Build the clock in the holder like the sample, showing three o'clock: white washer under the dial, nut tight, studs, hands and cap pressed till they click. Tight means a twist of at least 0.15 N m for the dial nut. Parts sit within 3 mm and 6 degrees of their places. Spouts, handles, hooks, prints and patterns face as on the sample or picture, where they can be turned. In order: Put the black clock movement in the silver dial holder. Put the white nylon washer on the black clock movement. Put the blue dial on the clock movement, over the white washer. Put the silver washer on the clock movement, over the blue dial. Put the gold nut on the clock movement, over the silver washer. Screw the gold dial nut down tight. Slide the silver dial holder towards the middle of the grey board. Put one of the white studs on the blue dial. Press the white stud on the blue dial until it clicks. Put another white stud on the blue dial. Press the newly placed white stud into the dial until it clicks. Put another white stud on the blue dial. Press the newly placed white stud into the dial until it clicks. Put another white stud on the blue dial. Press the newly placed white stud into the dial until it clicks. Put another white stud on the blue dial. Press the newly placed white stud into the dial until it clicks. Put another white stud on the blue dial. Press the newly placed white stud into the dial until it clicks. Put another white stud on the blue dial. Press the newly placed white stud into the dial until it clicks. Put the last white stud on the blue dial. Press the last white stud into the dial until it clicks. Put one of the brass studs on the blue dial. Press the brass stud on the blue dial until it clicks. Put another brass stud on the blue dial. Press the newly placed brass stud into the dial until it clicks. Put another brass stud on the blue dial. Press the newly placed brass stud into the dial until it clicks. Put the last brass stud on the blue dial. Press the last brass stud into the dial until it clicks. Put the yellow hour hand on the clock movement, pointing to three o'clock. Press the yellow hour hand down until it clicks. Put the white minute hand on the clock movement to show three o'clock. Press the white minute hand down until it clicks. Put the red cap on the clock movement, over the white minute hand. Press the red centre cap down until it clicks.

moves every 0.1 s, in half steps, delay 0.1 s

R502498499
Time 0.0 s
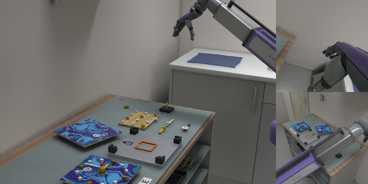C518 R564593776500600500426500567093t515490622i521603619m504605623r487605619l472601598e604555745

hold
R503500501e500500500
Re501500502
Re503498501
Re502496499
R504500498e502500499
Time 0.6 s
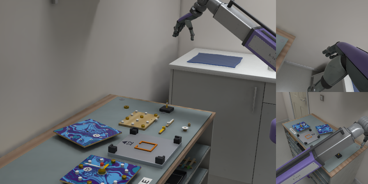C518 R564593776500600500426500567093t515490622i521603619m504605623r487605619l472601598e604555745

Re504496498
Re502498499
Re501494497
Re501494497
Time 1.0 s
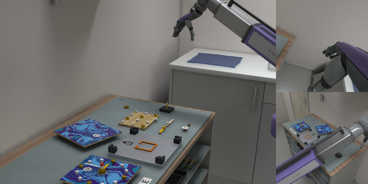C518 R564594776500600500426500567093t515490622i521603619m504605623r487605619l472601598e604554744

Re501494497
Re502494499
Re502494499
Re502494499
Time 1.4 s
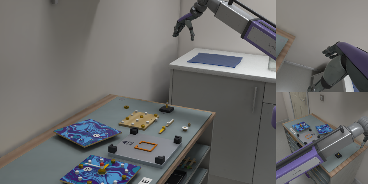C518 R564593776500600500426500567093t515490622i521603619m504605623r487605619l472601598e604553744

Re503492497
Re502496499
R502496499e502494499
Re499494498
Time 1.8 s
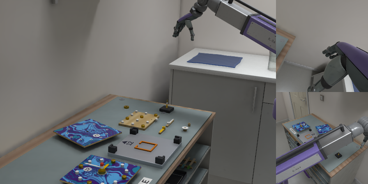C518 R564594776500600500426500567093t515490622i521603619m504605623r487605619l472601598e605552744

Re499494498
hold
hold
hold
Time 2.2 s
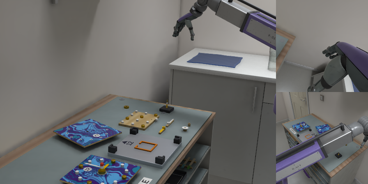C518 R564593776500600500426500567093t515490622i521603619m504605623r487605619l472601598e605551744

hold
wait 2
Ri499500500m500493501r500498501
Ri497500500m500469498r500479503l501492504
Ri495500500m501449485r500454495l502470507
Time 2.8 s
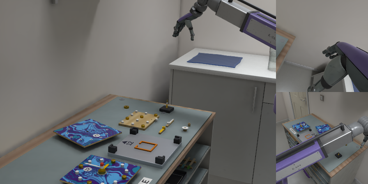C518 R564593776500600500426500567093t515490622i521603619m504604623r487605620l472601598e605551743

Rm502445472r503435471l507443493
Ri497500500m502462471r504448461l509441473
Rr503470463
Rm501493491r502491480l504484477
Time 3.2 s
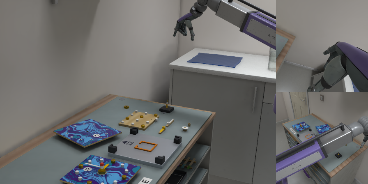C518 R564593776500600500426500567069t515490622i516603619m505545601r490541599l477549597e605551743

Rm500496492l502497492
R500502496500498500500t500502500i500498501m500497494r500499496l502499494
R493516473500494500500t500506500i500495502
R482534447500488500500t500509500i500492502
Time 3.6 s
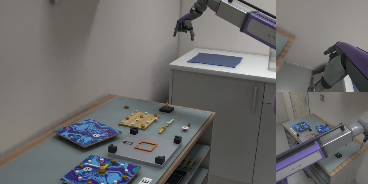C518 R564593776500600500426500567065t515490622i516603619m506537588r491532579l481533574e605551743

R473552425501482502500t500511500i500491502
R468562414501478502500t500510498i499491500l501500499
R469570409501476502500t500511492i499492496
R469574409500476500500t500511487i499491491
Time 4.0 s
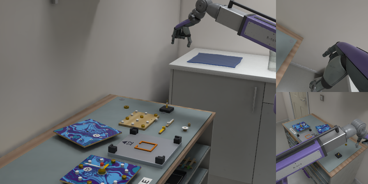C518 R560601766500600501420500561050t515500622i516594621m506536587r491531578l481533571e603559735

R469578411498476501500t500509488i500490487
R469580415498476501500t501509491i502490488
R471584419499476503500t501509494i502490492
R472586423501476502500t502510495i502490496
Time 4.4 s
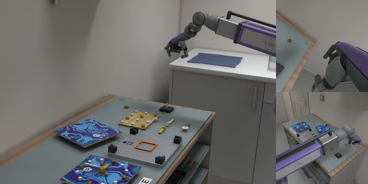C518 R554615749500600501412500547031t515513610i515582611m506536587r491531578l481533571e600571723

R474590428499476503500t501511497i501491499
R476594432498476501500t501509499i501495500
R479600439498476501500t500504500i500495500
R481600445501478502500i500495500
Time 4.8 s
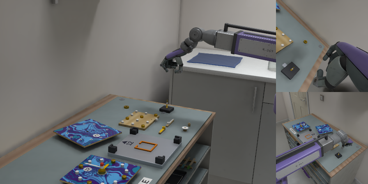C518 R547635733499600500405499531011t517527604i517570605m506536587r491531578l481533571e597586715

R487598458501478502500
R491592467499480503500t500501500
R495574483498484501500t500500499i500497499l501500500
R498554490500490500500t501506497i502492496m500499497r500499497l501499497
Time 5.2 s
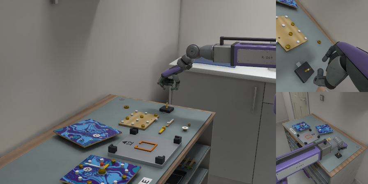C518 R544654724499600501401498517008t517528604i518566606m506536587r491531578l481533571e595601711

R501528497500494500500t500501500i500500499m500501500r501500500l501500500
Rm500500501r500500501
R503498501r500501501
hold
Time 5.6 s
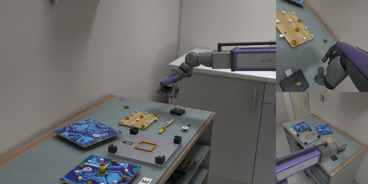C518 R543661722499600500401498512003t518531603i519562604m506536586r492531577l482532569e595608711

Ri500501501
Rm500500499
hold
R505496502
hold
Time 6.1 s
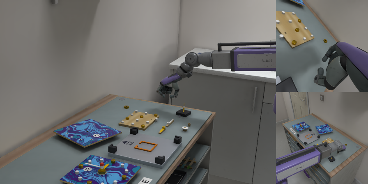C518 R543661722498600500401498512006t517530604i518565605m506536587r491532578l482532570e595608711

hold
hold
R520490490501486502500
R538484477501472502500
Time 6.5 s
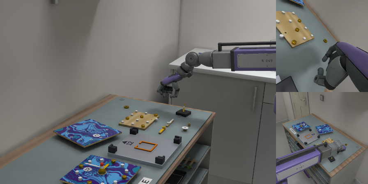C518 R544661723498600500401498512006t517530604i518565605m506536587r491532578l482532570e595607711

R552484469500462500500
R556490468500458500500
R557496470498458501500
R557502470498458501500
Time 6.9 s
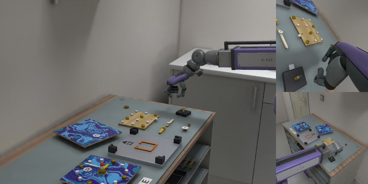C518 R552659718498600501400498491006t517530604i518565605m506536587r491532578l482532570e602606712

R553508471499460498500
R548514474499464498500
R530512483499476498500
hold
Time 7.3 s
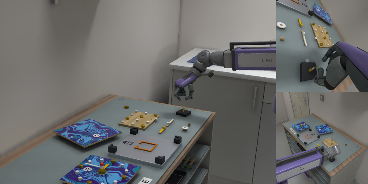C518 R562660712498600500407498464006t517530604i518565605m506536587r491532578l482532570e609606712

hold
R503498501
hold
R503508501
R501526502
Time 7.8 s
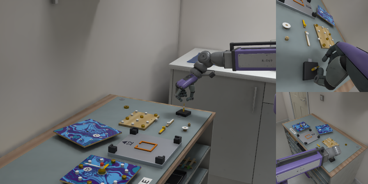C518 R563661711498600500408498461006t517530604i518565605m506536587r491532578l482532570e609607713

R501540502
R501542502
R503540501
R502534499
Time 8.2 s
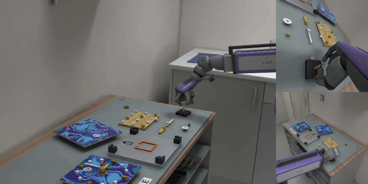C518 R563667711498600500408498461006t517530604i518565605m506536587r491532578l482532570e609612713

R502524499
hold
R503502501
hold
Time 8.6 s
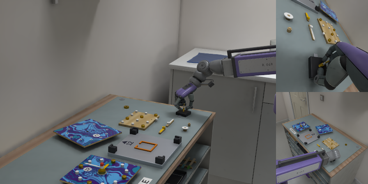C518 R563672711498600500408498461006t517530604i518565605m506536587r491532578l482532570e609616713

Rt500504500i500496499
Rt500505500i500495499
hold
Rt500503500i501495499
Ri501495499
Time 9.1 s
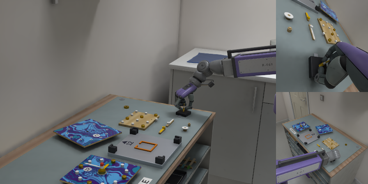C518 R563672711498600500408498461000t517534604i518561604m506536587r491532578l482532570e609616713

Rt500502500
Rt500502500i500495499
Rt500503500i500496499
Rt500500499i500499499
Rt501502497i501498498m500499498r500499497l501500498
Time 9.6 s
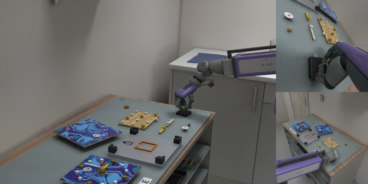C518 R563672711498600500408498461000t517536605i519556604m506536586r491532578l482532570e609616713

Rt501504497i501496497m500498496r500499496l502499496
Rm500498496r500499496
Rt500504498i500495497m500498496r500499496l502499496
Rt500504498i501495498m500498496r500499496l501499496
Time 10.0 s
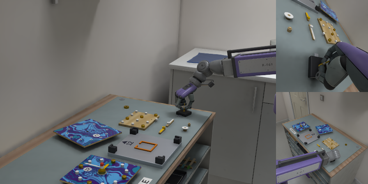C518 R563672711498600500408498461000t518537603i520556603m506535584r492531576l482532568e609616713

Rm500499496r500499496
Rm500499496r500499496l501499496
Ri501495497m500499496r500499496l501500496
R502496499m501499496r500499496
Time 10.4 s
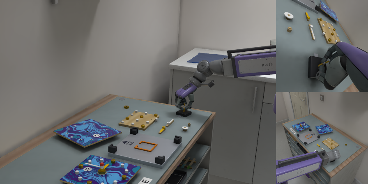C518 R563672711498600500408498461000t518538604i520555603m506533579r492530572l483530563e609616713

R499490498m501499496r500499496l501500497
R496480495498502501500m500499496r500499496l500500498
R485468480498510501500
R473460461500520500500m500500497r500500496l500501499
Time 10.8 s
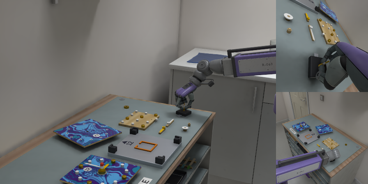C518 R562671711498600499408498462000t518538604i520555603m507532574r492528567l484530558e608615713

R460458435500530500500
R452462416500536500500
R448466402500538500500m500501498
R448472396500538500500
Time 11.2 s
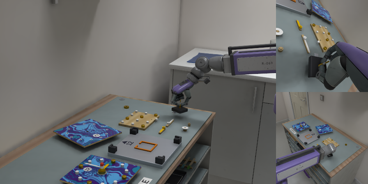C518 R555664700499600500403499478000t518538604i520555603m507532571r492528565l483531557e605609700

R449478393501538502500
R449482393499540503500
R451484393498540501500
R451486393498540501500
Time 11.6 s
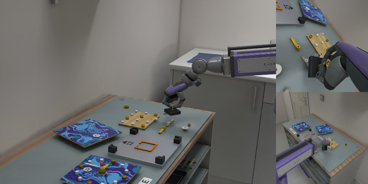C518 R546660683499600501400499499000t518538604i520555603m507533570r492528565l483531557e598606679

R450490391498540501500
R451492393498540501500
R453494392498540501500
R452496390498540501500
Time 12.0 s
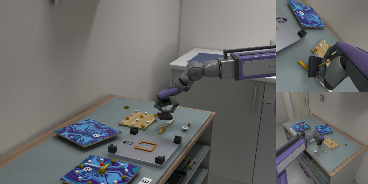C518 R537658663499600500403499525000t518538604i520555603m507533570r492528565l483531557e589605657

R454498391500540500500
R454500389500540500500
R456502389498540501500
R456506390498538501500
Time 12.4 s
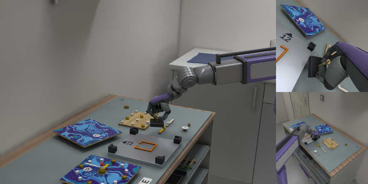C518 R527658639500600501414499552000t518538604i520555603m507533570r492528564l483531557e577605634

R459510391498538501500
R463512396499536498500
R475518413499532498500
R488520436500524500500
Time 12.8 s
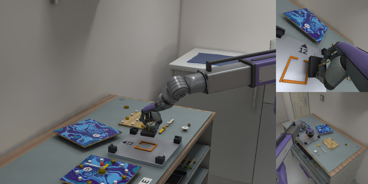C518 R519660621499600500428499569000t518538604i520555603m507533570r492528564l483531557e564607610

R496516465498514501500
R501506487
hold
R503498501500500500500
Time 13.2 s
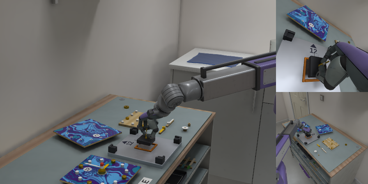C518 R516663610500600500439500579000t518538604i520555603m507533570r492528564l483531557e560610601

R501498502
R501504502
R502514504
R502518504
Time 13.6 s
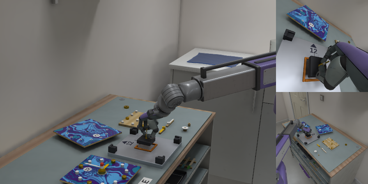C518 R517663610500600500439500579000t518538604i520555603m507533570r492528564l483531557e560610600

R502516504
R501510502
R503510501
R503506501
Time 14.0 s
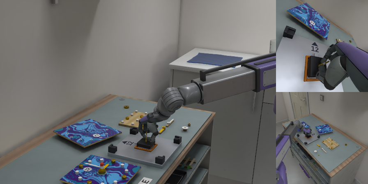C518 R517667610500600500439500579000t518538604i520555603m507533570r492528564l483531557e560613601

hold
hold
R501498502
R502496504
R502496504500502500500
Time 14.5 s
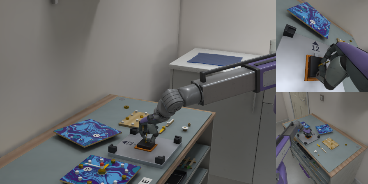C518 R517668610500600500439500579000t518538604i520555603m507533570r492528564l483531557e560614601

R502496504
R502498504
R502500504
hold
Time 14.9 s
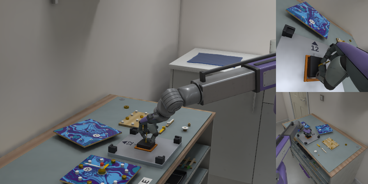C518 R517668610500600500440500580000t518538604i520555603m507533570r492528564l483531557e560613601

hold
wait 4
R501500502
hold
hold
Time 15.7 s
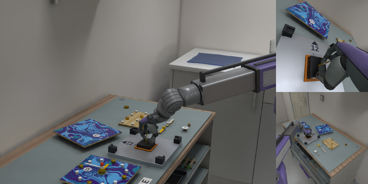C518 R517668611500600500440500580000t518538604i520555603m507533570r492528564l483531557e560614601

hold
R501496502
R503496503500498500500
hold
R503500501
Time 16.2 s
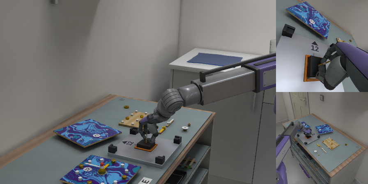C518 R517668611500600500439500579000t518538604i520555603m507533570r492528564l483531557e560614601

hold
R501500502
hold
hold
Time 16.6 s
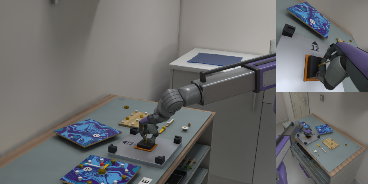C518 R517668611500600500439500579000t518538604i520555603m507533570r492528564l483531557e560614601

R501492502
R501486502
R501480502
R503480501
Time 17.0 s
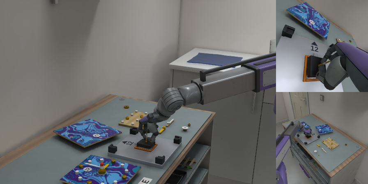C518 R517667611500600500439500579000t518538604i520555603m507533570r492528564l483531557e560613601

R503484501
hold
hold
hold
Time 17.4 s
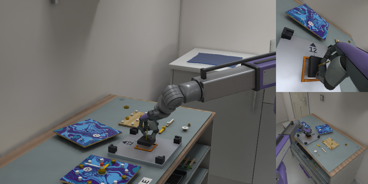C518 R517665611500600500439500579000t518538604i520555603m507533570r492528564l483531557e560611601

R499504498
R500508494500498500500t501503498i500495496
R500512494
R501510497
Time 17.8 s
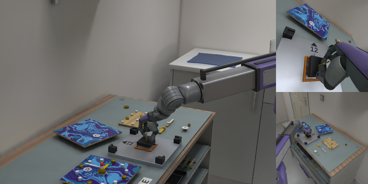C518 R517666610500600500438500579000t518538604i519555603m507533570r492528564l483531557e560612601

R501510502
R501508502
hold
hold
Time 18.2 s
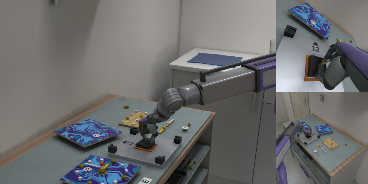C518 R516668610500600500438500579000t519538604i519555603m507533570r492528564l483531557e560613601

hold
R503500501500496500500
R505498502500492500500
R506498504500490500500
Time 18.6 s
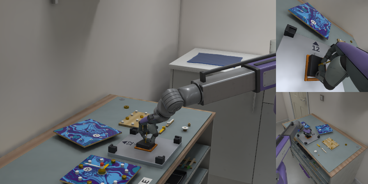C518 R517668610500600500437500578000t519538603i519556603m507533570r492528564l483531557e560614601

R506496504500492500500
R504500505
R503502503
hold
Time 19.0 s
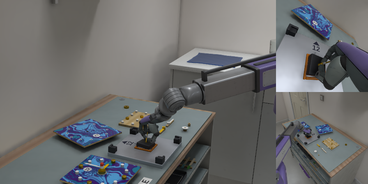C518 R517668610500600500434500575000t519538603i519555602m507533570r492528564l483531557e561613602

hold
hold
R504500505500496500500
R505498507500494500500t498503499
R506498508500494500500
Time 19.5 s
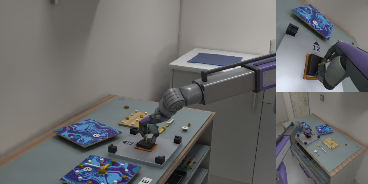C518 R517668610500600500433500574000t519538603i519555602m507533570r492528564l483531557e562613602

R507498506500494500500
Ri501496498
R503500501i500499501m500500503r500501499l501500502
Rt500502499m500500504r500501501l501500504
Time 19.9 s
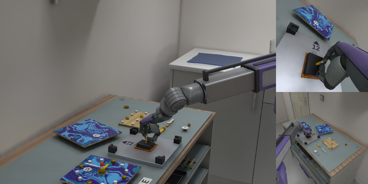C518 R518668611500600500430500572000t517540603i520552600m507533570r492528564l483531557e563613604

R501500502t500503499i500498500
Rt501504498i501497498
Rt501504498i501496498m500500499r499500498l501500500
Rt501504498m500500498r499500497l500500499
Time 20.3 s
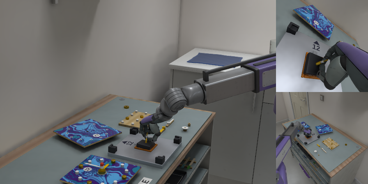C518 R518668611500600500430500572000t517540603i520552602m507532573r492529567l483531559e563614604

hold
Rt501501499i500500499m500500502r499500500l500500502
Rt500495500i499507502m499502508r500500505l501499505
Rt499491500i498514503m499502512r500502510l500501508
Rt499491501i498513504m499502511l500501507
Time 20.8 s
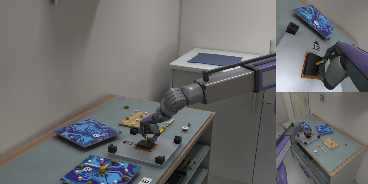C518 R518668611500600500430500572000t518540603i521552601m507533574r492529567l483531559e563614604

Rt500493502i498508502m500503508r499502506
Rt501497501i499503501m500501503r499501504l500501506
Ri499501500m500501502
hold
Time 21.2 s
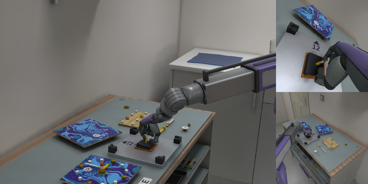C518 R518668611500600500430500572005t517530604i518565605m506536586r491531576l482532567e563614604

Rm500501501l500501502
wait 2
R498496496495500504500
R497494493489500509500
R495494489486500512500l500500501
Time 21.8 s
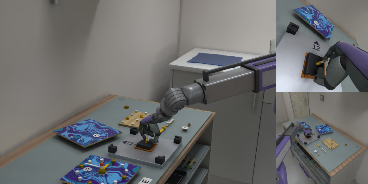C518 R518668611500600500430500572006t518530604i518566605m506536587r491532579l482532570e563614604

R496494491486500512500
R497496493490500508500
R499496498
hold
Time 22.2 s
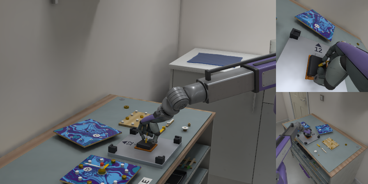C518 R516667609493599491430501572006t518530604i518566605m506536587r491532579l482532570e565613606

Rt499502500i500498500
Rt500505500i501495499
Rt500505500
Ri501495499
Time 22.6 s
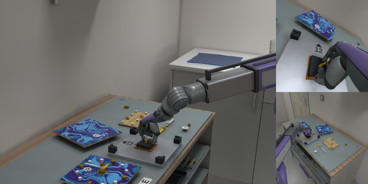C518 R516667609492599490430501572002t518533604i518563605m506536587r491532579l482532570e565613606

Ri501495499
hold
Rt500502500i501495499
Rt499503500i500496499
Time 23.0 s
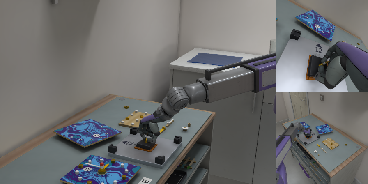C518 R516667609492599490430501572000t518536604i519558604m506536587r491532579l482532570e565613606

Rt500503500i499500500
Rt500500499i500499499
Rt501502497i501496497m500499497r501499496l501500498
Rt500503497i501494496m500498496l502499496
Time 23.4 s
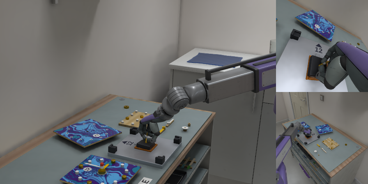C518 R516667609492599490430501572000t517537605i519557604m506537587r491532579l482532570e565613606

Ri501495497m500498496
Rt500504498i501495498m500498496r500499496l502499496
Rm500498496r500499496l501499496
Rm500498496r500499496l501499496
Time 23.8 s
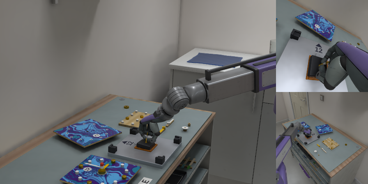C518 R516667608492599490430501572000t518538604i520555603m506534582r492531575l484531565e565613606

Rm500499496r500499496l501499496
Ri501495497m500499496r500499496l501500497
Rm500499496r500499496l500500497
R502498506m500499496r500499496
R503498507502502499500m500499496r500499496l500500498
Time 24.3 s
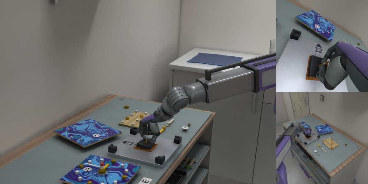C518 R516667609492599490430501572000t518538604i520555603m506532576r492529569l484530559e565613606

R504498509503502497500m500500496r500499496l500501499
R502500506507502491500
R498502501515500483500
R497502499516500482500m500500498r500500497l500500499
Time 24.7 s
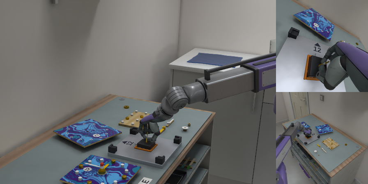C518 R517667610496600494431502572000t518538604i520555603m507532572r492528566l483531557e565613606

R497500499
hold
hold
Rt500503499i500496498r500501499
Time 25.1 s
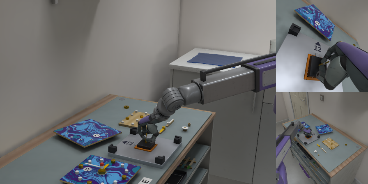C518 R516668610502600500431502572000t518538604i520555603m507532570r492528564l483531556e560613602

Rt500501499i500499499r500501500
Rt500499500i500501500r500500501
Rr500499500
Rt500499500
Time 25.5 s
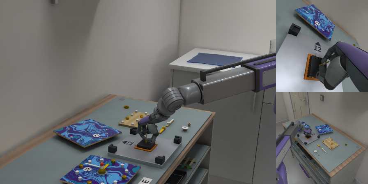C518 R516668610502600500431502572000t518538604i519557604m507532570r492528565l483531556e560613603

Rt500499500i500501500
Rt500496500i500503501
Rt500493500i499508501m500501505r500500503l500500503
Rt500495500i499506501m500502510r499502507l500500508
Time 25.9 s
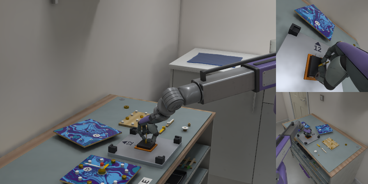C518 R516668610502600500431502572000t518534604i520559604m507532570r493528565l483531556e560613603

Rt500498500m500502511r499502507l500500507
R503494501t500501500i499500500m500503510r499501506l499501509
R501474502m500502507r500501503
R504450505t500499500i499502500m500501503r500501503l500501505
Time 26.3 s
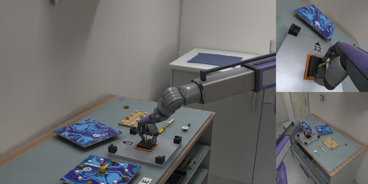C518 R517667610502600500431502572003t518531604i518564605m507535582r492529573l482531565e560613603

R518442523501506502500t500495501i499505501m500501503r500501503l500501505
R540448544501514502500t500491501i499509500l500501502
R560462570501522502500t499491502i499509500r499501502l500501502
R575474586500524500500t499494500l500501502
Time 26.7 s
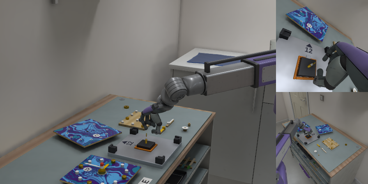C518 R521658615501600500435501576013t518525605i517570605m507536586r492530577l482532569e563606605

R581488594500526500500
R583496595503526501500
R583502595503528501500
R583508595503528501500
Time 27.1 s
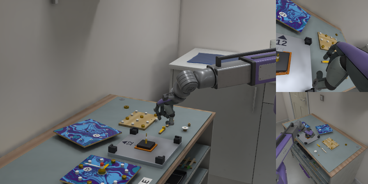C518 R536656632500600500448500586019t517521605i517575605m507536586r491531578l481532571e575603617

R581514596503528501500
R581520596503526501500
R576530589502526499500
R569542582502526499500
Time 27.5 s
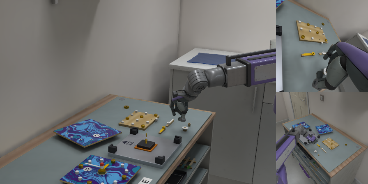C518 R549658648499600501462499593019t517521605i517575605m507536586r491531578l481532571e587605630

R552548563502522499500
R537546541502516499500
R517530519
hold
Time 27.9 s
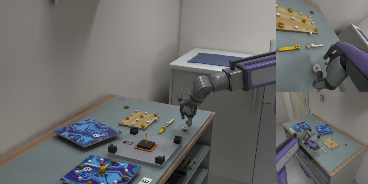C518 R560667660500600501477499597019t517521605i517575605m507536586r491531578l481532571e594612639

R501500502
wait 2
R503516501
R503530501
R501536502
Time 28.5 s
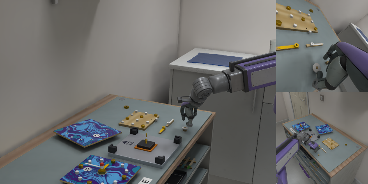C518 R560668661500600502477498597019t517521605i517575605m507536586r491531578l481532571e594614639

R501528502
R501516502
R503506501
hold
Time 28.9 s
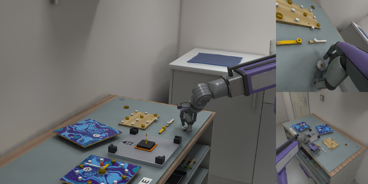C518 R560675661500600502477498597019t517521605i517575605m507536586r491531578l481532571e594619639

Rt500501499i500498500
Rt501504499i501495500
Rt501505499
Ri501495500
Rt500503500i500495500
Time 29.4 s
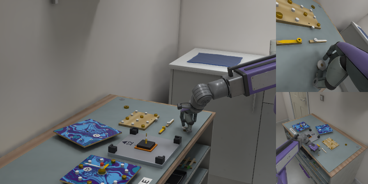C518 R560675661500600502477498597014t517524604i518571605m507536586r491531578l481532571e594619639

Rt500502500i500495500
Rt500502500i500495499
Rt500503500i501495499
Rt500501500i500499500
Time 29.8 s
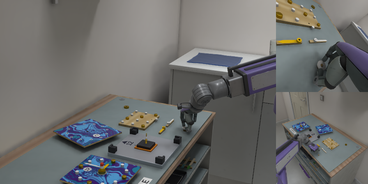C518 R560675661500600502477498597009t517527604i518566605m507536586r491531578l481532571e594619639

Rt500501499i500498499m500500499r500500498l501500499
Rt500503498i500497498m500498496r501499496l502499496
hold
Rt501504499i501495499m500498496r500499496l502499496
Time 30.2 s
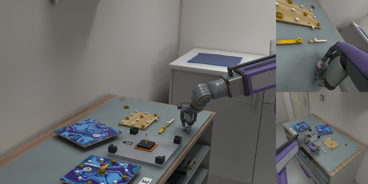C518 R560675661500600502477498597006t517528604i518564605m507536585r491531577l482532569e594619639

Rt500503499i501495498m500498496r500499496l501499496
Rm500498496r500499496l501499496
Rm500499496r500499496l501499496
R501496502m500499496r500499496l501500497
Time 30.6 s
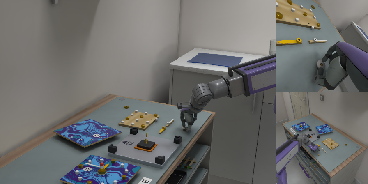C518 R560675661500600502477498597004t518530604i518564605m507533581r492530573l483531564e594618639

R501488502m500499496r500499496
R500476500
R497466497m500500497r500500496l500501499
R487452484
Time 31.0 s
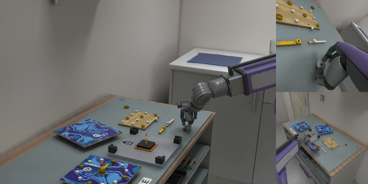C518 R560673661500600502477498597003t518530604i518564605m507532576r492529569l484530560e594617639

R474438468
R457432449
R444436433500498500500m500501499r500500497l501500500
R435448421
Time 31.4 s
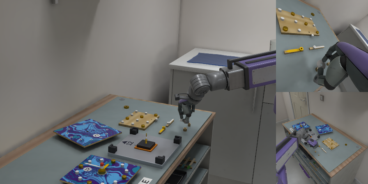C518 R556662655500600502477498597003t518530604i518564605m507532574r492529567l483531559e590609634

R430460415498496501500
R427470413
R426476412
R424484412498498501500
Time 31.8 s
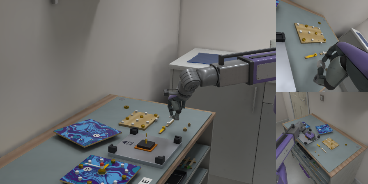C518 R544655642500600502476498597003t518530604i518564605m507533573r492529566l483531558e577602621

R425492410
R426500412498498501500
R426506412498498501500
R435514423
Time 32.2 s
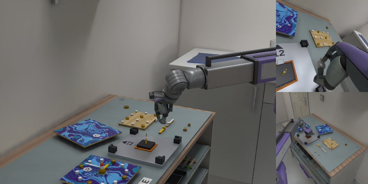C518 R528653623500600501475499597003t518530604i518564605m507533573r492529566l483531558e562601606

R448522437498498501500
R469522461498498501500
R486512482
R497502497
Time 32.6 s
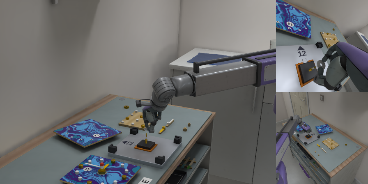C518 R517656610500600501474499596003t518530604i518564605m507533573r492529566l483531558e551604595

hold
hold
R503512501
R503526501
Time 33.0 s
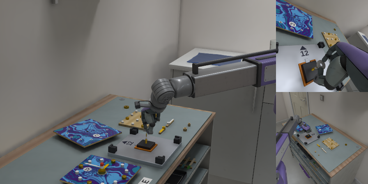C518 R517657609500600500473500596003t518530604i518564605m507533573r492529566l483531558e551604594

R503536501
R503534501
R500528500
R500522500
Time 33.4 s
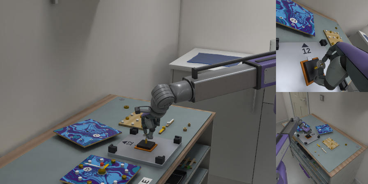C518 R517663609500600500473500596003t518530604i518564605m507533573r492529566l483531558e551609594

R501518502
R503518501
R503516501
R501516502t499501499i501496499
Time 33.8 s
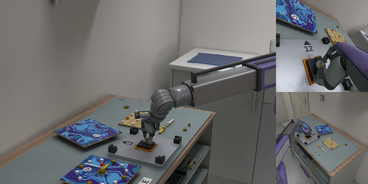C518 R517666609500600500473500596003t518530604i518564605m507533573r492529566l483531558e551613594

R501510502i500499500r500500499
Rt500499500i500501500r500500499l500500499
Rr499500500l499500500
Rt501498500i500501500r499500500l500500501
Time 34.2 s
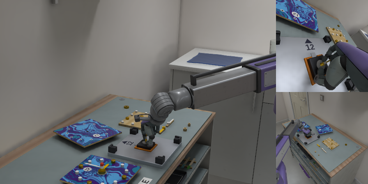C518 R517669609500600500473500596003t518530604i518564605m507533573r492529566l483531558e551615594

Rt500498500i499502500r500500501l500500501
Rt500496500i499504500r501500500
Rt499494501i499507500m500501504r500500503l501500504
Rt499495500m500502508l500500506
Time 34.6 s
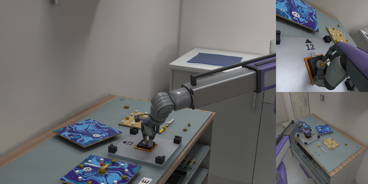C518 R517669609500600500473500596009t518527604i518567605m507533573r492529567l483531558e551615594

Rm500502509r499500503l500501506
Rm499502508r500501503l500500504
Ri500501500m499502507r500501503l500500505
Rr500501503l500500505
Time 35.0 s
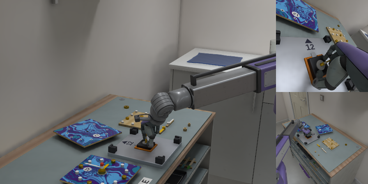C518 R517669609500600500473500596016t517523604i517572605m507535582r492529571l482531564e551615594

Rr499501503
Rr499501503
Rr500501503l500501502
Rr500501502l500501502
hold
R503484501l500501502
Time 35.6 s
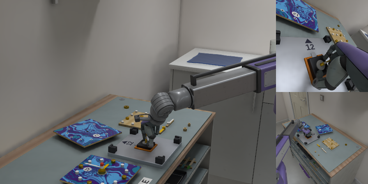C518 R517669609500600500473500596017t517523604i517573605m506536586r492531578l482531569e551615594

R502462504
R505434513500496500500
R510414530500492500500
R518404553500490500500
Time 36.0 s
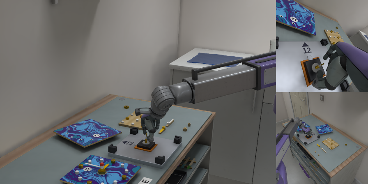C518 R517662610500600500472500596017t517523604i517573605m506536586r491532578l482532570e551610595

R525406574500488500500
R530416592500488500500
R532428604500488500500
R535438609500488500500
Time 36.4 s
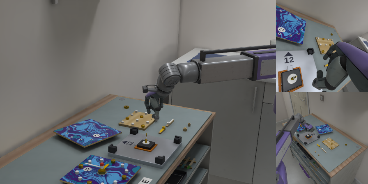C518 R522645625500600500465500594017t517523604i517573605m506536586r491532578l482532570e558595607

R535446615501488502500
R538456616503488501500
R537464619502488499500
R539470620502486499500
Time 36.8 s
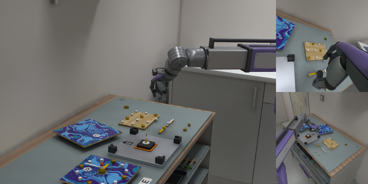C518 R528635646500600500457500590017t517523604i517573605m506536586r491532578l482532570e567586626

R538472623500486500500
R541476624501488502500
R539482625500488500500
R539486625500488500500
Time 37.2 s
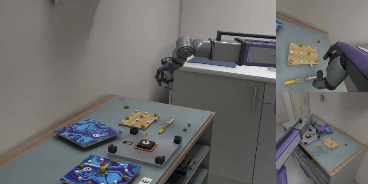C518 R535631669500600500449500586017t517523604i517573605m506536586r491532578l482532570e577582647

R539490625502488499500
R541494624503488501500
R541498624503488501500
R541502624501488502500
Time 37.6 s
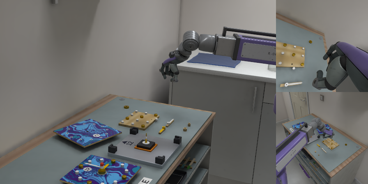C518 R542629692500600500442500582017t517523604i517573605m506536586r491532578l482532570e585581667

R538508623500488500500
R535514609500490500500
R528520588502492499500
R519518557503494501500
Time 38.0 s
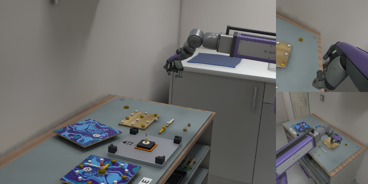C518 R549631714500600499436501577017t517523604i517573605m506536586r491532578l482532570e593582687

R512510528
hold
hold
hold
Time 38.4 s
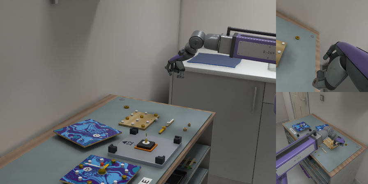C518 R551633719500600500435500576017t517523604i517573605m506536586r491532578l482532570e596585693

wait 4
Rt500499501i500501502m500500501
Rt501495507i500508509m500505508
Rt502485514i500518514m499525529
Rt500475516i503526512m499545535
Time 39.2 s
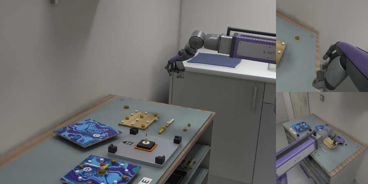C518 R551633719500600500435500576020t517521606i517575608m506537588r491532578l482532570e596585693

Rt497473511i504520506m500555527
Rt498482505i505510501m501547511
Rt500490501i505505499m501530502
Rt500496500i503503499m501514499
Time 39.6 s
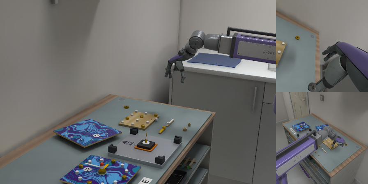C518 R551633719500600500435500576087t516494622i521600620m505591624r491532578l482532570e596585693

Rt499498499
Rt498500500 B500501500
Rt499500500 B499504500
B498509500
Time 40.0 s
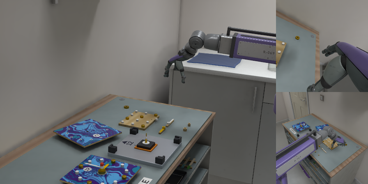C518 R551633719500600500435500576093t516490622i524603619m506605623r491532578l482532570e596585693

B497514500
B497519500
B496523500
R502500499 B495528500
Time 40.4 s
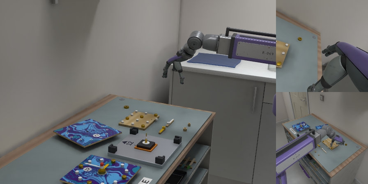C518 R548633715500600500435500576093t515490622i524603619m506605623r491532578l482532570e593585688

B494532500
B493537500
R502498499 B493541500
B492546500
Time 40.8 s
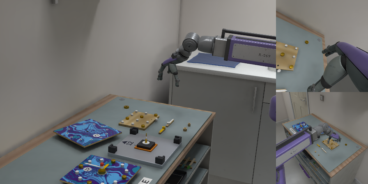C518 R542633705500600500435500576093t515490622i524603619m506605623r491532578l482532570e586585677

B491549500
B490552500
B490555500
B489559500
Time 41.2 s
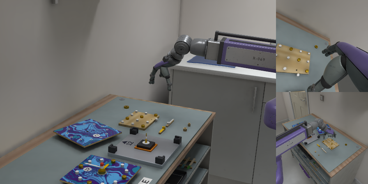C518 R530633686500600500435500576093t515490622i524603619m506605623r491532578l482532570e576585660

B489562500
B489564500
B488566500
B487567500
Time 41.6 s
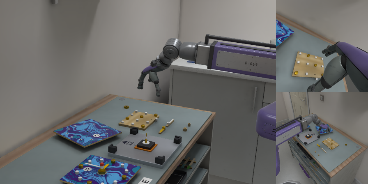C518 R517633664500600500435500576093t515490622i524603619m506605623r491532578l482532570e562585638

B487570500
B487571500
B487572500
B487572500
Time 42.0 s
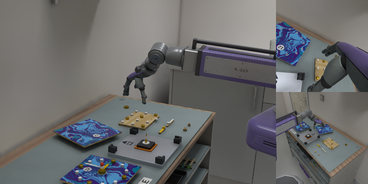C518 R504633643500600500435500576093t515490622i524603619m506605623r491532578l482532570e547585613

B487572501
B487573501
B487573500
B487571500
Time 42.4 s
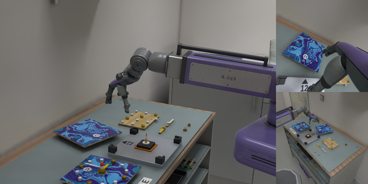C518 R487633616500600500435500576093t515490622i524603619m506605623r491532578l482532570e530585586

B487571500
B487569500
B488567500
B488565500
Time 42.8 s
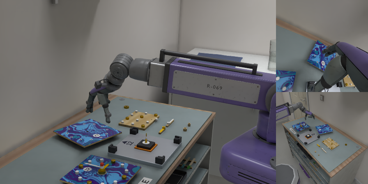C518 R470633588500600500435500576093t515490622i524603619m506605623r491532578l482532570e515585561

B489563500
B489561500
B490558500
B490554500
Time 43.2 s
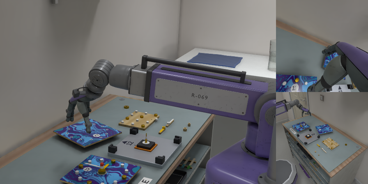C518 R455633565500600500435500576093t515490622i524603619m506605623r491532578l482532570e501585538

B491551500
B491548500
B492544500
B493540500
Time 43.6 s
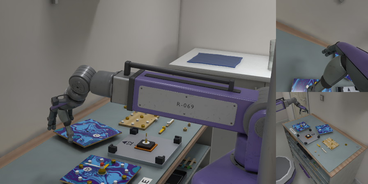C518 R444633546500600500435500576093t515490622i524603619m506605623r491532578l482532570e489585520

B494535500
B494530500
B495526500
B496522500
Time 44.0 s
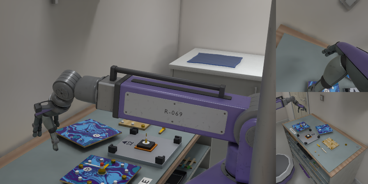C518 R436633533500600500435500576093t515490622i524603619m506605623r491532578l482532570e481585507

B497517500
B498512500
B499507500
hold
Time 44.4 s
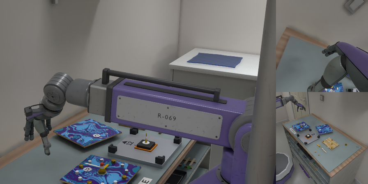C518 R432633527500600500435500576093t515490622i524603619m506605623r491532578l482532570e477585500

hold
R503502523504488494500t500501500m500499500
R502506547509476485500t500504500i500497501m500495500
R502508562513468479500t500508500i500494502m500492500
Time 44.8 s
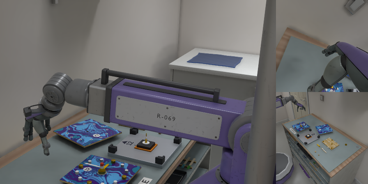C518 R432633527501600501433500574093t515490622i524603619m506605623r491532578l482532570e477585501

R504508566516466480500t500510500i500491503m500489500
R504508566514466481500t500511500i500492502m500489500
R504508568515466483500t500511500i500494502m500489500
R505508569515466483500t500511500i500493501m500489500
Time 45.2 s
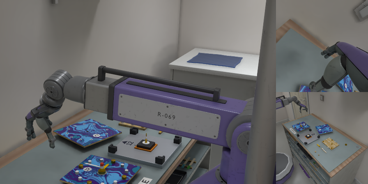C518 R432635539512599511419503558079t515500622i524595622m506594623r491532578l482532570e474586511

R507510569515466483500t500510500i500491501m500488500
R506510571515466483500i500489501m500488500
R507512573513466484500t499506500i500489500m500488500
R506512578510464483500t499505500i500489500m500489500
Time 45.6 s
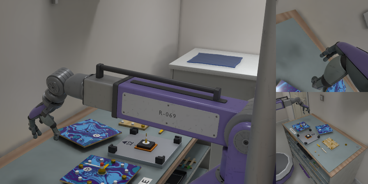C518 R433637551519596522410508542058t516511622i524587623m506582623r491532578l482532570e472587522

R508514581510464483500t500505500i500490500m500489500
R506514582508464482500t500506500i500490500m500495500
R506514582505464481500t500507500i500490500m500495500
R506516582502466478500t500507500i500494500
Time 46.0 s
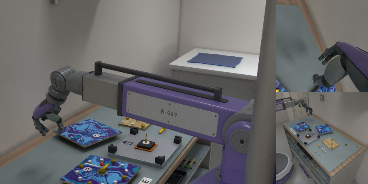C518 R434640568524591535403518518037t515518622i524572623m506567623r491532578l482532570e471589535

R506518582501468476500t500508500i500496500
R505520580500468474500i500498500
R506520578499468472500t500505500
R507522573497470471500t500505498i500497499m500498499r500499499l501500499
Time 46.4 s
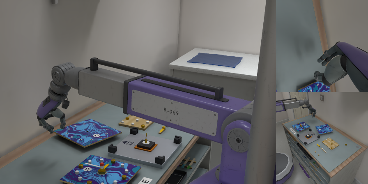C518 R435643582528587540405531500025t515526622i524566623m506565623r491532578l482532570e466590552

R505524569497472471500t500502499i500499500m500501500r500499500l501500500
R504526566498474468500t500501500i500501500m500501500
R504528561500474468500
R503530555501476467500i500501500
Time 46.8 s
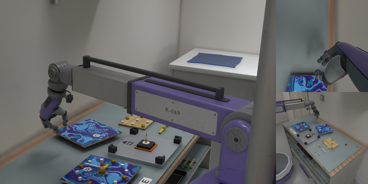C518 R436648598537581546416550479019t515530621i524564623m506565623r491531578l482532570e458592567

R505532552502476469500r500500499
R504538546502476469500
R504542540504474468500
R502546530505476470500
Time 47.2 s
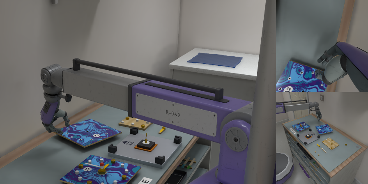C518 R437654607545573552431565469020t515530622i524565623m506565623r491531578l482532570e450598577

R502542521506478472500
R502528510503486481500
hold
R502500499
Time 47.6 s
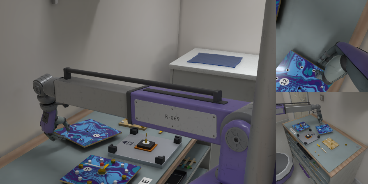C518 R437663613550562561451578461020t515530622i524565623m506565623r491531578l482532570e442607579

hold
hold
R502512504504500498500
R501524508506500498500
R502534510507500495500
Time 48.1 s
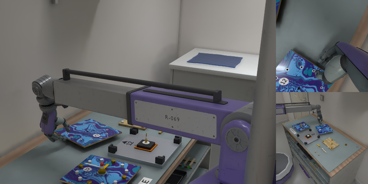C518 R437663613550561562452579461020t515530622i524565623m506565623r491531578l482532570e442608579

R503532512505500496500
R511522515
R518510518502500499500
R524500522
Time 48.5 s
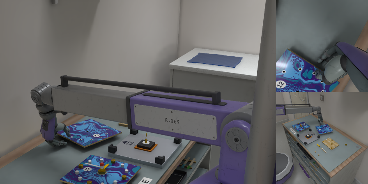C518 R437669615551557564454581464020t515530622i524565623m506565623r491531578l482532570e441614580

R522498521
R515498515
R508498508
hold
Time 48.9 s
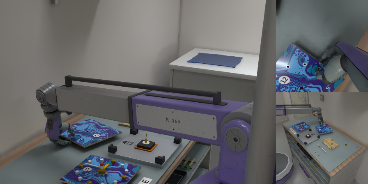C518 R441670619552557564454581464020t515530622i524565623m506565623r491531578l482532570e444615583

Rt500502500i500498500m500499500
Rt500506500i500495500m500496501
Rm500496500
Rt500505500i500495499m500495500
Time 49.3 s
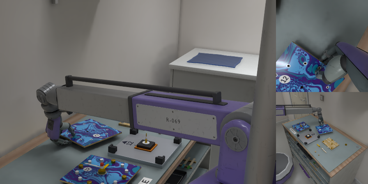C518 R441670620552557564454581464019t515531622i524564623m506565623r491531578l482532570e444615583

Rt500504500i500501500m500494500
Rt500500499
Rm500497500
Rt502518492i499492498m500491495r500500498l500500499
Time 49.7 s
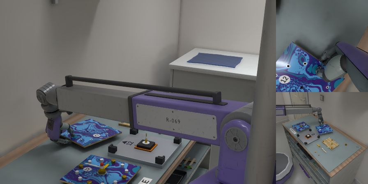C518 R441670620552557564454582464011t515535623i524563623m506559624r491531578l482532570e444615583

Rt505535481i497482495m499483490r500499496l501499497
Rt507544471i496475491m498477485l502499496
R502496499t507539473m497476485r500499496
Rt507540472i496476490r500499496l502500496
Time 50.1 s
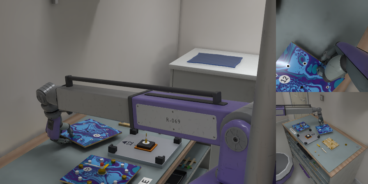C518 R441670620552557564455582464004t515540620i523560622m509557623r492530576l482531567e444614583

Rt508539473m497476485r500499496l501499496
Rr500499496l501499496
R504498498500498500500r500499496l501499496
R508496494506494493500r500499496
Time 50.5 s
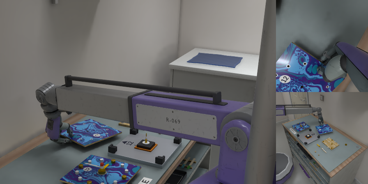C518 R441669619552556564455582465002t515541620i524559622m506557623r492529572l484530563e444614583

R514492488515490483500r500499496
R519490483520486476500i495478491r500499496l500501499
R521488483522484476500
R522488484522484476500t508539472i496481492r500500496l500501499
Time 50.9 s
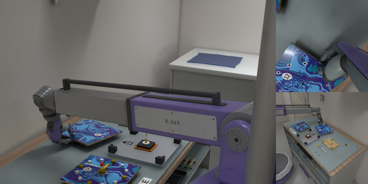C518 R443668618554545571465589470001t515541620i524556621m507556622r492528568l484530559e442617577

R522490484524484475500
R520488485527484476500
R521486487528484478500t508540471m498480487r500501497l500500499
R521484487528486478500
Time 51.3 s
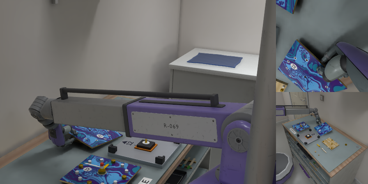C518 R446666616551524583483597482000t516541620i519555621m506554621r492528566l483531557e442622566

R521486489528486480500i501481492m498482489
R522484491530486479500
R522486491529486481500
R514490492521490487500
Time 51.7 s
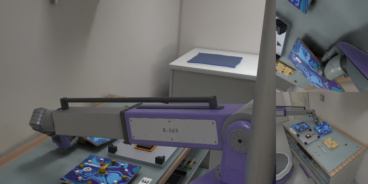C518 R450662614545502589498600499000t518540621i522556621m507553620r492529564l483531556e445628557

Rt504541470i497483493m498484491
R504496498
hold
hold
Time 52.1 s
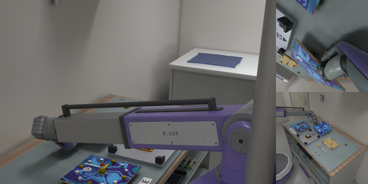C518 R451661613541492591503600508000t517540621i523556621m506553620r492529564l483531556e447631553

hold
R503488501502500499500
R503476501
R502462499
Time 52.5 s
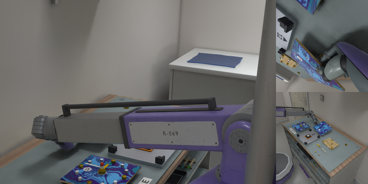C518 R451661613541492591503600508000t517540621i523556621m506553620r492529564l483531556e447630553

R502458499
R502468499t504541470m499485492
hold
hold
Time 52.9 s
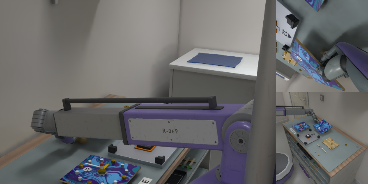C518 R451654613540491591503600508000t517540621i523556621m506553620r492529564l483531556e447625553

hold
B500499500
B501495500
B502488500
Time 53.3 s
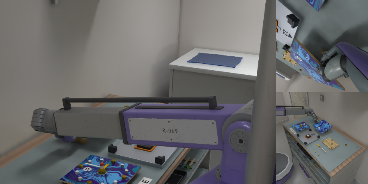C518 R451654613541491591503600508000t517540621i523556621m506553621r492529564l483531556e447625553

B504481500
B506474500
Rt503541469m499485492 B507468500
B508462500
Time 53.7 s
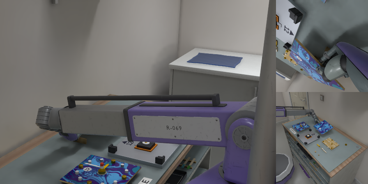C518 R454654618541491591503600508000t517540621i523556621m506553621r492529564l483531556e451625560

B509457500
B510451500
B511446500
B512441500
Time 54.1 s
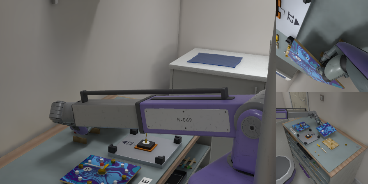C518 R463654632541491591503600508000t516540621i523556621m507554621r492529564l483531556e460625575

B513437500
B514434500
B514431500
B515429500
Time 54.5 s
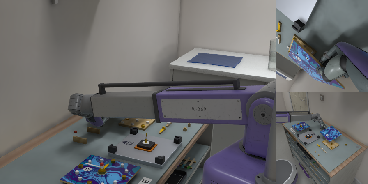C518 R477654657541491591503600508000t516540621i523556621m507554621r492529564l483531556e473625597

Rm498486492 B515427500
B516425500
B515424500
B516424500
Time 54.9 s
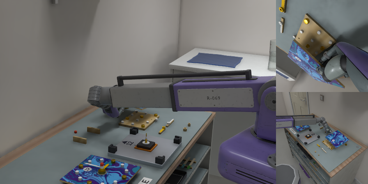C518 R493654684541491591503600508000t516540621i524555621m508554621r492529564l483531556e489625624

B515426500
B516426500
B515429500
B515430500
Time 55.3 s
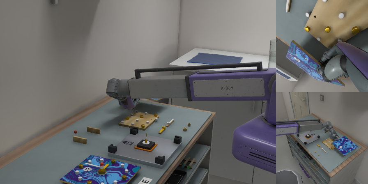C518 R509654711541491591503600508000t516540621i524555621m509554621r492529564l483531556e505625651

B513434500
B513437500
B512441501
B511446501
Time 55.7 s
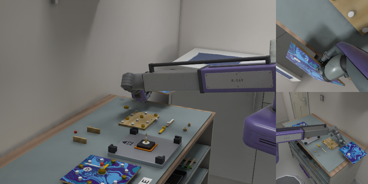C518 R523654736541491591503600508000t516540621i524555621m509554621r492529564l483531556e519625676

B510451500
B509456499
B508462500
B507468500
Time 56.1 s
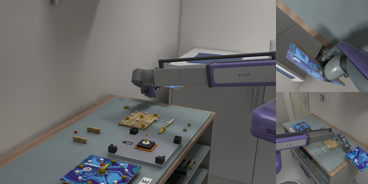C518 R534654754540491591503600508000t516540621i524555621m509555621r492529564l483531556e530625694

B505474500
B504481500
B503488500
B501494500
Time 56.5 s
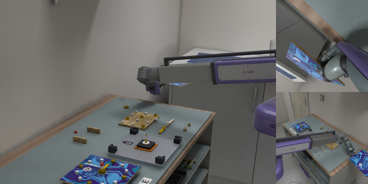C518 R540654764540491591503600508000t516540621i524555621m509555621r492529564l483531556e535625704

hold
hold
hold
Rt504542468i496484493
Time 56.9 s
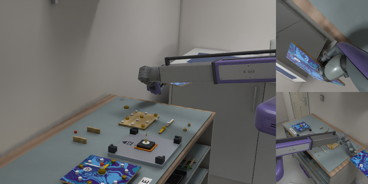C518 R540654766540491591503600508000t516540621i524555621m509555621r492529564l483531556e536625705

hold
Ri498482493m496485493
Ri501479490
Ri501478490
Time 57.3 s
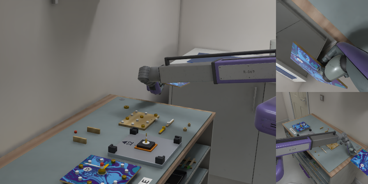C518 R540654766540491591503600508000t514540621i517555621m508554621r492529564l483531556e536625705

hold
Ri499483493m496482491
Rt509541469i497488495m495478488
R500486500501500502500t514538471m495474484
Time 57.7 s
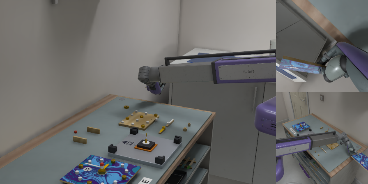C518 R540654766541491591503600508000t507543619i522551620m510559624r492529564l483531556e536625706

R493456503504502509500t519532477i500485493m496471482
R486424504505504517500t523526482i500489495m497470481
R484400498507508527500t525526482i500495498m497469480
R486398488506510534500t523530482i499491495m496469483
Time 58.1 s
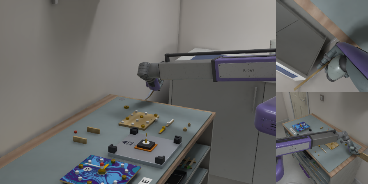C518 R539647766542492590498600509000t497553612i520543617m508560624r492529564l483531556e536619706

R493408479505514539500
R498424470502516540500t524530480i498491494m496469482
R502442464498518538500t523527483i499496498m495469483
R505452461496520536500t521518491i501505503m496474487l501500502
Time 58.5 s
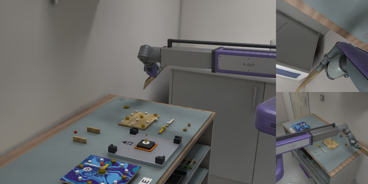C518 R537632763549499587479597512000t496555613i520537613m509560625r492529564l483531556e537601704

R511462459495522535500t520508500i503511506m496480492r499501501l501500504
R516470454494526533500t519499505i504514507m497485495r499501503l501500506
R517478452493528531500t520503502i503510504m498484493r499501504l500501506
R518484449491530530500t526539472i496487492m498464479r500500502l501501504
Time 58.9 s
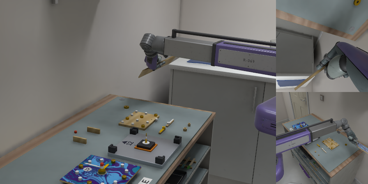C518 R539624754560517578457589514000t496550617i521544617m505561626r492529566l483530559e540589700

R518488449490530528500t522542469r500500497l501500500
R519492447489530526500i496486493l501500497
R518494445488532524500t518492506i504515507m498490497
R520496444488534524500t526535474i500499499m493463478l501500500
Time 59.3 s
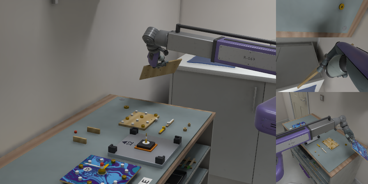C518 R542623744569534564444581518000t496555615i518533611m509559626r492530568l483531560e542583696

R520498444490536522500i499496497r500500497l501500500
R517498443489536520500t525536472i496487492m493466478r500500502l500500504
R517500443488536518500t525535473i499495497m492464478r499500499l501500502
R515500442487538516500r499500498l501500500
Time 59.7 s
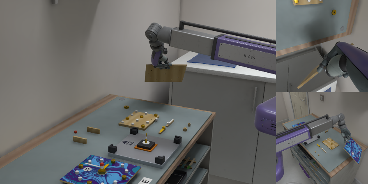C518 R545623733575548545438574526000t496556615i518532610m510559627r492529566l483531559e545579693

R515500442486538514500
R512500441486538514500
R512500441488538514500t526534475r500500497l500500499
R512498441488540514500
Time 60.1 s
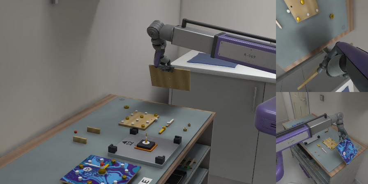C518 R547624721578559521438570534000t496556615i518532610m510558626r492529566l483531558e547576691

R510498442488540512500
R508498442489540509500
R505498444488540507500
R503498445488540507500
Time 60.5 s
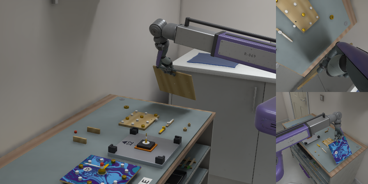C518 R549625708575566496442568545000t496557615i518532610m510558627r492529564l482531557e550574688

R504498446490540506500
R502498447490540506500
R499496446490542506500
R498496449490542506500
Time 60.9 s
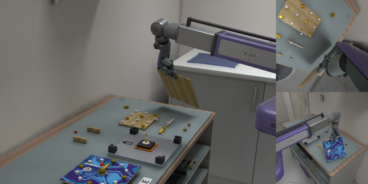C518 R548625697568568473452570554000t496557615i518532610m510558627r492529564l482531557e551574686

R496496450489542505500
R493496453491540504500
R490496454491540504500
R488498455491540504500
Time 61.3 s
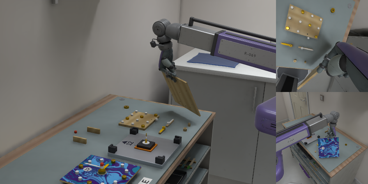C518 R547625686555567451465572560000t496557615i518532610m510558627r492529564l482531557e553573684

R488498455488542503500
R486500456488542503500
R483500459489540505500
R479500461489540505500
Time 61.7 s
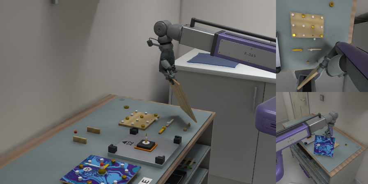C518 R543625677538564434480576562000t496557615i518532610m510558627r492529564l482531557e555574682

R476500462488540503500
R474500463486540504500
R472502464486540504500
R472502464484540504500
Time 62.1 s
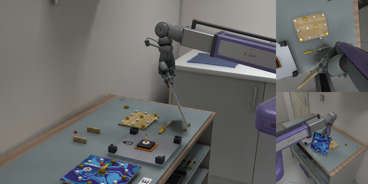C518 R537625669518560422494580560000t496557615i518532610m510558627r492529564l482531557e556576680

R469502463484540504500
R467502464483538505500
R466502465481538506500
R466504465479536507500
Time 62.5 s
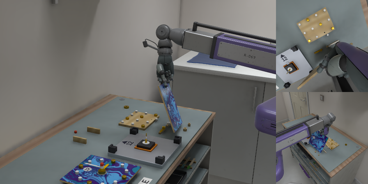C518 R531626663498553415505585553000t496557615i518531610m510558627r492529564l482531557e557578678

R466506465476536506500
R467508462474534504500
R470510458471530503500
R475518452467524505500
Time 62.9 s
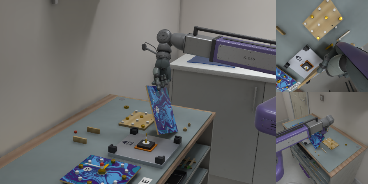C518 R523626656476540412513592538000t496557614i518531610m510558627r492529564l482531557e558583676

R483528444463518505500
R495540437460512502500
R511554433457504501500t519486508i505520510m496492496r500500502l501500504
R526568433460498497500t526533475i499500500m491464478r500500501l501500503
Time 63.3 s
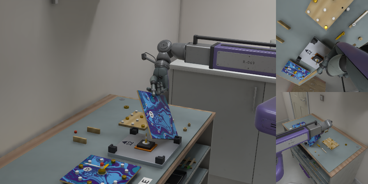C518 R518630646462520410515598516000t496558614i518531610m510559627r492529564l482531557e559594673

R544588434463494494500t526536473r500500499l501500501
R496482506506504504500t526541470i497489493
Rt526539471i498493495r499500497l501501499
hold
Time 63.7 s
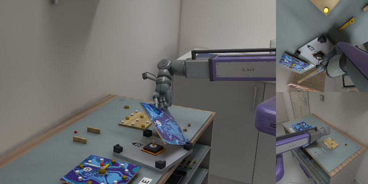C518 R521640636464504407519598497000t496553616i520538614m509556626r493529565l483530558e560606671

Rt526536474m492465478l501500499
hold
R503494501497506497500
R503484501496516491500
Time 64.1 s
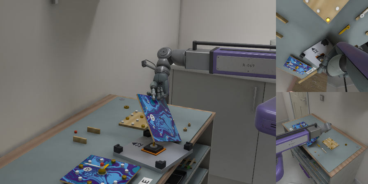C518 R518633641461510408516599504000t496555616i518531610m510558627r492529564l483531557e559598673

R499476503494526485500
R493474505490532482500
R486478508488534481500
R479480511486536482500
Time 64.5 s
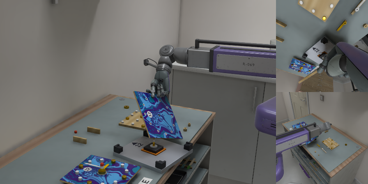C518 R517630642449511414523597498000t496555616i518531609m510558627r492529564l483531557e561596672

R480486510489530485500
R490490506492518492500
R497496503497506497500t526535475i500500501m492464477
hold
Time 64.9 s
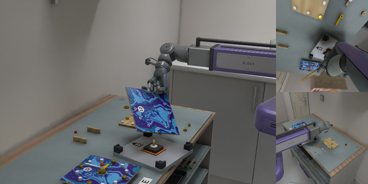C518 R513628643436511424531594487000t496555616i518531609m510558627r492529564l483531557e562594671

hold
hold
hold
R505496502
hold
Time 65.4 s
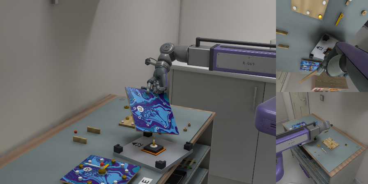C518 R512627644435511425531594486000t496555616i518533612m510558627r492529564l483531557e562594671

R503498503
Rt527534475i499498498m492464476
hold
hold
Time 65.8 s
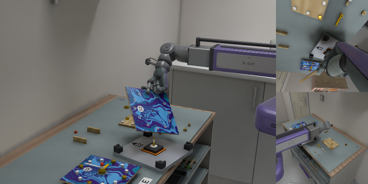C518 R513628644435511425531594486000t496555616i518532611m510558627r492529564l483531557e562594672

R485504506493512494500
R467512509488524488500i500501501
R453518513485532485500
R452518514483534485500
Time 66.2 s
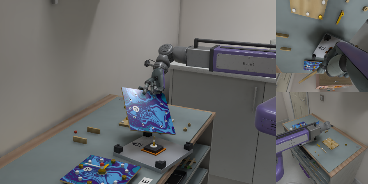C518 R510629645430511429533592481000t496555616i517531610m510557627r492529564l483531557e560595672

R452518514481536486500
R453518513481534486500
R453518511480534489500m492463475
R452518514481534491500
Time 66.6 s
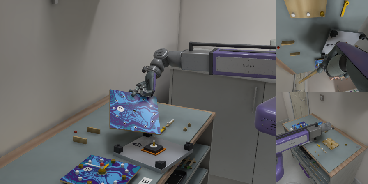C518 R498633648416511447536585461000t496555616i517532611m510557627r492529564l483531557e555599672

R452516514479534491500
R452518514479534491500
R453520511480534493500
R453522511481534495500
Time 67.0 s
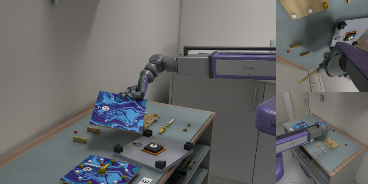C518 R488637651407511465530577443000t496555616i517532611m510557627r492529564l483531557e551604672

R453526511479534496500
R453532511477532497500
R455534512478530498500
R459536511480528500500
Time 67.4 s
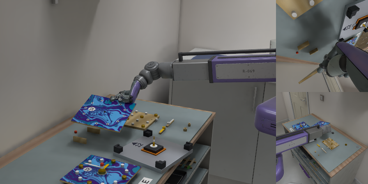C518 R478643654402510485518567428000t496555616i517532611m510557627r492529564l483530557e546611670

R464538508483526501500
R468540507486524502500
R471542508487520501500t527534476m492463474
R474538506490518502500
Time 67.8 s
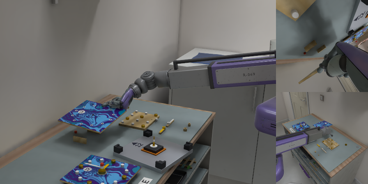C518 R470651656400509500505559420000t496555616i517532611m510557627r492529564l483530557e542620668

R484526504492512501500
hold
hold
hold
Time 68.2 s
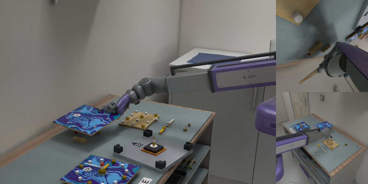C518 R467655657401509507499556417000t495555616i517532611m510557627r492529564l483531557e540626666

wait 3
R502494499
hold
hold
Rt528534477m492462474
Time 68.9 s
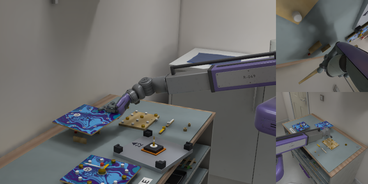C518 R467655657401509507500556417000t495555616i517532611m510557627r492529564l483530557e540625666

hold
hold
B498498499
B491490499
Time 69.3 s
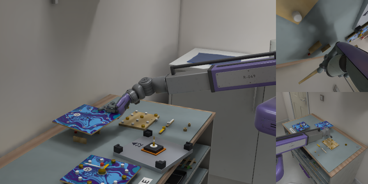C518 R467655657401509507500556417000t496555616i517532611m509557627r492529564l483530557e540625666

R504496500499500503500 B481480500
B471470501
B464462500
B459457500
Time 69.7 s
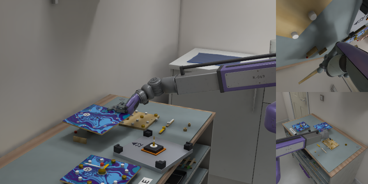C518 R477655658401508507499556417000t496554616i517532611m509557627r492529564l483530557e550625667

B457455500
R500498500 B458456500
B461460500
Rt529533477m492462473 B467466500
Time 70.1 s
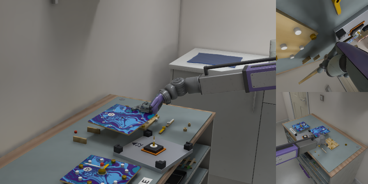C518 R506655660401508507499556417000t495554616i517532611m509557627r492529564l483530557e575626669

B476475500
B486486500
hold
hold
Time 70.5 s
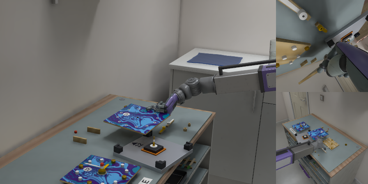C518 R519655661401508507499556417000t496554616i517532611m509557627r492529564l483530557e590626670

hold
hold
hold
hold
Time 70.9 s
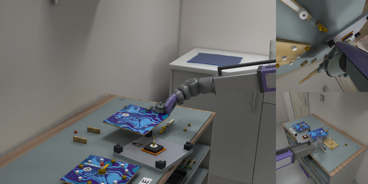C518 R518655661401508507499556417000t496554616i517532611m509557627r492529564l483530557e590626670

hold
R509480485
R519468468498502501500
R529468445m492461472
R535484433498504501500
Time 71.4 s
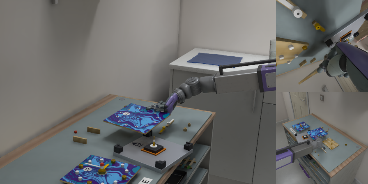C518 R519653658401508507499556417000t496554616i517532611m509557627r492529564l483530557e592623668

R537494424498504501500
R539498423498504501500
R539498421
R539498423496502500500
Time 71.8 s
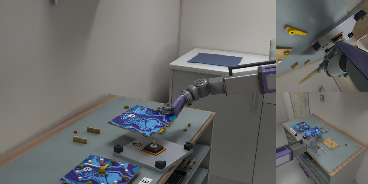C518 R525651645401509510497556417000t496554616i517532611m509557627r492529564l483530557e599622655

R539498423496504500500
R539500423
R534506431498502501500
R527514445498502501500
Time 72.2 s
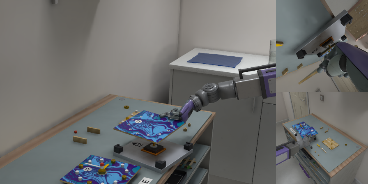C518 R532651630401509512495554416000t496554616i517532611m509557627r492529564l483530557e607621642

R517522469
R508526488
R502522499
R502520499
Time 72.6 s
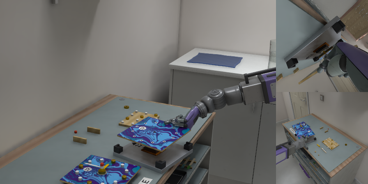C518 R536655623401509513494554416000t496554616i517532611m509557627r492529564l483530557e610625635

R503516501
R503514501
R501508502
Rt530533478m491461471
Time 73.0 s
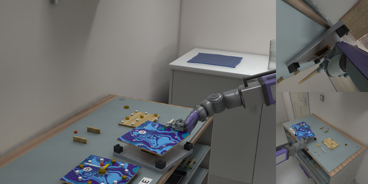C518 R536659623401509513494554416000t496554616i517532611m509557627r492529564l483530557e610628635

hold
hold
hold
hold
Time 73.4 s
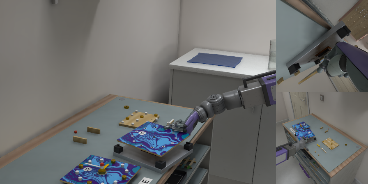C518 R535660623401509513494554416000t496554616i517532611m510557626r492529564l483530557e610628635

R502498499t526536472m492466478
hold
hold
Rt526534475
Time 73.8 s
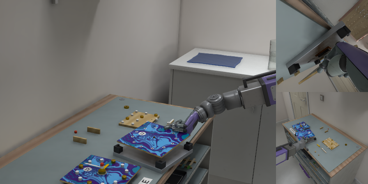C518 R535660623401509513494554416000t495556615i517532611m510557627r492529564l483530557e610628635

hold
hold
R503504501496500502500
R501510502
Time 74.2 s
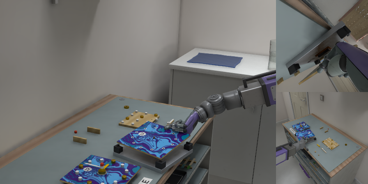C518 R535660623401509513494554416000t495556615i517532611m510557627r492529564l483530557e610628635

R501512502494500502500
R501512502
R501510502
R501508502
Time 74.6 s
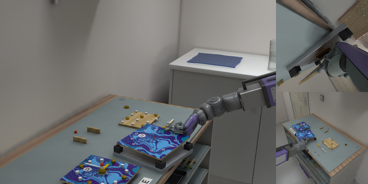C518 R535662623401509513494552415000t495556615i517532611m510557626r492529564l483530557e610631636

R503506501
R503504501
R503502501
hold
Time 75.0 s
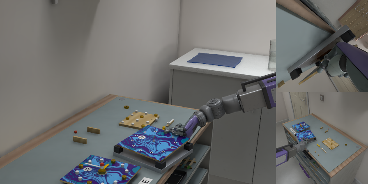C518 R535664623401509513494552415000t495556615i517532611m510557626r492529564l483530557e609633636

Rt528534476m492465477
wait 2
R503498501498498501500
hold
R501500502498498501500
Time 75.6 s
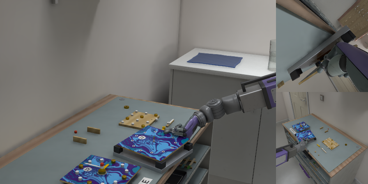C518 R535664623401509512494552415000t495556615i517532611m510557627r492529564l483530557e609633636

R501502502
R501504502
R503504501
hold
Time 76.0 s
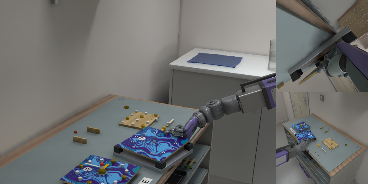C518 R535665623401509511495552415000t495556615i517532611m510557627r492529564l483530557e609634637

hold
Rm492464476
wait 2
Rt516519491m495480490
Rt501500500m501500500r500500499l501500500
Rt500499500m500501500r500500499l501500500
Ri501501501r500500501l500500501
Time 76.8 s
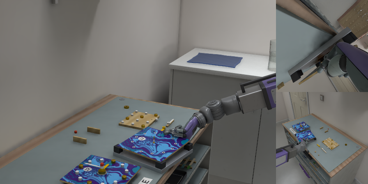C518 R535666623401509511495552415000t494555615i517532611m510558627r492529564l483530556e609634637

Rt502500500m499500499r499500500l500500501
Rt502499500i501502501m499501499r499500500l500500501
Rt503495501i501504503m499504499r500500501
Rt512487504i503514507m499503497r500501507l501500502
Rt516481505i504521509m497503496r500501508l501501509
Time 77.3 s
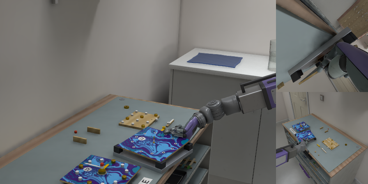C518 R535666623401508511495551414000t494552615i519534612m510561626r492529564l482530557e609634637

Rt522477505i504522508m497504495r500501506l500501506
Rt520480502i502518505m497503495r500502508l500501507
Rt521486500m497500496r499502508
Rt508497500m497498498l500501506
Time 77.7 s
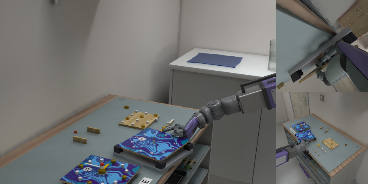C518 R535666623401508511495552414020t515528621i523558622m507567622r492530572l482531564e609634637

Rt497505501i500502500r499502505l500501505
R502498499t491508501m499496500
Ri500501500m499495501r500502503
Rm499494501
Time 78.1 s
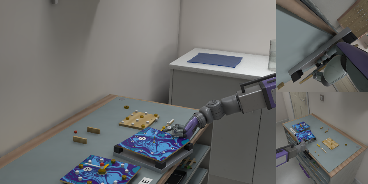C518 R535666623401509511495551414025t521526621i524563623m505569621r491531579l482532569e609634637

Rm499493500
Rm500493500r499501501
hold
Rm501493499r499501500
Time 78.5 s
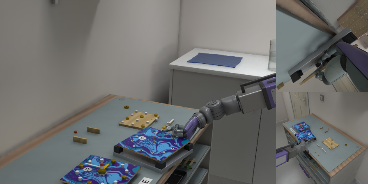C518 R535666623401509511495551414020t515530622i524564623m505566623r492531579l482532570e609634637

Rt500503500i500498500m501496499r500500499
Rt500508498i499496499m501495498r500499496l501500497
Rt500509498i499495499r500499496l501499496
Rt500507498r500499496
Rt500503499i501500500m499497499r500499496l501499496
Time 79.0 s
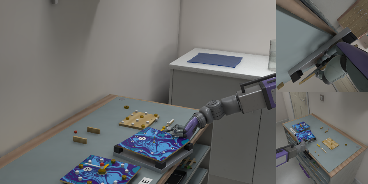C518 R535666623401509511495551414015t516533621i523560622m507565623r492531577l483532568e609634637

Rr500499496
Rt500501500r500499496
Ri500502501m500498499r500500497l500501500
Rt499500500r500501499l500501502
Rr500501501l500501503
R501498502500500500500l500500503
Rr499500502l500500503
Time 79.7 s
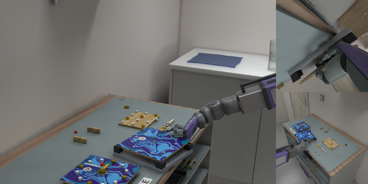C518 R535666623401509511495551414017t516532622i524562623m507565623r492530573l483531564e609634637

R502498504l500500503
R505498507
R507498512r500501501
R511500515l500501502
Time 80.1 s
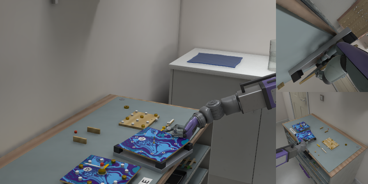C518 R535666624401509511495551414017t515532622i524562623m507566623r491530575l482531567e609634637

R514500518i500501500
R513500516i500502500
R512500514t500499500r499500502l500501502
R509500511
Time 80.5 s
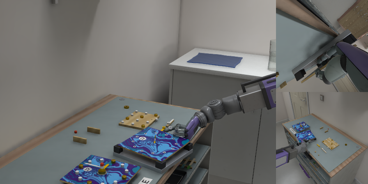C518 R537666626401509511495551414017t515532622i524562623m507566623r492531576l482532568e611634639

R509500511
R508502510r500500501l500500501
R508502510m499496499l500500501
R511502511
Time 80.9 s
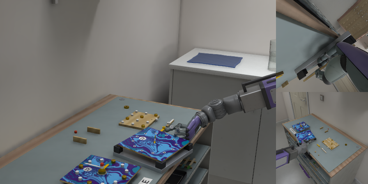C518 R538667628401509511495551414018t515531622i524564623m507566623r491531579l482532570e612635641

R512500514
R516492517r500500499
R515482520m500501500
R515466520
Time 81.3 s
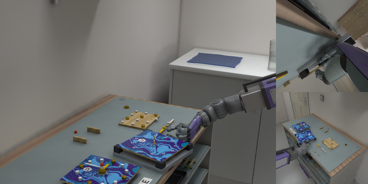C518 R541667631401509511495551414016t515531622i524564623m506562622r491531579l482532570e614635643

R513460516m500502501
R508468510
hold
hold
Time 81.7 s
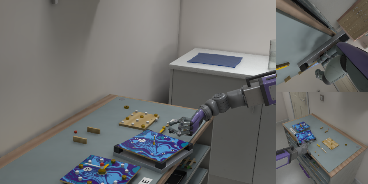C518 R543661633401509511495551414017t515531622i524564623m506564623r491531579l482532570e616630645

hold
R498490510510488498500
R493482520520476496500
R490478528528470495500
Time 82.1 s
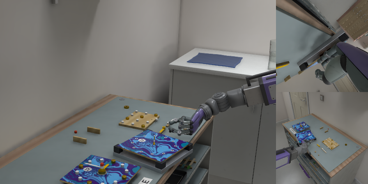C518 R543661634401509511495552414017t515531622i524564623m506564623r491531579l482532570e616629646

R488480529528470495500
R489480531528470495500
R488480533528468495500
R489482535528468495500
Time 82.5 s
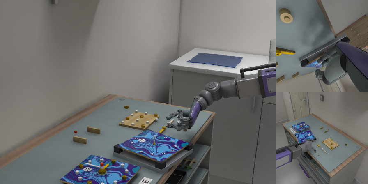C518 R540657638401512491515567427018t515531622i524564623m506564623r491531579l482532570e609622654

R488484538529468497500
R488486538529470497500
R489486541528470495500
R489486541528470495500
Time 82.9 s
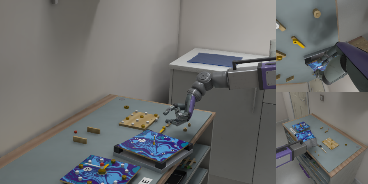C518 R538654645405518474530578446018t515531622i524564623m506564623r491531579l482532570e601616662

R489486541528470495500
R488486544528470495500
R488488544528470495500
R487490547528468495500
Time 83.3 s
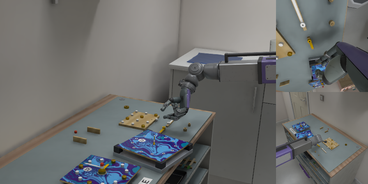C518 R536653652413528460542585468018t515531622i524564623m506564623r491531579l482532570e593610669

R489492546528468495500
R487492547528470495500
R489492546529470497500
R490494548529470497500
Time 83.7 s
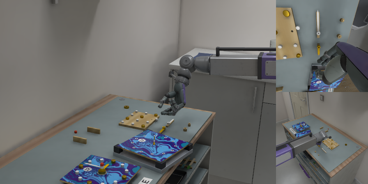C518 R534652660424539449549587494018t515531622i524564623m506564623r491531579l482532570e584604675

R490494548528470495500
R488494548528470495500
R488496548530470494500
R490498550528470495500
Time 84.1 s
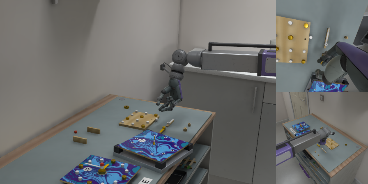C518 R532651669436552443550584520018t515531622i524564623m506564623r491531579l482532570e576600680

R490498550528468495500
R490498550529468497500
R491498547529470497500
R493500546529470497500
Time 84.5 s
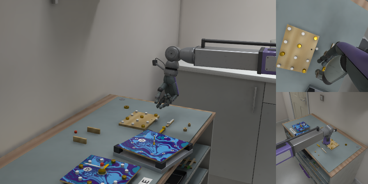C518 R530652677448563442547578542018t515531622i524564623m506564623r491531579l482532570e568597683

R491500547530470494500
R491502547530470494500
R491502547530470494500
R493504546529470497500
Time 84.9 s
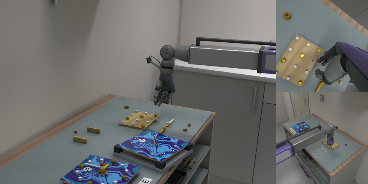C518 R529653686462575445538566564018t515531622i524564623m506564623r491531579l482532570e563596685

R495504545529470497500
R496504543529470497500
R496504543528468495500
R495504541528468495500
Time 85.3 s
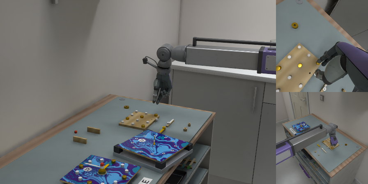C518 R527654697476586455524550583018t515531622i524564623m506564623r491531579l482532570e560596685

R495506541529470497500
R497506538529470497500
R498506538531470496500
R498506538531470496500
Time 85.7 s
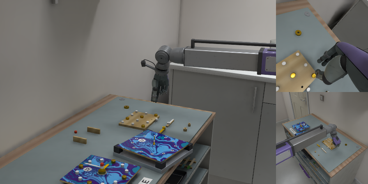C518 R527656705487594468506533594018t515531622i524564623m506564623r491531579l482532570e559599685

R500508537529470497500
R501510534528470495500
R500510532528470495500
R502510530529470497500
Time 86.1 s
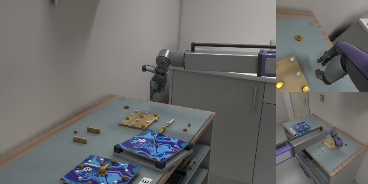C518 R526658712494598483490517598018t515531622i524564623m506564623r491531579l482532570e559603684

R503508527527470497500
R503504518519480499500
hold
hold
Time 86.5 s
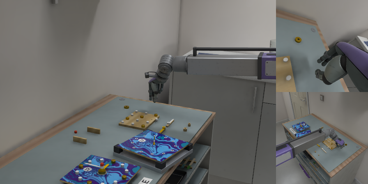C518 R526660718500600501470499595018t515531622i524564623m506564623r491531579l482532570e562608683

hold
Rt500498501i500503500m500499499
Rt500490503i499512501m500493495
Rt500476503i498521500m499482486
Rt500465501i495528498m499480478
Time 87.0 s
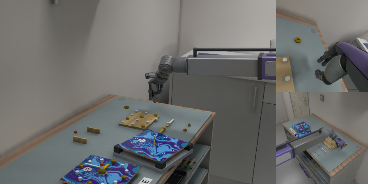C518 R526660718499600502469498595021t515529623i524567623m506562622r491531579l482532570e562608683

Rt500470499i494524497m500482473
Rm501489480
Rt500491498i496512496m501493488
Rt500495498m501497493
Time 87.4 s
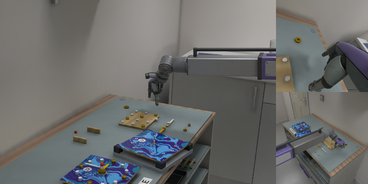C518 R526660718499600502469498595058t515495624i518596621m505540594r491531579l482532570e562608683

Rm500498495
B503500500
B511499500
B522498500
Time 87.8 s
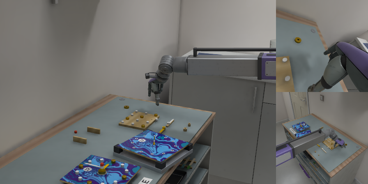C518 R526660718499600502470498595065t515490622i515603619m506536588r491531579l482532570e562608683

B534498500
B545497500
B552497500
B556496501
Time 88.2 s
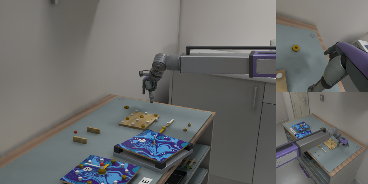C518 R517660727499600502470498595065t515490622i515603618m506536587r491531579l482532570e553608692

B557496501
B557496500
B553497500
B546497500
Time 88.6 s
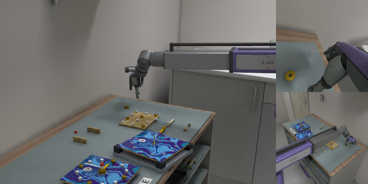C518 R501660744499600502469498595065t515490622i515603618m506536587r491531579l482532570e537608709

B537497500
B526498500
B514499500
hold
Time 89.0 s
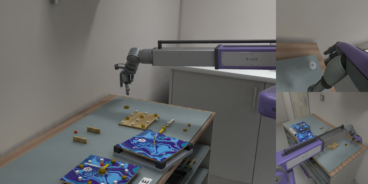C518 R489660756499600502469498595065t515490622i515603618m506536587r491531579l482532570e526608720

hold
hold
hold
hold
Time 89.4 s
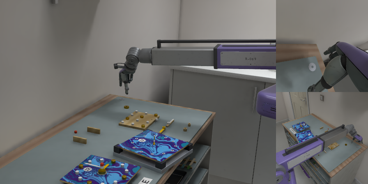C518 R489660756499600502469498595065t515490622i515603618m506536587r491531579l482532570e525608721

R503498501
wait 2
R499520513t500503500i500498500
R496542526t500507500i500495501
R494558528t500510500i500492502
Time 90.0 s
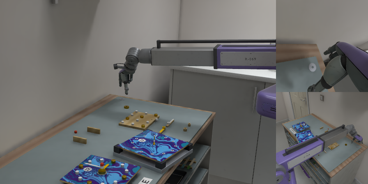C518 R489661757499600502469498595064t515490622i515603619m506536587r491531579l482532570e525609722

R498554520503500501500t500511500i500491503
R499534509t500510498i499491501
R502512504t500511491i499489494
R502500499t500511487i500489488
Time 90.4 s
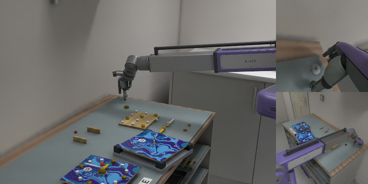C518 R487671761499600503469497595047t515502622i515593621m506536587r491531579l482532570e523618725

Rt501509488i502489485
Ri502491489
Rt501505496i501496494
Ri500500499
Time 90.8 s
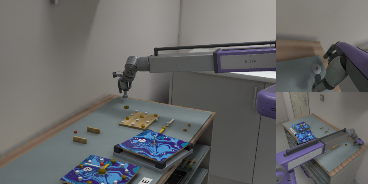C518 R487672761499600503469497595028t516515608i516579607m506536587r491531579l482532570e523618725

Rt500505498i500498499m501500499r500500498l501500500
Rt500501500i500498500m501500500r500500499
Rt500501500i500500499
Rt500504499i500497499m500499498r500499498l500500499
Rt500501499i500499500m499500500r500500499l500500501
Ri500499500r500500499
R502506499r500500501
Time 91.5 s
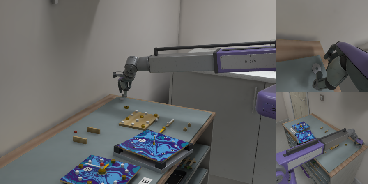C518 R487672761499600503469497595019t516521606i517575605m506535585r491531578l482532569e523618725

R501522497m500501501
R500532496
R501532497r500500499
R504520498
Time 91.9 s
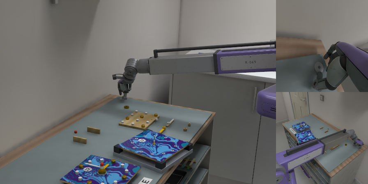C518 R487675761499600503469497595021t516520606i516576605m506536587r491531579l482532570e523621725

R504510500
hold
Rt501503499i501497500
R503506501500500500500t501504499i501495500
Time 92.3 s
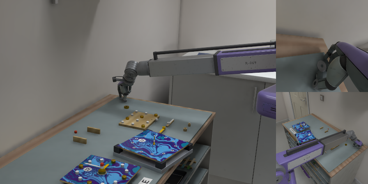C518 R487677760499600503469497595021t516520605i516576605m506536587r491531578l482532570e523623725

Rt501504499
Rt501505499i500495500
Ri500495500
Rt501504500
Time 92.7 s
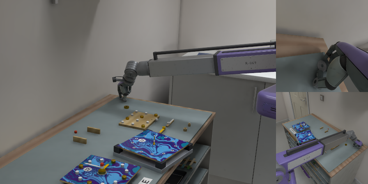C518 R487678761499600502469497595015t517524604i517571605m506536587r491531578l482532570e523623725

Ri500496500
Rt500502500i500496500
Rt500502500i500496500
Rt500503500i500496500
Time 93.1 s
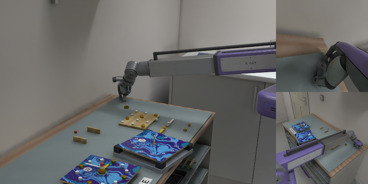C518 R487678761499600503469497595010t517527604i518568605m506536587r491531578l482532570e523624725

Rt500503500i500496500
Rt500499500i500500501
Rt500501499i500497499m500499498r500500498l501500499
Rt501502499i501496499m500498496r500499496l502499496
Rt501503499m500498496
Rm500498496r500499496l502499496
Rt500503499m501498496r500499496l501499496
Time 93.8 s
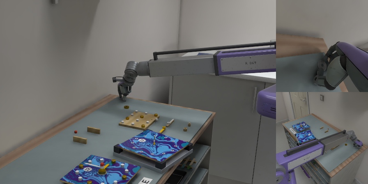C518 R487678761499600503469497595007t518529603i518566605m506535584r491531576l483531567e523624725

Rm501499496r500499496l501499496
Rm500499496r500499496
R502502499m500499496r500499496l501500498
R502494499m500499496r500499496l501501498
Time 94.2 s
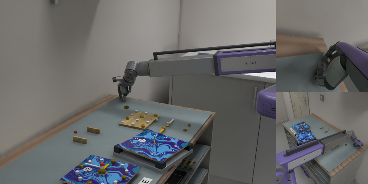C518 R487678761499600503469497595006t518529604i518567605m507533580r492530572l483530563e523624725

R504484498
R504468490t500503499i501495498m500500497r500500496l500501499
R510456476
R515444448
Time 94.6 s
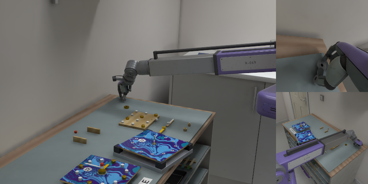C518 R487676760499600503469497595005t518529604i518566605m507532575r492529569l484531560e523621724

R521436422m500500498r500500497l501500500
R527440398
R528448386497500499500
R529458382
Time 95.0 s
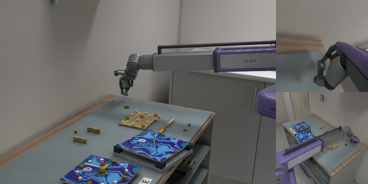C518 R490665747499600503469497595006t518529604i518566605m507533573r492529567l483531559e527612712

R530466379
R532470378
R531474377
R531476377
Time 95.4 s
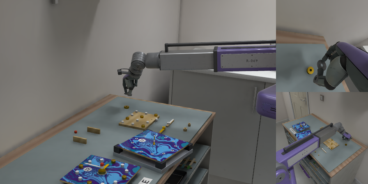C518 R495659727499600502469498595006t518529604i518566605m507533572r492529567l484531559e533606693

R531480377
R533484376
R532486374
R530488375
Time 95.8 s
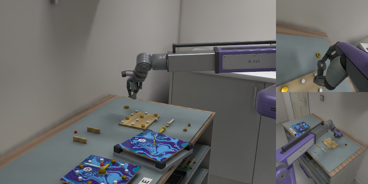C518 R501655701499600502469498595006t518529604i518566605m507533572r492529567l484531559e539603673

R530488375497498499500
R529490373
R531490372
R531494372
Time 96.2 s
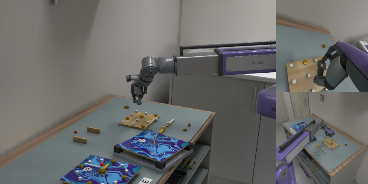C518 R506653677499600502469498595006t518529604i518566605m507533572r492529567l484531559e544601653

R532494374
R530496375497500499500
R529498373
R529500373
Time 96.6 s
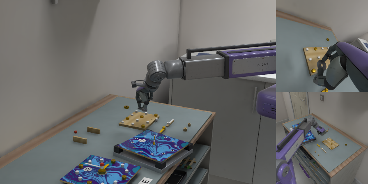C518 R512652654499600502469498595006t518529604i518566605m507533572r492529567l484531559e549600633

R529502373
R530504375
R530508375497500499500
R529510377
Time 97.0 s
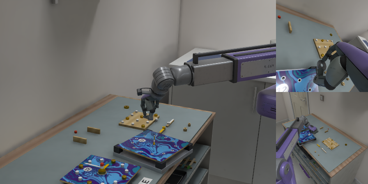C518 R517652630499600501469499595006t518529604i518566605m507533572r492529567l484531559e554600613

R528512384
R524516401
R519518425
R512514460
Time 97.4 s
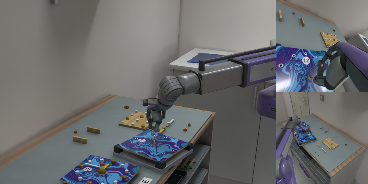C518 R522654610500600501469499595006t518529604i518566605m507533572r492529567l484531559e557602595

R505506485
hold
hold
hold
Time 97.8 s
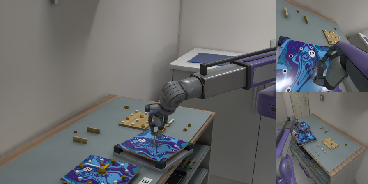C518 R524657602500600500469500595006t518529604i518566605m507533572r492529567l484531559e558604590

hold
hold
hold
R501500502
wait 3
R501510502
R501524502
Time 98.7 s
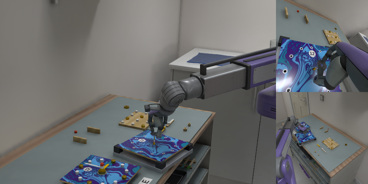C518 R524657602500600500469500595006t518529604i518566605m507533572r492529567l484531559e558604590

R501534502
R501532502
R501528502
R503522501
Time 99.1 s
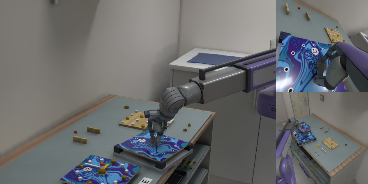C518 R523662602500600500469500595006t518529604i518566605m507533572r492529567l484531559e557609590

R503518501
R500514500i500496499
R501510502t500501500i500499500r500500499
Rt500499500i500501500r500500501l501500500
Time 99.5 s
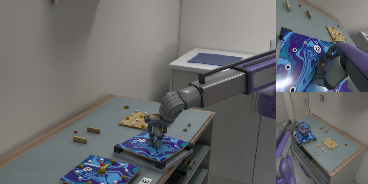C518 R524666602500600500469500595006t518529604i518566605m507533572r492529567l484531559e557612590

Rr499500500l499500500
Rt500498500i500502500r500500499l499500500
Rt499497500i499504500m500501505r500500503l500500502
Rt499494501i499507500m500502509l501499505
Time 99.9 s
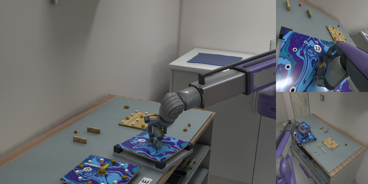C518 R524667602500600500469500595008t518527604i518568605m507533572r492529567l483531558e557613590

Rt499494501l500501508
Ri499504500m499503508r500501503l499501505
Rm499502506r500501503l500501504
Rm500502505r499501503l500501502
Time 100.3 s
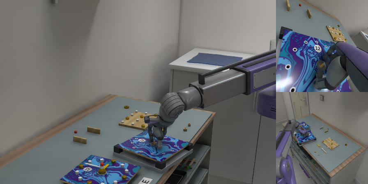C518 R524667602500600500469500595018t517521605i517574605m506535582r492529572l482531565e557613590

Rr499501503l500501502
Rr499501503l500501502
Rm500500501r500501503l500501502
Rl500501502
Rl500501502
R501486502t500501500i500499500l500500503
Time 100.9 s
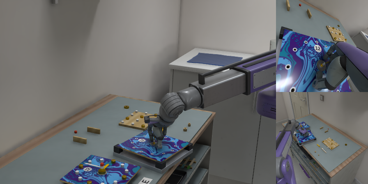C518 R524667602500600500469500595019t517521605i517575605m507536587r491531578l482532568e557613590

R500464504t500504499i500496499m500499498r500500498l501499501
R495444524500496500500t500501499i500499500m499500500r500501500l500500502
R489434552500492500500t500502499i500498499r500500499l500500501
R482440586500490500500t500499500i500500501m500501501r500500501
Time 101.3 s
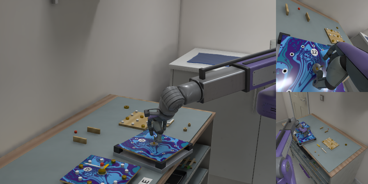C518 R523662603500600500468500595016t517523605i517572605m506536586r491531578l482532569e557608591

R478452607500490500500
R474466619500490500500
R472476624501488502500r500500499
R472486624501488502500
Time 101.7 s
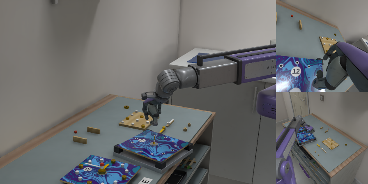C518 R518652624500600500461500592017t517522604i517573606m506536587r491531579l482532570e556600608

R472494624503488501500
R472498624503490501500
R473500626503490501500
R473504626501490502500
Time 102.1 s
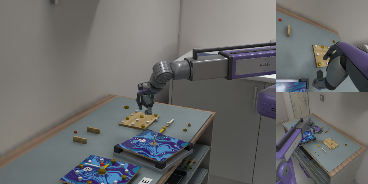C518 R513651648500600500454500589017t517522604i517573606m506536587r492532578l482532570e554599628

R474508624501488502500
R474512624501488502500
R472514624501488502500
R473516626503488501500
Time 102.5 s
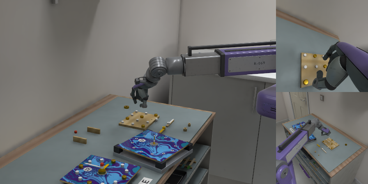C518 R508652668500600500448500586017t517522604i517573606m506536587r492532578l482532570e551600649

R472518624503490501500
R474520624501490502500
R473524622501490502500
R473530622501488502500
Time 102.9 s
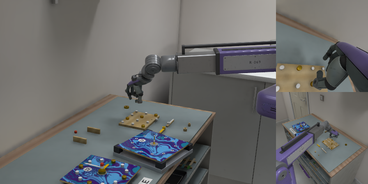C518 R503656692500600501442499582017t517522604i517573606m506536587r492532578l482532570e547603669

R472534620501488502500
R473538617501488502500
R476544610501490502500
R480550593503490501500
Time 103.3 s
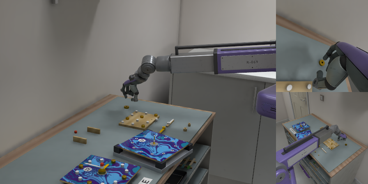C518 R497663717499600501435499576017t517522604i517573606m506536587r492532578l482532570e543608690

R485550567501492502500
R491538541
hold
hold
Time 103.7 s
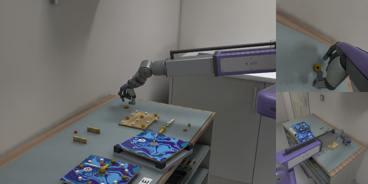C518 R494671729499600501432499573017t517522604i517573606m506536587r492532578l482532570e540617703

R504498498
hold
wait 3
R504498498
hold
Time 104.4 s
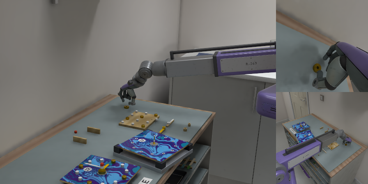C518 R494672729499600501432498573017t517522604i517573606m506536587r492532578l482532570e540617703

hold
R502496499
hold
R502500499
R502514499
R502528499502498499500
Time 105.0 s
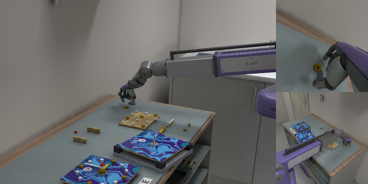C518 R494672728499600501432498573017t517522604i517573606m506536587r492532578l482532570e540617703

R503534501
R503528501
R503514501
hold
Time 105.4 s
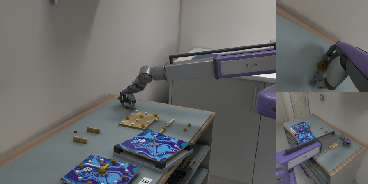C518 R494678729499600502431498573017t517522604i517572605m506536587r492532578l482532570e540622703

Ri500501500
Rt500502500i500498500
Rt501505500i501495500
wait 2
Rt500503500i500496500
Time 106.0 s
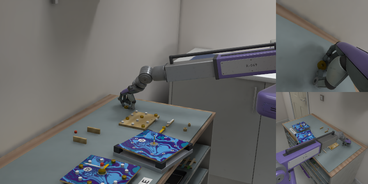C518 R494678729499600502431498573012t517526604i518569605m506537587r492532578l482532570e540623703

Ri500496500
Rt500502500i500496500
Rt500499500i500499500
Rt500501499i500498499m500499498r500499498l501500499
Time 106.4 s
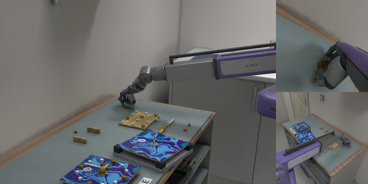C518 R494678728499600502431498573009t517528604i518567605m506537587r492532578l482532570e540623703

Rt501504498i501496498m500498496r500499496l502499496
Rm500498496
Rt501505499i501495499m500498496r500499496l502499496
Rt500504499m500498496r500499496l501499496
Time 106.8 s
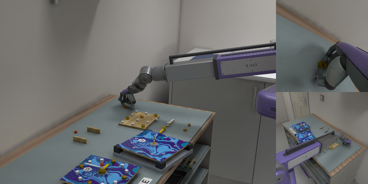C518 R494678729499600502431498573007t518529603i518566604m507535583r492531576l483531567e540623703

Rm500498496r500499496l501499496
Rt500505498i501494498m500499496r500499496l501499496
Rm500499496r500499496l501500496
R504496498m500499496r500499496
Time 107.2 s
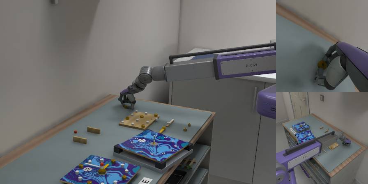C518 R494678729499600502431498573005t518529604i518565604m507533579r492530572l484530562e540623703

R503486497m500499496r500499496
R505468487t499503499i500495499m500499496r500499496l500501498
R509448470t500502499i500497499m500500497r500500497l500501499
R516434446m500501500r500501498l500501502
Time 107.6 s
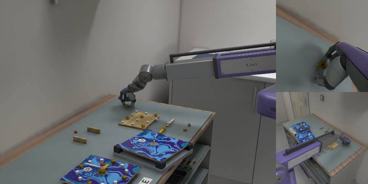C518 R494675727499600502431498573004t518529604i518565605m507532574r492528567l484530558e540621702

R523430419t500501499m500502503r500501500l500500504
R527436398m500501504r499501502l500500505
R528446386497500499500t499502499
R529456384t499502498i501496498l501500502
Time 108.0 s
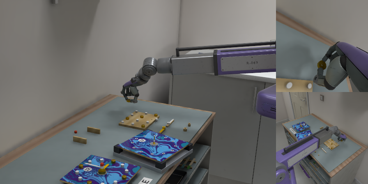C518 R498663711499600502431498573005t518529604i518566605m507533576r492529569l483531561e545611690

R530462381t499503498i501495498m500500499r500500497l501500500
R532470378m500500498l501500499
R531474377t500504498i501494498m500500497r500499496l501500498
R531478377m500500496r500500496l501500498
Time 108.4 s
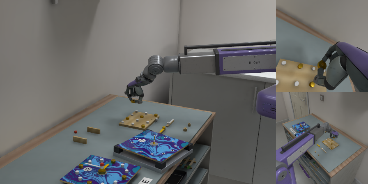C518 R504656689499600501431499573005t518529604i518565605m507533575r492529568l483531561e550604672

R531482377m500500496r500500496l501500498
R530484375r500500496l500501498
R531488377499502498500
R531490377
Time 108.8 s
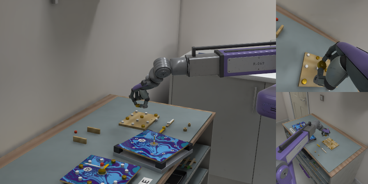C518 R509653665499600501432498573005t518529604i518565605m507533571r492529565l483531557e556601652

R531492377
R531494377
R531496377
R531500377
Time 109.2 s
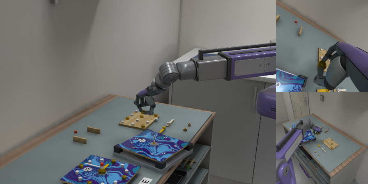C518 R515652642500600501432499574005t518529604i518565605m507533571r492529564l483531557e560600632

R531502377497500499500
R529506377
R530510379
R527516393
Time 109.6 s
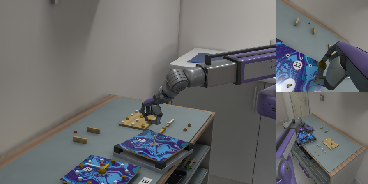C518 R520653621500600501432499574005t518529604i518565605m507533571r492529564l483531557e564600613

R521520415
R514518444
R506510474
Rm500500499
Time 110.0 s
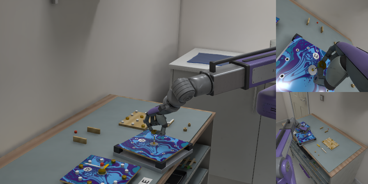C518 R524656603500600501432499574005t518529604i518565605m507533571r492529564l483531557e567603598

R501500502t499502499i500497499m500500501l501500502
Rt499501499m500500504r500500502l501500504
Rm500500505r499501503l501500505
Rt500501499m500500505r499501503l501500505
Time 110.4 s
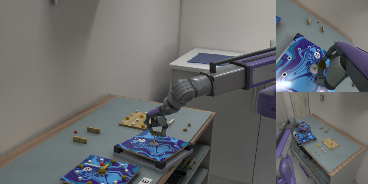C518 R524657602500600501432500574005t518529604i518565605m507533572r492529565l483531558e567604597

Ri501497498m500501504r499500502
R500498504
hold
hold
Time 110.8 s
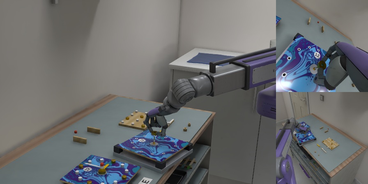C518 R524657603500600500432500574006t518529604i518566605m507534577r492529570l483531562e567604598

hold
R501504502
R502512499
R502518499
R502522499
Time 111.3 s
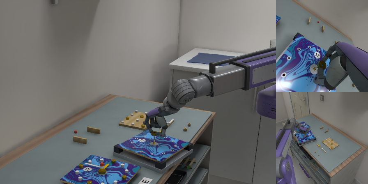C518 R524658603500600501432500574006t518529604i518566605m507534577r492529570l483531562e567605598

R501524502
R501526502
R502526504
R501524502
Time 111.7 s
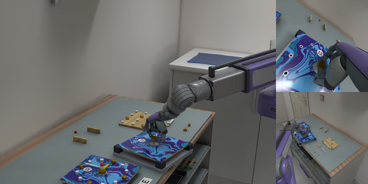C518 R524663603500600501432500574006t518529604i518566605m507534577r492529570l483531562e567609597

R501514502
hold
hold
hold
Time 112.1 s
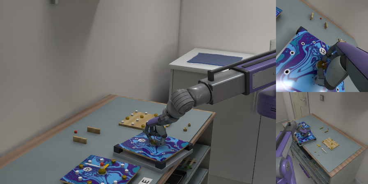C518 R524666603500600501432500573006t518529604i518566605m507534577r492529570l483531562e567612597

R503500501498544501500l501500502
R503500501498590501500t499502499i500496499r500500499l501500501
R502498499500620500500
R502498499501624497500i500497499
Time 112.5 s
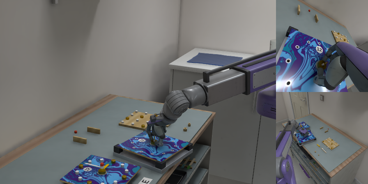C518 R524666603499600499462500592006t518529604i518566605m507534577r492529570l483531562e562612593

R502498499501626497500t500501500i500499500r500500499l500500501
R502498499501618497500t501500500i501500500r499500500l500500501
R500498500501580497500t500499500i500501500r499500500l500501500
R501498502499536498500t500498500i500501500r499500500l501500500
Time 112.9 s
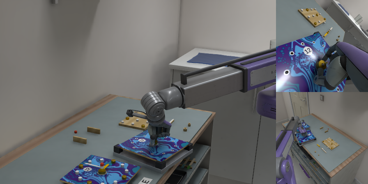C518 R524666602500600500538500593006t518529605i518566605m507534577r491529570l482531562e541612587

Ri500501500r500500499l501500500
R503498501500502500500t500497500i500503500
hold
Rm500500501r500500501l500500501
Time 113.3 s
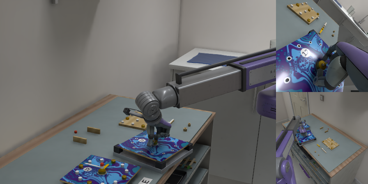C518 R524666602500600500546500589010t518526605i518569605m507534578r491529570l482531562e537612588

Ri499501500m500501505r500501503l500500504
R503500501m500502507l500501506
R503504501m500502507r500501503l500501506
R503506501500474500500r500501503l500502505
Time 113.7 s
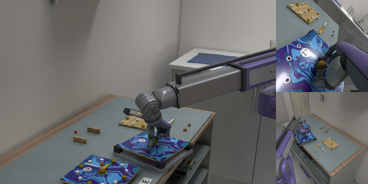C518 R524666602500600500546500589012t518525605i517570605m507534582r491530573l482531565e537612588

R501504502498430501500t500501500m499501503r500501503l500501502
R502500504498392501500l500501502
R502498504500378500500t500501499r500500501l500501502
R502498504501372502500r500500501
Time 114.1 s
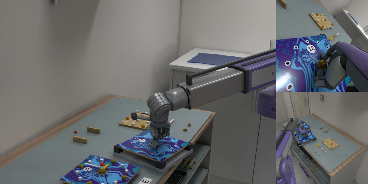C518 R524667602501600499501501600012t518526605i517570605m506536586r491531577l482532569e546613587

R500498504501372502500
R500498504499372503500
R500498504499372503500
R500498504498370501500
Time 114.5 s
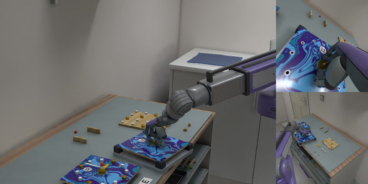C518 R524667603501600500427501569012t517526604i517570605m506536586r491531578l481533570e566612597

R499498503498372501500i500499500
R497498503496376502500
R497498503497382503500
R497498503497386503500
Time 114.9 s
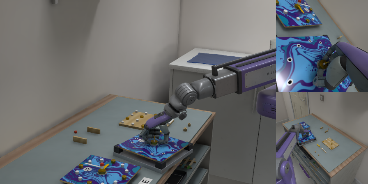C518 R523667603502600501400502494012t518526604i517569605m506536586r491531578l481533570e573612615

R498498501496388502500
R497498499496384500500
R497498499497380499500
R497498499497374499500t500501500i500499500
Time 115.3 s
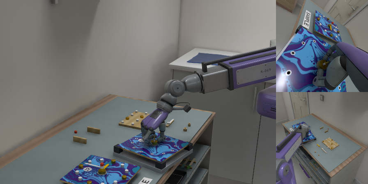C518 R523667603500600501430501428012t518526604i517569605m506536586r491531578l481533570e566612630

R499498498497372499500t500505500i501496500
R499498498496380500500
R500498500497418497500i500496500
Rt500498500i500495499
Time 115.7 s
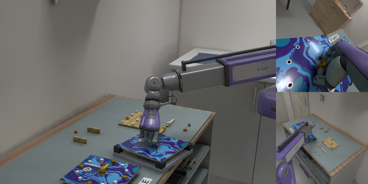C518 R523667602499600500501500400007t518529604i518566605m506536586r491531578l481533570e546613635

Rt500499499i500498499
R501498502500506500500t500502498i501496498m500499498r500499497l501499498
R502498504500546500500t500506497i501495497m501498496r500499496l502499496
R502498504500590500500t500506498r500499496
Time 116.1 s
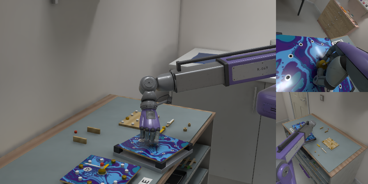C518 R522667602500600500507500400006t518529603i518565605m506536586r491531577l482532569e541613635

R504498505500620500500t500506498i501493497m500498496r500499496l502500496
R504496505501626502500t500506499m500498496r500499496l501499496
R503496503501624502500m500498496r500499496
R503496503499620503500m500499496r500499496l501499496
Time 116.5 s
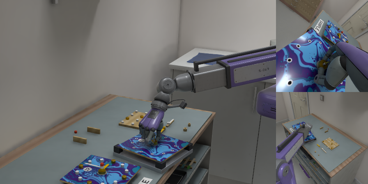C518 R523667603501600501439501421003t517530603i518565604m507533581r492530573l483531564e558612634

R503498503499616503500t501505498m500499496r500499496l501500496
R503498503502612504500m500499496r500499496
R504498500501616502500m500499496r500499496l500500497
R504498500501620502500m500499496r500499496l500500498
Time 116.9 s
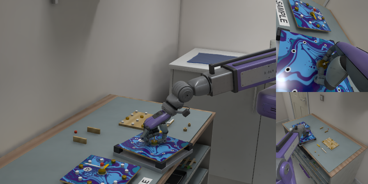C518 R523667603502600500403502475002t517531604i518565605m507532576r492529569l484531560e572612623

R503498501503626501500
R503498501503628503500m500500498r500500497l500500499
R503496501503630501500
R503496501503632501500m500501498
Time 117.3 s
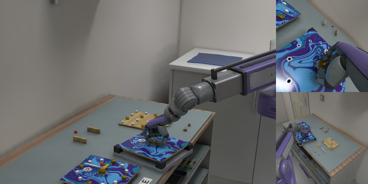C518 R524667603500600499419501559002t517531604i518565605m507531572r492528566l483531557e571612605

R502496499502630499500
R502498499504628498500r500501498
R502498499501630497500t500502499i500496499r500500499
R502498499501630497500t500500499i500500499m500499501r500500501
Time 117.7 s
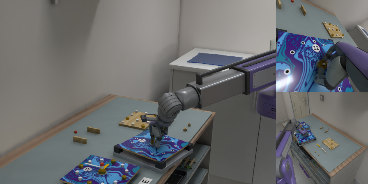C518 R524667602499600499489501599003t518531604i518565605m507532571r492528565l483531557e555613590

R502496499501604497500t500499500i500501500r500500501
R502496499501558497500i500501500
R501496502501522497500t500499500i500501500
Rt500498500i500501500
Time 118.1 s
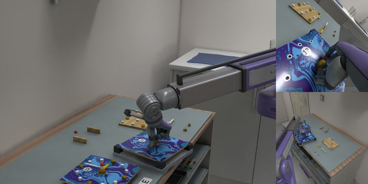C518 R524667602499600500544500590004t517529604i518566605m507531572r492528566l483530557e538613588

Rt500496500i500504500
Ri500503500
R501498502500492500500m500501502r500500501l500500501
R503498501498454501500m500502508r500500503l500501505
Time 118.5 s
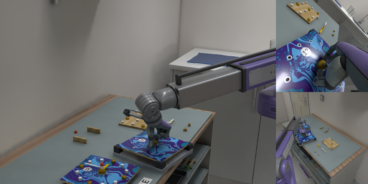C518 R524667602500600500546500589010t517526604i518570605m507531572r492528566l483531557e537613588

R503500503498410501500m500504510r499502506l500499507
R503498503500382500500m500504510r499502507l500501509
R502498504501374502500m500503507r499502506l500500504
R500498504501372502500i499500501r500500504l500501503
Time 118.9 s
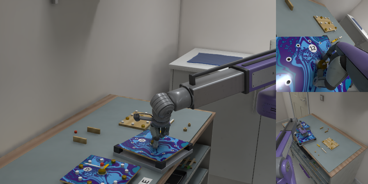C518 R524667602501600500491501600012t517525604i518570605m507535582r492530573l483530564e549613588

R500498506501372502500m499501503r500501503l500501502
R500498504501370502500r500501503
R499498503498370501500l500501505
R499498503498372501500m500500501l500501504
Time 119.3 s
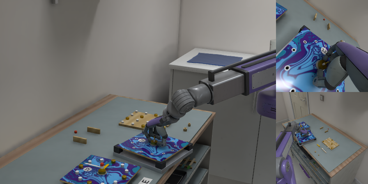C518 R524667603501600501421501561013t517525604i517570605m506536586r491531577l482532567e567612599

R499500503496372502500
R499500503497378503500
R499498503497384503500
R496498502496388502500
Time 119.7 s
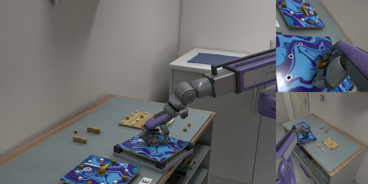C518 R523667603501600501401501484012t517525604i517569605m506536586r491531578l482532570e573612618

R496498502498386501500i500501500
R498500501498382501500
R499500498498378501500
R499498498497372499500t500504500i500496500
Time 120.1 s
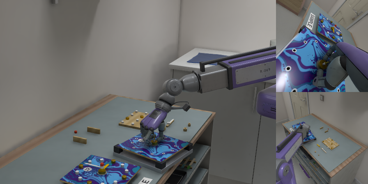C518 R523667603500600502437501422013t517525604i517570605m506536586r491531578l482532570e564612631

R499498498497370497500t500505500
R500498500497396497500i500496500
R500498500497440497500t500503500i500495500
Rt499499499i500499499
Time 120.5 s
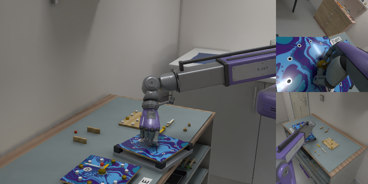C518 R523667602499600501501501400008t518529604i518567605m506536586r491531578l482532570e543613635

Rt500501498i501496498m500500498r500499497l500500499
R501498502500524500500t500504497i501494497m500498496r500499496l501499496
R502498504500568500500t500505498m500498496
R504498505500606500500t500507498i501493497m500498496r500499496l502500496
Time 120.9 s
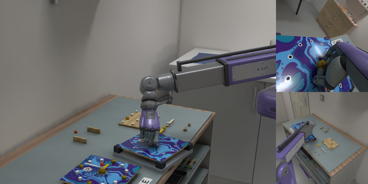C518 R522667602500600500507500400007t518528603i518565605m506535585r491531577l482532568e541613635

R504498505500624500500m500498496r500499496l502500496
R503496503501626502500m500499496r500499496
R503496503501622502500m501499496r500499496l501499496
R503498503501618502500m501499496r500499496l500499496
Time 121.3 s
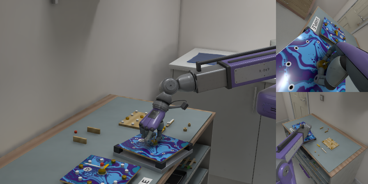C518 R523667603501600500431501427004t517530603i518565604m506533579r492530572l484531563e560612633

R503498503501616502500m500499496r500499496
R505498502502612504500i501493497m500499496r500499496l500500497
R504498500502618504500m500499496r500499496
R504498500503624503500
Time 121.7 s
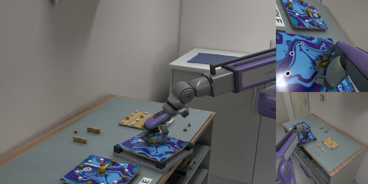C518 R523667603501600499400501493003t517531603i518565604m507532574r492528568l483531558e572612621

R503498501503628501500m500500497r500500497l500500499
R503496501503628501500
R503496501503630501500
R503496501502628499500m500501498r500501497
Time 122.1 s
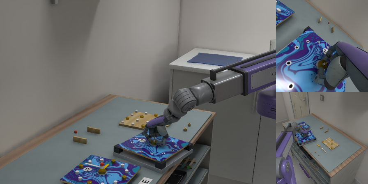C518 R524667603500600499427501568003t518531604i518565604m507532571r492528565l483531557e570612602

R502498499502628499500
R502498499503628497500t501504499i501495498m500501499r500500498
R502498499503630497500t500501499i500498499m500500501r500500501
R502496499501620497500t500499500i500501500
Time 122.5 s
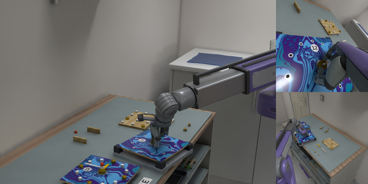C518 R524667602499600499500501600003t518530604i518565605m507532570r492529564l483531556e553613589

R502496499501584497500m500499501r500500501
Rt500499500i500501500
R501496502501510497500t500499500i500501500
Rt500496501i499503500
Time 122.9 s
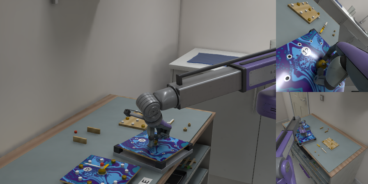C518 R524667602500600500545500589005t517529604i518566605m507532571r492529565l483531557e537613588

Rt500496500
Rt500497499
R501500502498476501500t500499499i500501500m500501507r500500503l500500506
R501500502498432501500m500502509r499501506l500500505
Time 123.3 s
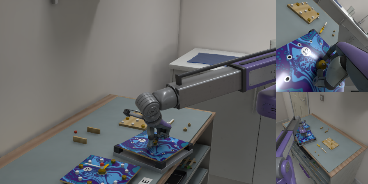C518 R524667602500600500545500589010t518525604i517569605m507532571r492529566l483531557e537613588

R502498504500394500500m499504511l500501509
R503498503500376500500m499503509l500501506
R502498504501370502500r500501503
R502498504499372503500m500501503r500501503
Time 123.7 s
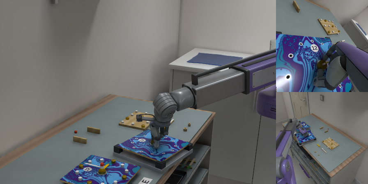C518 R524667602501600499481501598012t518525604i517570605m506535583r492530573l482531565e551613588

R500498504499372503500m500501502r500501503l500501502
R500498504499372503500m500501502r500501503l500501502
R500498504499372503500l500501502
R499498503499372503500i500500501l500501502
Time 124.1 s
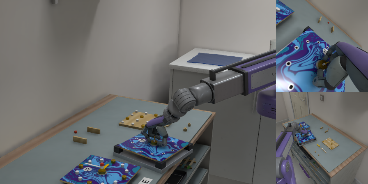C518 R524667603501600500415501552012t518525604i518570605m506536586r492531576l482532567e569612601

R499498503499374503500r500500501l500500503
R499498503499380503500
R499498503496386502500
R496498502496388502500
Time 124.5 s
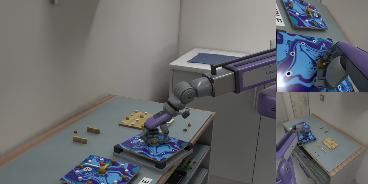C518 R523667603501600501401501484012t518525604i518570605m506536586r492531578l482532569e573612620

R496500502496384500500
R497500499497380499500i499501500
R499498498497374499500t500501500i500498500l500501501
R499498498497372499500t500505500i501495500
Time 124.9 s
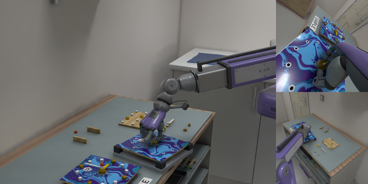C518 R523667603500600501446501416012t518525604i517569605m506536586r492531578l482532570e561612633

R499498498497378499500
R500498500497418499500i501495499
R501498502497460499500t500499500i500499500
R503498501t499502499i500497498m500500499r500500498l501500499
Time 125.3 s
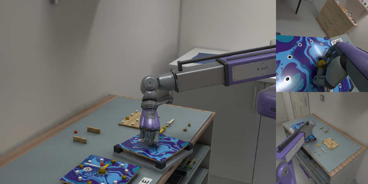C518 R522667602499600500508500400007t518528604i518566605m506536586r492531578l482533570e542613635

R503498501499506498500t500504498i501494497m500498496r500499496l501499496
R501498502499546498500t500503499i501495498l502499496
R502498504499590498500t500503499m500498496r500499496l501499496
R504498505500618500500m500498496r500499496l501499496
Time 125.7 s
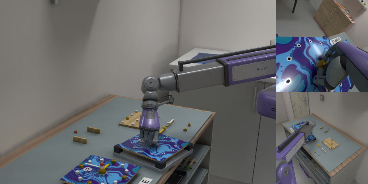C518 R522667602500600500501500400006t518529604i518565605m506535583r492531575l482532567e543613635

R504498505501626502500t500503499m500499496r500499496l501499496
R503498503501624502500i500495498m500499496r500499496l501500496
R503498503501620502500t501504499m501499496r500499496l501500496
R503498503501616502500t501504498i501494497m501499496r500499496
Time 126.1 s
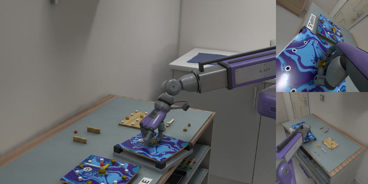C518 R523667603501600500431501427004t517530604i518565605m506533579r492529571l483531562e563612632

R503498503501614502500t501505498m500499496r500499496l500500497
R505498502501616502500i501493497m500499496r500499496
R504498500502622504500m500500497r500500496l500500498
R503496501503626503500
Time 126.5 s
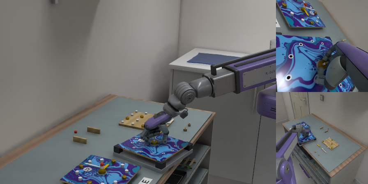C518 R523667603502600499400502493003t518530604i518565604m507532574r492528567l483531558e573612619

R503496501503628501500m500501498r500500497
R503496501503630501500
R504496498503630501500
R504496498504630498500
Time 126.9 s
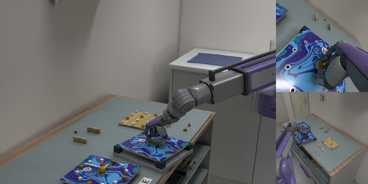C518 R524667603500600499434501575003t518530604i518565605m507532571r492528565l483531557e568612600

R502498499502630499500
R502498499501628497500t500502499i501497499m500500499
R502498499501628497500t500500499i500500499m500500501r500500501
R502496499501604497500t500499500i500501500m500500501r500500501
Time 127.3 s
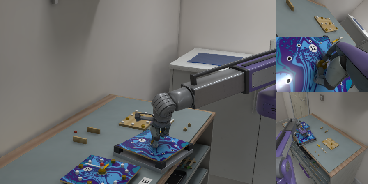C518 R524667602499600499510501599003t518530604i518565605m507532571r492528565l483531557e550613588

R500496500501560497500t500499500m500500501r500500499
Rt500499500i500501500r500500499
Rt500498500m500500499
Rt500496499i499504500
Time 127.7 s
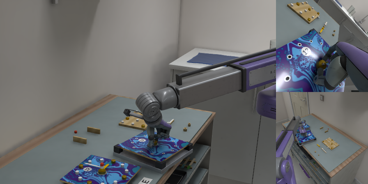C518 R524667602500600500546500589006t518529604i518566605m507532572r492528565l483531557e537613588

Rt500496500i499503500
R501498502500492500500m500500503r500500502l500500502
R501500502500454500500t500500501m500502508r499501505l500499505
R502500504500412500500t500501500m500502509r499501505l499501507
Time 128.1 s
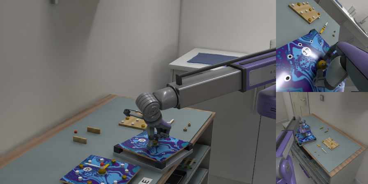C518 R524667602500600500544500590011t518525604i517570605m507532571r492528565l483531557e537613588

R503498503500382500500m499503509r499502509l500500507
R502498504501372502500i500500501m499502507r500502505l500501503
R502498504501372502500r500502504l500501502
R500498504499372503500r500501503l500501505
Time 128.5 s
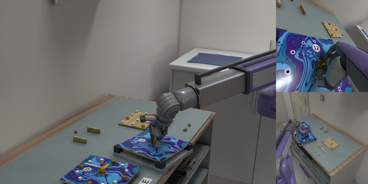C518 R524667602501600500470500595012t518525604i517570605m506535583r492530574l483531564e554613589

R500498504498372501500m500500502l500501505
R500498504499372503500
R499500503499372503500
R499500503499372503500
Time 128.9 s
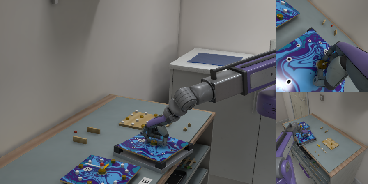C518 R523667603501600500410501543012t518526604i517570605m506535585r492531577l482532569e570612604

R499498503498378501500r500500499
R499498503496384502500
R498498501496386502500i500501500
R498500501496386502500
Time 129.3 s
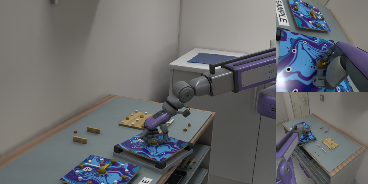C518 R523667603501600501403502476012t518526604i517569605m506535585r492531577l482532569e572612622

R498498501498384501500
R498498501497376499500
R497498499497374499500t500504500i500497500m500501502r500500501l500501502
R499498498496370500500t499505500i500496500
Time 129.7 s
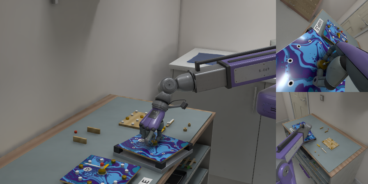C518 R523667603500600502454501411012t518526604i517570605m506535585r492531577l482532569e559612633

R499498498497396499500t500505500
R500496500497438499500t500503500i501496500l500500501
Rt500499500i500499500
R503498501t499501498i500497498m500500498r500500497l500500499
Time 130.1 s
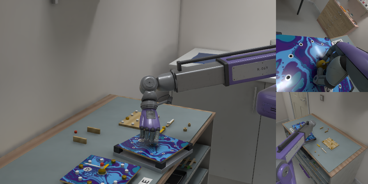C518 R522667602499600500509500400007t518529605i518567605m506536587r492531579l482533570e541613635

R503500501499524498500t499504497i501494497m500498496r500499496l501499496
R501500502499568498500m500498496
R503498503500606500500i501495499m500498496r500499496l502499496
R504496505500624500500t501505499m500498496r500499496l502500496
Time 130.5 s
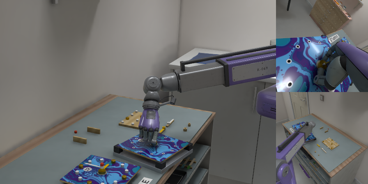C518 R522667602501600500484500401005t517529603i518565604m506534583r492530575l483531567e545613635

R504496505501626502500t501506498i500495498m500498496r500499496l501500496
R504496505501622502500m500499496r500499496l501499496
R503498503501618502500m500499496r500499496l500499496
R503498503501614502500t501505498i501494498m500499496r500499496l500499496
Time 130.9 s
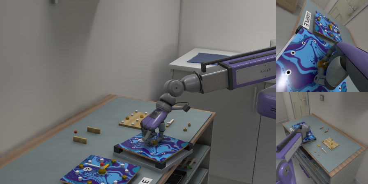C518 R523667603501600500424501435004t517530604i518565604m506533579r492529572l484531562e565612631

R503498501501614502500m500499496r500499496
R504498500502618504500m500499496r500499496l500500498
R504498500503622503500
R503496501503628501500m500500497r500500497l500501499
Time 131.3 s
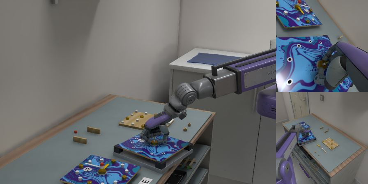C518 R523667603501600499401501513003t517530604i518565605m507531574r492528567l483530558e573612617

R503496501503630501500
R503498501503630501500
R503498501504628498500m500501498r500501498
R502498499502628499500
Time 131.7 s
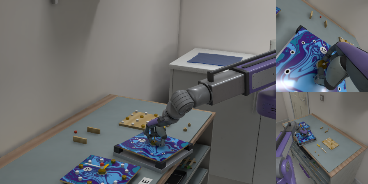C518 R524667603500600499442501582003t517530604i518565605m507532572r492528565l483531557e567613598

R502498499502628499500t501504498i501496498
R502498499501630497500t500501499i500499499m500500501r500499500
R502496499501622497500t500499500i500501500r500499501
R500496500501582497500
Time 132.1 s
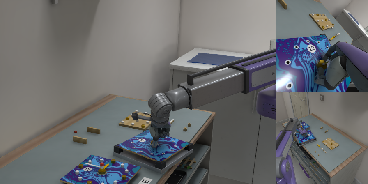C518 R524667602499600499521501598004t517530604i518565605m507532570r492528565l483531556e547613588

R501496502501540497500t500498500i500501500m500499501
hold
Rt500497500i499503500
Rt500496500
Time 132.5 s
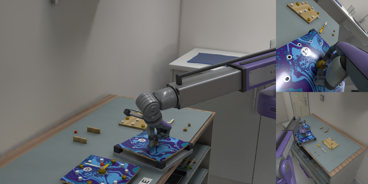C518 R524667602500600500546500589006t517528604i518567605m507531572r492528566l483531557e537613588

R501498502500474500500
R501500502500430500500t500499500m500501505r500500503l500500502
R502498504500394500500m500502509r499502506l500500508
R502498504500378500500m500502509r499502507l500500506
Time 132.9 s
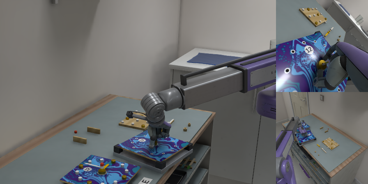C518 R524667602500600500521500598011t517525604i517569605m507532574r492528567l483531558e541613587

R502498504500372500500m500503508r499502506l499501506
R502498504501372502500m500503505r500502505l499501505
R500498504499370503500m500501503r500501503
R500498504499370503500m500501503r500501503l500501505
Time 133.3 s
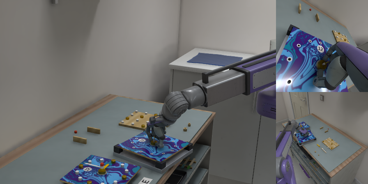C518 R524667603501600500443501582012t517525604i517569605m507535583r491530575l482532566e561613593

R500498504499370503500
R501498502499370503500i500501501l500500502
R499498503496376502500l500500501
R497498503496382502500
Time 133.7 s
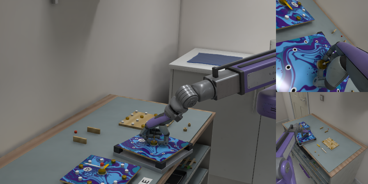C518 R523667603501600501401501513012t517525604i517569605m507535586r491531578l482532569e573612611

R497498503496386502500
R498498501496386502500
R498500501498384501500
R497500499498378501500
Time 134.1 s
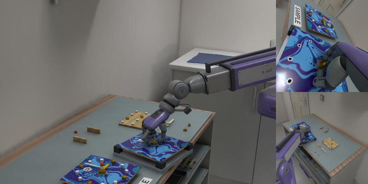C518 R523667603501600501418501443012t517525604i517570605m507535586r491531578l482532569e569612627

R497498499497376499500t500502499i500499500m500501501l500500502
R499498498497372499500t500505500i500495500
R499498498497378499500
R500498500497416499500t500504500i500495500
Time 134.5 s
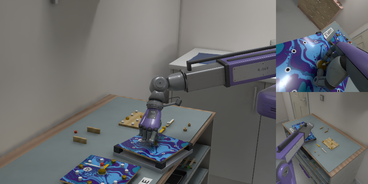C518 R523667602499600501484501401009t517528604i518567605m507536586r491531578l482532570e551612635

R500498500497460497500t500498500i500499500
R503498501t500501499i501497499m500500499l501500500
R503498501499506498500t500503498i501495497m500499496r500499496l501500497
R502498504500546500500t500506497i501493496m500498496l502499496
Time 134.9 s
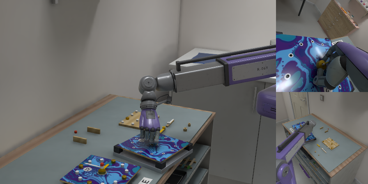C518 R522667602500600500511500401008t518528604i518566605m507536586r491531578l482532570e540613635

R502500504500590500500i501494497m500498496r500499496
R504498505500620500500t500507498i501493497m500498496r500499496l502500496
R504498505500628500500t501506498m500498496r500499496l502500496
R503498503501624502500m500499496r500499496
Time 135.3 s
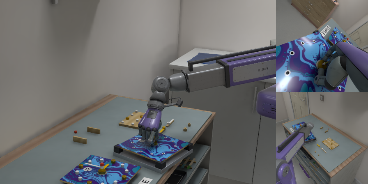C518 R523667603501600500455501411005t516529604i518565604m507534581r492530573l483531565e553613635

R503498503501618502500t502506498m500499496r500499496l501499496
R504498500501616502500m500499496r500499496l500499496
R504498500500614504500m500499496r500499496
R504498500502616504500m500499496r500499496l500500498
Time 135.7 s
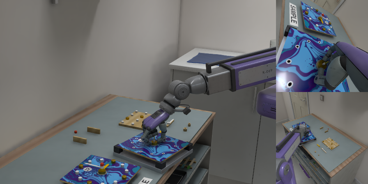C518 R523667603502600500409502458004t517530604i518565604m507533577r492529570l483530561e569612626

R503498501502622504500m500500496r500500496l501501498
R503498501503626501500
R503498501503628501500
R502498499503628501500m500500498r500500497
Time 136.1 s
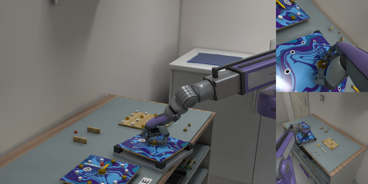C518 R524667603501600499409502542004t517530604i518565605m507532572r492528566l484531557e573612609

R502498499503630501500
R502498499503628501500
R502498499502630499500
R502498499502630499500t501503499i501496499r500500499
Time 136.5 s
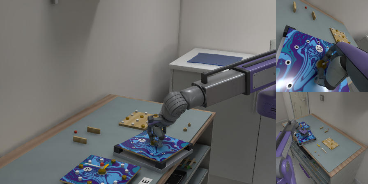C518 R524667603499600499469501595004t517530604i518565605m507532570r492528565l484531557e560613593

R502498499501628497500t500500499i500500499r500500501
R500496500503604497500t500499500i500501500r500500501
R500496500503560497500t500499500r499500500
R501496502501522497500t500498500i499501500r500500499
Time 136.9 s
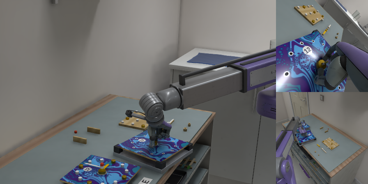C518 R524667602499600500541500591005t517529604i518566605m507532570r492528566l484531557e540613587

Ri499501500
Rt500496500i499504500
R500498500i500503500
R500496500t500498500m500500503r500500501l500500502
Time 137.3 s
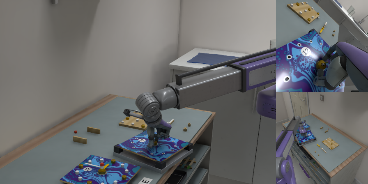C518 R524667602500600500545500589008t517527604i518567605m507532570r492528566l484531557e537613588

R500494500500492500500m500502509r499500503l500499505
R501494502500454500500m500503510r499502507l499501507
R502496504498412501500m499502509r499502506l499500505
R504498505500382500500m499502508r500501505l499502509
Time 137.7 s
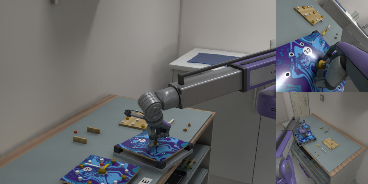C518 R524667602500600500537500593012t517525604i518570605m507533577r492528570l483530561e539613587

R502498506501374502500t501501500m499502506r500501503l500501506
R502498504501372502500m500501503r500501503l500501506
R500498504499372503500m500501503r500501503
R500498504498370501500
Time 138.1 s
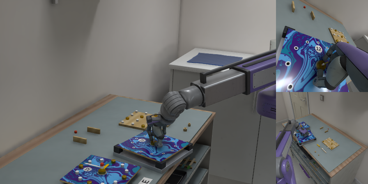C518 R524667603501600500452501588012t517525604i518570605m506536585r492531576l482532568e559612592

R500498504499372503500l500501502
R500498504499372503500
R499498503499372503500
R499496503499378503500
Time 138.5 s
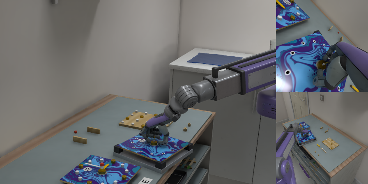C518 R523667603502600501403501524012t518526604i518570605m506536587r492531578l482532570e572612608

R497496503497384503500
R497496503496386502500
R497498503496386502500
R498496501496380502500
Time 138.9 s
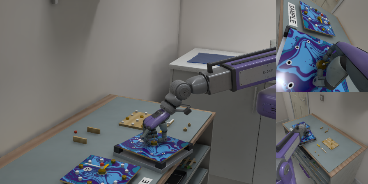C518 R523667603501600501409501459012t518526604i518570605m506536587r492531578l482532570e570612625

R497496499496376500500
R497496497497374499500t500503500i500497501
R499498498497372499500t500505500i500496500
R500496500497396499500i500496500
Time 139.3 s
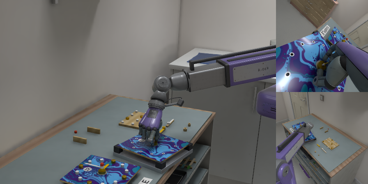C518 R523667602500600501474501404010t518527604i518569605m506536587r492531578l482532570e554612635

R500496500497440499500i501495499
Rt499498499i500499499
R503498501499496498500t500507496i502491496m500500498r500500497l501500499
R503498501499522498500t501515493i503485492m500498496r500499496l501499496
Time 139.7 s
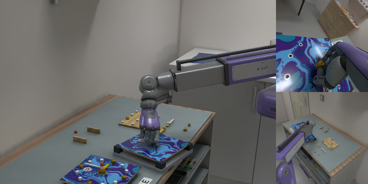C518 R522666602499600500510500401008t518528604i518566605m506536587r492531578l482532570e541612635

R502500504499564498500t501511496i502489495m500498496l502499496
R503500503500600500500t501510495i501492496m500498496r500499496l502499496
R504502505500616500500t502510494i500492496m500498496r500499496l502499496
R504502505501620502500t503514493i501489495m501498496r500499496l501499496
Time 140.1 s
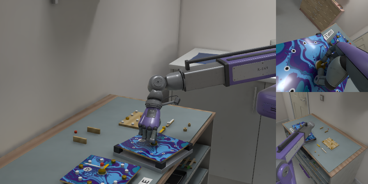C518 R522666602501600500468500405004t516529604i519562603m506534582r492530574l483531566e549612636

R503502503501620502500t503514493m501499496r500499496l501499496
R503502503501618502500t502514493i502487495m500499496r500499496
R505502502501616502500t502515492i503486494r500499496l500501499
R504502500501614502500i503486493m500500497l500501499
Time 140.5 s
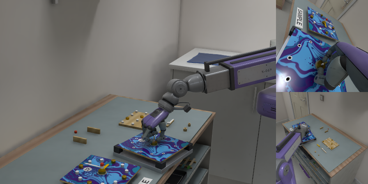C518 R523666603501600500415501447002t517530605i518563603m507532578r492529571l484530561e568611628

R504502500500616500500t502516491
R504502498501598502500i500485492m500501498r500500498
R502502499501560502500t504517490i499485491
R500502500503524501500
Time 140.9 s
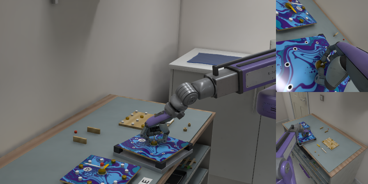C518 R523666603500600499402500520002t516531605i519563604m507533575r492528568l483531560e574611614

Rt503518489i504483490m500500499r499500498
Rt503519488i504483489r499500497
R501502502500506500500
R503504501500536500500t503520487i504482488m500500498l500500499
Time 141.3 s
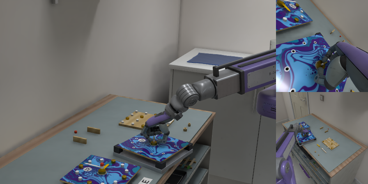C518 R523666603500600500403500525002t517531605i518563604m507533574r492529568l483531560e573611611

R503504501500572500500
R502504499500598500500t503521486i504481487r500500497
R502502499502604499500
R502502499502574499500t503522485i504480486m500500499r500500497l501500499
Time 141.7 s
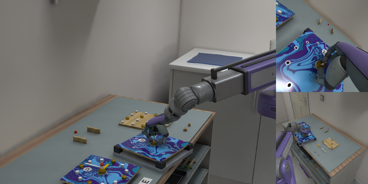C518 R524666603500600499419500559002t517531605i519563604m507533572r492528566l483531558e570611602

R500502500502536499500
R501502502
hold
hold
R501504502499548498500m500500499r500501498
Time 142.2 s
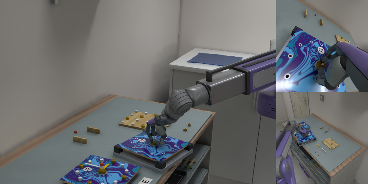C518 R524666603500600500442500581002t516531605i519563604m507533571r492528565l483531557e565612595

R501504502499586498500
R500502500500580500500
hold
hold
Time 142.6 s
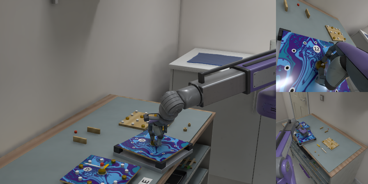C518 R524666602500600500476500597002t515531605i519563604m507533570r492529564l483531557e556612590

hold
R503504501499548498500t507522484
R503502501499586498500
R500502500502580499500
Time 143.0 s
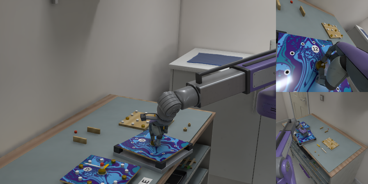C518 R524666602500600500480500598001t515531605i519563604m507533570r492529564l483531557e553612589

R501502502
R501502502500512500500
hold
hold
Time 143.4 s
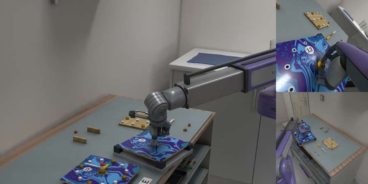C518 R524666602500600500520500598001t515531605i519563604m507533570r492529564l483531557e544612587

Rt504512493i501489494r500500499
Rt500500499i500501500r500499500
Rt500499500r499500500
R503502503r500500499
Rt500498500i500502501r500501499
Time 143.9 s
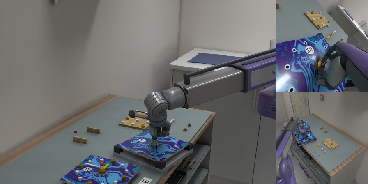C518 R524666602500600500521500598002t515531605i519563604m507533570r492528565l483531557e544612587

Rt500498500
Rt499494500i499506501m500500501r500500501l500500501
Rt500492501i498508501m500501508r500500505l500500502
Rt502495500m500502509r499499506l500500508
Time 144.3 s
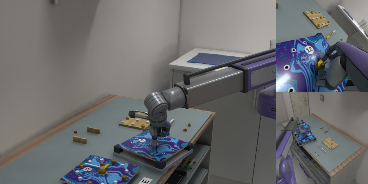C518 R524666602500600500521500598008t514527605i519567605m507533571r493529565l483531557e544612587

Rt503499499i499502500m500502509r499502509l500499508
R503486501500498500500t502499499i499502500m499502508r499501505l499501510
R505466502502496499500t500496500i499504500m499502507r500501503
R517450504506486498500t500496501m500501506r500501503
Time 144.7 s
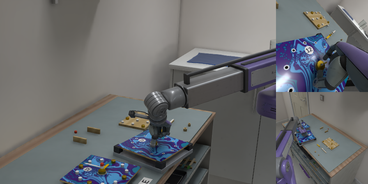C518 R524666602500600500521500598015t517523605i517572605m507535581r492530574l482530565e544612587

R535450507510474498500m500501503r500501503
R554460510514466498500l501501502
R566470512517462499500
R570482512518460501500
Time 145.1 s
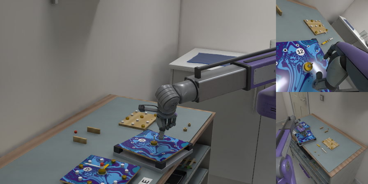C518 R531657604500600507504493600021t517520606i517576605m506536586r492531577l482532569e553606586

R570490512518460501500
R572500511519462503500
R572510511517462504500l500500501
R568522513517462504500
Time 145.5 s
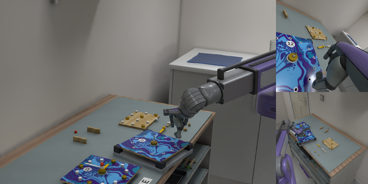C518 R544655606496598518479481596021t517520606i517576605m506536586r492531578l482532570e573607586

R564532512515460505500
R552544511516462506500
R542552508514462507500
R528552504512468508500
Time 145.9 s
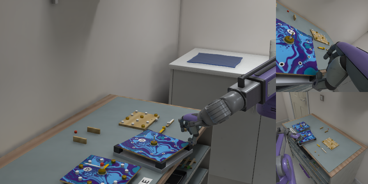C518 R555662608487596526456470585021t517520606i517576605m506536586r492531578l482532570e593615589

R516542502509476505500
R507526501504484505500
R503512503
R502502504500498500500
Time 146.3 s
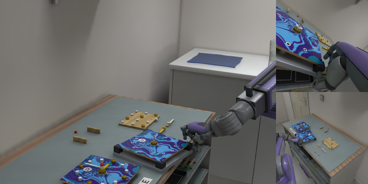C518 R557669608479593529445464576021t517520606i517576605m506536586r492531578l482532570e603624592

hold
hold
R494500511
R489500520
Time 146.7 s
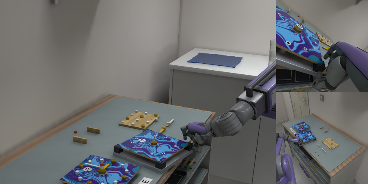C518 R557669609479593529445464576021t517520606i517576605m506536586r492531578l482532570e603624592

R486500528
R486498530
R482500534t500503499
R479502537
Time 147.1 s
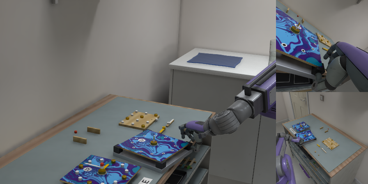C518 R556669612479594528444465575025t517516607i517576605m506536586r492531578l482532570e602624595

R478502535t500505498
R481500532t500505498
R481500532
R479500537501502502500t501506497
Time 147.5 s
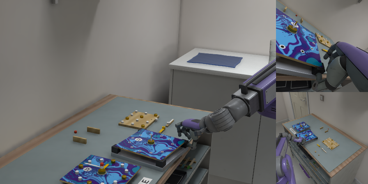C518 R553669617479594528444465575024t516517607i517576605m506536586r492531578l482532570e600624599

R481500536t501506497
R479500537t501506497
R479498533
R480498530t502505497
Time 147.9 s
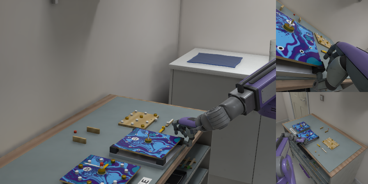C518 R550670622479594528445465575022t515519606i517576605m506536586r492531578l482532570e598624603

R484498524
hold
Rt502505497
hold
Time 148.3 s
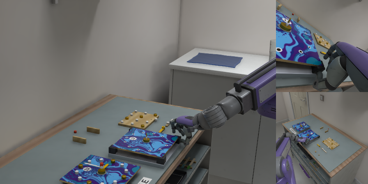C518 R548670625479593529445464575020t515521605i517576605m506536586r492531578l482532570e596624606

hold
Rt503502498
Rt503501499
Rt503500499
R502492499t503499500
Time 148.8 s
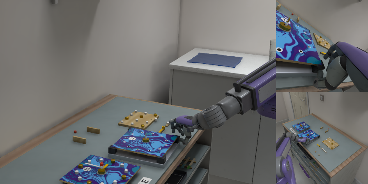C518 R547670626479593529445464575018t516523604i517576605m506536586r492531578l482532570e596625606

R508480492t502498500
R510464494500502500500t500501500i500497500
R506450504497506499500t499500500i501493500
R494448528497516497500t498500500i501490500
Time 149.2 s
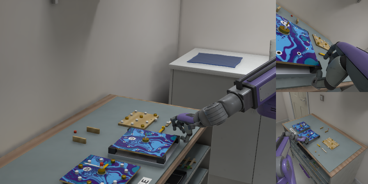C518 R548667624479593529445464576018t519522604i517575605m506536586r492531578l482532570e597622605

R483458557491526495500t499503499i500498499
R474472578489536494500t500512497i501492496m500499497r500500497l501500498
R472482588489538494500t500503500i500498500m500500501r499500500l500501501
R472488590490540496500t500503501i500497501m500500501
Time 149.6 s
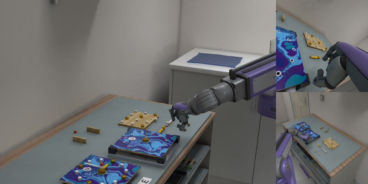C518 R545658635487596526459471586007t517529603i518567603m506536585r492531577l482532569e590614611

R472494590490538496500t500500502i500500502r500500501
R473498591488540496500t500501500l501500501
R473502591488538496500t501507497i502490496m500499498r500500497l501500498
R473504591487540499500t501500500i500499500m500501500r500500499l501500500
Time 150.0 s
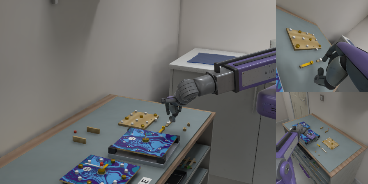C518 R540658651496598521482479596006t517530604i518565605m506536587r491531578l481532571e576610622

R472506590489538500500r499500500
R472510590487540501500m500501501r500500501
R474516589487538501500t499499501
R477524585487538501500
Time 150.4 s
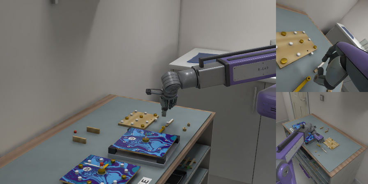C518 R535660668501599512507488599005t518530604i518564605m506537587r491531578l482532570e563609637

R478532583488538503500
R482538570488536503500
R486544556491532504500
R492536534494522502500
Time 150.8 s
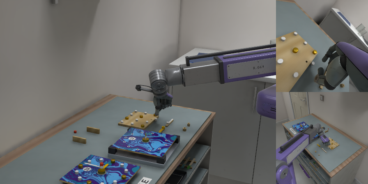C518 R531666682501600503530496595005t517531605i518564605m506537587r491531578l482532570e552612653

R498520516496512502500
hold
hold
hold
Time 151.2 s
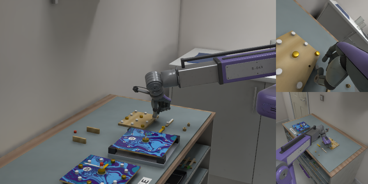C518 R530670685501600501538499592005t517531605i518564605m506537587r491531578l482532570e548615658

hold
hold
R502498499
hold
R502498499
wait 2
R499514503
R497530503
R497536503
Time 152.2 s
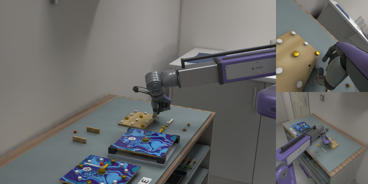C518 R530671685501600501538499593005t517531605i518564605m506537587r491531578l482532570e548616658

R501528502
R503516501
hold
hold
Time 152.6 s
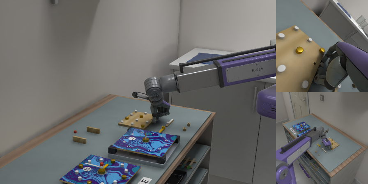C518 R530677685501600501538499593005t517531605i518564605m506537587r491531578l482532570e547621658

Rt500502500i500498500
Rt500505499i500495499
hold
Ri501495499
Ri501495499
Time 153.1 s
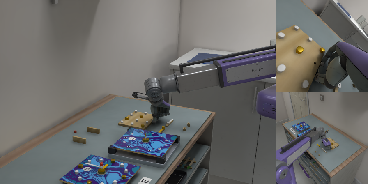C518 R530677685501600501538499593000t517535604i519560604m506536586r491531578l482532570e547621658

Rt501500500i500499500
Rt501500499i500498499m500499499r500500499l501500500
Rt501503498i501497498m500498496r500499496l501499496
Rl502499496
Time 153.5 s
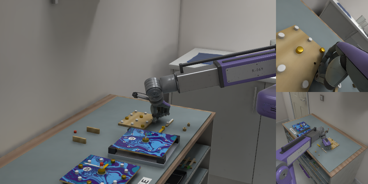C518 R530677685501600501538499593000t518534604i519559604m506536586r491531578l482532570e547621658

Rt500505498i501495497m500498496r500499496
Ri501494497m500498496r500499496l502500496
Rm500498496r500499496l501500496
Rt500504498m500499496r500499496
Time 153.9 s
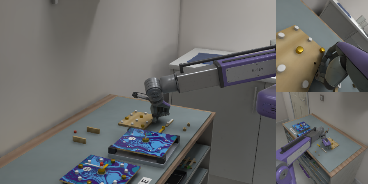C518 R530677685501600501538499593000t518536603i519558604m506534582r492530574l483531566e547621658

Rm500499496r500499496l501499496
R500492500m500499496r500499496l501500496
R502484499m500499496r500499496
R499470492500498500500m500499496r500499496l500500498
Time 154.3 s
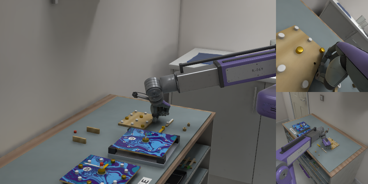C518 R530677685501600501538499593000t518536604i520558604m507532577r492529570l483530560e547621658

R494452481m500500496r500500496l500500498
R483440459500496500500
R471434432500494500500
R462442410500492500500m500501498r500500497
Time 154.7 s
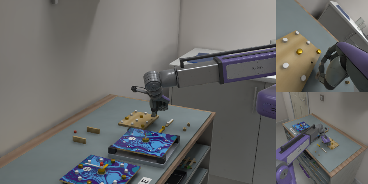C518 R528667680501600501536499593000t518536604i520558604m507532572r492528566l483531557e546614655

R457452397500490500500
R454464391498490501500
R453474387498492501500
R453482387498492501500
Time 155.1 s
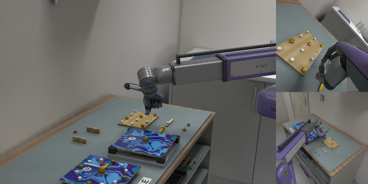C518 R520660663501600502531498595000t518536604i520558604m507533570r492528564l483531557e540607639

R453490387498492501500
R453498387498492501500
R453506387498492501500
R458514399498492501500
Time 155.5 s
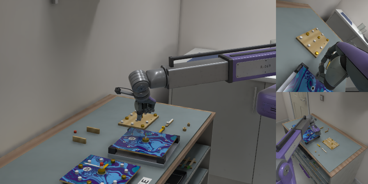C518 R511657642501600501526499597000t518536604i520558604m507533570r492528564l483531557e531605620

R466522419
R478522448498496501500
R490512476
hold
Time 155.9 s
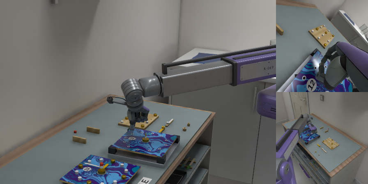C518 R504662625501600501522499597000t518536604i520558604m507533570r492528564l483531557e525608606

hold
hold
R502514504498500501500
R502526504
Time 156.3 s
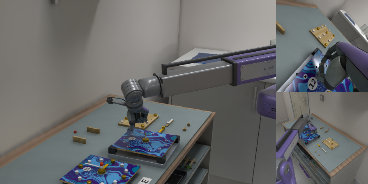C518 R503662624500600500522500598000t518536604i520558604m507533570r492528564l483531557e525609605

R502530504i500495498r500501499
R501520502m500500501l501500501
R503512501t500503498l501500502
Ri501495497m500500502
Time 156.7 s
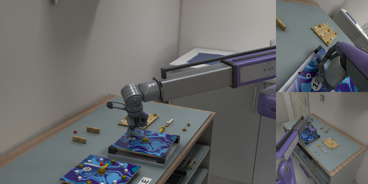C518 R503667625500600500522500598000t518536604i519558605m507533571r492529564l483531557e525613606

Rr499500500l500500502
Rm500500502l500500502
hold
Rt501509495i502490494m500500503r500501501l501500504
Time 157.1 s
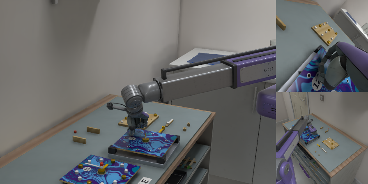C518 R504667625500600500522500598000t518536604i519558604m507533572r492529566l483531558e525613606

R501500502t502517488i504483487
Rt501509495i502491495m500500501l500500501
Rt500499500i500501501m500500498r500499498l500500498
Ri499502501m500500498l500500498
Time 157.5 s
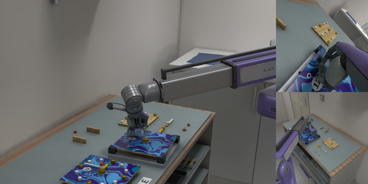C518 R503667625500600500522500598000t518537604i519557604m507533574r492530567l483531560e525613606

Rt500499500
Rt500499500i499502500
Rt500498500
Rt500496500i499504501
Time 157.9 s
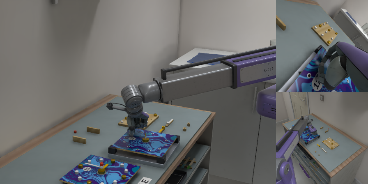C518 R503667625500600500522500598000t518535604i519560604m507533573r492529566l483530558e525613606

Ri499504501
Rt500498500i499504501
Rt500501500i499504501
R501492502i500499500m500504514r499503512l500502513
R502480504t500504498i501495498m500503513r499502511l500502512
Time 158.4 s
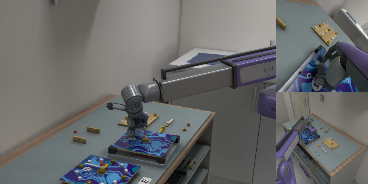C518 R503667625500600500522500598001t518532604i518563605m507533573r492529566l483530558e525613606

R502476504t501510495i502488494m500502508r499501506l500501508
Rt502518490i504482488m500499497r500499496l501500499
R501494502t500498501i500501501m499501503r500501502l500501503
Rt499497504i499503504r500501503
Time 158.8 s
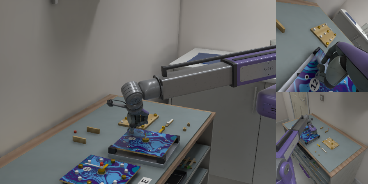C518 R503664625500600500522500598000t518538601i520555601m507535584r491531576l482532568e525611606

Rt499497504i499500503
Rt499501502
Rt500503500
Rt500504500
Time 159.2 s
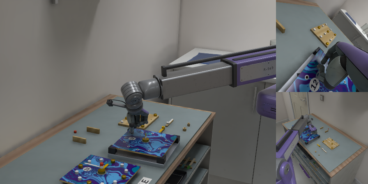C518 R503664625500600500522500598000t517538604i520554603m506536587r491531578l482532570e525611606

R503504501t500504500
R503516501
R503528501t500503500
R501534502i500499499
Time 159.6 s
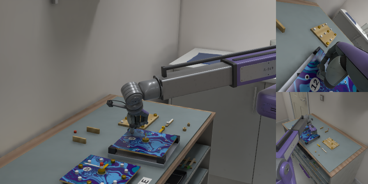C518 R503665625500600500522500598000t517542604i520553603m506536587r491531579l482532570e525612606

R501536502
hold
hold
R501532502
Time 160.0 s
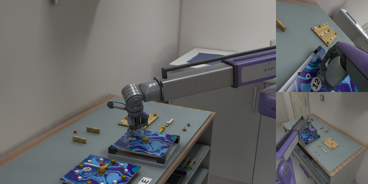C518 R503667625499600500522500598000t517542601i520554600m506536587r491531579l482532570e524613606

Rt501500501i500499501m500500499r500500499
R501528502t502510496i502491496m500499496r500499496l501499497
R501508502t503515492i503486492m501498496
R500486506499498498500t502513495i502488495r500499497l502500497
R507470521500490500500t502506498i501494498m500499499l501500500
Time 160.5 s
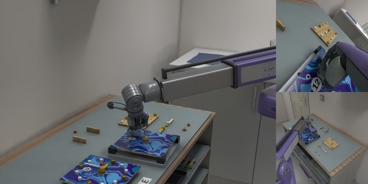C518 R504667625499600500522500598000t517543599i520553599m506535584r492531576l482532568e525613606

R515460546502482499500t501496502i499504502m500501502r500500501l500501502
R528464577502474499500t500490503i498512504m499502503r500501502
R532476597500468500500t500489504i498512504m500502503l500501502
R537488608500464500500t500490504l500501502
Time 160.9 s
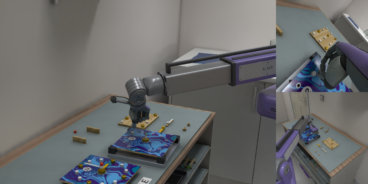C518 R505662630500600500515500599000t518542601i520554602m507535584r492531576l482532568e530608613

R536496611503462501500t500495502l500500502
R536504611503462501500t500498500
R537510608503462501500t500499499
R536520606503464501500
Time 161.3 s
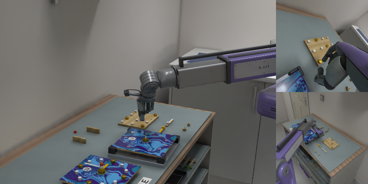C518 R512660653500600501488499599004t518531605i518565605m506537586r492532578l482532570e544607631

R533528599503466501500
R525536576501472502500
R519538551501478502500
R511528526500488500500
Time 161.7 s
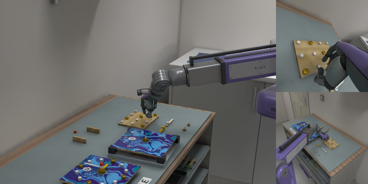C518 R517664669500600501468499595005t518531604i518565605m506537586r492532578l482532571e556611648

hold
hold
R502498499501500502500
hold
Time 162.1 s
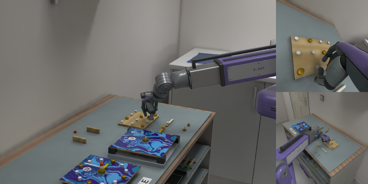C518 R519669674500600501461499592005t518531604i518565605m506537586r492532578l482532571e558614652

hold
R501514502
R503530501
R503536501
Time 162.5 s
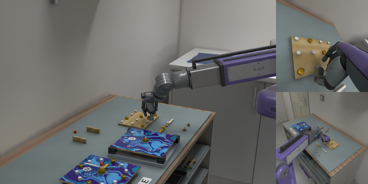C518 R519669674499600502461498592005t518531604i518565605m506537586r492532578l482532571e558615652

R503528501
R501516502
hold
hold
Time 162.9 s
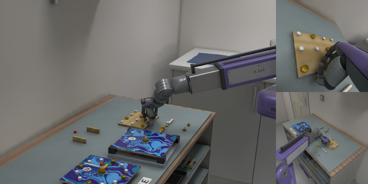C518 R519675674499600502461498592005t518531604i518565605m506537586r492532578l482532571e558620652

Rt500502500i500499500
Rt500505500i500496500
hold
R502500499t500504500i500496500
Ri501496499
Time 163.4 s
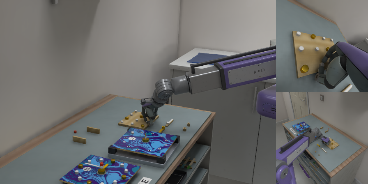C518 R519675674499600502461498592000t517534604i518561604m506537586r492532578l482532571e558620652

Rt500502500i501496499
Rt500498500i500499500
Rt500500499i500498499m500499499r500499498l501500499
Rt501503498i501496498m500498496r500499496l501499496
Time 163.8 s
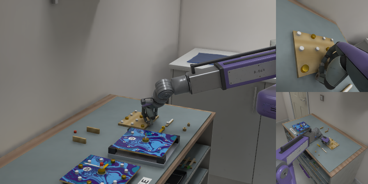C518 R519675674499600502461498592000t517535604i519559604m506537586r492532578l482532571e558620652

Rl502499496
Rt501505498i501495498m500498496r500499496l502499496
Rt500505498m500498496r500499496l502500496
Rm500498496r500499496l501499496
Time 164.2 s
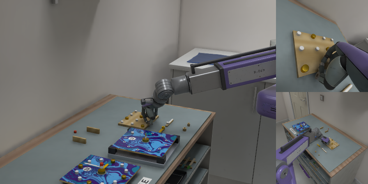C518 R519675674499600502461498592000t518536603i520558604m507534582r492530574l483531566e558620652

Rm500499496r500499496l501499496
Rm500499496r500499496l501499496
Rm500499496r500499496
R503496501m500499496r500499496
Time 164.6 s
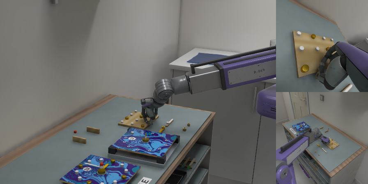C518 R519675674499600502461498592000t518537604i519558604m507533577r492529570l484530561e558620652

R503488501m500499496r500499496l500501498
R501476497
R496464491m500500497r500500496
R491454473
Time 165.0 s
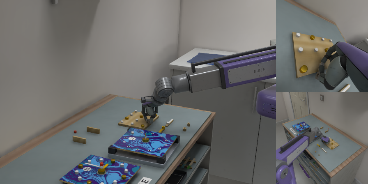C518 R519674674499600502461498592000t518537604i519558604m507532573r492528567l483530558e558618652

R483444449
R477442423m500501498r499500497l500500499
R469448405499500498500
R467460395
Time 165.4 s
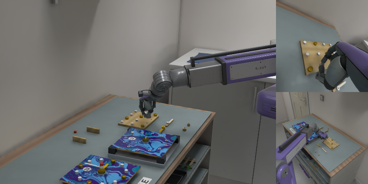C518 R515663663499600502461498592000t518537604i519558604m507532571r492528565l483531557e555610644

R462468388
R463478385498500501500
R463484385
R463490385
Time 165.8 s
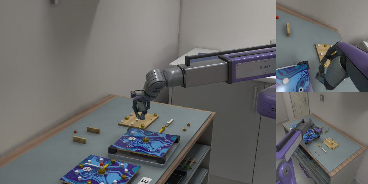C518 R509658645500600502461498592000t518537604i519558604m507533570r492528564l483531556e548605627

R463496385497500499500
R462504388
R464510389
R467516401
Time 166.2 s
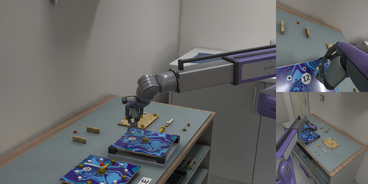C518 R501657620500600501462499592000t518537604i519558604m507533570r492528564l483531556e539605608

R475524419
R484522450
R494512476
R498502496
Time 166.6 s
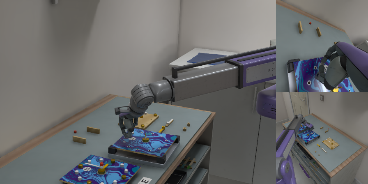C518 R496661607500600501462499592000t518537604i519558604m507533570r492528564l483531556e533608593

R501498502498500501500
hold
R501500502
R501512502t501503498r500501499l501500501
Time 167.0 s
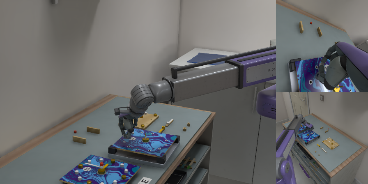C518 R496662606500600500462500592000t518537604i519558604m507533570r492528564l483531556e533609593

R501524502
R501526502m500500501l501500502
R503520501i500496498m500500502r500501500
R503510501l501500503
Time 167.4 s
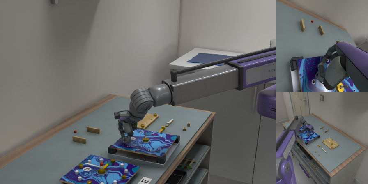C518 R496666606500600500462500592000t518536604i519558604m507533570r492529564l483531556e533612593

Rm500500502
hold
R501498502r499500500
Rt500502498m500500501
Rt501509495i502490494m500500503r499500501l500500503
R503500501t502517489i504483488r500500501
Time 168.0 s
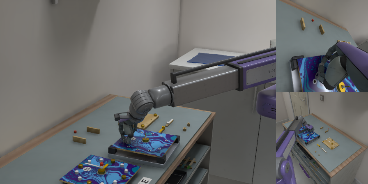C518 R496667606500600500462500592000t518536604i519558604m507533572r492529566l483531558e533613593

R503502501t501509495i502491495m500500501l500500501
Rt500499500i500501501m500500498r500500499l501500499
Ri500502501
Rt500499500i499502501
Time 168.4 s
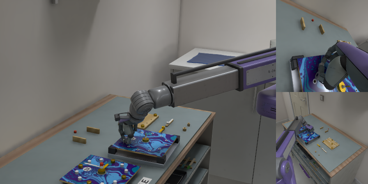C518 R496667606500600500462500592000t518536604i519558604m507532574r492529567l483530559e533613593

Rt500499500i499502500
Rt500498500
Rt500496501i499504500
Rt500496500i499504501
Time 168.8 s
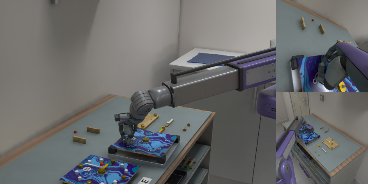C518 R496668606500600500462500592000t518534604i519560604m507532573r492529567l483530558e533614593

R501498502t500499500
hold
R501492502t499502500i500499500m499504514r499502511l499502512
R500480504t500506498i501494498m499503512r499501509l500502510
R500476504t500512494i502488493m500502507r500501504l500501506
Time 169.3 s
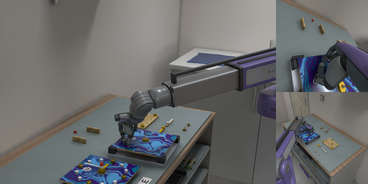C518 R496667606500600500462500592000t518532604i518563605m507533575r492529569l483530560e533613593

R502482504t502520488i504481487m500499497r500499496l501500498
Rt500499502i500501502m500501503r500501502l500501504
Rt499496505i499502504l500501505
Rt499497504i499500503
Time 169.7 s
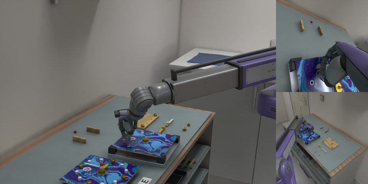C518 R496664607500600500462500592000t518542600i520553600m506534581r492530574l482531565e533611594

Rt499501501
R501504502t500504500
R501516502t500504500
R501528502
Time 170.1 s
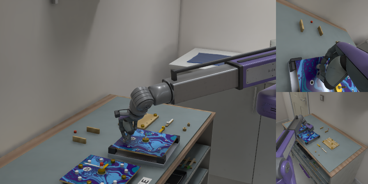C518 R496664607500600500462500592000t517540604i520554603m506536586r491532578l482532570e533611593

R501534502
R501536502i500499500
R501534502
hold
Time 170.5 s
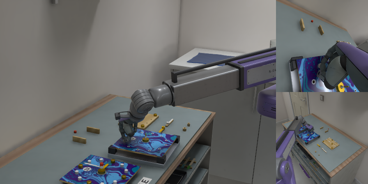C518 R496666607499600500462499592000t517541601i520554601m506536586r491532578l482532570e533613593

Rt501502501i500498501
Rt502511495i502489495m500499497r500499496l501500497
R501528502t504519488i504483488m500498496l501499496
R500508500t503515493i503486493m500498496r500499496l502499496
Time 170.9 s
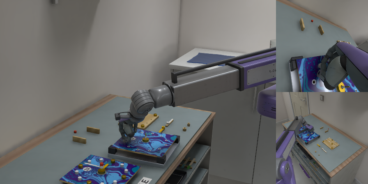C518 R496667607499600500462499592000t517543598i520553598m506536585r491531577l482532569e533614593

R501484502t503512496i502490495m500499497r500499497
R502468521499498498500t502506499i501495499m500500499r500500499l501500500
R507458547t501496503i499505502m500501503r500500501l500501502
R512462580500496500500t501490502i498512504m500501503r500501503l499502504
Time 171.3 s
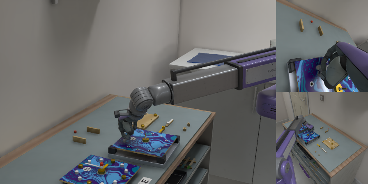C518 R496664609500600500461500592000t517543601i521553601m506534582r491531575l483531566e533611594

R514474600t500490502i498512504m500502505
R512484612503496501500t500490503i498508503l500501502
R513492614503496501500t500494502m500501502l500500502
R514498616503494501500t500497501
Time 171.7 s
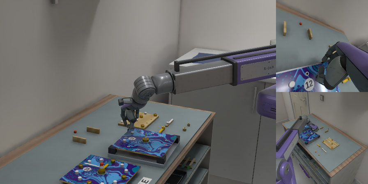C518 R498660624500600500459500591001t517534603i518564605m506536586r491532578l482533569e536607610

R516504615
R514508616501496502500
R514514611501496502500
R513522609501494502500
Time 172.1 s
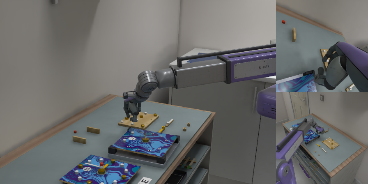C518 R500660646500600500457499590004t518531604i518564605m506536587r491532578l482532570e540607629

R512530601
R509536579502496499500
R506536552
R504524526
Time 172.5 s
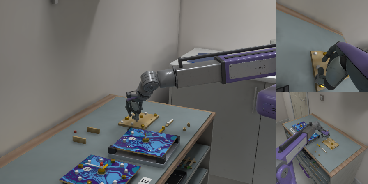C518 R502666665499600500454499589004t518531604i518564605m506536587r491532578l482532570e543612645

R505510511
R503500501501500502500
hold
hold
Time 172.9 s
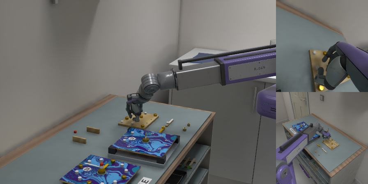C518 R502669668499600501453499588004t518531604i518564605m506536587r491532578l482532570e544615648

R502514499
R502528499
R502536499
R503528501
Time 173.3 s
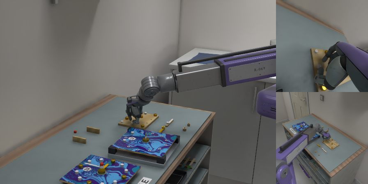C518 R502673668499600501453498588004t518531604i518564605m506536587r491532578l482532570e544617647

R503516501
hold
Ri500501500
Rt500502500i500499500
Rt500505500i501496500
hold
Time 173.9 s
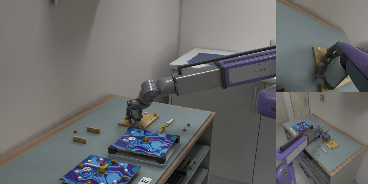C518 R502675668499600502453498588004t518531604i518564604m506536587r491532578l482532570e544620647

Ri500496500
Rt500502500i500496499
Ri499500500
Rt500498499i500499499
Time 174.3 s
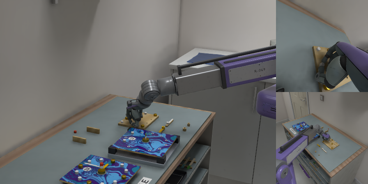C518 R502675668499600501453498588000t517535604i519560604m506536587r491532578l482532570e544620647

Rt501501498i501497498m500499497r500499497l501500499
Rt501502498i501495498m500498496r500499496l501499496
Rm500498496l502499496
Rt500503499m500498496r500499496l502499496
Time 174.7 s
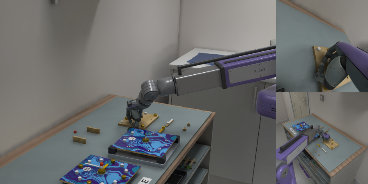C518 R502676668499600501453498588000t518536603i519559603m506535584r492531576l482532568e544620647

Rt500503499i501496499m500498496r500499496l502500496
Rm500498496r500499496l501499496
Rt500503499i501495498m500499496r500499496l501499496
R501494502t500504498m500499496r500499496l500499496
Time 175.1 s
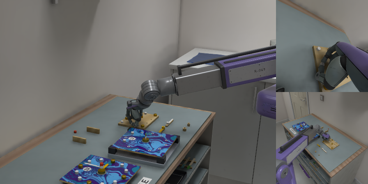C518 R502676668499600501453498588000t518536603i520559604m506533580r492530572l484531563e544620647

R501486502m500499496r500499496
R501474497m500499496r500499496
R505462491m500499496r500499496l500501498
R510450472
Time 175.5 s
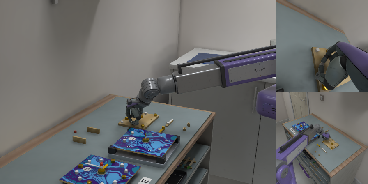C518 R502673668499600501453498588000t518537604i520558604m507532575r492529568l483530559e544619647

R517440447m500500497r500500496
R524440418497500499500
R529450399
R533468387m500501498r500501498
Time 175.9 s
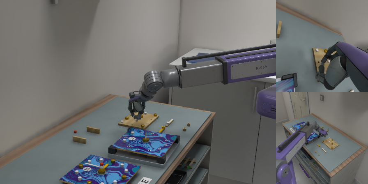C518 R505664659499600501453499588000t518537604i520558604m507531572r492528565l483531557e546610640

R535482381
R533498393
R527512413497502499500
R517516441
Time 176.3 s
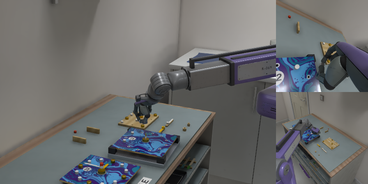C518 R511660635499600501453499588000t518537604i520558604m507532570r492529564l483531557e551606622

R509510470
hold
hold
hold
R501514502
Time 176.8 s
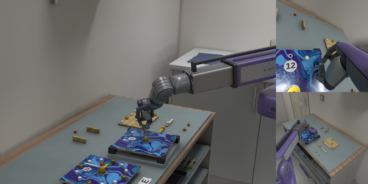C518 R513662629500600500454500589000t518537604i520558604m507532570r492529564l483531557e553608616

R501526502
R501530502t500503498i500496498m500500501
R500520500l501500501
Rt500502498m500500502l501500502
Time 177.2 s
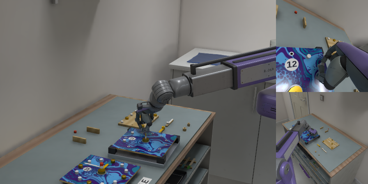C518 R513665630500600500454500589000t518537604i520558604m507532570r492529564l483531557e553611616

R503502501
Rm500500502r499500500
Rl500500502
hold
R501500502t501508495i502490494m500501503r500501501l500500504
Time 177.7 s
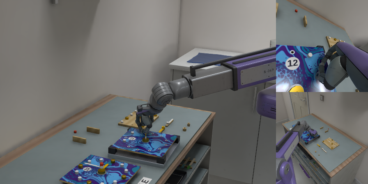C518 R513667630500600500454500589000t518537604i519559604m507532572r492529566l483531558e553613616

Rt502517489i504483488
R501502502t501509495i502491495m500500501r500501500l501500501
Rt499500500i500501501m500499498r500499499l500500498
Rt500499500i500502501
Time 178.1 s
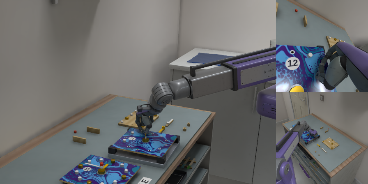C518 R513667630500600500454500589000t518537604i519557603m507533574r492530567l483531560e553613616

Ri499502501
Rt500498500i499501500
Rt500498500i499502500
Rt500496500i499503500
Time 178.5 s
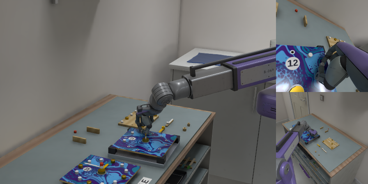C518 R513667630500600500454500589000t518535604i519560604m507532572r492529566l482531558e552613616

Ri499504500
Rt500499500i499503501
Ri499503501
R501492502i500500501m499505515r499503512l500502513
R501480502t500504499i501496499m500504513r499502510l500501511
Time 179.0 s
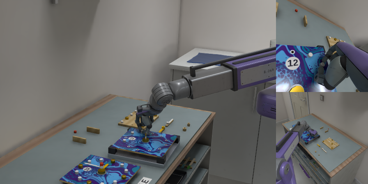C518 R513668630500600500454500589000t518532604i518563604m507532572r492529566l482531558e553613616

R500476504t500511495i502489494m500502508r499501505l501501507
R502482504t502519490i504481488m500499497r500499496l501500498
Rt500498502i500501501m500501503r500501502l500501503
Rt499496504i499503504r500501503
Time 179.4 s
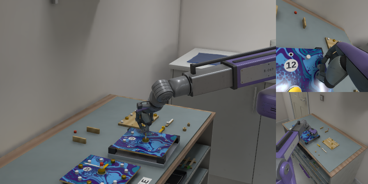C518 R513664630500600500454500589000t518542600i520553600m507534583r491530575l482531566e552610616

Rt499496504i499500503
Rt499501501i500497500
Rt500504500i501496499
Rt500504500
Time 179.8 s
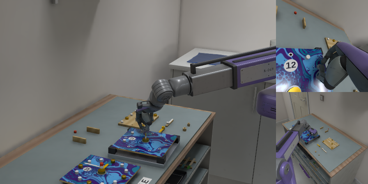C518 R513664630500600500454500589000t517538604i519555603m507536587r491531578l482532570e553610616

R501506502t500504500i500499500
R501516502
R501528502
R503534501
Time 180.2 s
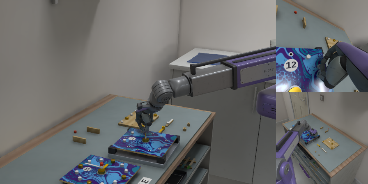C518 R513665630500600500454500589000t517542603i520554603m507536587r491531578l482532570e552611616

R501536502
R501534502
hold
hold
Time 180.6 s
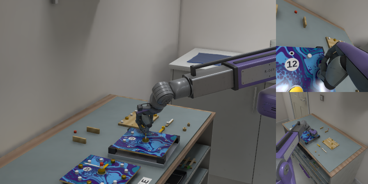C518 R513667630499600500454500589000t517542600i520554600m507536587r491531578l482532570e552613616

R501510502t501500504
R500490504501498497500t501501502i500499501m500500499
R498474522501492497500t501498502i500501502
R498464546502482499500t500493503i499507502
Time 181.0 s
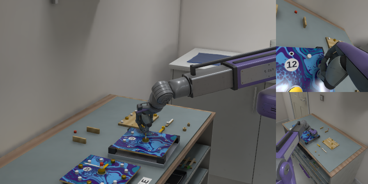C518 R512666630500600500453500588000t517541602i520554602m507536587r491531578l482532570e552612616

R496466578500474500500t500491501i498511503m500500501
R491476599501466502500t500491501
R490488610501464502500
R489496613501462502500
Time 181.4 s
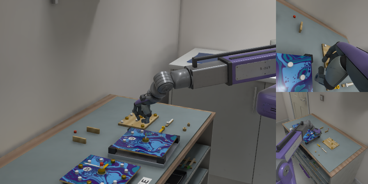C518 R511660645500600500439500579003t518532604i518564605m507536587r491531578l482532570e555607629

R489504613501462502500
R489512613501462502500
R488520607501464502500
R490528600501466502500
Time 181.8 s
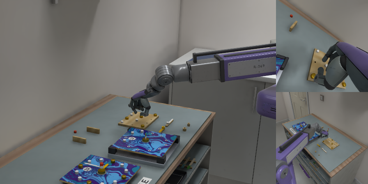C518 R509662666500600500421500561005t518531604i518565605m507536587r491531578l482532570e558608651

R494534578501472502500
R498536553501478502500
R500524526
R500510511501494502500
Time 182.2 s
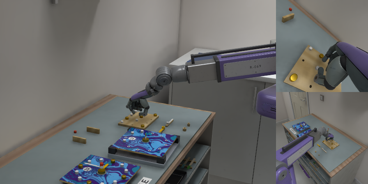C518 R507667678499600500412499548005t518531604i518565605m507536587r491531578l482532570e559613667

hold
hold
hold
R502514499
R504530498
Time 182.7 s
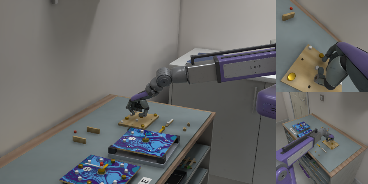C518 R507669680498600501411498545005t518531604i518565605m507536587r491531578l482532570e559614669

R504536498
R503528501
R503516501
hold
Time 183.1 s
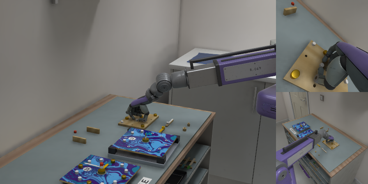C518 R507675680498600501411498545005t518531604i518564605m507536587r491531578l482532570e559619669

hold
Rt500502500i500499500
Rt500505500i501496500
hold
Ri501496500
Ri500496499
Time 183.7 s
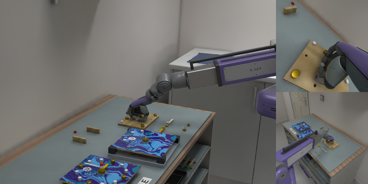C518 R507675680498600501411498545000t518534604i519562604m507536587r491531578l482532570e559620669

Rt499502500i500496499
Ri500496499
Rt500499500i500499500m500500499
Rt501501498i501497498m500499497r500499497l501500498
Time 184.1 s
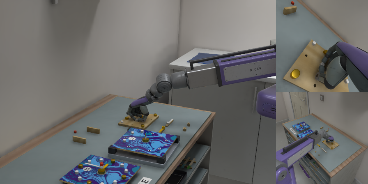C518 R507675680498600501411498545000t517536604i519560604m507536587r491531578l482532570e559620669

Rt501503498i501496498m500498496r500499496l502499496
Rm500498496
Rm500498496r500499496l502499496
Rt500501500i500498500m500498496r500499496l501499496
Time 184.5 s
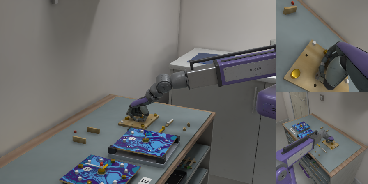C518 R507676680498600501411498545000t518536603i519559603m507535584r491531576l483532567e559620669

Rm500499496r500499496
Rr500499496l500500499
Rt500502499m500500498
R501496502i500497499m500500497r500500496l500501499
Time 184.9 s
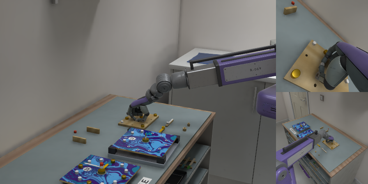C518 R507675679498600501411498545000t518536604i519559604m507533579r492530572l483530563e559620669

R501488502t500503498i501496498m500500497r500500496l501501498
R501476497i501497498m500499496
R500464489t500501499i501498499m500500498r500500497l501500500
R498454470i500498499m500500501r500500499l500500502
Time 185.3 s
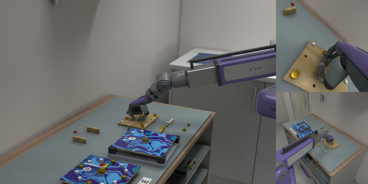C518 R507674679498600501411498545000t518537603i519559604m507533576r492529569l483531560e559618669

R497446445l500500503
R496444417r500500501
R494450398499500498500
R492458386
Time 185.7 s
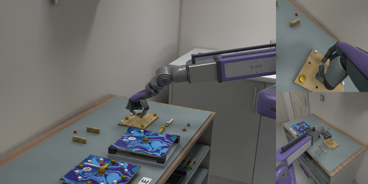C518 R506666673498600501411498545000t518537603i519559604m507533577r492529569l483531561e559611661

R490468383t500502499i501497498r500500498
R489476381i501496498m500500499r500500497l501500499
R491484380t500503499m500500497r500500496l501500498
R491488380499500498500t500504498i500495498m500500496r500499496l501500497
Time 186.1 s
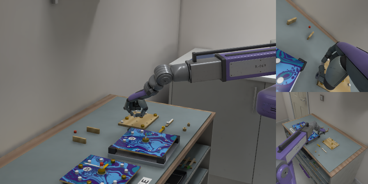C518 R504658648499600501411499546000t518537603i519559604m507533577r492530570l483531562e556605643

R491490380m500499496r500499496l501500497
R489494381t501505498i501495498m500500496r500500496
R491500380i501495497
R491506380
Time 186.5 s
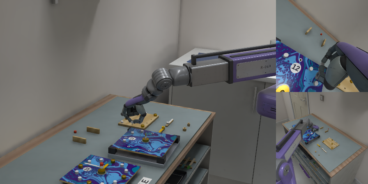C518 R502657626500600501411500546000t518536604i519558604m507532572r492529566l483531558e553604624

R493512384497500499500
R492516397
R494522418
R495520448
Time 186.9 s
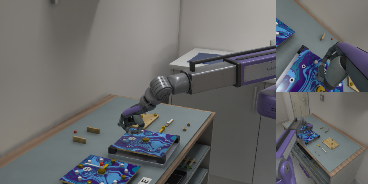C518 R500659604500600500411500546000t518536604i519558604m507533571r492529565l483531557e550606605

R499512477
Rt500505497i501496498r499500498
Rt500503498i501498499m500500501r499500499l500500501
R503498501i500498499m500500504r499500501l500500503
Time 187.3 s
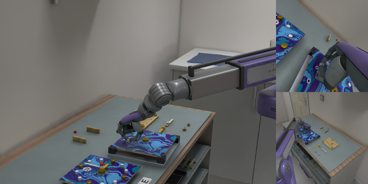C518 R500662597500600500411500546000t518536604i519558604m507533571r492529565l483531557e548608599

R503500501t500502499m500500505r500501502l500500505
R503512501m500500505r500501503
R502526504m500501504l501500504
R502528504
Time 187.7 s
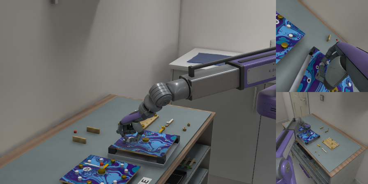C518 R500662597500600500411500546000t518537604i519559604m507533575r492530568l482531561e549609599

R502520504
R501508502
Rr499500500
hold
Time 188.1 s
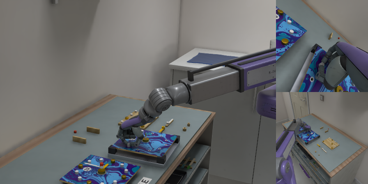C518 R500667597500600500411500546000t518536604i519559604m507534577r492530569l483531562e549613599

hold
R503500501t500505497i501494497m500500501l501501502
R503502501l501500501
Rt500502499i500498499m499500500l501500500
Rt500499500i500501500m500500499l500500499
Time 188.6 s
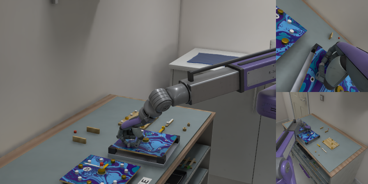C518 R500667597500600500411500546000t518537604i519558604m507534578r492530570l483531563e549613599

hold
Rt500498500i500501500
Rt500498500i499502500
Rt500497501i499503501
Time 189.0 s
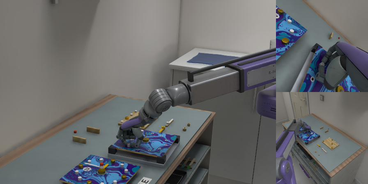C518 R500667597500600500411500546000t518536604i519560604m507534577r491530570l482531562e549613599

Rt500498500i499503501
R501496502t501500500i500501501
R499486503t500501500i500501501
R499476503i500499500m499503510r500501508l500502509
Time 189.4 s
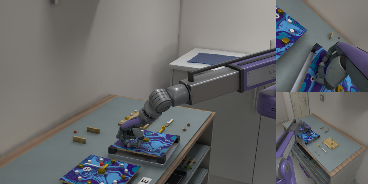C518 R500667597500600500411500546000t518533604i518562604m507534577r491530570l482531562e549613599

R499478503t499505500i500495499
Ri501495499
R501496502t500504500i501495499r500501502
Rt500502500i501495499
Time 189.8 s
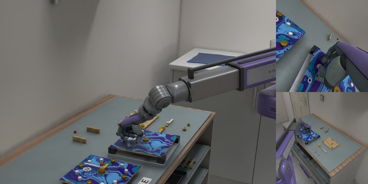C518 R500664597500600500411500546000t517537604i519559604m506536586r491531578l482532570e548610599

Ri500495499
Rt500502500i500496499
Rt500502500
R501500502t500503500
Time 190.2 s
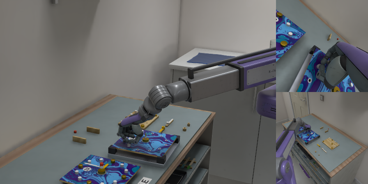C518 R500664597500600500411500546000t517539604i519554603m506537587r491532578l482532570e548610599

R501510502t500503500
R501522502t500503500
R502530499
R500536500
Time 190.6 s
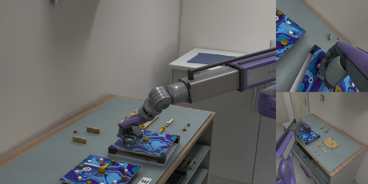C518 R500666597500600500411500546000t517542603i520553603m506537587r491532578l482532570e548612599

R501536502500502500500
hold
hold
hold
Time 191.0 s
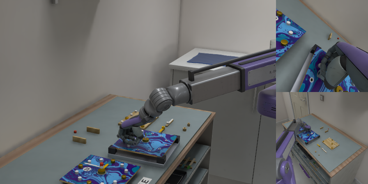C518 R500666597499600499411499546000t517542601i520554601m506537587r491532578l482532570e548613599

R501508502t501501501i500498501m500499499
R500486506t502505499i501495499m500499498r500499497l501500499
R505470533502504499500t501501500i500498500r500499498
R512460564502508499500t500495502i499506502m500500499r500500499l501500500
R519462598500514500500t499491501i498512503m500501501r500500501l500500501
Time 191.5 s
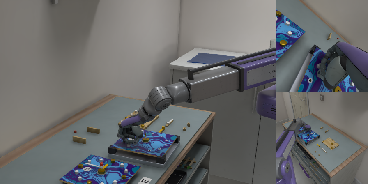C518 R499665598500600500412500547000t518542602i520553601m506536585r491531577l482532569e549611600

R522474614500516500500t499491501i498511503
R523484623501518502500t500493501l500500501
R522488625501518502500m500500501
R523492627500518500500
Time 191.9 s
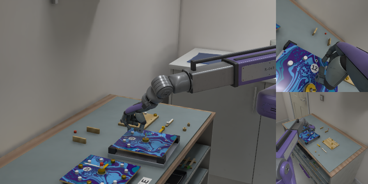C518 R503659618500600500417500555003t517533603i518564604m506537586r492531578l482532570e552606615

R522494625502516499500
R522496625502516499500
R522498625503518501500
R523502627503518501500
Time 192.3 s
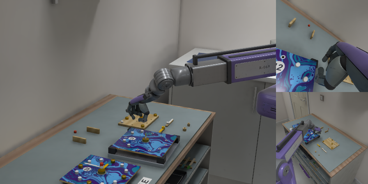C518 R507658642500600500423500564004t517531604i518564605m506537587r492531578l482532570e556605633

R524504624503518501500
R524506624502518499500
R524510624500518500500
R522514625500518500500
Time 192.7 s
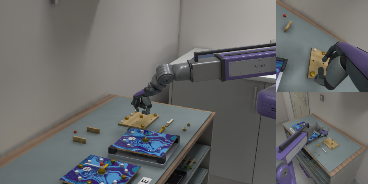C518 R511659665499600501431499573004t517531604i518564605m506537587r492531578l482532570e559606650

R523516623503516501500
R522522619503516501500
R521528613503516501500
R516534591502514499500
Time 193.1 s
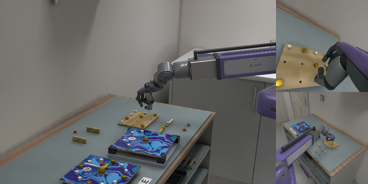C518 R515662688499600501439499579004t517531604i518564605m506537587r492531578l482532570e561609667

R514536564502512499500
R507524532
hold
hold
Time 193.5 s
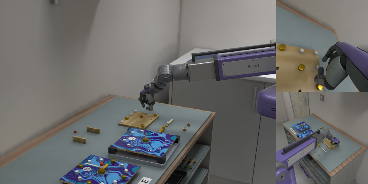C518 R518669702499600501446499584004t517531604i518564605m506537587r492531578l482532570e561614677

hold
R502514499
R503530501
R503536501
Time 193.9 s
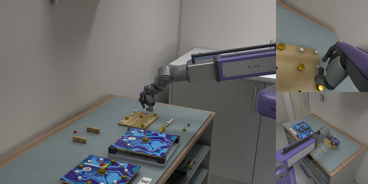C518 R518671702499600502446498584004t517531604i518564605m506537587r492531578l482532570e561615677

R503528501
R502514499
hold
R500500500
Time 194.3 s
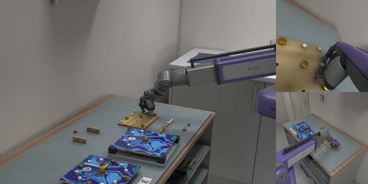C518 R518675702499600502446498584004t517531604i518564604m506537587r492531578l482532570e561620677

Rt500503500i500497500
Rt500505500i500496500
R503500501
Ri501496500
Rt500502500i500500501
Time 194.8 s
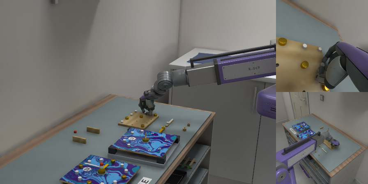C518 R518675702499600502446498584000t517535604i518561604m506537587r492531578l482532570e561620677

Ri500501500
Rt500498499i500499499
Rt500500498i500496498m500499498r500500497l501500499
Rt501502498i501494498m500498496r500499496l502499496
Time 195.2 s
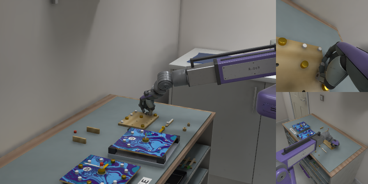C518 R518675702499600502446498584000t517536604i519561604m506537587r492531578l482532570e561620677

Rm500498496r500499496
Rm500498496r500499496l502499496
Rt500502500i500499500m500498496r500499496l501499496
Rm500498496r500499496
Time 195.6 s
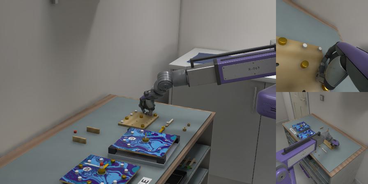C518 R518676702499600502446498584000t518536603i519558603m506535583r492530575l483531566e561620677

Rm500499496r500499496l500500498
Ri500498499r500500497l500501500
hold
R503492501
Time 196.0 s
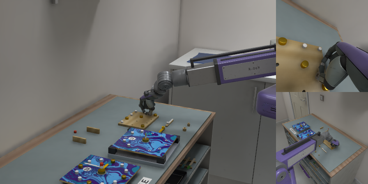C518 R518675702499600502446498584000t518536604i519559604m507533578r492529571l483531562e561620677

R502482499
R502470495
R505460485
R510452461
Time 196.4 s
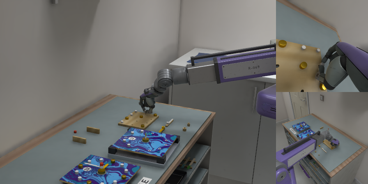C518 R518672702499600502446498584000t518536604i519559604m507533578r492530571l483531563e561617677

R514444436
R517446411
R520454396
R523464389497500499500t500502498i501497498m500500499r500500497l501500500
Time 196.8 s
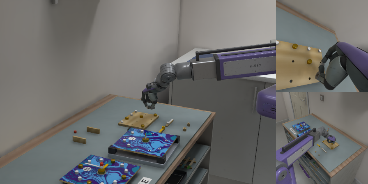C518 R520662689499600502446498584000t518536604i519559604m507533578r492530571l483531563e563610668

R524472386i501496498m500500498l501500499
R523478384t500503498m500500497r500499496l501500498
R522484382i501495498m500499496r500499496l501500497
R522490382t500504498m500499496r500499496
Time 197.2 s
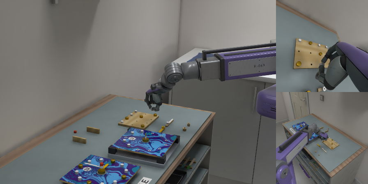C518 R524657667499600501446499584000t518537603i519559604m507533576r492529569l483531561e567605651

R522494382t500505498i501494498m500499496r500500496l500500498
R523500384497500499500
R522504382
R521510385i500495497m500501498r499500497l501500499
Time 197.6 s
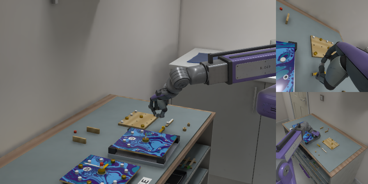C518 R528656648499600501446499584000t517537604i520558604m507532572r492529566l483531558e570604633

R519514390497500499500
R517522411
R513524434
R509518466
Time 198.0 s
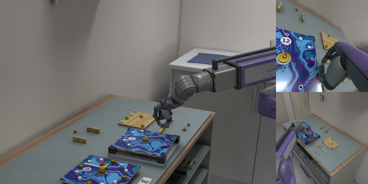C518 R531659627499600501446499584000t517537604i519558604m507533570r492529564l483531556e572606616

R504508488t501503498i501496498m500500501l500500501
Rt500502498i500498498m500500503r500501501l501500503
Rm500500505r500501503l501500505
Rm500501506r500501504l501500506
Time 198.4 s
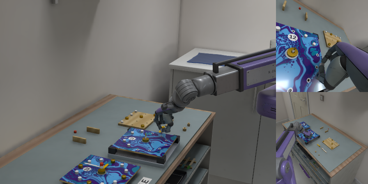C518 R532662622500600500446500584000t518537604i519559604m507533571r492529565l483531557e573608612

hold
R501500502
R500512500
R500524500
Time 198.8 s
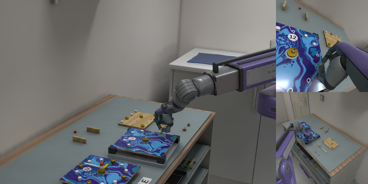C518 R532662622500600500446500584000t517537603i519559604m507533576r492530569l483531562e573608612

R500526500t500501499m500500502r499500500l500501502
R501520502
R501510502
hold
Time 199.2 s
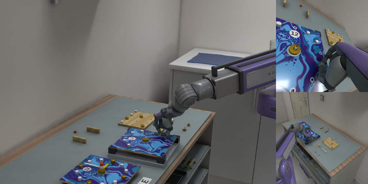C518 R532666622500600500446500584000t517537603i519559604m507533578r491530570l482531562e572612612

hold
hold
R503500501t500504498i501494497r500500499
Rt500505497
Rt500502499i500498499l501500500
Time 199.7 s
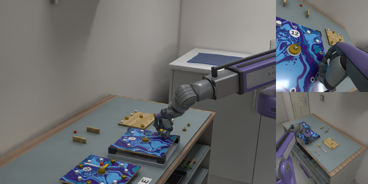C518 R532667622500600500446500584000t517537603i519559604m507533578r491530571l482531563e572612612

R500500500t500499500i500501500r499500500l500500499
Rr499500500l499500500
Rt500498500i500501500r500500499l500500501
Ri500501500r501500500
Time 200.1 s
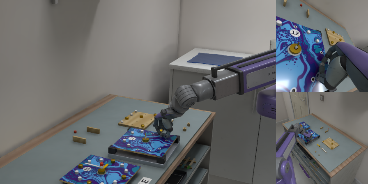C518 R532667622500600500446500584000t517536603i519560604m507533578r491530571l482531562e572612612

Rt500497501i499503501l501500500
Rt500498500
R501496502t501500500i500501500m500500501r500500501l500500501
R502486504t500501500i500499500m500501503r500501503l500501502
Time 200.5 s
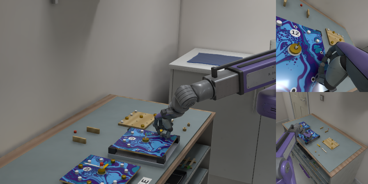C518 R532667622500600500446500584000t517533604i518563605m507533578r492530571l482531562e572612612

R500476506m499503508r500501507l500501508
R500478506t500504500i501495499
Rt500504500
Ri501495499
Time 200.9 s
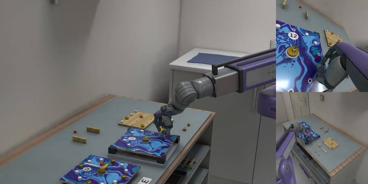C518 R532664623500600500446500584000t517535604i518561605m506536585r492531577l482532568e572610612

Rt500502500i500495499
Rt500502500i500495499
Rt500502500
Rt500503500
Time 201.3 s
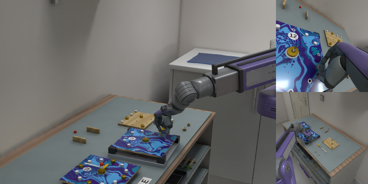C518 R532664623500600500446500584000t517539604i519555603m506536586r492531578l482532570e572610612

R503500501i500499499
R503510501t500503500
R503522501
R500532500t500503500
R500534500
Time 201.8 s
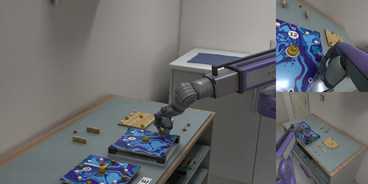C518 R532666623500600500446500584000t517542603i520554603m506536586r492531578l482532570e573611612

R499534503
Rt501501503
R499530503
hold
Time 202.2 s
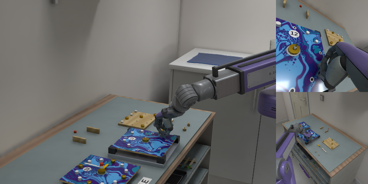C518 R532667622499600500446499584000t517542600i520554600m506536586r492531578l482532570e572612612

Rt501501502i500499502r500500499
R501516502t502509497i501492497m501498496r500499496l501500497
R501494502t503513494i503488494l502499496
R490474513501496497500t502511496i501491496l501500497
R474460532502488499500t501502500i499499500m500500501r499500500l500500501
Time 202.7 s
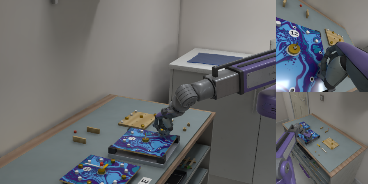C518 R532667623499600500446500584000t517543600i521552600m507535584r492530576l482532568e573612612

R457458557503478501500t500492502i498509504m499501503r499501502
R443468576501470502500t500489503i498513504m499502504r500501503
R430480588501466502500t500489504r500501502l500501502
R426488594502466504500l500501502
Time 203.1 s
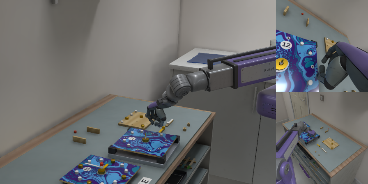C518 R523660633500600501434500575000t517535603i519561604m506536586r491531577l482532568e569607621

R425494594502466504500t500497500l500501502
R426500594502466504500
R425506596502464504500
R425512596502464504500
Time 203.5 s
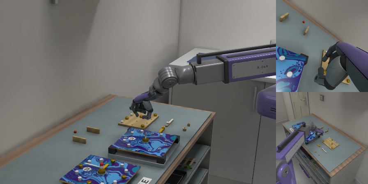C518 R509659650499600501419498559005t517531604i518565605m506537587r491532578l482532570e560606639

R426518594502464506500
R431526589502466506500
R442534574502470504500
R457540557502476504500
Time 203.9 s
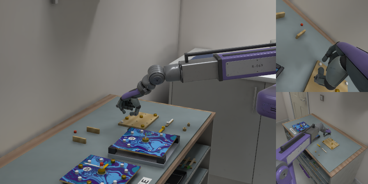C518 R495663667497600502408496539005t517531604i518565605m506537587r491532579l482532570e550609658

R475534534501484502500
R491520515501492502500
hold
hold
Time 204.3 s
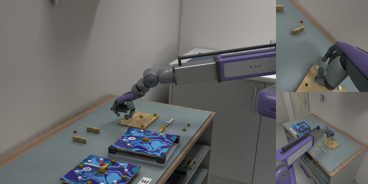C518 R490669673496600502405495530005t517531604i518565605m506537587r491532579l482532570e545615667

hold
R502514499
R502530499498500501500
R502536499
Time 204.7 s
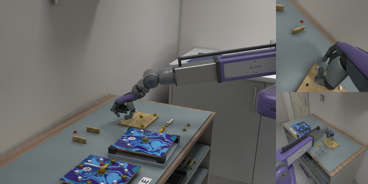C518 R490670673495600502405495530005t517531604i518565605m506537587r491532579l482532570e545616667

R503528501
R503514501
hold
hold
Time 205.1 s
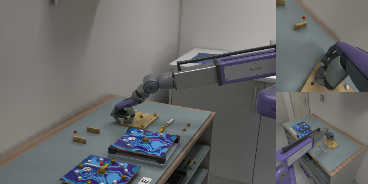C518 R490675673495600501405495530005t517531604i518565605m506537587r491532579l482532570e545621667

Rt501503500i500497500
Rt500505501i500496500
Ri500496500
Rt500503500i500495499
Ri500495499
R501500502t501501500i501495499
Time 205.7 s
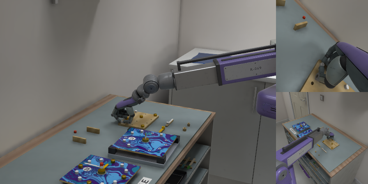C518 R491675673495600501405495530000t517535604i518561604m506537587r491532579l482532570e545621667

Rt500499499i500499499r500500499
Rt501502498i501497498m501498497r500499496l501499498
Rt501503497i501497497m501498496l501499496
Rt501505498i501495497m500498496r500499496l502499496
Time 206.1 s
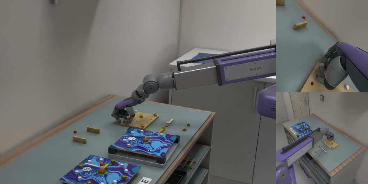C518 R490675673495600501405495530000t517535603i519559604m506536586r491532578l482532570e545621667

Rm500498496r500499496l502499496
Rm500498496r500499496l501500496
Rm500499496r500499496l501499496
Ri501495498m500499496r500499496l501499496
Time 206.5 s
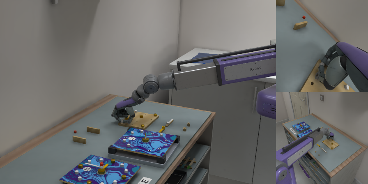C518 R490675673495600501405495530000t518536603i519558603m506534582r491530574l483531565e545621667

Rm500499496r500499496l501500496
R502496499m500499496r500499496l500500497
R502490499m500499496r500499496
R502480499m500499496r500500496l500500498
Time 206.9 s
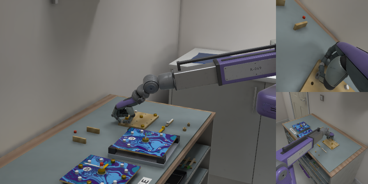C518 R490675673495600501405495530000t518537604i519558604m507532576r492529569l484531559e545621667

R503468492t500504498m500500496r500500496
R509458479
R519446453m500501498r500500497
R528442428499500498500
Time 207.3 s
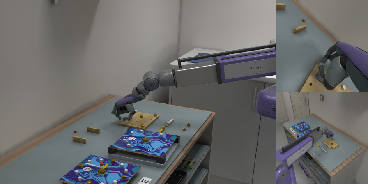C518 R491672672495600501405495530000t518537604i519558604m507532572r492529566l483531557e546617666

R535446403
R537456391499500498500
R541468385499500498500
R540474383
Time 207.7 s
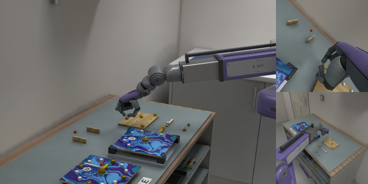C518 R497661655496600501405496530000t518537604i519558604m507533571r492529565l483531556e551608652

R542480383498500496500
R541484381
R541490381
R541494381499500498500
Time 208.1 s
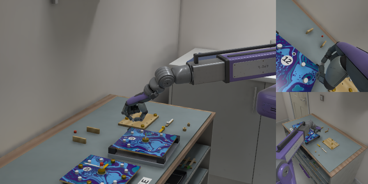C518 R504657633497600501405497530000t518537604i519558604m507533571r492529565l483531556e557605634

R543498380498500496500
R543500380
R542508383
R540514388497498497500
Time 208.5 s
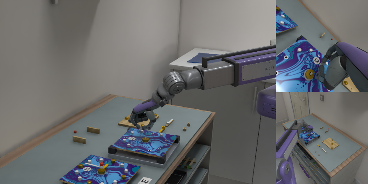C518 R512657610499600501405499530000t518537604i519558604m507533571r492529565l483531556e563604615

R532522406
R525524431
R514518462499500498500
hold
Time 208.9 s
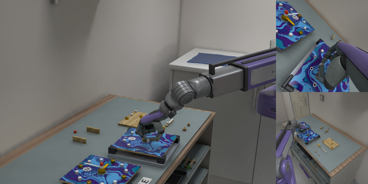C518 R518660591500600500405500530000t518537604i519558604m507533571r492529565l483531556e568607600

hold
hold
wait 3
R499498503
hold
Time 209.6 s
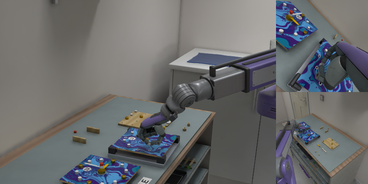C518 R519662589501600500405501530000t518537604i519558604m507533571r492529565l483531556e568608598

hold
hold
R503512503
R505526502t499503498m500500499r500500498
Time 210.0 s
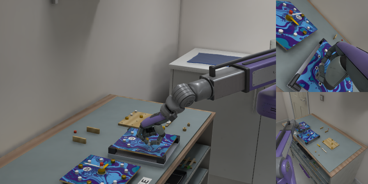C518 R518662590501600500405501530000t518537604i519558604m507533571r492529565l483531556e567608598

R503530503
R503522501i500496498m500500501r500501498l500500502
Rt500502498
Rm500500502r500501499
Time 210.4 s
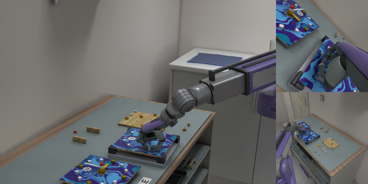C518 R519666590501600500405501530000t517537604i519558604m507533570r492529565l483531556e568612598

R501498502l501500502
hold
Rm500500501r499500500l501500502
R501500502t501508495i502490494m500500503r499500502l500501504
Rt502517489i504483488
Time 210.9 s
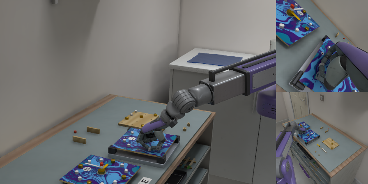C518 R519667590501600500405501530000t517537604i519559604m507533572r492529565l483530558e568612598

R501502502t501509495i502491495m500500501r500500499l500500501
R501500502t500499500i500501501m500500498l500500498
Ri499502501l501500498
Ri499502501l501500499
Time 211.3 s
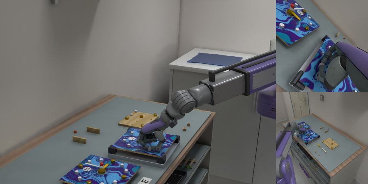C518 R519667590501600500405501530000t517537604i519558604m507532574r492529567l482531559e568613598

Rt500499500
Rt500498500i500502500
Rt500496501i499503500
Rt500496500i499504500
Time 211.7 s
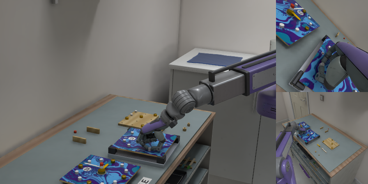C518 R519667590501600500405501530000t517535604i519560605m507532572r492529566l483531558e568613598

Rt500499500
hold
R501492502i500499500m499504515r499502512l499502513
R499480503t500506497i501493497m500503512r499501510l500501511
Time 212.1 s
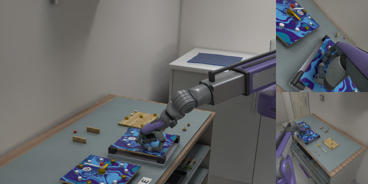C518 R519667590501600500405501530001t517532604i518563604m507532572r492529566l483531558e568613598

R499476503501500502500t501512494i502487493m500502507r499501505l500501506
Rt502520488i504481487m500499496r500499496l501500497
R501494502t500498502i500502502m500501504r500501502l500501503
Rt499496505i499503504r500501504l500501505
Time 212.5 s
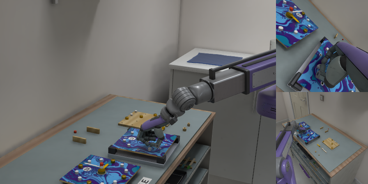C518 R519664590500600500405500530000t518542599i520553599m507535582r491530574l482531566e568610598

Rt499496504i499500503
Rt500501502
Rt500504501
hold
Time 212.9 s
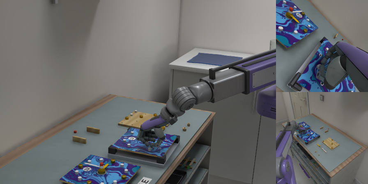C518 R518664590500600500405500530000t517539604i520554602m507536587r491531578l482532570e568610598

R501504502t500504500i500499500
R501516502
R501528502
R503534501t501501498i501496498m500500499r500500499
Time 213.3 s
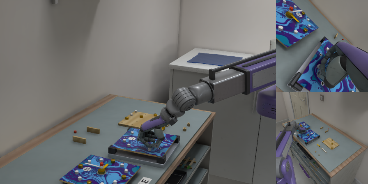C518 R518665590500600500405500530000t517542604i520554603m507536587r491531578l482532570e568611598

R501534502t502510493i503488491m500499497r500499496l501500498
R501534502t504518487i505481485m500498496l501499496
Rt504521486i505480484m500498496r500499496l502499496
Rt504519488i504481486m500498496r500499496l502499496
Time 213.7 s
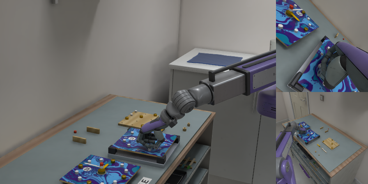C518 R518667590499600500405499530000t517543599i520553599m507535585r491531577l482532569e567613598

Rm500498496r500499496l502500496
R503522501t504518490i504482488m500498496r500499496l501499496
R503502501t503514494i503485492m500499496r500499496l501499496
R502478506t502512495i502487493m500499497l501500497
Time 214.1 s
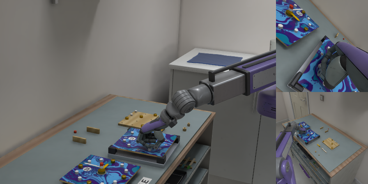C518 R518667590499600500405499530000t517544598i520553599m507533580r492530572l484531563e567613598

R499458529500496500500t502506498i502492497m500501500r500500499l500500501
R493444561501492502500t501496502i499504501m500501503r500501503l500501505
R487450594501488502500t501490501i498512503m499504507r500500505l499502510
R482464614501486502500t500489503i498513503r500500505l499502508
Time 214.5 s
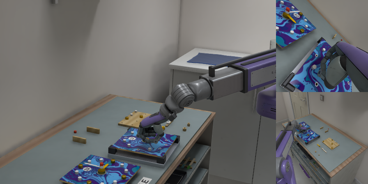C518 R518661595500600500404500528000t517543601i520552602m507533579r492529571l483530562e568607603

R480478623499486503500t500490503m500503505r500501503
R480486628499486503500t500495502m500501503r500501502
R479492630501486502500l500501502
R479496630501486502500r499501501
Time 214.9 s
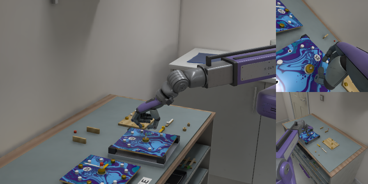C518 R514656614499600500402499520004t517532604i518565605m506536585r492530577l482532569e566603624

R480498628502486504500m500500501
R480502628502486504500l500500501
R480506628501486502500r500500499
R480508630501486502500
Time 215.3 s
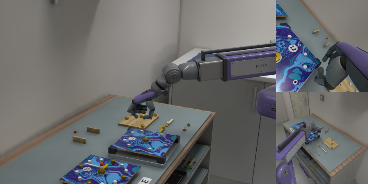C518 R510656641497600500400497509005t518531604i518565605m506536587r491531579l482533570e564604646

R480510628501486502500
R480514628501486502500
R480518628501486502500
R481522625502486504500
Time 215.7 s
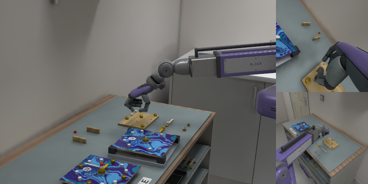C518 R506658665497600499400497500005t518531604i518565605m506536587r491531579l482532570e560606668

R482528622502486504500
R482534614501486502500
R487538592501488502500
R491538567501490502500
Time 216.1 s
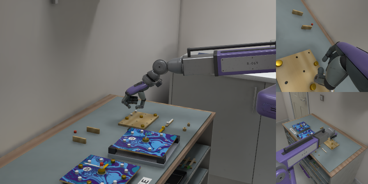C518 R502663688495600499401495491005t518531604i518565605m506536587r491531579l482532570e556611689

R497524534
R501510513
hold
hold
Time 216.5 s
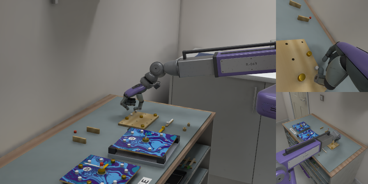C518 R500669696494600499401494486005t518531604i518565605m506536587r491531579l482532570e554615698

hold
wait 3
R504496498
hold
hold
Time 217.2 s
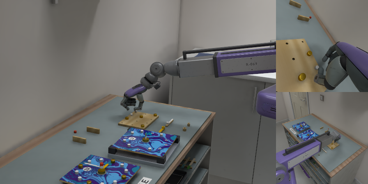C518 R500669696494600499401494486005t518531604i518565605m506536587r491531579l482532570e554615697

hold
R501516502
R501532502
R501536502
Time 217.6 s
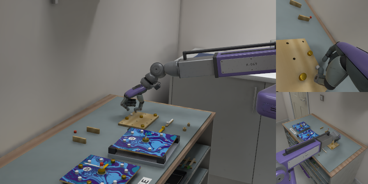C518 R500670696494600499401494486005t518531604i518565605m506536587r491531579l482532570e554616697

R503528501
hold
R502506499
hold
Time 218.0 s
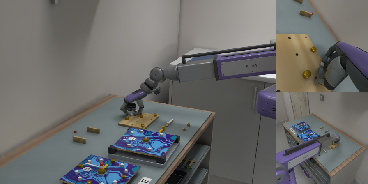C518 R500675696494600499401494486005t517531603i518565605m506536587r491531579l482532570e554621697

Rt500503500i500497500
Rt500505501i500496500
Ri500496500
Ri500495499
R503500501i501495499
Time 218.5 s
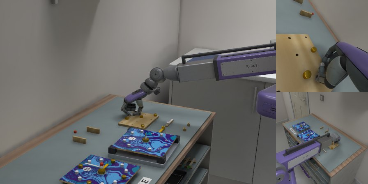C518 R500675696495600499401494486000t517535604i518562605m506536587r491531579l482532570e554621697

Ri501495499
Rt500498499i500499499
Rt501501499i501497498m500499497r500499496l501499498
Rt501502498i501496497m500498496l502499496
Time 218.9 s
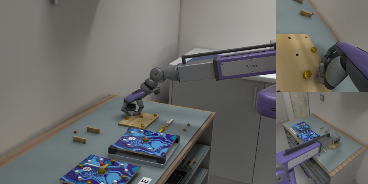C518 R500675696495600499401494486000t517535603i519559604m506536587r491531578l482532570e554621697

Rm500498496r500499496
Rt500505499i500495498m500498496r500499496l502500496
Rm500498496r500499496l501499496
Rt500504499i501495498m500498496r500499496l501499496
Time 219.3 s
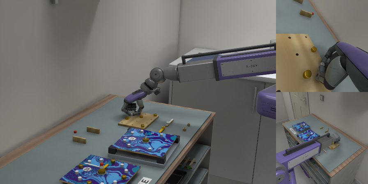C518 R500675696494600499401494486000t518536603i519558603m506534582r491530574l483531565e554621697

Rt500504498m500499496r500499496l501499496
Rm500499496r500499496l501500496
R501498502m500499496r500499496
R501490502m500499496r500499496l500500498
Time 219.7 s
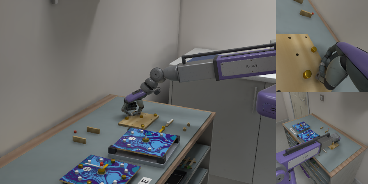C518 R500675696494600499401494486000t518537603i519558604m507532577r492529570l484530560e554621697

R502480499m500499496r500500496l500500498
R507466491500504500500r500500496
R512456478499508498500m500500497r500500496l500501499
R523448451499514498500
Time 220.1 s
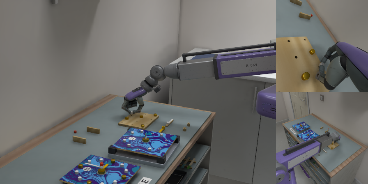C518 R501672695495600499401495488000t518537604i519558604m507531573r492528566l483530557e554618697

R533442423501518497500
R545448401501522497500m500501498r500501497
R550456390499524498500
R552468387499524498500
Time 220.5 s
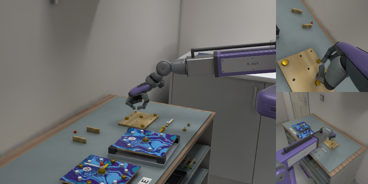C518 R507662681496600500400496500000t518537604i519558604m507532571r492529564l483531556e560610683

R551474383499524498500
R552480381499522498500
R551486383499522498500
R553490383499524498500
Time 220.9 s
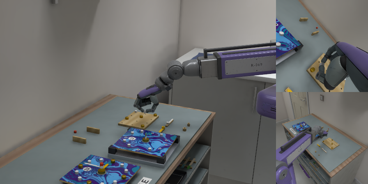C518 R515658661497600501401497514000t518537604i519558604m507532570r492529564l483531556e570605661

R552494381499524498500
R553498383497524497500
R553502383497524497500
R551508383497524497500
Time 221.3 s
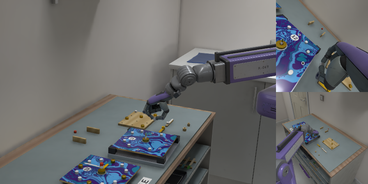C518 R526657636498600501405498531000t518537604i519558604m507532570r492529564l483531556e578604640

R549514389498522496500
R541522407498520496500
R532526430499516498500
R516518461
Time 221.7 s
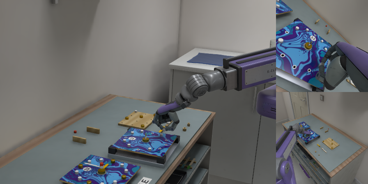C518 R535660616500600500410500544000t518537604i519558604m507532570r492529564l483531556e584605620

R507508486
hold
hold
hold
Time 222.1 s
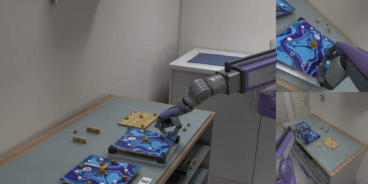C518 R536662613500600500411500546000t518537604i519558604m507532570r492529564l483531556e585608615

hold
hold
R499498503
hold
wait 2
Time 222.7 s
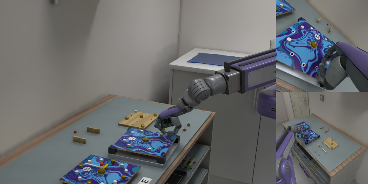C518 R536662613500600500411500546000t518537604i519558604m507532570r492529564l483531556e584608615

R503514503
R503526503499500498500t501503498i500496498
R503528503m500500501r500500499
R501520502l501500502
Rm500500502
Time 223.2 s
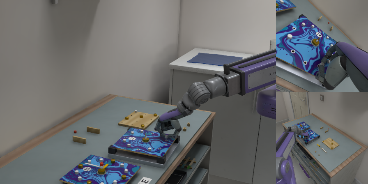C518 R536666613501600500411501546000t518537604i519559604m507532570r492529564l483531556e584610615

Rr499500500
Rm500500502l501500502
hold
Rt500502498r500501500l501500502
R501500502t501509495i502491495m500501503r500501501l501500504
R501502502t502517488i504483488
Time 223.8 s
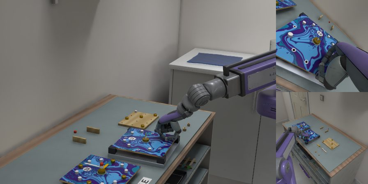C518 R536667613501600500411501546000t518537604i519559604m507532572r492529565l483531558e584612615

Rt501509495i502491495m500500501l500500501
Rt500499500i499501500m500499498r500499498l500500498
Ri499502501
Ri499502501
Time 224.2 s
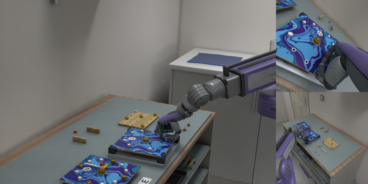C518 R536667613501600500411501546000t518537604i519558604m507532574r492530567l483531559e584612615

Rt500499500i500501500
Rt500498500i500502500
Rt500496501i499503500
Rt500496500
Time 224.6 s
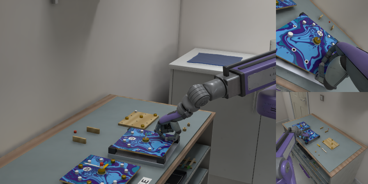C518 R536667613501600500411501546000t518535604i519560604m507532572r492529566l483531558e584612615

Rt500499500
Ri500502501
R501492502t499501500i500499500m499504514r499502512l500502513
R499480503499500503500t500505498i501495498m500504512r499502510l500501511
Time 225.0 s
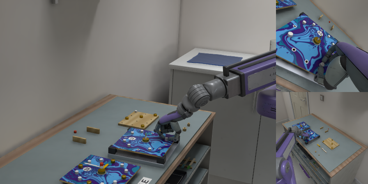C518 R536667613501600500411501546000t518532604i518562604m507532572r492529566l483531557e584612615

R499476503t500511495i502488494m500502507r499501505l500501507
Rt502520489i504482487m500500497r500499496l501500498
R501494502t500499502i500501501m500501504r500501502l500501504
Rt499497504i499503503r500501504l500501505
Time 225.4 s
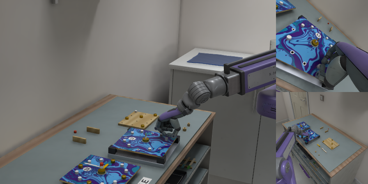C518 R536664614500600500411500546000t518542600i520553600m507534582r491530574l482532566e585610616

Ri499500503
Rt499501502i500497501
Rt500504500
Rt500504500
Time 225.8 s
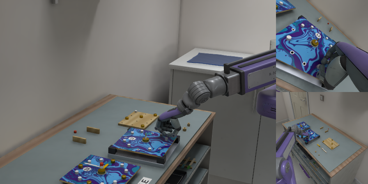C518 R536664614500600500411500546000t517539604i520555602m507536587r491531578l482532570e584609616

R501506502t500504500
R501516502
R501528502
R503534501t502505495i502492494m500500498r500500498l500500499
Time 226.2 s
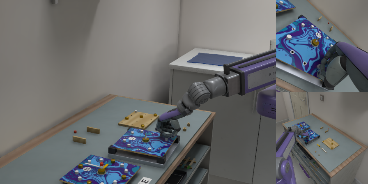C518 R536665614500600500411500546000t517542604i520554603m507536587r491531579l482532570e584610616

R501536502t503514490i504484488m500498496r500499496l501499497
R501534502t504521483i505479481m500498496l502499496
Rt504520487i505480485m500498496r500499496l502499496
Rt504520489i504481487m500498496r500499496l502500496
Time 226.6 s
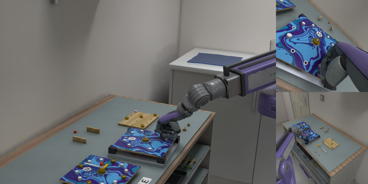C518 R536667614499600499411500546000t517543598i520552598m507535584r491531576l482531568e584612616

Rm500498496r500499496l501499496
R503524501t504518490i504482488m500499496r500499496l501499496
R503504501t503515494i503485492m500499496r500499496l501499496
R500484506t503512495i503487494m500499497
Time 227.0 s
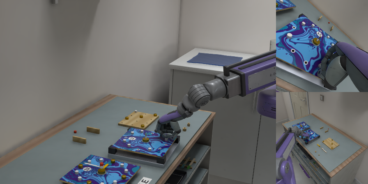C518 R536667614499600499411500546000t517543598i521552598m507532579r492530572l484530562e584612616

R494468526502500499500t502507498i501493497m500499500r500500499l500501501
R487460553t501496502i499504501m500501503r500501503l499502506
R477464581t501490503i498513503m499504507r500502506l499501507
R469474602501500502500t500489503i498513503m499504507r500502506
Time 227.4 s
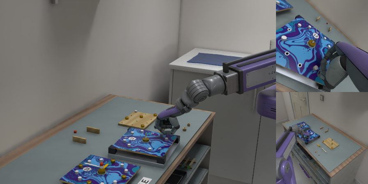C518 R534663618500600500411500546000t517542601i520552602m507532578r492529571l483531562e584608619

R465482612t500491504r500501503
R466488616502500504500t500495501m500501503r499501502l500501503
R466492616m500501502l499501504
R465494614l500501503
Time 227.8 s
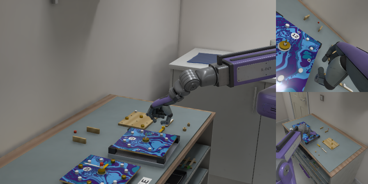C518 R528659637499600500411500546004t517531605i518565605m506536585r492531577l483531567e579605635

R465496614l500501502
R465500614503500503500m500500501
R465502614
R465504614
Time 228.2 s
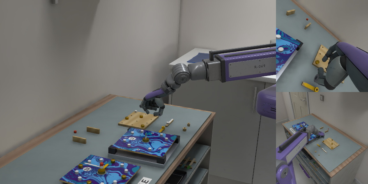C518 R521658659498600500411499546005t518531604i518565605m506536586r491532578l482532569e574605652

R467506613l500500501
R465510614502502504500
R466512612
R466516612503500503500
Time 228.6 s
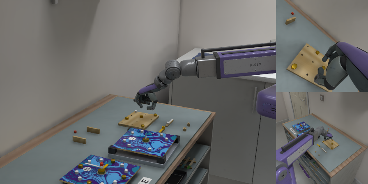C518 R515659678498600501411498545005t517531604i518565605m506536587r491532578l482532570e567607669

R469522608
R471530601
R477534579501500502500
R484534554
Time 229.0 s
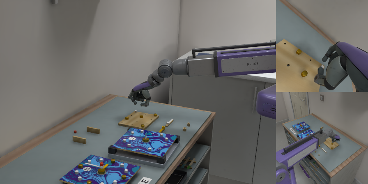C518 R508664701497600502411496545005t517531604i518565605m506536587r491532578l482532570e561611686

R494522528
R500510511
hold
hold
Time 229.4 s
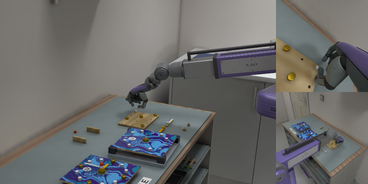C518 R506669708496600502411496545005t517531604i518565605m506536587r491532578l482532570e558615692

hold
hold
hold
R504496498
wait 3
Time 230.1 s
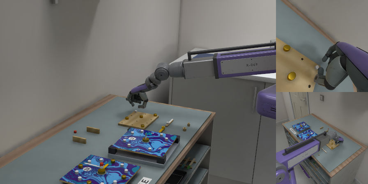C518 R506669708496600502411495545005t517531604i518565605m506536587r491532578l482532570e559615692

R500516500501500502500
R500530500
R500536500
R502528499
R502516499
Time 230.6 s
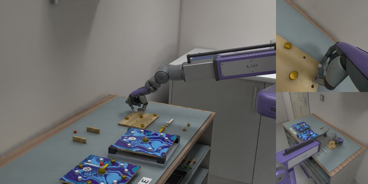C518 R506673708495600502411495545005t517531604i518565605m506536587r491532578l482532570e559619691

hold
hold
Rt500503501i500497500
Rt500505501i500496500
Ri500496500
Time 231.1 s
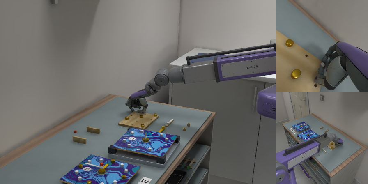C518 R506675707495600502411495545004t517531603i518565605m506536587r491532578l482532570e558621691

Ri501495499
Ri500500499
hold
Rt501498500i500499500
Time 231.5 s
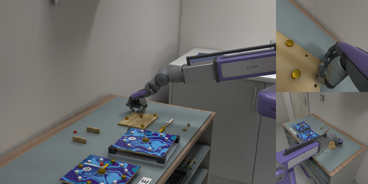C518 R506675707495600502411495545000t517536604i519560604m506536587r491532578l482532570e558621691

Rt501500499i501495499m500499498r501499497l501500499
Rt501502498i501493497m500498496r501499496l501499496
Rm500498496l502499496
Rt501505499i501495498m500498496r500499496l502499496
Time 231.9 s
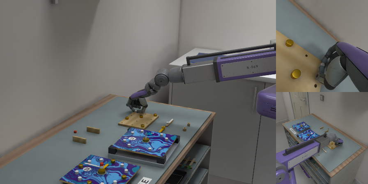C518 R506676707495600502411495545000t518535603i519558604m506535585r492531577l482532568e558621691

Rm500498496r500499496l502500496
Rm500498496r500499496l501499496
Rt500504498m500499496r500499496l501499496
Rm501499496r500499496l500499496
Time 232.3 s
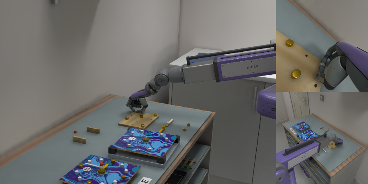C518 R506675707495600502411495545000t518536603i519558604m506533580r492530572l484531563e558621691

R503498501m501499496r500499496
R503492501m500499496r500499496
R502482499m500499496r500499496l500501499
R504468490
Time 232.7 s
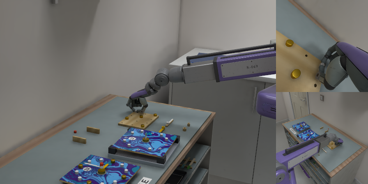C518 R506675707495600502411495545000t518537604i519558604m507532576r492529568l484530559e559621691

R506458474m500500497r500500496l500501499
R514450444499500498500
R518448414
R524450392m500501498r500500497
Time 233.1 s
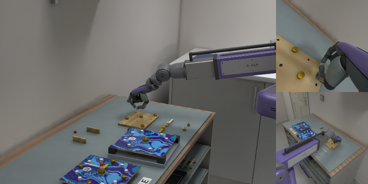C518 R507667701496600502411495546000t518537604i519558604m507531572r492529565l483531557e560615687

R527460383
R527468378499500498500
R526476376
R526480376497500497500
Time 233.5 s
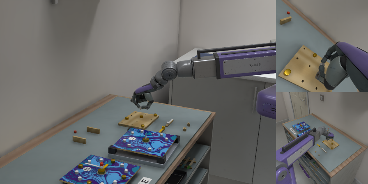C518 R512660678496600503411496546000t518537604i519558604m507532570r492529564l483531557e564608669

R526484376
R527486374
R527490374499500498500
R527492374
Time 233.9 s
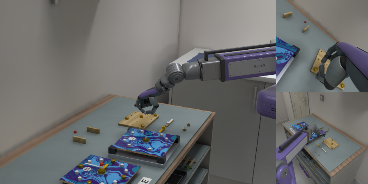C518 R516657654497600502411497546000t518537604i519558604m507532570r492529564l483531557e569605650

R526496376
R526498374497500497500
R526500374
R526502374
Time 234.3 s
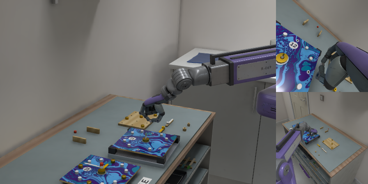C518 R521657630498600501411498546000t518537604i519558604m507532570r492529564l483531557e572604631

R526504376
R527510378497500497500
R524514382
R521520400
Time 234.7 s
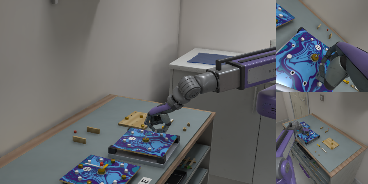C518 R526658607499600501412499547000t518537604i519558604m507532570r492529564l483531557e575605611

R517522426
R509516459
R505506485
hold
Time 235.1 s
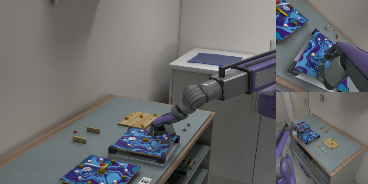C518 R529662594500600500411500547000t518537604i519558604m507532570r492529564l483531557e576608598

hold
hold
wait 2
R499498503
Rt501504497
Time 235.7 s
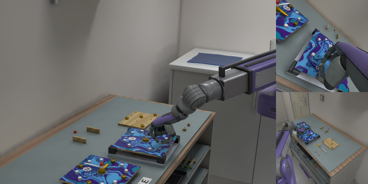C518 R529662594500600500411500546000t518537604i519558604m507532570r492529564l483531557e576608598

hold
hold
R503512503
R503524503499500498500t500503497i500496498
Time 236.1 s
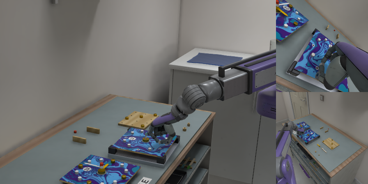C518 R528662594500600500411500546000t518537604i519558604m507532570r492529564l483531557e576608598

R503528503r499501499
R503522501m500500501l501500501
Rr499501500l501500502
Ri501497499m500500502
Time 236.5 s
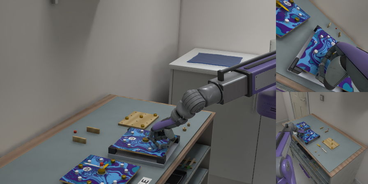C518 R529667594501600500411501546000t518537603i519559604m507532570r492529564l483531557e576612598

R501498502t500502498
hold
Ri500496498m500500502l501500502
Rt500508495i501490494m500501503r500500501l501500504
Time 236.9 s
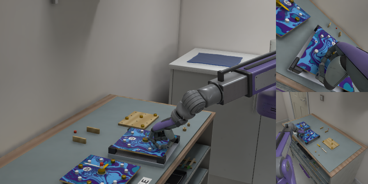C518 R529667594501600500411501546000t518537603i519559605m507532572r492529565l483531558e576612598

R501500502t502516489i504483488
R501502502t501509495i502491495m500500501l500500501
Rt501500500i500501501m500499498r500500498l500500498
Rt500499500i500502501l500500498
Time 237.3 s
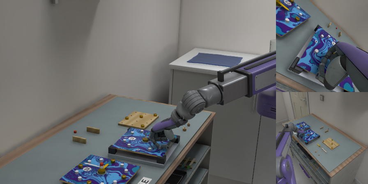C518 R529667594501600500411501546000t518537603i519557603m507533574r492529567l483531559e576612598

Ri500502501
Rt500498500i500502500
Rt500498500
Rt500496501i499504501
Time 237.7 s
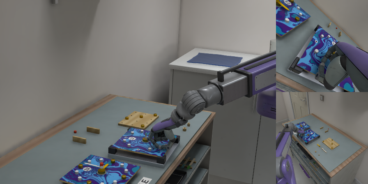C518 R529667594501600500411501546000t518535603i519560604m507532572r492529566l483531558e576612598

Rt500497500
Rt500499500i499504502
hold
R500492504t499501500i500499500m499504514r499502512l500502513
R500480504501500502500t500504499i501495498m499504512r499502510l500501511
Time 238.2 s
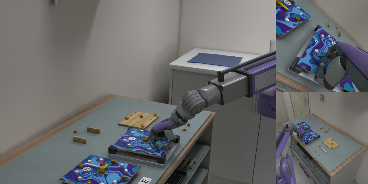C518 R529667594501600500411501546000t518533604i519562605m507532572r492529566l483531558e576612598

R500476504t500510495i502489493m500502507r499501506l500501507
Rt502519490i504482488m500500497r500499496l501500498
Rt499498502i499500501m500501504r500500502l500501503
Rt499496504i499502504
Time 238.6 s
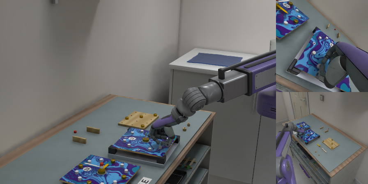C518 R529664594500600500411500546000t518541600i520553599m507535582r491531575l482531566e576610598

R501498502t499497504i499500503m500502506
Rt500501501i500498500
Rt500504500
Rt500505500
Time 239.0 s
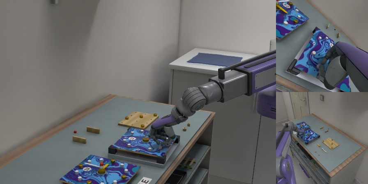C518 R529664594500600500411500546000t517539604i520554603m506536587r491531578l482532570e576610598

R501506502i500499500
R501518502
R501528502
R501532502t501502498i501495497m500500499r500500499
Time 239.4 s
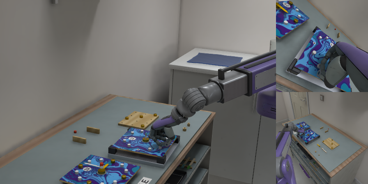C518 R529665594500600500411500546000t517542604i520554603m507536587r491531578l482532570e576611599

R501536502t502511492i503487491m500499496r500499496l501500498
Rt504520485i505481484m500498496l501499496
Rt504521486i504481485m500498496r500499496l502499496
Rt504521487i504482487m500498496r500499496l502499496
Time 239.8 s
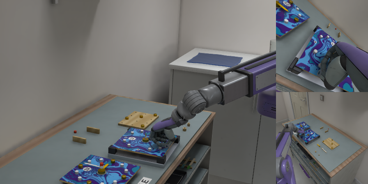C518 R529667594499600500411499546000t517542599i521552598m507535584r491531576l482532568e576613598

Rm500498496r500499496l502500496
R499524503t504520489i504483489m500499496r500499496l501499496
R499504503t503516492i503486492m500499496r500499496l501499496
R499480507t503514494i502488494m500499497l500499497
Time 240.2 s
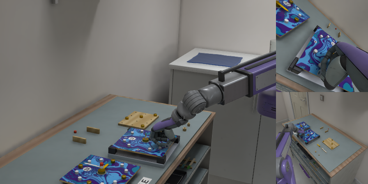C518 R529667594499600499411500546000t517542599i521551598m507533580r492529572l484531562e576613598

R493466531502498499500t502508498i501494498m500499500r500500499l500501501
R488456564500494500500t501497502i499506502m500501505r500501503l499502506
R482462596500492500500t500488502i497515504m500501506l499501507
R476472614501492502500t500489501i497515504m500504506r500501503
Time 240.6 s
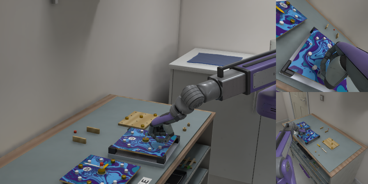C518 R528663597500600500411500546000t517542602i520551601m507532578r492529570l484530561e576608603

R474484624501492502500t500489501m499503505r500501503
R473492626501492502500m500501503r500501503l500501502
R473500626501492502500i500501500m500501502r500501503l500501502
R474504626501492502500l500501502
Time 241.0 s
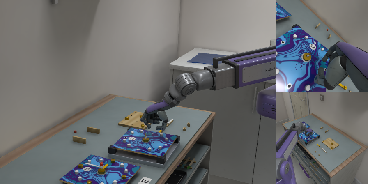C518 R523659621500600500408500540006t517530604i518567605m506536586r492530576l482531567e573605623

R476510623501492502500l500501503
R474514624501492502500
R474522619501492502500
R475530612501492502500
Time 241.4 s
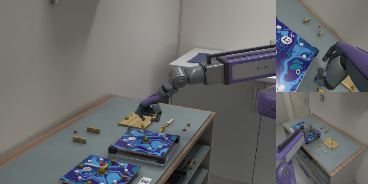C518 R517660644499600500406499535008t517529604i518567605m507536586r492531578l482532570e570607643

R482538588501492502500
R489540561
R496528532
hold
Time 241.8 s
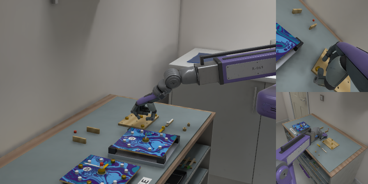C518 R513667662499600500405499530008t517529604i518567605m507536586r492531578l482532570e567612658

R501500502
hold
hold
hold
hold
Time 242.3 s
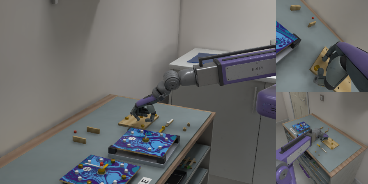C518 R513669663498600500405498530008t517529604i518567605m507536586r492531578l482532570e566614659

R502498499
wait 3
R504516500
R504530500
R504536500
R503528501
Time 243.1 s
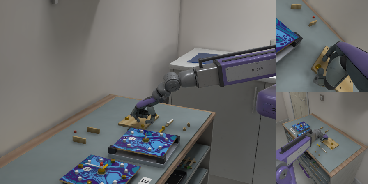C518 R513671663498600500405498530008t517529604i518567605m507536586r492531578l482532570e567616659

R503516501
hold
R503502501502498499500
Rt500501500i500499500
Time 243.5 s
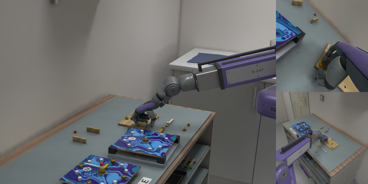C518 R513675663498600500405498530008t517529604i518567605m507536586r492531578l482532570e567619659

Rt500505500i500496500
hold
Ri500496500
Ri500496500
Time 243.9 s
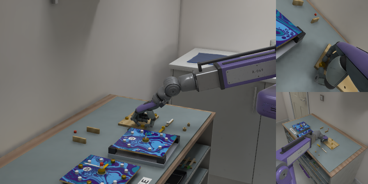C518 R513675663498600501404498529003t517532604i518564604m507536586r492531578l482532570e566619659

Rt500501500i501496500
Rt500502500i500498500
Rt500500499
Rt501502498i501496498m500499497r500499496l501499498
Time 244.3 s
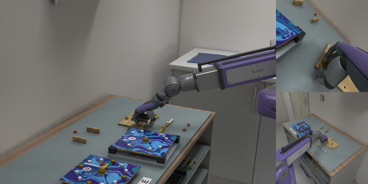C518 R513675663498600501404498529000t517534604i519561604m507536586r492531578l482532570e566619659

Rt501505497i501494497m500498496l501499496
Rm500498496r500499496l502499496
Rt500507497i501493497m500498496r500499496l502499496
Rm500498496r500499496l502500496
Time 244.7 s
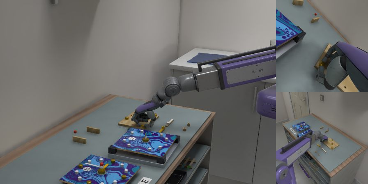C518 R514675663498600501404498529000t518534603i519560603m507535583r492530575l483531566e566619659

Rm500499496r500499496l501499496
Rm500499496r500499496l501499496
Rm500499496r500499496l500499496
R501496502m500499496r500499496
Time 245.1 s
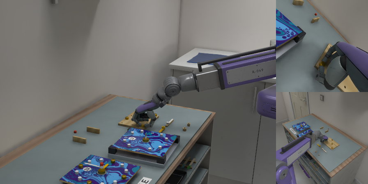C518 R514675663499600501404498529000t518535603i519560604m507533579r492529571l484530562e566619659

R501488502m500499496r500499496
R499476498m500499496r500500496l500501499
R499464492
R492452475m500500497r500500497l500501499
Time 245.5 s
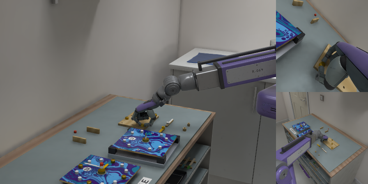C518 R513674663499600501404498529000t518535604i519560604m507532574r492528567l483530558e566618659

R484440452
R475440426499500498500m500501498r499500497
R467448405
R462462394499500498500
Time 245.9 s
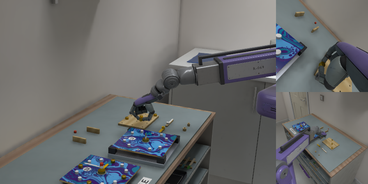C518 R511664655499600501404499529000t518535604i519560604m507532571r492528565l483531557e564610652

R462474388497500499500
R462486388497500499500
R461496386497500499500
R464506398499500498500
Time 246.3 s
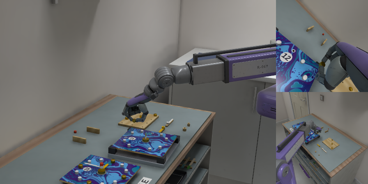C518 R504659637500600501404500529000t518535604i519560604m507533570r492528564l483531557e555605635

R472516416
R482518447
R492510475
hold
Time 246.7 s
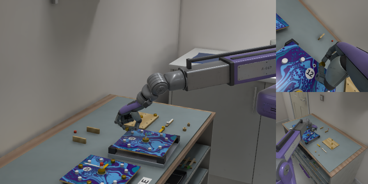C518 R498661619501600500405501530000t518535604i519560604m507533570r492528564l483531557e548607621

hold
hold
hold
R502514504
R500528504499500498500t501505497i501495498
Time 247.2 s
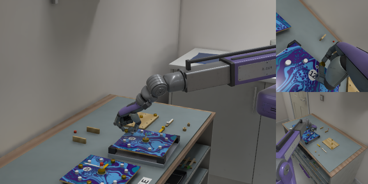C518 R497662617501600500405501530000t518535604i519560604m507533570r492528564l483531557e548608620

R500530504t501504497
R499520503
Rt500503498i501496498
R503504501m500500501r500501499l501500501
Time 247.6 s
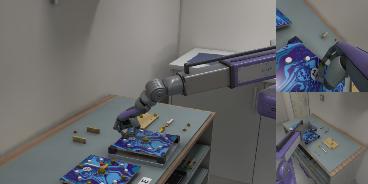C518 R497667617502600500405502530000t518535604i519561604m507533570r492528564l483531557e547612621

Rl501500502
Rm500500502
Rr500501500
Rt500509495i501490495m500500504r500501501l501500504
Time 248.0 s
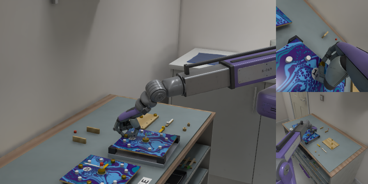C518 R497667617502600500405502530000t518535604i519561604m507533571r492529565l483531557e547612621

R500500500t501517489i503482488
Rt501509495i502491495m500500501l500500501
R503500501t501500500i500501500m500500498r500499498l500500498
R503500501t501499500i500502501
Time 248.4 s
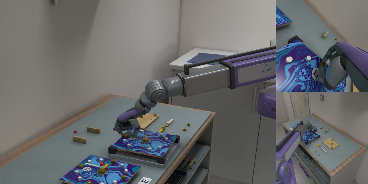C518 R497667617502600500405502530000t517535604i519559604m507532574r492530567l483531559e547612621

Ri499502501
Rt500498500i500501500
Rt500498500i500502500
Rt500496500i500503501
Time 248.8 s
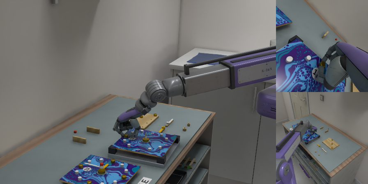C518 R497667617502600500405502530000t518534604i519562604m507532572r492529565l483531557e547613621

Rt500497500i500504501
Ri499504501
hold
R499492503t499501500i499500501m499504515r499502513l499502514
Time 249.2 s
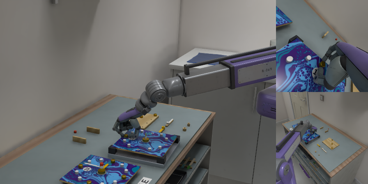C518 R497667617502600500405502530003t518530604i519565604m507532572r492529565l483531557e547613620

R499480503500500504500t499506498i500494498m499503513r499502511l500501512
R499476503t500512495i502487494m500502507r499501506l500501507
R501482502t502520490i504481488m500499496r500500497l501500498
Rt500497502i500501502m500501503r500501502l500501503
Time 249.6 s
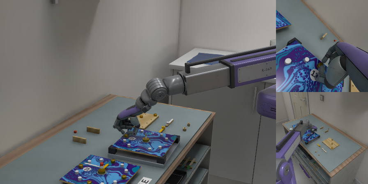C518 R496665617500600500404500530000t518538601i519557601m506535583r492530575l482531567e548611621

Rt500495504i499504504
Rt499495505i499502504
Rt499500502i500497500
Rt500503501
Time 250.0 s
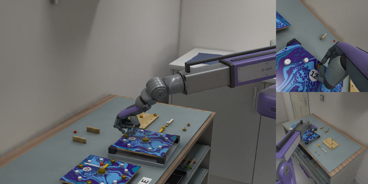C518 R496664617500600500404500530000t518537604i519557603m506536586r492532578l482532570e548610621

Rt500505500i500497500
R501506502i500498500
R501516502
R501528502t500502499
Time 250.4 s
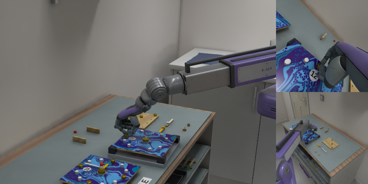C518 R496665617500600500404500530000t517541604i520553603m506536587r492532578l482532570e548611621

R501536502t500502500
R501538502
R501536502
hold
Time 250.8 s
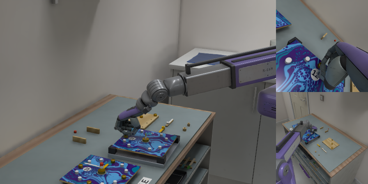C518 R496666617499600499404499530000t517541601i520553600m506536587r492532578l482532570e548613621

hold
R499512503
R500490506t500496504i498506504
R508474525t501491506i498511505
R521462550502498499500t500486503i497514504
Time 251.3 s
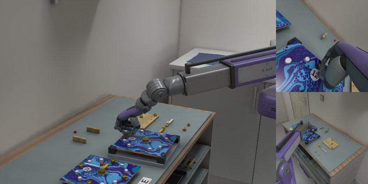C518 R496666617500600499404500530000t517541602i520553602m506536587r492532578l482532570e548612621

R535462579501494502500i498510502
R543470597501492502500t500494499
R546482609t500499499i500501500
R544488611500494500500
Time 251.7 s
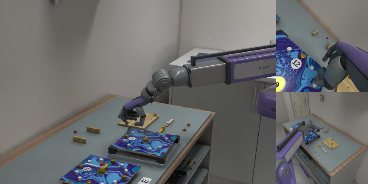C518 R502659632499600500403499526009t518528605i518567605m506536587r492532578l482532570e554607632

R544492611500494500500
R546496611502492499500
R546500609502494499500
R546502609500494500500
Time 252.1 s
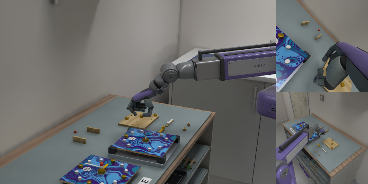C518 R510658651499600500403499523008t518529604i518567605m506536587r492532578l482532570e563605651

R544506611501494502500
R546508611501494502500
R546512609503494501500
R545516607502494499500
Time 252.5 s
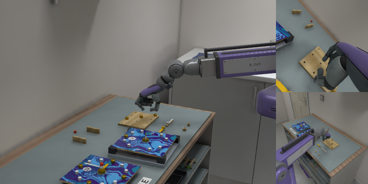C518 R519660674499600500402499518008t518529604i518567605m506536587r492532578l482532570e572606669

R543524603500494500500
R540530596500494500500
R532536576500494500500
R522536552
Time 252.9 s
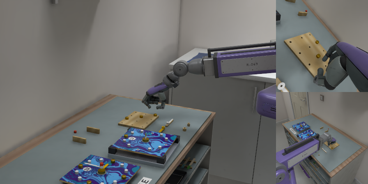C518 R526664691498600500401499514008t518529604i518567605m506536587r492532578l482532570e579609685

R513526527
hold
hold
hold
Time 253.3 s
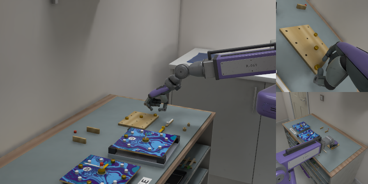C518 R529669697499600500401499513008t518529604i518567605m506536587r492532578l482532570e581614691

R500514500
R500530500501500502500
R500534500
R502526499
R503516501
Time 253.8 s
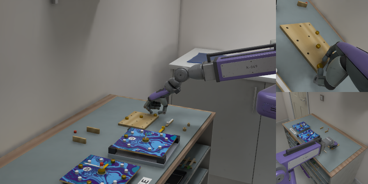C518 R528673697498600500401498513008t518529604i518567605m506536587r492532578l482532570e581617691

hold
hold
Rt500502500i500499500
Rt500505500i501496500
Ri500496500
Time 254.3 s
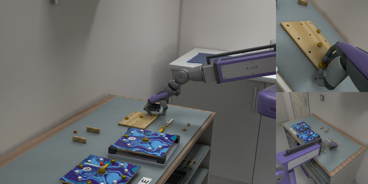C518 R528675697498600500401498513008t518529604i518567605m506536587r492532578l482532570e581619691

Ri500496500
Rt500502500i500496500
Ri501496500
Rt500502500i501496500
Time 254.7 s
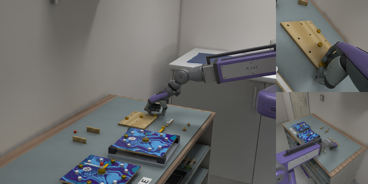C518 R528675697498600500401498513002t518533604i518563604m506536587r492532578l482532570e581619691

Rt500500499i500499499
Rt500503498i500497498m500499497r500499497l501500498
Rt501505497i501494497m500498496r500499496l502499496
Rm500498496
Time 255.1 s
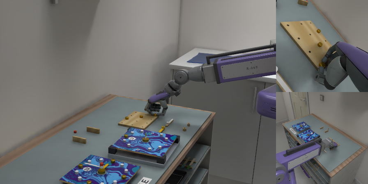C518 R528675697498600500401498513000t517533604i519561604m506536586r492532578l482532570e581619691

Rt501507497i502493497m500498496r500499496l502499496
Ri501493497m500498496r500499496l501499496
Rm500499496r500499496l501499496
Rm500499496r500499496l501499496
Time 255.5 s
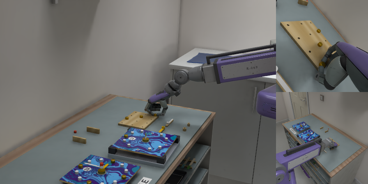C518 R528675697498600500401498513000t518534604i520560604m506533581r492530573l483531564e581619691

Rm500499496r500499496l501500497
R500496500m500499496r500499496l501500497
R500488500m500499496r500499496
R501476497500498500500m500499496r500499496l500500498
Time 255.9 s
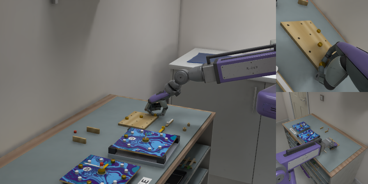C518 R528675697498600500401498513000t518535604i519560604m507532576r492529569l484530560e581619691

R501466493
R499456477500494500500m500500497r500500496l500501499
R497446451499490498500
R495442426499486498500
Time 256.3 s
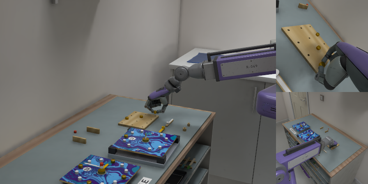C518 R528670696498600500401498511000t518535604i519560604m507531572r492528566l483530557e581615689

R495448405499486498500m500501498r499501497
R495458394500484500500
R492468388500484500500
R491478385499484498500
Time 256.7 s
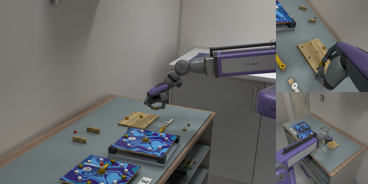C518 R527661682499600501400499503000t518535604i519560604m507532570r492529564l483531557e580606678

R491484385499484498500
R492490382497484499500
R493496384497484499500
R493502384497484499500
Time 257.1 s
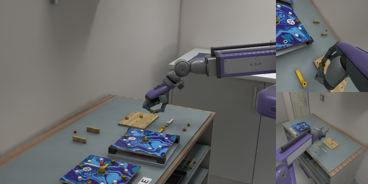C518 R525657657500600501400500492000t518535604i519560604m507532570r492529564l483531556e577604663

R492508386499484498500
R493516399499486498500
R495524420497488499500
R496522450498492501500
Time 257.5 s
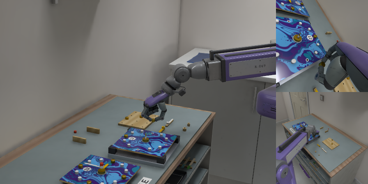C518 R523659636501600501402502482000t518535604i519560604m507532570r492529564l483531556e574605648

R499512477
hold
hold
hold
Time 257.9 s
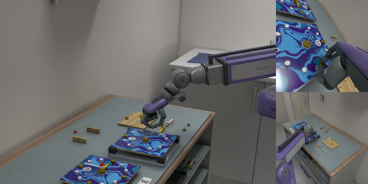C518 R522662629501600501402501478000t518535604i519560604m507532570r492529564l483531556e573607643

hold
R501514502
R503526501499500498500t500505496i501494497
R503528501t500504497i501495498
R503520501
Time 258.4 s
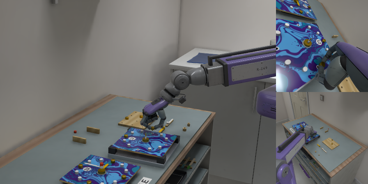C518 R522664629501600501402502478000t518535604i519560604m507532570r492529564l483531556e573609643

Ri501496498
Rt500503498m500500501r500500499
R501498502m500500502l500500502
hold
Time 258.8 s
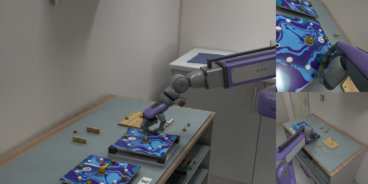C518 R523667629502600500402502478000t518535604i519561605m507532570r492529564l483531556e572611643

Rm500500502r500501500l501500503
Rt500509494i501490494m500501504r500501502l501500504
R503502501t501518489i503482488
Rt501509495i502491495m500500501r499500500l500500501
Rt501500500i500501501m500499498r500499498l500500498
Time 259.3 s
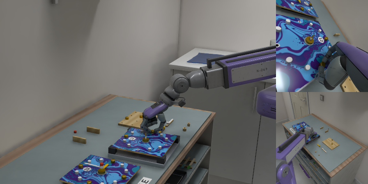C518 R522667629502600500402502478000t518535604i519560604m507533574r492530567l483531559e572612643

Rt501499500i500502501
Rm500500498
Rt500498500i500501500r500500499
Rt500498500i500502500
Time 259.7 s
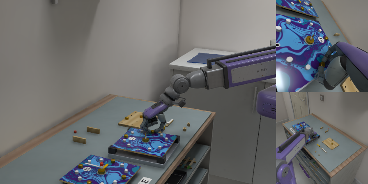C518 R523667629502600500402502478000t518534604i519562605m507532572r492529565l483531557e572612643

Rt500496501i499504501
Rt500497500i499504501
Ri499504501
hold
R498492501t499502499i500499500m500504515r499502512l500502513
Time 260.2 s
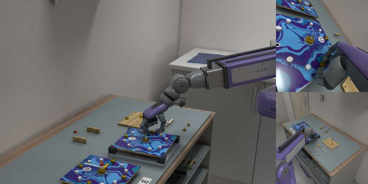C518 R523667629502600500402502478004t519530604i518565605m507533572r492529565l483531557e573612643

R498480501499500503500t499506498i500494498m500503513r499502510l500501512
R498476501500500504500t500513495i502487494m500502507r499501505l500501507
Rt502520490i504481488m500499497r500499496l501500498
Rt500498502i500501502m499501503r500501503l500501503
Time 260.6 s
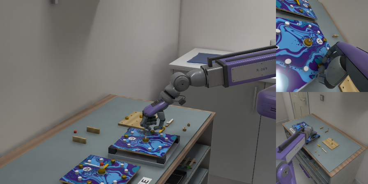C518 R522665629500600500402500478000t518538601i519557601m507535583r491530575l482531567e573610643

Rt499495504i499504504r500501504l500501505
Rt499495505i499501504
Rt499500502i500497500
Rt500504500i501496499
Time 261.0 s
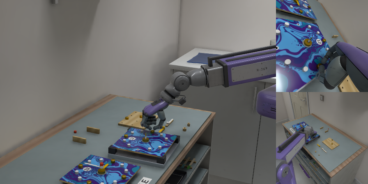C518 R522664629500600500402500478000t517537604i519557603m506536586r492531578l482532570e573610643

Rt500505500
R501504502
R501516502t500503500i500499500
R503526501
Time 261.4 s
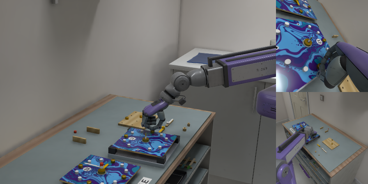C518 R522665629500600500402500478000t517541604i520554603m506536586r491531578l482532570e573610643

R503534501
R501538502
hold
hold
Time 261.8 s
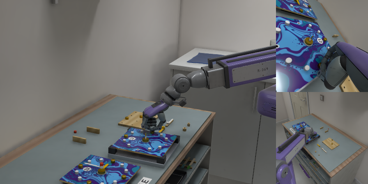C518 R522666629499600500402499479000t517542600i520553600m506536586r491531578l482532570e573612643

hold
R501510502t500499504i499501503
R500488504t501502501i500498501r500500499l501500500
R495472524t501498502i499502502
R492462549t500492503i498508503l500501500
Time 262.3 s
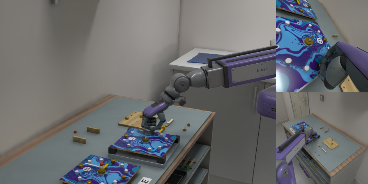C518 R522666629500600500402500478000t517542602i520554601m506536586r491531578l482532570e573611644

R490464580t500488502i498513503
R487474603t500489503i498511503
R482486614l500500501
R481492616499500503500t500497500
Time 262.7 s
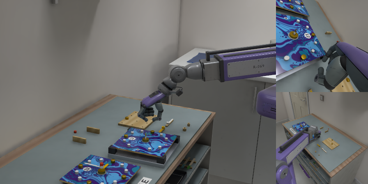C518 R520660645500600500402500478005t517530605i518565605m506536586r492531578l482533570e571606654

R481498616
R481502616i500501500
R482508614
R482514614
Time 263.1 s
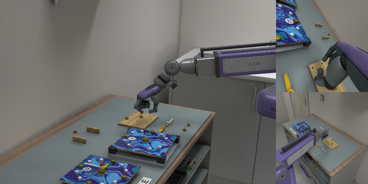C518 R516659663499600499402499478008t517529604i518566605m506536586r492531578l482532570e568606672

R485522608
R484530602501500502500
R489538578
R494538552
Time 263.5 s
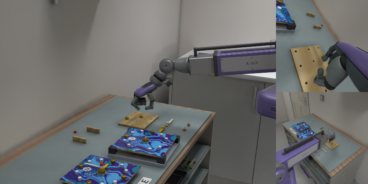C518 R512664686499600499402498478008t517529604i518567605m506536586r492531578l482532570e564610689

R498526527
R500510511
hold
hold
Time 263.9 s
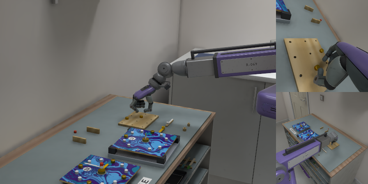C518 R512669691498600499402498478008t517529604i518567605m506536586r492531578l482532570e563614695

hold
R503514501
R503530501
R503536501
R502528499
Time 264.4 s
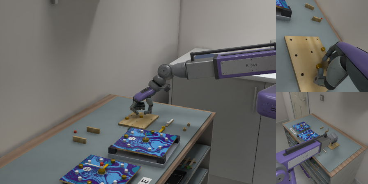C518 R512673691498600499402498478008t517529604i518567605m506536586r492531578l482532570e563617695

R502516499
hold
hold
Rt500504500i500497500
Rt500505500i500496500
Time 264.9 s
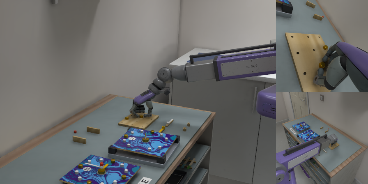C518 R512675691498600499402498478008t517529604i518566604m506536586r492531578l482532570e562620694

hold
Ri500496500
Rt500502500i500496500
R503500501i500496500
Rt500498500i500500501
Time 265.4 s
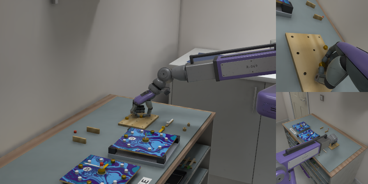C518 R512675691498600499402498478000t517533604i518561604m506536586r492531578l482532570e562620694

Rt500501499i500498499m500500499r500499499l501500499
Rt501504497i501495497m501498496r500499496l501499496
Rt501507497i501494497l502499496
Rt501505497m500498496r500499496l502499496
Rt500507497i501493497m500498496r500499496l502500496
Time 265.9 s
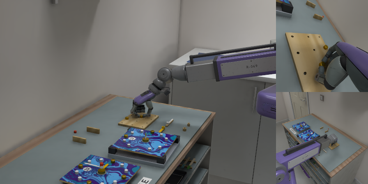C518 R512676691498600499402498478000t518534603i519560603m507534583r492531575l483531567e562620694

Rm500498496r500499496l501499496
Rm500499496r500499496l501499496
Rm500499496r500499496l501499496
R503498501m500499496r500499496
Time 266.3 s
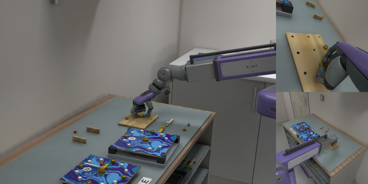C518 R512675691498600499402498478000t518535604i519560604m507533579r492529571l483530562e562620694

R503490501t501506497m500499496r500499496l500500498
R502482499m500499496r500499496l500500498
R501468491500498500500
R501458476500496500500m500500497r500500496l500501499
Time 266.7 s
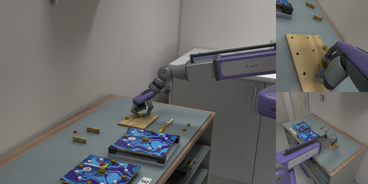C518 R512674691498600499402498478000t518535604i519560604m507532574r492528568l483530559e563619694

R500448448500492500500
R498442418500490500500
R497446395500488500500t500506496m500501498r500501498l501500500
R499454383500488500500
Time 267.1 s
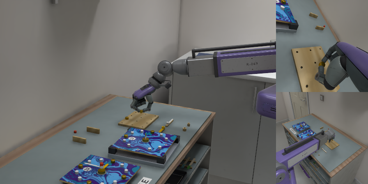C518 R511664680499600500404499473000t518535604i519560604m507532571r492528565l483531557e562611688

R498466377499488498500
R498470375499488498500
R497476373499488498500
R498482375500488500500
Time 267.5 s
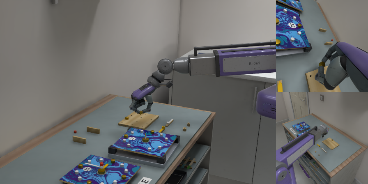C518 R510658657500600500406500466000t518535604i519560604m507533570r492529564l483531556e561605671

R497486373500488500500
R497488373498488501500
R497492373497488499500
R497496373497488499500
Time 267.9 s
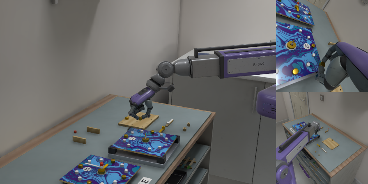C518 R510656636500600501409500460000t518535604i519560604m507533570r492529564l483531556e559603652

R497500373499488498500
R497504373500488500500
R498512377500488500500
R498518382500488500500
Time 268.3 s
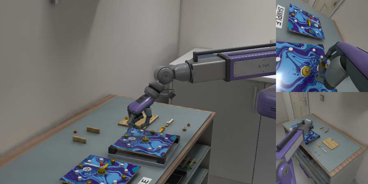C518 R509656612501600501412501453000t518535604i519560604m507533570r492529564l483531556e555603634

R499526403497490499500
R497528432498492501500
R501520465
R501508487
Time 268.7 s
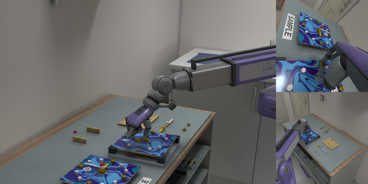C518 R508661591501600501416502446000t518535604i519560604m507533570r492529564l483531556e553607619

hold
hold
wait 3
R502498504
hold
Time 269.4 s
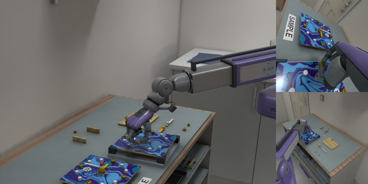C518 R508662591501600501416501446000t518535604i519560604m507533570r492529564l483531556e553608617

hold
hold
R501514502
R498526501501500497500t500505497i501495498r499500498
R498530501t500504497
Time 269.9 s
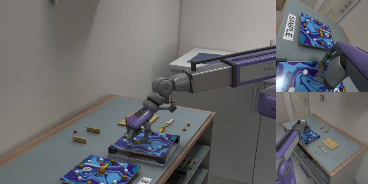C518 R508662591501600501416501446000t518535604i519560604m507533570r492529564l483531556e553608617

R500520500i501496498
Rl500500501
R503502501t499503497m500500501r500501499
Rt499503498m500500502l500500502
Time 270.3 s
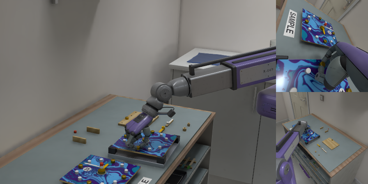C518 R508667591502600501416502446000t518535604i519561604m507533570r492529564l483531556e552612617

Ri500496499
Rm500500502l501500502
Rt501509495i502490495m500500503r499500502l501500504
R501500502t502517489i504482488
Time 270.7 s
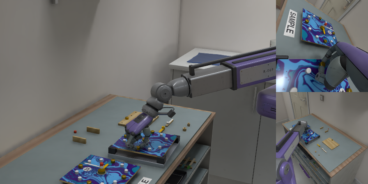C518 R508667591502600501416502446000t517535604i518561605m507532572r492529564l483531557e552612617

R501502502t501509495i502490495m500500501r500500501l500500501
Rt500500499i499501501m500500498r500500498l500500498
Rt500499500i499502501
Rt500499500i499502501r500500498
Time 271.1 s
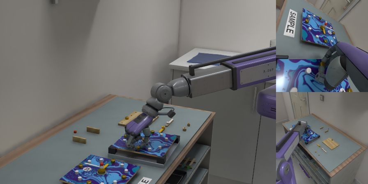C518 R508667591502600501416502446000t517535604i519560604m507532573r492529566l482530559e552612617

Rt500499500i500502500
Rt500498500i500503501
Rt500496501i499504501
Ri499505501
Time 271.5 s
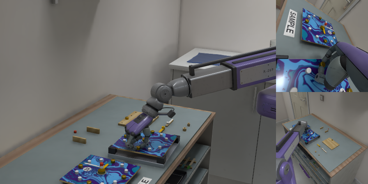C518 R508667591502600501416502446000t517533604i519562604m507532572r492529565l482530557e552612617

Rt500498500
Rt500500499i499505501
R501492502499500503500t500502499i500499500m499504515r499502513l500502513
R498480501t501506497i501494498m500503513r499501511l500502512
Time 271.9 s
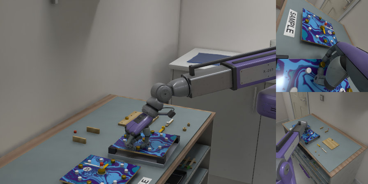C518 R508667591502600501416502446004t517530604i518565604m507532572r492529565l482530557e552612617

R498476501497500503500t501513495i502487494m500502508r499501506l501501507
R500482500t502519490i504481488m500499497r500499496l501500498
Rt500497502i500501502m500501503r500501502l500501503
Rt499494505i499504505
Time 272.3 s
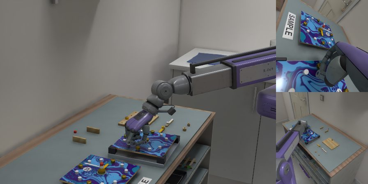C518 R507664591500600500416500446000t518542599i520553599m507534581r491530573l482531565e552610618

Rt499495505i499502504
Rt499500502i500497500
R501498502t500504500i501496499
Rt500505500i500497499
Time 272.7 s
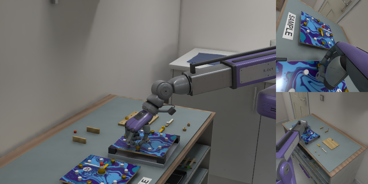C518 R507664591500600500416500446000t517537604i519555603m507536586r491532578l482532570e552610617

R501504502i500498500
R501516502t500503500
R501528502
R503534501t500502500
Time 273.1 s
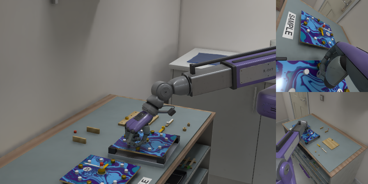C518 R507665591500600500416500446000t517541603i520553603m507536586r491532578l482532570e552611618

R501538502
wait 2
R500534500
hold
R500530500t501502502i500498501
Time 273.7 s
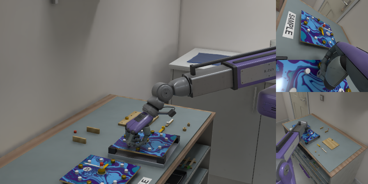C518 R507666591500600499415499447000t517541600i520553600m507536586r491532578l482532570e552613618

R500510500t502509497i502492497m500499496r500499496l501499497
R500488504t502512495i502490495m500499497r500499497
R498466520t502506499i501496499
R495448545t500496502i499507503m500500502r500500501l500501502
R493446577501502502500t499488502i497514504m499501503r500501502
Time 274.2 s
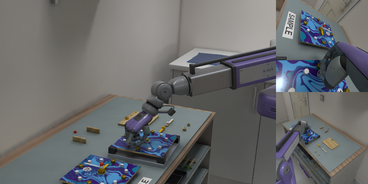C518 R507664592500600500416500446000t517542601i520552601m507535583r491531576l482531567e552610618

R490458600t500487503i497514504
R486472612500504500500l500500502
R486480616t500495501
R487488618500504500500t500498500
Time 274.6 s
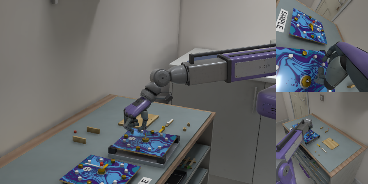C518 R505656608500600500415500447005t517530604i518565605m506536586r491532578l482532570e551603632

R487492618
R485498619
R484500617500502500500
R487504618500504500500
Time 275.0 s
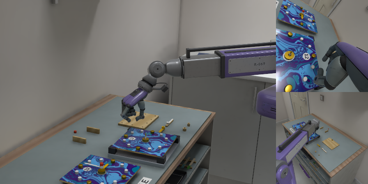C518 R502655628500600500414499449008t517529604i518566605m506536586r491532578l482532570e549602650

R487506618
R488512616501504502500
R486514616
R487520614
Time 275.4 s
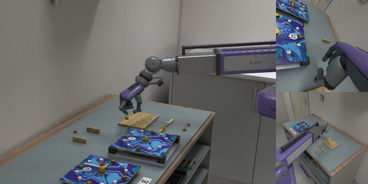C518 R499656653499600499413499450008t517529604i518566605m506536586r491532578l482532570e547604669

R487524614500502500500
R488534607500504500500
R489540598
R492544575
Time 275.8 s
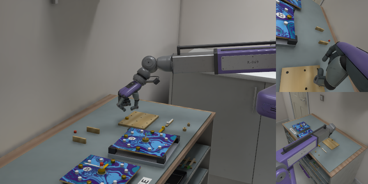C518 R497660671499600499413499452008t517529604i518566605m506536586r491532578l482532570e544608687

R496540547501502502500
R499526524
hold
hold
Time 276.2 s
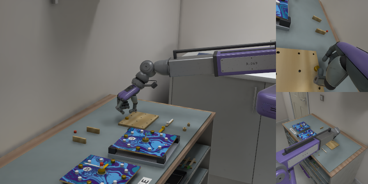C518 R495669684499600499412498453008t517529604i518566605m506536586r491532578l482532570e543615696

hold
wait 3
R504496498
hold
hold
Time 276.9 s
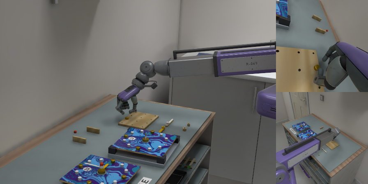C518 R495669685498600499412498453008t517529604i518566605m506536586r491532578l482532570e543615696

R502498499
hold
R502500499
R503514501
R503530503
R503536503
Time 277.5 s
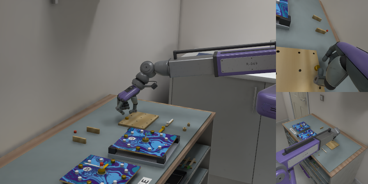C518 R495670684498600499412498453008t517529604i518566605m506536586r491532578l482532570e543615695

R503528501
R503514501
R503504501
hold
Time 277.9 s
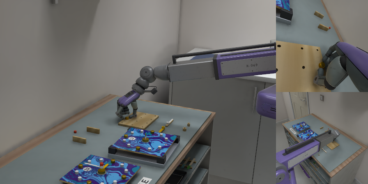C518 R495675685498600499412498453007t517529604i518566605m506536586r491532578l482532570e543620696

Rt500502500i500499500
Rt500505500i500496500
hold
Ri500496500
Rt500502500i500495500
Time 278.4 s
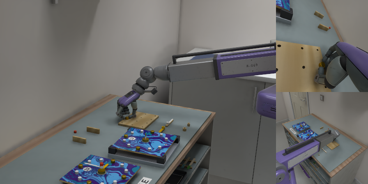C518 R495675685498600499412498453002t517533604i518564605m506536586r491532578l482532570e543620696

hold
Rt501500500i500499500
Rt501500498i501498498r500499499l501500500
Rt501504497i501496497m501499496r500499496l501500497
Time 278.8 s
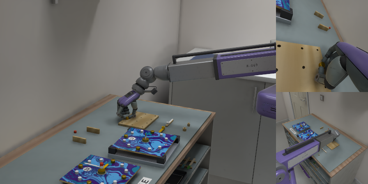C518 R495675685498600499412498453000t517533604i518561605m506536586r491532578l482532570e543620696

Rt500506497i501494497m501498496l502499496
Rm501498496r500499496
R502498499t500506497i501493497m500498496r500499496l502500496
Rt500507497m500498496r500499496l502500496
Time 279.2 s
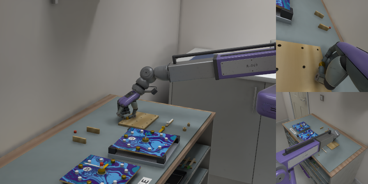C518 R495675685498600499412498453000t518534603i519560603m507534582r492531574l483531566e543620696

Rm500499496r500499496
Rm500499496r500499496l501499496
Rm500499496r500499496l500499496
R501494502m500499496r500499496
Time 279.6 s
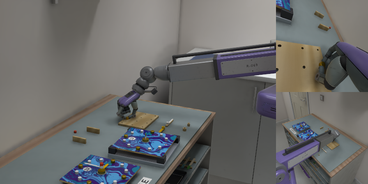C518 R495675685498600499412498453000t517535604i519560604m507533577r492529570l484530561e543620695

R501486502m500499496r500499496l500500498
R505474496m500500496r500500496l500501498
R509462485
R519450464
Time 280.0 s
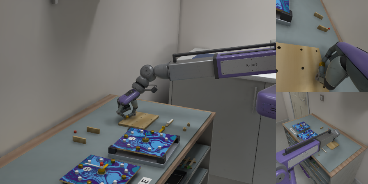C518 R495673684498600499412498453000t517535604i519560604m507532573r492529566l483531558e543619695

R532442437501500497500m500501498r500500497
R545442412
R553450398
R556462390
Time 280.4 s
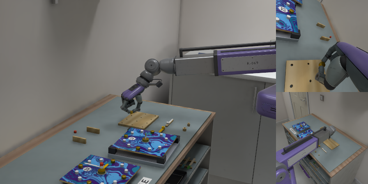C518 R501663672499600500412499453000t517535604i519560604m507533570r492529564l483531557e548610686

R556470385
R557478383499500498500
R556484385
R556488385
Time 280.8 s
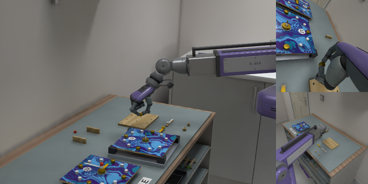C518 R511658650500600500411500453000t517535604i519560604m507533570r492529564l483531557e558605668

R558492385499500498500
R559494382
R558498385
R556504385
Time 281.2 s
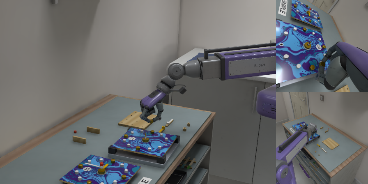C518 R522657628501600501411501454000t517535604i519560604m507533570r492529564l483531557e568603650

R556512385499500498500
R551518399
R540524420
R526522448
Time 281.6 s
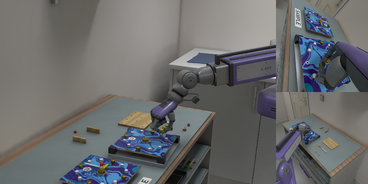C518 R532659607501600501411502454000t517535604i519560604m507533570r492529564l483531557e577605632

R513512475
hold
hold
hold
hold
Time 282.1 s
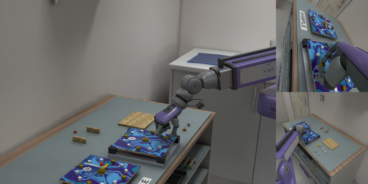C518 R534662602501600501411502454000t517535604i519560604m507533570r492529564l483531557e580607627

hold
R500500504
hold
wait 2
R503512501
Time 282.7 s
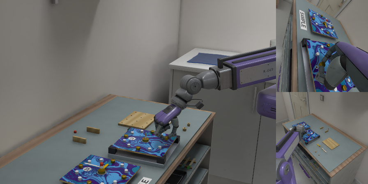C518 R534662603501600500411501454000t517535604i519560604m507533570r492529564l483531557e580607627

R503524501t501505497i501495498
R503528501t501504497
R501520502
R501510502t500503497i501496498
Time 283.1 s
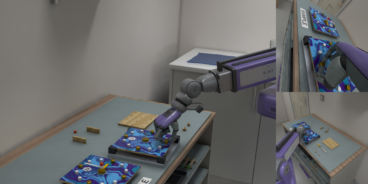C518 R534666603502600500411502454000t518535604i519561604m507533570r492529564l483531557e580610627

hold
R503500501502500499500t500503498m500500501l501500502
Ri500496499m500500502r499501499
R500498500
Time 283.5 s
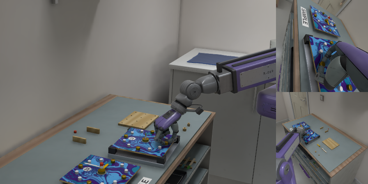C518 R534667603502600501411502454000t518535604i519561604m507533571r492529564l483531557e580611627

Rm500500502r499501500l501500502
Rl501500502
Rt500505497i501493497m500500502r500500501l501500503
R501500502t501513492i503486491m500500503r500500501l501500504
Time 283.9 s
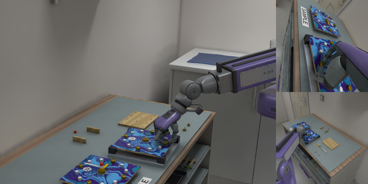C518 R534667603502600501411502454000t518535604i518561605m507533573r492529566l483531558e579611627

R501502502m500500502l500500502
Rt501505498i501496498m500500499r500500499l500500499
Rt500499500i499502501
hold
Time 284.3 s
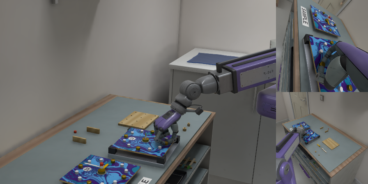C518 R534667603502600501411502454000t518535604i519560604m507533574r492529567l483531559e579612627

Rt500498500i499502501
hold
Rt500496500i499504501
Ri499505501
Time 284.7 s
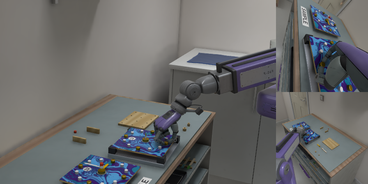C518 R534667603502600501411502454000t518533604i518562605m507533573r492529567l483531558e579612627

Ri499505501
Rt500499500i499505501
R501498502t500502500i500501501m499504514r499502511l499502513
R500486500499500503500t500503499i501498499l500502512
R498476501497500503500t500508497i501492497m499502509r499501506l500501508
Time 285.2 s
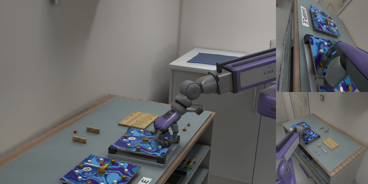C518 R534667603502600501411502454004t518530604i518565605m507533573r492529567l483531558e579612627

R498478501t501514493i503484491m500499498r500500497l501500499
Rt502522488i504479486r500499496l501499496
Rt499497503i499502503m500501503r500501502l500501503
Rt499495505i499504505r500501504
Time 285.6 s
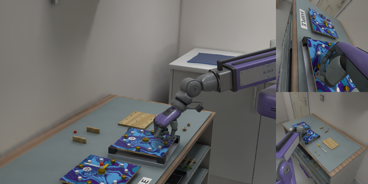C518 R534664603500600500411500454000t518540600i520554600m506535583r491531575l482531567e580609627

Rt499496505i499501504
Rt500500502i500497500
Rt500504500
R503500501t500505500
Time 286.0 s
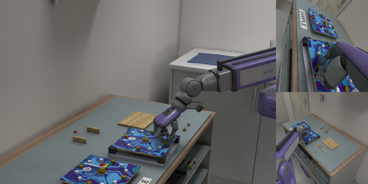C518 R534664603500600500411500454000t517538604i519555603m506536587r491532578l482532570e580609627

R503510501
R501522502t500503500
R501530502
R501536502
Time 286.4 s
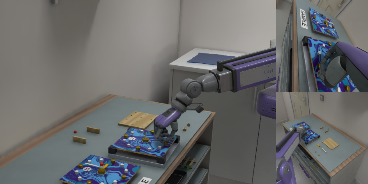C518 R534665603500600500411500454000t517542603i520554602m506536587r491532578l482532570e580610627

R501536502
hold
hold
hold
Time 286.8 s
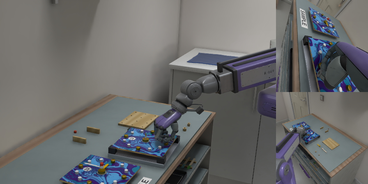C518 R534666603500600499411499454000t517542600i520554600m506536587r491532578l482532570e580612627

R501514502t501502501i500498501m500500499r500499499l501500500
R501494502t502505499i501495499m500499498r500499497l501500498
R503474507t501501501i500499501r500499498l501500499
R506458515t500494503i499507503m500500499r500500499l500500501
R514462529t500489503i498512504m500501501r500500501
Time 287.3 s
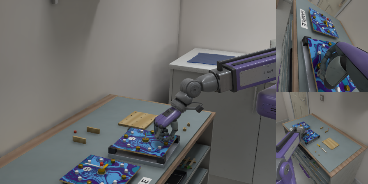C518 R534665603501600500411500454000t518542601i520553601m506535585r491531577l482532569e580610628

R517478536t500490501i498511504
R514492529t500492501
Rm500500501
hold
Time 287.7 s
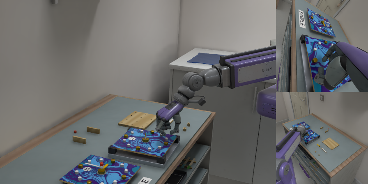C518 R536660608500600500411500454004t518531604i518565605m506536586r491531578l482532570e583606632

R501500502
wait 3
B499503500
B496507500
B493512500
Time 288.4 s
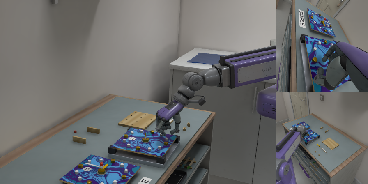C518 R536660608500600500411500454006t518530604i518565605m506536587r491531578l482532570e583606632

B491518500
B488523500
B485528500
B483532500
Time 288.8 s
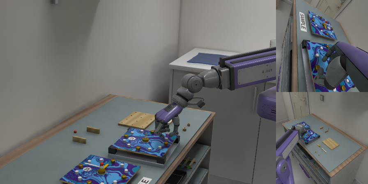C518 R534660601500600500411500454006t518530604i518565605m506536587r491531578l482532570e581606625

B481536500
B479540500
B477544500
B475548501
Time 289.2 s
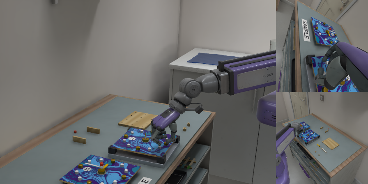C518 R530660585500600500411500454006t518530604i518565605m506536587r491531578l482532570e577606609

B473550501
B472552500
B472554500
B472555500
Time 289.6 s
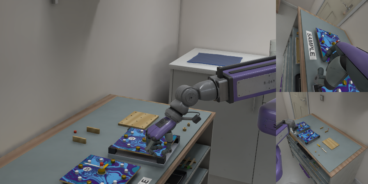C518 R525660562500600500411500454006t518530604i518565605m506536587r491531578l482532570e571606586

B471556500
B470557500
B470557500
B470556500
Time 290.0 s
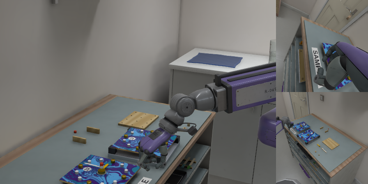C518 R518660537500600500411500454006t518530604i518565605m506536587r491531578l482532570e565606561

B472554501
B472552501
B474550500
B475548500
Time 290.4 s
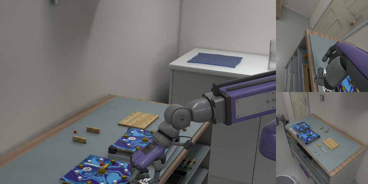C518 R512660511500600500412500453006t518530604i518565605m506536587r491531578l482532570e559606536

B477544500
B478540500
B480537500
B483533500
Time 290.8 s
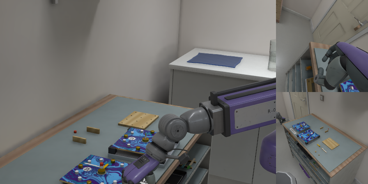C518 R507660491500600500411500453006t518530604i518565605m506536587r491531578l482532570e554606515

B485528500
B488523500
B490519500
B493513500
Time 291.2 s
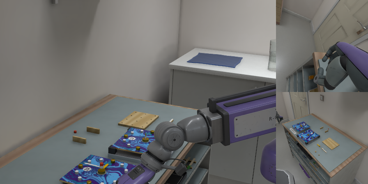C518 R504660479500600500412500453006t518530604i518565605m506536587r491531578l482532570e551606502

B496508500
hold
hold
hold
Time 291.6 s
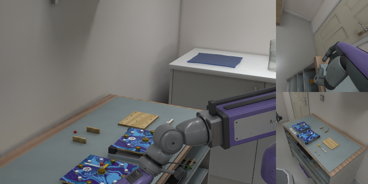C518 R503660473500600500411500453006t518530604i518565605m506536587r491531578l482532570e549606498

hold
hold
R483494522500514500500
R467488546500528500500
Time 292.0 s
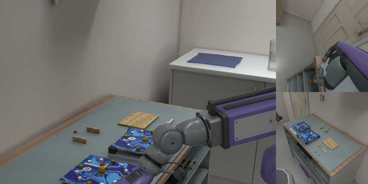C518 R503660474500600500412500453006t518530604i518565605m506536587r491531578l482532570e549606498

R459484569500540500500
R464484576500542500500
R473486581501544502500
R478490583501542502500
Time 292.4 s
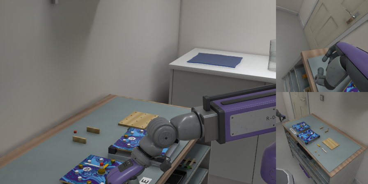C518 R496658486501600499403501477006t518530604i518565605m506536587r491531578l482532570e546604502

R485492584501542502500
R489492587500544500500
R493492587502544499500
R493494587503544501500
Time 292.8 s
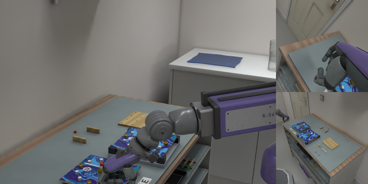C518 R493656499500600499400500501006t518530604i518565605m506536587r491531578l482532570e545603508

R495494587503544501500
R498494588503544501500
R502494588500542500500
R504496587500542500500
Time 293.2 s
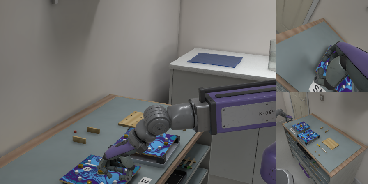C518 R491655517500600500405500532006t518530604i518565605m506536587r491531578l482532570e544602515

R504496587502542499500
R504496587502544499500
R506496586503544501500
R508498588503544501500
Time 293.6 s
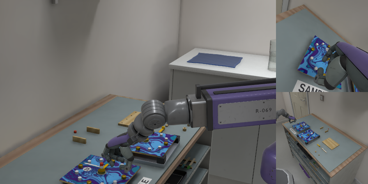C518 R492655534500600499417500556006t518530604i518565605m506536587r491531578l482532570e542602522

R508498588502542499500
R510498587502544499500
R510498587502544499500
R512498586502544499500
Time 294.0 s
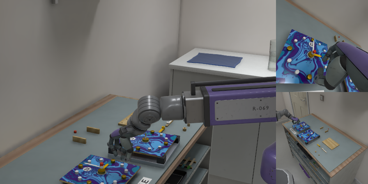C518 R493655550499600500436500577006t518530604i518565605m506536587r491531578l482532570e540602529

R512498586502542499500
R514500585500542500500
R514500585502542499500
R516500584502542499500
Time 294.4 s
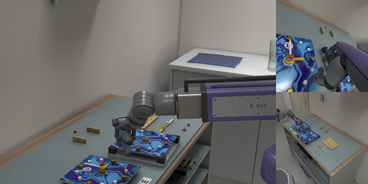C518 R495655566500600500460500592006t518530604i518565605m506536587r491531578l482532570e536602538

R516500584502542499500
R518502584502542499500
R518502584502544499500
R519502583502544499500
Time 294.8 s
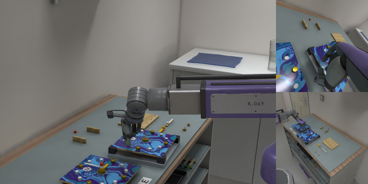C518 R498655582500600500486500599006t518530604i518565605m506536587r491531578l482532570e531602548

R519502583500542500500
R520502585500542500500
R522502584502542499500
R522502584502542499500
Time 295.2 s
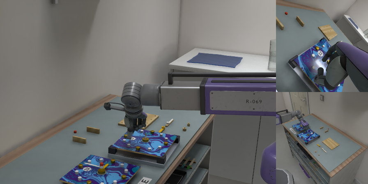C518 R501656597500600500514500599006t518530604i518565605m506536587r491531578l482532570e526603561

R524504583502542499500
R526504582500542500500
R528506582502542499500
R527506580502542499500
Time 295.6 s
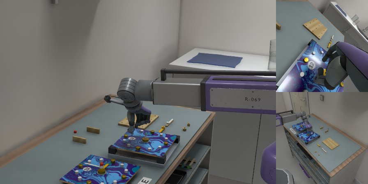C518 R506657613500600500541500591006t518530604i518565605m506536587r491531578l482532570e521604575

R527506580502542499500
R529506581500542500500
R531506580500542500500
R535508579502544499500
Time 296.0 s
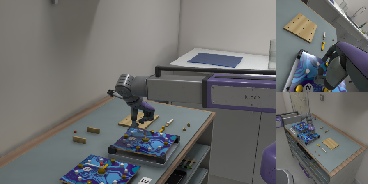C518 R511659628501600500564499577006t518530604i518565605m506536587r491531578l482532570e518606590

R536510576502542499500
R538512575500542500500
R540512574500542500500
R543514573500542500500
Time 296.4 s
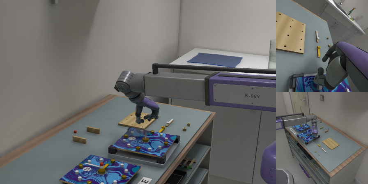C518 R517661643501600500583499556006t518530604i518565605m506536587r491531578l482532570e517608608

R548516569502542499500
R555520564502542499500
R559524553500542500500
R562528544500540500500
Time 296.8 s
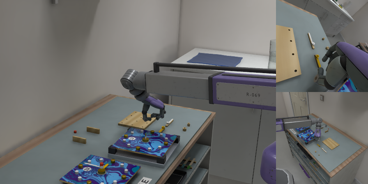C518 R526665655501600501595499531006t518530604i518565605m506536587r491531578l482532570e519611625

R558526530499534498500
R547520515499526498500
R529510503500516500500
R513504501
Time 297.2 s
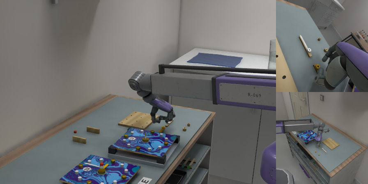C518 R536669660502600500599498510006t518530604i518565605m506536587r491531578l482532570e525616636

hold
hold
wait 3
R503498497
hold
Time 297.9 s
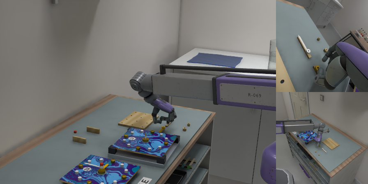C518 R536670660502600500600498509006t518530604i518565605m506536587r491531578l482532570e527616637

R503498497
hold
hold
R500514500
R497528499
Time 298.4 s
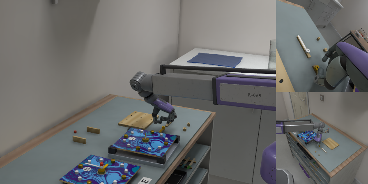C518 R537670660502600500600498509006t518530604i518565605m506536587r491531578l482532570e527616637

R497536499
R500528500
hold
hold
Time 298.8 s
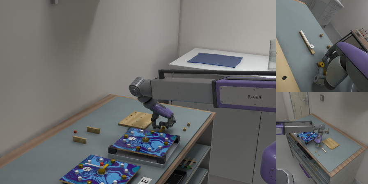C518 R536676660502600500600498509006t518530604i518565605m506536587r491531578l482532570e526621637

R502498499
Rt500504500i500496499
Rt500505500i501495499
Ri501495499
Rt500503500i501495499
Rt500497500i501495499
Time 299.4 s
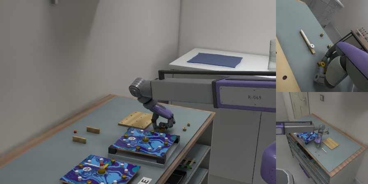C518 R536676660501600500600499509000t518533604i519561605m506536587r491531578l482532570e526622637

Ri501495499
Rt500500499i500499499m500500499r500500499
Rm500499497r500499497l501500498
Rt500504499i500499499m500498496r500499496l501500497
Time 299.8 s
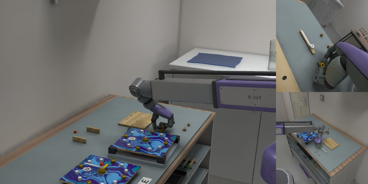C518 R536676660502600500600498509001t518531604i520557604m506536587r491531578l482532570e526622637

Ri500498499m500498496r500499496l501499497
Rm500499496r500499496l501500497
hold
Rr500500497
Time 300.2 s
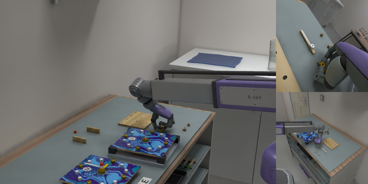C518 R536676660502600500600498509000t518534604i519558604m506534582r492530574l482531567e526622637

hold
R504490498500496500500
R503480497500488500500
R500470496500476500500
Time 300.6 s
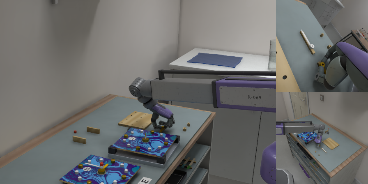C518 R536676660502600500599498510000t518534604i519558604m506535581r492530572l482532565e526622637

R500468494500466500500
R498468490500460500500
R497470488500458500500
R496470484500456500500
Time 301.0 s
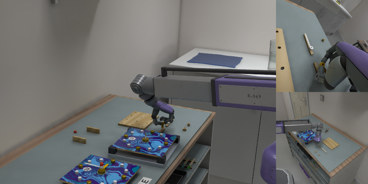C518 R535670659502600500595498531000t518534604i519558604m506535581r492530572l482532565e528617631

R495472483501456502500
R494474481501456502500
R494474481501458502500
R493476479500458500500
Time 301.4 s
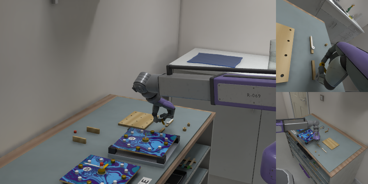C518 R534665656501600501582499557000t518534604i519558604m506535581r492530572l482532565e531612622

R493478477500458500500
R492480475500456500500
R492480475501458502500
R493482473501458502500
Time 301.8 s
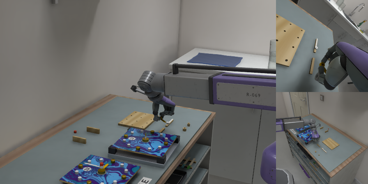C518 R532661651501600501563499577000t518534604i519558604m506535581r492530572l482532565e536609613

R493484473501458502500
R491486473500458500500
R492486475500458500500
R491486473498456501500
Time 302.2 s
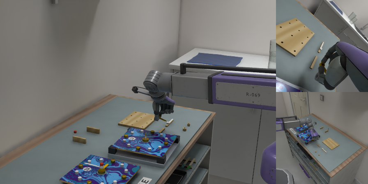C518 R530659646501600501540498592000t518534604i519558604m506535581r492530572l482532565e542606605

R491486473499456503500
R490488472501458502500
R490490472501458502500
R490490472500458500500
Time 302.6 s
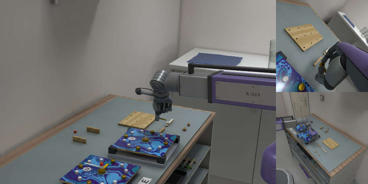C518 R528657642500600501516499599000t518534604i519558604m506535581r492530572l482532565e548604599

R491490473498458501500
R490492472498458501500
R490492472498458501500
R490494472500458500500
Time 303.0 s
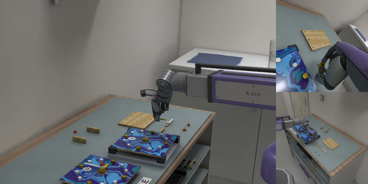C518 R526655636500600501485499599000t518534604i519558604m506535581r492530572l482532565e553603594

R490494472501458502500
R490494472499456503500
R492494471498456501500
R490496472498458501500
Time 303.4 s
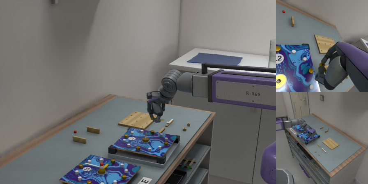C518 R523654630500600501457499591000t518534604i519558604m506535581r492530572l482532565e558602591

R490498472500458500500
R490498472500458500500
R490498472498456501500
R490498472498458501500
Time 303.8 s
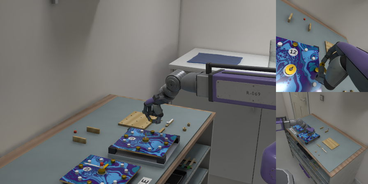C518 R521654626500600501437499578000t518534604i519558604m506535581r492530572l482532565e562601591

R490498472498458501500
R490500472500458500500
R490500472500456500500
R490502472498456501500
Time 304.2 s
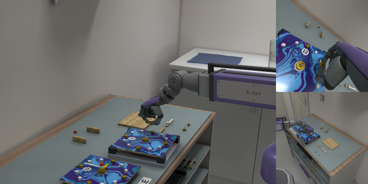C518 R519654619500600501416500555000t518534604i519558604m506535581r492530572l482532565e564601591

R490504472498458501500
R490506472498458501500
R491506473500458500500
R492510475500456500500
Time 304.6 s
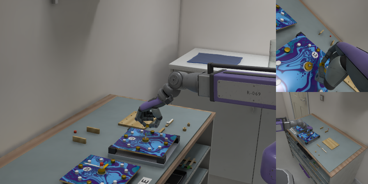C518 R517655615500600500405500533000t518534604i519558604m506535581r492530572l482532565e564602593

R491512478498458501500
R495510487498472501500
R500504494
hold
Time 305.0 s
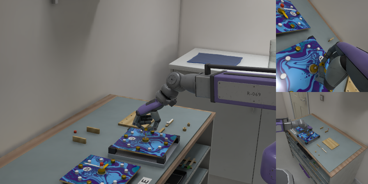C518 R515657610500600500400500507000t518534604i519558604m506535581r492530572l482532565e562604596

hold
hold
R500506500500490500500
R500512500500482500500
R500518500500484500500
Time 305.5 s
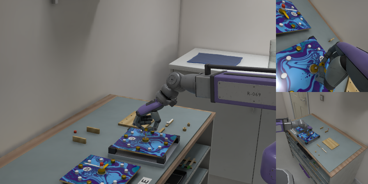C518 R515657610500600500400500506000t518534604i519558604m506535581r492530572l482532565e562604596

R503520501
R503520501
R503520501
R502520499
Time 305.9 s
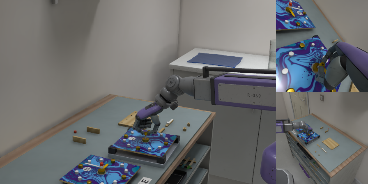C518 R515662610500600500400500498000t518534604i519558604m506535581r492530572l482532565e561608598

R502518499
R502510499
R503504501
hold
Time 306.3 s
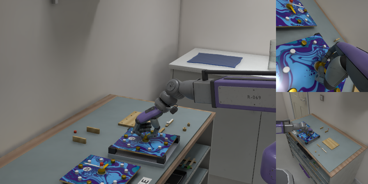C518 R515665610500600500400500498000t518534604i519558604m506535581r492530572l482532565e561610598

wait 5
R501500502
hold
hold
hold
Ri500499500
Rt500500501i500499500r500500501
Rt500499500i500501500r500500501
Rr500500499
Rt500498500i500502500r500500499
Rt500498500
Rt500495501i499505501
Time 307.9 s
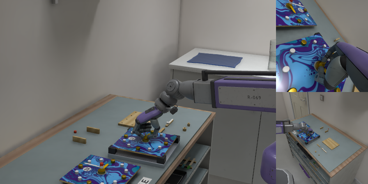C518 R515665610500600500400500498000t518533604i519559603m506535581r492530573l483532565e561611598

Rt500495500
Rt500497500i499505501
Ri500502501
R502494499t500501500i500501501m500500502r500500501l500500501
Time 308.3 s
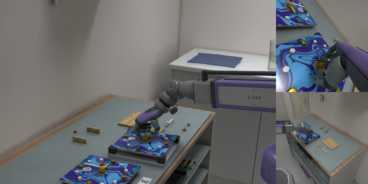C518 R515665610500600500400500498006t518528604i518564604m506535581r492530573l483532565e561611598

R504488500t500502500m500501503r500500502l500500502
R504482500t500502500r499501503
R504480500m500501503r499501503l500501502
R504482498m500501503l500501502
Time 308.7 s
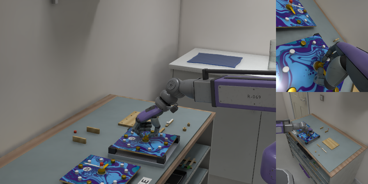C518 R515664610500600500400500498005t518530604i518564605m506535583r492530575l482532566e562609598

Rr500500502l500501502
Rm500501502r500500501l500500502
hold
hold
R510498518l500500502
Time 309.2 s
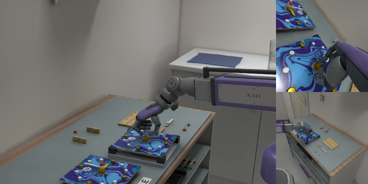C518 R515662610500600500400500498005t518531604i518564605m507536586r491531578l482532569e562608598

R516498532
R521504539
R518510532
R513518521
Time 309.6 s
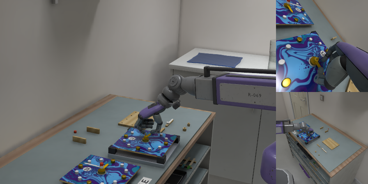C518 R518662616500600500400500498005t518531604i518564605m507536586r491531578l482532570e563608602

R506522508
R500516500
R495506498
R493500499
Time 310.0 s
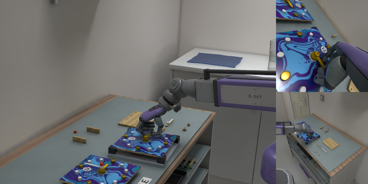C518 R519666617500600500400500498005t518531604i518564605m507536586r491531578l482532570e564611604

R493498499
R494498496
R497496497
R503492501
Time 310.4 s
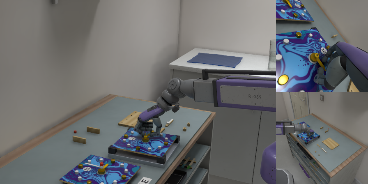C518 R517666617500600500400500498005t518531604i518564605m507536586r491531578l482532570e563611604

R509486505
R507478497
R500476485
R491482467
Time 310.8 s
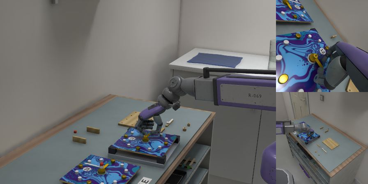C518 R518664617500600500400500498005t518531604i518564605m507536586r491531578l482532570e563610604

R487492458
R489498468
R496498484
hold
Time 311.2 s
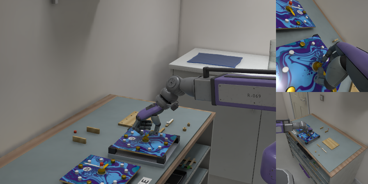C518 R515662610500600500400500498005t518531604i518564605m507536586r491531578l482532570e562608598

hold
hold
Rt499504500i500496499
Rt500505500i501495499
Ri501495499
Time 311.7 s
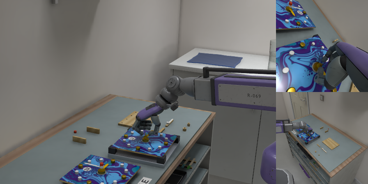C518 R515662610500600500400500498002t517532604i518563605m507536586r491531578l482532570e562608598

Rt500503500i500496499
hold
Rt500502500
Rt500502500i500499500
Rt500500499i500497499l501500500
Rt501506496i502492496m500499497r500499496l501500498
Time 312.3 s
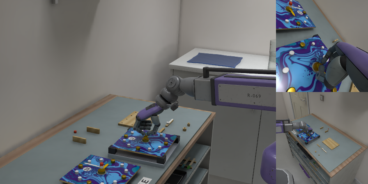C518 R515662610500600500400500498000t518538604i519558604m507536586r491531578l482532570e562608598

Rt500501500i500501500m499500500r500500499l500500501
R503506501m500500501
R503516501r500501501
R502528499
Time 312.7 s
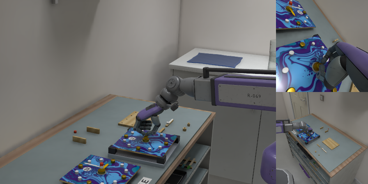C518 R515663610500600500400500498000t518539604i519557603m506536586r491531578l481532570e562608598

R502532499t500499501
R500536500i500500501
Rt501501502i500498501m500500499r500499499l501501500
Rt501505500i501493499m500499496r500499496l501500497
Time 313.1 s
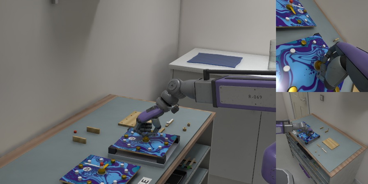C518 R516664610499600500400499498000t517540600i519558601m507536587r491532578l481532571e562610599

Rt502512496i502488495m500498496l502499496
Rt503518491i504482490m500498496r500499496l502499496
R500524500t503518491m500499497r500499497
R499504498t502513495i502487494m500500499r500499499l501501500
R500482500501502497500t501502502i500496501m500501502r500500502l500501502
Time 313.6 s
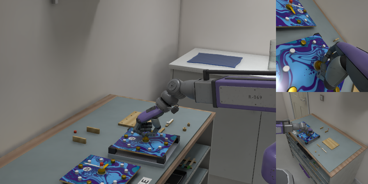C518 R516664610499600500400499498000t517541598i520558600m507534582r491530574l483531566e562610599

R503472507500514500500t500492505i498507504r500501503l499502504
R507468517500528500500t500488504i499510503m500501503r500501503l500501502
R513474525500538500500t500487503i498511503m500501503l500501502
R514482529500540500500t500493501i499505501
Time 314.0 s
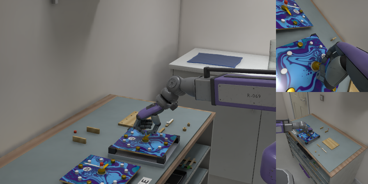C518 R516661612500600500400500506000t517536603i518562604m507535584r492531577l482532569e563607597

R515486531501542502500t500498500
R515490531503542501500i500499500l500500501
R515492531502542499500
R515494531502542499500l500500501
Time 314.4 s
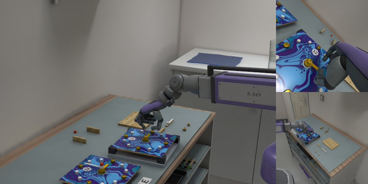C518 R518658617499600499404500530007t517529604i518567605m507536586r492531578l482533569e565605595

R515494531500542500500l500500501
R515494531500542500500
R515494531500542500500
R515496531502544499500
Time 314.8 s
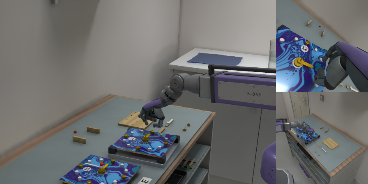C518 R521657623500600500418500557007t517529604i518566605m507536586r492531578l482532570e565604594

R513496531502542499500
R513498531502542499500
R515498531500542500500
R515498531502542499500
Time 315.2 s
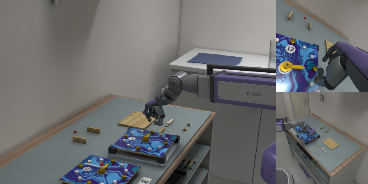C518 R523657628500600500434500575007t517529604i518566605m507536586r492531578l482532570e563603594

R516498532502542499500
R514498533502542499500
R515500531500544500500
R515500531500544500500
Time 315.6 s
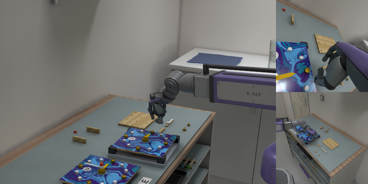C518 R526656635500600500460500592007t517529604i518566605m507536586r492531578l482532570e560603595

R515500531500542500500
R514500533502542499500
R513500531502542499500
R513500531502542499500
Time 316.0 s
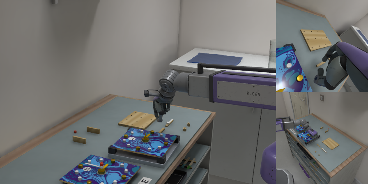C518 R528657641500600500488500599006t517529604i518566605m507536586r492531578l482532570e555604598

R515500531500542500500
R515502531500542500500
R515502531500542500500
R515502531502542499500
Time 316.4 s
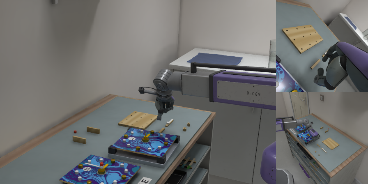C518 R531657647500600501515499599006t517529604i518566605m507536586r492531578l482532570e550604603

R516502532502542499500
R516504532500542500500
R515506531499542498500
R515506531499542498500
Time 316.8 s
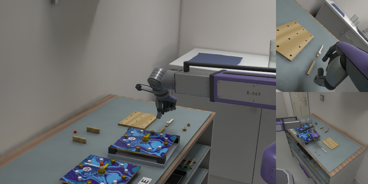C518 R533658653500600501542499591006t517529604i518566605m507536586r492531578l482532570e544605609

R512506530500542500500
R513506531500542500500
R515506531500542500500
R515506531499542498500
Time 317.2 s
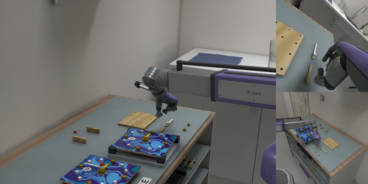C518 R536659659500600501565499576006t517529604i518566605m507536586r492531578l482532570e539607618

R514508529500542500500
R512510530500542500500
R515512531500542500500
R514512529499542498500
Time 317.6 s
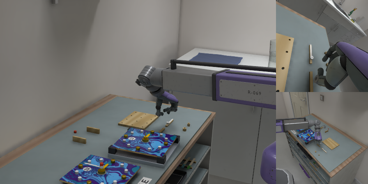C518 R538661664501600501584499555006t517529604i518566605m507536586r492531578l482532570e535608628

R513514527499542498500
R513516527500542500500
R513518525500542500500
R512522523500542500500
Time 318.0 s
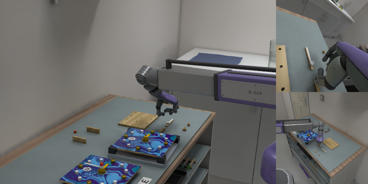C518 R540664669502600500594498533006t517529604i518566605m507536586r492531578l482532570e532611640

R510524518500542500500
R508526514500540500500
R506516508500526500500
R503506503
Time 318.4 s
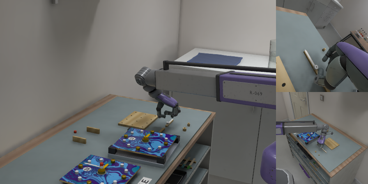C518 R542669673501600500600499503006t517529604i518566605m507536586r492531578l482532570e530615650

hold
hold
hold
R502514499
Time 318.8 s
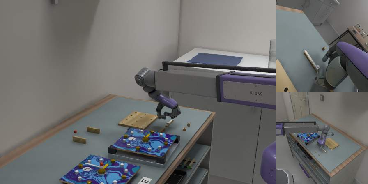C518 R542670674502600500600498498006t517529604i518566605m507536586r492531578l482532570e530616652

R501530497
R501536497
R499528498
R502514499500500500500
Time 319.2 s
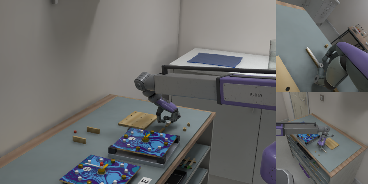C518 R542675674502600500600498498006t517529604i518566605m507536586r492531578l482532570e530620652

hold
hold
R502498499t500504500i500497500
Rt501505499i501495499
Rt500505500
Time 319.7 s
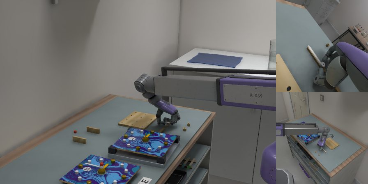C518 R542677674502600500600498498006t517530604i518565605m507536586r492531578l482532570e530622652

Ri501495499
Ri501495499
Rt500497500
Rt500498499i500499500
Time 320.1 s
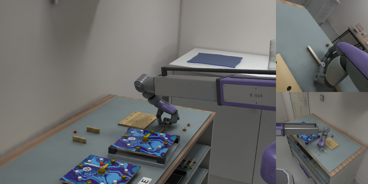C518 R542677674502600500600498498000t517534604i519560604m507536586r492531578l482532570e530622652

Rt501501498i500500499m500499498r500499497l501500499
Ri500498499m500499496r500499496l501499497
Rt500503499i500498499m500498496l501499496
Rm500499496r500499496
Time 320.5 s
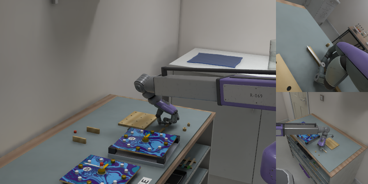C518 R542677674502600500600498498000t518534603i519558604m507535585r492531577l482532569e530622652

Rm500499497r500499497l501500498
Rr500500497
hold
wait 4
R503488497500498500500
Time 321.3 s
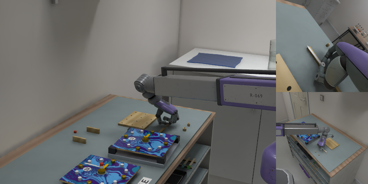C518 R542677674502600500600498498000t518534604i519558604m507534580r492530573l483531565e530622652

R502476495500494500500
R497460488500484500500
R494448481500472500500
R489444468500464500500
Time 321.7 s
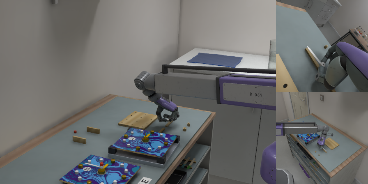C518 R542672672502600500600498505000t518534604i519558604m507534580r492530573l483531565e530619650

R487446460501460502500
R483452453501460502500
R480458448500460500500
R479466444500460500500
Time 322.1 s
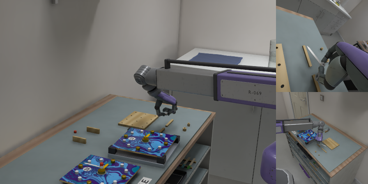C518 R538662665501600500595499530000t518534604i519558604m507534580r492530573l483531565e531610637

R477470440500460500500
R479474439501460502500
R478476438500460500500
R478480438498460501500
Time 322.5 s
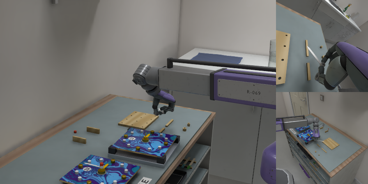C518 R534657654501600501584498554000t518534604i519558604m507534580r492530573l483531565e531605621

R477484436498460501500
R477486436499460503500
R477488436501460502500
R476490436500460500500
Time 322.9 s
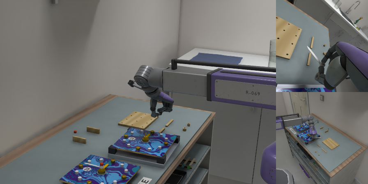C518 R529654642501600501567499574000t518534604i519558604m507534580r492530573l483531565e533602606

R476492436500460500500
R476494436498460501500
R477496436499460503500
R477500434498460501500
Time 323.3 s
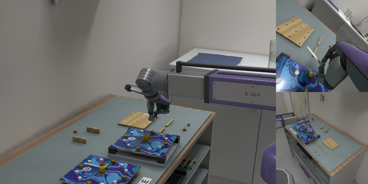C518 R524653630501600501546499589000t518534604i519558604m507534580r492530573l483531565e536601592

R477502436498460501500
R476506436498458501500
R478510438499460503500
R480518441498462501500
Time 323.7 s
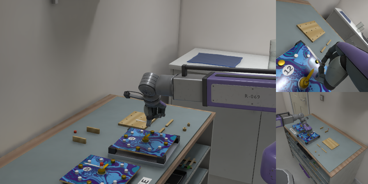C518 R520654619501600500524499597000t518534604i519558604m507534580r492530573l483531565e539601580

R484522450498466501500
R490516472498478501500
R497506488
R502500499500498500500
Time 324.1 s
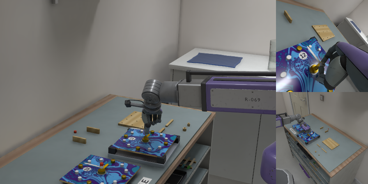C518 R516657609500600500502500600000t518534604i519558604m507534580r492530573l483531565e542604572

hold
hold
R502506499501502502500
R502512499499504503500
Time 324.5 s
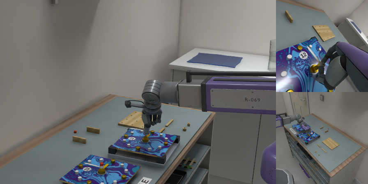C518 R516658609501600500501500600000t518534604i519558604m507534580r492530573l483531565e542604572

R502516499
R501514502
R501512502
R503512501
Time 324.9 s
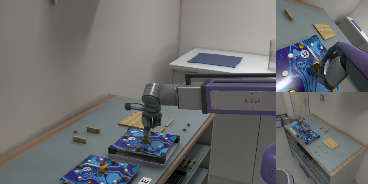C518 R516661609500600500503500600000t518534604i519558604m507534580r492530573l483531565e542607572

R503512501
R503512501
hold
hold
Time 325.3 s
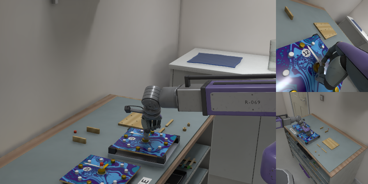C518 R516663609500600500503500600000t518535603i519558604m507534580r492530573l483531565e542609572

hold
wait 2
R503500501
hold
hold
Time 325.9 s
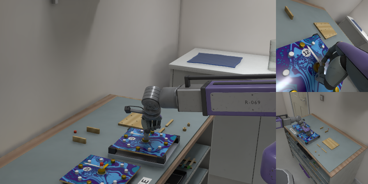C518 R516663609500600500503500600000t518535603i519558604m507534580r492530573l483531565e542609572

Ri500499499
Ri500499500r500500501
Rt500499500i500501500r500500501
Rr500500499
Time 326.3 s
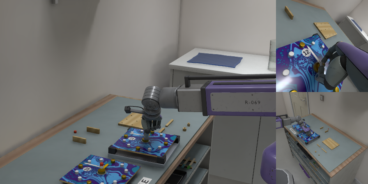C518 R516663609500600500503500600000t518535603i519558604m507534580r492530573l483531565e542609572

Rt500498500i500501500r500500499
Rt500498500i500502500
Rt500495501i499504501
Rt500496500
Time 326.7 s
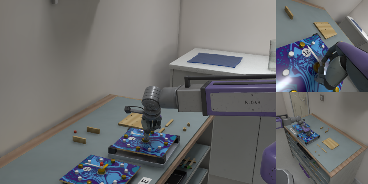C518 R516663609500600500503500600000t518533603i519560604m507534580r492530573l483531565e542609572

Rt500499501i499504501m500501503r500500502l500500502
Rr499501503l500500504
R503494501t500502500
R503488501m499501503r499501503
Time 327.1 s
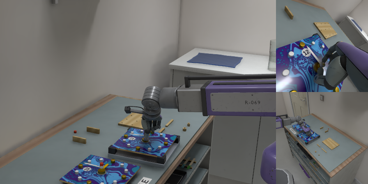C518 R516663609500600500503500600004t518530604i518564605m507535583r492531576l482531567e542609572

R502482499m499501503l500501502
R502480499r500500501l500501502
R504482498m500501502
hold
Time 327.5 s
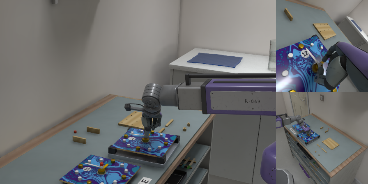C518 R516661609500600500503500600004t518531604i518565605m506536586r491531578l482532569e542607572

hold
hold
R501498502500460500500t500501500i501498499
R501498502500420500500t500502500i501497499
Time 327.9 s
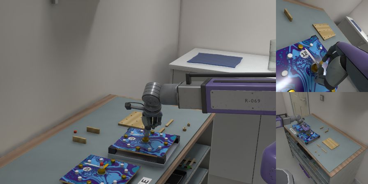C518 R516660609500600500503500600004t518531604i518565605m506536586r491531578l482532570e542606571

R503498503500394500500t501509496i502490495m500499497r500499497l501500499
R502498506501390502500t500502500i500498500m500500501r500500499l500500501
R500498506501390502500t500506498i500494497m500499499r500500498l501500500
R500496506501396502500t499497502i499503502m500501502r500500501l500501502
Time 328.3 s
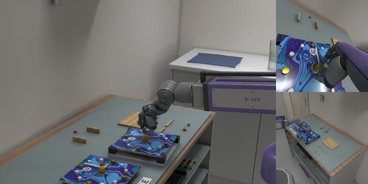C518 R516660609501600499440501580000t518536602i519559603m506536586r491531578l482532569e555606576

R502496504502428504500
hold
hold
Rt500501501i500499500r500500499
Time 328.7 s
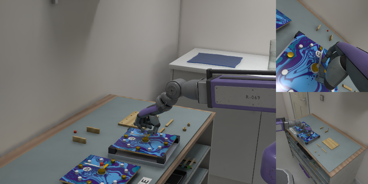C518 R516660610500600501414500550000t517534604i519561604m506537587r491531579l482532570e562606585

Rt500504500i500497499
Rt501506497i501494497m500499498r500500498l501500499
Rt500501500i500499500m500499500r500500499l501500500
Rt500502500i500499500
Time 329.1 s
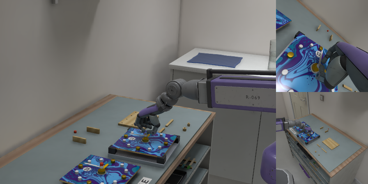C518 R516660610500600500414500550000t518538603i519557603m506536586r491531578l482532570e562606585

Rt501507497i502492496m500499498r500499497l501500499
Rt500499501i500500501m500501500r500500499l500500501
R503502501t500501500i500499500m500501500
R503506501t500497502i499504502r500500501
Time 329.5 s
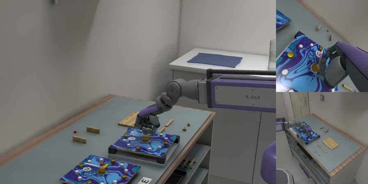C518 R516660610500600500414500550000t518540603i520554602m506536586r491531577l482532569e562606585

R502508499t500499501i499502501m500500501
R500508500
hold
hold
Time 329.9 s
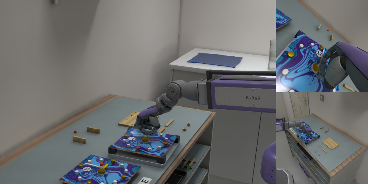C518 R516661610499600500414499550000t518539603i519556603m506536587r491531579l482532570e562607585

R503504501
Ri500502501
Rt500498502
hold
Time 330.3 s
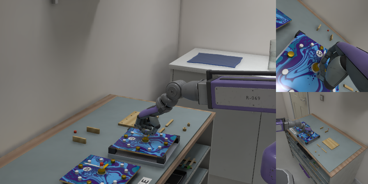C518 R516661610499600500414499550000t518540603i519557603m506536587r491531579l482532570e562607585

Ri499502502
Rt500498503
Rt500497503i499500500
R501498502
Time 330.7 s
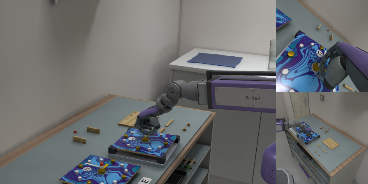C518 R516661610500600500414499550000t518540603i519558604m506536587r491531579l482532570e562607585

R501492502t500497504i500499500
R502488499500508500500t500492504i500503501
R502490499500522500500t499488502i499507501
R502494499500534500500t500492500
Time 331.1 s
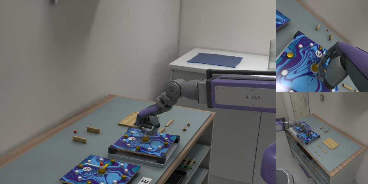C518 R516660610500600500415500553000t518535606i519559604m506536587r491531579l482532570e562606585

R502498499500540500500t500498498i499504500
R502498499500542500500t500502498
R502498499500542500500
R502498499500540500500t500501499
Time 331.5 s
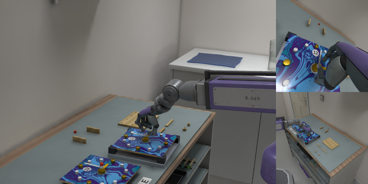C518 R516660610500600500429500570005t517530605i518564605m506536587r491531579l482532570e559606580

R502500499500540500500
R502500499500542500500
R502498499500542500500
R502498499500540500500
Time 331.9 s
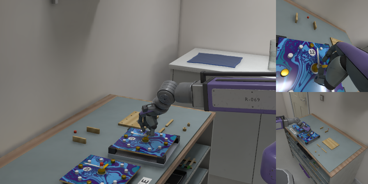C518 R516660610500600500453500588004t517531604i518564605m506536587r491531579l482532570e555606576

R502498499500540500500
R502500499500540500500
R504498498500542500500
R504498498500542500500
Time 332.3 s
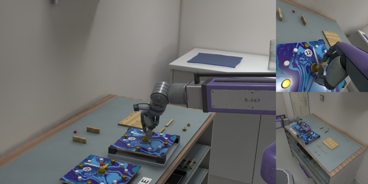C518 R516660609499600500478500598004t517531604i518564605m506536587r491531579l482532570e549606573

R502498499500542500500
R503500501499532498500
hold
R502498499499506498500
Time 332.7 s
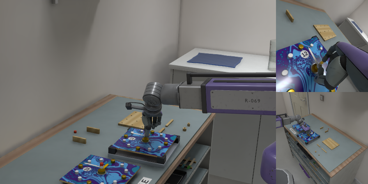C518 R516660609499600500501500600004t517531604i518564605m506536587r491531579l482532570e543606571

R502498499
hold
R499500503
R488500512
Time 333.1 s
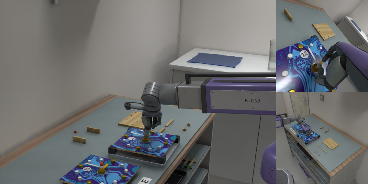C518 R516660609500600500503500600004t517531604i518564605m506536587r491531579l482532570e542606571

R474498520
R463498526
R461500527
R468506522
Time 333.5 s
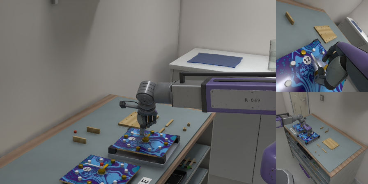C518 R511660613500600500503500600004t517531604i518564605m506536587r491531579l482532570e537606574

R478514516
R490522508
R497524503
R502516499
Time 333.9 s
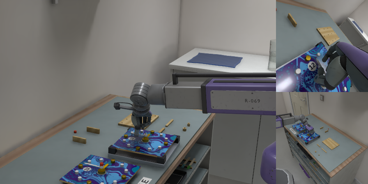C518 R507663615501600500503500600004t517531604i518564605m506536587r491531579l482532570e532608577

R502506495
R501500493
R501498491
R501498493
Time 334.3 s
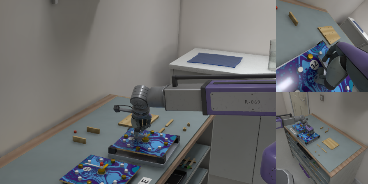C518 R506665614500600500503500600004t517531604i518564605m506536587r491531579l482532570e532610577

R501498493
R501500493
R501500493
R501498493
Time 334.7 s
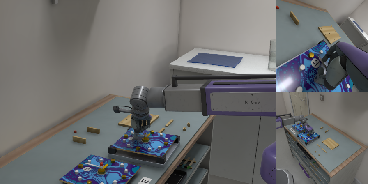C518 R506665613500600500503500600004t517531604i518564605m506536587r491531579l482532570e532610576

R501498493
R501498493
R501498493
R499492503
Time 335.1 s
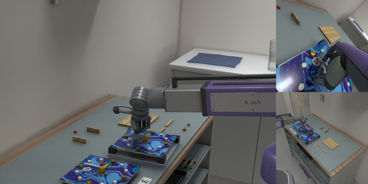C518 R506665611500600500503500600004t517531604i518564605m506536587r491531579l482532570e532610574

R498484510
R502474510
R512470504
R530476494
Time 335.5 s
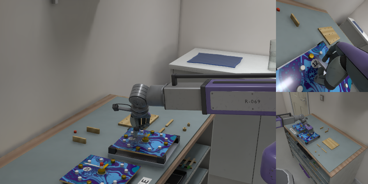C518 R506662612500600500503500600004t517531604i518564605m506536587r491531579l482532570e531609575

R543488489
R552496485
R550498485
R535500490
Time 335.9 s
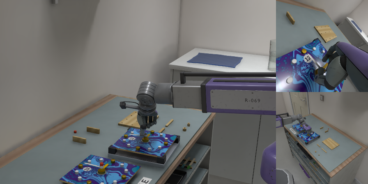C518 R512660611500600500503500600004t517531604i518564605m506536587r491531579l482532570e538606573

R517500495
hold
hold
hold
R501498502500458500500t500503500i500497500
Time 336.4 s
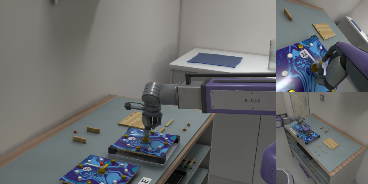C518 R516660609500600500503500600004t517531604i518564605m506536587r491531579l482532570e542606572

R501498502500416500500t501506498i501494498m500499498r500500498l501500499
R503498503501388502500t500501500i500499500m499500500r500500499l501500500
R502496506501384502500t500502499i500497499m499500500
R502496506501384502500t500499501i500501501m500501501l500500501
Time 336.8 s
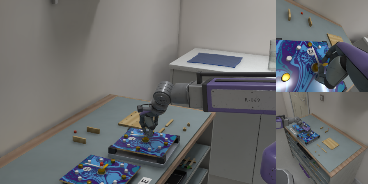C518 R516660609501600499453501589000t518534603i519561604m506536586r491531578l482532570e552606574

R500496506501390502500
R500496504500424504500
R499496503500464504500
hold
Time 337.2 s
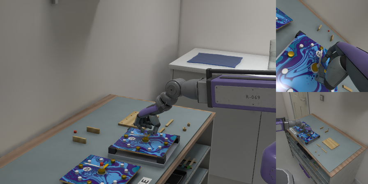C518 R516660610500600500412500547000t518534604i519561605m506536587r491531578l482532570e562606585

Rt500502500i500498499
R503498501t500504500
Rt500507497i501493497m500499498r500500498l501500499
Rt499500500i500499500m500499500r499500500l500501500
Rt500501500i500499500m500500501r499500500
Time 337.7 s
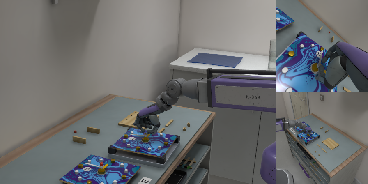C518 R516660610500600500411500546000t518537604i519559604m506536587r491531578l482532570e562606586

Rt501507496i502492495m500500498r500499498l501500499
Rt500499500i500499500m500501500r501500500l501500501
R502504499t500501499i500498499
R502508499t500497502i499504503r500500501
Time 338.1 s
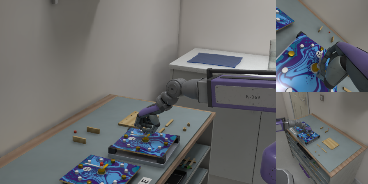C518 R516660610500600500411500546000t518541602i521553601m506536585r491531577l482532569e562606586

R503510501m500500501
R503508501
Ri499502501
Rt499499501
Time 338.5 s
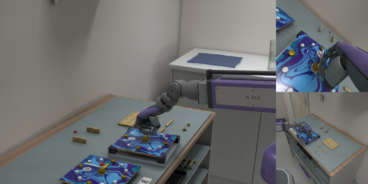C518 R516661610500600500411500546000t518539603i520556603m506537587r491531579l482532570e562607586

Rt499499502
hold
Ri499502502
Ri499503502
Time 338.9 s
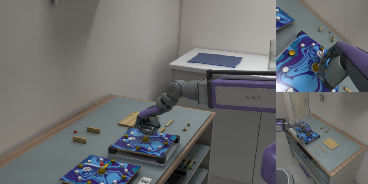C518 R516661610500600500411500546000t517539603i519556603m506537587r491531579l482532570e562607586

R503508501t500498502
R503518501
R501526502t500498503
R501532502i499503503
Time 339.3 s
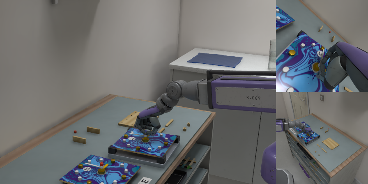C518 R516661610499600500411499546000t517540602i519557602m506537587r491531579l482532570e563607586

R501534502t500497505
R501534502t500501502i499500502m500500499r500500499
Rt501505500i501495500m500498496r500499496l501500497
Rt502510497i502491498l501499496
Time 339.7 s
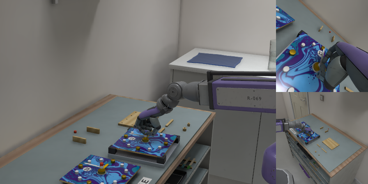C518 R516662610498600500411498546000t517540600i520557600m506537586r491531578l482532570e562608586

Rt502515493i502486494m500498496r500499496l502499496
R501526502m500499497r500499497
R500508500t501510498i499492498m500500499r500500499l501500500
R501486502t501501503i499499503m500501503r500500501l500501502
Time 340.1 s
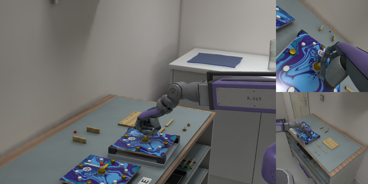C518 R516662610499600500411499546000t517541598i521554598m506534582r492530575l483531566e562609586

R499464503t500492506i497508506m500502505r500501503l499502504
R501446502t500489504i496512505
R502456499t500488504l500501502
R502478499t500494501l500500502
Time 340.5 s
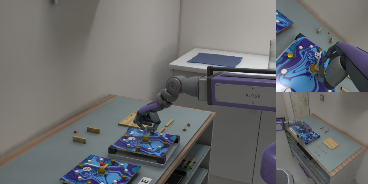C518 R516656610500600500411500546000t517534604i519562605m506536586r492531578l482532569e562604586

Rt500498499
hold
hold
B504502500
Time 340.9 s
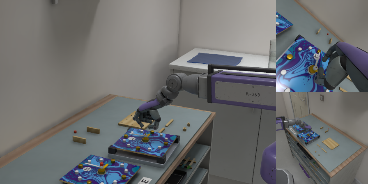C518 R516654610500600500411500546006t518530604i518565605m507536587r492531578l482532570e562601586

B514508500
B525515500
R496502502 B530518500
B526516500
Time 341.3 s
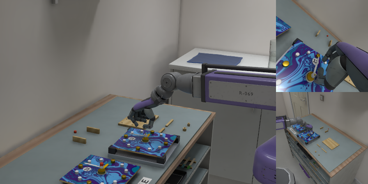C518 R508654611500600500411500546005t518530604i518565605m507536587r492531578l482532570e557602587

B514508500
hold
hold
hold
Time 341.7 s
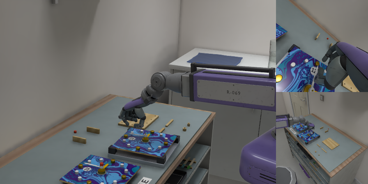C518 R502654613500600500411500546006t518530604i518565605m507536587r492531578l482532570e549601589

hold
hold
hold
hold
R473502518
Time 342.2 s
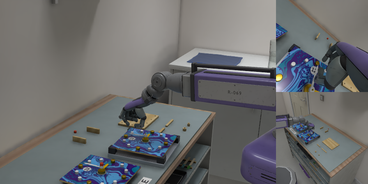C518 R502654613500600500411500546006t518530604i518565605m507536587r492531578l482532570e549601589

R443504535
R412508554
R400508561
R393508564501500502500
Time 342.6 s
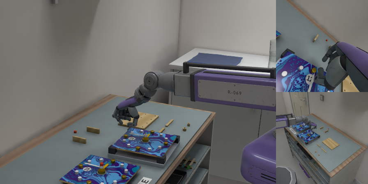C518 R493655618500600500411500545006t518530604i518565605m507536587r492531578l482532570e540602594

R391508565
R391510565
R393512564
R394516564
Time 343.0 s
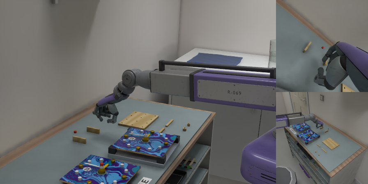C518 R472657630500600500411500545006t518530604i518565605m507536587r492531578l482532570e520604607

R395524561502500504500
R399536559
R409546553
R435550540
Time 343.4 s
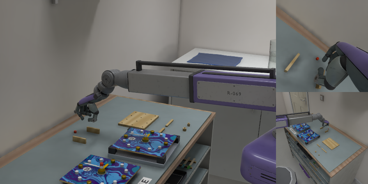C518 R452662642499600500411499545006t518530604i518565605m507536587r492531578l482532570e500609619

R459550526
R483532511
R497514503
hold
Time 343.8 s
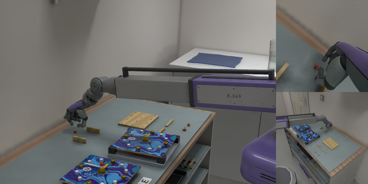C518 R442671648499600500411499545006t518530604i518565605m507536587r492531578l482532570e490617625

hold
hold
R502514499
R502528499
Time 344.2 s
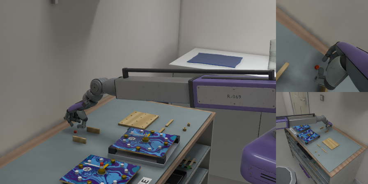C518 R442671648499600500411498545006t518530604i518565605m507536587r492531578l482532570e490618625

R502536499
R503526501
R503514501
hold
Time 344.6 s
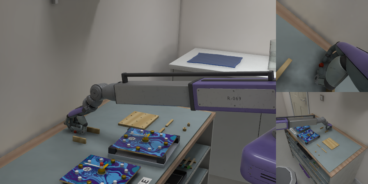C518 R442677648499600500411499545006t518530604i518565605m507536587r492531578l482532570e490623624

hold
Rt500503500i500497499
Rt500505500i500495499
hold
Ri501496500
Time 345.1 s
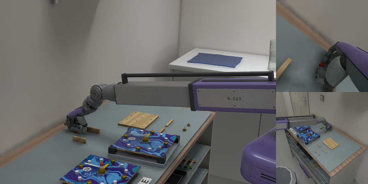C518 R442678648498600501411498545001t518533604i518562604m507536587r492531578l482532570e490623625

Rt500502500i501496499
Ri501496499
Rt500499499i500499499r500500499
Rm500499498r500499497l501500498
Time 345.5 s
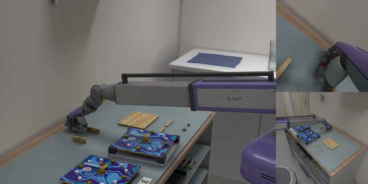C518 R442678648499600500411498545000t517535604i519559604m507536587r492531578l482532570e490623625

Rm500499496r500499496l501500497
Rt500502500i500498500m500498496
Rm500499497r500500497
Rm500499498l501500499
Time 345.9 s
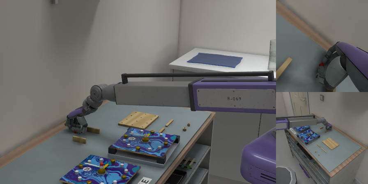C518 R442678648499600500411498545000t517535603i519559603m507535583r492530575l482532567e490623625

Rr500500498
hold
R502490499
R506478498501498502500
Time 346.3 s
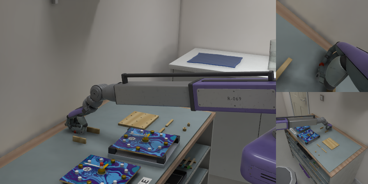C518 R442678648499600500411498545000t517535604i519558604m507535582r492530574l483532566e490623625

R513456495501492502500
R526438489500486500500
R545424479499478498500
R566420466499474498500
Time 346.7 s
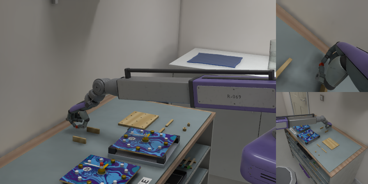C518 R445670647498600501408498540000t517535604i519559604m507534582r492530574l483532566e493618624

R584426456500470500500
R595438452500470500500
R600452449500470500500
R603460446499470498500
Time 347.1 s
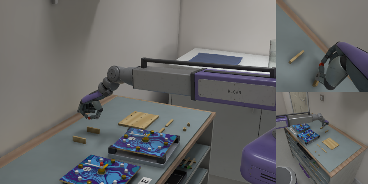C518 R460657639498600501403498522000t517535604i519559604m507534582r492530574l483532566e507606621

R607468444499468498500
R608474446497470499500
R609482444497470499500
R609488444499470498500
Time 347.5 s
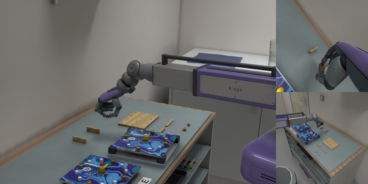C518 R479651628498600501400498503000t517535604i519559604m507534582r492530574l483532566e525600615

R609494444499468498500
R609498444499470498500
R609506446498470496500
R606514447498470496500
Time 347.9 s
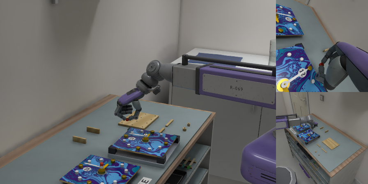C518 R499650618499600501401499483000t517535604i519559604m507534582r492530574l483532566e543599609

R586522457499474498500
R562524467499480498500
R535518481
hold
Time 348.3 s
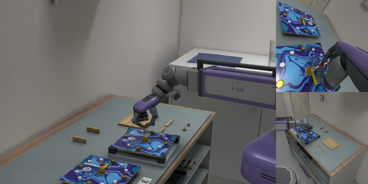C518 R513654610499600501405499469000t517535604i519559604m507534582r492530574l483532566e556601604

hold
R503500501
hold
R503506501
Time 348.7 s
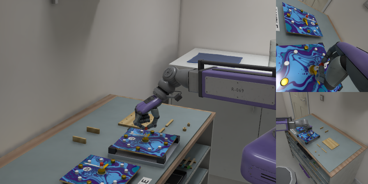C518 R515655609500600501405500468000t517535604i519559604m507534582r492530574l483532566e557602604

R503516503
R503522503
R503522501
R503516501
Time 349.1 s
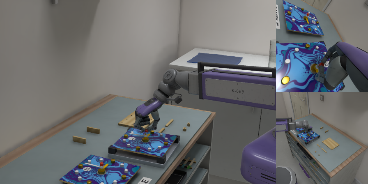C518 R515658610500600500405500468000t517535604i519559604m507534582r492530574l483532566e558604604

hold
hold
hold
R500498500
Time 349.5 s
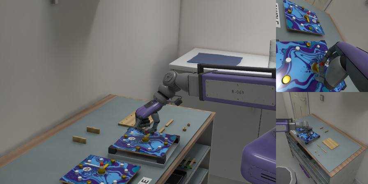C518 R515660610500600500405500468000t517535604i519558604m507534582r492530574l483532566e558606604

R498496501
R498500501
R500504500
R502506499
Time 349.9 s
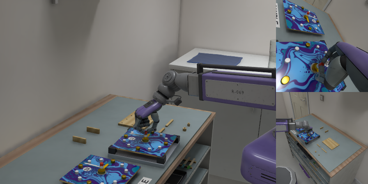C518 R515660610500600500405500468000t517535604i519559604m507534582r492530574l483532566e557606605

R503504501
R503502501
hold
hold
Ri500499500
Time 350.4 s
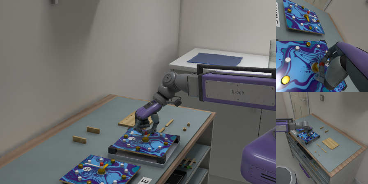C518 R515661610500600501405500468000t517536604i519559604m507534582r492530574l483532566e557607605

Ri500499500r500500499
Rt500499500i500501500r500500499
Rr499500500
Rt500498500i500501500r499500500
Rt500498500i500502500r500499500
Rt500497500i499503500r501500500
Rt500499500
R500492500t500501500i500501500m500500501r500501500l500500501
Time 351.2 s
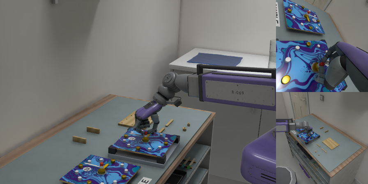C518 R515661610500600501405500468000t518533604i519561604m507534582r492530574l482532566e557607605

R499478498i500499500m500501503r499501502l500500502
R501474497t500503501i500497500m500502505r499501503l499501505
R502482499t500505500i501496499
Ri501495499
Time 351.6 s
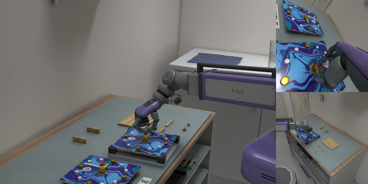C518 R515658610500600500405500468000t518534604i518562604m507535584r492531576l482532568e557604604

Rt500503500i501495499
Ri500496499
Rt500501500i500496499l501500500
Rt500502500i500497499
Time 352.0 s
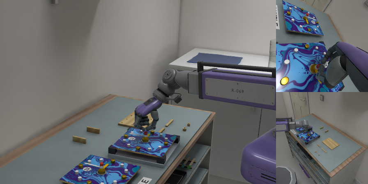C518 R515657610500600500405500468000t518538604i519556603m507536587r491532578l481533571e557604604

Rt500503500
R502506499t500503500
R502516499t500503500i500499500
R502528499t500503500
R501534502
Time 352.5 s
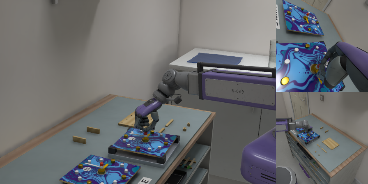C518 R515658610500600500405500468000t517541604i520554603m507536587r491532578l482532570e557605604

R501536502
hold
R498532501
hold
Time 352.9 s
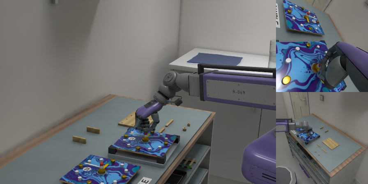C518 R515660610499600500405499468000t517542600i520553600m507536587r491532578l482532570e557606605

Rt501498504i499502504
R498526501t502505500i501495500m500499498r500499498l501500499
R498506501t503512495i502490495m500498496r500499496l501499496
R498482501t503513495i502489495r500499497l501500497
R499456503t501504503i499497502m500499498l501500499
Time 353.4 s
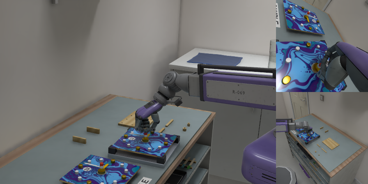C518 R515660610500600500405500468000t517542599i521552598m507536586r491531577l482532570e557606605

R499434507t498485511i497516511m500501502r500500501l500500502
R495426524t498470512i496528511r500501502l500501502
R487426542t498470509i496531510m499501503r500501502l500501502
R482430560t498481503m499501502l500501502
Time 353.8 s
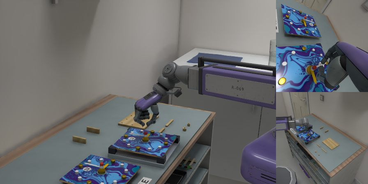C518 R514650611500600501405500468004t516531610i518564609m507535585r492531576l482532568e557598606

R478432568498500501500t500491500i499510502
R477434570
R479438565
R486458545
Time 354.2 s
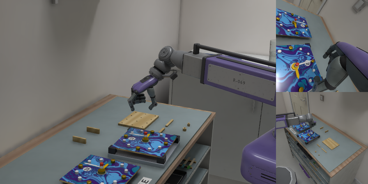C518 R511639621500600500405500468034t515511613i515584614m506536586r492532578l482533570e552588617

hold
hold
hold
hold
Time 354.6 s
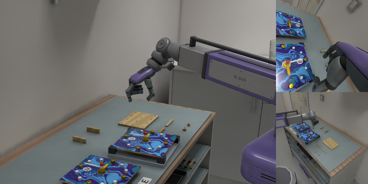C518 R508632629500600500405500468036t515510613i515585614m506536587r492532578l482533570e550583623

hold
hold
hold
hold
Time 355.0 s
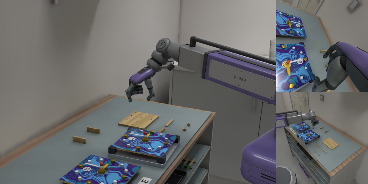C518 R508632629500600500405500468036t515510613i515585614m506536587r492532578l482533570e550583622

hold
hold
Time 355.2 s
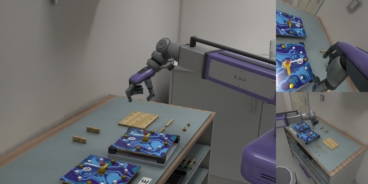C518 R508632629500600500405500468036t515510613i515585614m506536587r492532578l482533570e550583622

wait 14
R502498499
done
